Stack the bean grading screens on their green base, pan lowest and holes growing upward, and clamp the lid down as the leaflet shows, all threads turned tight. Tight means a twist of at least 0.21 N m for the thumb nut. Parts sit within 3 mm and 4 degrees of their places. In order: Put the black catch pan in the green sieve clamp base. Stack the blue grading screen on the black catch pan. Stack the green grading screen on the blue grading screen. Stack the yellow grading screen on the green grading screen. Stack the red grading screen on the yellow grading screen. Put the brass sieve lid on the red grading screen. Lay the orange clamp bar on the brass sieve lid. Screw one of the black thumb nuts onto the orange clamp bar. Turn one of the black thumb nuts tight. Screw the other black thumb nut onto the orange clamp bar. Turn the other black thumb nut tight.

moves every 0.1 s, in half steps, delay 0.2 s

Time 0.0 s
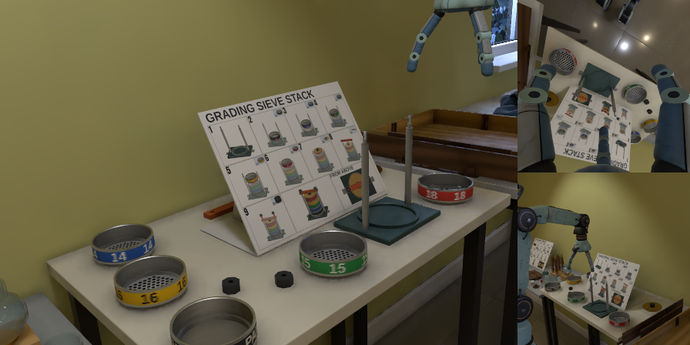C519 R586531476500600500424500435142t500418647i571541647m429541647e653454423

hold
B500501500
B501503500
B503506500
B504510500
B505513500
B506516500
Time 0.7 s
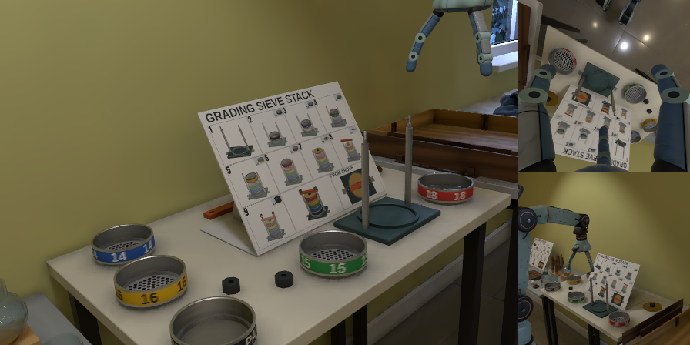C519 R585531476500600500424500436142t500418647i571541647m429541647e652454422

B508518500
B509521500
B510524500
B510527500
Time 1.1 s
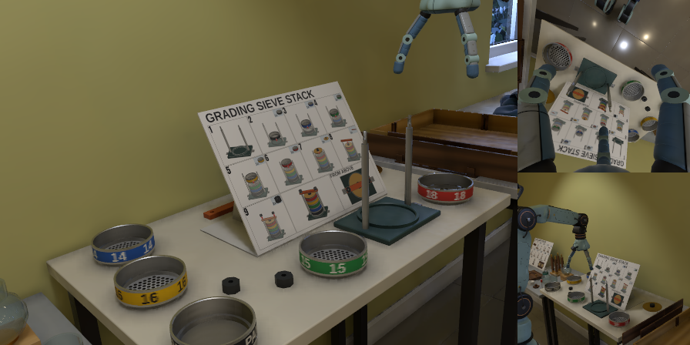C519 R578531473500600500424500436142t500418647i571541647m429541647e645454420

B511529500
B512530500
B513532501
B514535501
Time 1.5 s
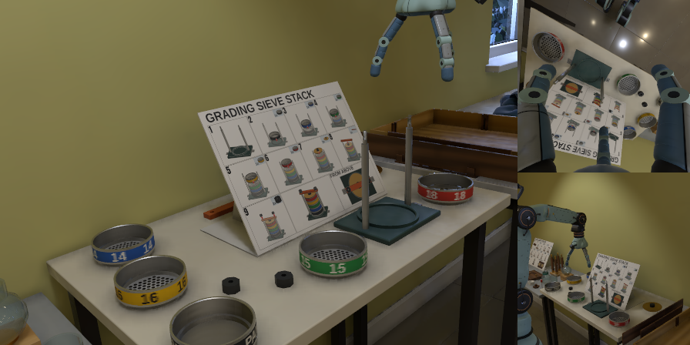C519 R566531469500600500424500436142t500418647i571541647m429541647e633454416

B515536500
B515537500
B515538500
B515539500
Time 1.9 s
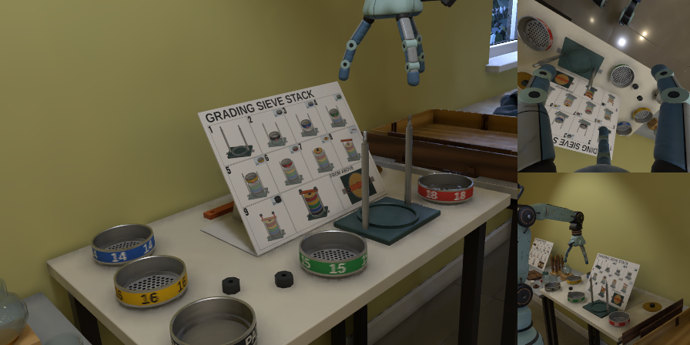C519 R548531464500600500424500435142t500418647i571541647m429541647e614454410

B516539500
B516540500
B516538500
B516539500
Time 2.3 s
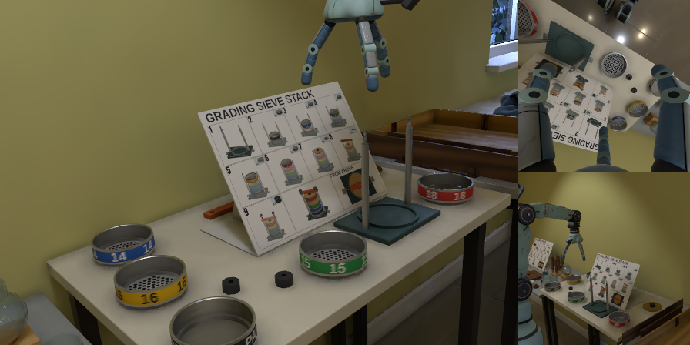C519 R533531459500600500424500435142t500418647i571541647m429541647e601454406

B515539500
B515537500
B514536501
B514535501
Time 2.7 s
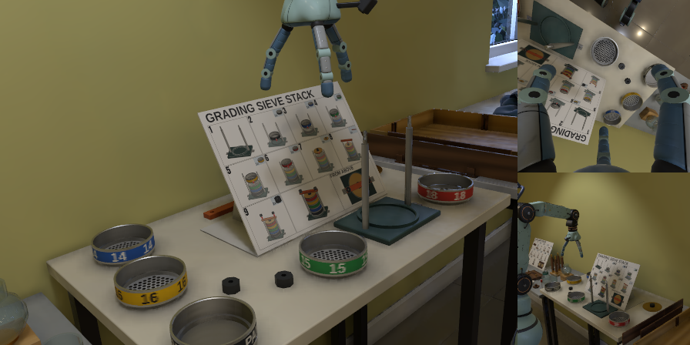C519 R516531453500600500424500435142t500418647i571541647m429541647e583454400

B514534500
B513532500
B512529500
B511527500
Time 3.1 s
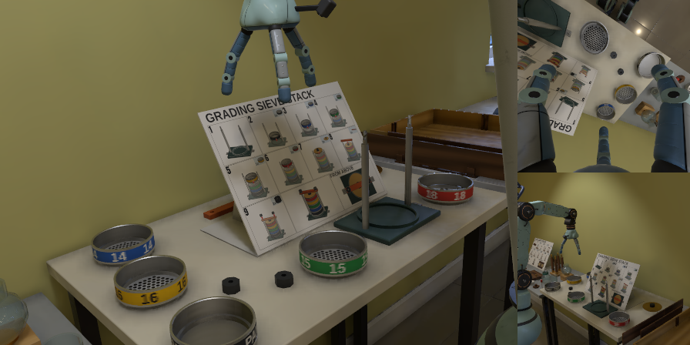C519 R500531448500600500424500435142t500418647i571541647m429541647e568454395

B510525500
B509523500
B508520500
B507517500
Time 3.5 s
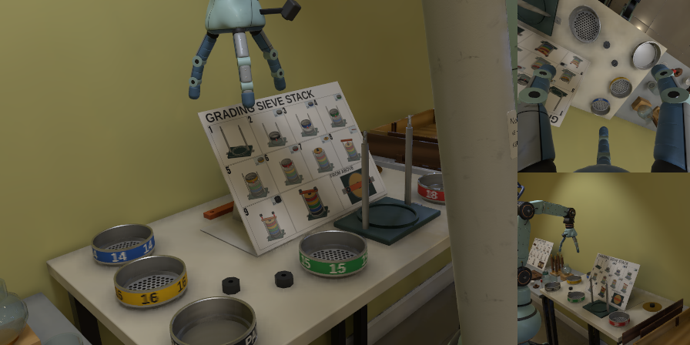C519 R487531444500600500424500435142t500418647i571541647m429541647e555454391

B506514500
B504511500
B503508500
B502505500
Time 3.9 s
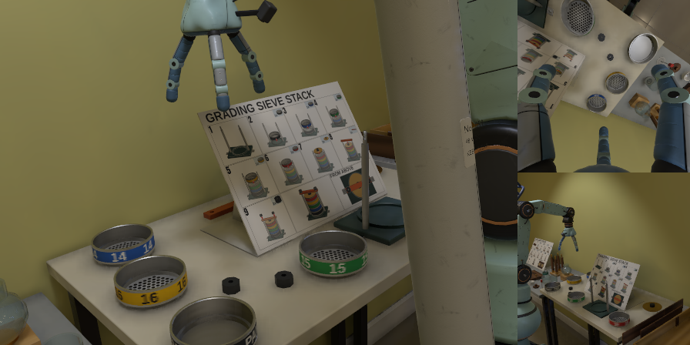C519 R479531441500600500424500435142t500418647i571541647m429541647e547454388

hold
hold
hold
hold
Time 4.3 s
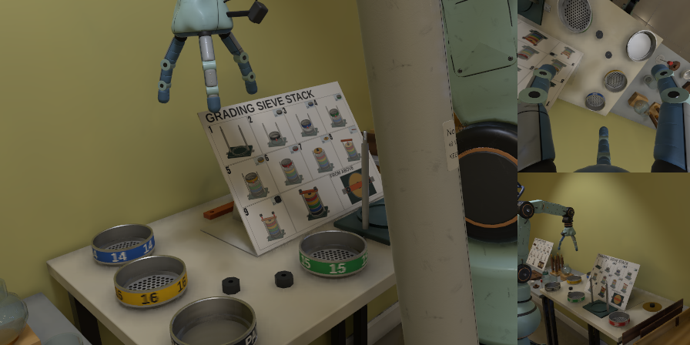C519 R477531441500600500424500435142t500418647i571541647m429541647e545454387

hold
R500518486500504500500t500503500i498499500m502499500
R500536468500508500500t500508503i490494504m510494504
R498556450500512500500t500503500i497498500m503498500
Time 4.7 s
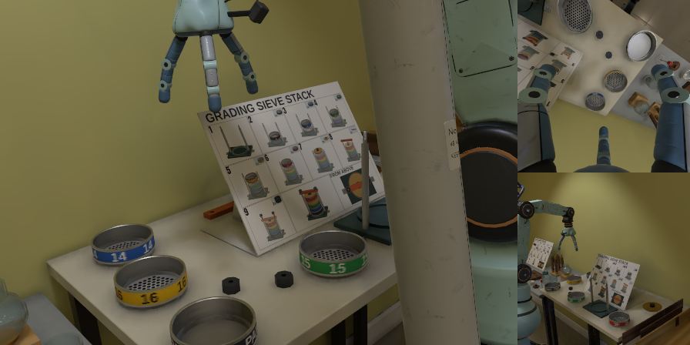C519 R477531440500600500423500436142t500418647i571541647m429541647e545454387

R498570438500516500500t500509502i488493503m512493503
R498580432498518501500t500498498i503502498m497502498
R497580431498520501500t500506501i492495502m508495502
R497580431500520500500t500495498i506504497m494504497
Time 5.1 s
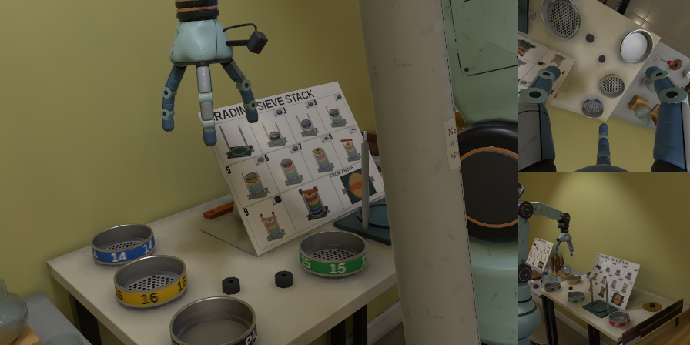C519 R477543431501600500418501442132t500424648i564537649m436537649e547454386

R497580431500520500500
R499584430498522501500
R498582432498522501500m497502499
R498586438498520501500
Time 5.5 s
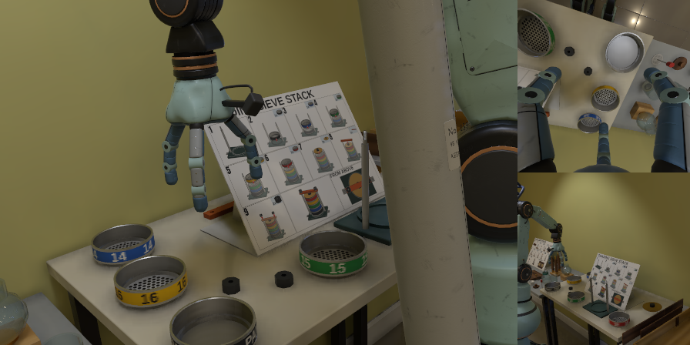C519 R476561415501600501411501455133t500424647i564537648m436537648e545454386

R498588445498520501500
R498584460498516501500
R499574474498512501500
R500558486498510501500
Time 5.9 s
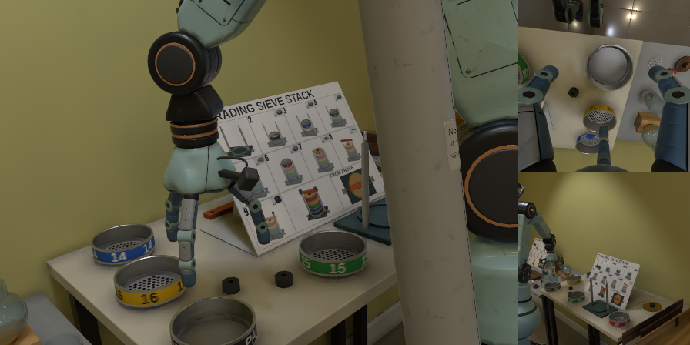C519 R475582401501600500404501472140t500422646i567539646m433539647e533457389

R501538494500506500500
R502518499
R500506500
hold
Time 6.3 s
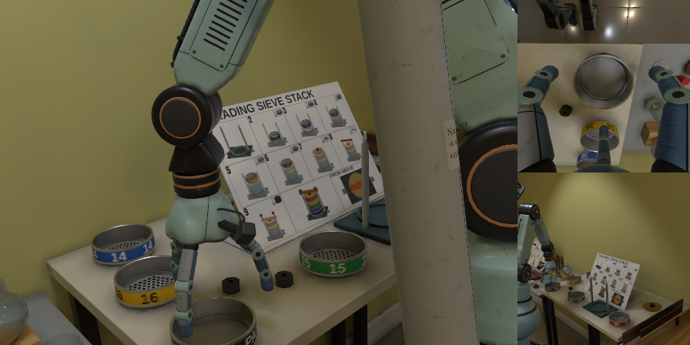C519 R475593398501600500403501478140t500422646i567539646m433539647e526460390

hold
R498516504t500506500i495497500m504497500
R496532508
R495538506t500505500i495497500m504497500
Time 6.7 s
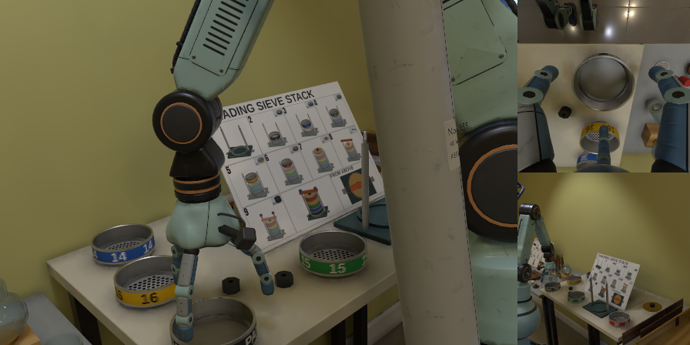C519 R475594398500600500403500478139t500422646i567539646m433539647e525460390

R498536501t500503500i495497500m504498500
R500532500i495497500m504498500
R500526500t500502500i495497500m504498500
R500516500t500503500i495497500m504498500
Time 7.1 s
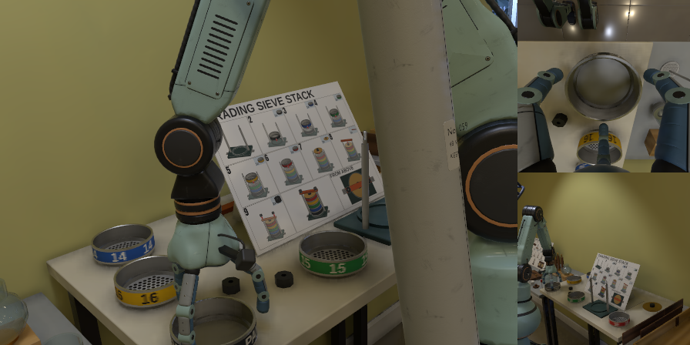C519 R475603399501600500403501478123t500429647i559535646m439535647e517465393

R500508500t500503500i495497500m504498500
R500504500t500504500i500499500m504498500
Rt500504500m500501500
Rt500505501i490494501m508495501
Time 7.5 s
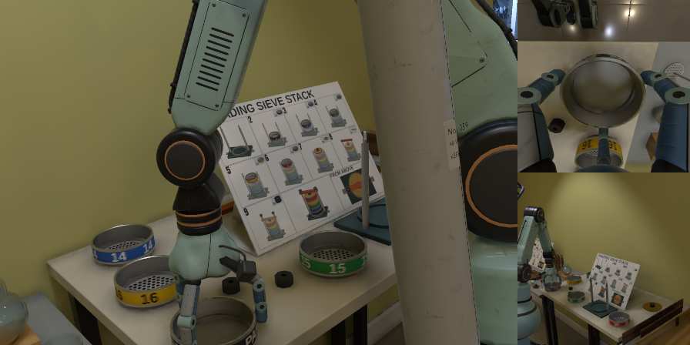C519 R474605399500600500403500478117t500432646i556533646m442533647e515466394

Rt500512502i480489501m517490502
Rt500518501i472485499m526485500
Ri474486499
R500498500
R501480502t500517501
R505456504
R518434519
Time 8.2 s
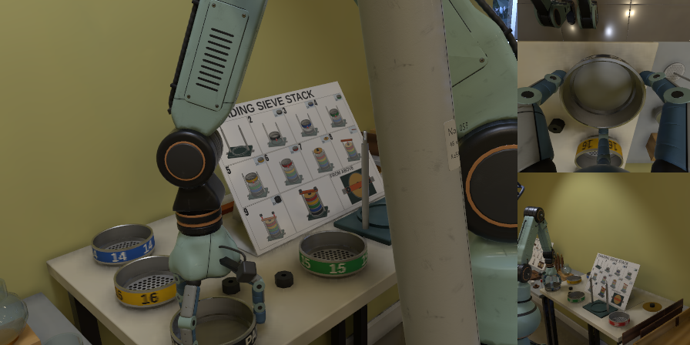C519 R474605399501600500403501478114t500434647i555532646m443532647e515466393

R530424535
R544428552
R554436562500502500500
R558444567
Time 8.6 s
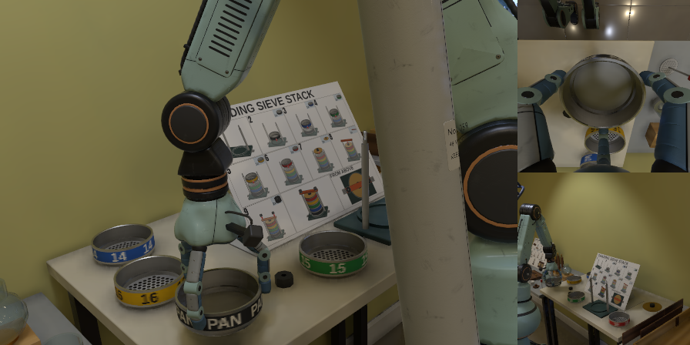C519 R478592403500600500403500478114t500434647i555532646m443532647e528459391

R559448569
R560450570
R562450574
R561450572
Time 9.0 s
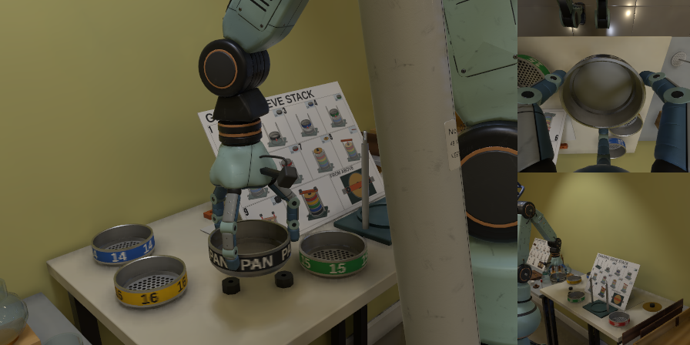C519 R492578419499600499402499478114t500434647i555532646m443532647e546454386

R561450572
R561450572
R561450572
R562450574i474487499m525487500
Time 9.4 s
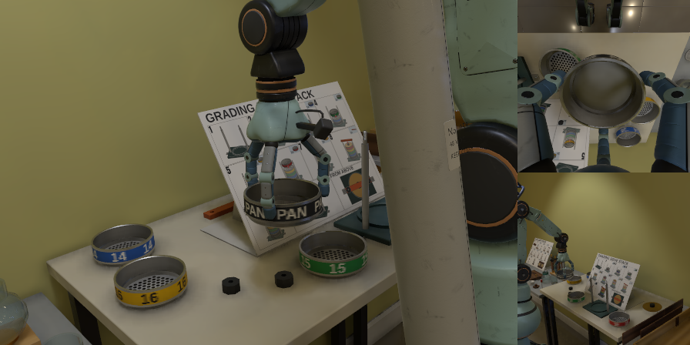C519 R504569432499600499402499478114t500434647i555532646m443532647e551453382

R561450572
R561450572
R562450574
R561450575
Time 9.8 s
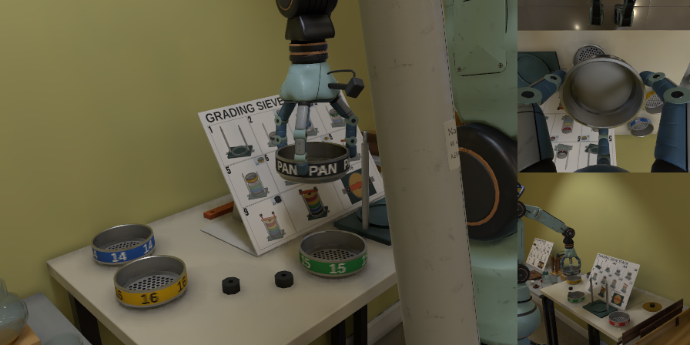C519 R517558447499600499402499478114t500434647i555532646m443532647e551453379

R561450575
R561452572
R562454574
R562458574502500499500
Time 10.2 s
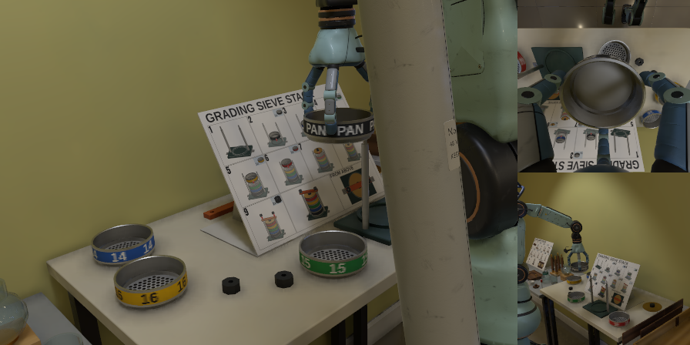C519 R532545465499600499402499478114t500434647i555532646m443532647e548454386

R563462575
R566472576
R564484572
R551512562
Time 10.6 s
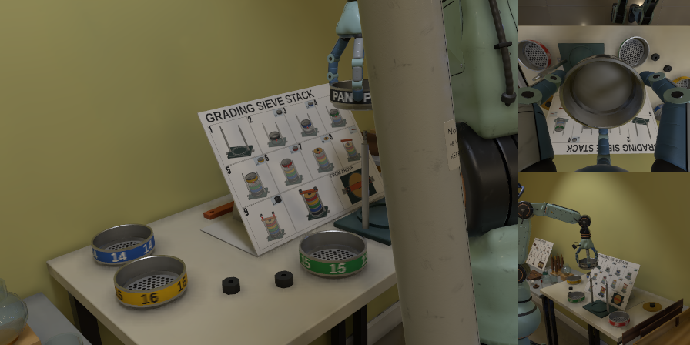C519 R545537478499600499402499478114t500434647i555532646m443532647e548455394

R538540547
R521570527
R509592509
R501604502
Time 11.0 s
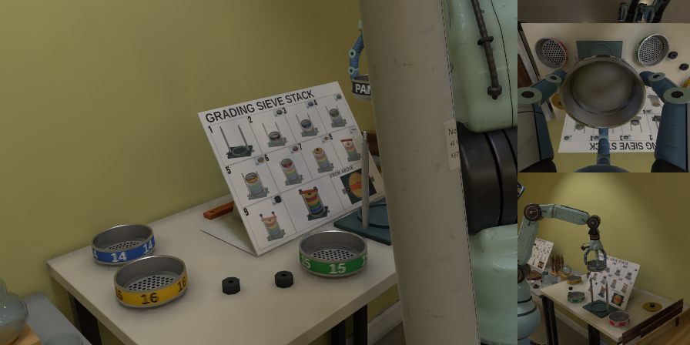C519 R556539492499600499402499478114t500434647i555532646m443532647e550459407

R499604498
R499606498
R499602498i474488499m526488500
R499602498
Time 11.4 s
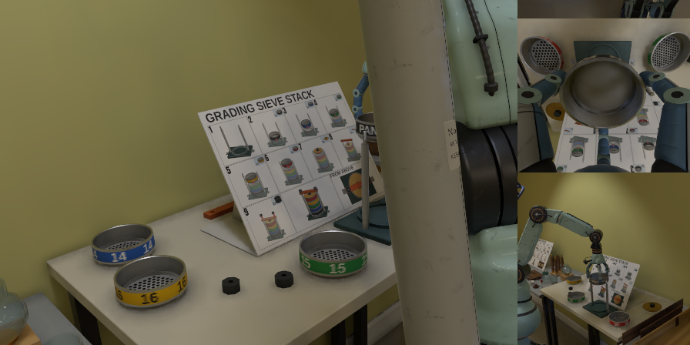C519 R558561493500600499402500478114t500434647i555532646m443532647e551463414

R499602498
R500590500
R502578499
R502556499
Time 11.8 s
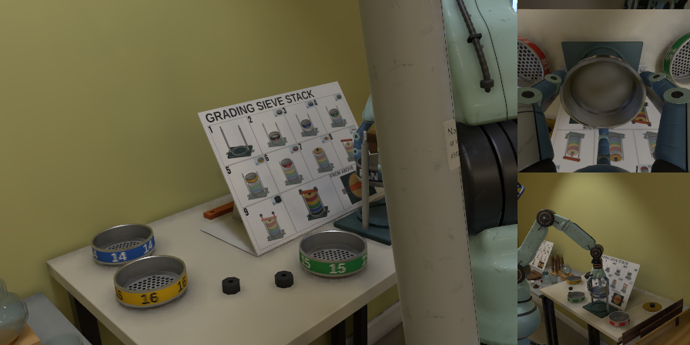C519 R557584493500600499402500478114t500434647i555532646m443533647e551468424

R500536500
R499518498
hold
hold
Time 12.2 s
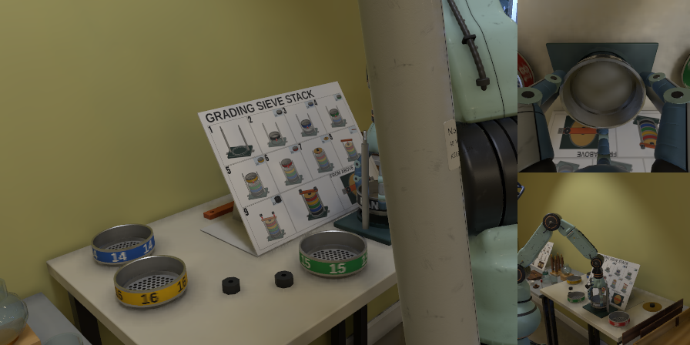C519 R558598493500600500402500478114t500434647i555532646m443533647e551474432

hold
hold
R504500499
R506504498
R503506498
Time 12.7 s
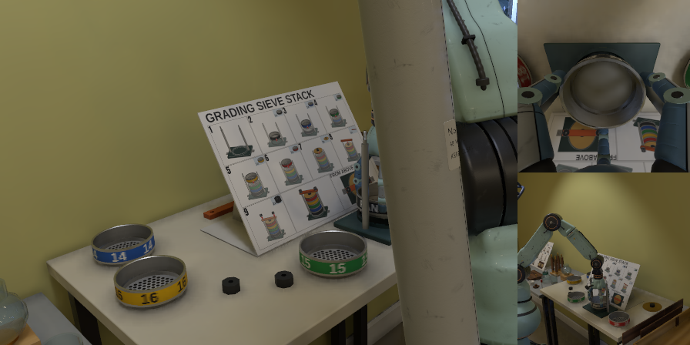C519 R558598493500600500402500478114t500434647i555532646m443533647e551474432

R502508499
R500508500
R500508500
R500510500
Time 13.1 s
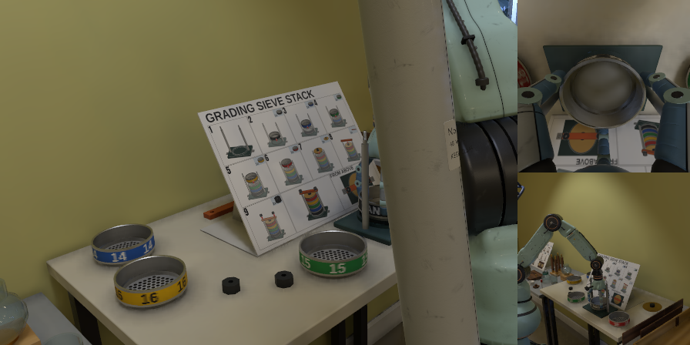C519 R558600493500600500402500478114t500434647i555532646m443533647e551474433

R500510500
R500508500
R500508500
hold
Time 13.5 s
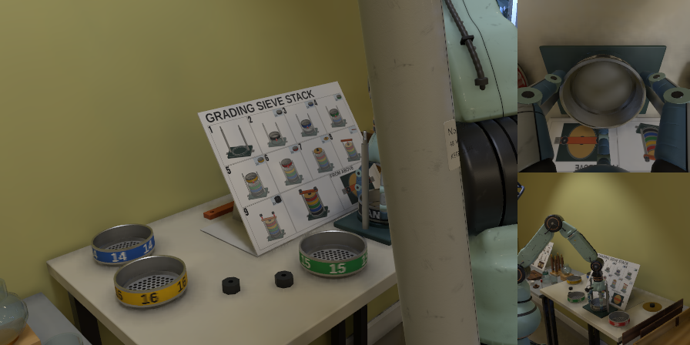C519 R558602493500600500402500478114t500434647i555532646m443533647e551475434

R500500500
hold
R500500500
hold
hold
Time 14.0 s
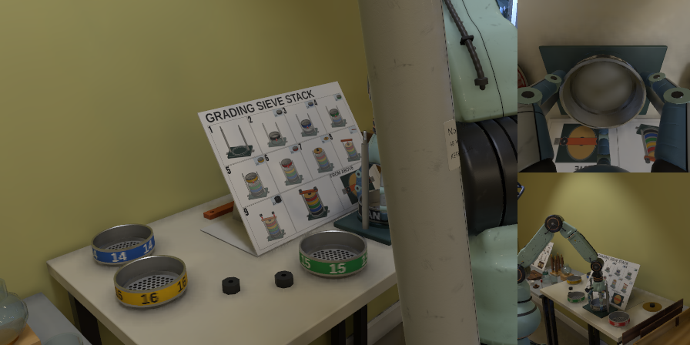C519 R558602493500600500402500478113t500434647i555532646m443533647e551476434

hold
Rt500516501i475489499m525489500
Rt500507501i488495501m512495501
Rt500499500i501500500m499500500
R500498500t500498500i502501500m498501500
R500492500t500496500i504502500m497502500
R500474500t500489500i511506500m490506500
R500452500i512507500m489506500
R500426500i508504500m494503500
R500406500t500499500i502501500
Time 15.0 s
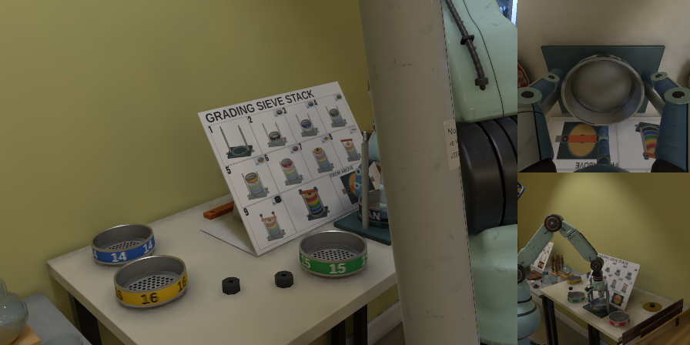C519 R558600493500600500402500478125t500428647i560535647m438536647e551474432

R500394500
R500390500
R499392498
R496394501
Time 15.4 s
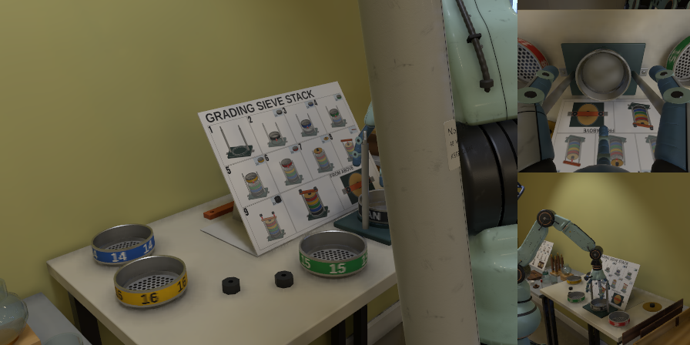C519 R558580493500600500402500478140t500422647i568539647m432539647e551467422

R479402498
R457418494
R427448491
R405476484
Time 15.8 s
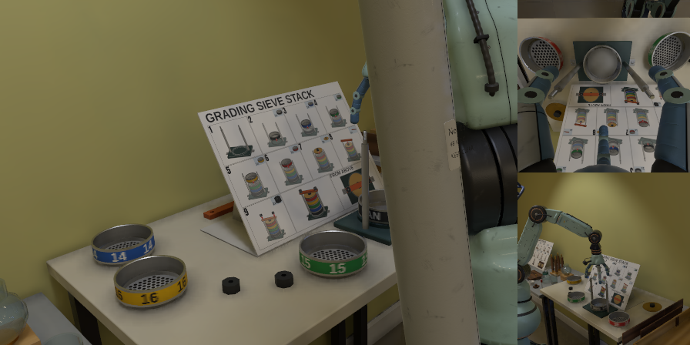C519 R555555492500600500402500479140t500422647i568539647m432539647e549460410

R395494474
R400504463
R407512448
R415516435
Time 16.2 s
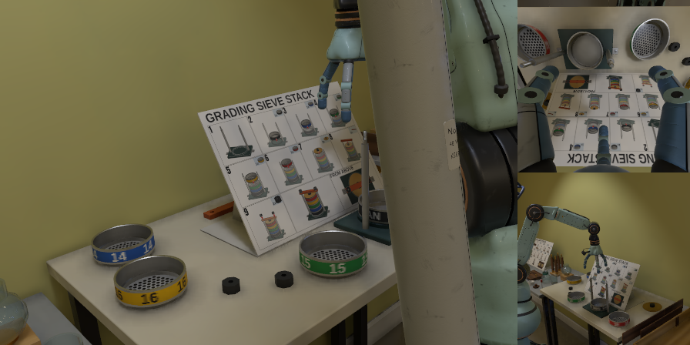C519 R537550489501600500402501479140t500422647i568539647m432539647e546459406

R421520426
R427522422
R432522418
R434524414
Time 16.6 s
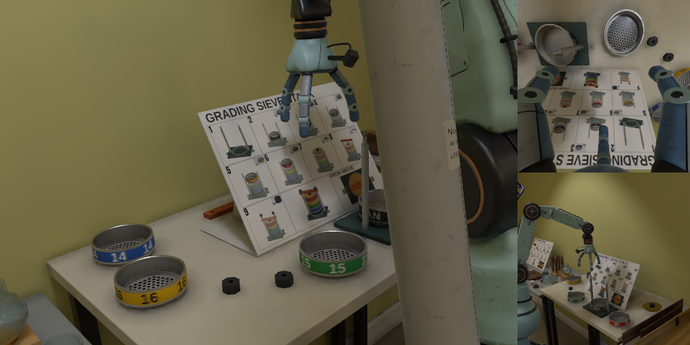C519 R516554474501600500402501479140t500422647i568539647m432539647e543457397

R432526415
R429526421
R422526432
R413530444
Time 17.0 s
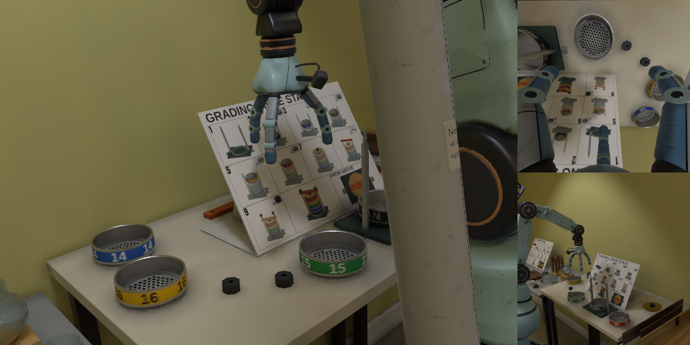C519 R503558458501600501402501479140t500422647i568539647m432539647e544455392

R403532464
R396532485
R397532510
R396530527
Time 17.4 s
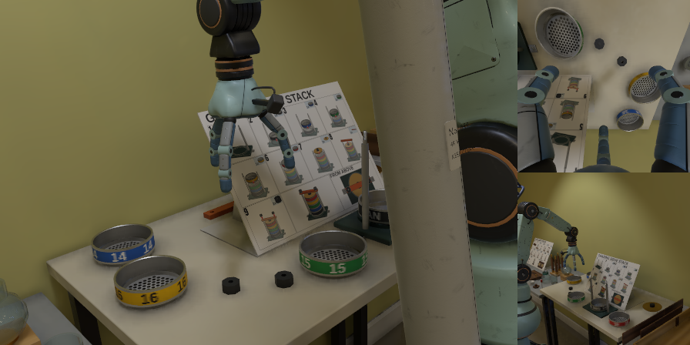C519 R485564446501600501402501478140t500422647i568539647m432539647e538457394

R401528541
R404526551
R405526556
R407526556
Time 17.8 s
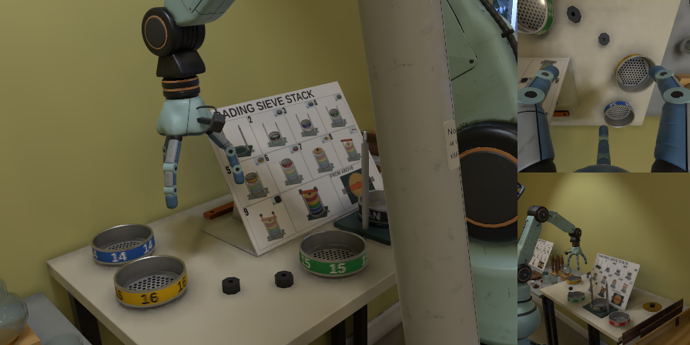C519 R463570450501600500402501478140t500422647i568539647m432539647e523465404

R406526557501498502500
R406528557
R407536556
R415544553
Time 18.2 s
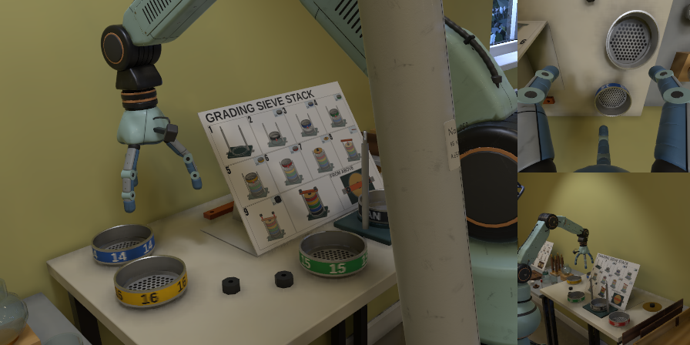C519 R442575462501600500402501478140t500422647i568539647m432539647e507480414

R436556541
R456564529
R479556515
R493542507
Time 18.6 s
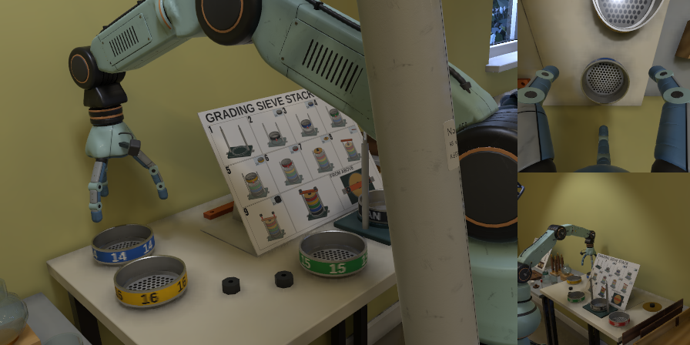C519 R425585472501600499403501478140t500422647i568539647m432539647e493502422

R500522503
hold
R501500502
hold
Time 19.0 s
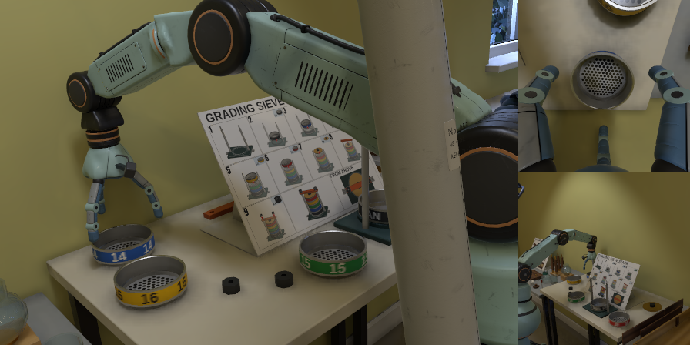C519 R422594474500600500403500478140t500422647i568539647m432539647e490509424

hold
hold
R501516502t500506500i496497500m504498500
R501532502
R501540502i496498500m504498500
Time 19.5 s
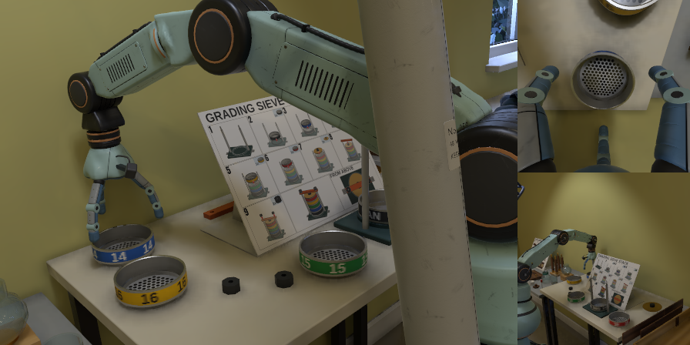C519 R422594474500600500403500478139t500422647i568539647m432539647e490510425

R500538500t500502500i496498500m504498500
R500534500i496498500
R500526500t500498500i496498500m503498500
R500516500t500496500i496498500m503498500
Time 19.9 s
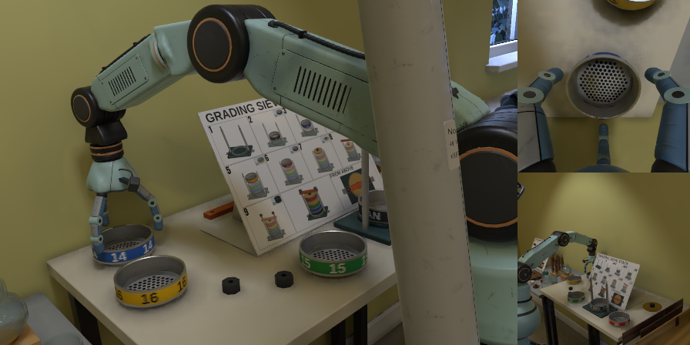C519 R422602474500600500403500478126t500428647i562536647m438536647e489513426

R500510500i496498500m503498500
Ri496498500m503498500
Ri496498500m504498500
Rt500505500i498499500m502499500
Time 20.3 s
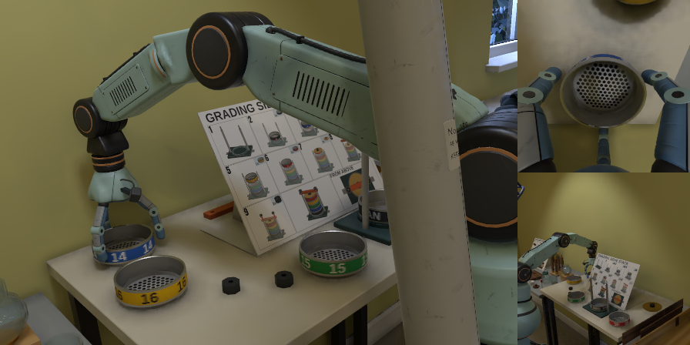C519 R422605474500600500403500478123t500425647i558533647m441534647e488514426

Rt500511501i490494501m509495501
Rt500517501i482490501m518490501
Rt500518501i476486500m524487500
hold
hold
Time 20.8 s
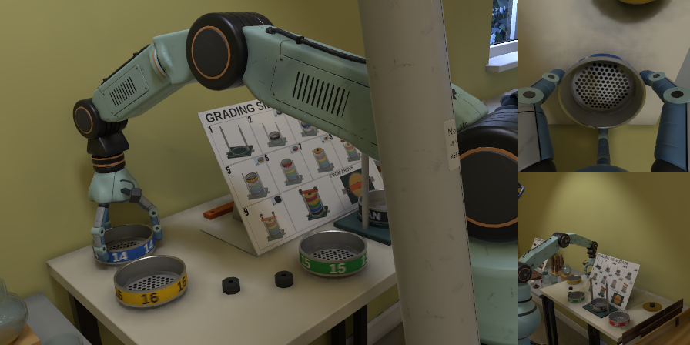C519 R422605474500600500403500478114t500432647i555531647m443532647e488514426

R502478499i476487499
R507454495
R524434485
R546426475
R565432464
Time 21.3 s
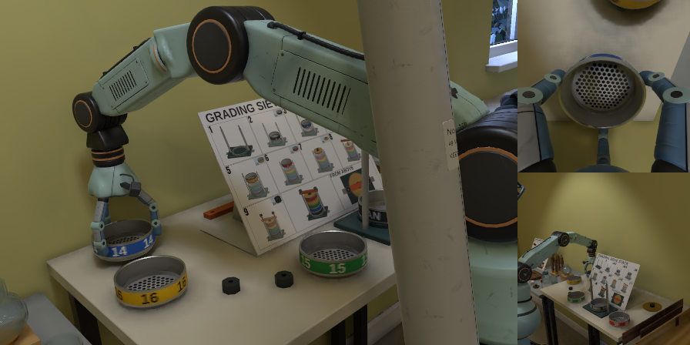C519 R423601474500600500403500478114t500432647i555531647m443532647e490511425

R579446456
R586454451
R587458450
R587460450
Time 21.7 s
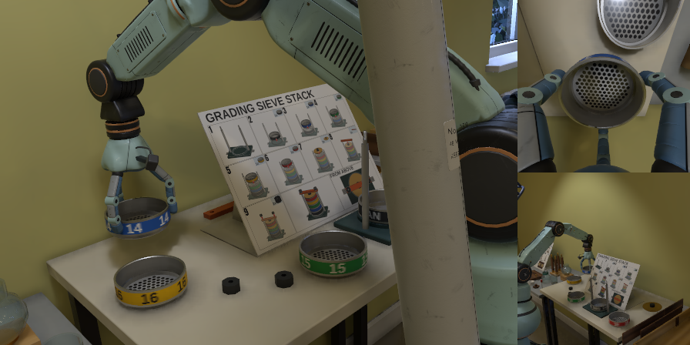C519 R436587466500600501403500478114t500432647i555531647m443532647e500489419

R588460452
R588460452
R590460451m524489500
R591460455
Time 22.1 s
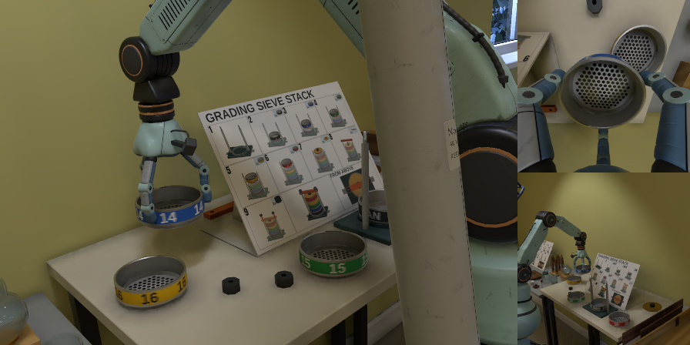C519 R454579455499600501403500478114t500432647i555531647m443532647e515472410

R592458464
R593456478
R595454492
R593454510
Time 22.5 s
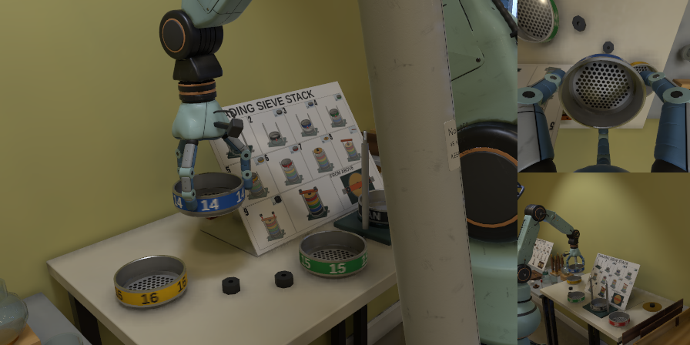C519 R474570446499600501403500478114t500433647i555531647m444532647e531460399

R592452525
R586454542
R582456552i476488499
R575458564
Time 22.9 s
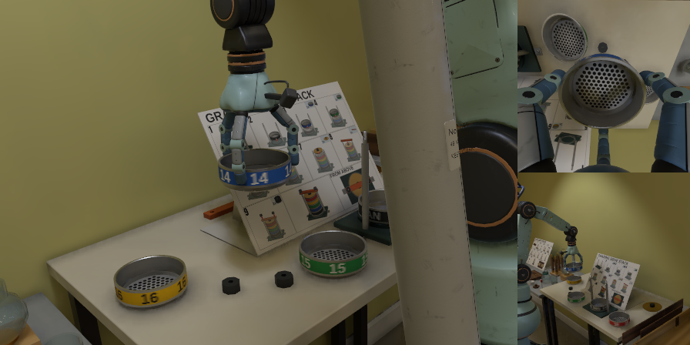C519 R494560447499600500403499478114t500433647i555531647m444532647e544455389

R571460572
R569462573
R571460575
R571460575
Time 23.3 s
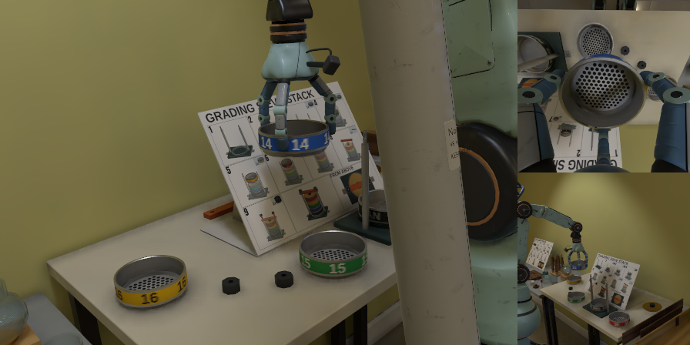C519 R511551459499600500403499478114t500433647i555531647m443532647e547454388

R572462577
R571464572
R574464570
R580468564
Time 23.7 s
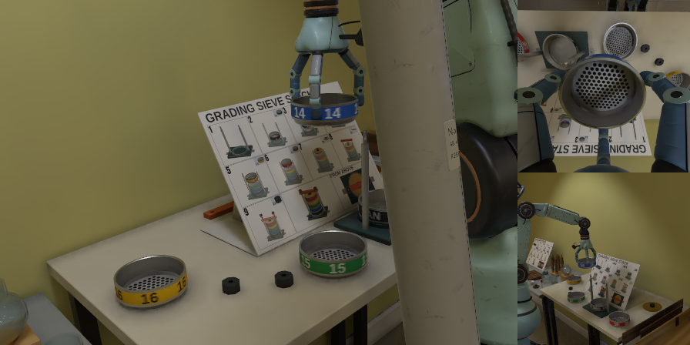C519 R526543475500600499403499478114t500433647i555532647m443532647e546456394

R585474557
R586488542
R579504525
R561534513
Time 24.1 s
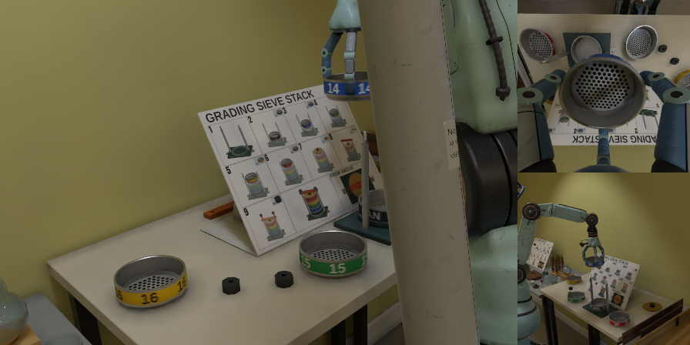C519 R544536489500600499403499478114t500433647i555532647m443532647e548458403

R539562507
R518586504
R504600502
R499606498
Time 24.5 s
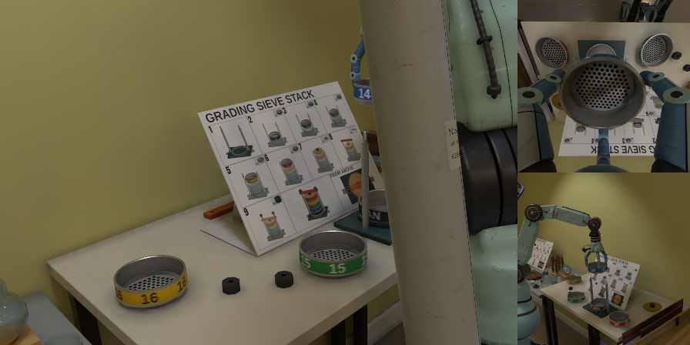C519 R557543492500600500403500478114t500433647i555532647m443532647e551460408

R499606498
R500604500
R500602500
R499590498
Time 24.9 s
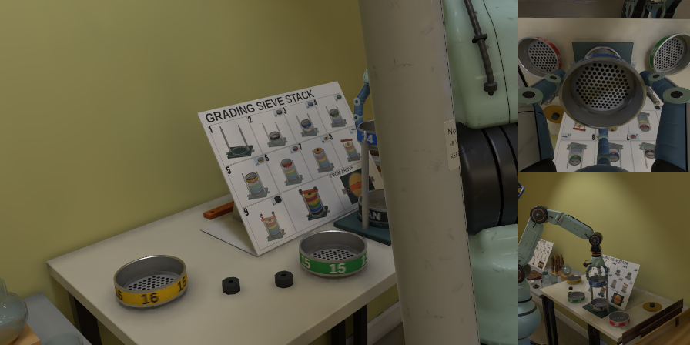C519 R558565493500600500403500478114t500433647i555532647m443532647e551463416

R500578497
R499556498
R500538500
R500518500
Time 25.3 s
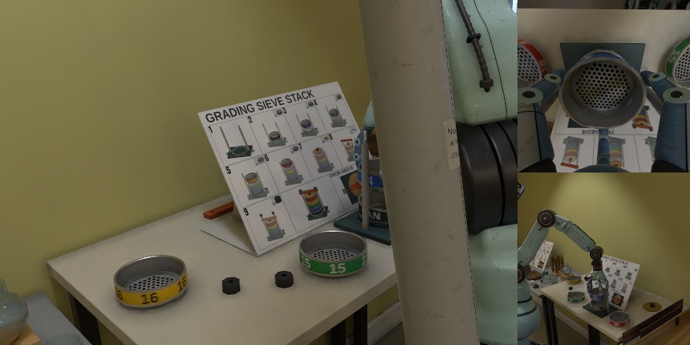C519 R558586493500600500403500478114t500433647i555532647m443532647e551469425

hold
hold
Ri476489499m524489500
hold
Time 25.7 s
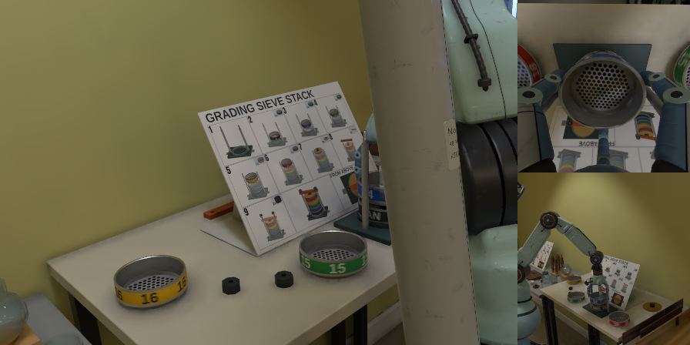C519 R558591492500600500403500478114t500433647i555532647m443532647e551471428

R501500502
R501504502
R500506500
R500506500
R500508500
R500508500
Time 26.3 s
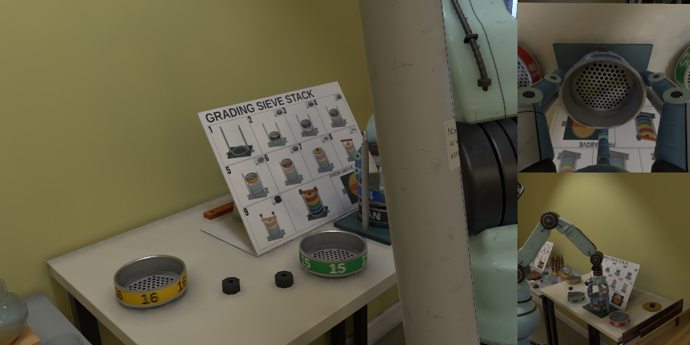C519 R558592493500600500403500478114t500433647i555532647m443532647e551471428

R500508500
R500508500
R500508500
R500508500m525490500
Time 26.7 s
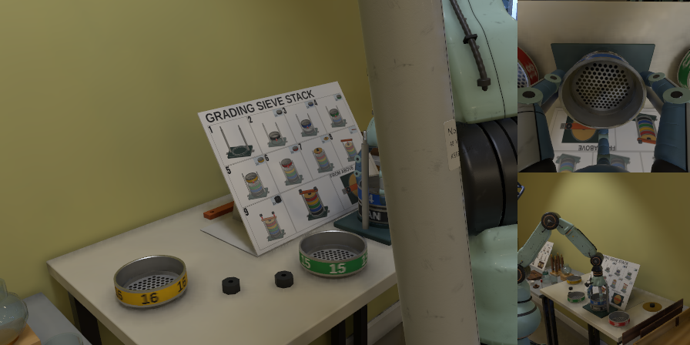C519 R558594493500600500403500478114t500433647i555532647m443532647e551472429

hold
hold
Rt500507501i488494501m513495501
Rt500499500i499500500m500499500
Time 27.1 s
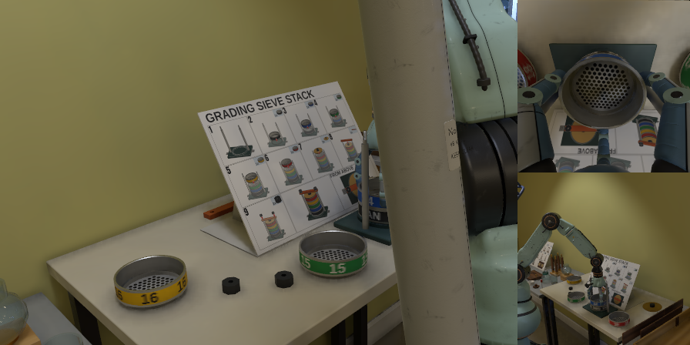C519 R558595493500600500403500478116t500432647i556532647m443533647e551472430

Rt500498500i502501500m498501500
R500496500t500496500i503502500m496502500
R500478500t500491499i510506500m491505500
R502454499t500490499i511506500m491506500
R500428497t500494500i508505500m494504500
R500410500t500498500
R498400501
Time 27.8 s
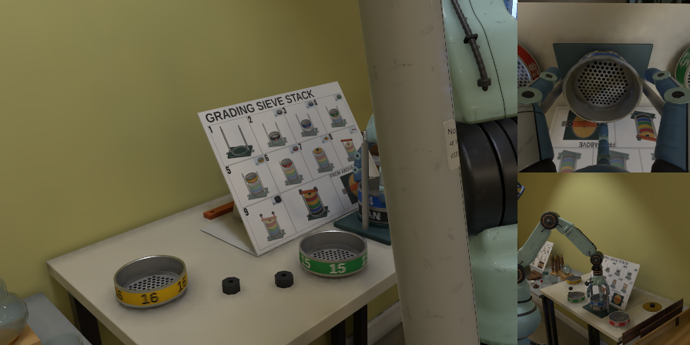C519 R558590493500600500403500478135t500424647i565537647m434537647e551470427

R498396501
R498396497
R494400492
R481420477
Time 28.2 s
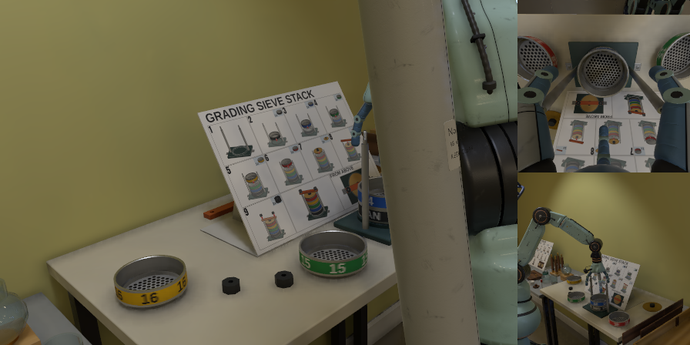C519 R558569493500600500403500478140t500422647i568539647m432539647e551464417

R468444462
R455478444
R447512432
R443538430
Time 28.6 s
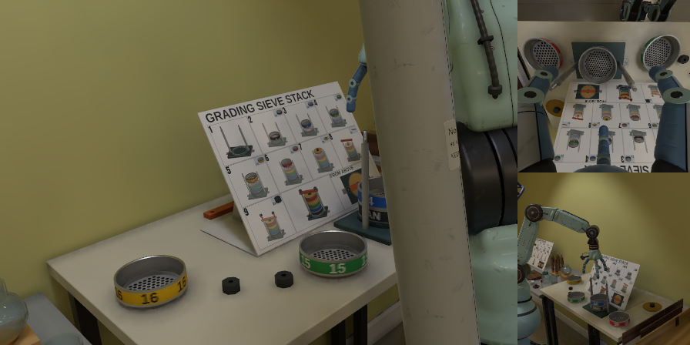C519 R554551488500600500403500478140t500422647i568539647m432539647e549459406

R444552432
R447560432
R448564434
R449568436
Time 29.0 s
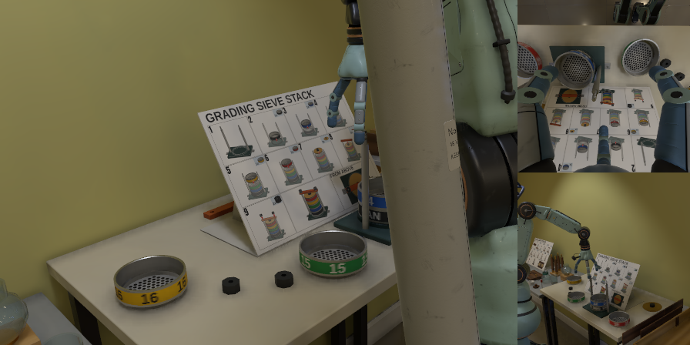C519 R542558473501600500403501478140t500422647i568540647m432539647e547456395

R453568440
R455574444
R460578450
R472576464
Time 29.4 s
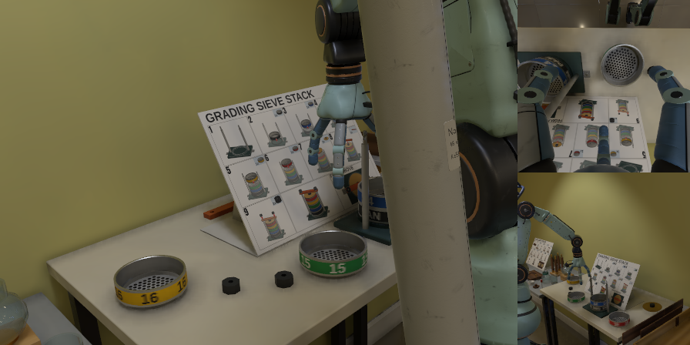C519 R529574458501600500403501478140t500422647i568540647m432539647e545456394

R484570477
R493554490
R498536497
R500518500
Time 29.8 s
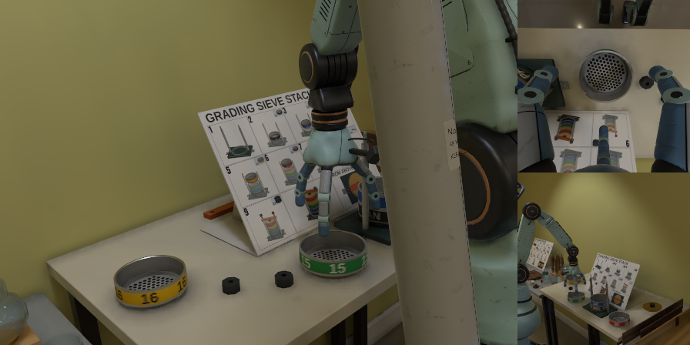C519 R524590451501600500403501478140t500422647i568540647m432539647e541459402

R500506500
hold
hold
R500514500t500505500i496497500m504498500
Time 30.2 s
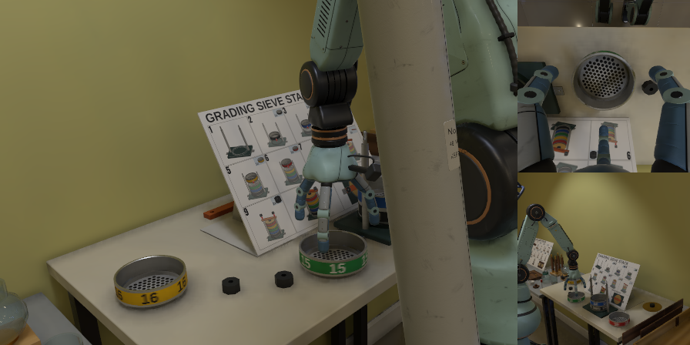C519 R524594451500600500403500478140t500422647i568540647m432539647e540460404

R500530500
R498538501t500505500i496497500m504498500
R498538501t500503500i496498500m504498500
R500532500i496498500m504498500
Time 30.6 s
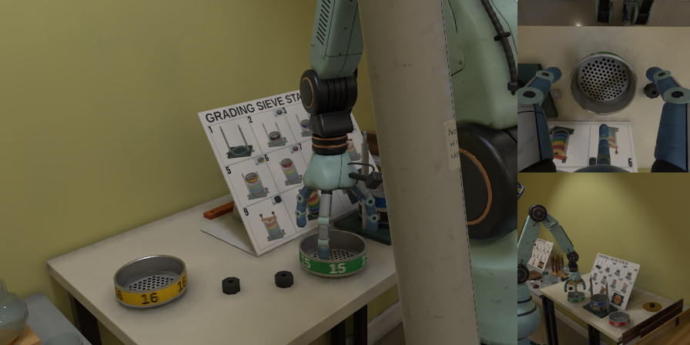C519 R524598451500600500403500478131t500426647i564537647m436537647e539461407

R502524499t500502500i496498500m504498500
R502516499t500503500i496498500m504498500
R500508500t500503500i496498500m504498500
Rt500503500i496498500m504498500
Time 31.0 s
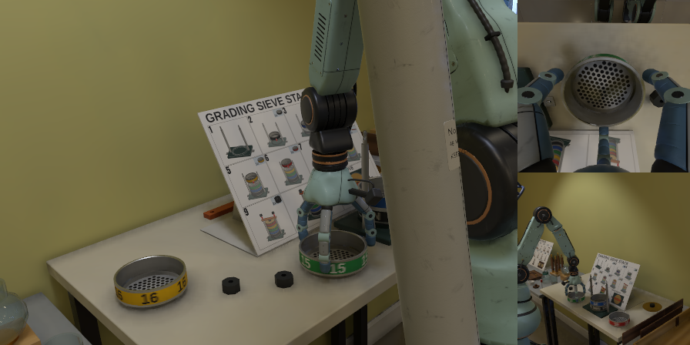C519 R524605451500600500403500478121t500430647i559534647m441534647e536465413

Rt500503500i496498500m499500500
Rt500503500i501500500
Ri496497501m505497501
Rt500509501i486492501m515491501
Rt500516501i477486500m524486500
Rt500518501i475486500m525486500
Rm524487500
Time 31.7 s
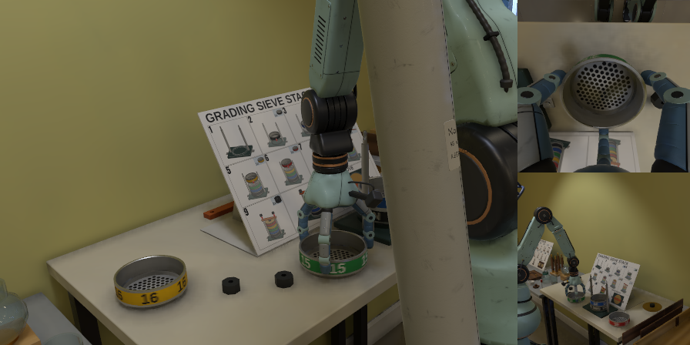C519 R524605451500600500403500478114t500433647i556532647m444532647e536465414

R500496500t500518501
R500480500
R500456500
R500430500
R500408500
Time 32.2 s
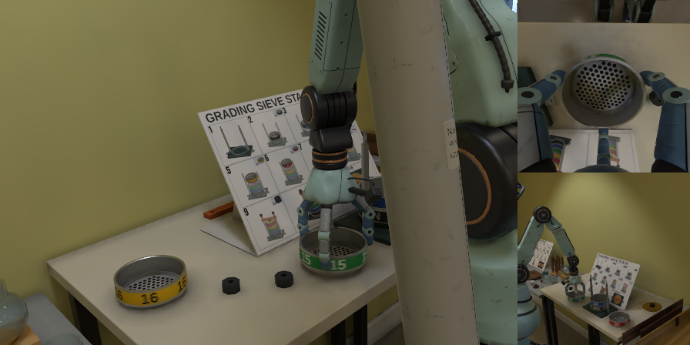C519 R524602451500600500403500477114t500433647i555532647m444532647e537464412

R500398500
R501398502
R506396508
R510398515
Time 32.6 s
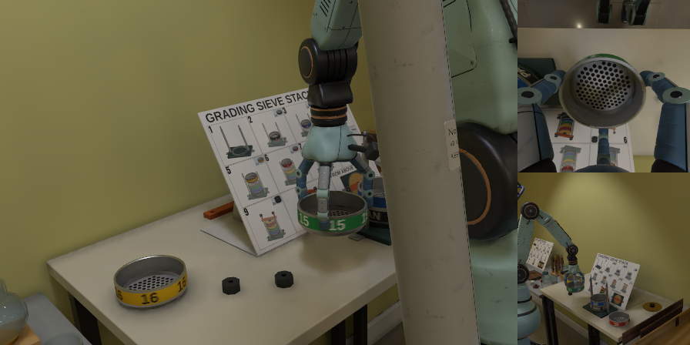C519 R524582451500600500403500478114t500434647i555532647m444532647e543457397

R520402525i477486500
R528408536
R536416548
R541422554
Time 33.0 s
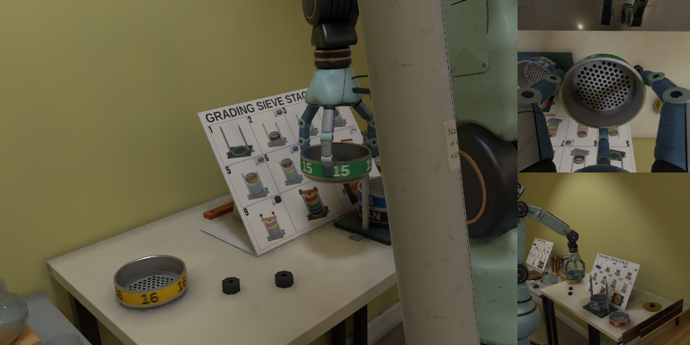C519 R527560455500600500403500478114t500434647i556532647m444532647e549453384

R546428561
R550436563
R554444569
R557454573
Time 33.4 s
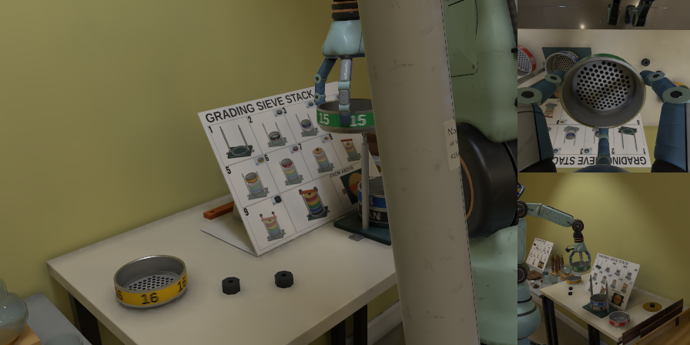C519 R538542468500600500403500478114t500433647i556532647m444532647e548454386

R561472575
R563488578
R554510569
R544530555
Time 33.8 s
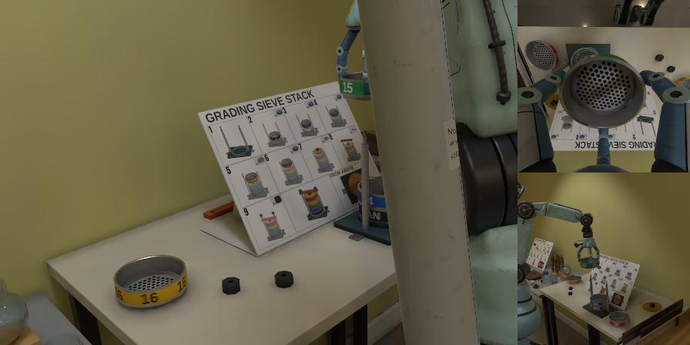C519 R550535482500600499403500478114t500433647i556532647m444532647e549456395

R525560531
R510584515
R501598504
R500602500
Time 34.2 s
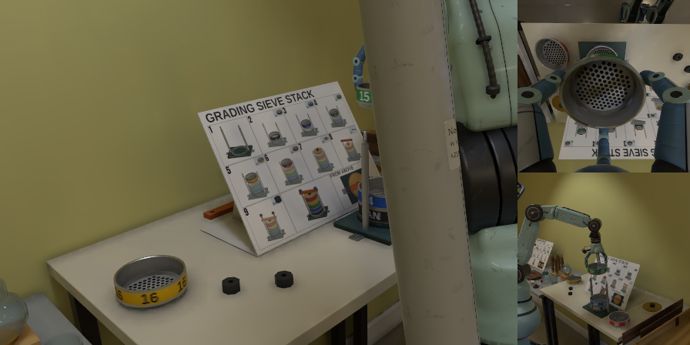C519 R558545492500600499403500478114t500433647i556531647m444532647e551460408

R499604498
R499600498
R500590497
R502574499
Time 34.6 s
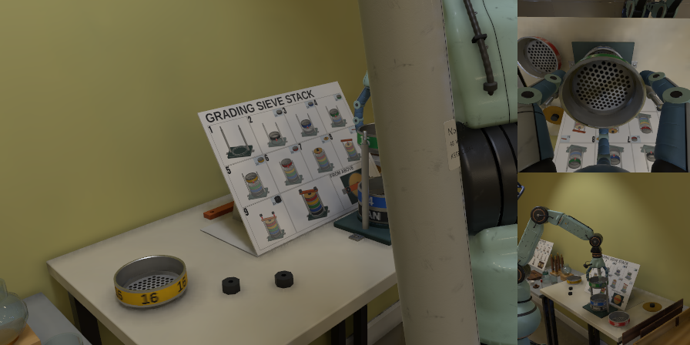C519 R558567493500600499403500478114t500433647i556531647m444532647e551463415

R500554500m522486500
R499536498
R499518498
hold
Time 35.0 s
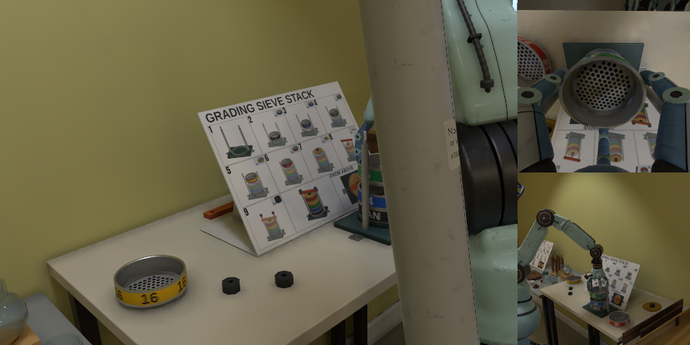C519 R558582493500600500403500478114t500433647i556531647m444532647e551467423

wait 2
R500502500t501518501i478485499
R500504500
R500506500
R500506500
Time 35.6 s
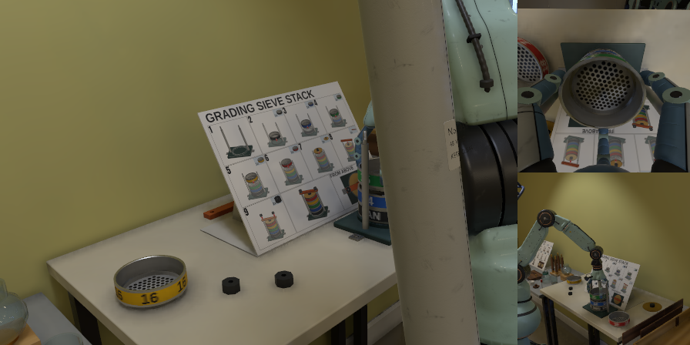C519 R558584493500600500403500478114t500433647i556531647m444532647e551468424

R500506500
R500508500
R500508500
R500508500
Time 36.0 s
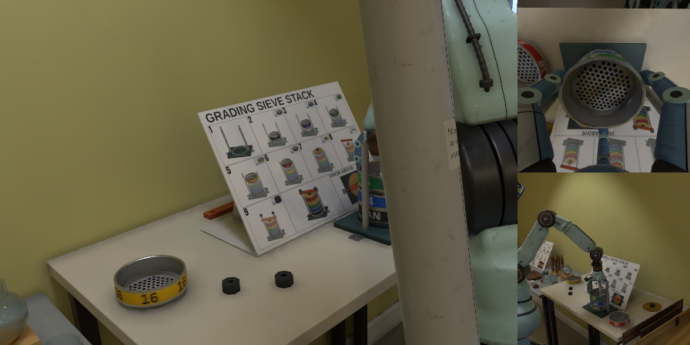C519 R558585493500600500403500478114t500433647i556531647m444532647e551469425

R500508500
R500506500
R500504500
hold
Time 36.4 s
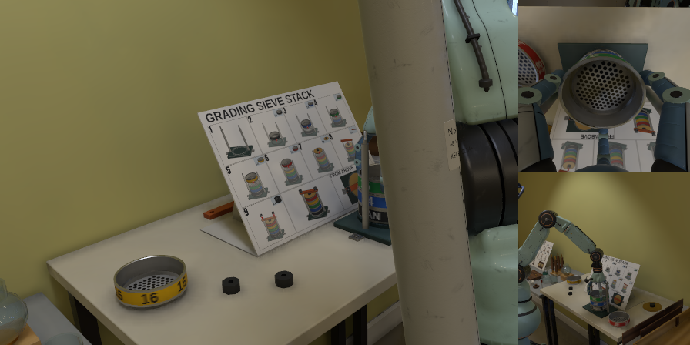C519 R558587493500600500403500478114t500433647i556531647m444532647e551469426

R500500500
hold
R500500500
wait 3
Rt501515501i482488500m518489500
R500498500t500506501i493496501m507496501
Rt500499500i501500500m499500500
R500494500t500497500i503501500m497501500
R500474500t500495500i504502500m496502500
R500450500t500491500i511507500m489507500
R500424500t500491500m491506500
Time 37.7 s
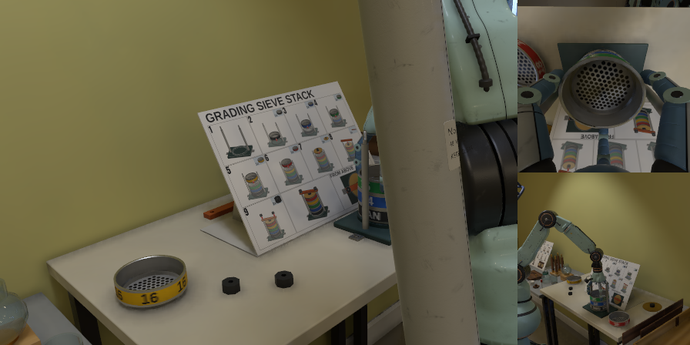C519 R558587493500600500403500478118t500431647i557532647m442533647e551469425

R500404500t500495500i506505500
R497394500m499501500
R491396494
R470410485
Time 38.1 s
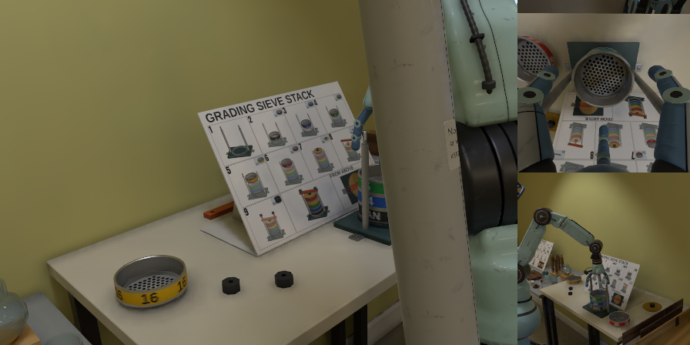C519 R558568493500600500403500478140t500421647i568539647m432539647e551463415

R446430472
R423458461
R410486453
R405504452
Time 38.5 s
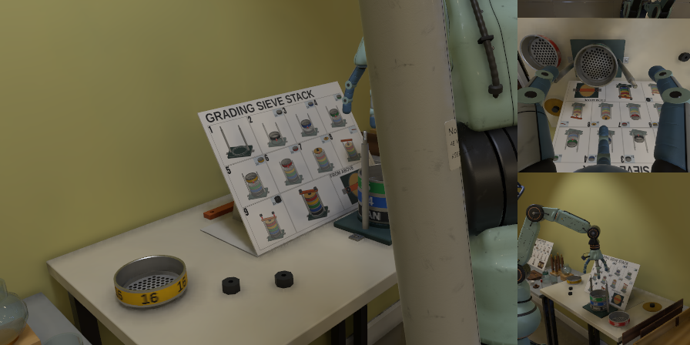C519 R549550488500600501403501478140t500422647i568539647m432539647e548458405

R402512452
R404520451
R404524451
R405528452
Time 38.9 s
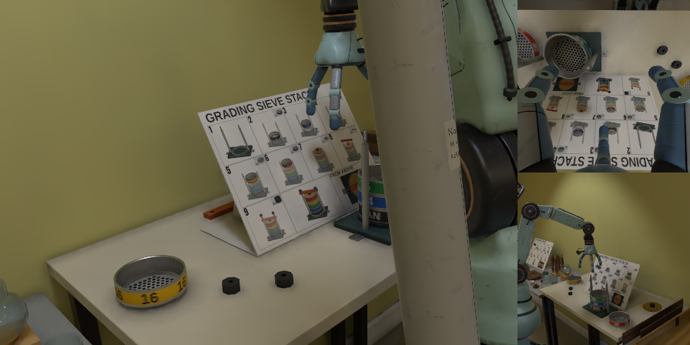C519 R531551479501600500403501478140t500422647i567539647m432539647e546457399

R405530452
R408532453
R408536453
R408536453
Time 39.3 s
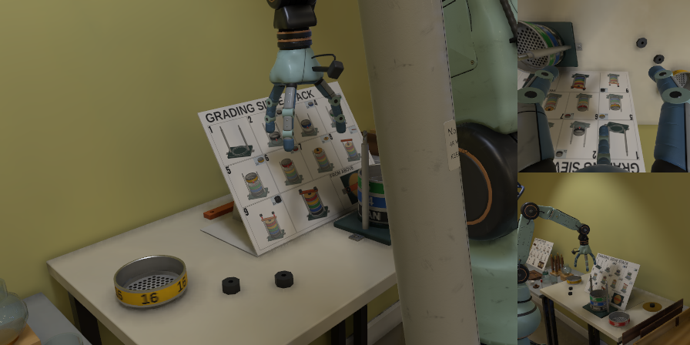C519 R510556469501600500403501478140t500422647i567539647m432539647e543457397

R408536453
R406536454
R406536454
R406536454
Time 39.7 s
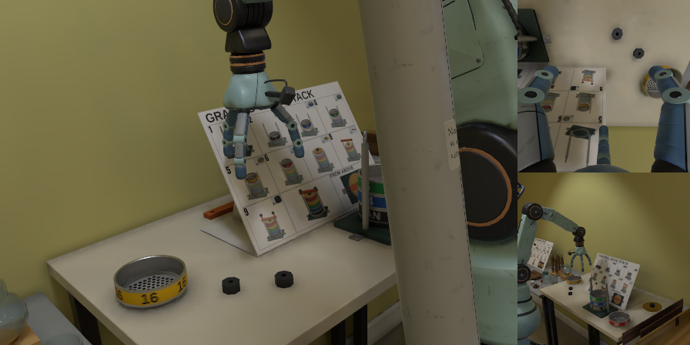C519 R490564458501600500403501478140t500422647i567539647m432539647e537459399

R408536453
R405536452
R406538454
R409546455
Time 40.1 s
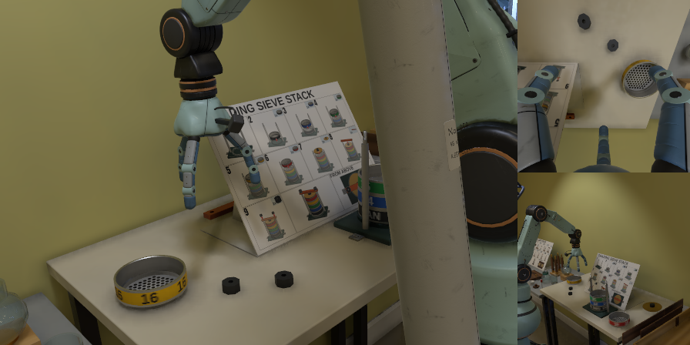C519 R470571448501600500403501478140t500422647i567539647m432539647e527463402

R417554459
R436562469
R459566480
R480556490
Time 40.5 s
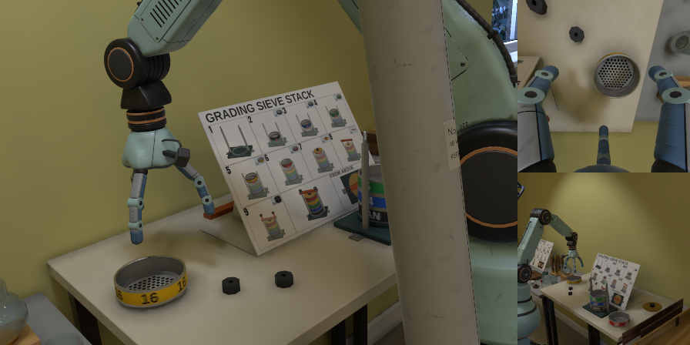C519 R450581439501600500403501478140t500422647i567539647m432539647e513470404

R493540497
R500522500
hold
hold
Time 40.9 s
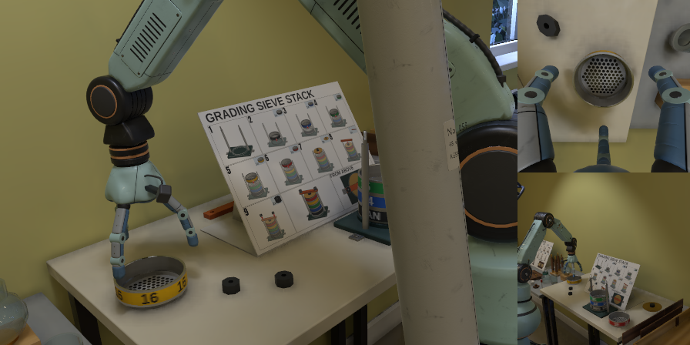C519 R444593436501600500403501478140t500422647i567539647m432539647e506476406

hold
R501516502t500506500i497498500m504498500
R501532502
R500540500i497498500
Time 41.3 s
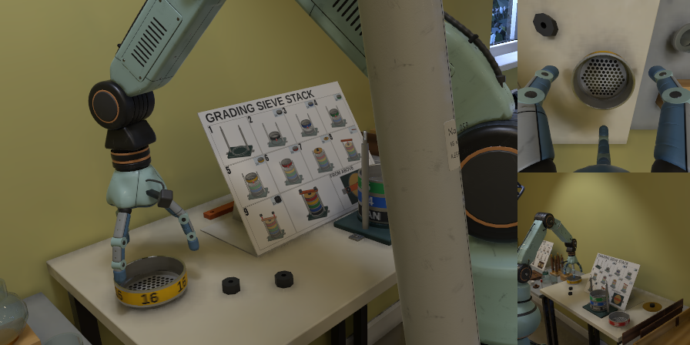C519 R444594436500600500403500478140t500422647i567539647m432539647e505477406

R498538501t500502500i497498500m503498500
R500532500t500502500m503498500
R500524500t500497500i497498500m503498500
R500516500i497498499m503498499
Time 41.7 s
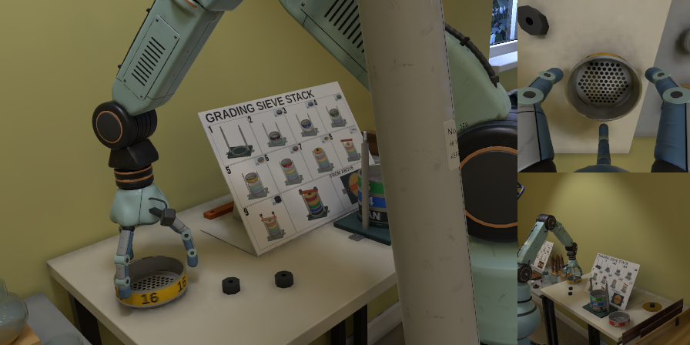C519 R444603436500600500403500478127t500429647i562536647m438536647e502481408

R500510500m503498499
Ri497498500m504498500
Ri496498500m505497500
Ri496498500m505497500
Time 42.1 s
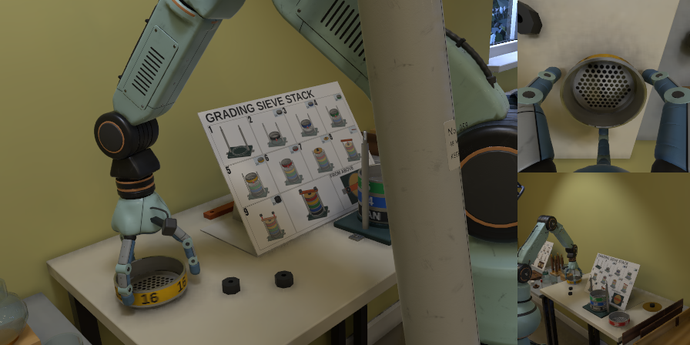C519 R444605436500600500403500478124t500425647i559534647m442534646e501482409

Ri496498500m501500500
Rt500507501i495497501m506497501
Rt500514501i487493501m514493501
Rt500520502i478488501m523488501
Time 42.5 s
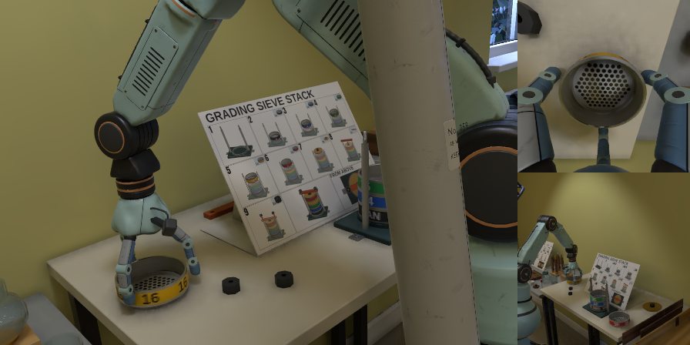C519 R444605436500600500403500478121t500425647i557533646m443532646e501482409

Rt500518501i476487500m525487500
R500496500i476487500
R503478500
R507456503
R523436511i476487500
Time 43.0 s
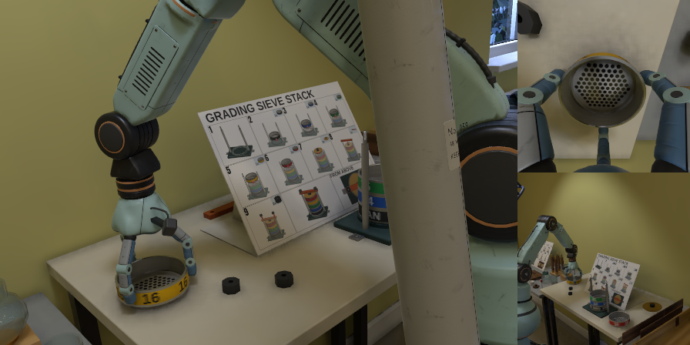C519 R444605436500600500403500478114t500432647i556531647m445531647e501482409

R542422521
R562426532
R574436538
R581444541
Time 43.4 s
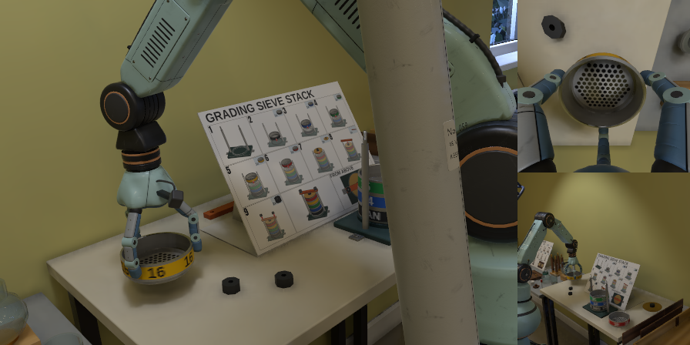C519 R449592439500600500403500478114t500432647i556532647m445532647e509474407

R582448542
R583450544
R586450545
R585450543
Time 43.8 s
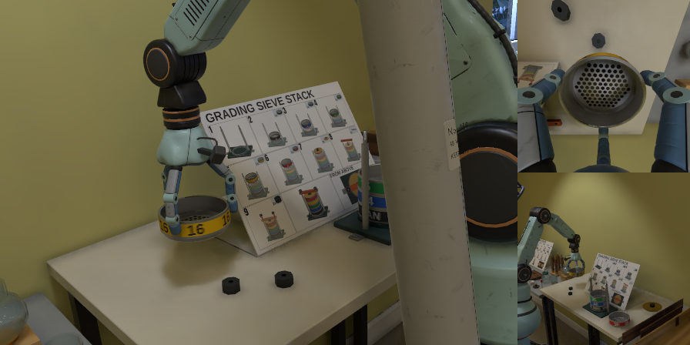C519 R466580447499600500403500478114t500432647i556532647m445532647e523466404

R583450544
R582450542
R585448543
R585450543
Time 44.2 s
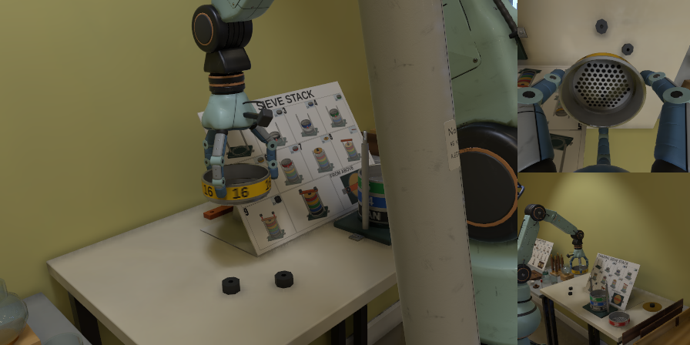C519 R485569456499600500403499478114t500432647i556532647m445532647e534460401

R583450544i475488500
R583450544
R583450544
R585450543
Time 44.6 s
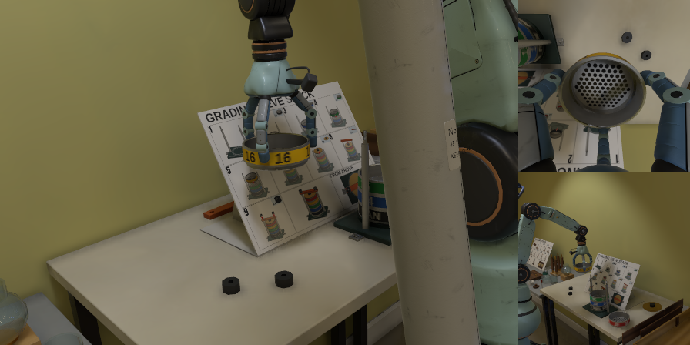C519 R503558465499600500403499478114t500432647i556532647m445532647e542457397

R586450545
R584452546m525488499
R585452547
R587456546
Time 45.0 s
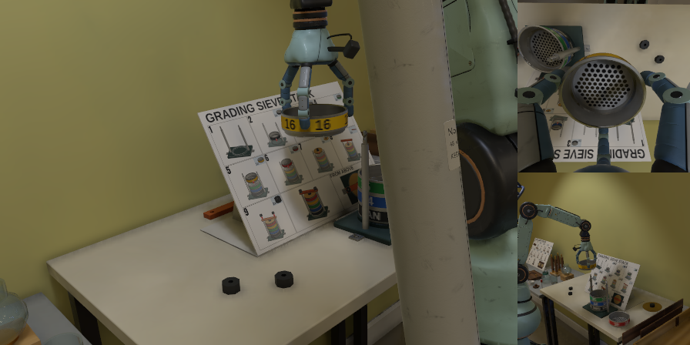C519 R522547475499600500403499478114t500432647i555532647m445531647e545456396

R586462545
R589472545
R587486546
R570516536
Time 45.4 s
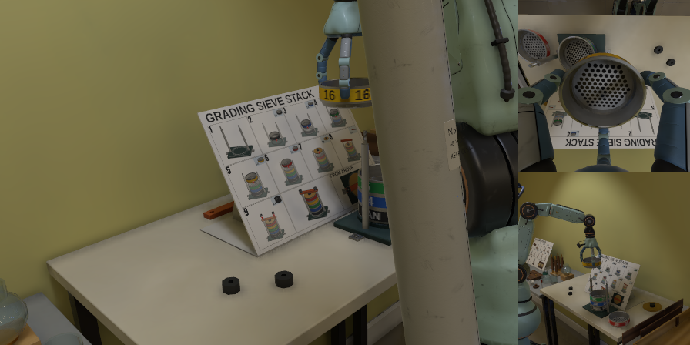C519 R543536485499600500403499478114t500432647i556532647m445532647e548457401

R551544527
R528574515
R509594506
R500604500
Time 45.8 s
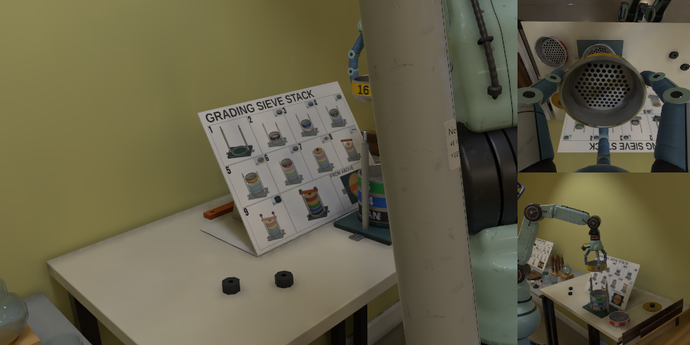C519 R556540492500600500403499478114t500432647i556532647m445532647e550459407

R499604498
R499592498
R500576500m526489499
R500556500
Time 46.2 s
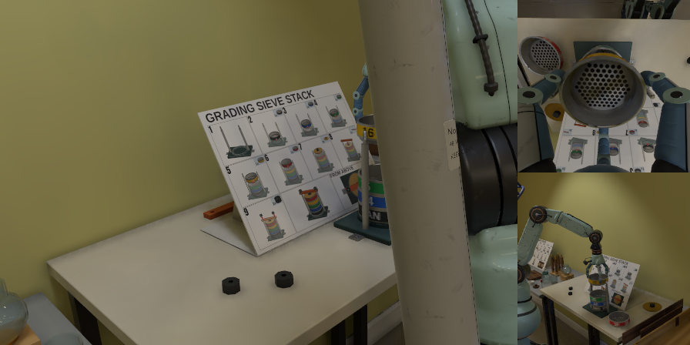C519 R558562493500600499403500478114t500432647i556532647m445532647e551463414

R499540498
R500518500
hold
hold
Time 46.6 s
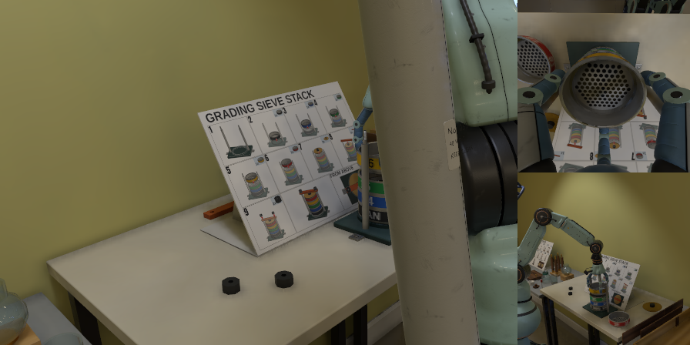C519 R558575493500600500403500478114t500433647i556532647m445532647e551465420

hold
R500500500
R500502500
R502504499
R502506499
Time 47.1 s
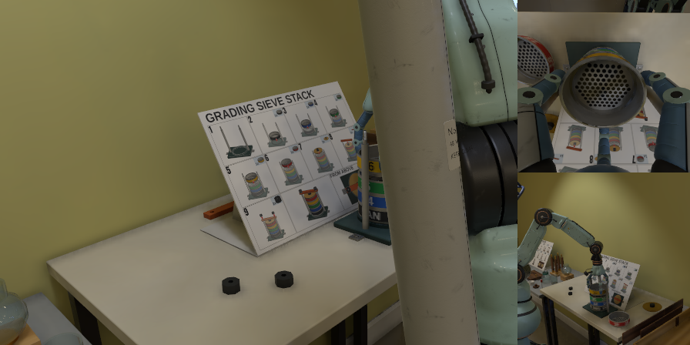C519 R558576493500600500403500478114t500433647i556532647m445533647e551466420

R500508500
R498508501
R500508500
R500506500
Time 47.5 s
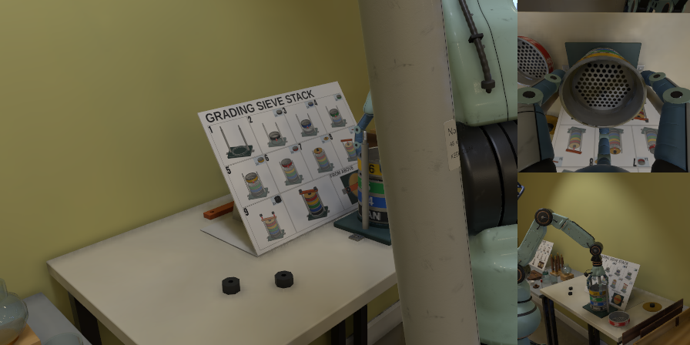C519 R558578493500600500403500478114t500433647i556532647m445533647e551466421

R500506500i474488499m525488499
R500508500
R500506500
Ri475489500
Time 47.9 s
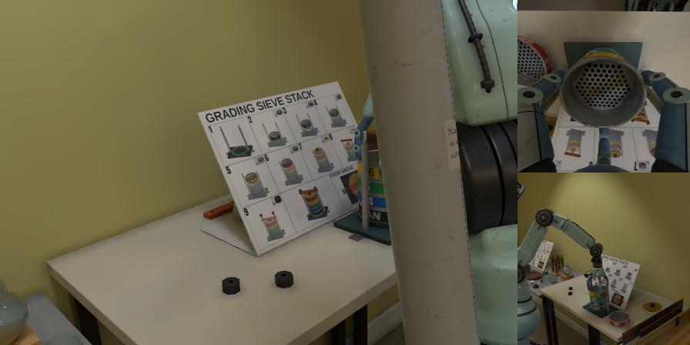C519 R558579493500600500403500478114t500433647i556532647m445533647e551467422

R500500500
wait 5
Rt500508501i487494501m513494501
R500498500t500499500i500500501m500500501
Rt500498500i502501500m498501500
R500494500t500496500i503502500m497502500
R500480500t500491500i508505500m490505500
R500466500t500490499i510506499m489506499
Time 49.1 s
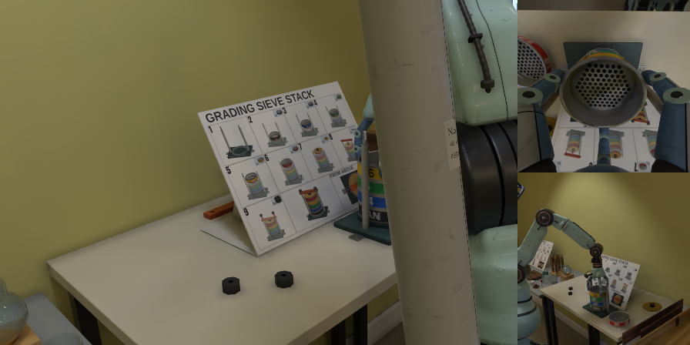C519 R558580493500600500403500478118t500431647i558534647m443533647e551467422

R500456500t500494499i507504499
R500452500i503501500m497501500
R500458500t500501500i501500500
R500470500
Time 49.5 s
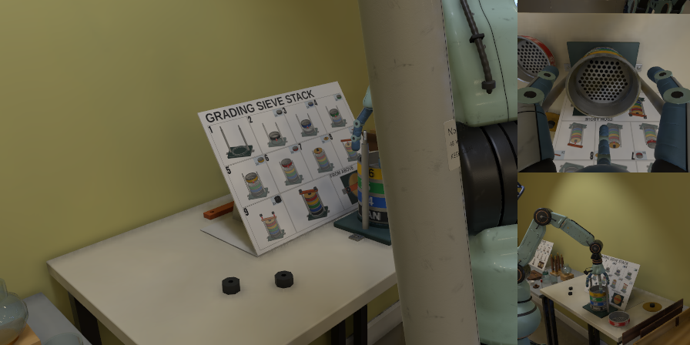C519 R558573493500600500403500478139t500421647i567539647m433539646e551465419

R500486500
hold
hold
R500500500
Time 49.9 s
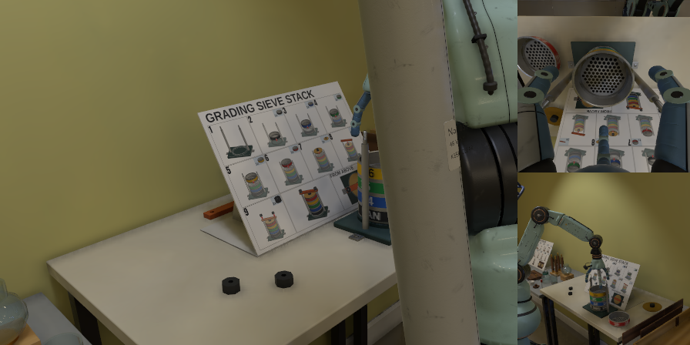C519 R558566493500600500403500478139t500422647i568539647m432539647e551463416

R500498500
R500490500e500490500
R498474501e500474500
R500460503e500460500
R498450504501500502500e502452499
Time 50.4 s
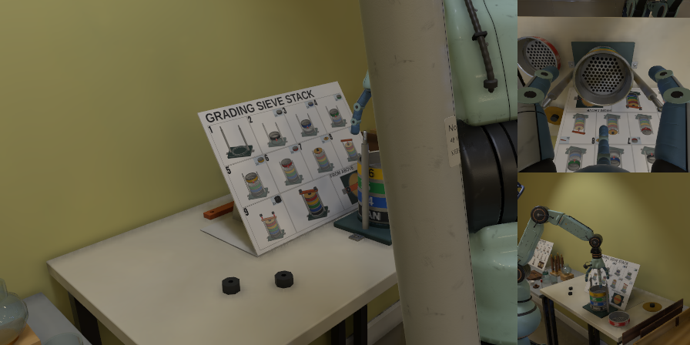C519 R558564493500600500403500478139t500422647i567539647m432539647e551463416

R498446501e502448499
R498450501e501448502
R498456501e501450504
R500462500e502452506
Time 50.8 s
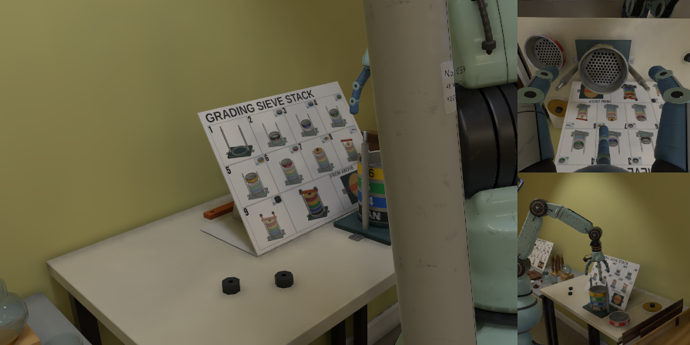C519 R557553493499600501403499478139t500422647i567539647m432539647e551453415

R502466499e503452508
R503480498499500498500e504456512
R502496496e503476510
hold
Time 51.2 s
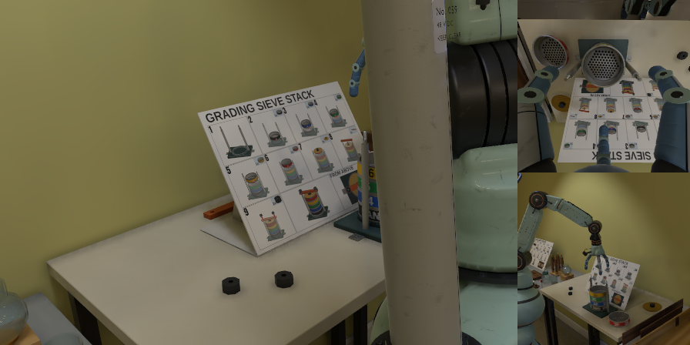C519 R558545493499600501403499478139t500422647i567539647m432539647e551442416

hold
hold
R500496500
hold
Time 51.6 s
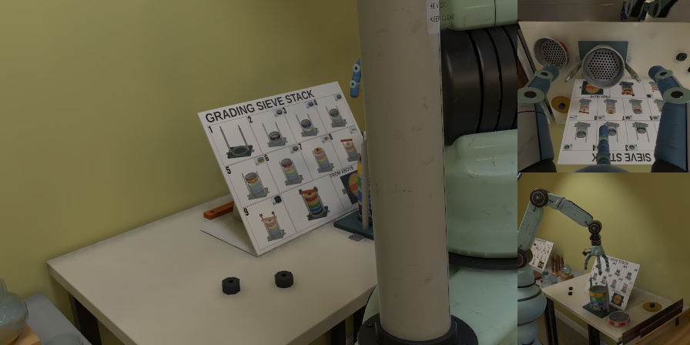C519 R558545492500600500403500478139t500422647i567539647m432539647e552439418

B501497500
B501492500
B502486500
B502480500
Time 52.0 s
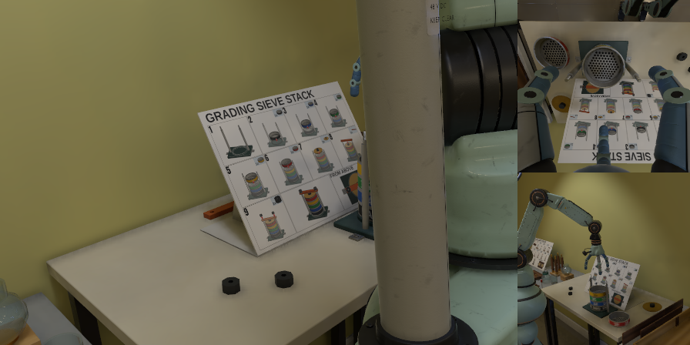C519 R558545493500600500403500478139t500422647i567539647m432539647e552439418

B503475500
B503471500
B504469500
B504467500
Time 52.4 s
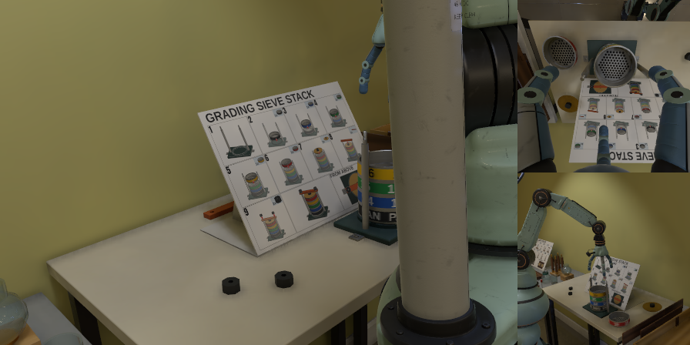C519 R566545501500600500403500478139t500422647i567539647m432539647e560439426

B504465500
B504464500
B504464500
B504466500
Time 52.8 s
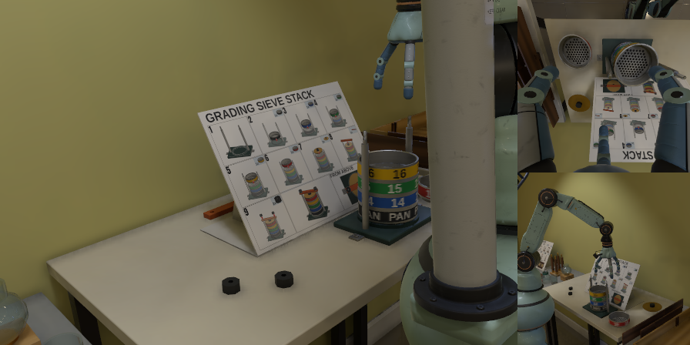C519 R575545511500600500403500478139t500422647i567539647m432539647e568439434

B504467500
B504470500
B503474500
B503479500
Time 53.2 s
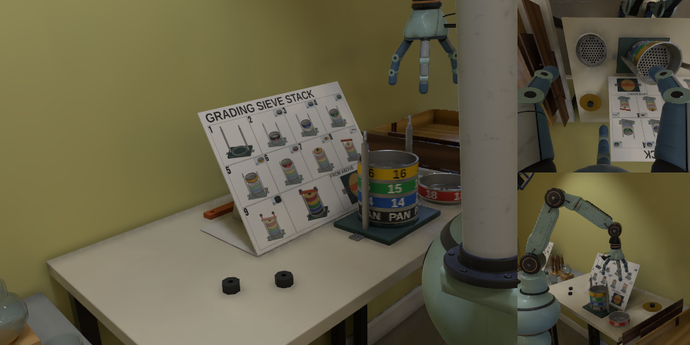C519 R585545522500600500403500478139t500422647i567539647m432539647e578439445

B502483500
B501488500
B501494500
hold
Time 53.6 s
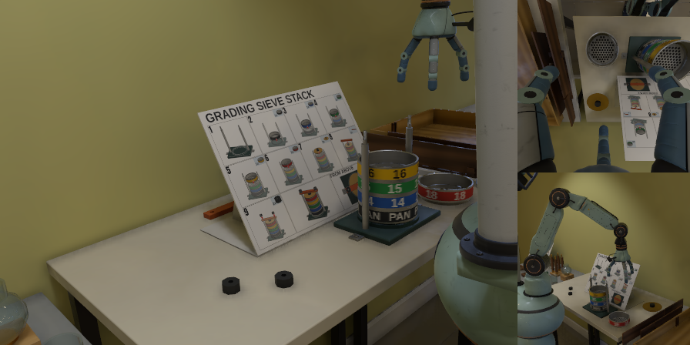C519 R591545529500600500403500478139t500422647i567539647m432539647e585439453

hold
hold
hold
hold
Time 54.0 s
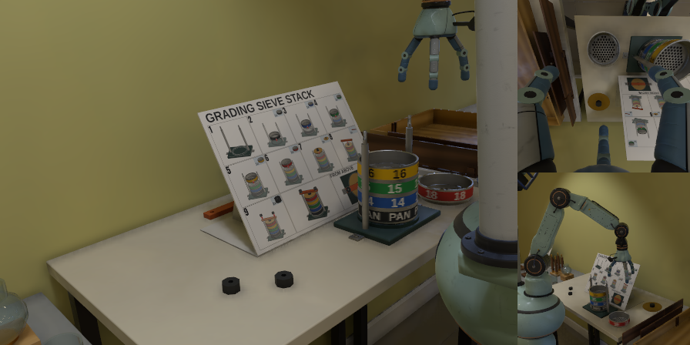C519 R592545529500600500403500478139t500422647i567539647m432539647e586439454

hold
hold
R512502486
R523510474
R527530469
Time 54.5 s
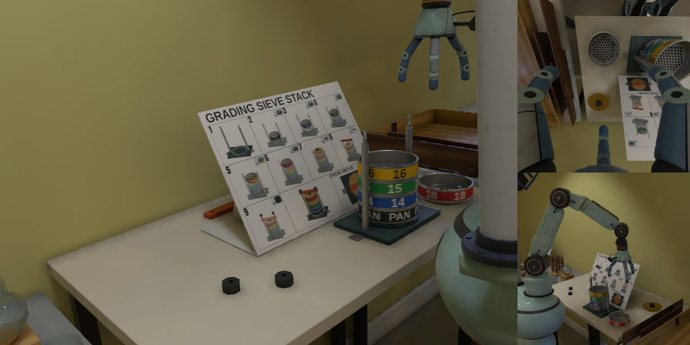C519 R592545529500600500403500478139t500422647i567539647m432539647e586438453

R525554470
R518576480
R507590490
R502594496
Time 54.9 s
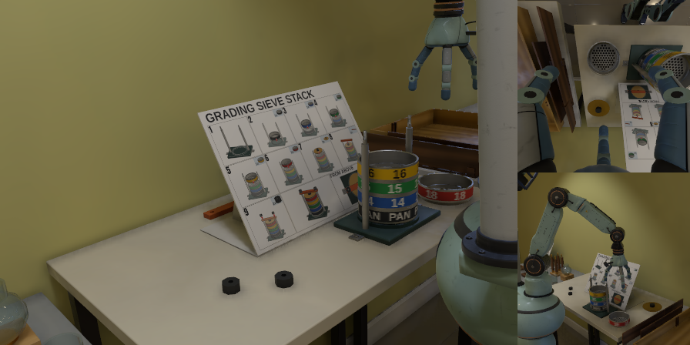C519 R597551523500600500403500478139t500422647i567539647m432539647e587438453

R502594499
R500592500
R500590500
R500576500
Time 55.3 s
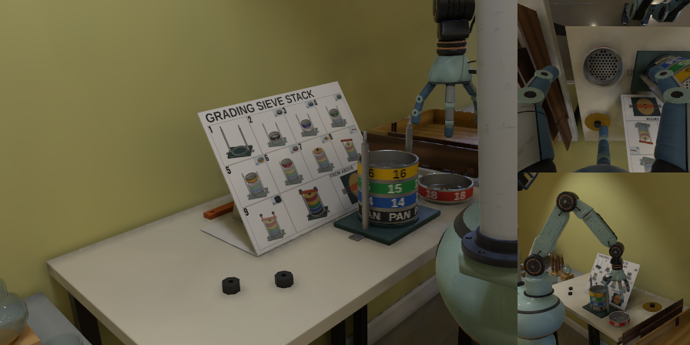C519 R598572522500600500403500478139t500422647i567539647m432539647e589444464

R500564500
R500548500
R499532498
R500516500
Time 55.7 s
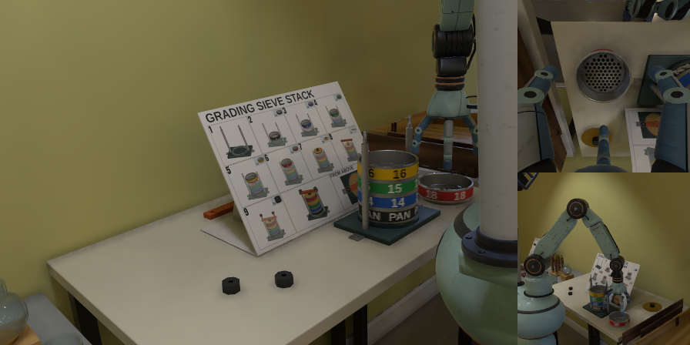C519 R598589522500600500403500478139t500422647i567539647m432539647e590453476

hold
hold
hold
R500516500t500505500i496497500m504498500
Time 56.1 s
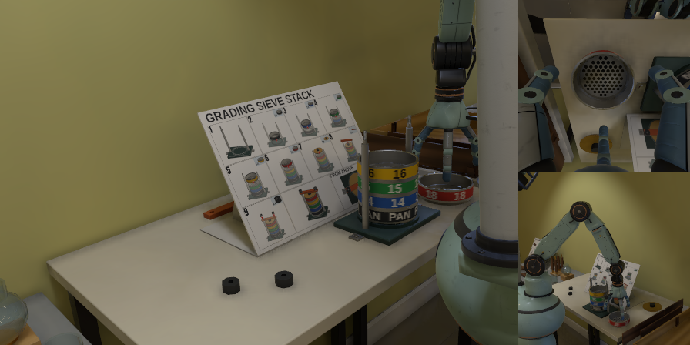C519 R598594522500600500403500478139t500422647i567539647m432539647e590456478

R502532499
R502538499i496498500
R500538500t500503500i496498500m503498500
R499532498i496498500m503498500
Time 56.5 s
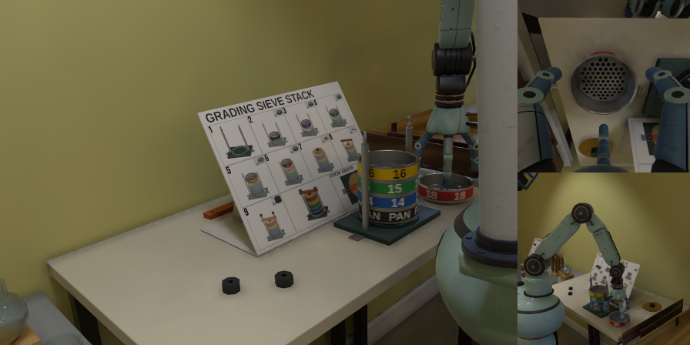C519 R598598521500600500403500478131t500427647i564536647m436537647e590458481

R500524500t500502500i496498500m503498500
R500516500t500502500i496498500m503498500
R500510500t500503500i496498500m503498500
Rt500503500i496498500m503498500
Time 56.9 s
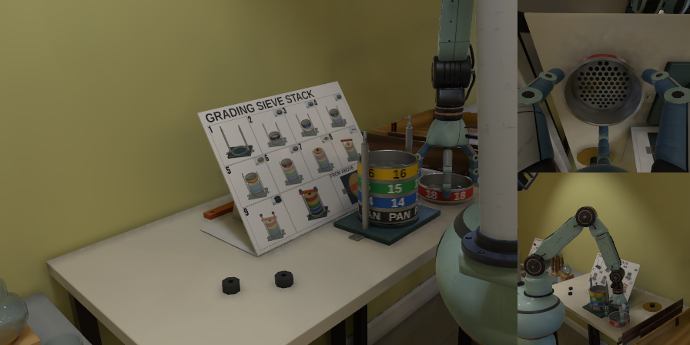C519 R598604521500600500403500478123t500429647i559534647m439535647e591463485

Rt500503500i496498500m503498500
Rt500503500i501500500m499501500
Rt500502501i496498501m504498501
Rt500509501i486492501m513493501
Rt500515501i477487500m523487501
Rt500518500i475486499m525486500
hold
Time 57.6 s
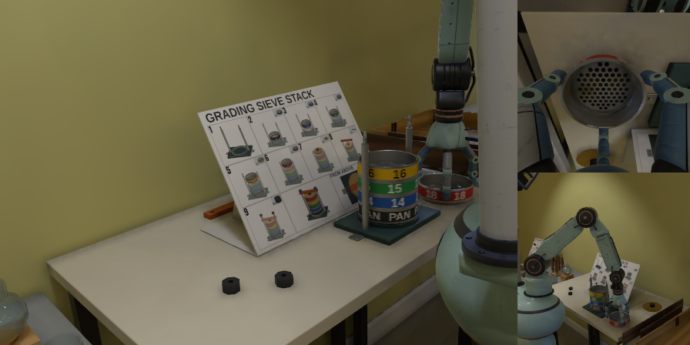C519 R598605521500600500403500478115t500434647i556532647m442533647e591463486

R500496500
R500478500
R500454500t500516501
R500426500
R500406500
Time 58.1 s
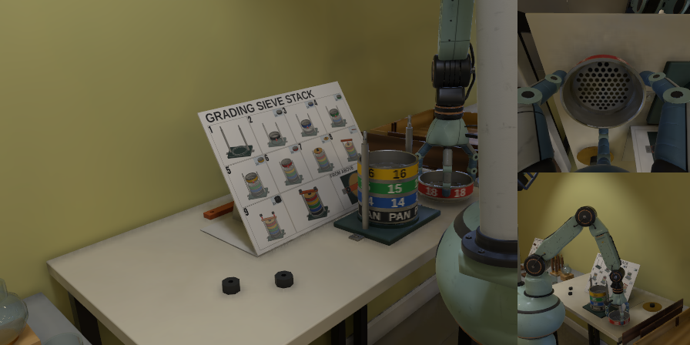C519 R598602522500600500403500478114t500435647i555532647m443533647e591462484

R499396498
R496392498
R492392496
R485394489
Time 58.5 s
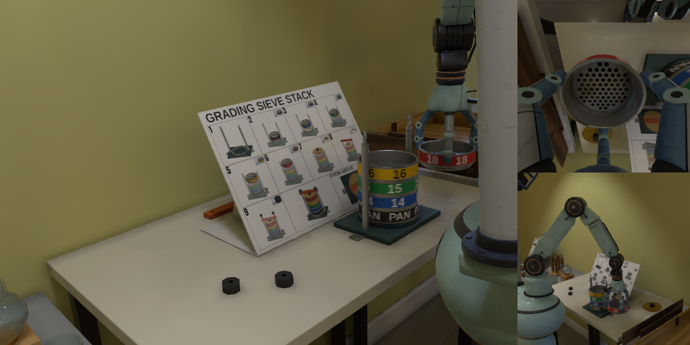C519 R598582521500600501403500478114t500434647i555532647m443533647e589450472

R474398481
R464402474
R454408466
R445416461
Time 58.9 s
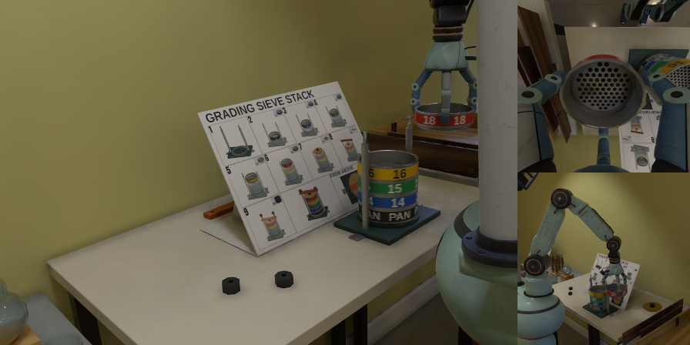C519 R594559518500600501403500478114t500434647i555532647m443533647e587439455

R439426455
R431432451
R426448447
R419464442
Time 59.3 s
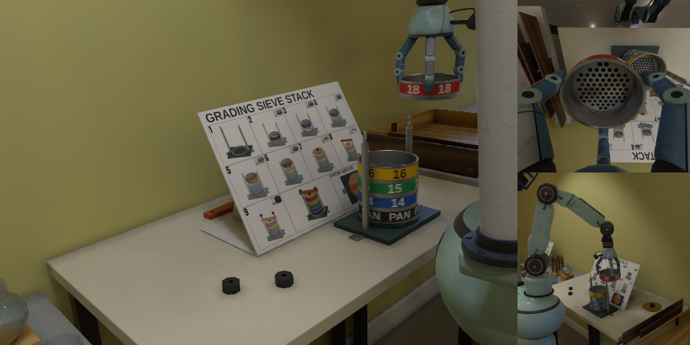C519 R582541509500600501403501478114t500434647i555532647m443533647e583433437

R419486442
R423508444
R442538460
R464564477
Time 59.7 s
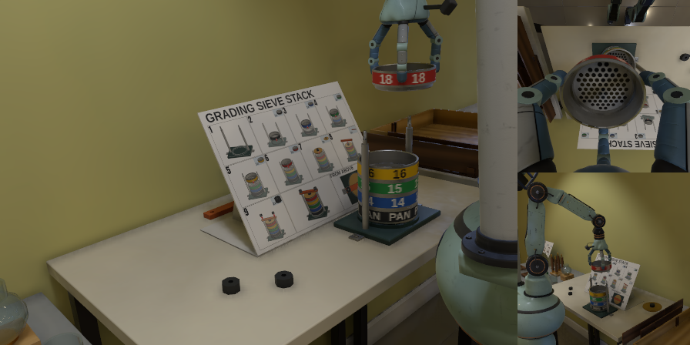C519 R565535497501600501403501478114t500434647i555532647m443533647e583430424

R483588490
R495598496
R499592498
R500580500
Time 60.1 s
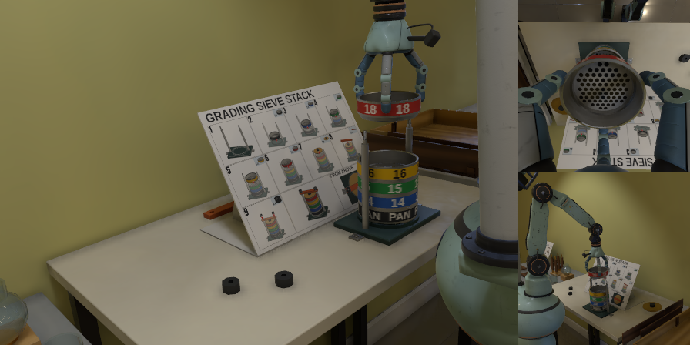C519 R558551493500600500403500478114t500434647i555532647m443533647e581431428

R500560500
R502540499
R500518500
Ri475488500
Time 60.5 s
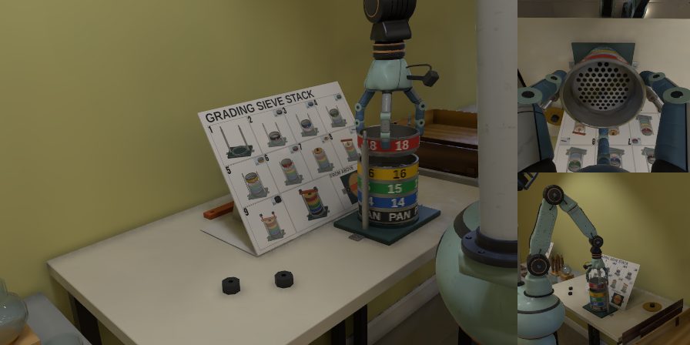C519 R558566493500600500403500478114t500434647i555532647m443533647e576435441

hold
hold
R499500498
R499502498
R500506500
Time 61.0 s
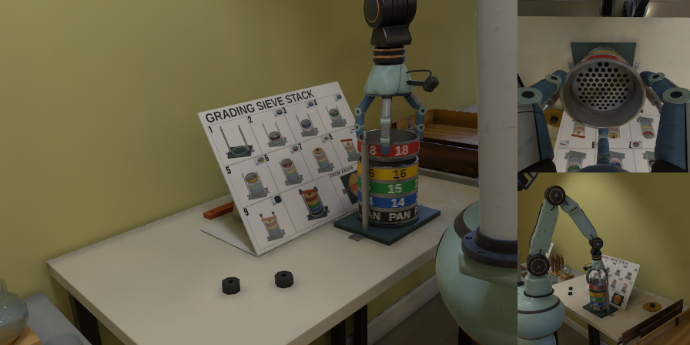C519 R558568493500600500403500478114t500434647i555532647m443532647e575435443

R500508500
R500508500
R500508500
R500510500
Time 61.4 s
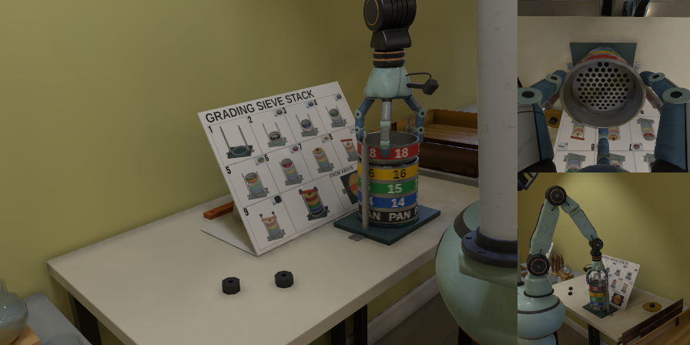C519 R558569492500600500403500478114t500434647i555532647m443532647e575436444

R500510500
R500510500
R500508500i476487499m525488500
R500506500
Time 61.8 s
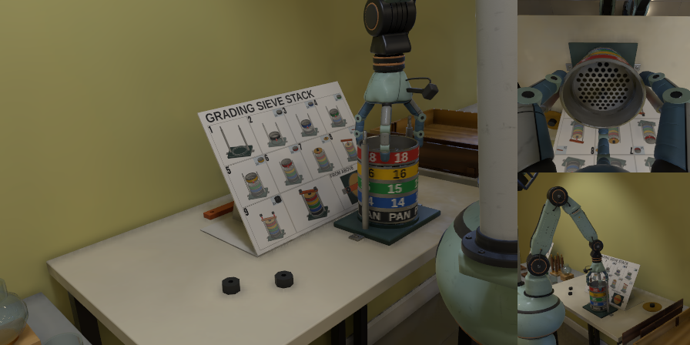C519 R558572493500600500403500478114t500434647i555532647m443532647e574437446

R500500500
hold
R500500500
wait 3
Rt500513501i482491500m519491501
R499498498t500504501i494497501m506497501
Rt500499500i501501500m499501500
R500494500t500497500i503502500m497502500
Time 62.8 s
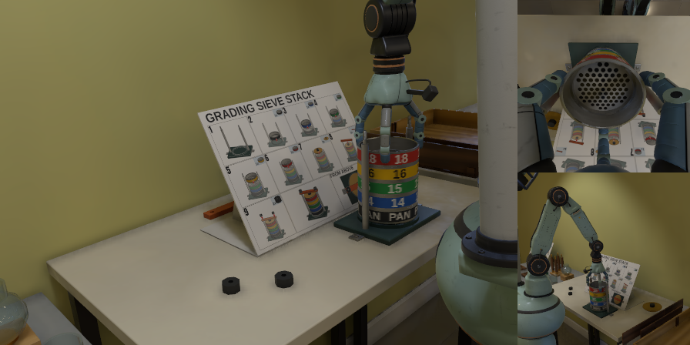C519 R558572493500600500403500478114t500434647i555532647m443533647e574437447

R500482500t500495500i504502500m496502500
R500468500t500492500i508504500m493504500
R502452499t500494500m496503500
R500442500t500498500i504502500m498501500
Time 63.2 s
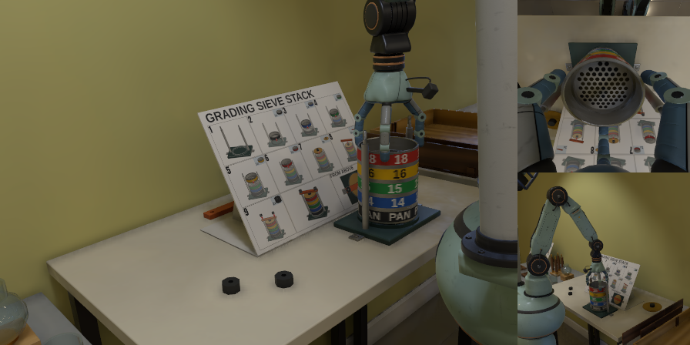C519 R558569492500600500403500478123t500430647i559534647m439535647e575436443

R500442500
R500448500
R500462500
R500474503
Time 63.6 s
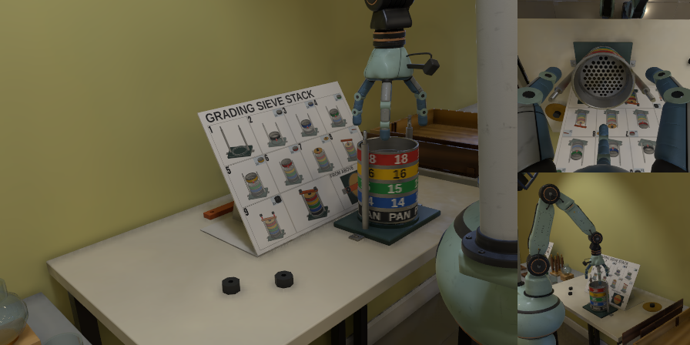C519 R558559492500600500403500478132t500426647i564537647m435537647e578433435

R500488503
R500496500
hold
hold
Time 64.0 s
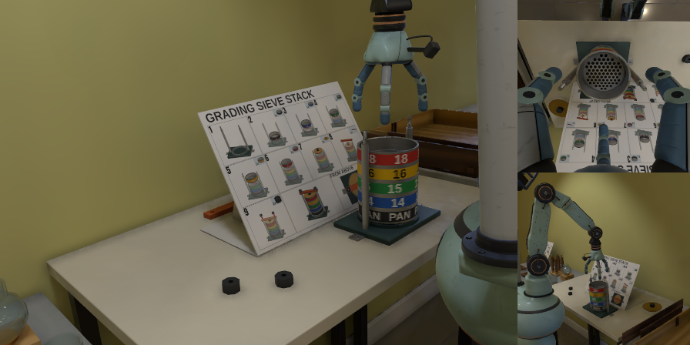C519 R558552492500600500403500478132t500426647i564537647m435537647e580432431

R505490514t500512500i490495500m510495500
R509482533
R517486562i491495499m509495499
R521494585t500505499i491494499m509495499
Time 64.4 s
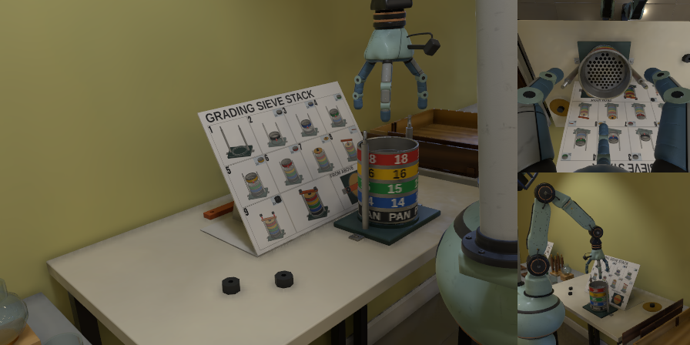C519 R559551494500600500403500478121t500432647i560535647m440534647e580432431

R522498600i490494500m510494500
R519500607t500504500i489493500m511494500
R513500608t500506500i489494500m511494500
R503500611t500508500i489494500m510494500
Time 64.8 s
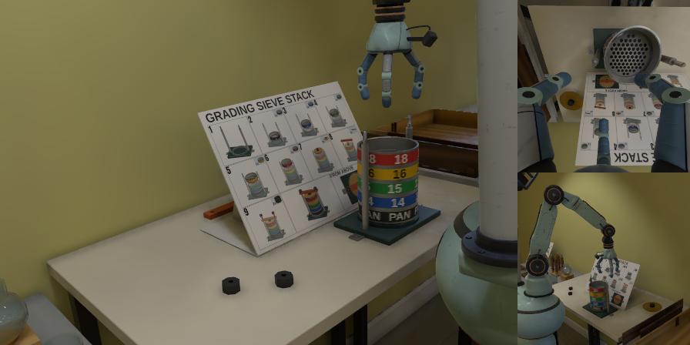C519 R563549513500600499403500478098t500440646i548528646m452528647e578435442

R489500609t500509500i490494500m510494500
R480502610t500509500i496498500m509495500
R476504608t500509500i496498500m504497500
R477506605t500512500i497498500m503498500
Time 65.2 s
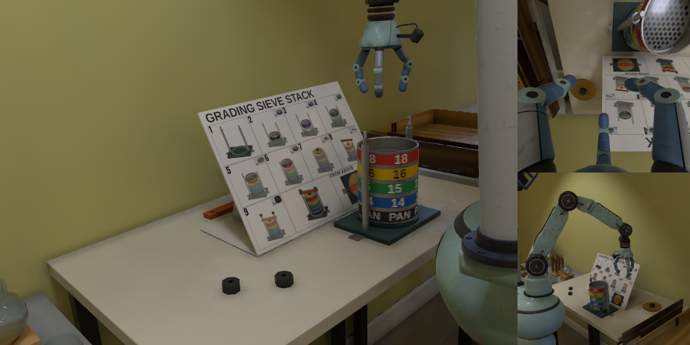C519 R563549537500600499403500478074t500449647i536521646m463521647e576443460

R481510607t500502500i496498500m503498500
R488520604t500506499i489493498m511494498
R495542592t500502500i498499500m502499500
R498566573t500510498i492495497m509495497
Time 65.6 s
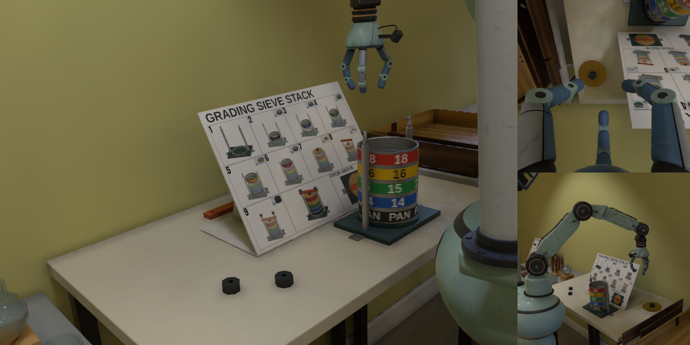C519 R559551560500600499403500478061t500458647i532519646m468518647e573457478

R499586547t500503501i504503501m495503501
R500602524
R500608510t500498501
R498608501
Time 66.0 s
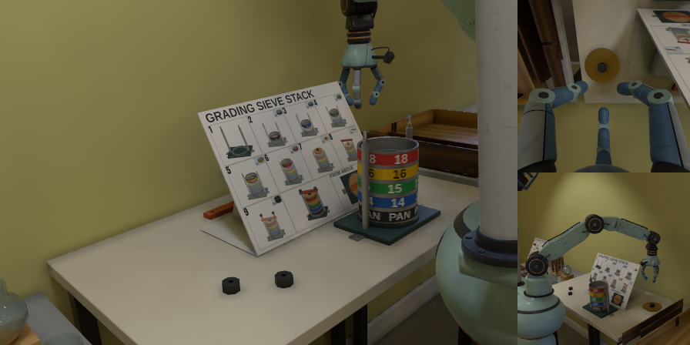C519 R559567574500600499403500478050t500465646i528516645m473516646e572475492

R499598498i501500500
R500584500
R500562500
R500542500
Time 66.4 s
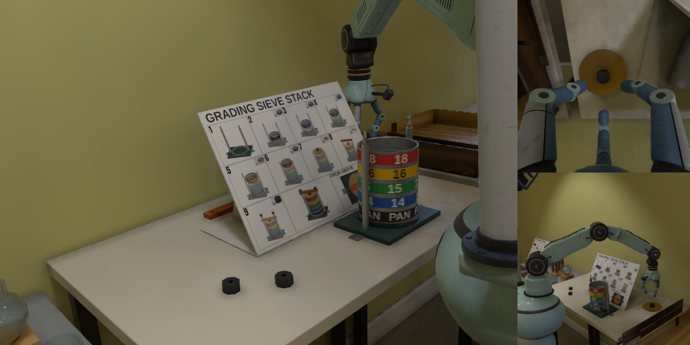C519 R559589575500600500403500478057t500463647i531519647m468518647e571486498

R499522498
hold
R500500500
hold
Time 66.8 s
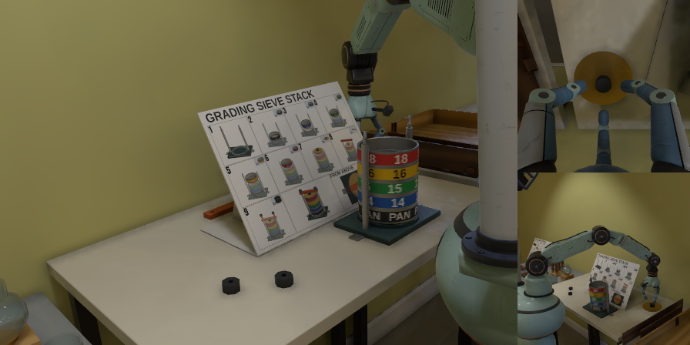C519 R559597575500600500403500478057t500463647i532518646m468518647e571491500

R500502500t500505500i496498500m505497500
R500514500
R500528500t500505500i496498500
R500536500t500505500i496498500m505497500
R500534500t500505500i496498500m505497500
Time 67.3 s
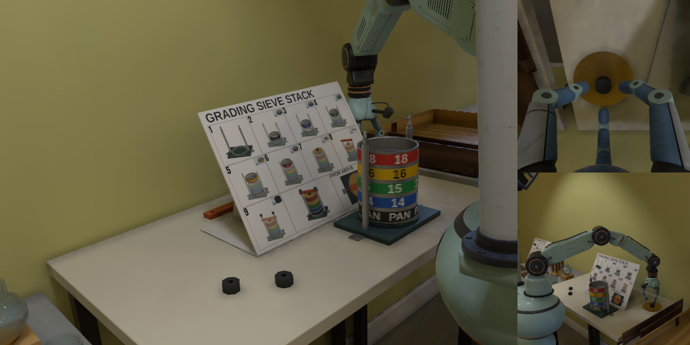C519 R559599575500600500403500478049t500467647i529517646m472516647e571492500

R500528500t500505500i496498500
R500522500t500505500i496497500m505497500
R500514500t500505500i496497500m505497500
R500508500t500505500i496497500
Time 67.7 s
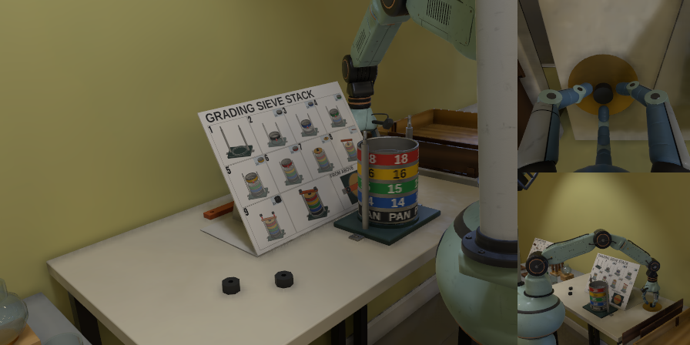C519 R559606575500600500403500478038t500473647i525515646m477513647e571497501

R500504500t500505500i496498500m505497500
Rt500503500i496498500m500500499
Rt500500499i496498500
Rt500502499i499500500m502499499
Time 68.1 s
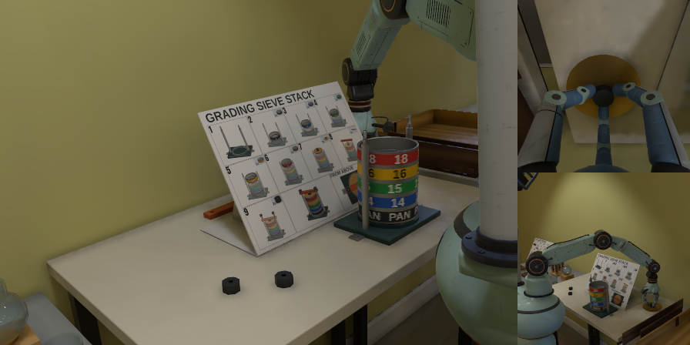C519 R559607575500600500403500478029t500478647i520511647m480512647e571498502

Rt500508497i493496497m511494496
Rt500513495i487493493m517490493
Rt500513495i486492492
Ri486492493
R500496500
R502476499
R504454495m515490492
R517432478
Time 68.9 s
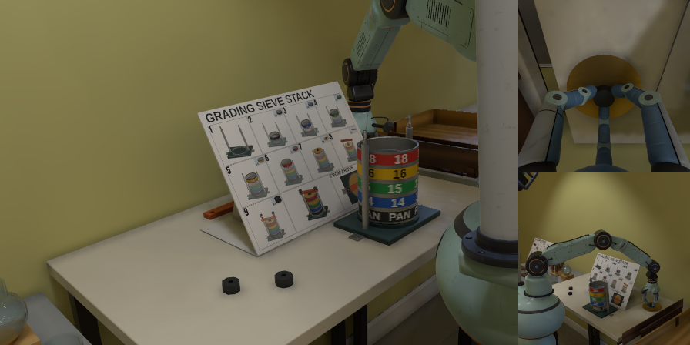C519 R559607575500600500403500478026t500479646i518511646m481511647e571498502

R530418459i486492493m516489492
R543418443t500514494i484491491m518488490
R552430431t500516493i482490490m520487489
R555438426i481489489m521487488
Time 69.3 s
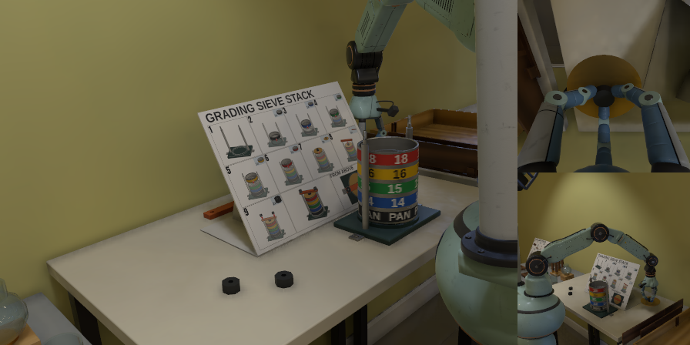C519 R562594570500600501403500478026t500479646i518511646m481511647e573484497

R557440425
R556442423
R552440421
R545436419
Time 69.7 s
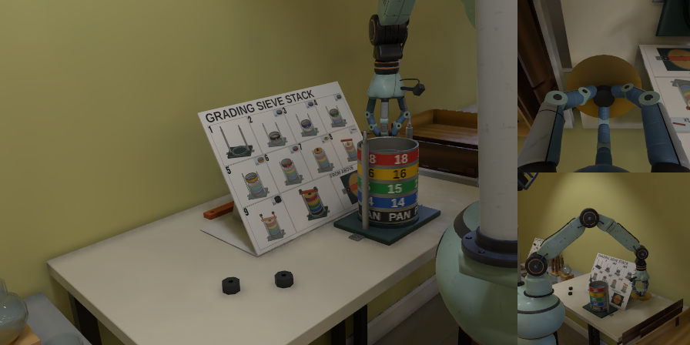C519 R574580555500600501403500478025t500480646i518510646m482511646e578464485

R532432421
R510426421
R488424425
R458428437
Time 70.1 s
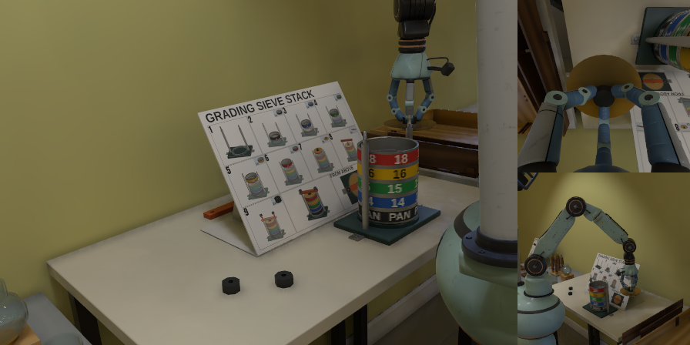C519 R583566538499600501403500478025t500480646i518510646m482511646e583448469

R432434450
R418438453
R420446449
R431456434
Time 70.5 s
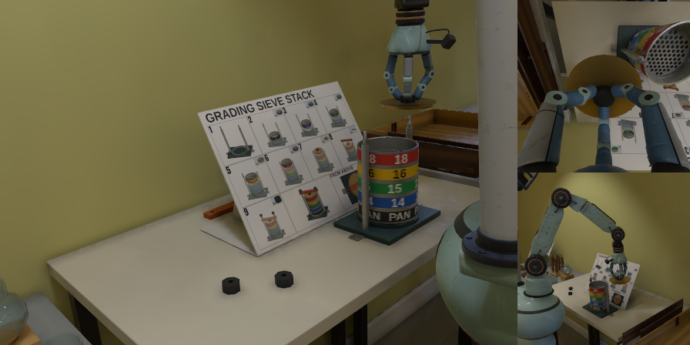C519 R575551524500600501403500478025t500480646i518510646m482511646e580438452

R448468417
R470484406
R489504405
R498534425m520486488
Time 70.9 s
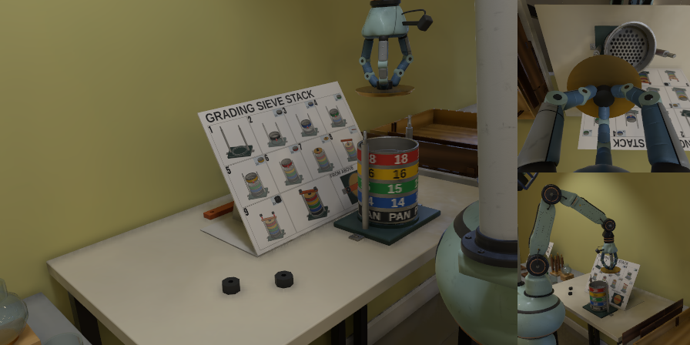C519 R560541509500600501403501478025t500480646i518510646m482511646e579433437

R501562453
R500576480
R499576496
R500560500
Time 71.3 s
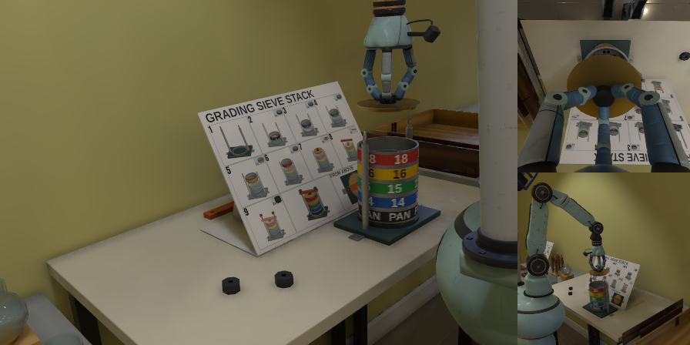C519 R558548493500600501403500478025t500480646i518510646m481511646e580431429

R500540500
R500520500
hold
hold
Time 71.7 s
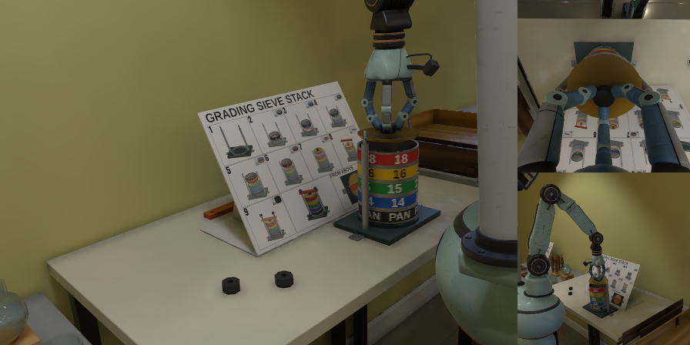C519 R558561493500600500403500478025t500480646i518510646m481511646e577434438

hold
R500500500
R502502499
R502504499
R500506500
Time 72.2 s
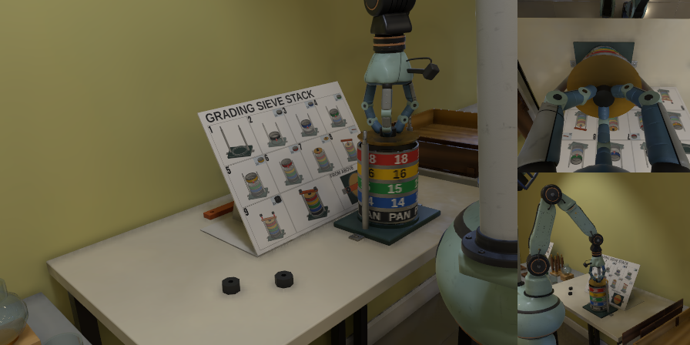C519 R558562493500600500403500478025t500480646i518510646m481511646e577434439

R500508500
R500508500
R500508500
R500508500
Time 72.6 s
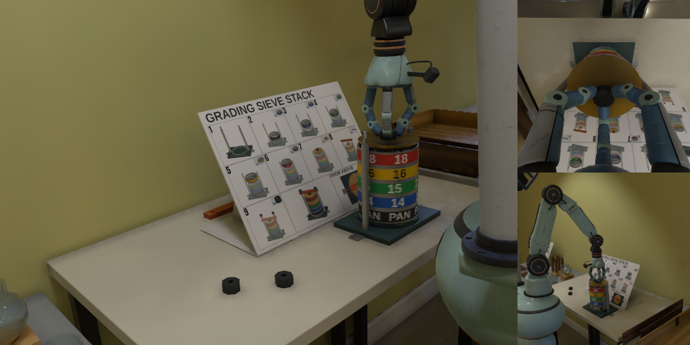C519 R558564493500600500403500478025t500480646i518510646m481511646e576434440

R500508500
R500510500
R500506500
hold
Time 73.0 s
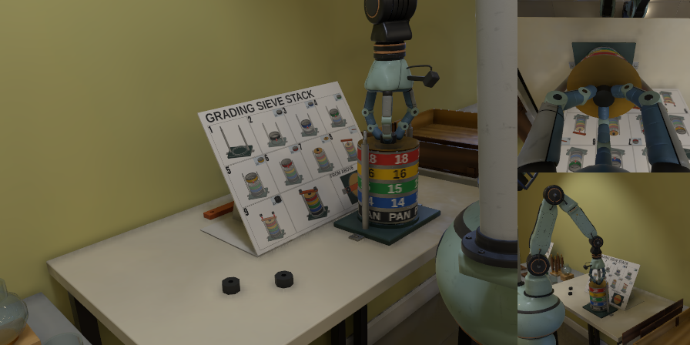C519 R558566493500600500403500478025t500480646i518510646m481511646e576435441

R500500500
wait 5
Rt500509496i490495495m510493495
R500498500t500500499i499500500m501500500
Rt500498500i502501500m498501500
R500494500t500496500i504502500m497502500
R500474500t500489500i509505500m491505500
R498452501t500481500i517510500m483509499
R487430506500502500500t500484500i514508500m486508500
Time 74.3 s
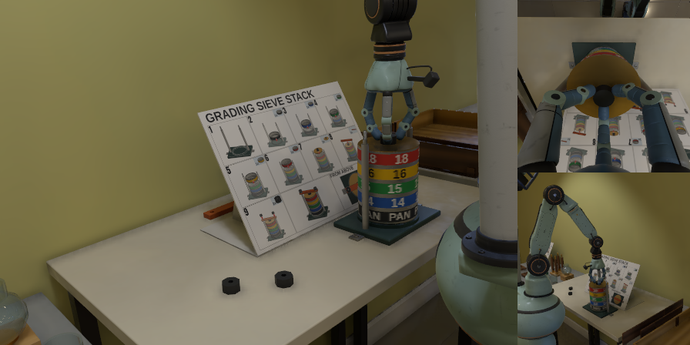C519 R558565493500600500403500478032t500476646i521512646m479512647e576434440

R470418514499504498500t500491500i509505500m492505500
R443430526499514498500
R420450535498526501500
R407466542498532501500
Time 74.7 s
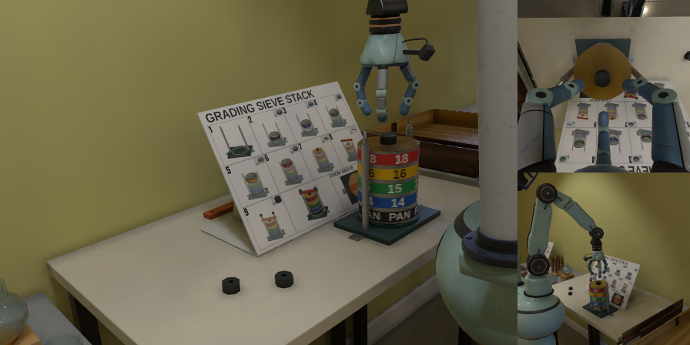C519 R555551494500600500402500479064t500459647i535520646m465520647e579432432

R404472544500534500500
R405478543500536500500
R409478541500536503500
R409480541500538503500
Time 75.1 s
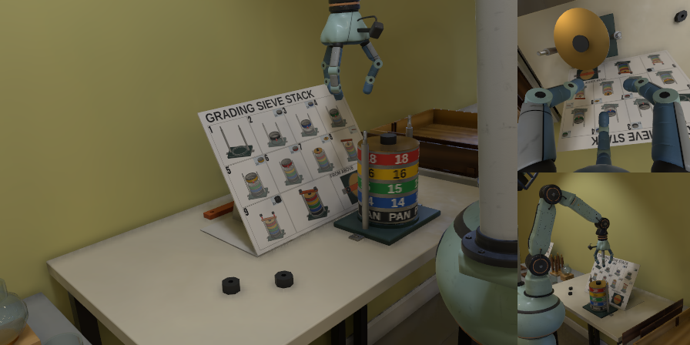C519 R536542503501600500400501502065t500459647i535520646m465521647e573434438

R411482541501538502500
R409484541501536502500
R409486541501536502500
R407490542501536502500
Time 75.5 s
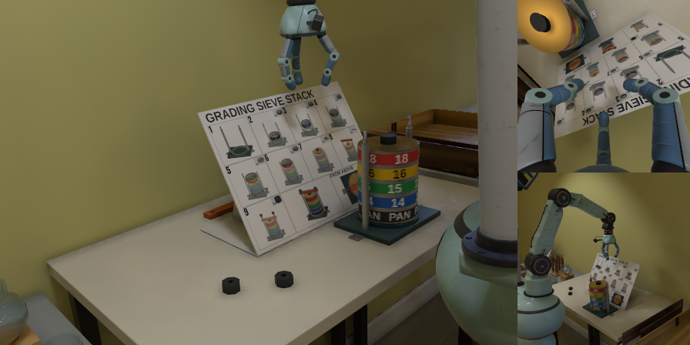C519 R517538512501600500404501529065t500459647i535520646m465521647e563440448

R404494541501536502500
R401496541501536502500
R403502542501534502500
R409518538501530502500
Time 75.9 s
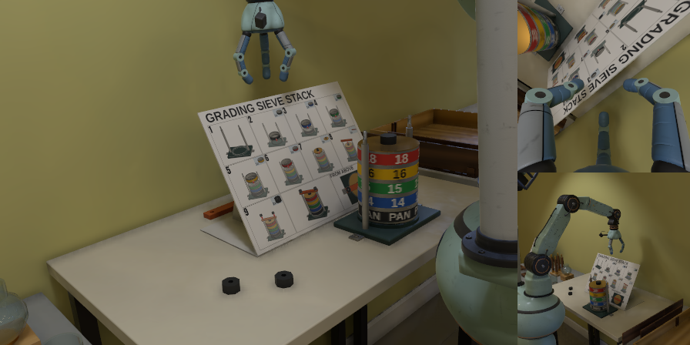C519 R496535521501600500416501554065t500459647i535520646m465521647e551450458

R423538533501524502500
R449564522501514502500
R475590510
R493602500
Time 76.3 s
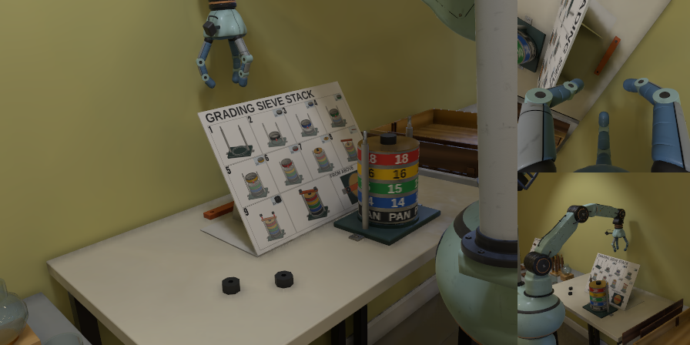C519 R475541530501600500432501573065t500459647i535520646m465521647e535471469

R502606496
R505608497
R505610497
R505608497
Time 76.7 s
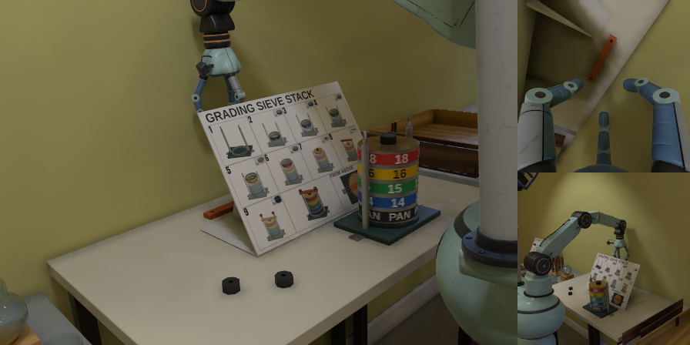C519 R474560530501600500432500574065t500459647i535520646m465521647e532475470

R504606495
R504594495
R505582497
R503562498
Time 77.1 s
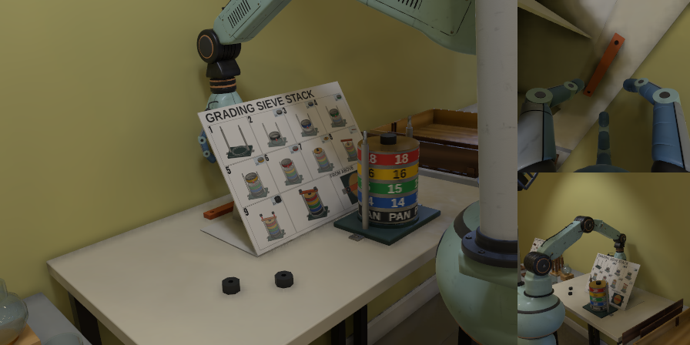C519 R475584529501600500432500574065t500459647i535520646m465521647e529483474

R502540499
R502518499
R500506500
hold
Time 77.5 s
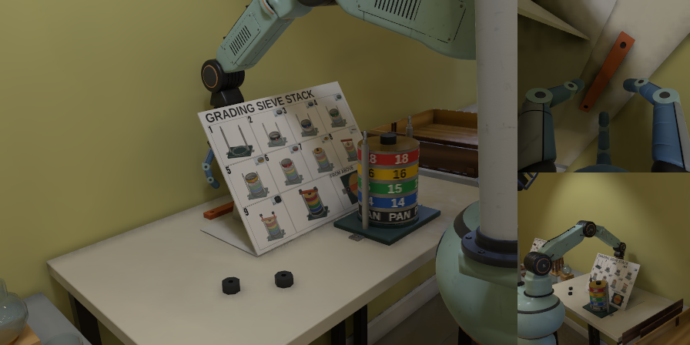C519 R475598529500600500432500573065t500459647i535520646m465521647e527490476

hold
R499514498500498500500t500505500i496498500m504497500
R499530498
R500538500t500505500i496498500m504497500
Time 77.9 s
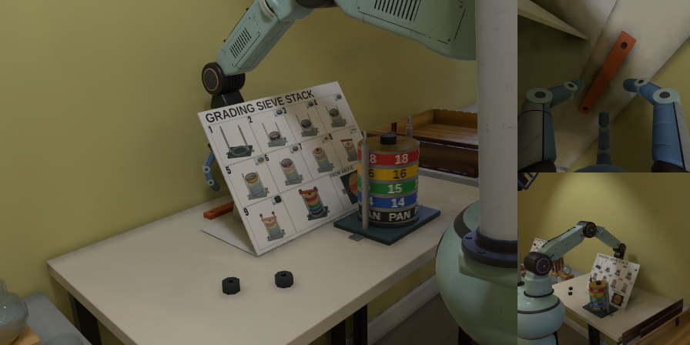C519 R475599529500600500432500573065t500459647i535520646m465521647e527490476

R498536501t500505500i496498500m505497500
R500530500t500505500i496498500m505498500
R500522500t500505500i496498500m505498500
R500516500t500505500i496498500m505497500
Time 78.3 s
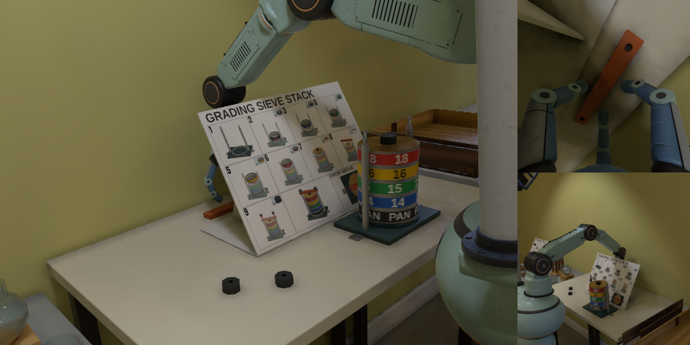C519 R475607529500600500431500573051t500467647i530518646m471517647e526496477

R500508500t500505500i496498500m504497500
R500502500t500505500i496498500m504497500
Rt500505500i497498500m505497500
Rt500505500i497498500m505497500
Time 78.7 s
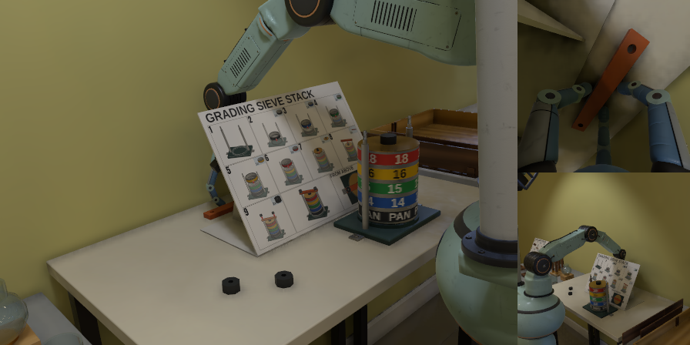C519 R475610529500600500431500573042t500472647i526516646m475514647e526498477

Rt500501500i497498501m505497500
R500502500i496497500m505496499
Rt500499499i501500500m506495499
R500502500m503497499
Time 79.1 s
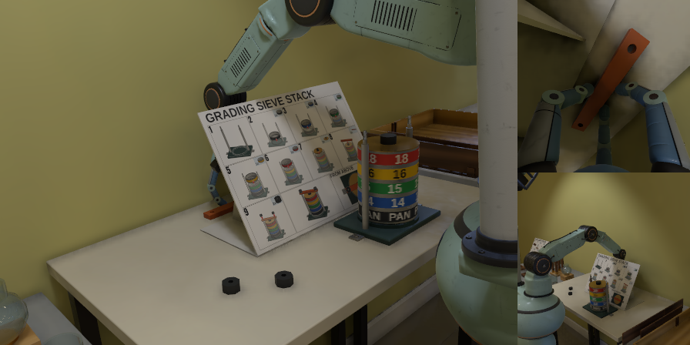C519 R475610529500600500431500573036t500474647i523514647m479513648e526498477

R500502500t500506498i496497498m504496498
Rt500510497i490494496m507495496
Rt500513496i487492495m510493495
Rt500511496i491494496m509492495
Ri495494498m506492496
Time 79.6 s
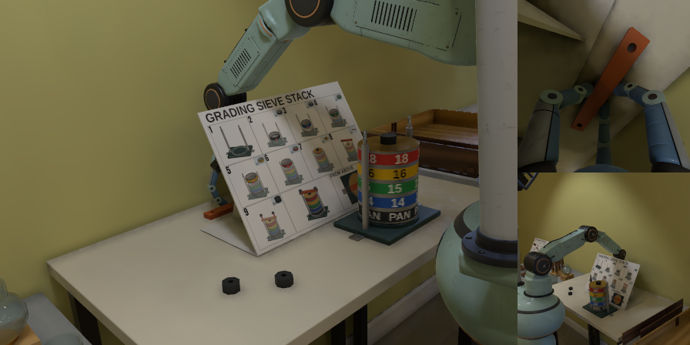C519 R475610529500600500431500573031t500474646i520512646m482512647e525498478

Rt500510497i498493499
Rm504491497
hold
hold
R500480500t500511496i499492498m503491497
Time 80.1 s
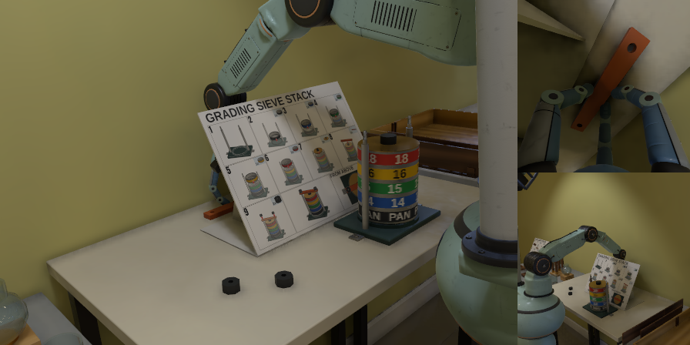C519 R475610529500600500431500573026t500474647i516512645m485511645e525498478

R500454500
R498424501m502491498
R498406501
R497392502
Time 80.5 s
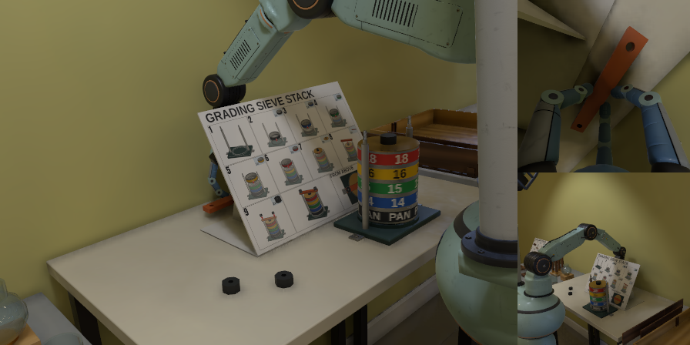C519 R475603529500600500431500573026t500474647i517511645m486511645e526495477

R498390501i500493498m501491497
R498392501
R497392502
R497390502
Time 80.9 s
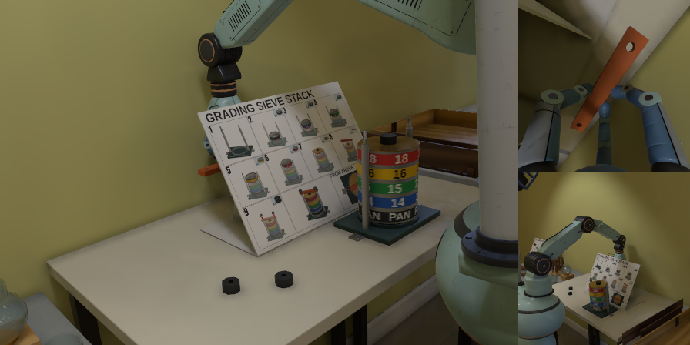C519 R475580529500600501432500573026t500473647i517510645m485510646e530482473

R500392503
R501394502
R507394500
R527402490
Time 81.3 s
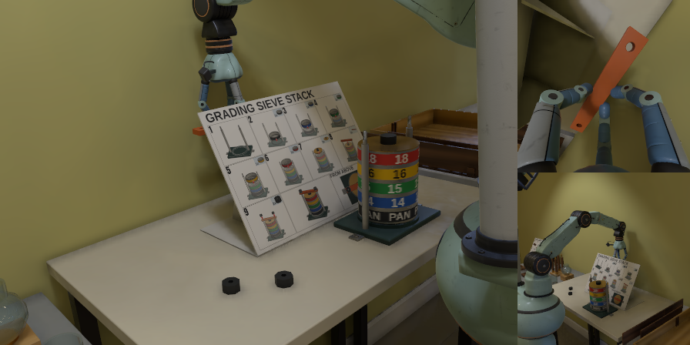C519 R474557530500600501432500573026t500473647i517510645m485510645e533473470

R549416480
R574444469
R591470462
R597488460
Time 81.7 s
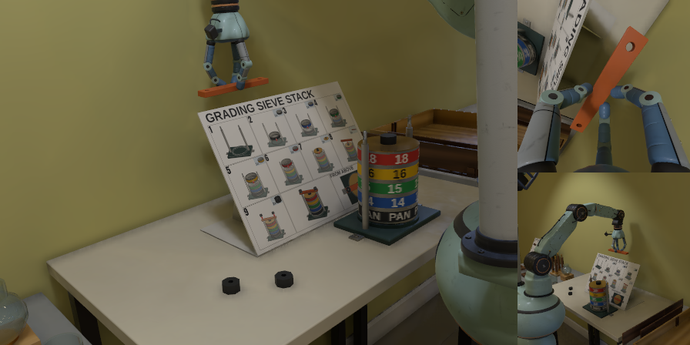C519 R482537527500600501431499573026t500473647i517510645m485510645e539463465

R599496459
R600500458
R600500458
R600502458t500513495i501493499m500492499
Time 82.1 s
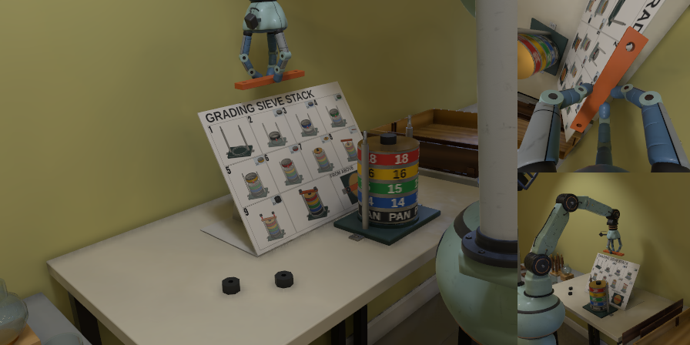C519 R503535518500600501431499573026t500473647i517510645m485510645e554447455

R597502458
R597504458
R600504458
R597506458
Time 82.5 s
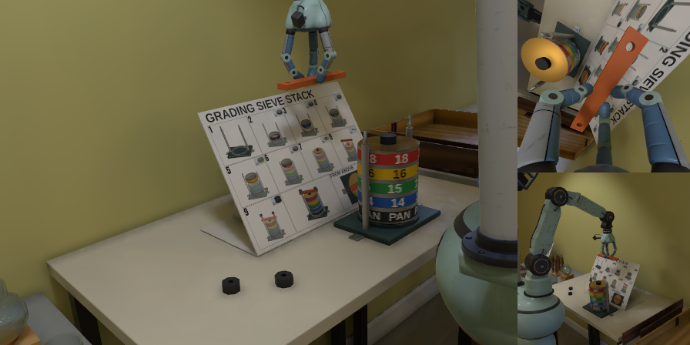C519 R525536508499600501432499573027t500473647i517510645m485510646e567437444

R596510459
R594520460
R582534464
R554550476
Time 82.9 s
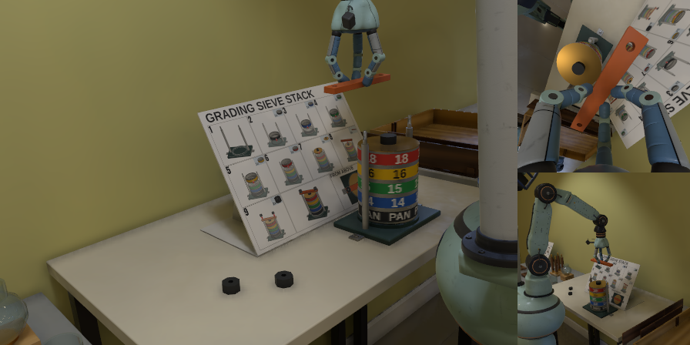C519 R546538499499600501431499573027t500473647i517510645m485510646e578432432

R531562488
R514556495
R504538499
R500518500
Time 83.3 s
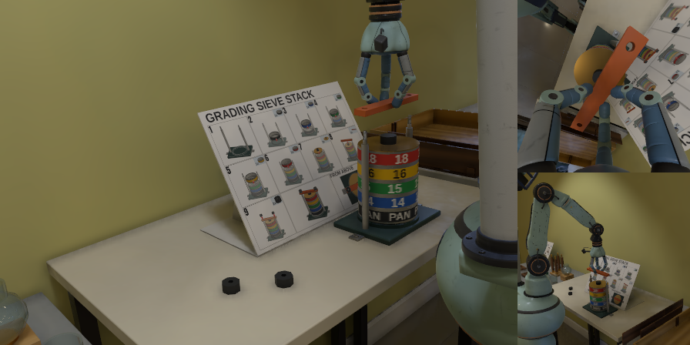C519 R557550494500600500431500573027t500473647i517510645m485510646e580431430

R500506500
hold
hold
R500498500500502500500
R498500501500504500500
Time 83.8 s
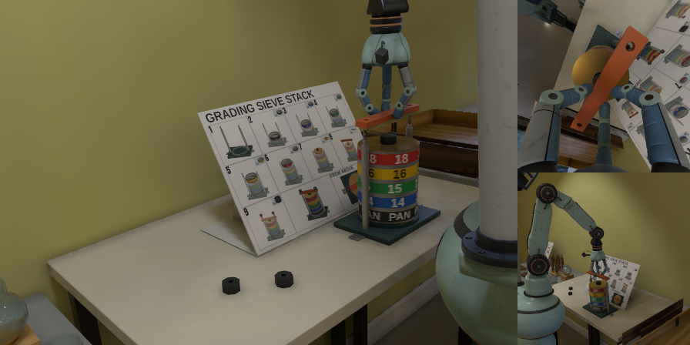C519 R557554494500600500431500573027t500473647i517510645m485510646e579432433

R498502501500504500500
R498506501
R500510500
R500510500
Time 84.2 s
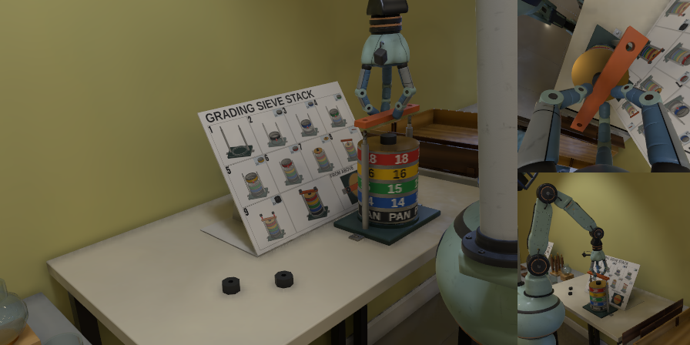C519 R557554494500600500433500574027t500473647i517510645m485510646e578432434

R500508500
R500510500
R500510500
R500510500
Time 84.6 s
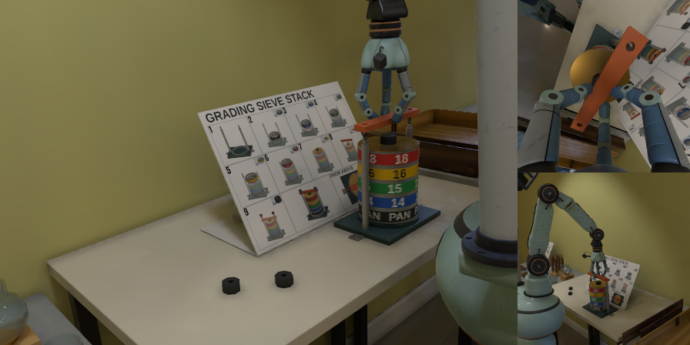C519 R557556494500600500433500574027t500473647i517510645m485510646e578433435

R500508500
R500508500
R502510499
R502510499
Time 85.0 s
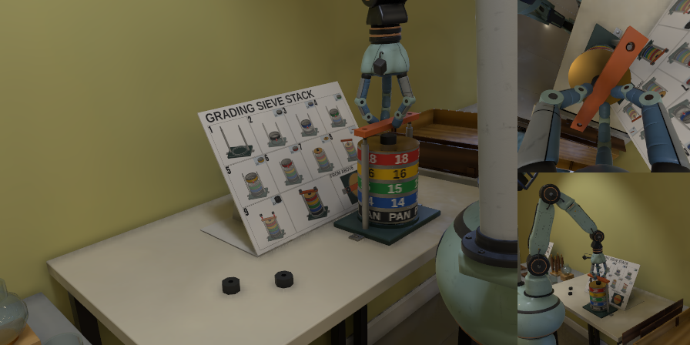C519 R557558494500600500433500574027t500473647i517510645m485510646e577433437

R500510500
R500510500
R500510500
R500508500
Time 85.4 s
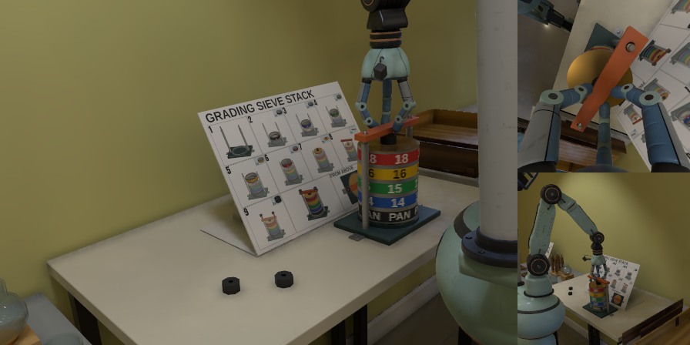C519 R557561494500600500433500574027t500473647i517510645m485510646e576434439

R500508500
hold
hold
Rt500510496i500496499m502495498
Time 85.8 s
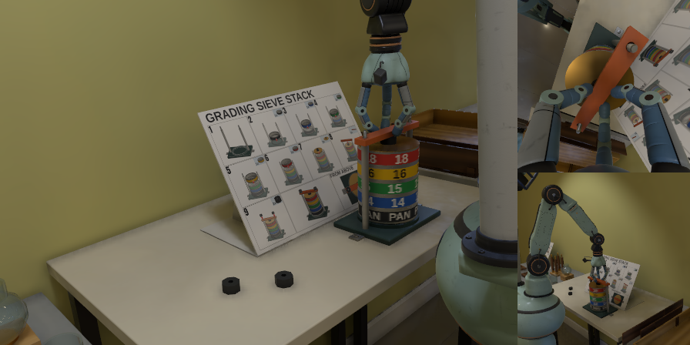C519 R557563494500600500433500574027t500474647i517510645m485510646e576434440

Rt500503499i500498500m500498500
R500500500t500499500i501500500m499500500
R500496500t500497500i503501500m497501500
R499476498t500495500i505502500m495502500
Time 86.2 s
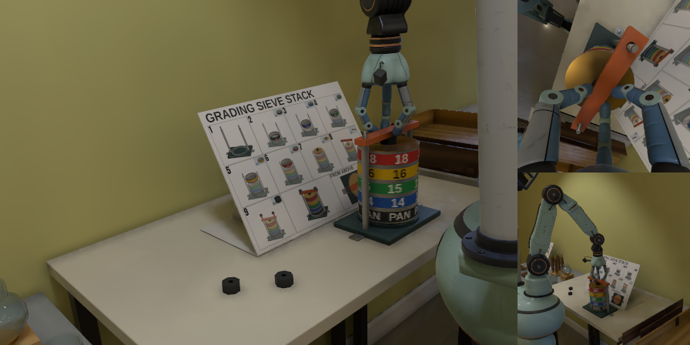C519 R557563494500600500433500574027t500474647i517511645m486511646e576434440

R495456496t500490499i512506500m484507500
R482444486500496500500t500492499i511506501
R465446471500490500500t500497500m490504501
R443470457500480500500i504502501
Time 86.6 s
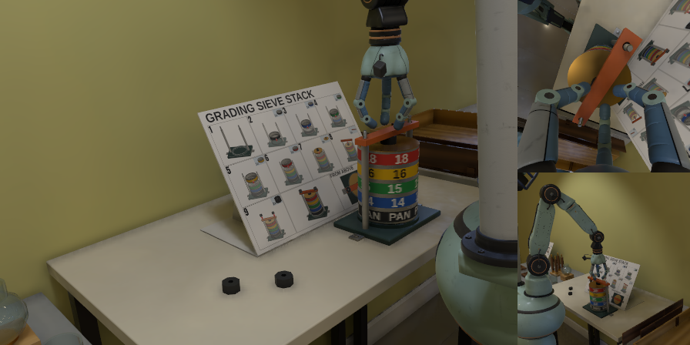C519 R556558494500600500433500574038t500468647i522513645m480514646e577433436

R426498445498472501500
R422520438497466500500t500501500
R422532438498464501500
R424536441498464501500
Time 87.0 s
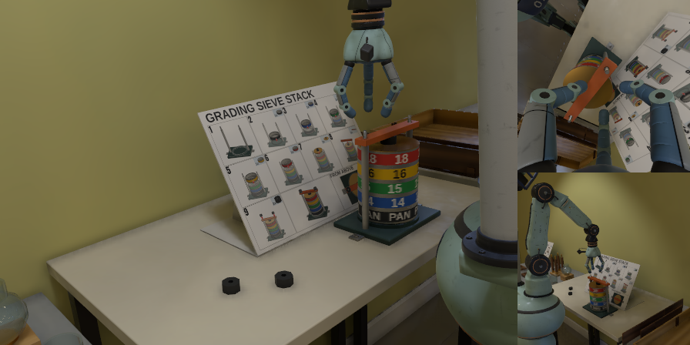C519 R545551485500600501423500564054t500464647i530518646m470518647e578431428

R427538442498462501500
R429538445498462501500
R429540445500462503500
R431538448500462503500
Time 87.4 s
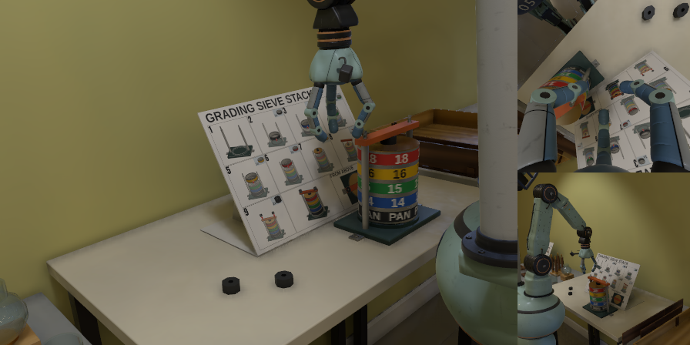C519 R528558472501600500409501541054t500465647i530518646m470518647e572433431

R433538447498462501500
R433540447497464502500
R433540447497464502500
R433538447498462501500
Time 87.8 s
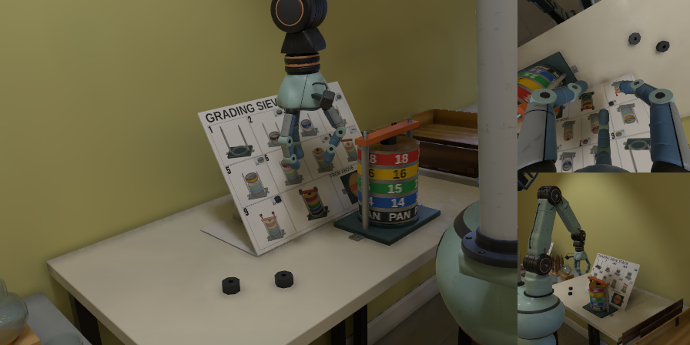C519 R513566461501600501401501514054t500465647i530518646m470518647e561436433

R430540447500462503500
R429542445500462503500
R429544445498462501500
R429550445498462501500
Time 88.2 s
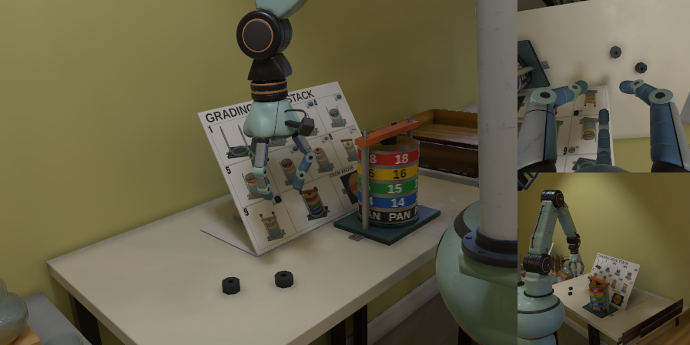C519 R498575449501600500401501486054t500465647i530518646m470518647e547442433

R433560447498464501500
R448566458500468503500
R464568474500474503500
R484558487498482501500
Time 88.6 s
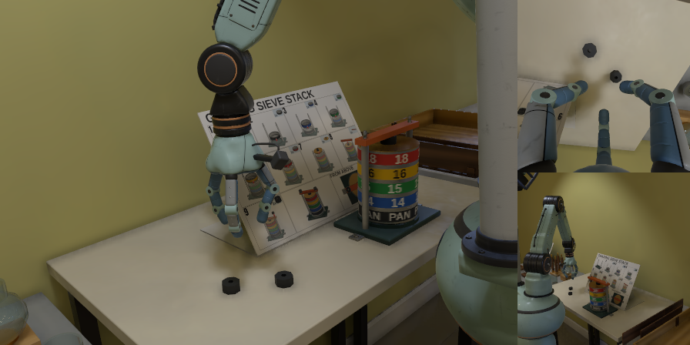C519 R483586438501600500409501459054t500465647i530518646m470518647e531451430

R495540496500488500500
R500520500
hold
hold
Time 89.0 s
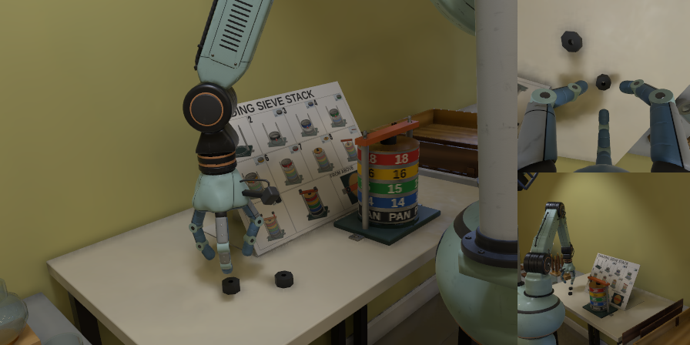C519 R478598434501600500416501446054t500465647i530518646m470518647e522460430

hold
R498516501500498500500t500505500i496498500m505497500
R498530501500496500500
R498536501t500505500i496498500m505497500
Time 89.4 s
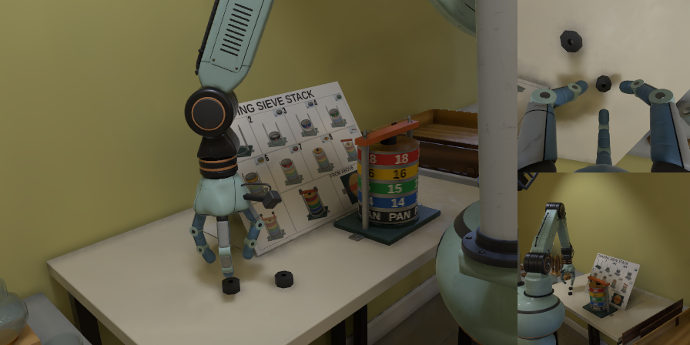C519 R478599434500600500416500445053t500465647i530518646m470518647e521461430

R500536500t500505500i496498500m505497500
R502532499t500505500i497498500m505497500
R500524500t500505500i497498500m505497500
R500514500t500505500i497498500m505497500
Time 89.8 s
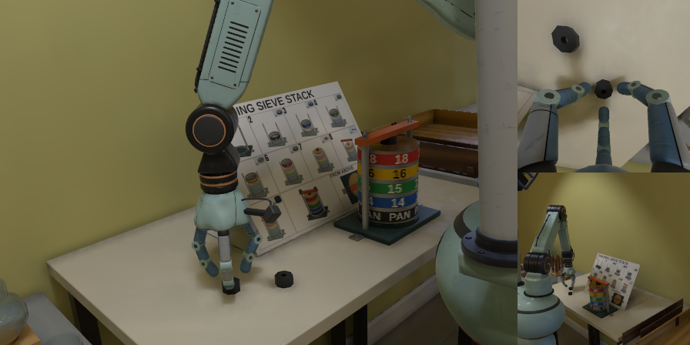C519 R478606434501600500417501444042t500471647i526515646m475515647e517465430

R500508500t500505500i497498500m505497500
Rt500505500i497498500m505497500
Rt500505500i496498500m505497499
Rt500505500i496498500m505497499
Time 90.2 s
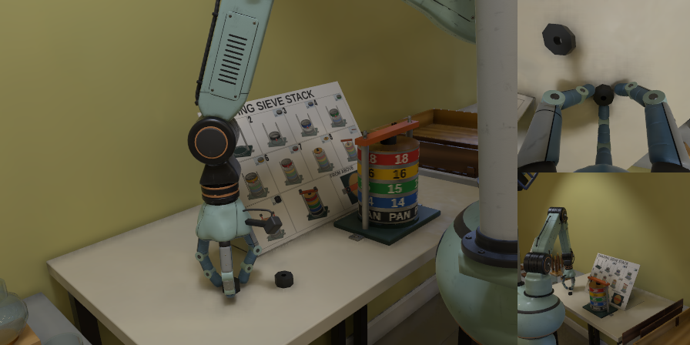C519 R478609434501600500417500444030t500478647i522513646m482511647e515468431

Rt500503499i497498499m504497498
Rt500507496i491494496m510494495
Rt500512494i485491492m516490491
Rt500513493i484491491m517490490
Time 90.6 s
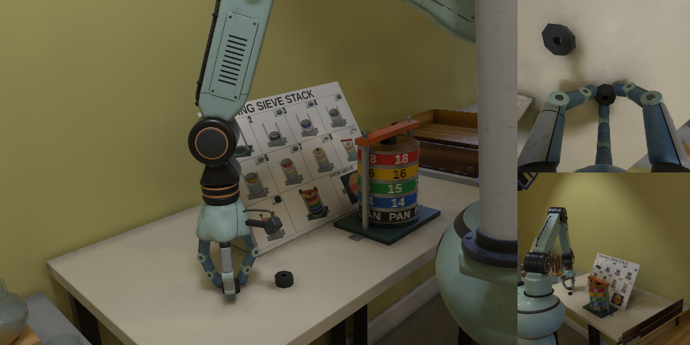C519 R478609434500600500417500444026t500480647i521512647m483510647e515468431

Rt500510495i487492493m514492492
R500496500t500508496i490494495m511494494
R500478500t500508497
R504456502m511494495
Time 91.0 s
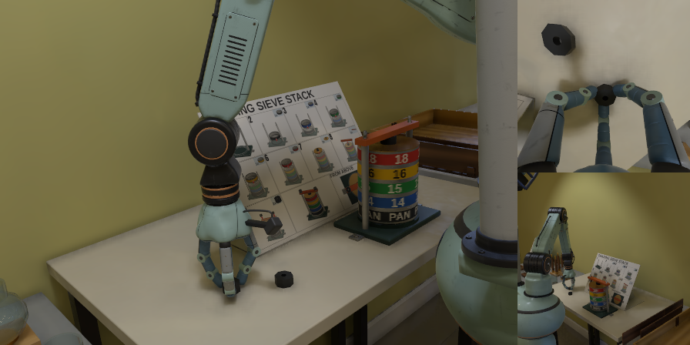C519 R478609434500600500417500444024t500481646i520512646m485509646e515468431

R515432511500496500500
R531418522500492500500
R545418532500480500500t500509496i488494495m512494494
R554424538500470500500t500511495i486493494m514493493
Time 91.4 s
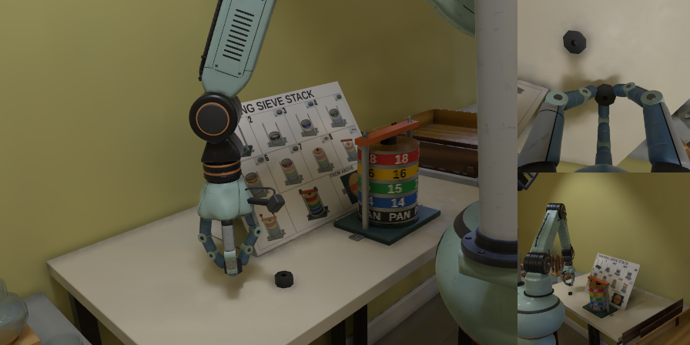C519 R480598436500600500418500442024t500480646i520512646m484509646e521461430

R555434539500466500500t500512495i485492493m515492492
R555440539499464498500i484491492m516491491
R551444537500464497500
R550446536500464497500
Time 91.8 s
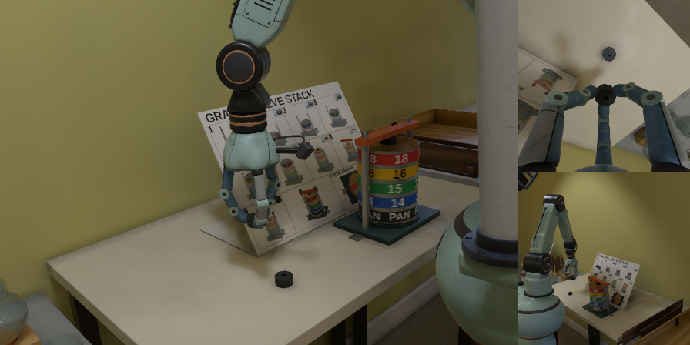C519 R492582444499600500433499426024t500481646i520512646m485509646e537448432

R549448534502464499500
R548448537500464500500
R549448534499464498500
R547448535502464499500
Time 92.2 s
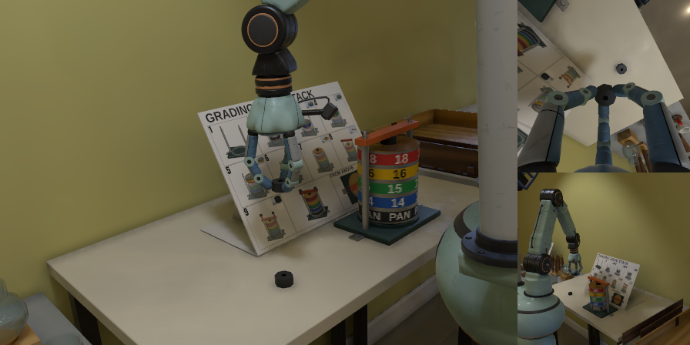C519 R503570451499600500456500410024t500481646i520512646m485509646e551440433

R546450534502464499500
R548452532502464499500
R550450536502464499500
R552450539500464497500
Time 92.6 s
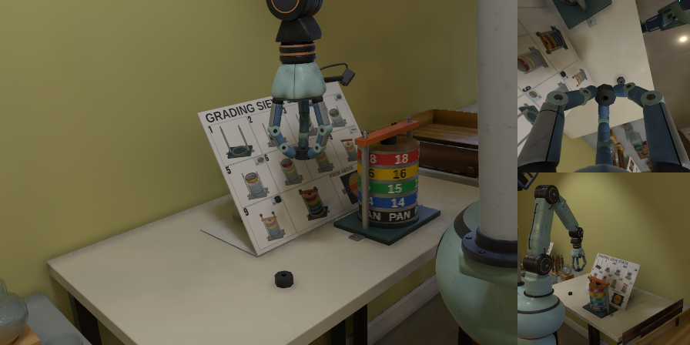C519 R513559459499600500482500402024t500481646i520512646m485509646e565434430

R555452539500464497500m516492492
R557454543500464500500
R561460545500464500500
R565470547500466497500
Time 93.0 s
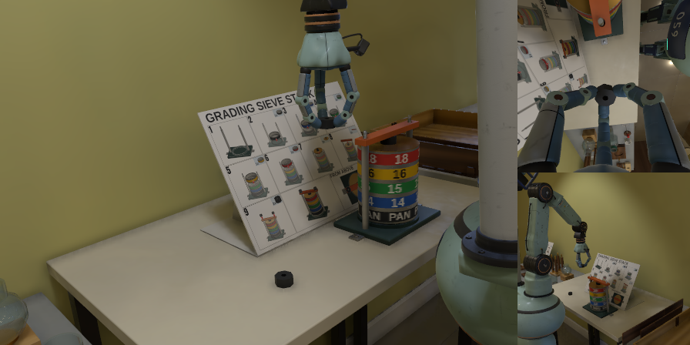C519 R525548467499600500509500400024t500481646i520512646m485509646e577431425

R565488547500470497500
R557508543502476499500
R538522529
R518528514
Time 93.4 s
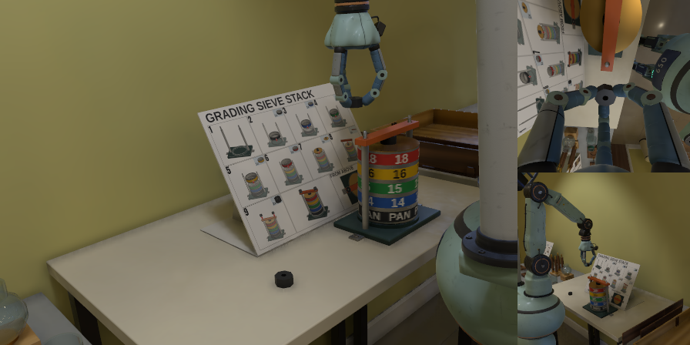C519 R539543477499600499533500405024t500481646i520512646m485509646e583430421

R505518504500500497500t500510496i487492494m514494494
R500506500t500508496i489493495m511495495
hold
hold
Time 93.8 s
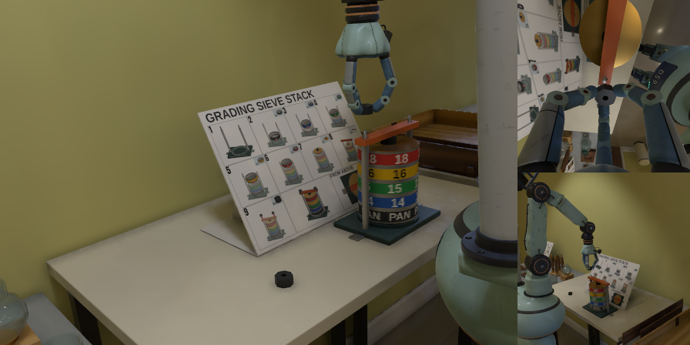C519 R543547480500600499536499407024t500481646i520512646m485509647e581430423

R501502502i489494495
R501504504
R501506504
R501508502
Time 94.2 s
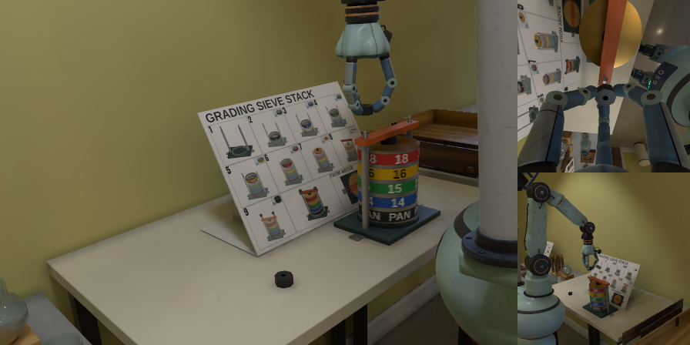C519 R543548480500600500536500407024t500481646i521512646m485510647e581430424

R500510500
R500510500
R500510500
R500510500
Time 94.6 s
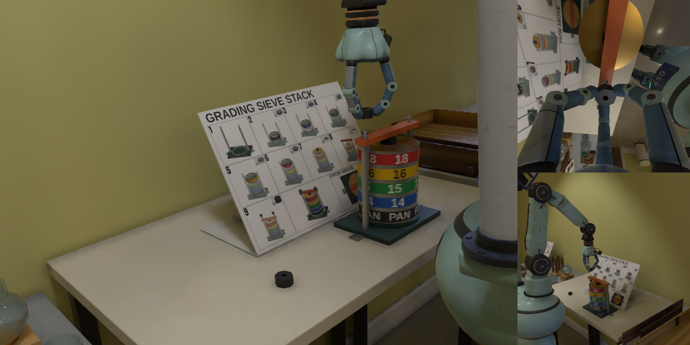C519 R543550480500600500536499407024t500481646i521512646m485510647e580431425

R500510500
R500510500
R500512500
R500512500
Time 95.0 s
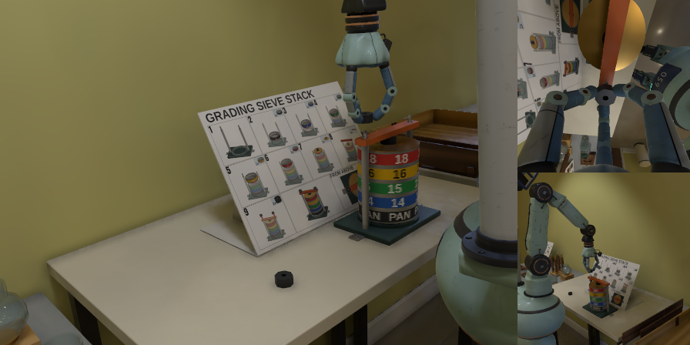C519 R543552480500600500536499407024t500481646i521512646m485510647e579431426

R500510500
R500510500
R500510500
R500510500
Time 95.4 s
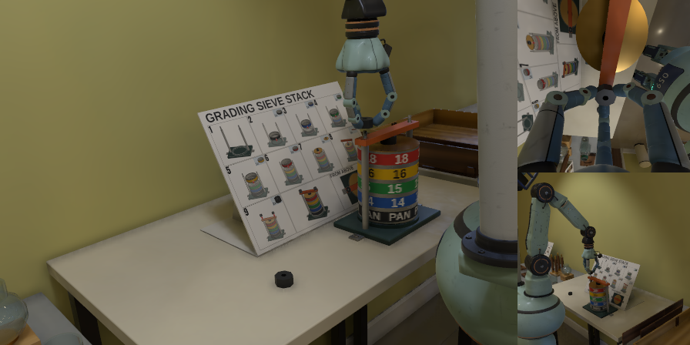C519 R543554480500600500536499407024t500481646i521512646m485510647e578431428

R500510500
R500510500
R500510500
R500510500
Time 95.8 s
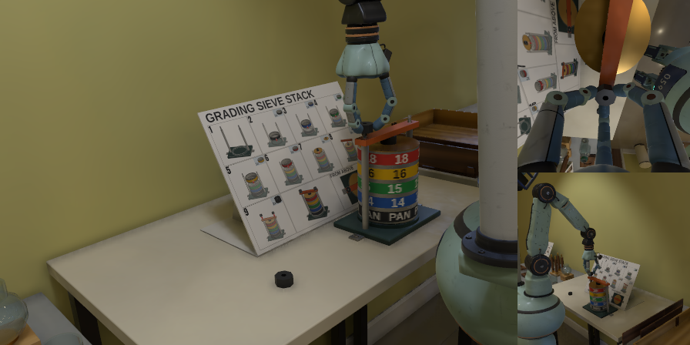C519 R543557480500600500536499407024t500481646i521512646m485510647e577432430

R502508499
hold
Ri487494495m512494494
Rt501510496i485493494m514493493
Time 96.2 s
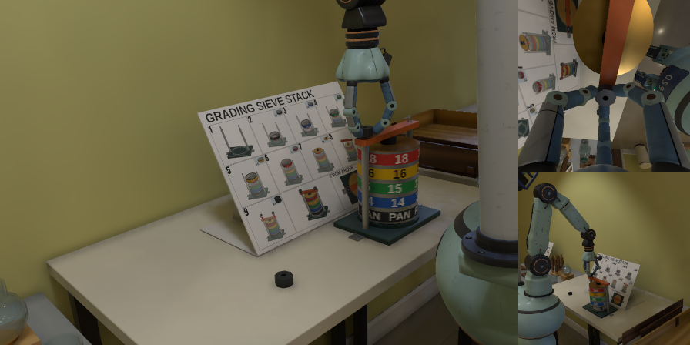C519 R543558480500600500536500407024t500481646i520512646m485509647e576432431

Rt501511496i484492493m515492492
R503502500500508500500t501510496i485492493m515493492
R506502501500522500500i486493494m514494493
R507502500500552500500t501509496i487494494m513494493
R507502500500588500500t501508497i488494495m513494494
R506502498500608500500m513495494
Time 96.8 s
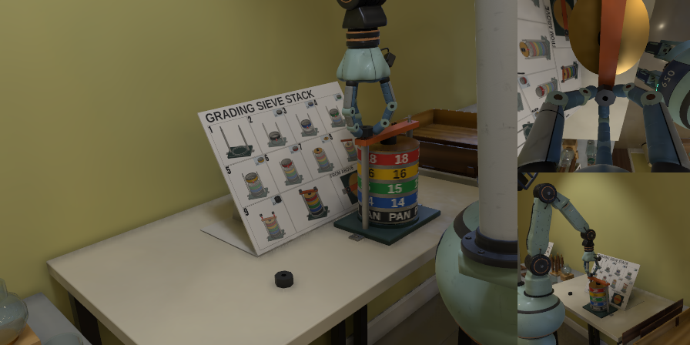C519 R543558480500600500524500403024t500481646i520512646m484509647e576432431

R506502498500616500500m513495494
R505502497499620498500i489494495
R505502497499620498500
R503502498499618498500
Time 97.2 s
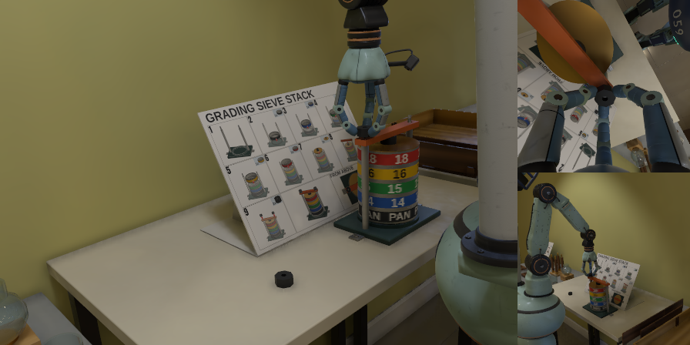C519 R544558481500600501447500415024t500480646i519512646m483509647e577432430

R502502496498618501500
R502502496498620501500
R501502494500620500500
R499502496499616498500t500508497i490493496m513496495
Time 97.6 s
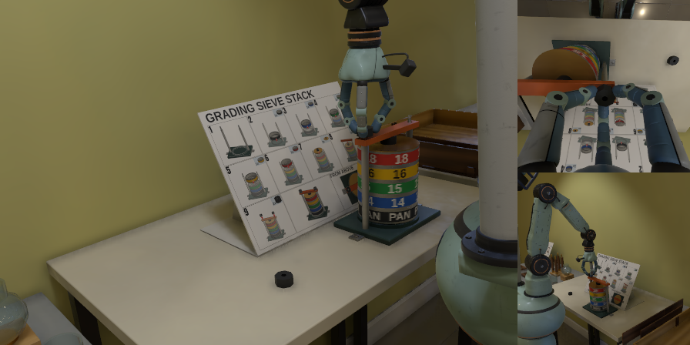C519 R544558481500600500401500488024t500480646i519512646m484509647e577432431

R499502496498618501500
R498502497498620501500
R498502497500620500500
R496502498500620500500
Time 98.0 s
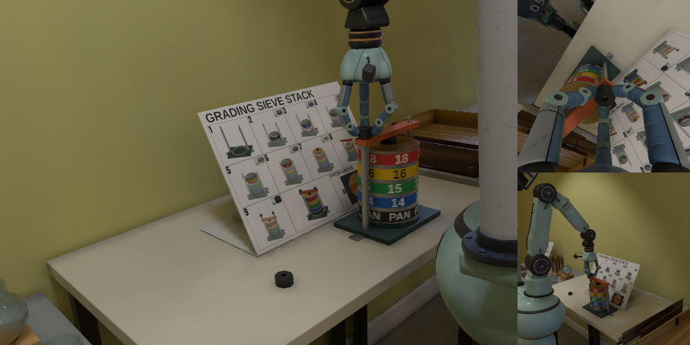C519 R545558480500600500427500569024t500481646i519512646m484509647e577432430

R497502500500618500500
R497502500500618500500
R496502501501620502500
R497502502501618502500
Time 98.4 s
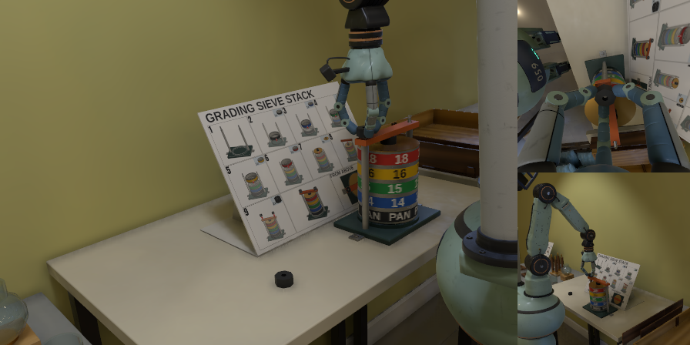C519 R545558480501600500507500600024t500481646i520511646m484510647e577432430

R497502502500620500500
R498502504500620500500
R498502504500618500500
R498502504500618500500
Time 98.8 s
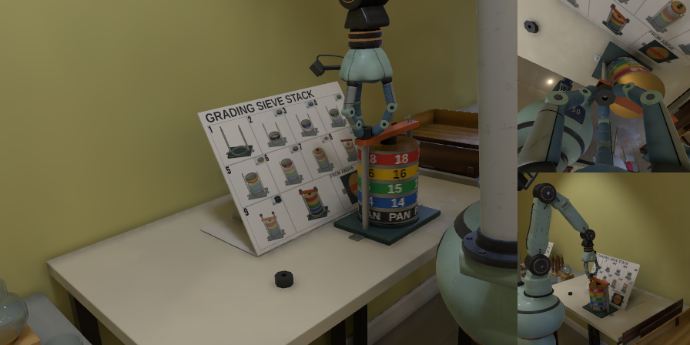C519 R544558480500600500581500558024t500480646i520511646m484509647e577432430

R501502504500620500500
R501502504502618499500
R502502503502620499500
R502502503500594500500
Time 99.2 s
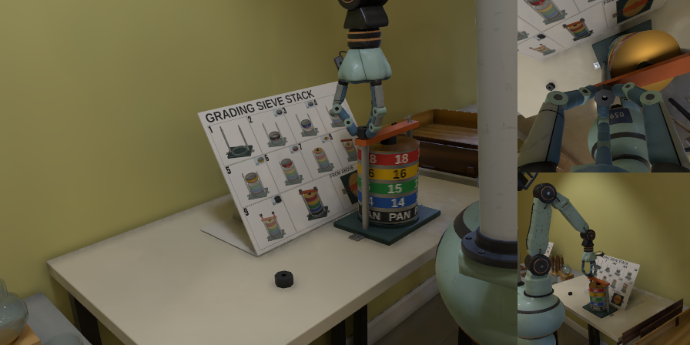C519 R544558480500600499597500475024t500480647i520511646m484509647e576432431

R505502504500546500500
R504502502500512500500
R504502502
hold
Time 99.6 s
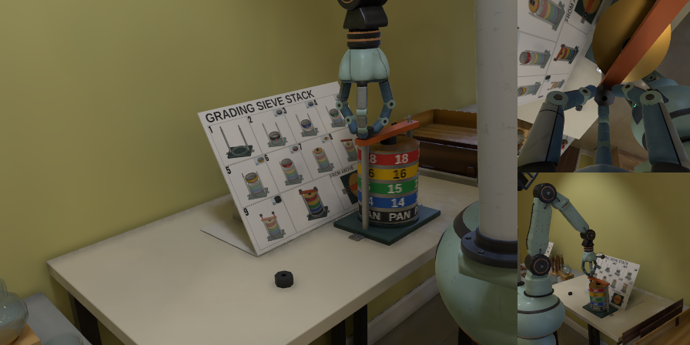C519 R544558480500600500571500429024t500480647i519511646m484509647e576432431

R505502504500498500500t500504498i495497498m506498497
R508502504500492500500t500501500i500500501m501500500
R508502504500480500500t500498500i502501500m499501500
R506502505502464499500t500496500i504502500m498503500
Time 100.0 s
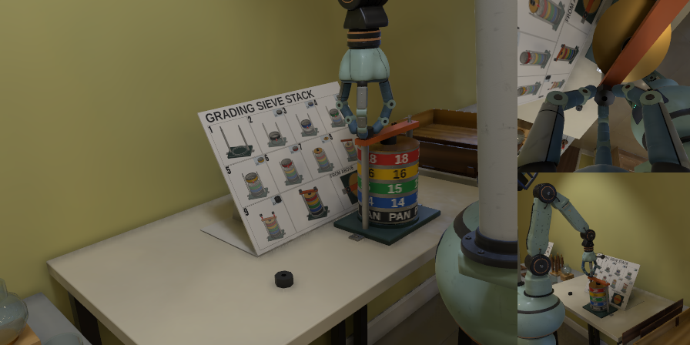C519 R544558480500600500572500431026t500479647i519511646m482508647e577432430

R505502504502438499500t500494500i506503500m495506500
R503500500500408500500t500494499i503501500m496507499
R500500500500392500500t500497500
R500500500500386500500m499501499
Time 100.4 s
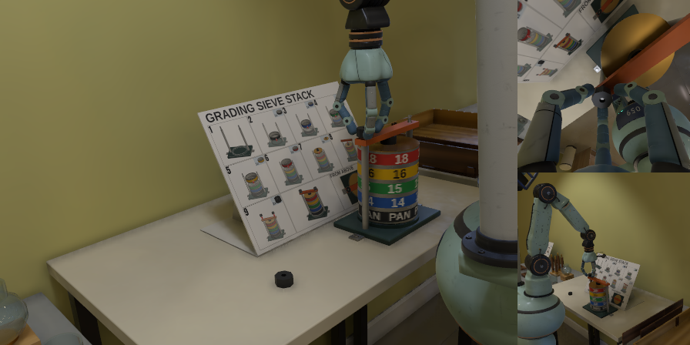C519 R545559481500600500592500460035t500474647i523513646m478512647e577432431

R500500500500384500500t500501500
R501500502500386500500m501499500
R500500500500386500500
R500500500500384500500
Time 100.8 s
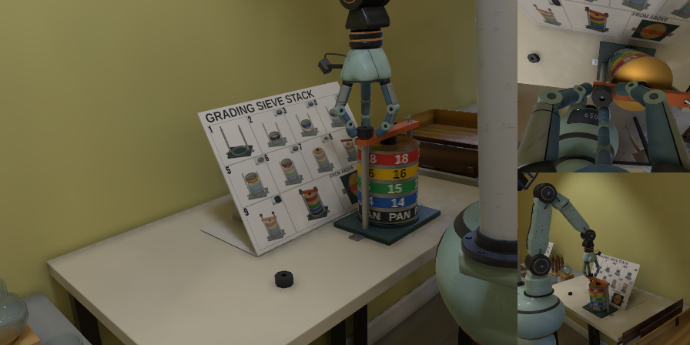C519 R545559480500600500590500543039t500473647i524513646m476514646e577432431

R500500500500386500500
R500500500500386500500
R500500500500384500500
R500500500500386500500
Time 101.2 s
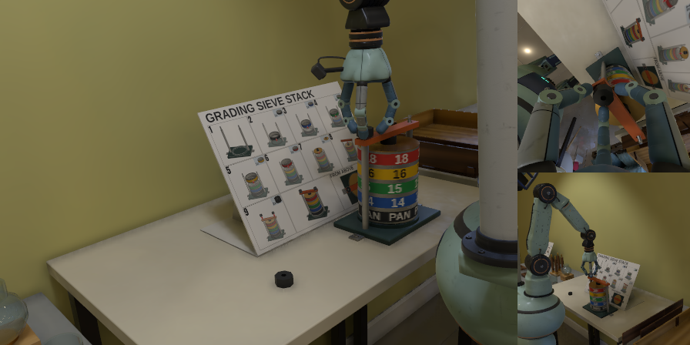C519 R545559480500600500525500597038t500473647i524513646m476514647e577432431

R500500500500386500500
R500500500500384500500
R500500500500386500500
R500500500500386500500
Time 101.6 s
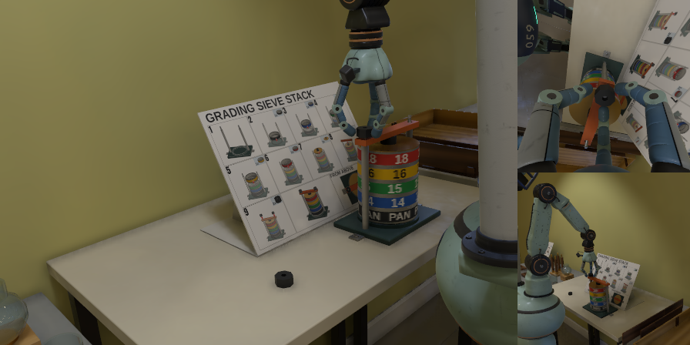C519 R545559480500600500442500581038t500473647i524513646m476514647e577432431

R500500500500386500500
R500500500500386500500
R500500500500384500500
R500500500500384500500
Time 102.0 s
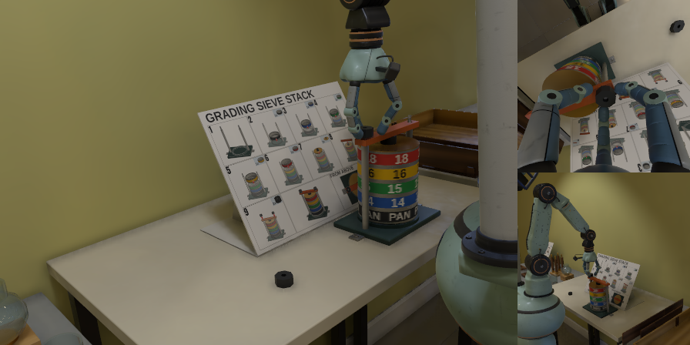C519 R545559480500600500400500509038t500473647i524513646m476514647e577432431

R500500500500384500500
R500500500500384500500
R500500500502384499500
R500500500502386499500
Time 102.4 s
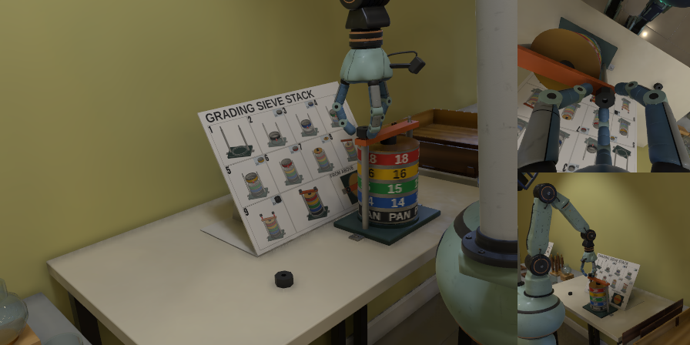C519 R545559480500600500429500430038t500473647i524513646m476514647e577432431

R500500500500386500500
R500500500500384500500
R500500500500412500500
R500500500500458500500
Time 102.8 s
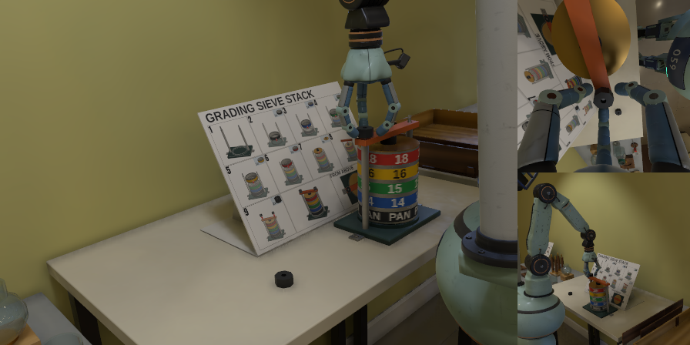C519 R545559480500600500508500400038t500473647i524513646m476514647e577432431

hold
hold
R499500498500502500500t500505500i496498500m504497500
R496500498500506500500
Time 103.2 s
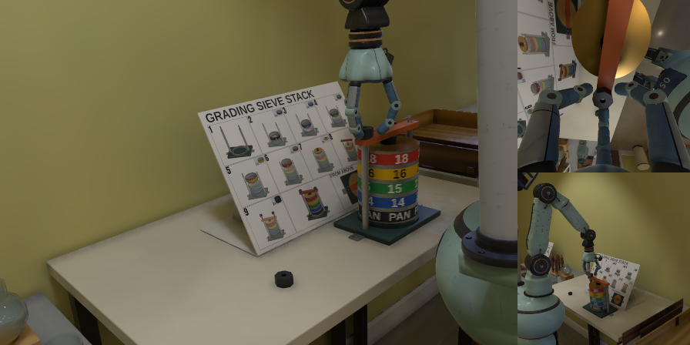C519 R545559480500600500537500407038t500473647i524513646m476514647e577432431

R496500498500510500500t500505500m504497500
R497500500500514500500t500505500i496498500m504498500
R500500500500526500500t500505500i496498500m504498500
R500500500500544500500t500499500i496498500m501500500
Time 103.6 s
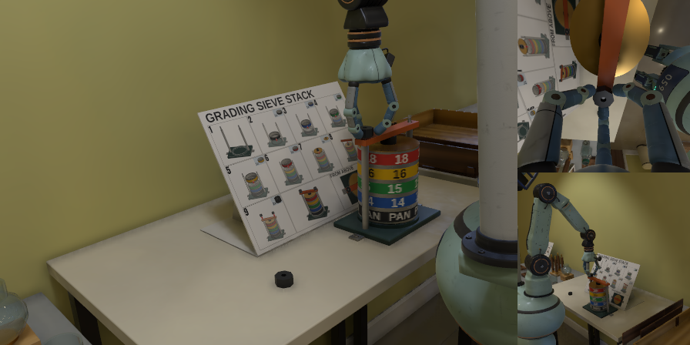C519 R544559480500600500532500405029t500478647i520511646m480511647e576432431

R500500500500574500500t500503498i497499498m504497498
R500502500500600500500t500507497i493496497m508494496
R500502500500612500500t500510496i490495495m511491494
R500500500500614500500
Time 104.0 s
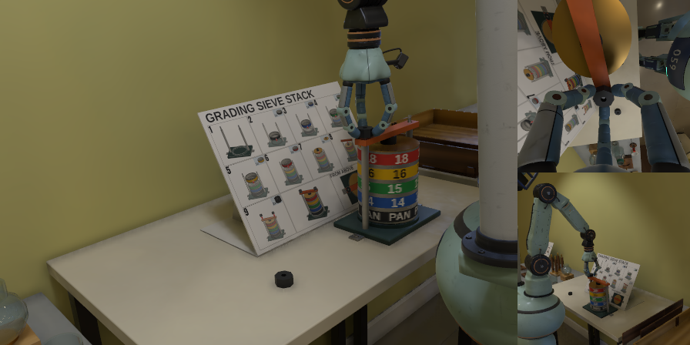C519 R544559480500600500488500401027t500478647i519510647m481512647e576432431

R500500500500616500500
R500500500500618500500
R500500500500616500500
R502500499500616500500
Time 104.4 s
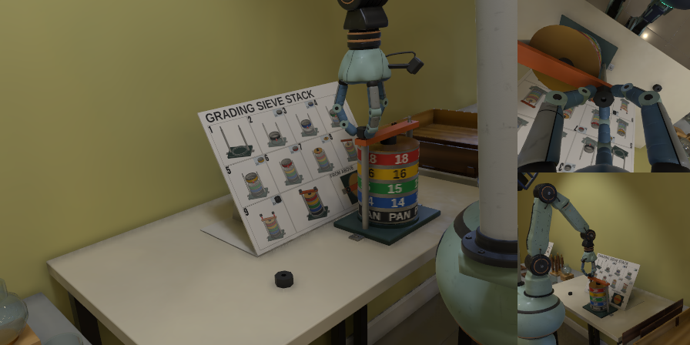C519 R544559480500600500417500444025t500479646i518510646m482511646e576432431

R502500499500616500500
R500498500500616500500
R500498500500614500500m509490495
R500500500500614500500
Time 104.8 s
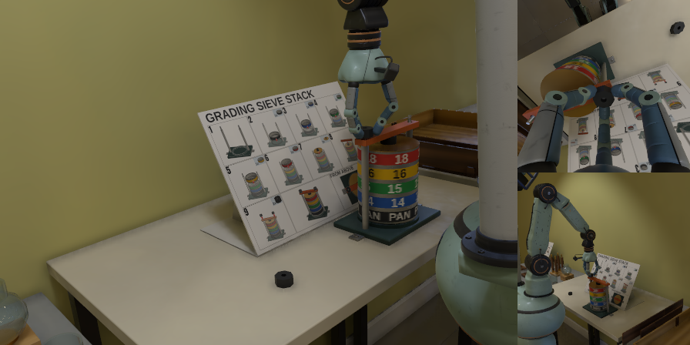C519 R544559480500600500404500528025t500480646i518510646m482512646e576432431

R500500500500614500500
R502498499501616502500
R502498499501618502500
R502498499500616500500
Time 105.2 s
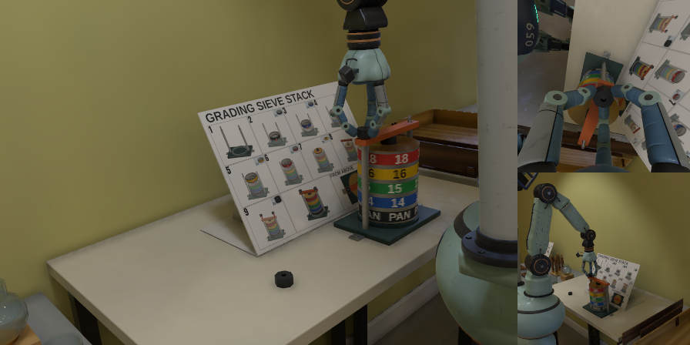C519 R544559480501600500458500591025t500479646i518510646m482511646e576432431

R500498500500614500500
R500498500500616500500
R502498499500616500500
R500498500500616500500
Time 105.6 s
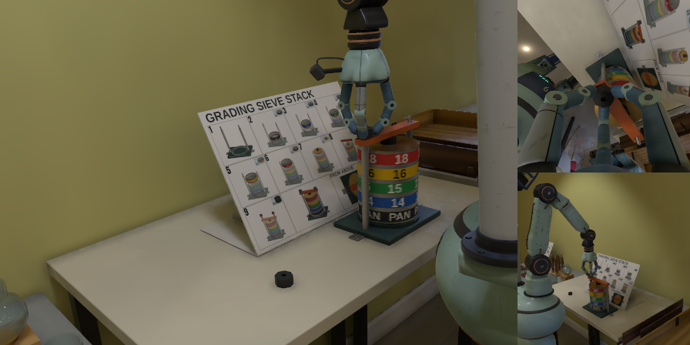C519 R544559480500600500543500590025t500479646i518510646m482511646e576432431

R500498500500616500500
R500498500500616500500
R500498500500616500500
R500498500500614500500
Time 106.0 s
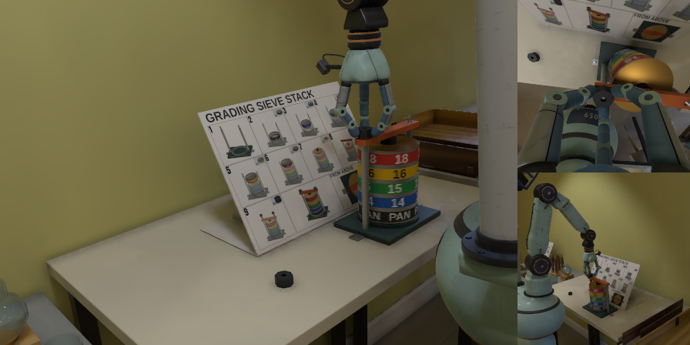C519 R544559480500600500597500525025t500479646i518510646m482511647e576432431

R500498500500616500500
R500498500500608500500
R500498500502568499500
R500498500502524499500
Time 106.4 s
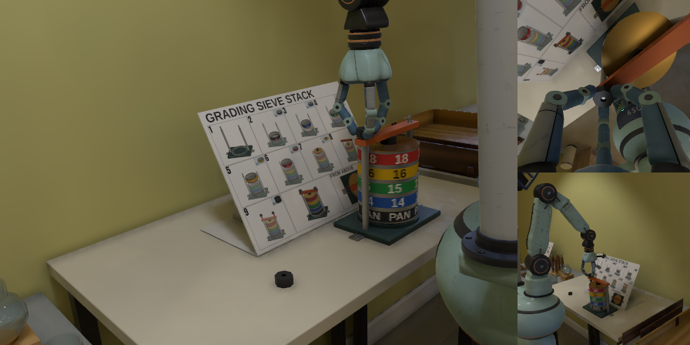C519 R544559480500600500582500443025t500479646i518510646m482511647e576432431

R500498500500504500500
hold
hold
Rm509490494
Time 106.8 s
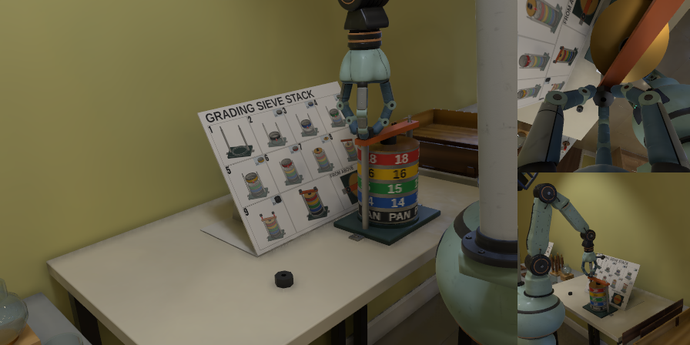C519 R544559480500600500569500428025t500479646i518510646m482511647e576432431

hold
hold
R500496500
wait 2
R500496500500494500500t500507497i494496497m507493496
R498496501500486500500t500502499i498499499m502497499
R498496501500472500500t500499500i501500500m499501500
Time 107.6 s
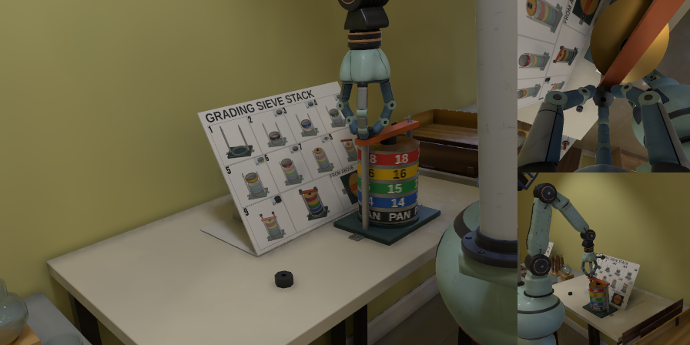C519 R544559480500600500569500428025t500479647i518510646m481510646e576432431

R500496500500452500500t500497500i503501500m498502500
R500498500500424500500t500495500i504501500m497503500
R500500500500398500500m497502500
R500502500500388500500t500497500
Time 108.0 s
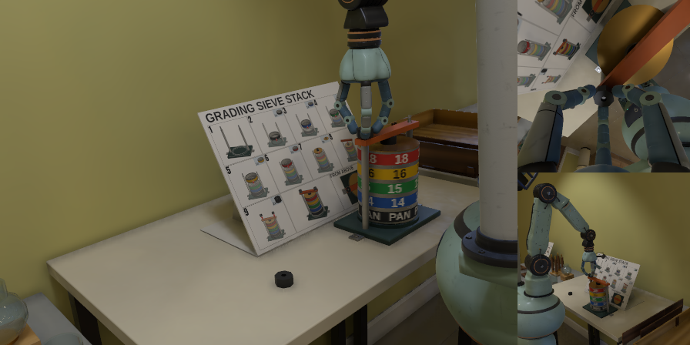C519 R544558480500600500583500445029t500478647i519512646m480511647e576432431

R500500500500384500500i502501500
R500500500500384500500
R500500500500384500500
R500500500500386500500
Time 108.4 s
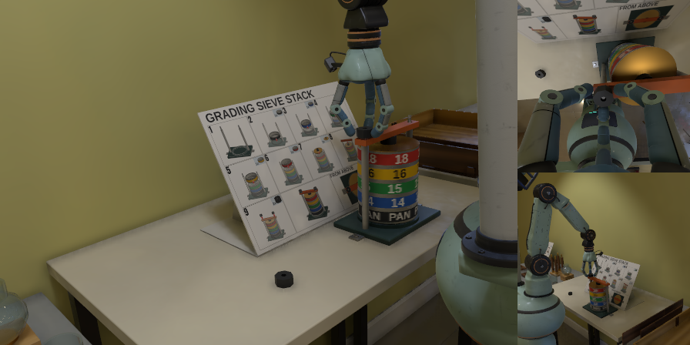C519 R544558480500600500597500522036t500473647i522513646m477513647e576432431

R500500500500386500500
R500500500500384500500
R500500500500386500500
R500500500500384500500
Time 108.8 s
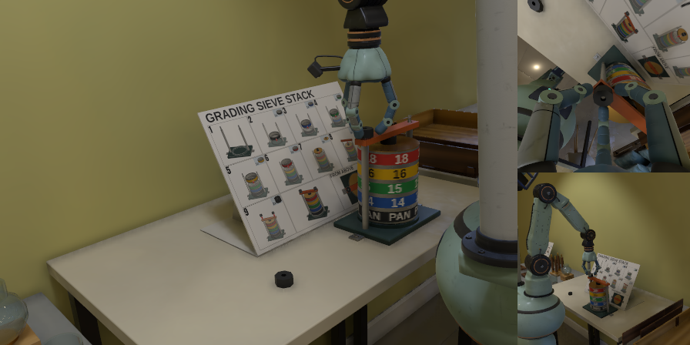C519 R544558480500600500545500589037t500473647i523514646m477513647e576432430

R500500500500384500500
R500500500500384500500
R500500500499386498500
R500500500499384498500
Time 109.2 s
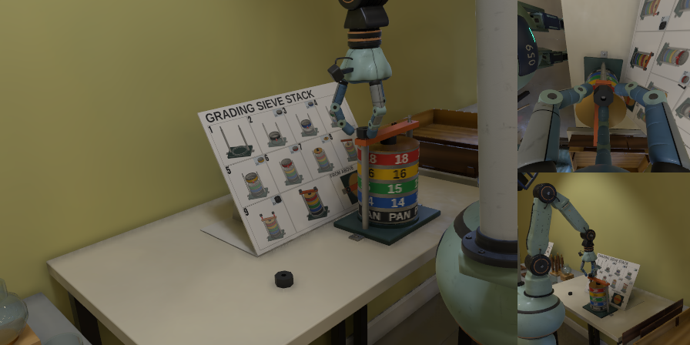C519 R544558480500600500461500592037t500473647i523514646m477513647e577432430

R500500500500384500500
R500500500500384500500
R500500500500386500500
R500500500500384500500
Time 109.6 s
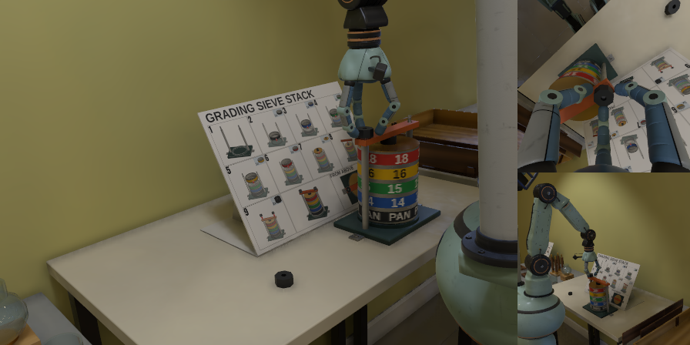C519 R544558480500600500404500529037t500473647i523514646m477513647e576432431

R500500500500384500500
R500500500500386500500
R500500500500386500500
R500500500500382500500
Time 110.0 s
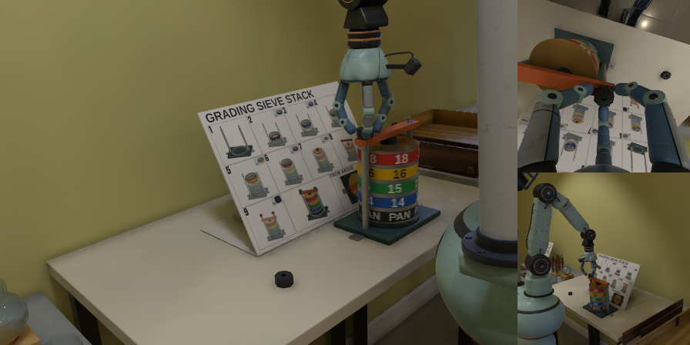C519 R544558480500600500416500446037t500473647i523514646m477513647e576432431

R500500500500386500500
R500500500500384500500
R500500500500394500500
R500500500501434502500
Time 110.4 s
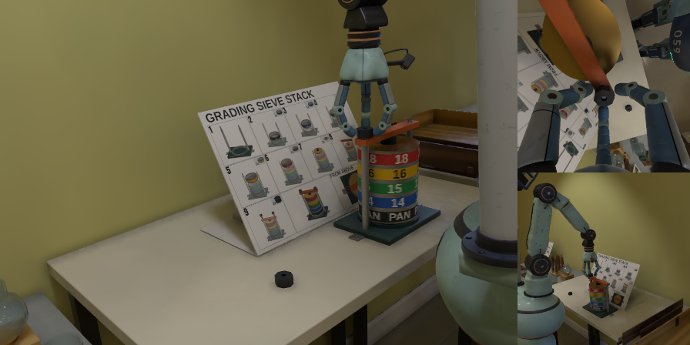C519 R544558480500600500487500401037t500473647i523514646m477513647e576432431

R500500500501476502500
hold
hold
hold
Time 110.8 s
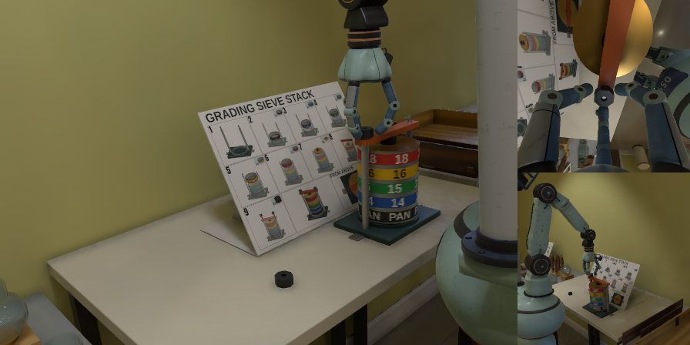C519 R544558480500600500538500407037t500473647i523514646m477513647e577432431

hold
R500502500
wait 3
R500500497t500505500i496498500m505498500
R500500497500504500500
R500500500500510500500t500505500i496498500m505498500
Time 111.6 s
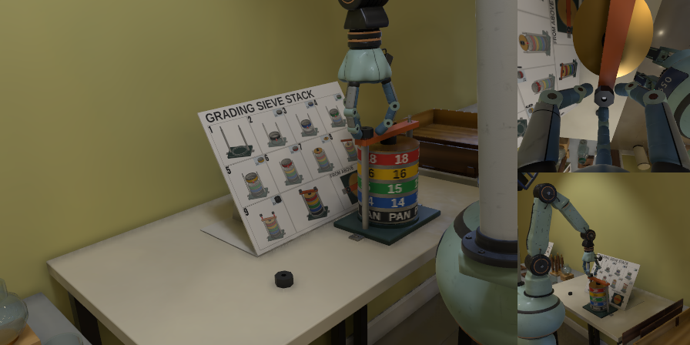C519 R544559480500600500537500407037t500473647i523514646m477513647e576432431

R500500500500514500500t500500499i496498500m505497500
R500500500499526498500i496497500m505497500
R500500500500544500500t500502499i499499499m502498499
R500500500500574500500t500506498i495497497m506496496
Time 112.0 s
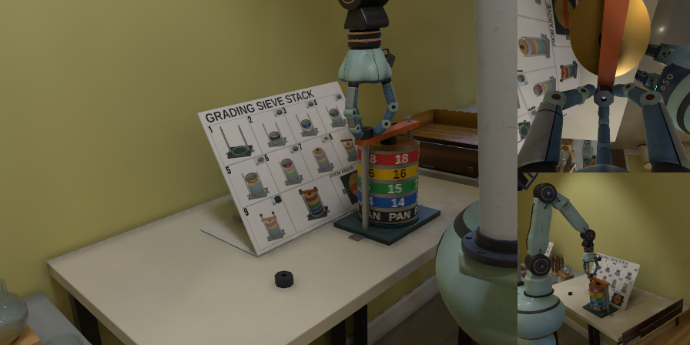C519 R544559480500600500529500404028t500477647i520511647m482511647e576432431

R500500500500600500500t500509498i491496496m508494495
R500500500500614500500
R500500500500618500500i491496496m509493495
R500500500500616500500t500508497i490496496m510492495
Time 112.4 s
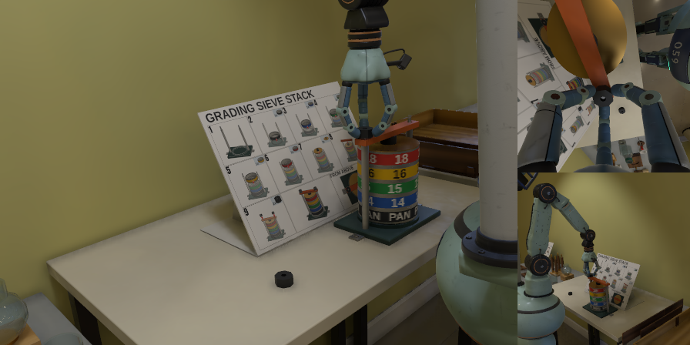C519 R544559480500600500480500402026t500478646i519510646m483511647e576432431

R500500500500614500500m511492494
R500500500500616500500
R500500500498616501500t500508497
R502500499498618501500
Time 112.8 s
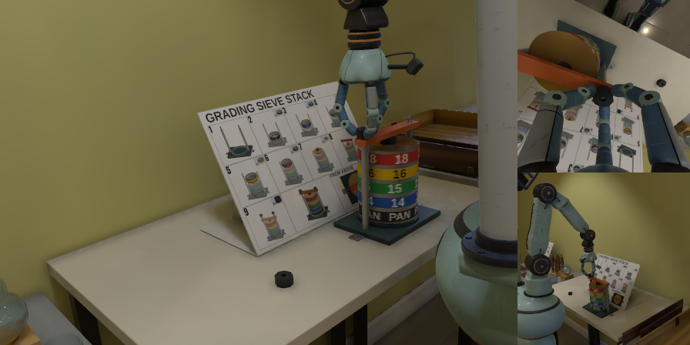C519 R544559480500600500412500453025t500479646i519510646m483511647e576432431

R502500499500616500500
R500500500500614500500m510492495
R500500500500616500500
R502500499500616500500
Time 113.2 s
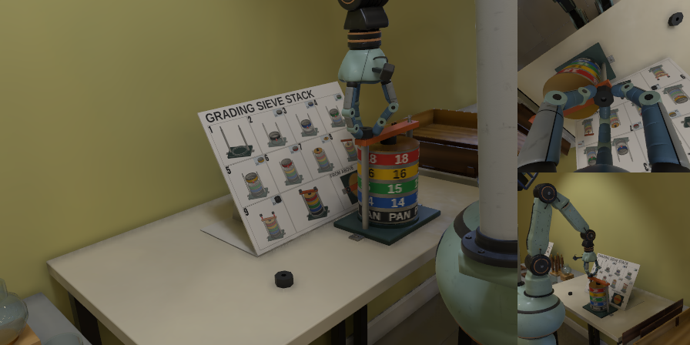C519 R544559480500600500407500537025t500480646i519510646m483512647e576432431

R502500499500614500500
R502500499500616500500
R500500500500616500500i489495495m510491494
R500500500500614500500
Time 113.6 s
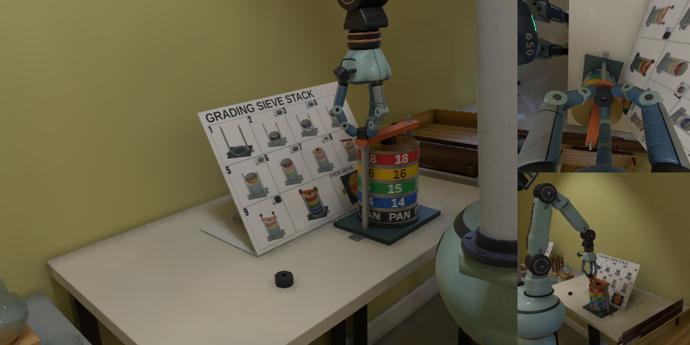C519 R544559480500600500469500595025t500480646i519510646m483512647e576432431

R502500499500616500500
R502500499500616500500
R502500499500614500500
R500498497500614500500
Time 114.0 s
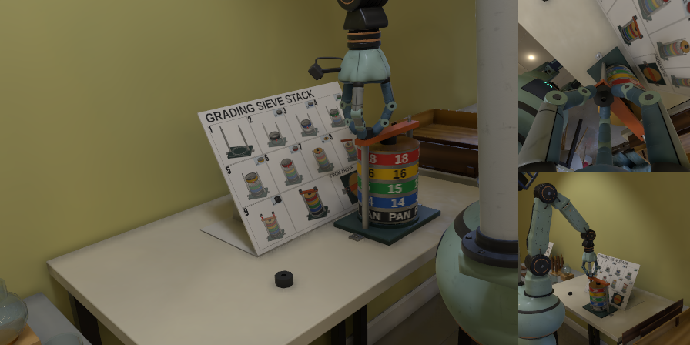C519 R544559480500600500553500585025t500480646i519510646m484512646e576432431

R499498498500614500500
R500500500500616500500
R500500500502616499500
R499498498502616499500t500509496i489496495m509492495
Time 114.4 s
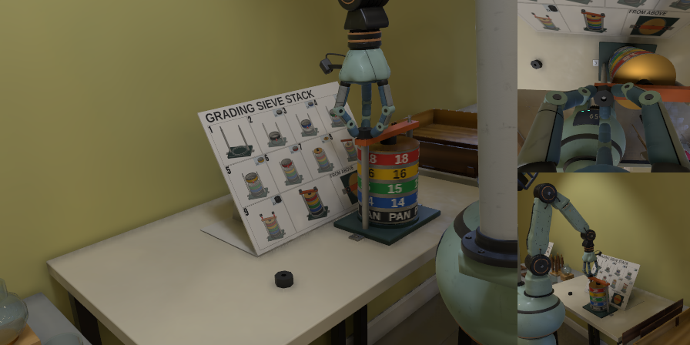C519 R544559480500600500600500504025t500479646i519510646m484512646e576432431

R499498498500610500500
R500500500500568500500
R500500500500524500500
Rt500507497i491497497m507493497
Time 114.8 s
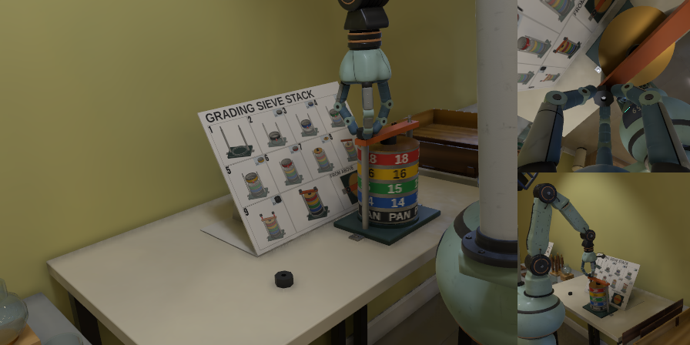C519 R544559480500600500577500436025t500479646i519510646m484512646e576432431

Rt500506497i492498497m506493497
Rt500504498i494498498m505495498
R500498497500494500500t500502499i498499499m502498499
R499498498500486500500t500499500i501500500m500501500
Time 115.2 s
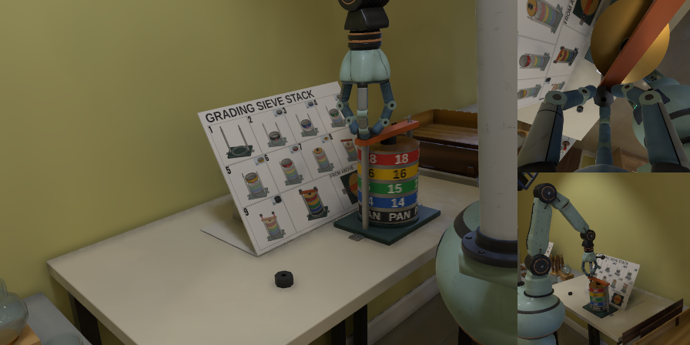C519 R544559480500600500569500428025t500479646i519511646m483512647e576432431

R500500500500470500500t500497500i503501500m498502500
R500500500500452500500t500496500i504502500m497503500
R500500500500424500500
R500500500500398500500i501501500
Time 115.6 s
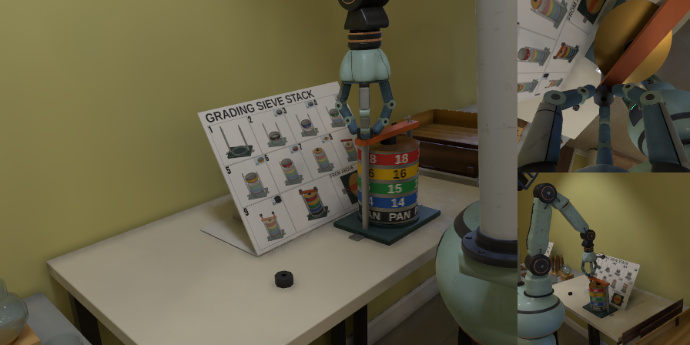C519 R544559480500600500580500441030t500477646i521512646m481513647e576432431

R500500500500386500500t500499500m497500500
R500500500500384500500i500501500
R500500500500384500500t500499500
R500500500500384500500
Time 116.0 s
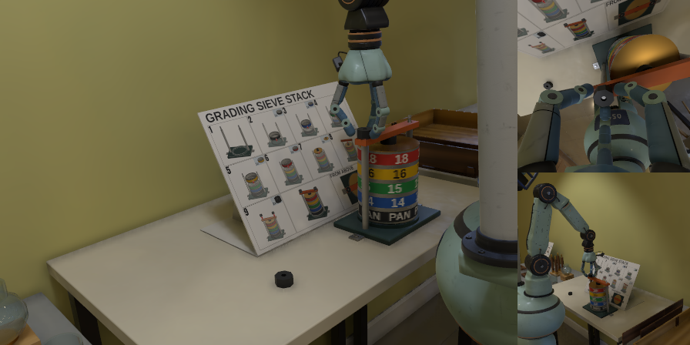C519 R544559480500600500600500501035t500474646i523513646m479515647e576432431

R500500500500384500500
R500500500500386500500
R500500500500384500500
R500500500500386500500
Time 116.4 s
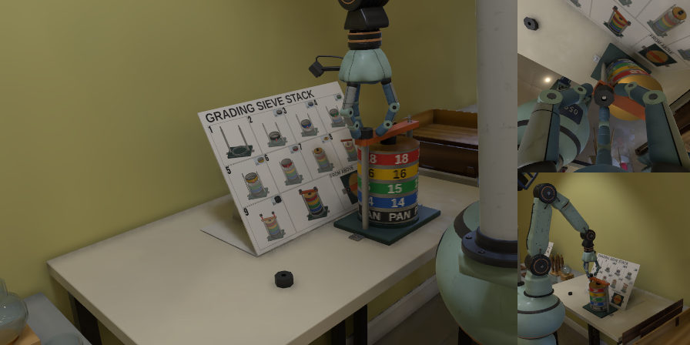C519 R544559480500600500564500577037t500473646i523514646m477514647e576432431

R500500500500384500500
R500500500500384500500
R500500500500384500500
R500500500500384500500
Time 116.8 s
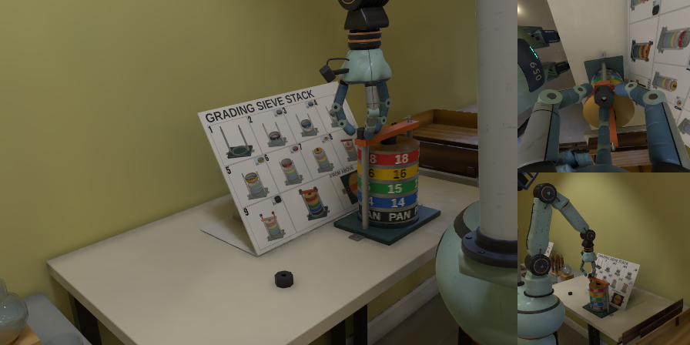C519 R544559480500600500482500598037t500473646i523514646m477514647e576432431

R500500500500384500500
R500500500500384500500
R500500500500384500500
R500500500500384500500
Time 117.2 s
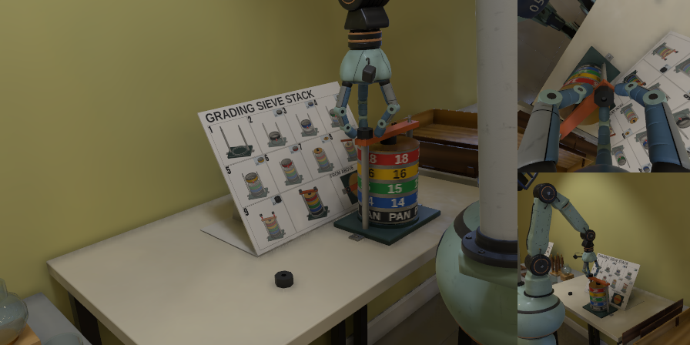C519 R544559480500600500413500550037t500473646i523514646m477514647e576432431

R500500500502384499500
R500500500502386499500
R500500500500386500500
R500500500500384500500
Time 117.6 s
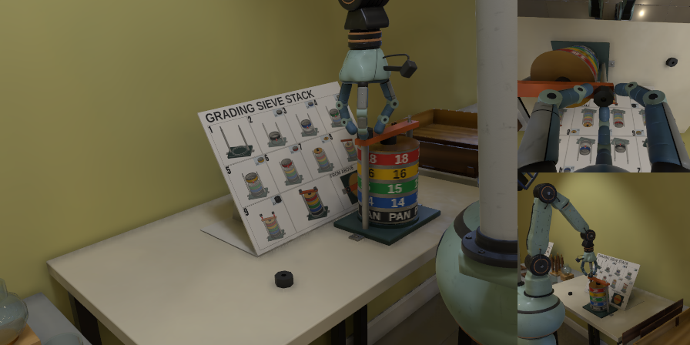C519 R544559480500600500406500465037t500473646i523514646m477514647e576432431

R500500500500384500500
R500500500500384500500
R500500500500384500500
R500500500500390500500
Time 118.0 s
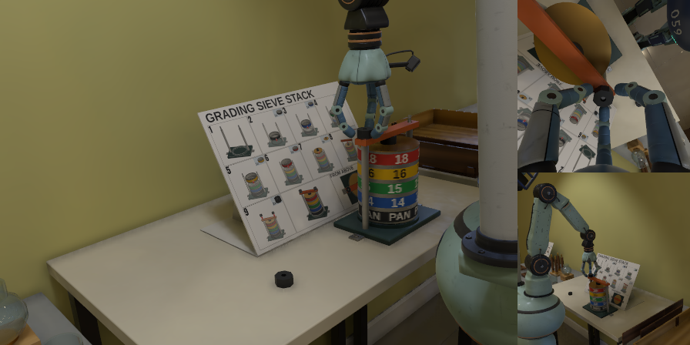C519 R544559480500600500466500406037t500473646i523514646m477514647e576432431

R500500500500434500500
R500500500500476500500
hold
hold
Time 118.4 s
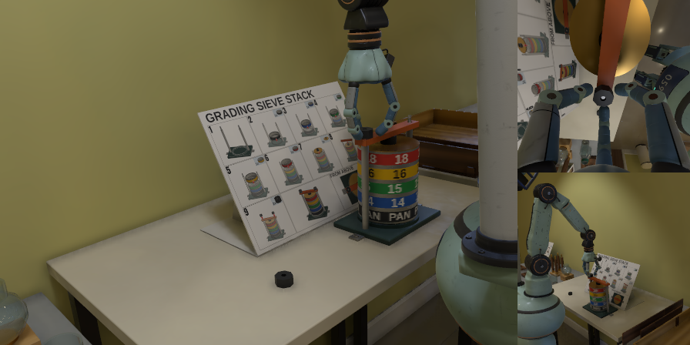C519 R544559480500600500538500407037t500473646i523514646m477514647e576432431

R501500502500502500500t500504500i496497500m505496499
R500500503500506500500
R498500501500510500500t500504500
R500500500500514500500t500504500i496498500m500499500
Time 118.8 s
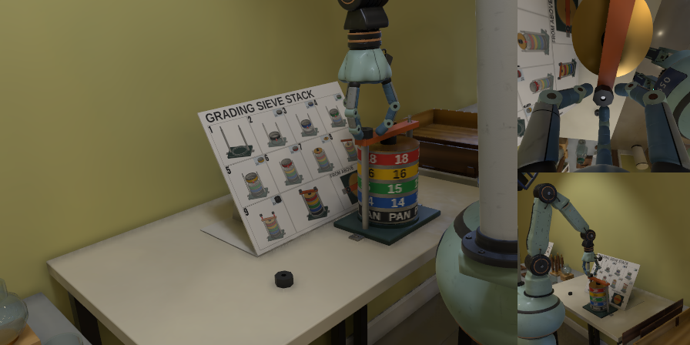C519 R544559480500600500538500407036t500474646i522513646m478514647e576432431

R500500500500526500500t500504500i496498500m499500500
R500500500500544500500t500499500i499500500m500499500
R502500499500574500500t500503498i495498497m505497498
R502500499500602500500t500504498i493497497m507496498
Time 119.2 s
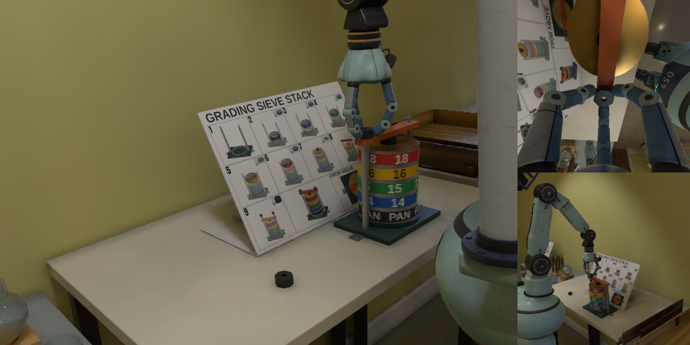C519 R544559480500600500526500403028t500478647i519511647m480511647e576432431

R500500500500614500500i494498498m506497498
R498500501500614500500t500504499i493498498m506496498
R498500501500616500500t500504499i492497497m507495497
R500500500500616500500t500505498i490497496m508494496
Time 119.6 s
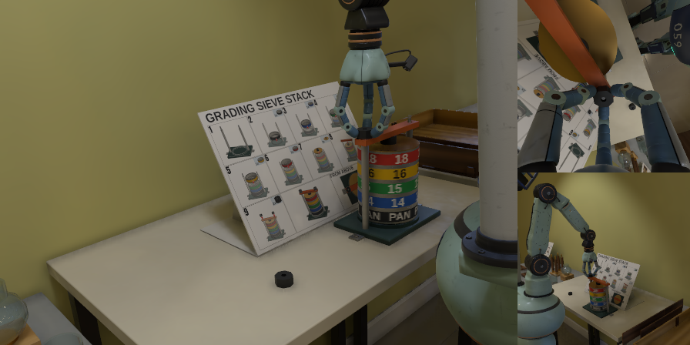C519 R544559480500600500459500409026t500479646i519509646m481511646e576432431

R500500500500618500500t500506497i489496495m509493495
R498500501500616500500t500507497i488496495m510493495
R498500501500616500500
R501500502500616500500
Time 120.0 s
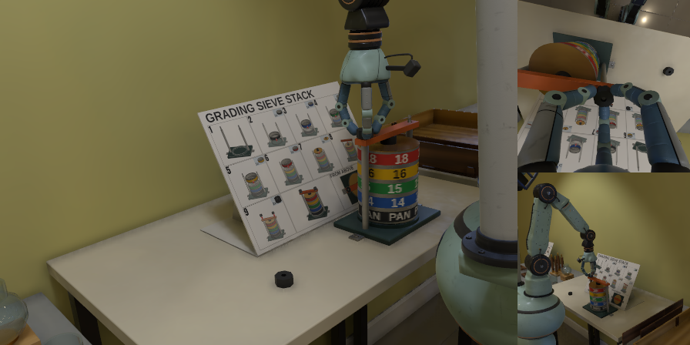C519 R544559480500600500404500472025t500479646i519509646m482511646e576432431

R501500502500614500500
R501500502498614501500
R501500502498614501500
R501500502500616500500
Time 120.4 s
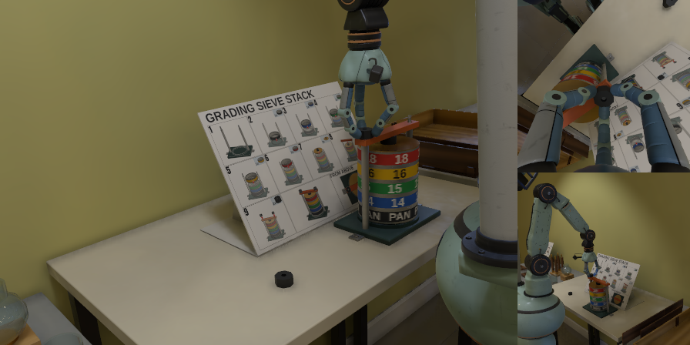C519 R544559480500600500417500556025t500480646i519509646m482511646e576432431

R500500500500616500500
R501500502500618500500
R501500502500616500500i488497495m509493495
R502500499500614500500
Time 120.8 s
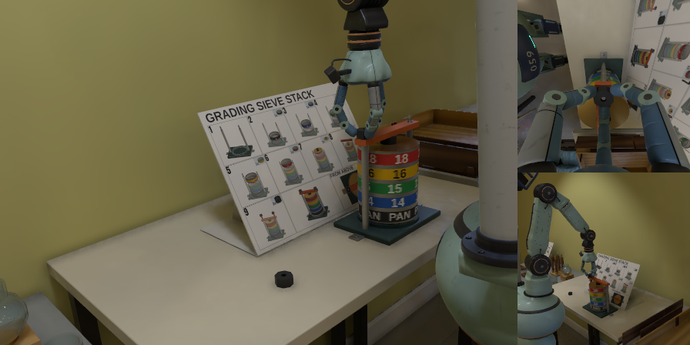C519 R544559480500600500489500599025t500479646i519509646m482511646e576432431

R502500499500614500500
R502500499500616500500
R502500499500616500500
R502500499500614500500
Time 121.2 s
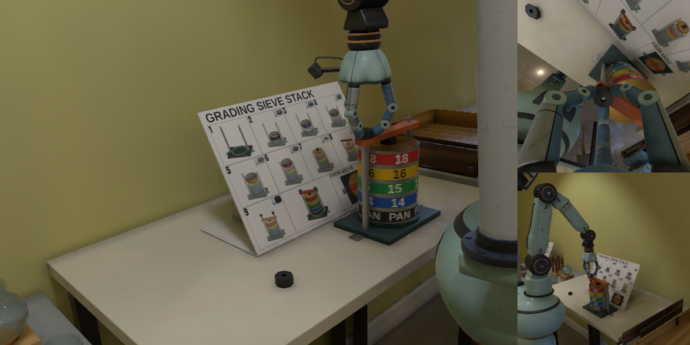C519 R544559480500600500569500572025t500479646i519509646m482511646e576432431

R500500500500616500500
R500500500500618500500
R500500500500616500500
R499500498500608500500
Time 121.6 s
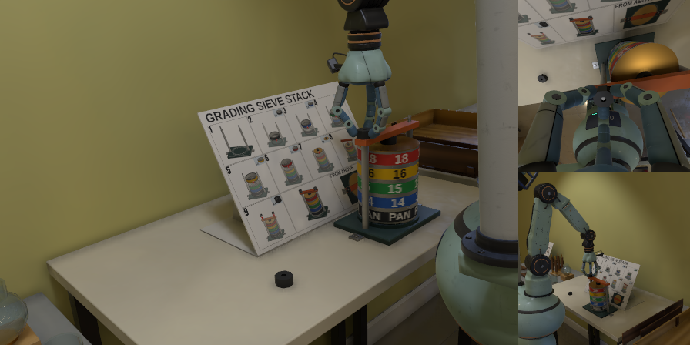C519 R544559480500600500599500483025t500479646i518509646m482511646e576432431

R499500498500568500500
R500498500500524500500i488498495
hold
R499500498t500505498i490499496m508494496
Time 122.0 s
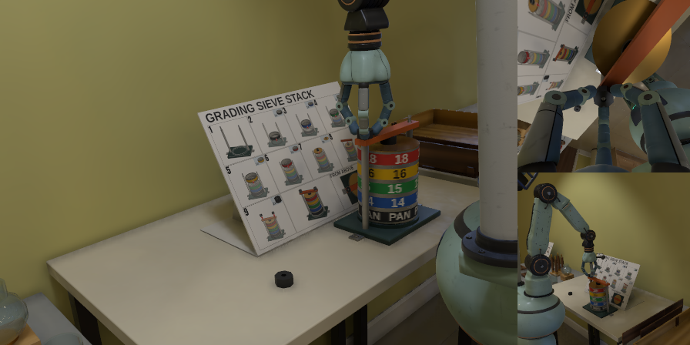C519 R544559480500600500571500429025t500479646i518509646m482511646e576432431

Rt500503499i494499498m505496498
R499498498500494500500t500501499i498500499m502499499
R499500498500486500500t500499500i501500500m499501500
R499500498500470500500t500497500i502501500m497502500
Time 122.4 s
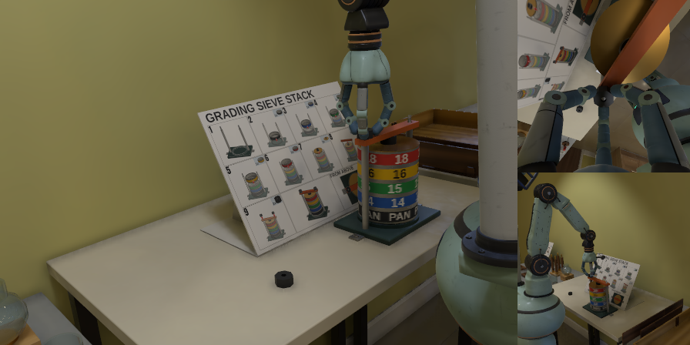C519 R544559480500600500569500428025t500479646i518510646m481511646e576432431

R499500498500452500500t500496500i503502500m497502500
R499500498500424500500i502501500
R500500500500402500500t500499500i503501500
R500500500500392500500t500499500i502501500
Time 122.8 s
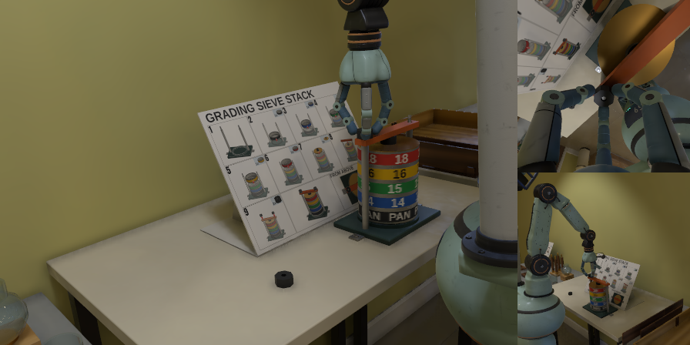C519 R544559480500600500584500445031t500476646i520511646m479512646e576432431

R500500500500388500500i501502500m499501500
R500500500500388500500
R500500500500390500500t500499501
R500500500500390500500i501500500
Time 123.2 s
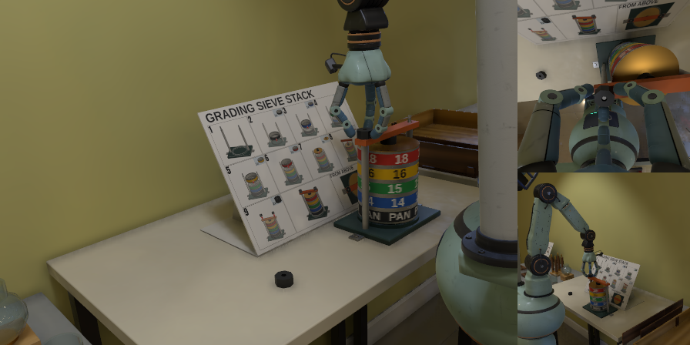C519 R544559480500600500598500520035t500474646i523512646m478513646e576432431

R500500500500388500500
R500500500500388500500
R500500500500388500500
R500500500500388500500
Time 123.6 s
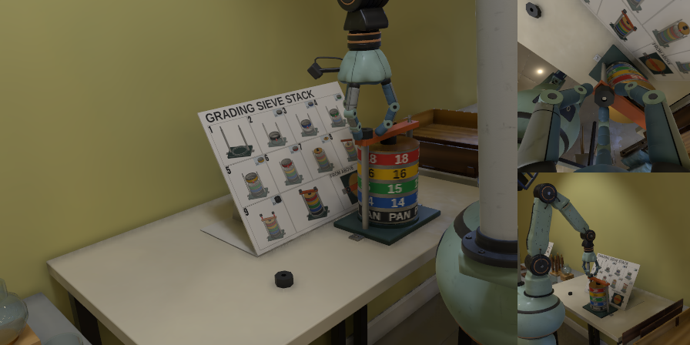C519 R544559480500600500542500591037t500473647i523513647m477514646e576432431

R500500500500390500500
R500500500500390500500
R500500500500390500500
R500500500500390500500
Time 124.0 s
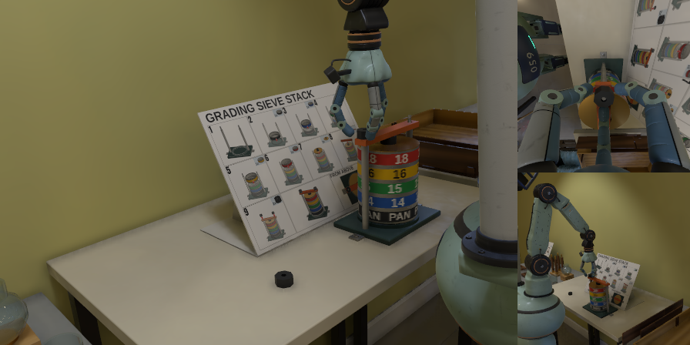C519 R544559480500600500470500595037t500473647i524513647m477514646e576432431

R500500500500388500500
R500500500500390500500
R500500500500392500500
R500500500502390499500
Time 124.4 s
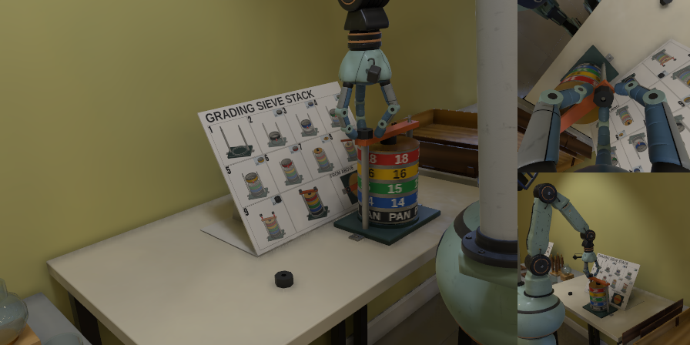C519 R544559480500600500409500541037t500473647i524513647m477514646e576432431

R500500500502388499500
R500500500500388500500
R500500500500388500500
R500500500500388500500
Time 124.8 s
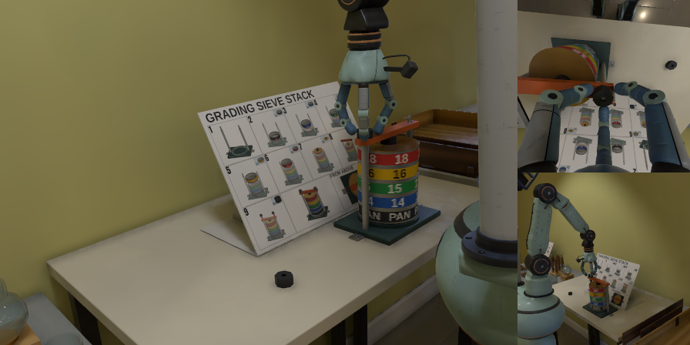C519 R544559480500600500408500461037t500473647i524513647m477514646e576432431

R500500500500396500500
R500500500500436500500
hold
hold
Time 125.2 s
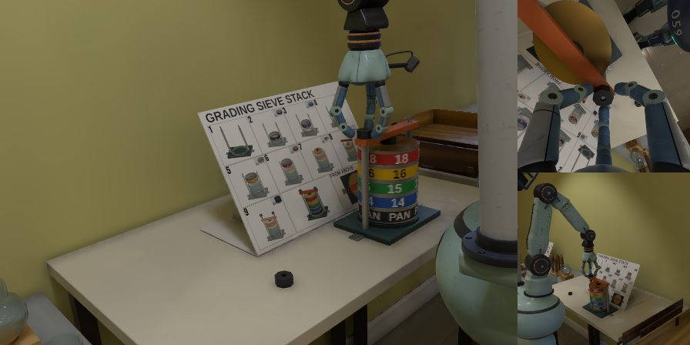C519 R544559480500600500465500406037t500473647i524513647m477514646e576432431

R500500500500500500500
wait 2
R501500502500502500500t500506500i495498500m503498500
R502500503500504500500
R501500502500510500500t500506500m503498500
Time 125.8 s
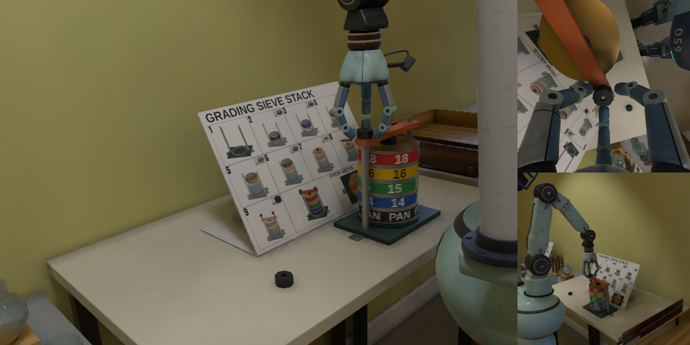C519 R544559480500600500475500403037t500473647i524513647m477514646e576432431

R500500500500516500500t500506500i495497500m504498500
R500500500500526500500t500501500m504497500
R500500500500544500500t500505498i495497498m504497498
R500500500500572500500t500515492i483491490m516489491
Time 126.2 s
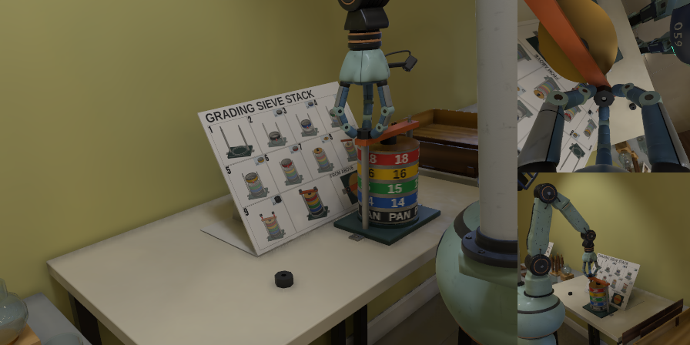C519 R544559480500600500466500406027t500479648i519511647m480512647e576432431

R500500500500598500500t500524487i472485481m526484482
R500500500500608500500t500526485i469483478m529482480
R500498500500610500500
R500498500500610500500
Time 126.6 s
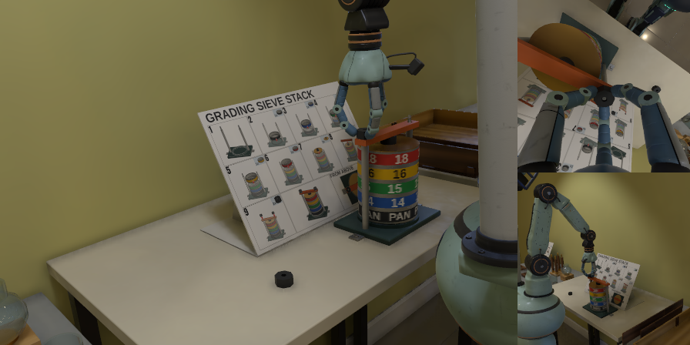C519 R544559480500600500414500450024t500481646i518510646m482511645e576432431

R500498500500612500500m527483481
R500498500500610500500
R500498500500612500500
R500498500500612500500
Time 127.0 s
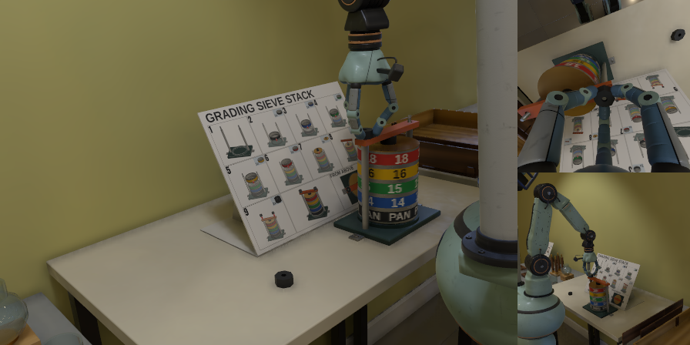C519 R544559480500600500402500520024t500481646i518510646m483511645e576432431

R500498500500610500500
R498498501500612500500
R498498501500608500500
R501498502500588500500
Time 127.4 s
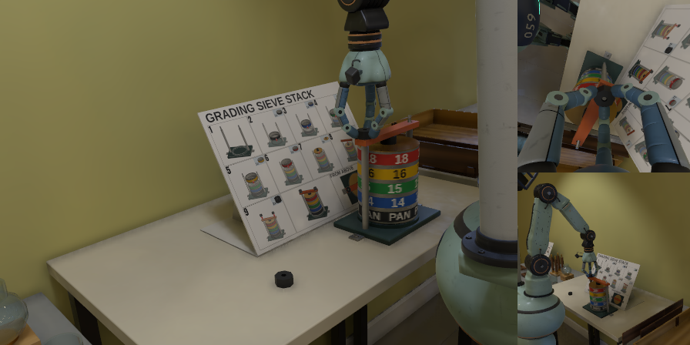C519 R544559480500600500449500586024t500481646i518510646m483511645e576432431

R500498503500566500500
R498498501500558500500
R498498501501556502500i468486478m525481481
R500498503501556502500
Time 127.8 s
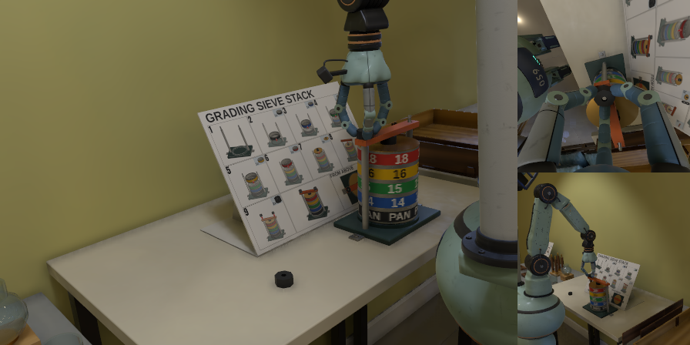C519 R544559480501600499508500600023t500481646i519508646m484512645e576432431

R500498503500554500500
R500498503500542500500m524481482
R500496503500528500500
R498496504502520499500i466489478m522479482
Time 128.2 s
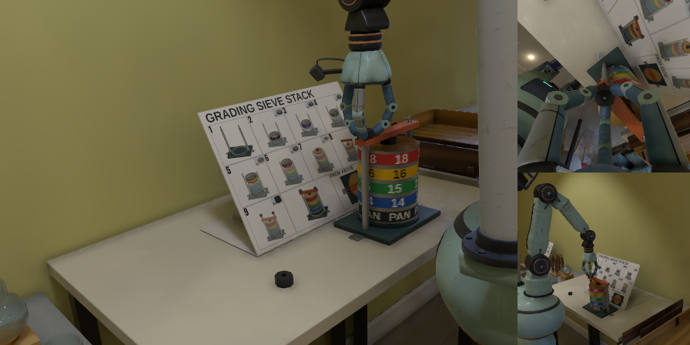C519 R544559480500600500546500589023t500481646i520508646m485512645e576432431

R500500500500500500500
Rt501525486i465490478m520478483
hold
hold
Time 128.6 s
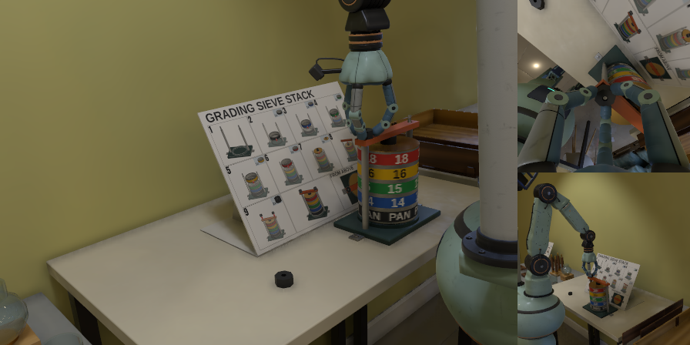C519 R544559480500600500551500586023t500481646i520508646m485512645e576432431

hold
Rt501522488i468487480m521482484
R500498500t500510495i484495493m509491494
R500496500t500499500i500500501m499500500
R500492500t500497500i502501500m498501500
R499476498t500496500i503502500m496502500
R494460495502498499500t500487500i509508499m488506501
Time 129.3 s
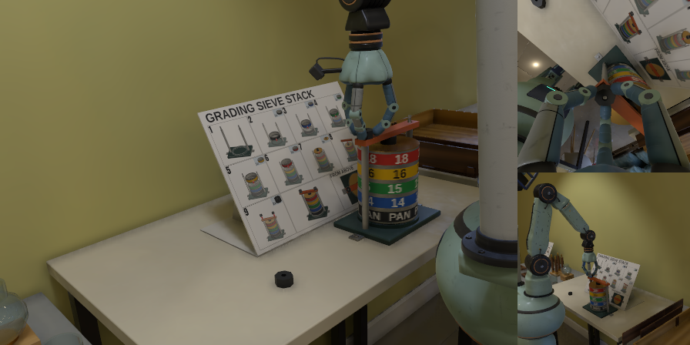C519 R544559480500600499551501586027t500479646i522508647m484513645e576432431

R481456480502492499500t500487500i509509499m487505501
R464466464500486500500i506507500m490503501
R448488448498476501500
R438512441498464501500m498500500
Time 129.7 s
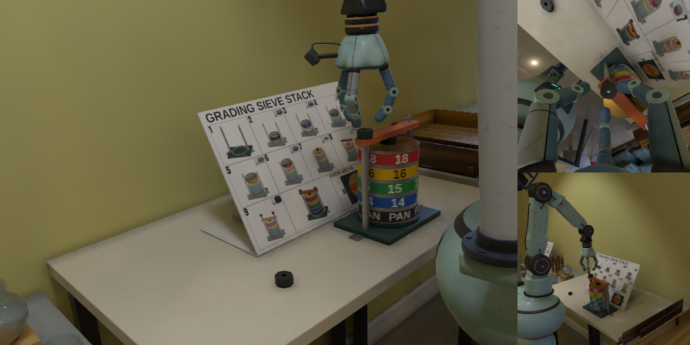C519 R541551477500600501548499588049t500467647i530515646m473518646e580431425

R437534439499456498500
R439548438497454500500
R439558438498450501500
R441562441500448503500
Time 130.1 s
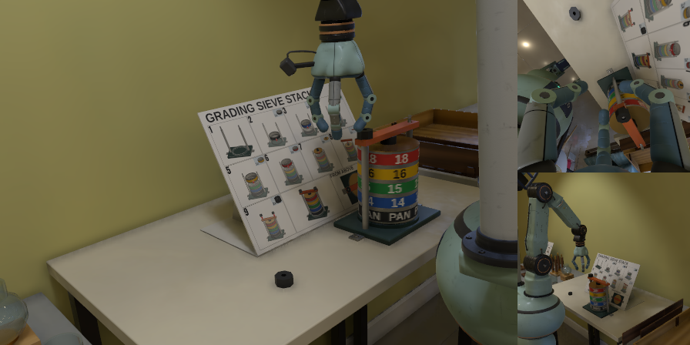C519 R529555464501600501522499597053t500465646i531517647m470518646e578431425

R444564442498448501500
R445564443498448501500
R443566445498448501500
R446568445497448502500
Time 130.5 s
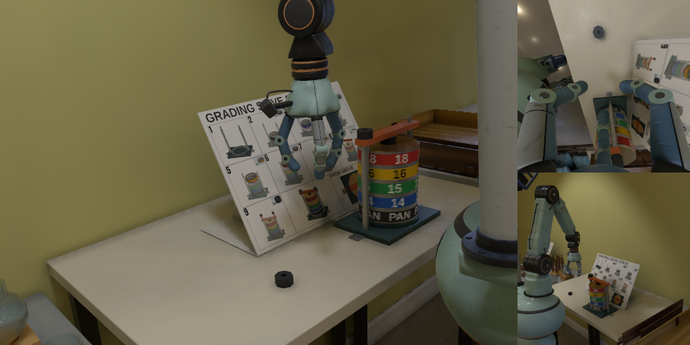C519 R514570450501600501479500598054t500465646i531517647m470518646e560436431

R451574449498450504500
R456578455500454503500
R470576468498460501500
R482568481498468501500
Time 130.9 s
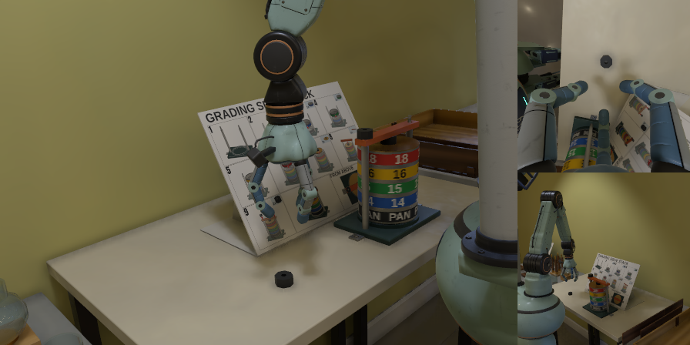C519 R504583440501600500449500586054t500465646i531517647m470518646e546442431

R493552493500478503500
R498538497500486503500
R500520500
R500506500500498500500
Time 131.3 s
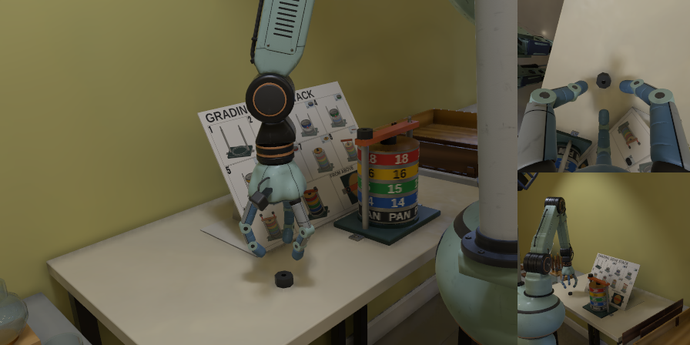C519 R501596437500600500432500573054t500465646i531517647m470518646e532452432

hold
hold
R500516500t500504500i495498500m504497500
R500532500500498500500
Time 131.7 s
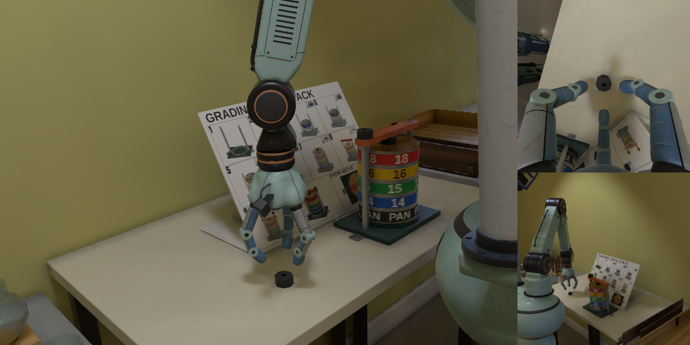C519 R501598437500600500430500572054t500465646i531517647m470518646e530453433

R499538498t500504500
R499536498t500504500i496497500m504498500
R502532499t500504500i496497500m504498500
R500524500t500504500i496497500m504498500
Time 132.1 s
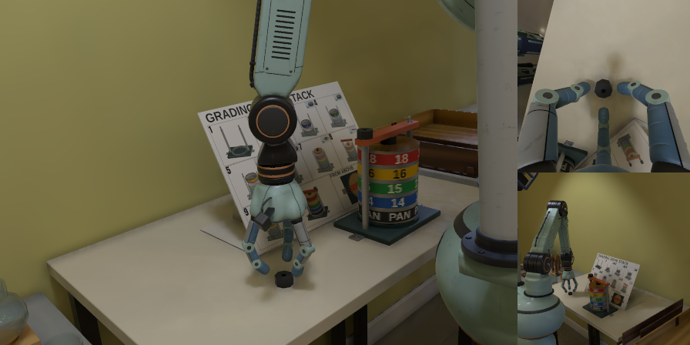C519 R500605436500600500430500571045t500469646i526515647m474515646e526457434

R500514500t500504500i496498500m504498500
R501508502t500504500i496498500m504498500
Rt500504500i496498500m504498500
Rt500504500i496498500m504498500
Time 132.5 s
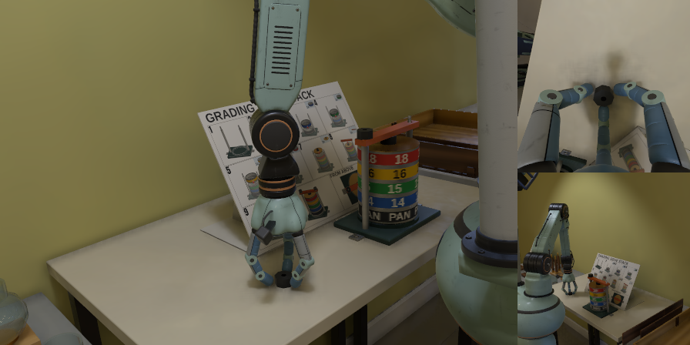C519 R501609436500600500430500571034t500474646i522512647m478513646e522462435

Rt500504500i496498500m504498500
Rt500502500i499500500m500499500
Rt500504498i494496497m506496497
Rt500509496i487493493m512493494
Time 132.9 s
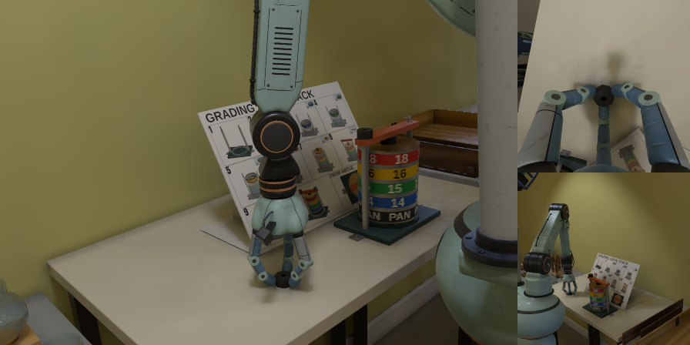C519 R501609437500600500430500571028t500478647i519511647m481511647e521462435

Rt500512494i483490490m517491491
hold
R500498500i484491492
R500480500
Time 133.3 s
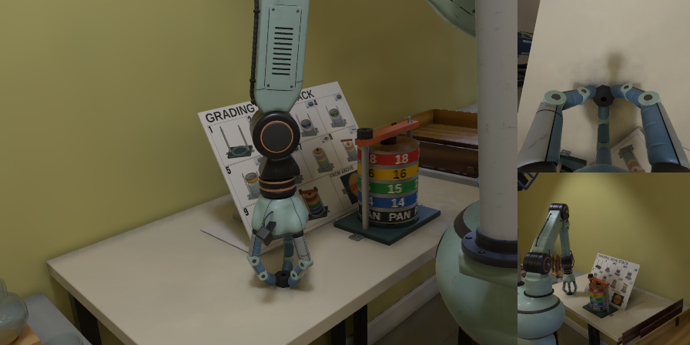C519 R501609437500600500430500571024t500479646i517510646m482510646e521462435

R504456502
R514434512500496500500
R526420526500488500500
R538416537500472500500
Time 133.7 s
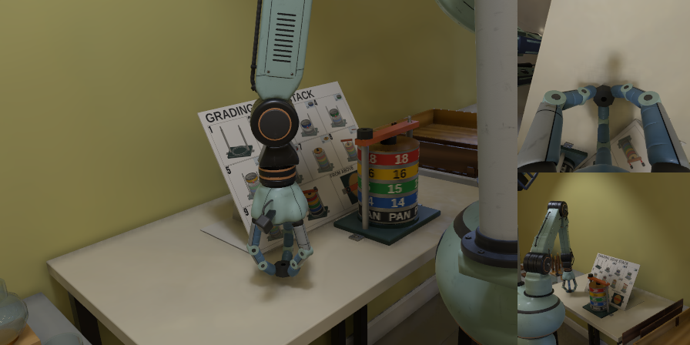C519 R502601438500600500429500570024t500479645i518510646m482510646e528455434

R547420545500456500500
R552424552500446497500
R554430552500442497500
R555430554502438499500
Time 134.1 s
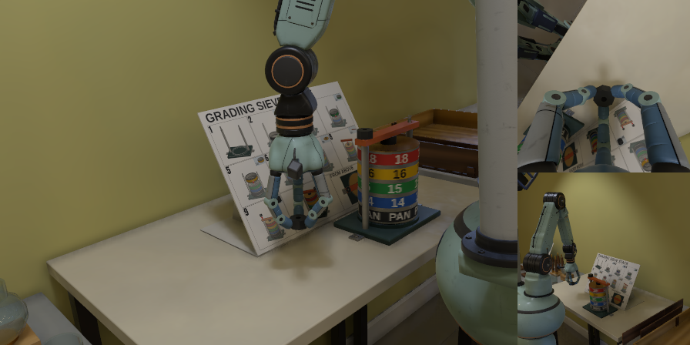C519 R510585446499600500414499551024t500479645i518510646m482510646e543444435

R555430554502436499500
R554430555500436497500
R555430557500432497500
R558430557500430497500
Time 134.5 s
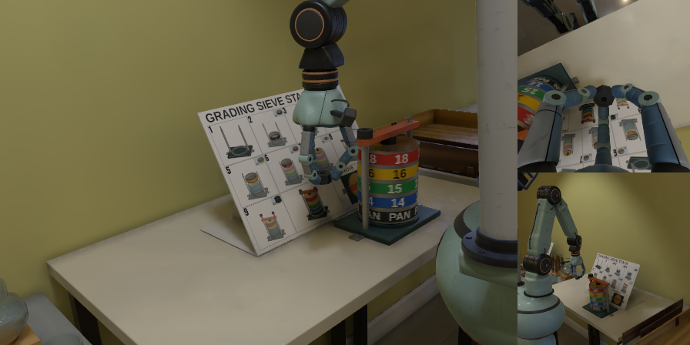C519 R522569457499600500400499507024t500479645i518510646m482510646e562435432

R559434559502430499500
R561438562502430499500m516493493
R562444564500432497500
R564452565502434496500
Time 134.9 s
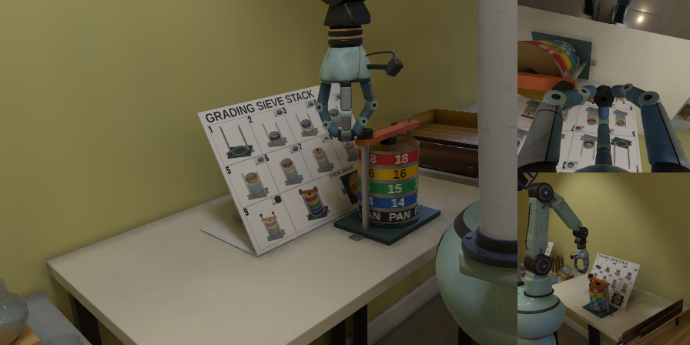C519 R535554469499600499410499456024t500479645i518510646m482510646e578431426

R567460570503434498500
R572470574502434499500
R575480574500438497500
R576492576502442496500
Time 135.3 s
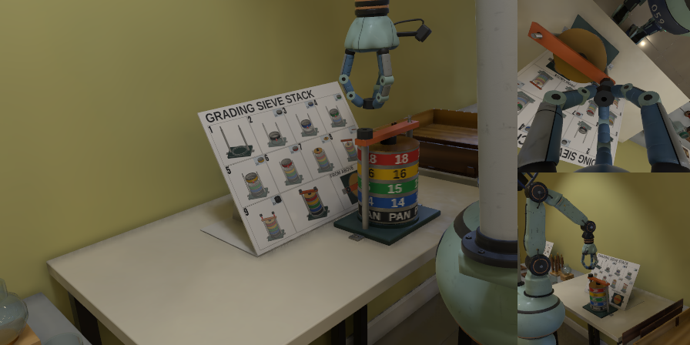C519 R549544483499600500442499419024t500479645i518510646m483510646e583430421

R572500574503446498500
R565508567502458499500
R555514557500470497500
R536522536500484497500
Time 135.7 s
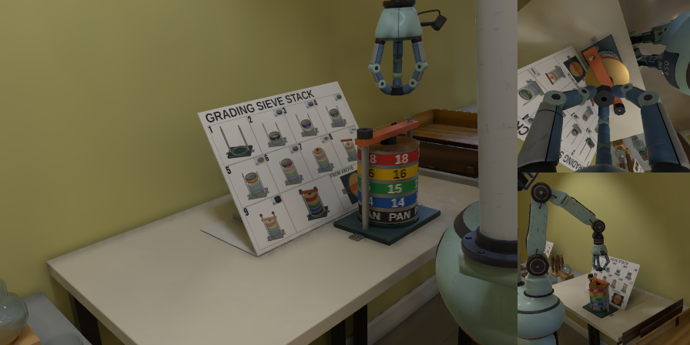C519 R565543499499600500480499402024t500479645i518510646m483510646e582431427

R518526519
R507518507
R503506500502500499500
R500500500
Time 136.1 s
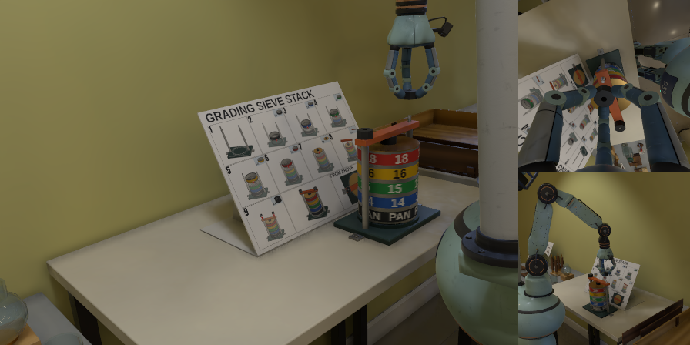C519 R572547505500600499490499400024t500479645i518510646m483510646e581433436

R498500501502500499500
hold
hold
Rt500510496m516493492
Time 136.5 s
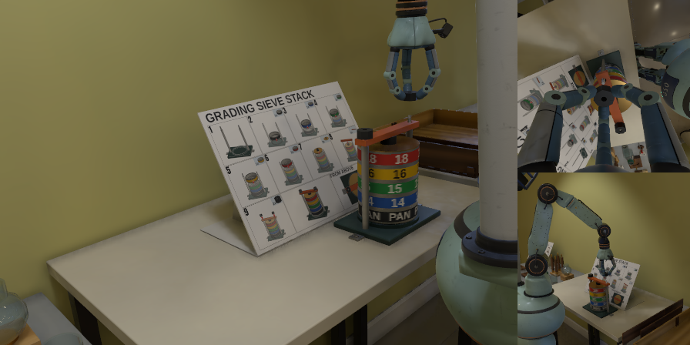C519 R572548505500600500490500400024t500479645i518510646m483510646e581433436

R503502500
R501504502
R501508502
R500510500
R500510500
R500510500
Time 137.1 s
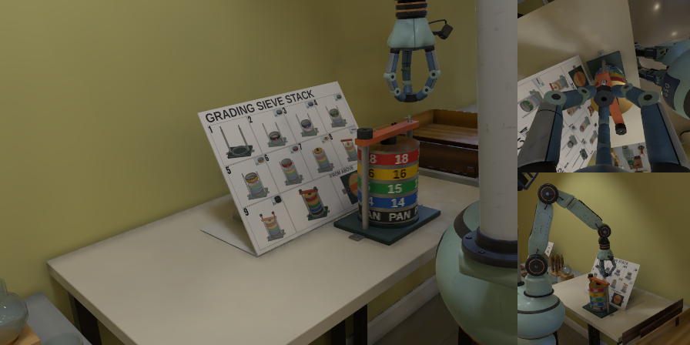C519 R572549506500600500490500400024t500479646i518510646m483510646e581433437

R500510500
R500510500
R500510500
R500510500
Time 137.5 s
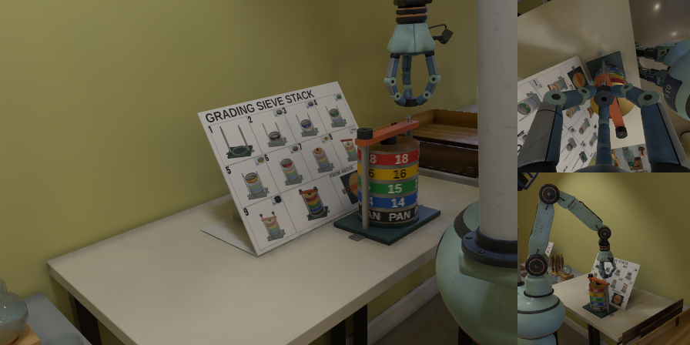C519 R572551506500600500490500400024t500479646i518510646m483510646e581433438

R500510500
R500510500
R500510500
R500510500
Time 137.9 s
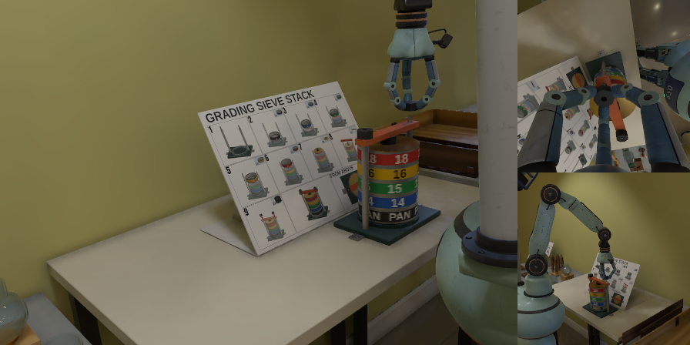C519 R572553506500600500490500400024t500479646i518510646m483510646e581434440

R500512500
R500512500
R500510500
R500510500
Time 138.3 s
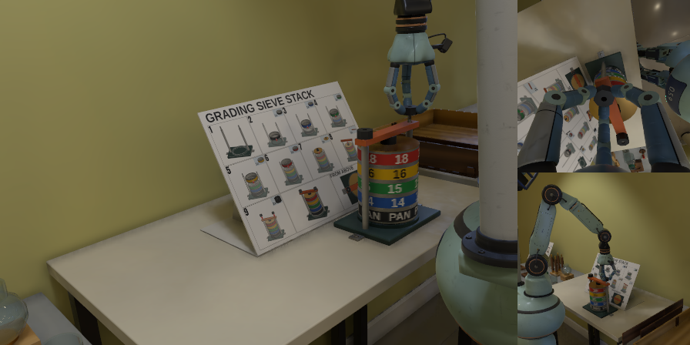C519 R572555506500600500490500400024t500479646i518510646m483510646e580434441

R500510500
R500510500
hold
hold
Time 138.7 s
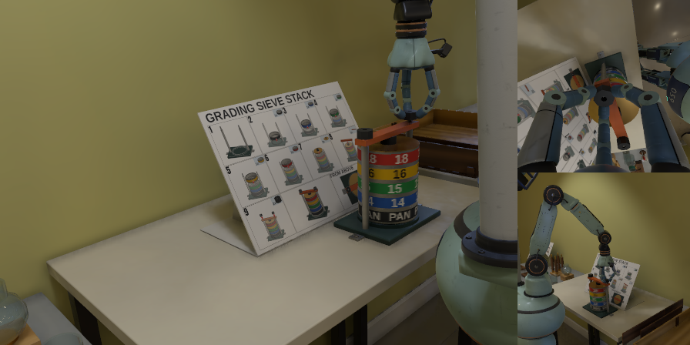C519 R572558506500600500490500400024t500479646i518510646m483510646e580435443

R502502499500516500500
R503502498500536500500t500509496i486493493m514495493
R503502498500570500500t500508497m513495494
R502502499500602500500i487494494m512495494
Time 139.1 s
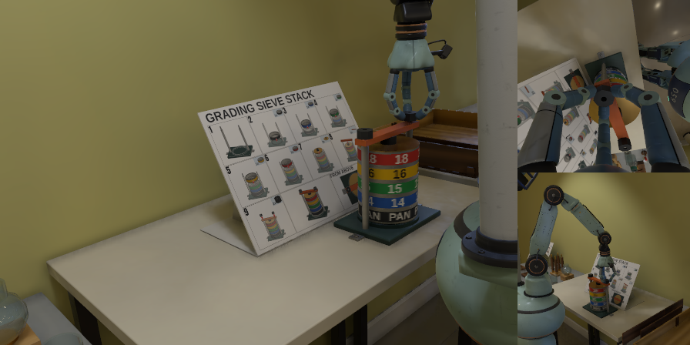C519 R572558506500600500486500401024t500479646i518510646m483510646e580435443

R502502499498616501500t500507497i488494494
R502502499498618501500i488494495m512495495
R502502499500618500500
R500502497500618500500m511495495
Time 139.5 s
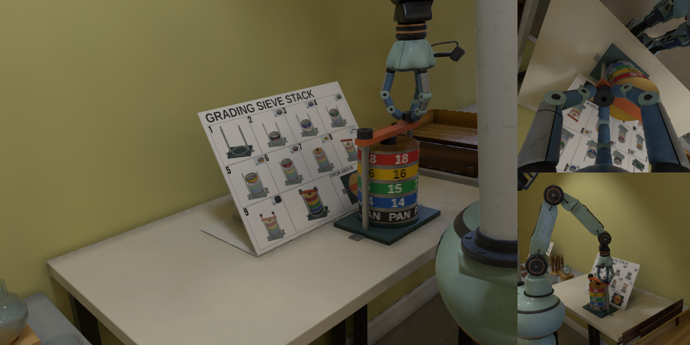C519 R572558506500600500427500431025t500479646i518510646m482511646e580435443

R500502497500620500500t500506498i488494495
R500502497500620500500
R500502497498618501500
R500502497498618501500
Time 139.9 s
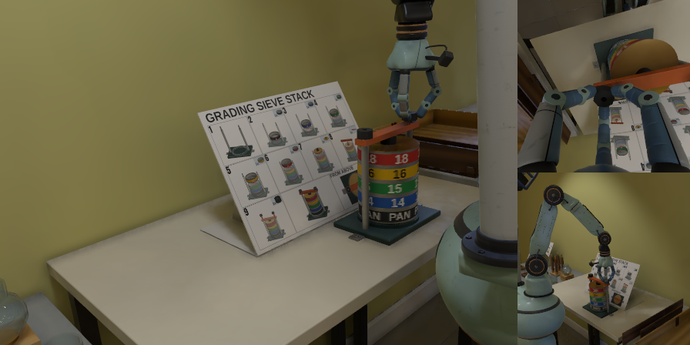C519 R572558506500600500401500512025t500479646i518510646m482511646e580435443

R500502497500618500500
R500502497500618500500
R500502497498618501500
R502502499498618501500
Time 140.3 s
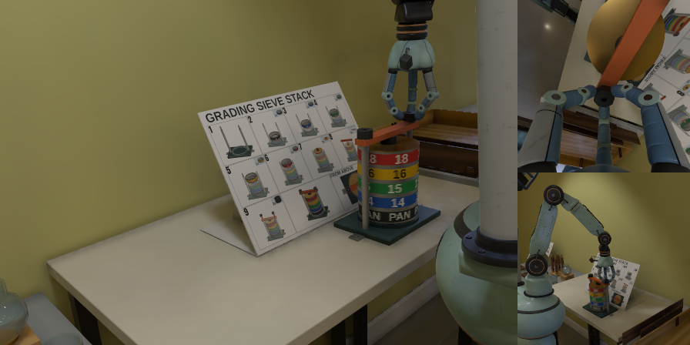C519 R572558506500600501456500590025t500479646i518510646m482511646e580435443

R500502500500618500500
R499502498500616500500
R499502498500620500500
R500502500500620500500
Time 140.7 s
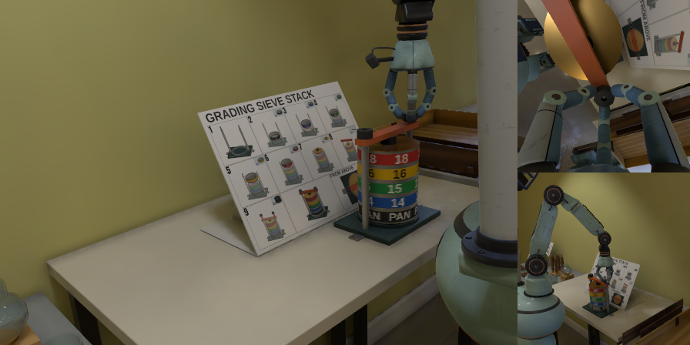C519 R572558505500600500540500592025t500479646i518510646m483511646e580435443

R500502500500618500500
R502502499500618500500i488495495m510495496
R502500499498620501500
R500500500498616501500
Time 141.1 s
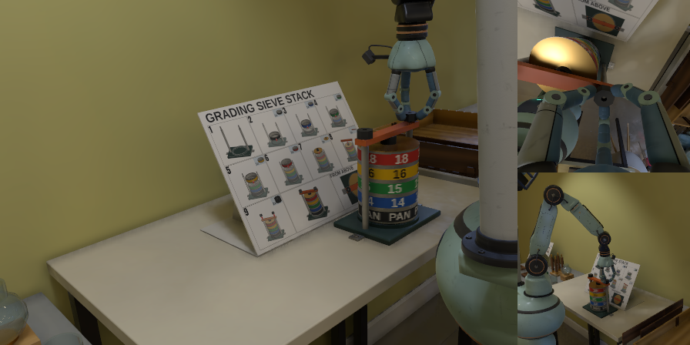C519 R572558505500600501597500526025t500479646i518510646m483511646e580435443

R500502500499618498500
R502502499499618498500
R502500499500618500500
R502500499500610500500i487496494
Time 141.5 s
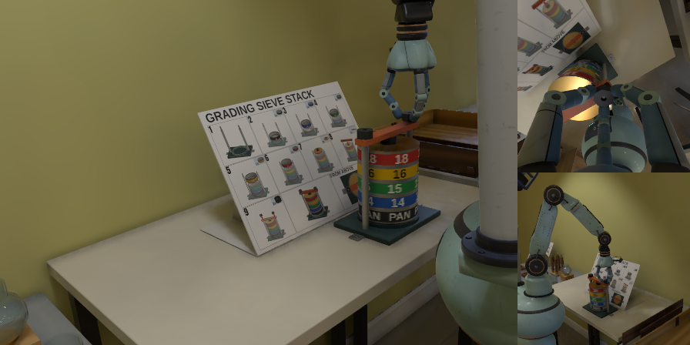C519 R572558505500600500587500452025t500479646i518510646m483511646e580435443

R502502499500568500500
R502502499500524500500
R502500499
hold
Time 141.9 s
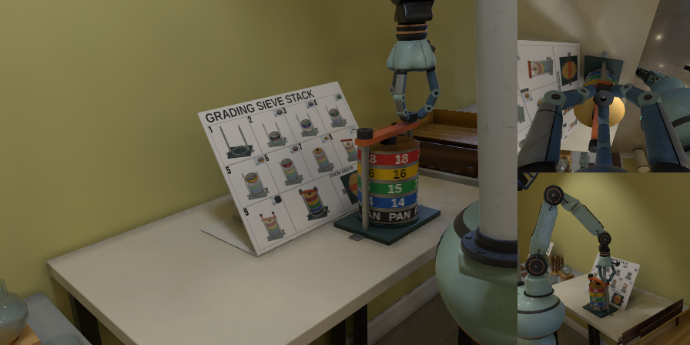C519 R572558505500600500533500405025t500478646i518510646m482510646e580435443

Rt500505498i491497497m508497497
R502500499500494500500t500502499i497499499m503499499
R502500499500486500500t500499500i501500500m499501500
R503502500500470500500t500497500i503502500m497502500
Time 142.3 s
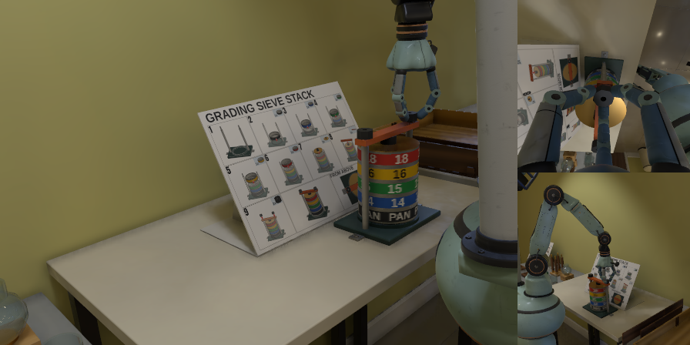C519 R572558505500600500531500405025t500478646i518510646m482510646e580435443

R501502502499450498500t500496500i503502500m497503500
R500500500500422500500
R500500500500398500500t500499500i503501500
R500500500500388500500i502501500m499501500
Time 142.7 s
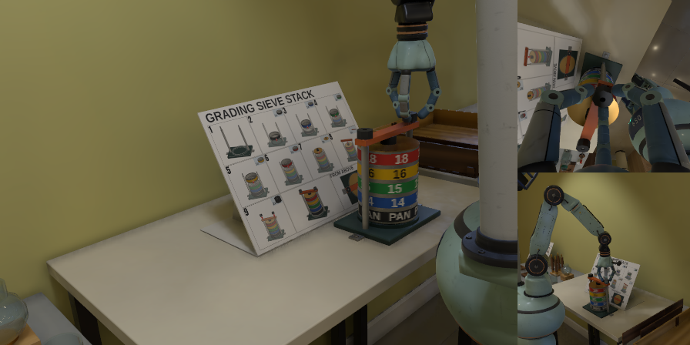C519 R573559506500600500557500418032t500474646i520511646m479512646e580435444

R500500500500386500500t500499500i502501500m499501500
R500500500500384500500t500499500i501501500
R500500500500384500500
R500500500500386500500m499500500
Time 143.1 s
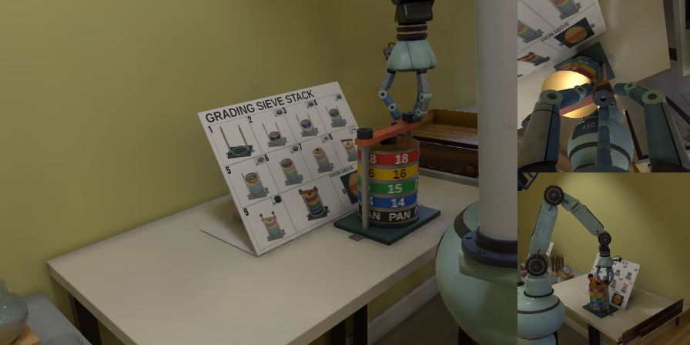C519 R573559505500600500600500500036t500473646i523513646m477513646e580435444

R500500500500384500500
R500500500500386500500
R500500500500384500500
R500500500500384500500
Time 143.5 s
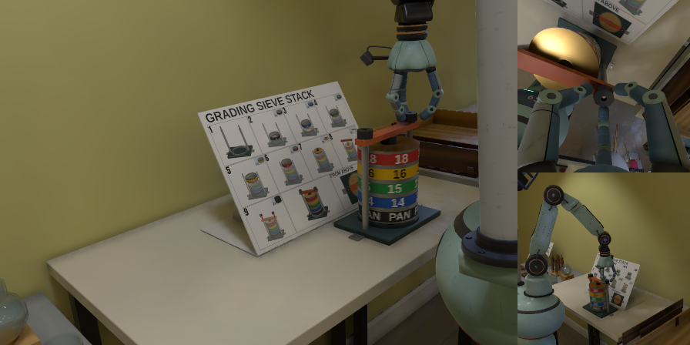C519 R573559505500600500565500576037t500473646i523513646m477513646e580435443

R500500500500386500500
R500500500500384500500
R500500500500384500500
R500500500499384498500
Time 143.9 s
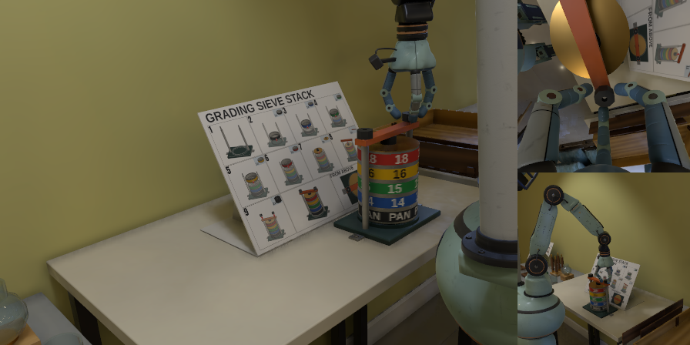C519 R573559505500600500495500600037t500473646i523513646m477513646e580435443

R500500500499384498500
R500500500500386500500
R500500500500386500500
R500500500500384500500
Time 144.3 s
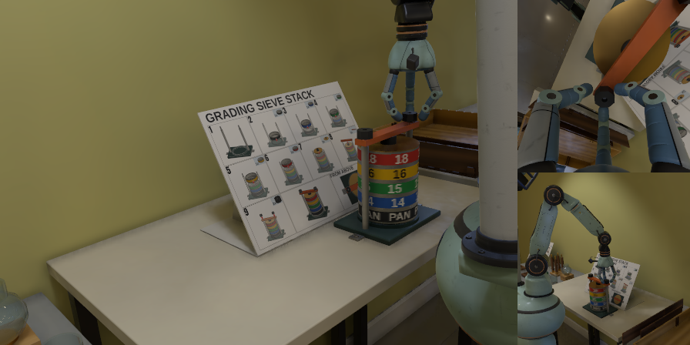C519 R573558505500600500421500561037t500473646i523513646m477513646e580435444

R500500500500384500500
R500500500500384500500
R500500500500386500500
R500500500500384500500
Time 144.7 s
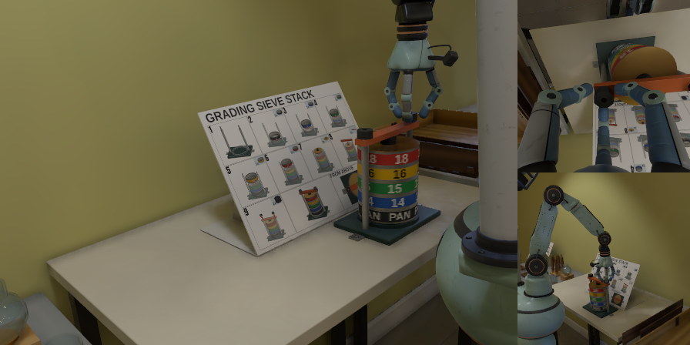C519 R573558505500600500402500479037t500473646i523513646m477513646e580435444

R500500500500386500500
R500500500500384500500
R500500500500392500500
R500500500502432499500
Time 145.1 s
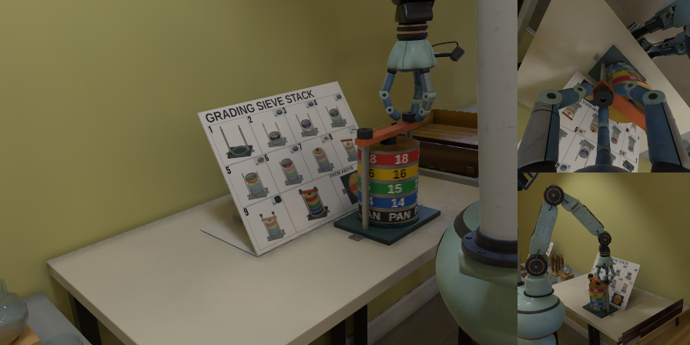C519 R573558505500600500453500412037t500473646i523513646m477513646e580435444

R500500500502476499500
hold
hold
R500500500500502500500t500504500i496498500m504498500
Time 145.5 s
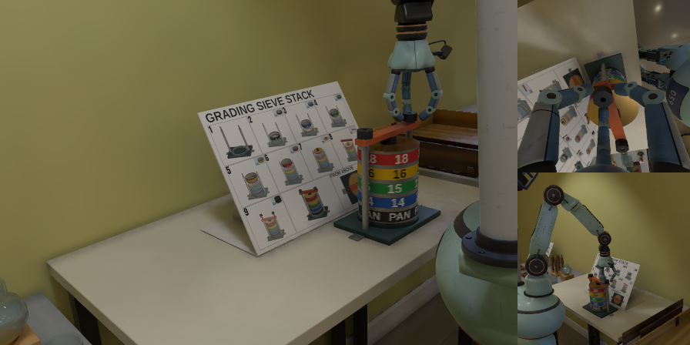C519 R573558505501600500492500400037t500473646i523513646m477513646e580435443

R500500500500504500500
R498500501500510500500t500504500i496498500m504498500
R498500501500516500500t500504500i496498500m504498500
R500500500500528500500t500504500i496498500m504498500
R500500500500544500500t500504500i500501500m500499500
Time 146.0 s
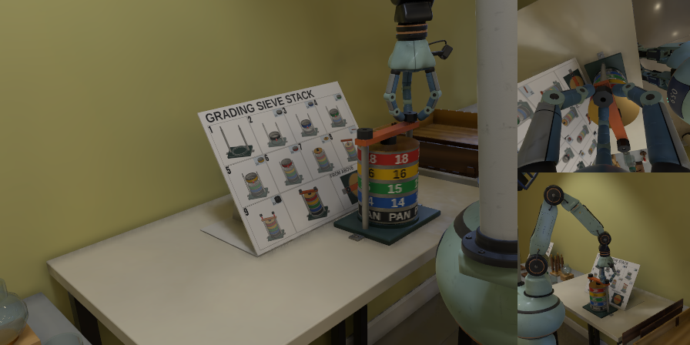C519 R572558506501600500489500401030t500477646i520511646m480512646e580435444

R500500500500572500500t500502499i496498498m503497498
R500502500500600500500t500505497i492496496m507494496
R500502500500612500500t500508496i488493494m511492494
R500500500500616500500
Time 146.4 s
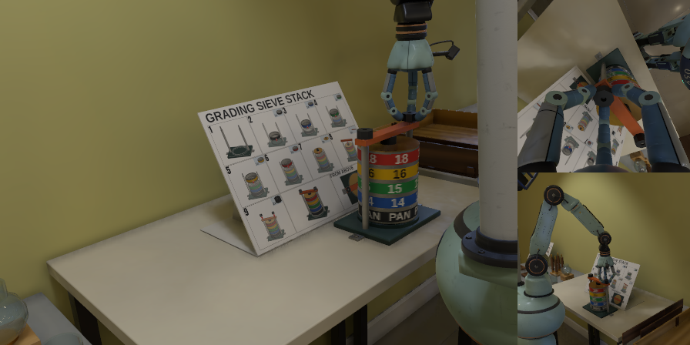C519 R572558506501600500455500411027t500479647i519511647m481512647e580435444

R502498499501618502500
R502498499501614502500
R500498500500614500500
R500498500498614501500
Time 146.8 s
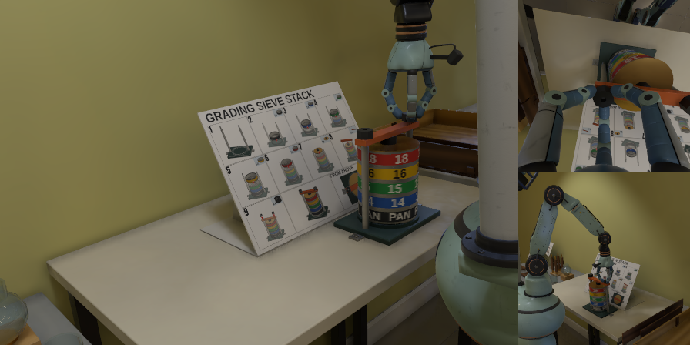C519 R572559505500600500403500476025t500479646i518510646m482511646e580435443

R502498499500614500500
R502498499500614500500
R502498499500616500500
R502498499500616500500
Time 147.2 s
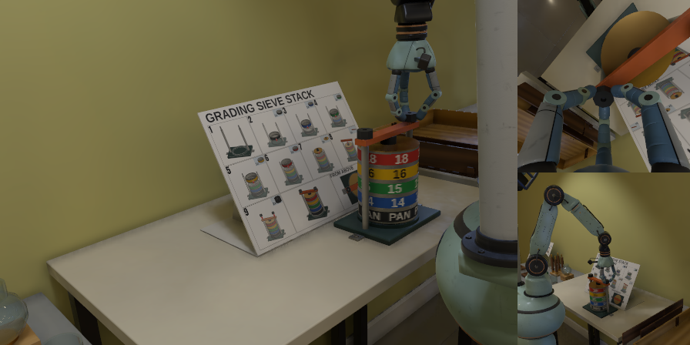C519 R572559506500600500419500558025t500479646i518510646m482512646e580435444

R502498499500616500500
R502498499500614500500m509491495
R502498499500614500500
R500498497500616500500
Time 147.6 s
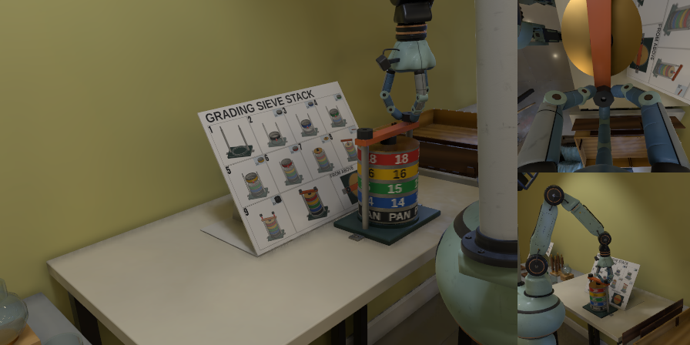C519 R572559506500600500493500600025t500479646i518510646m483512646e580435444

R500498497500618500500
R500498497500616500500
R500498497500616500500
R500498497500614500500
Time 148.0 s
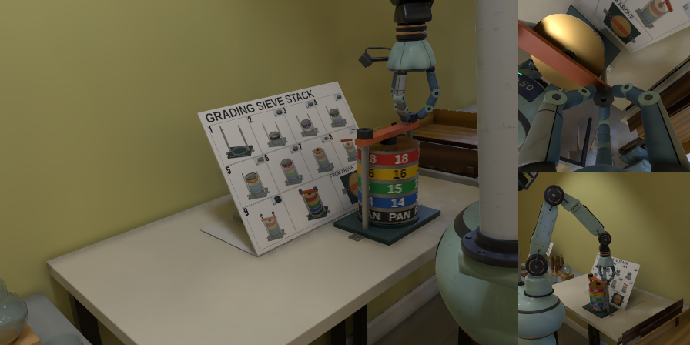C519 R572559506500600500571500571025t500479646i518510646m482511646e580435444

R499498498500616500500
R499498498500616500500i489495496m508491496
R499498498500616500500
R499498498500618500500
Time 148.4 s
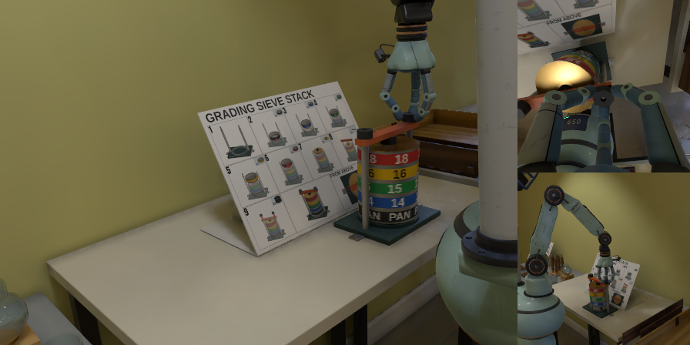C519 R572559506500600500600500491025t500479646i518510646m483511646e580435444

R499498498500616500500
R500498500500608500500
R500498500500566500500
R500498500500524500500
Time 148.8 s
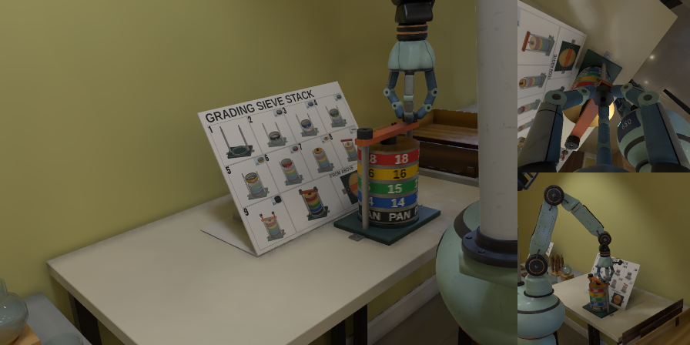C519 R573559505500600500557500418025t500479646i518510646m482510646e580435444

hold
hold
hold
hold
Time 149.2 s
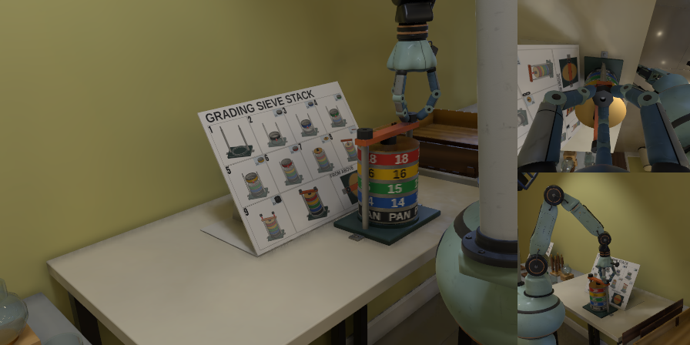C519 R573559505500600500531500405025t500479646i517510646m482510647e580435444

R498496501
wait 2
R500496500500496500500t500506497i493495496m507494496
R500496500500486500500t500502499i498498499m503498499
R498498501500470500500t500499500i501501500m499501500
R498498501500452500500t500497500i503501500m497502500
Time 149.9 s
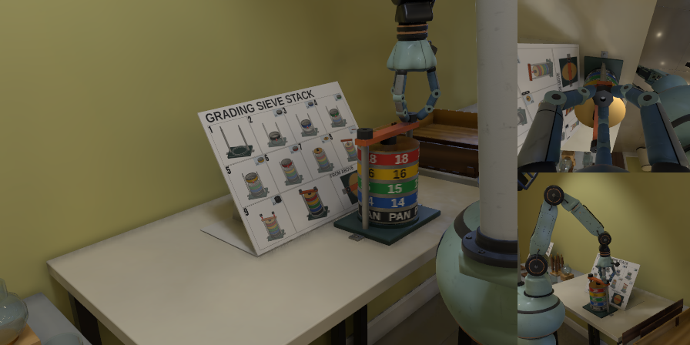C519 R573559505500600500535500406026t500478646i517511647m481510647e580435444

R499498498500424500500t500495500i504501500m496502500
R499498498500400500500m497502500
R500500500500388500500t500498500i503501500m497502500
R500500500500384500500m499501500
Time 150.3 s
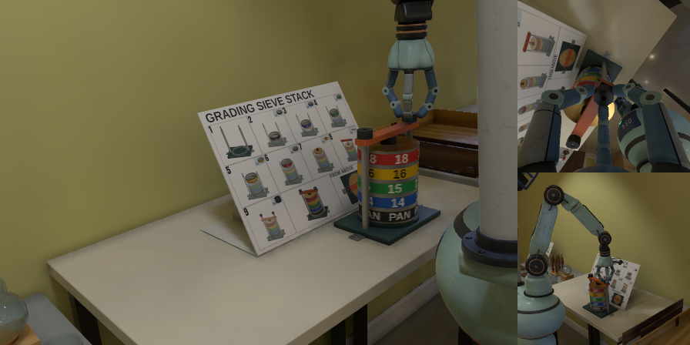C519 R572558505500600500572500430033t500475646i521512647m478512647e580435444

R500500500500386500500
R500500500500386500500
R500500500500384500500
R502500499500384500500
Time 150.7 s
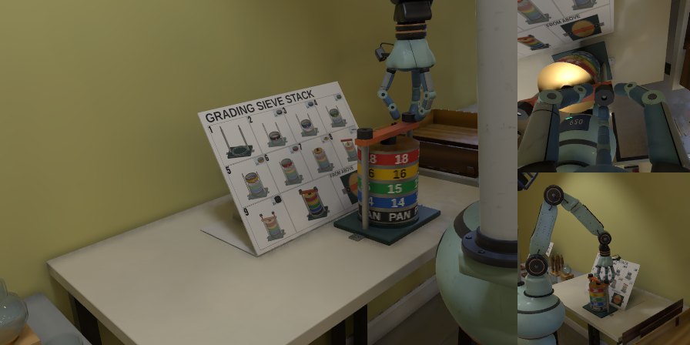C519 R572558506501600500598499520037t500473646i523513647m477513647e580435443

R500500500500384500500
R500500500498386501500
R500500500498386501500
R501500502500384500500
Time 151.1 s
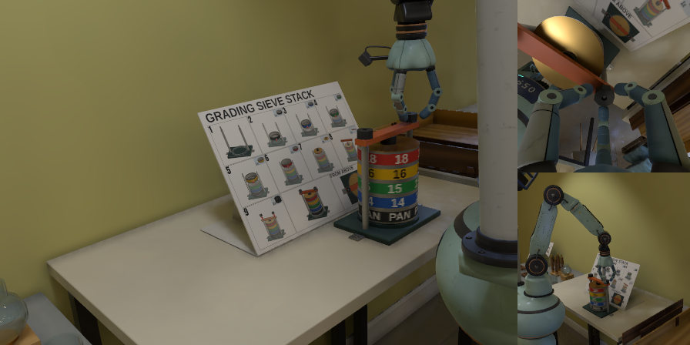C519 R572558505501600500557500582037t500473646i523513647m477513647e580435443

R500500500500386500500
R500500500500386500500
R500500500500384500500
R500500500500386500500
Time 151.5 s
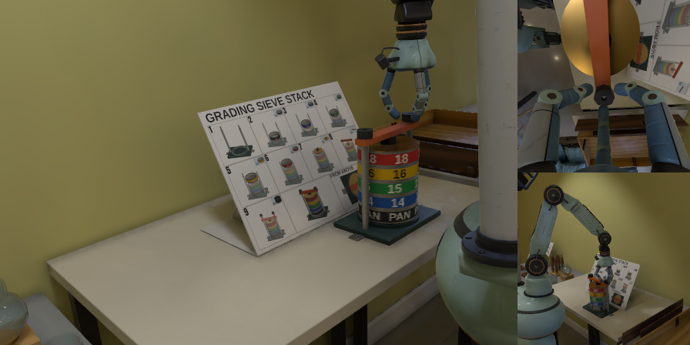C519 R572558505500600500474500597037t500473646i523513647m477513647e580435443

R500500500500386500500
R500500500500386500500
R500500500500384500500
R500500500500384500500
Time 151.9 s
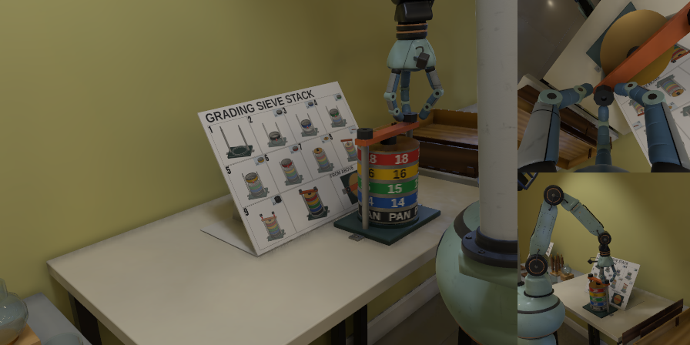C519 R572558505500600500406500533037t500473646i523513647m477513647e580435443

R500500500500386500500
R500500500500384500500
R500500500500386500500
R500500500502386499500
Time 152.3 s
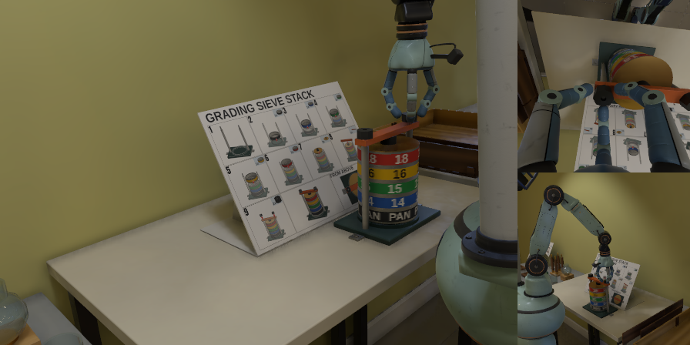C519 R572558505500600500409500459037t500473646i523513647m477513647e580435443

R500500500502386499500
R500500500500392500500
R500500500500432500500
R500500500500476500500
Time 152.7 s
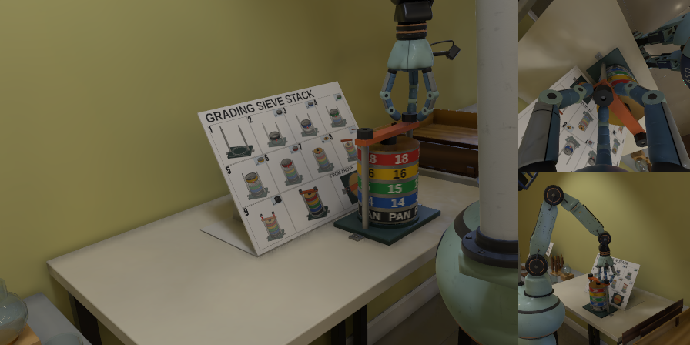C519 R572558505500600500472500404037t500473646i523513647m477513647e580435443

hold
hold
hold
hold
R500502500
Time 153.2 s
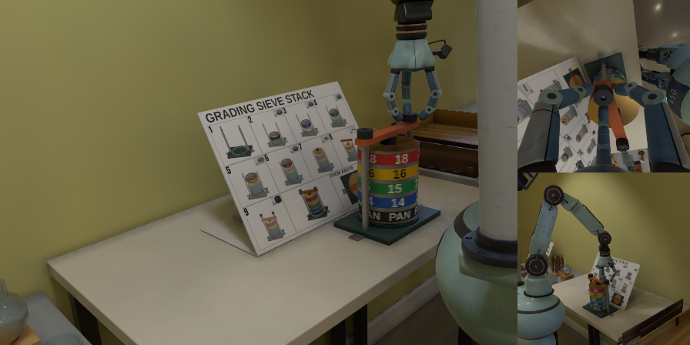C519 R572558506500600500491500400037t500473646i523513647m477513647e580435443

hold
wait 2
R500500500500502500500t500504501i495497500m505497500
R500500500500506500500
R500500500500508500500t500505500i495497500m505497500
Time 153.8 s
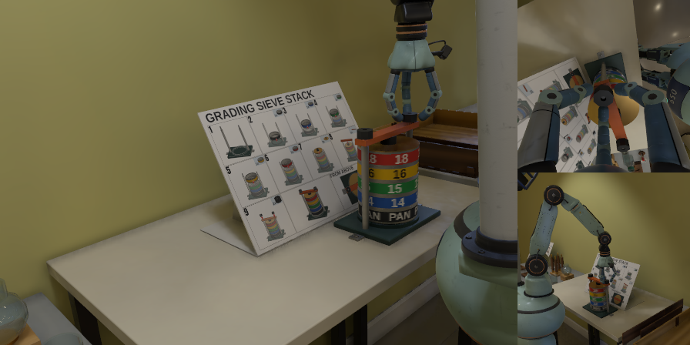C519 R572558505500600500491500400037t500474646i523513647m477513647e580435444

R500500500500514500500t500506500i495497500m505497500
R500500500500528500500t500502499i498499499m502500499
R500500500500544500500t500504498i494497497m506497497
R500500500500574500500t500507497i489495495m509494495
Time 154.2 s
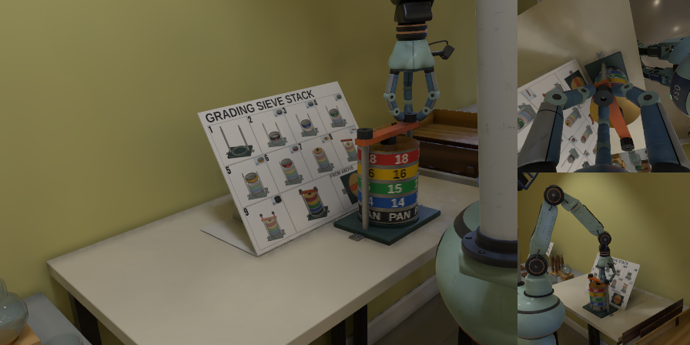C519 R572558506500600500482500402027t500478648i519510648m481511648e580435444

R500500500500602500500t500510496i487494494m512492494
R500500500500612500500i487495494m511492494
R500500500500614500500
R500500500500616500500
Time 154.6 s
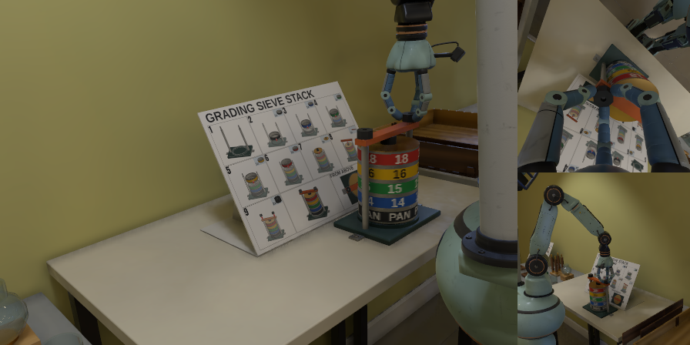C519 R572559505500600500429500430025t500479647i518509647m482511647e580435444

R500500500500616500500t500508497
R500500500500616500500
R500500500500614500500
R501500502500614500500
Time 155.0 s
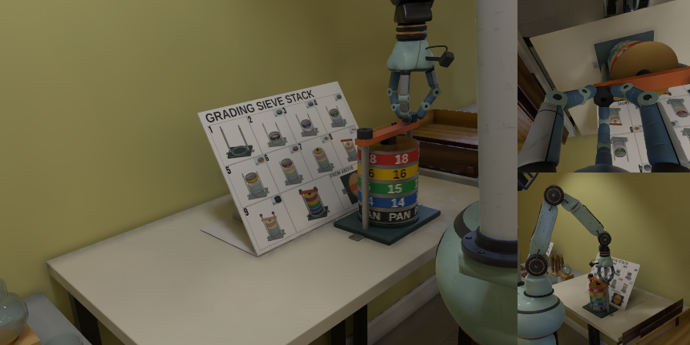C519 R572559505500600500400500509025t500479646i518510647m482511647e580435444

R503500500500618500500
R502500499500616500500i487496494m511491494
R502500499500616500500
R502500499501614502500
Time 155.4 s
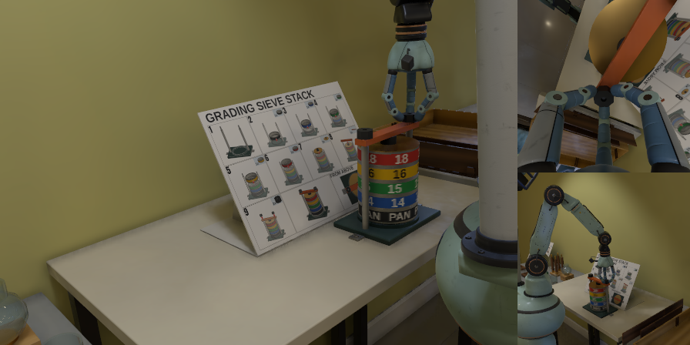C519 R572559505501600500443500582025t500480646i518510647m482511646e580435444

R502500499501616502500
R502500499500614500500
R502500499500616500500
R502500499500614500500
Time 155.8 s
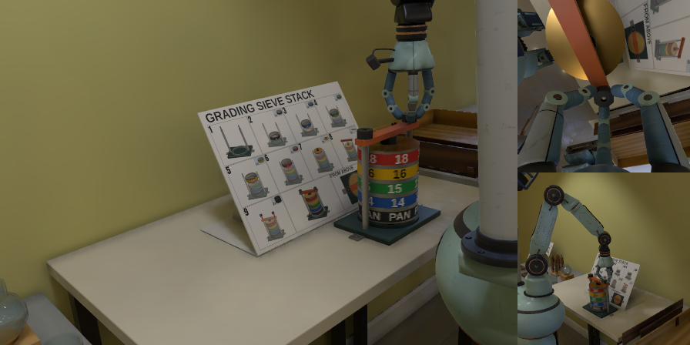C519 R572559506500600500536500593025t500480646i518510647m482511646e580435444

R502498499500618500500i487497495m510491495
R502498499500616500500
R502500499500616500500
R502500499500616500500
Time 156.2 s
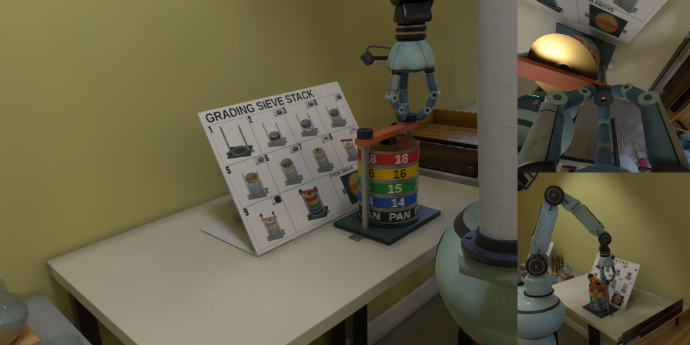C519 R572559506500600500590500543025t500479647i518510647m482511647e580435444

R500500497500616500500
R500500497500616500500
R500500497500616500500
R500500497500614500500
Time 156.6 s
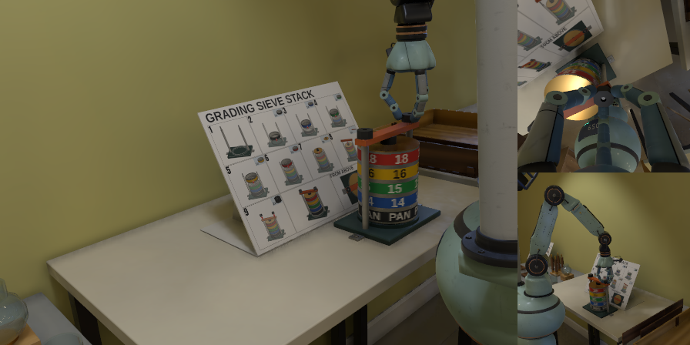C519 R572559506500600500591500459025t500479647i518510647m482510647e580435444

R500500497500606500500
R499500498500566500500
R499498498500524500500
hold
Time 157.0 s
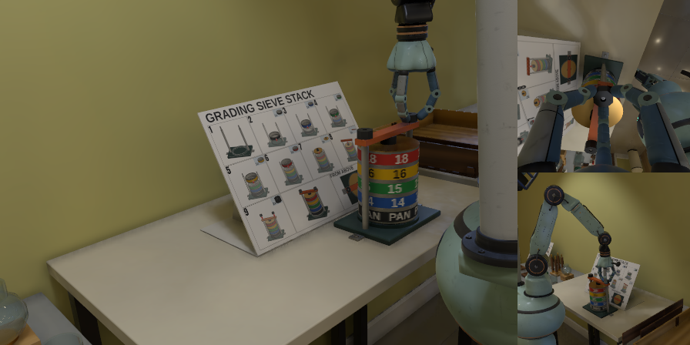C519 R573559506500600500534500406025t500479647i517510646m481510647e580435444

Rm512492494
Rt500506497i490498496m509494495
R499500498500494500500t500502499i497499499m503498499
R499500498500486500500t500499500i501501500m499500500
R499498498500470500500t500497500i503502500m497502500
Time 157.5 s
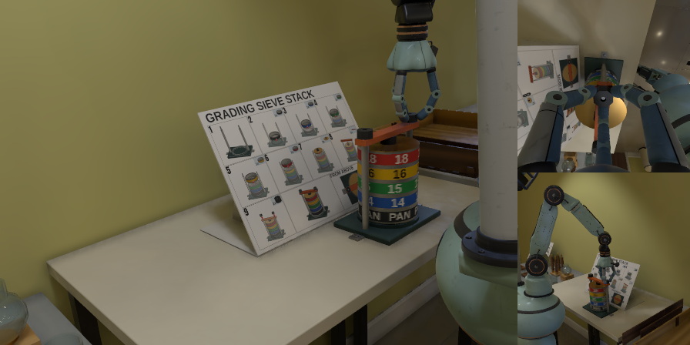C519 R573559506500600500530500405025t500479647i517510647m481510647e580435444

R497500500500450500500t500495500i504503500m496503500
R499500498500422500500t500495500i505503500m496504500
R500500500500398500500i504502500m497502500
R500500500500388500500t500499500m499501500
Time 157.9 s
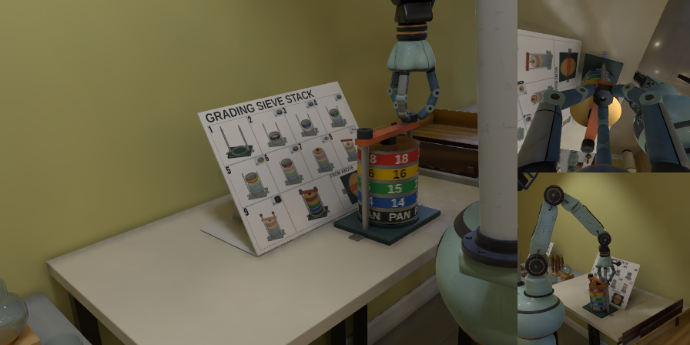C519 R572559505500600500550500414031t500475647i520512647m479511647e580435444

R500500500500386500500i501500500
R500500500500384500500
R500500500500384500500
R500500500500384500500
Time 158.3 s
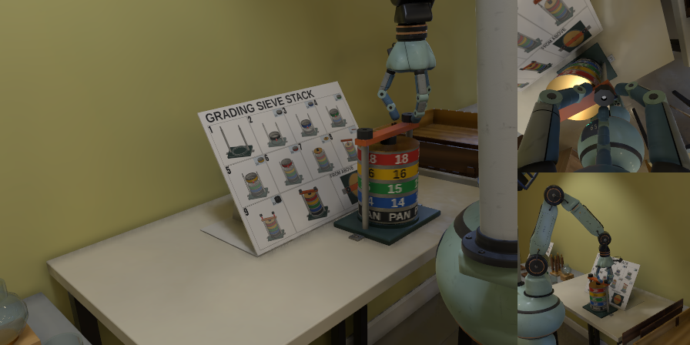C519 R572559505500600500597500476038t500472647i524514647m476513647e580435444

R500500500500384500500
R500500500500384500500
R500500500500384500500
R500500500500386500500
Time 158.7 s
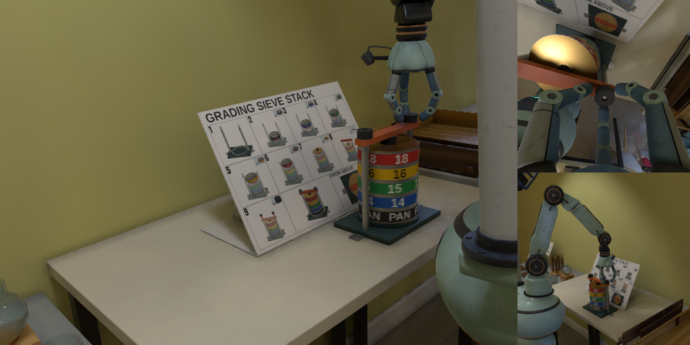C519 R572559505500600500580500560038t500472647i524514647m476513647e580435444

R500500500500386500500
R500500500500386500500
R501500502500384500500
R501500502500384500500
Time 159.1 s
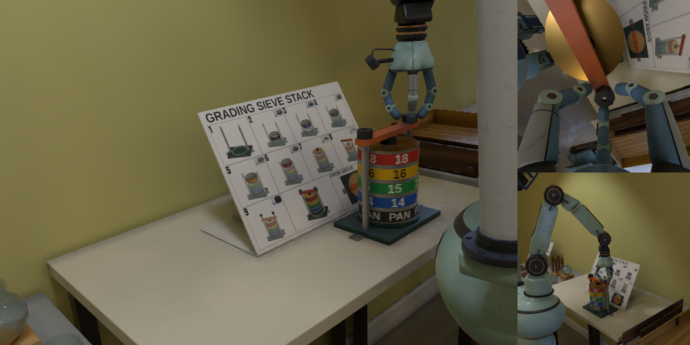C519 R572559505500600500496500600038t500472647i524514647m476513647e580435444

R500500500500384500500
R500500500500384500500
R500500500500384500500
R500500500500384500500
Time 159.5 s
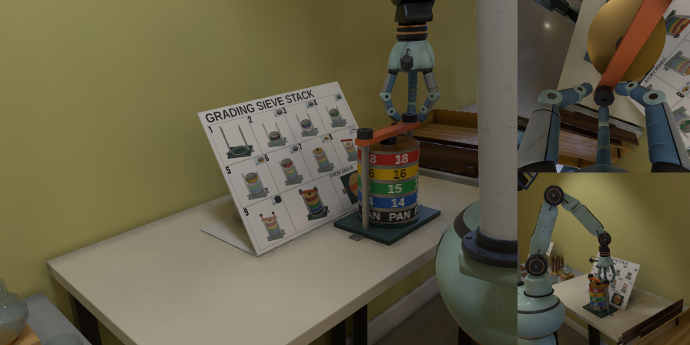C519 R572559505500600500428500570038t500472647i524514647m476513647e580435444

R500500500500384500500
R500500500502384499500
R500500500502386499500
R499500498500384500500
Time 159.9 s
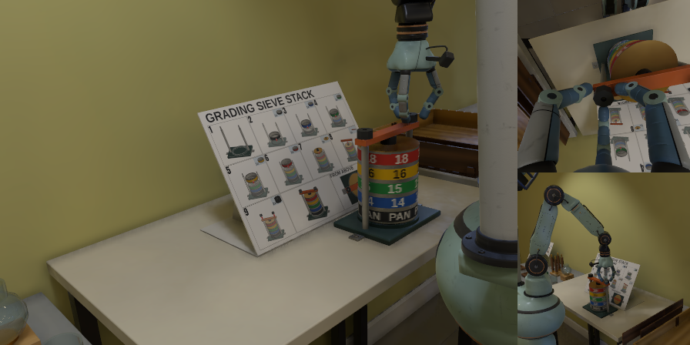C519 R572559505500600500401499489038t500472647i524514647m476513647e580435444

R500500500500384500500
R500500500500384500500
R500500500500394500500
R500500500500434500500
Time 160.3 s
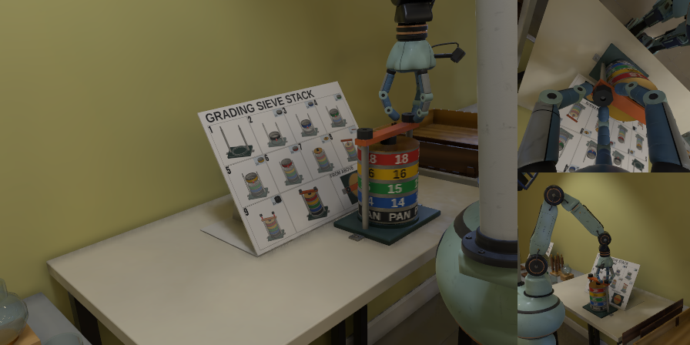C519 R572559505500600500444500417038t500472647i524514647m476514647e580435444

R500500500500476500500
hold
hold
R500500500502504499500t500506500i496497500m505497500
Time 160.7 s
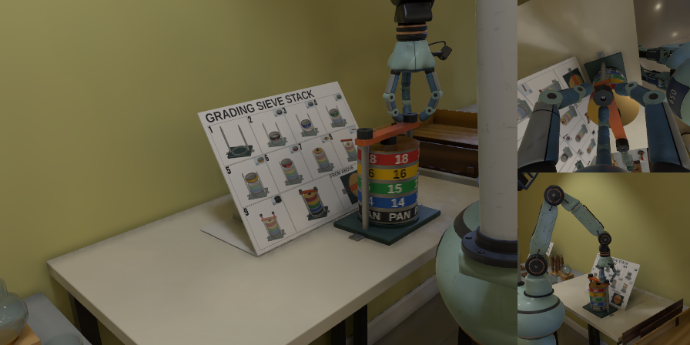C519 R572559505500600500492500400038t500472647i524514647m476513647e580435444

R500500500502506499500
R500500500500508500500t500506500i495497500m505497500
R501500502500514500500t500506500i495498500m505497500
R501500502500528500500t500501500i495498500m501500500
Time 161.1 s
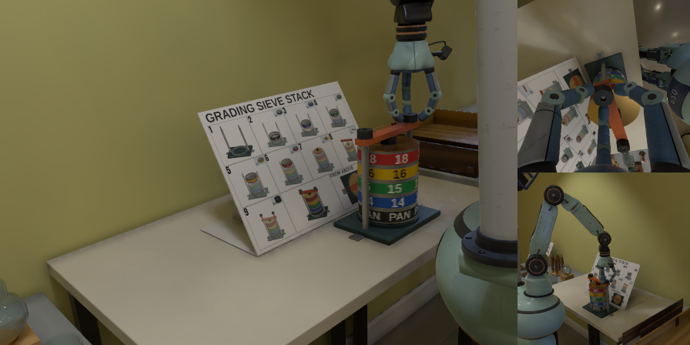C519 R572559505500600500490500400031t500477647i521512647m479512647e580435444

R502500499500544500500t500502499i499499500m502499499
R502500499500574500500t500505498i495497498m506496497
R500500500500602500500t500509496i492495495m510493495
R500500500500612500500i491496495
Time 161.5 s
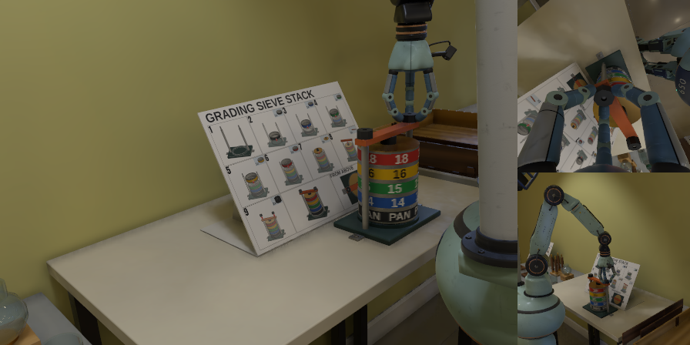C519 R572559506500600500470500405028t500478648i519511647m481512648e580435444

R502500499500614500500t500509496i490495495m511493495
R502500499500616500500t500509496i489494495m511492494
R499500498500618500500t500510496m512492494
R499500498500616500500
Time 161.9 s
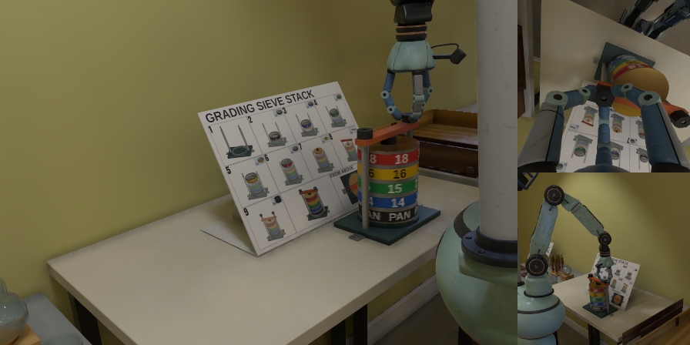C519 R573559506501600500411501455025t500479647i518510646m482511647e580435444

R500498500500616500500
R500498500500616500500
R500500500501616502500
R500500500501616502500
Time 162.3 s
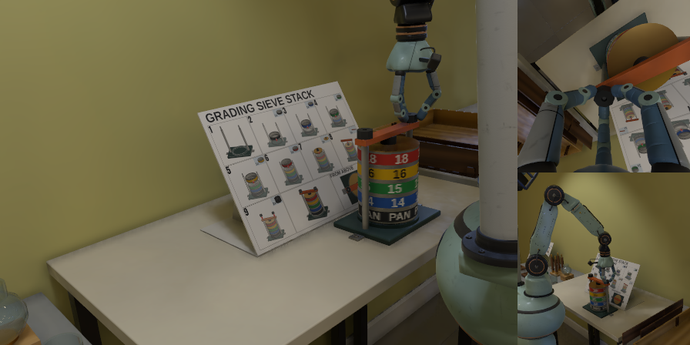C519 R572559506501600500413501550025t500480647i518510646m482511647e580435444

R500498500500616500500
R500498500500616500500
R500500500500616500500
R500500500500616500500
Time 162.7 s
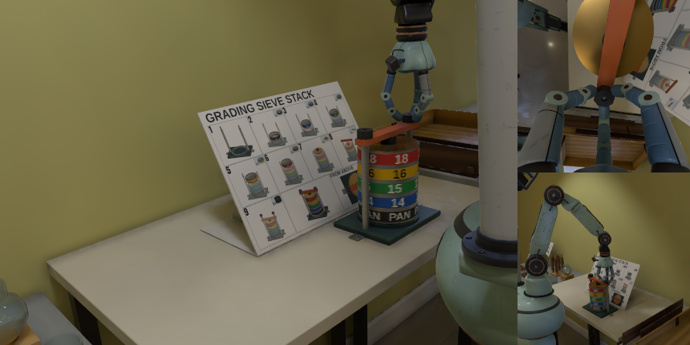C519 R572559506500600500472500596025t500480647i518510646m482511647e580435444

R500498500500616500500
R500498500500616500500
R500500500500614500500
R500500500500614500500i488495494
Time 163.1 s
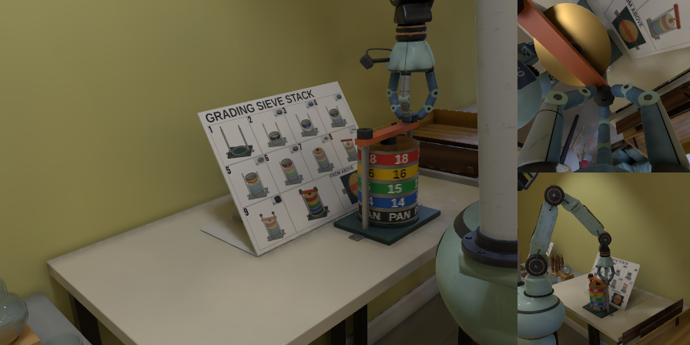C519 R572559505500600500556500583025t500480647i518510646m482511647e580435444

R502498499500616500500
R502498499502616499500
R502500499502616499500
R502498499500616500500
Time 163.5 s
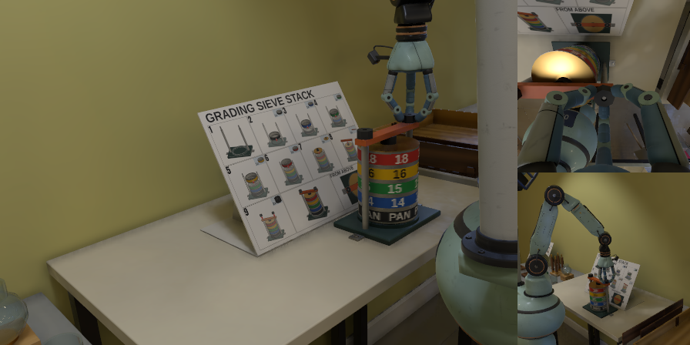C519 R572559506500600499599500512025t500479647i518510646m482511647e580435444

R502498499500618500500
R502500499500618500500
R502498499500606500500
R502498499500566500500
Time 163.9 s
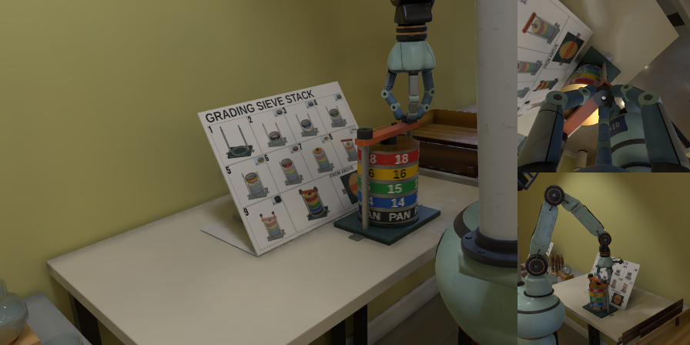C519 R572559506500600500572500431025t500479647i518510646m482511647e580435444

hold
hold
R502498499499500498500
hold
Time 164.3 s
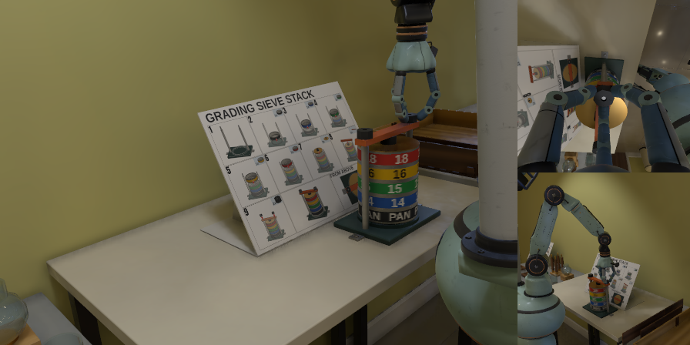C519 R572559506500600500529500404025t500479647i518510646m482510647e580435444

hold
R502498499500492500500t500507497i491496496m508494496
R502498499500484500500t500503499i497499499m503498499
R500498497500470500500t500499500i501500500m499501500
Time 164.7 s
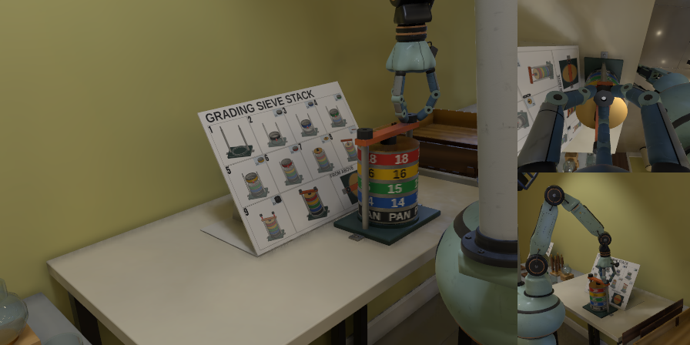C519 R572559506500600500529500404025t500479647i518510646m482510647e580435444

R500498497500452500500t500497500i503501500m498502500
R502500499500424500500t500495500i505502500m497503500
R500500500500400500500t500495500i506503500m496503500
R500500500500390500500t500497499i503502500
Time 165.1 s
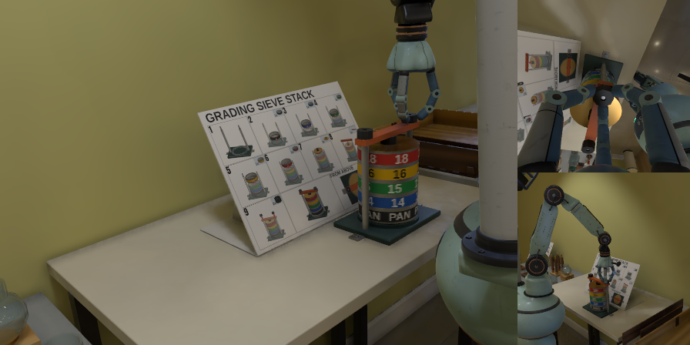C519 R572559505500600500549500413029t500477647i519511646m480511647e580435444

R500500500500388500500m499501499
R500500500500388500500
R500500500500388500500
R500500500500388500500
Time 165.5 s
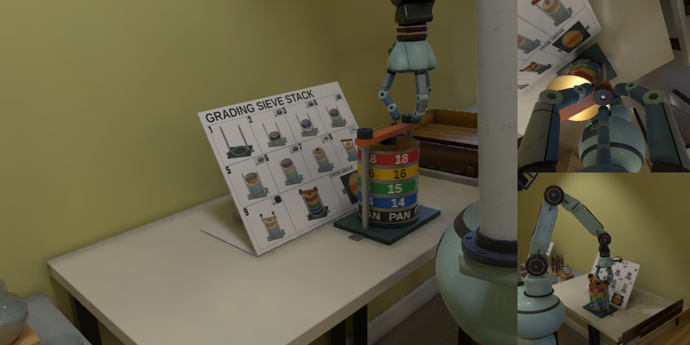C519 R573559505500600500597500475038t500473646i523513646m476513647e580435444

R500500500500388500500
R500500500500386500500
R500500500500386500500
R500500500500386500500
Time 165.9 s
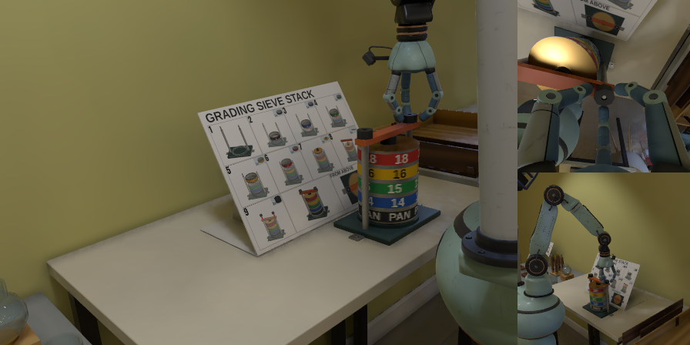C519 R573559505500600500583500556037t500473646i523514646m477513646e580435444

R500500500500386500500
R500500500500388500500
R500500500500388500500
R500500500499386498500
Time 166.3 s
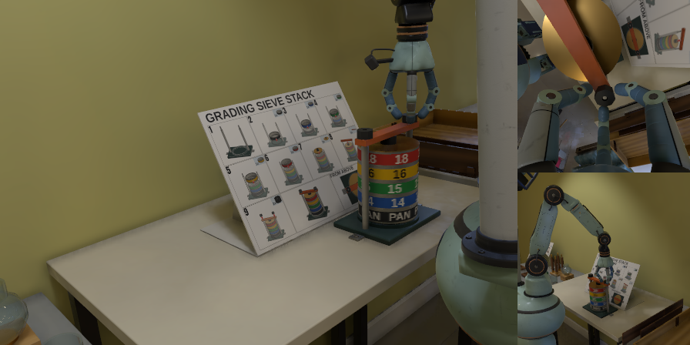C519 R573559505500600500513500599037t500473646i523514646m477513646e580435444

R500500500499386498500
R500500500500386500500
R500500500500388500500
R500500500500388500500
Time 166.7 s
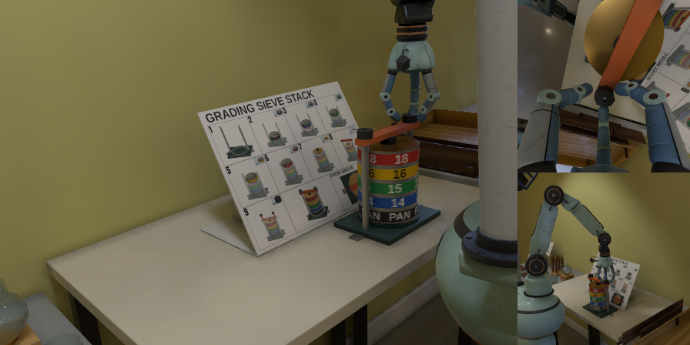C519 R573559505500600500434500575037t500473646i523514646m477513646e580435444

R500500500500386500500
R500500500500388500500
R500500500500394500500
R500500500500434500500
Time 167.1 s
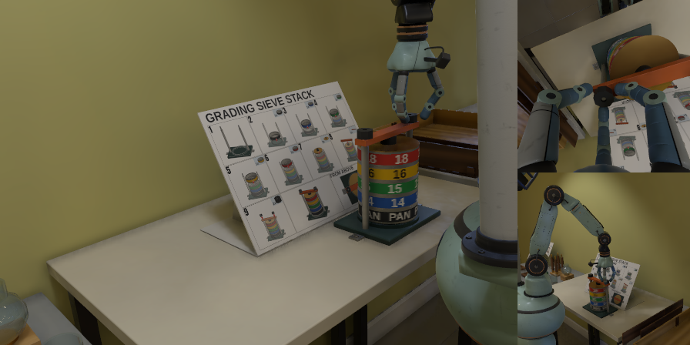C519 R573559505500600500400500500037t500473646i523514646m477513646e580435444

R500500500500476500500
hold
hold
R500500503500502500500t500504500i496498500m503498500
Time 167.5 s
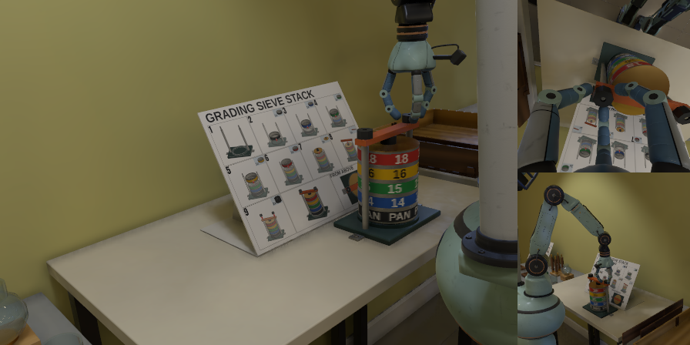C519 R573559505500600500413500451037t500473646i523514646m477513646e580435444

R500500503500506500500
R500500500500510500500i496498500
R500500500500514500500t500504500i496498500m503498500
R500500500500526500500t500504500i496498500m503498500
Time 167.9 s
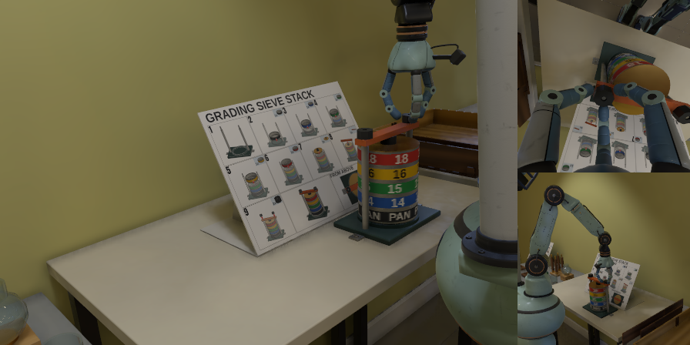C519 R572559506500600500411500454031t500476646i520512646m479512646e580435444

R500500500500542500500i496497500m499501500
R500500500500566500500t500503499i494497498m505497498
R500500500500586500500t500513494i482490490m517490491
R500500500500594500500t500521489i473485482m526485484
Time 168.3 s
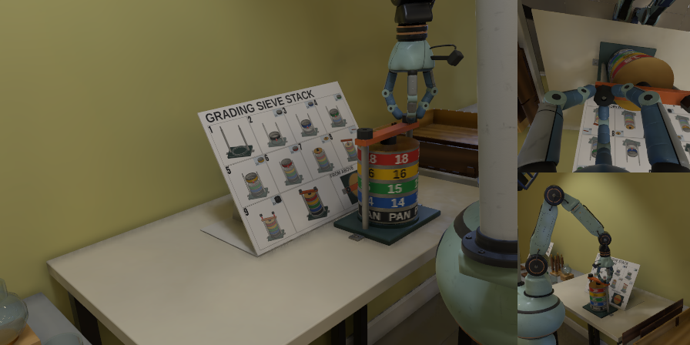C519 R572559506500600500404500472028t500478647i519511647m480512647e580435444

R500500500500596500500t500524487i469483478m529484481
R500500500500596500500t500523487
R500498500500596500500
R500498500500596500500m527485482
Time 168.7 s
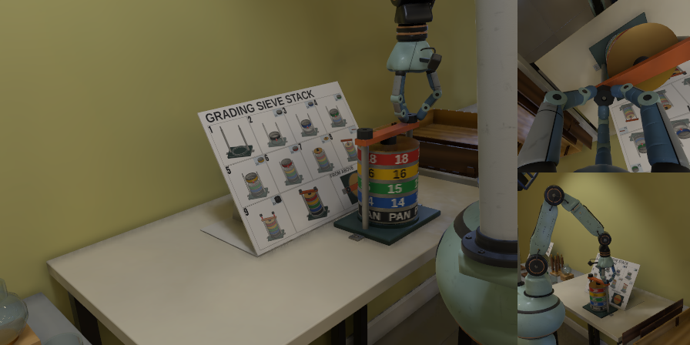C519 R573559506500600500408500538023t500480646i518510646m482510645e580435444

R500498500500596500500t500522488
R500498500500596500500
R500498500500594500500
R500498500500594500500
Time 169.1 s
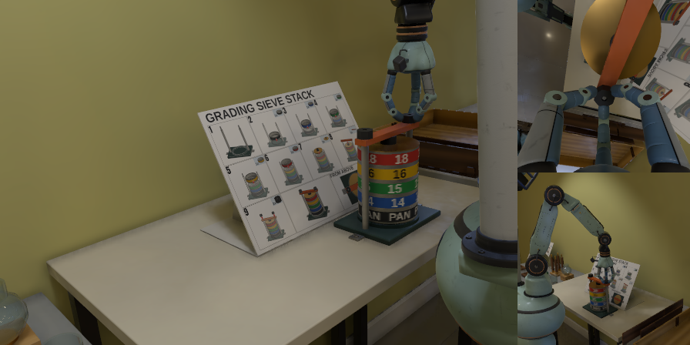C519 R573559506500600500456500590023t500481645i518510646m483510645e580435444

R500498500500592500500
R500498500500580500500
R500498500500564500500
R501498502500558500500
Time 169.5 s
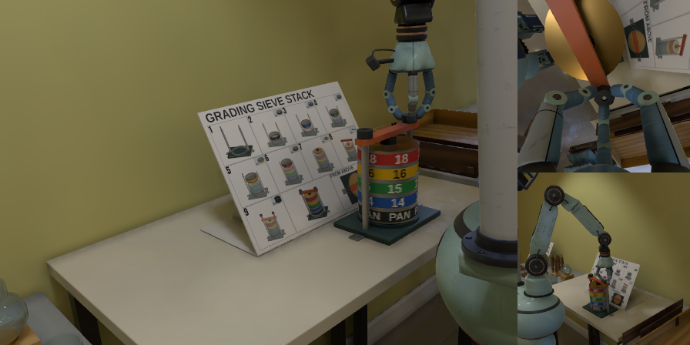C519 R572559505500600500525500597023t500480645i518509646m483510645e580435444

R501498502500556500500
R501498502500556500500
R500498503500556500500i468486478m525484483
R500498503500556500500
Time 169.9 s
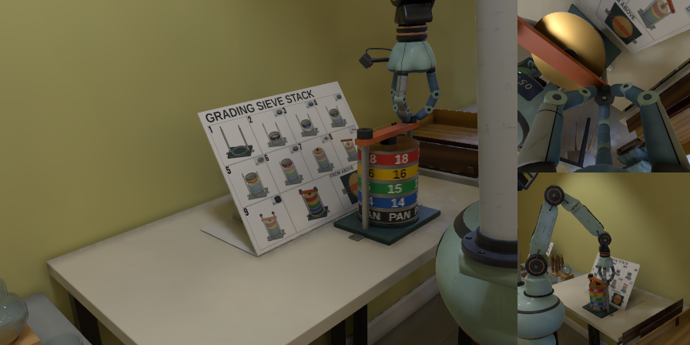C519 R572559505500600500565500576023t500480645i519509646m484510645e580435444

R501498502500554500500
R501498502500540500500
R501498502500526500500i466490478m522480483
R501498502500520500500
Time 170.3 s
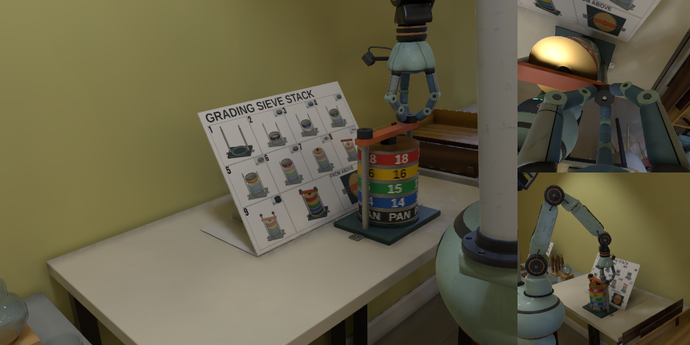C519 R572559505500600500590500544023t500480645i520506646m485513645e580435444

R501498502502520499500t501522488i465493478m521477483
R501498502502520499500
R503498500500518500500t501522488i465494478m520476483
R503498500500518500500
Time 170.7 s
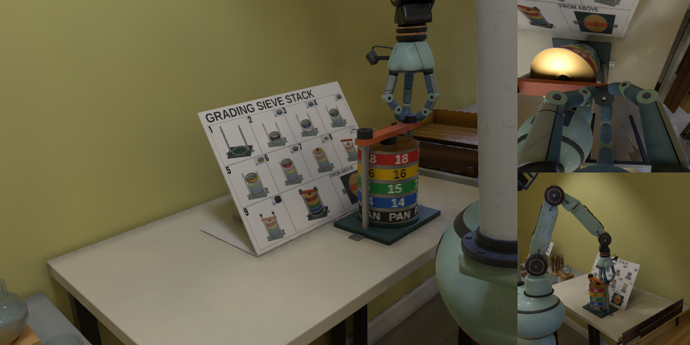C519 R572559506500600500596500527023t500481645i519505645m486514645e580435444

R503498500500520500500t501522488i464495478m519475483
R502498499500520500500
R502498499500520500500t501522488i463497478m519474483
R500500500500498500500t501522488m519473482
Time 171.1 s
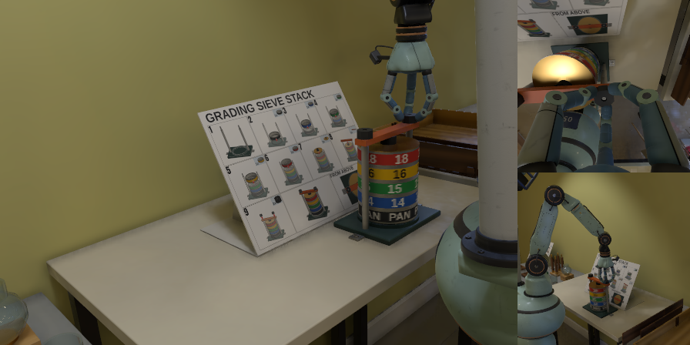C519 R572559506500600500599500514023t500481645i519505645m486514645e580435444

Rt501522488i463498478
Rt501522488m519472482
R502500499t501522488
Rt502522488i463498478
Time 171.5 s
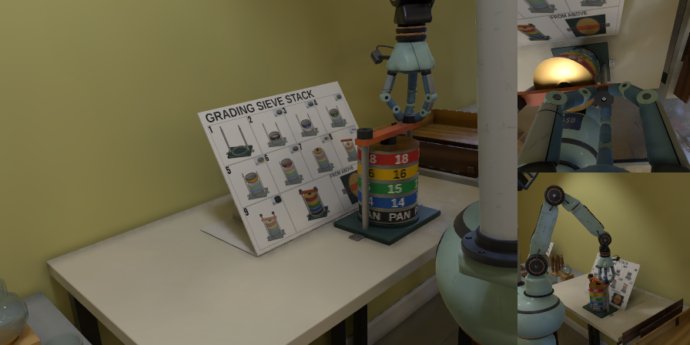C519 R572559506500600500599500512023t500481645i518506645m485513645e580435444

Rt501518490i468497482m518477485
R502498499t500507497i487499495m507492496
Rt500499500i501500500m499500500
R502496499t500497500i502502500m498501500
R502494499t500496500i504503500m496502500
R500478500t500484500i513512500m485506500
R499456498t500470500i525520500m475511501
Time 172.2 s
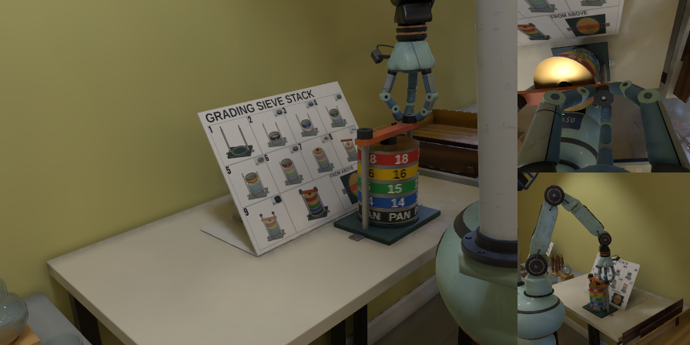C519 R572559506500600500599500512028t500478646i521506646m483514646e580435444

R501430492t500464501i531522500m468515501
R503410483t500462500i533521500m465518500
R505402469t500469501i527516501m471516501
R507406458t500481500i520512499m478512499
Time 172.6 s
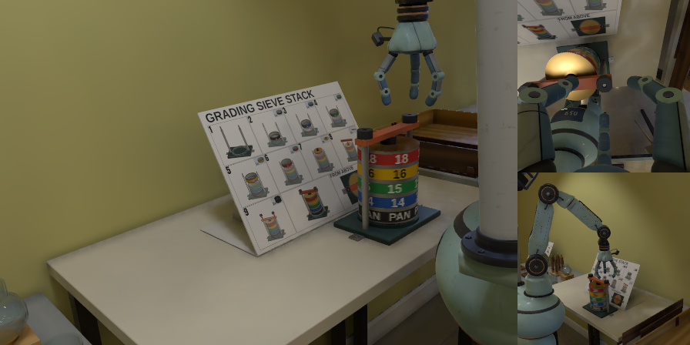C519 R573544504500600500599500511101t500439647i551529647m451529647e582432433

R508420453
R509432454t500495499i504503499
R506452464
R504468475t500498500
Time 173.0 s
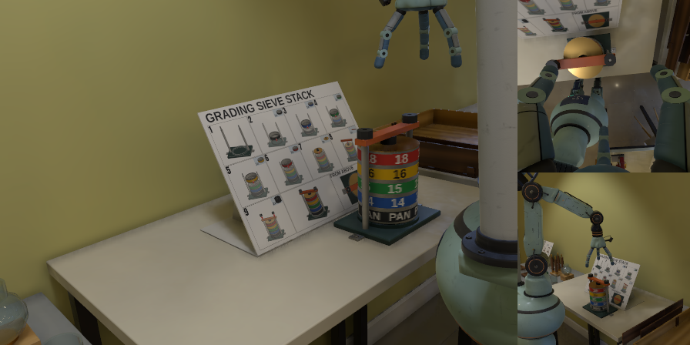C519 R574528495500600501599500511142t500421647i570540647m430541647e584430418

R504482488
Rt500501500
hold
hold
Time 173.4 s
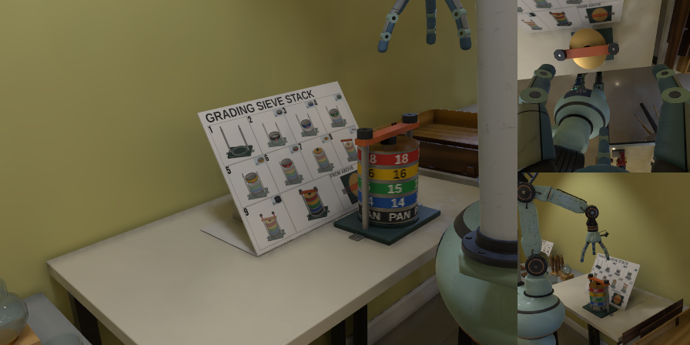C519 R575522491500600500599500511142t500418647i571541646m429541647e585430409

hold
hold
hold
hold
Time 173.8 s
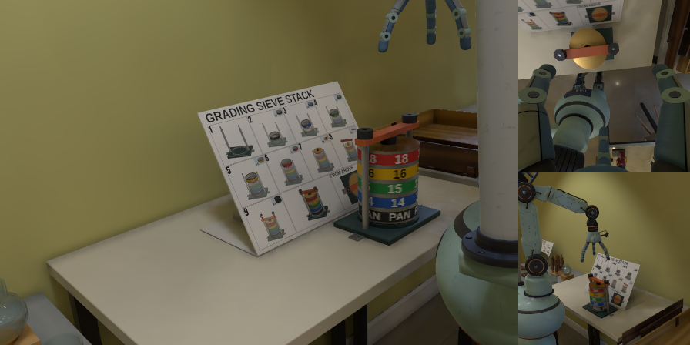C519 R575522491500600500599500511142t500418646i571541646m429541647e585430409

hold
hold
hold
hold
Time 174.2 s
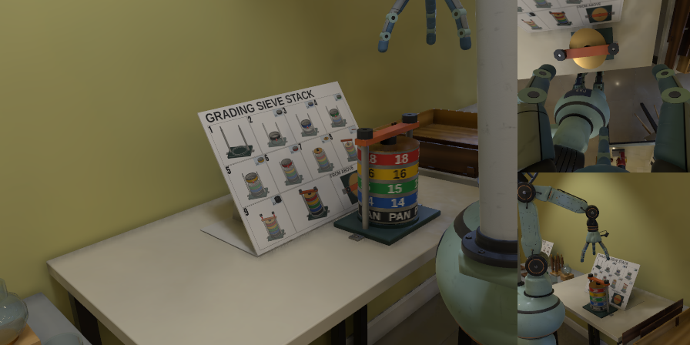C519 R575522491500600500599500511142t500418646i571541646m429541647e585430410

done
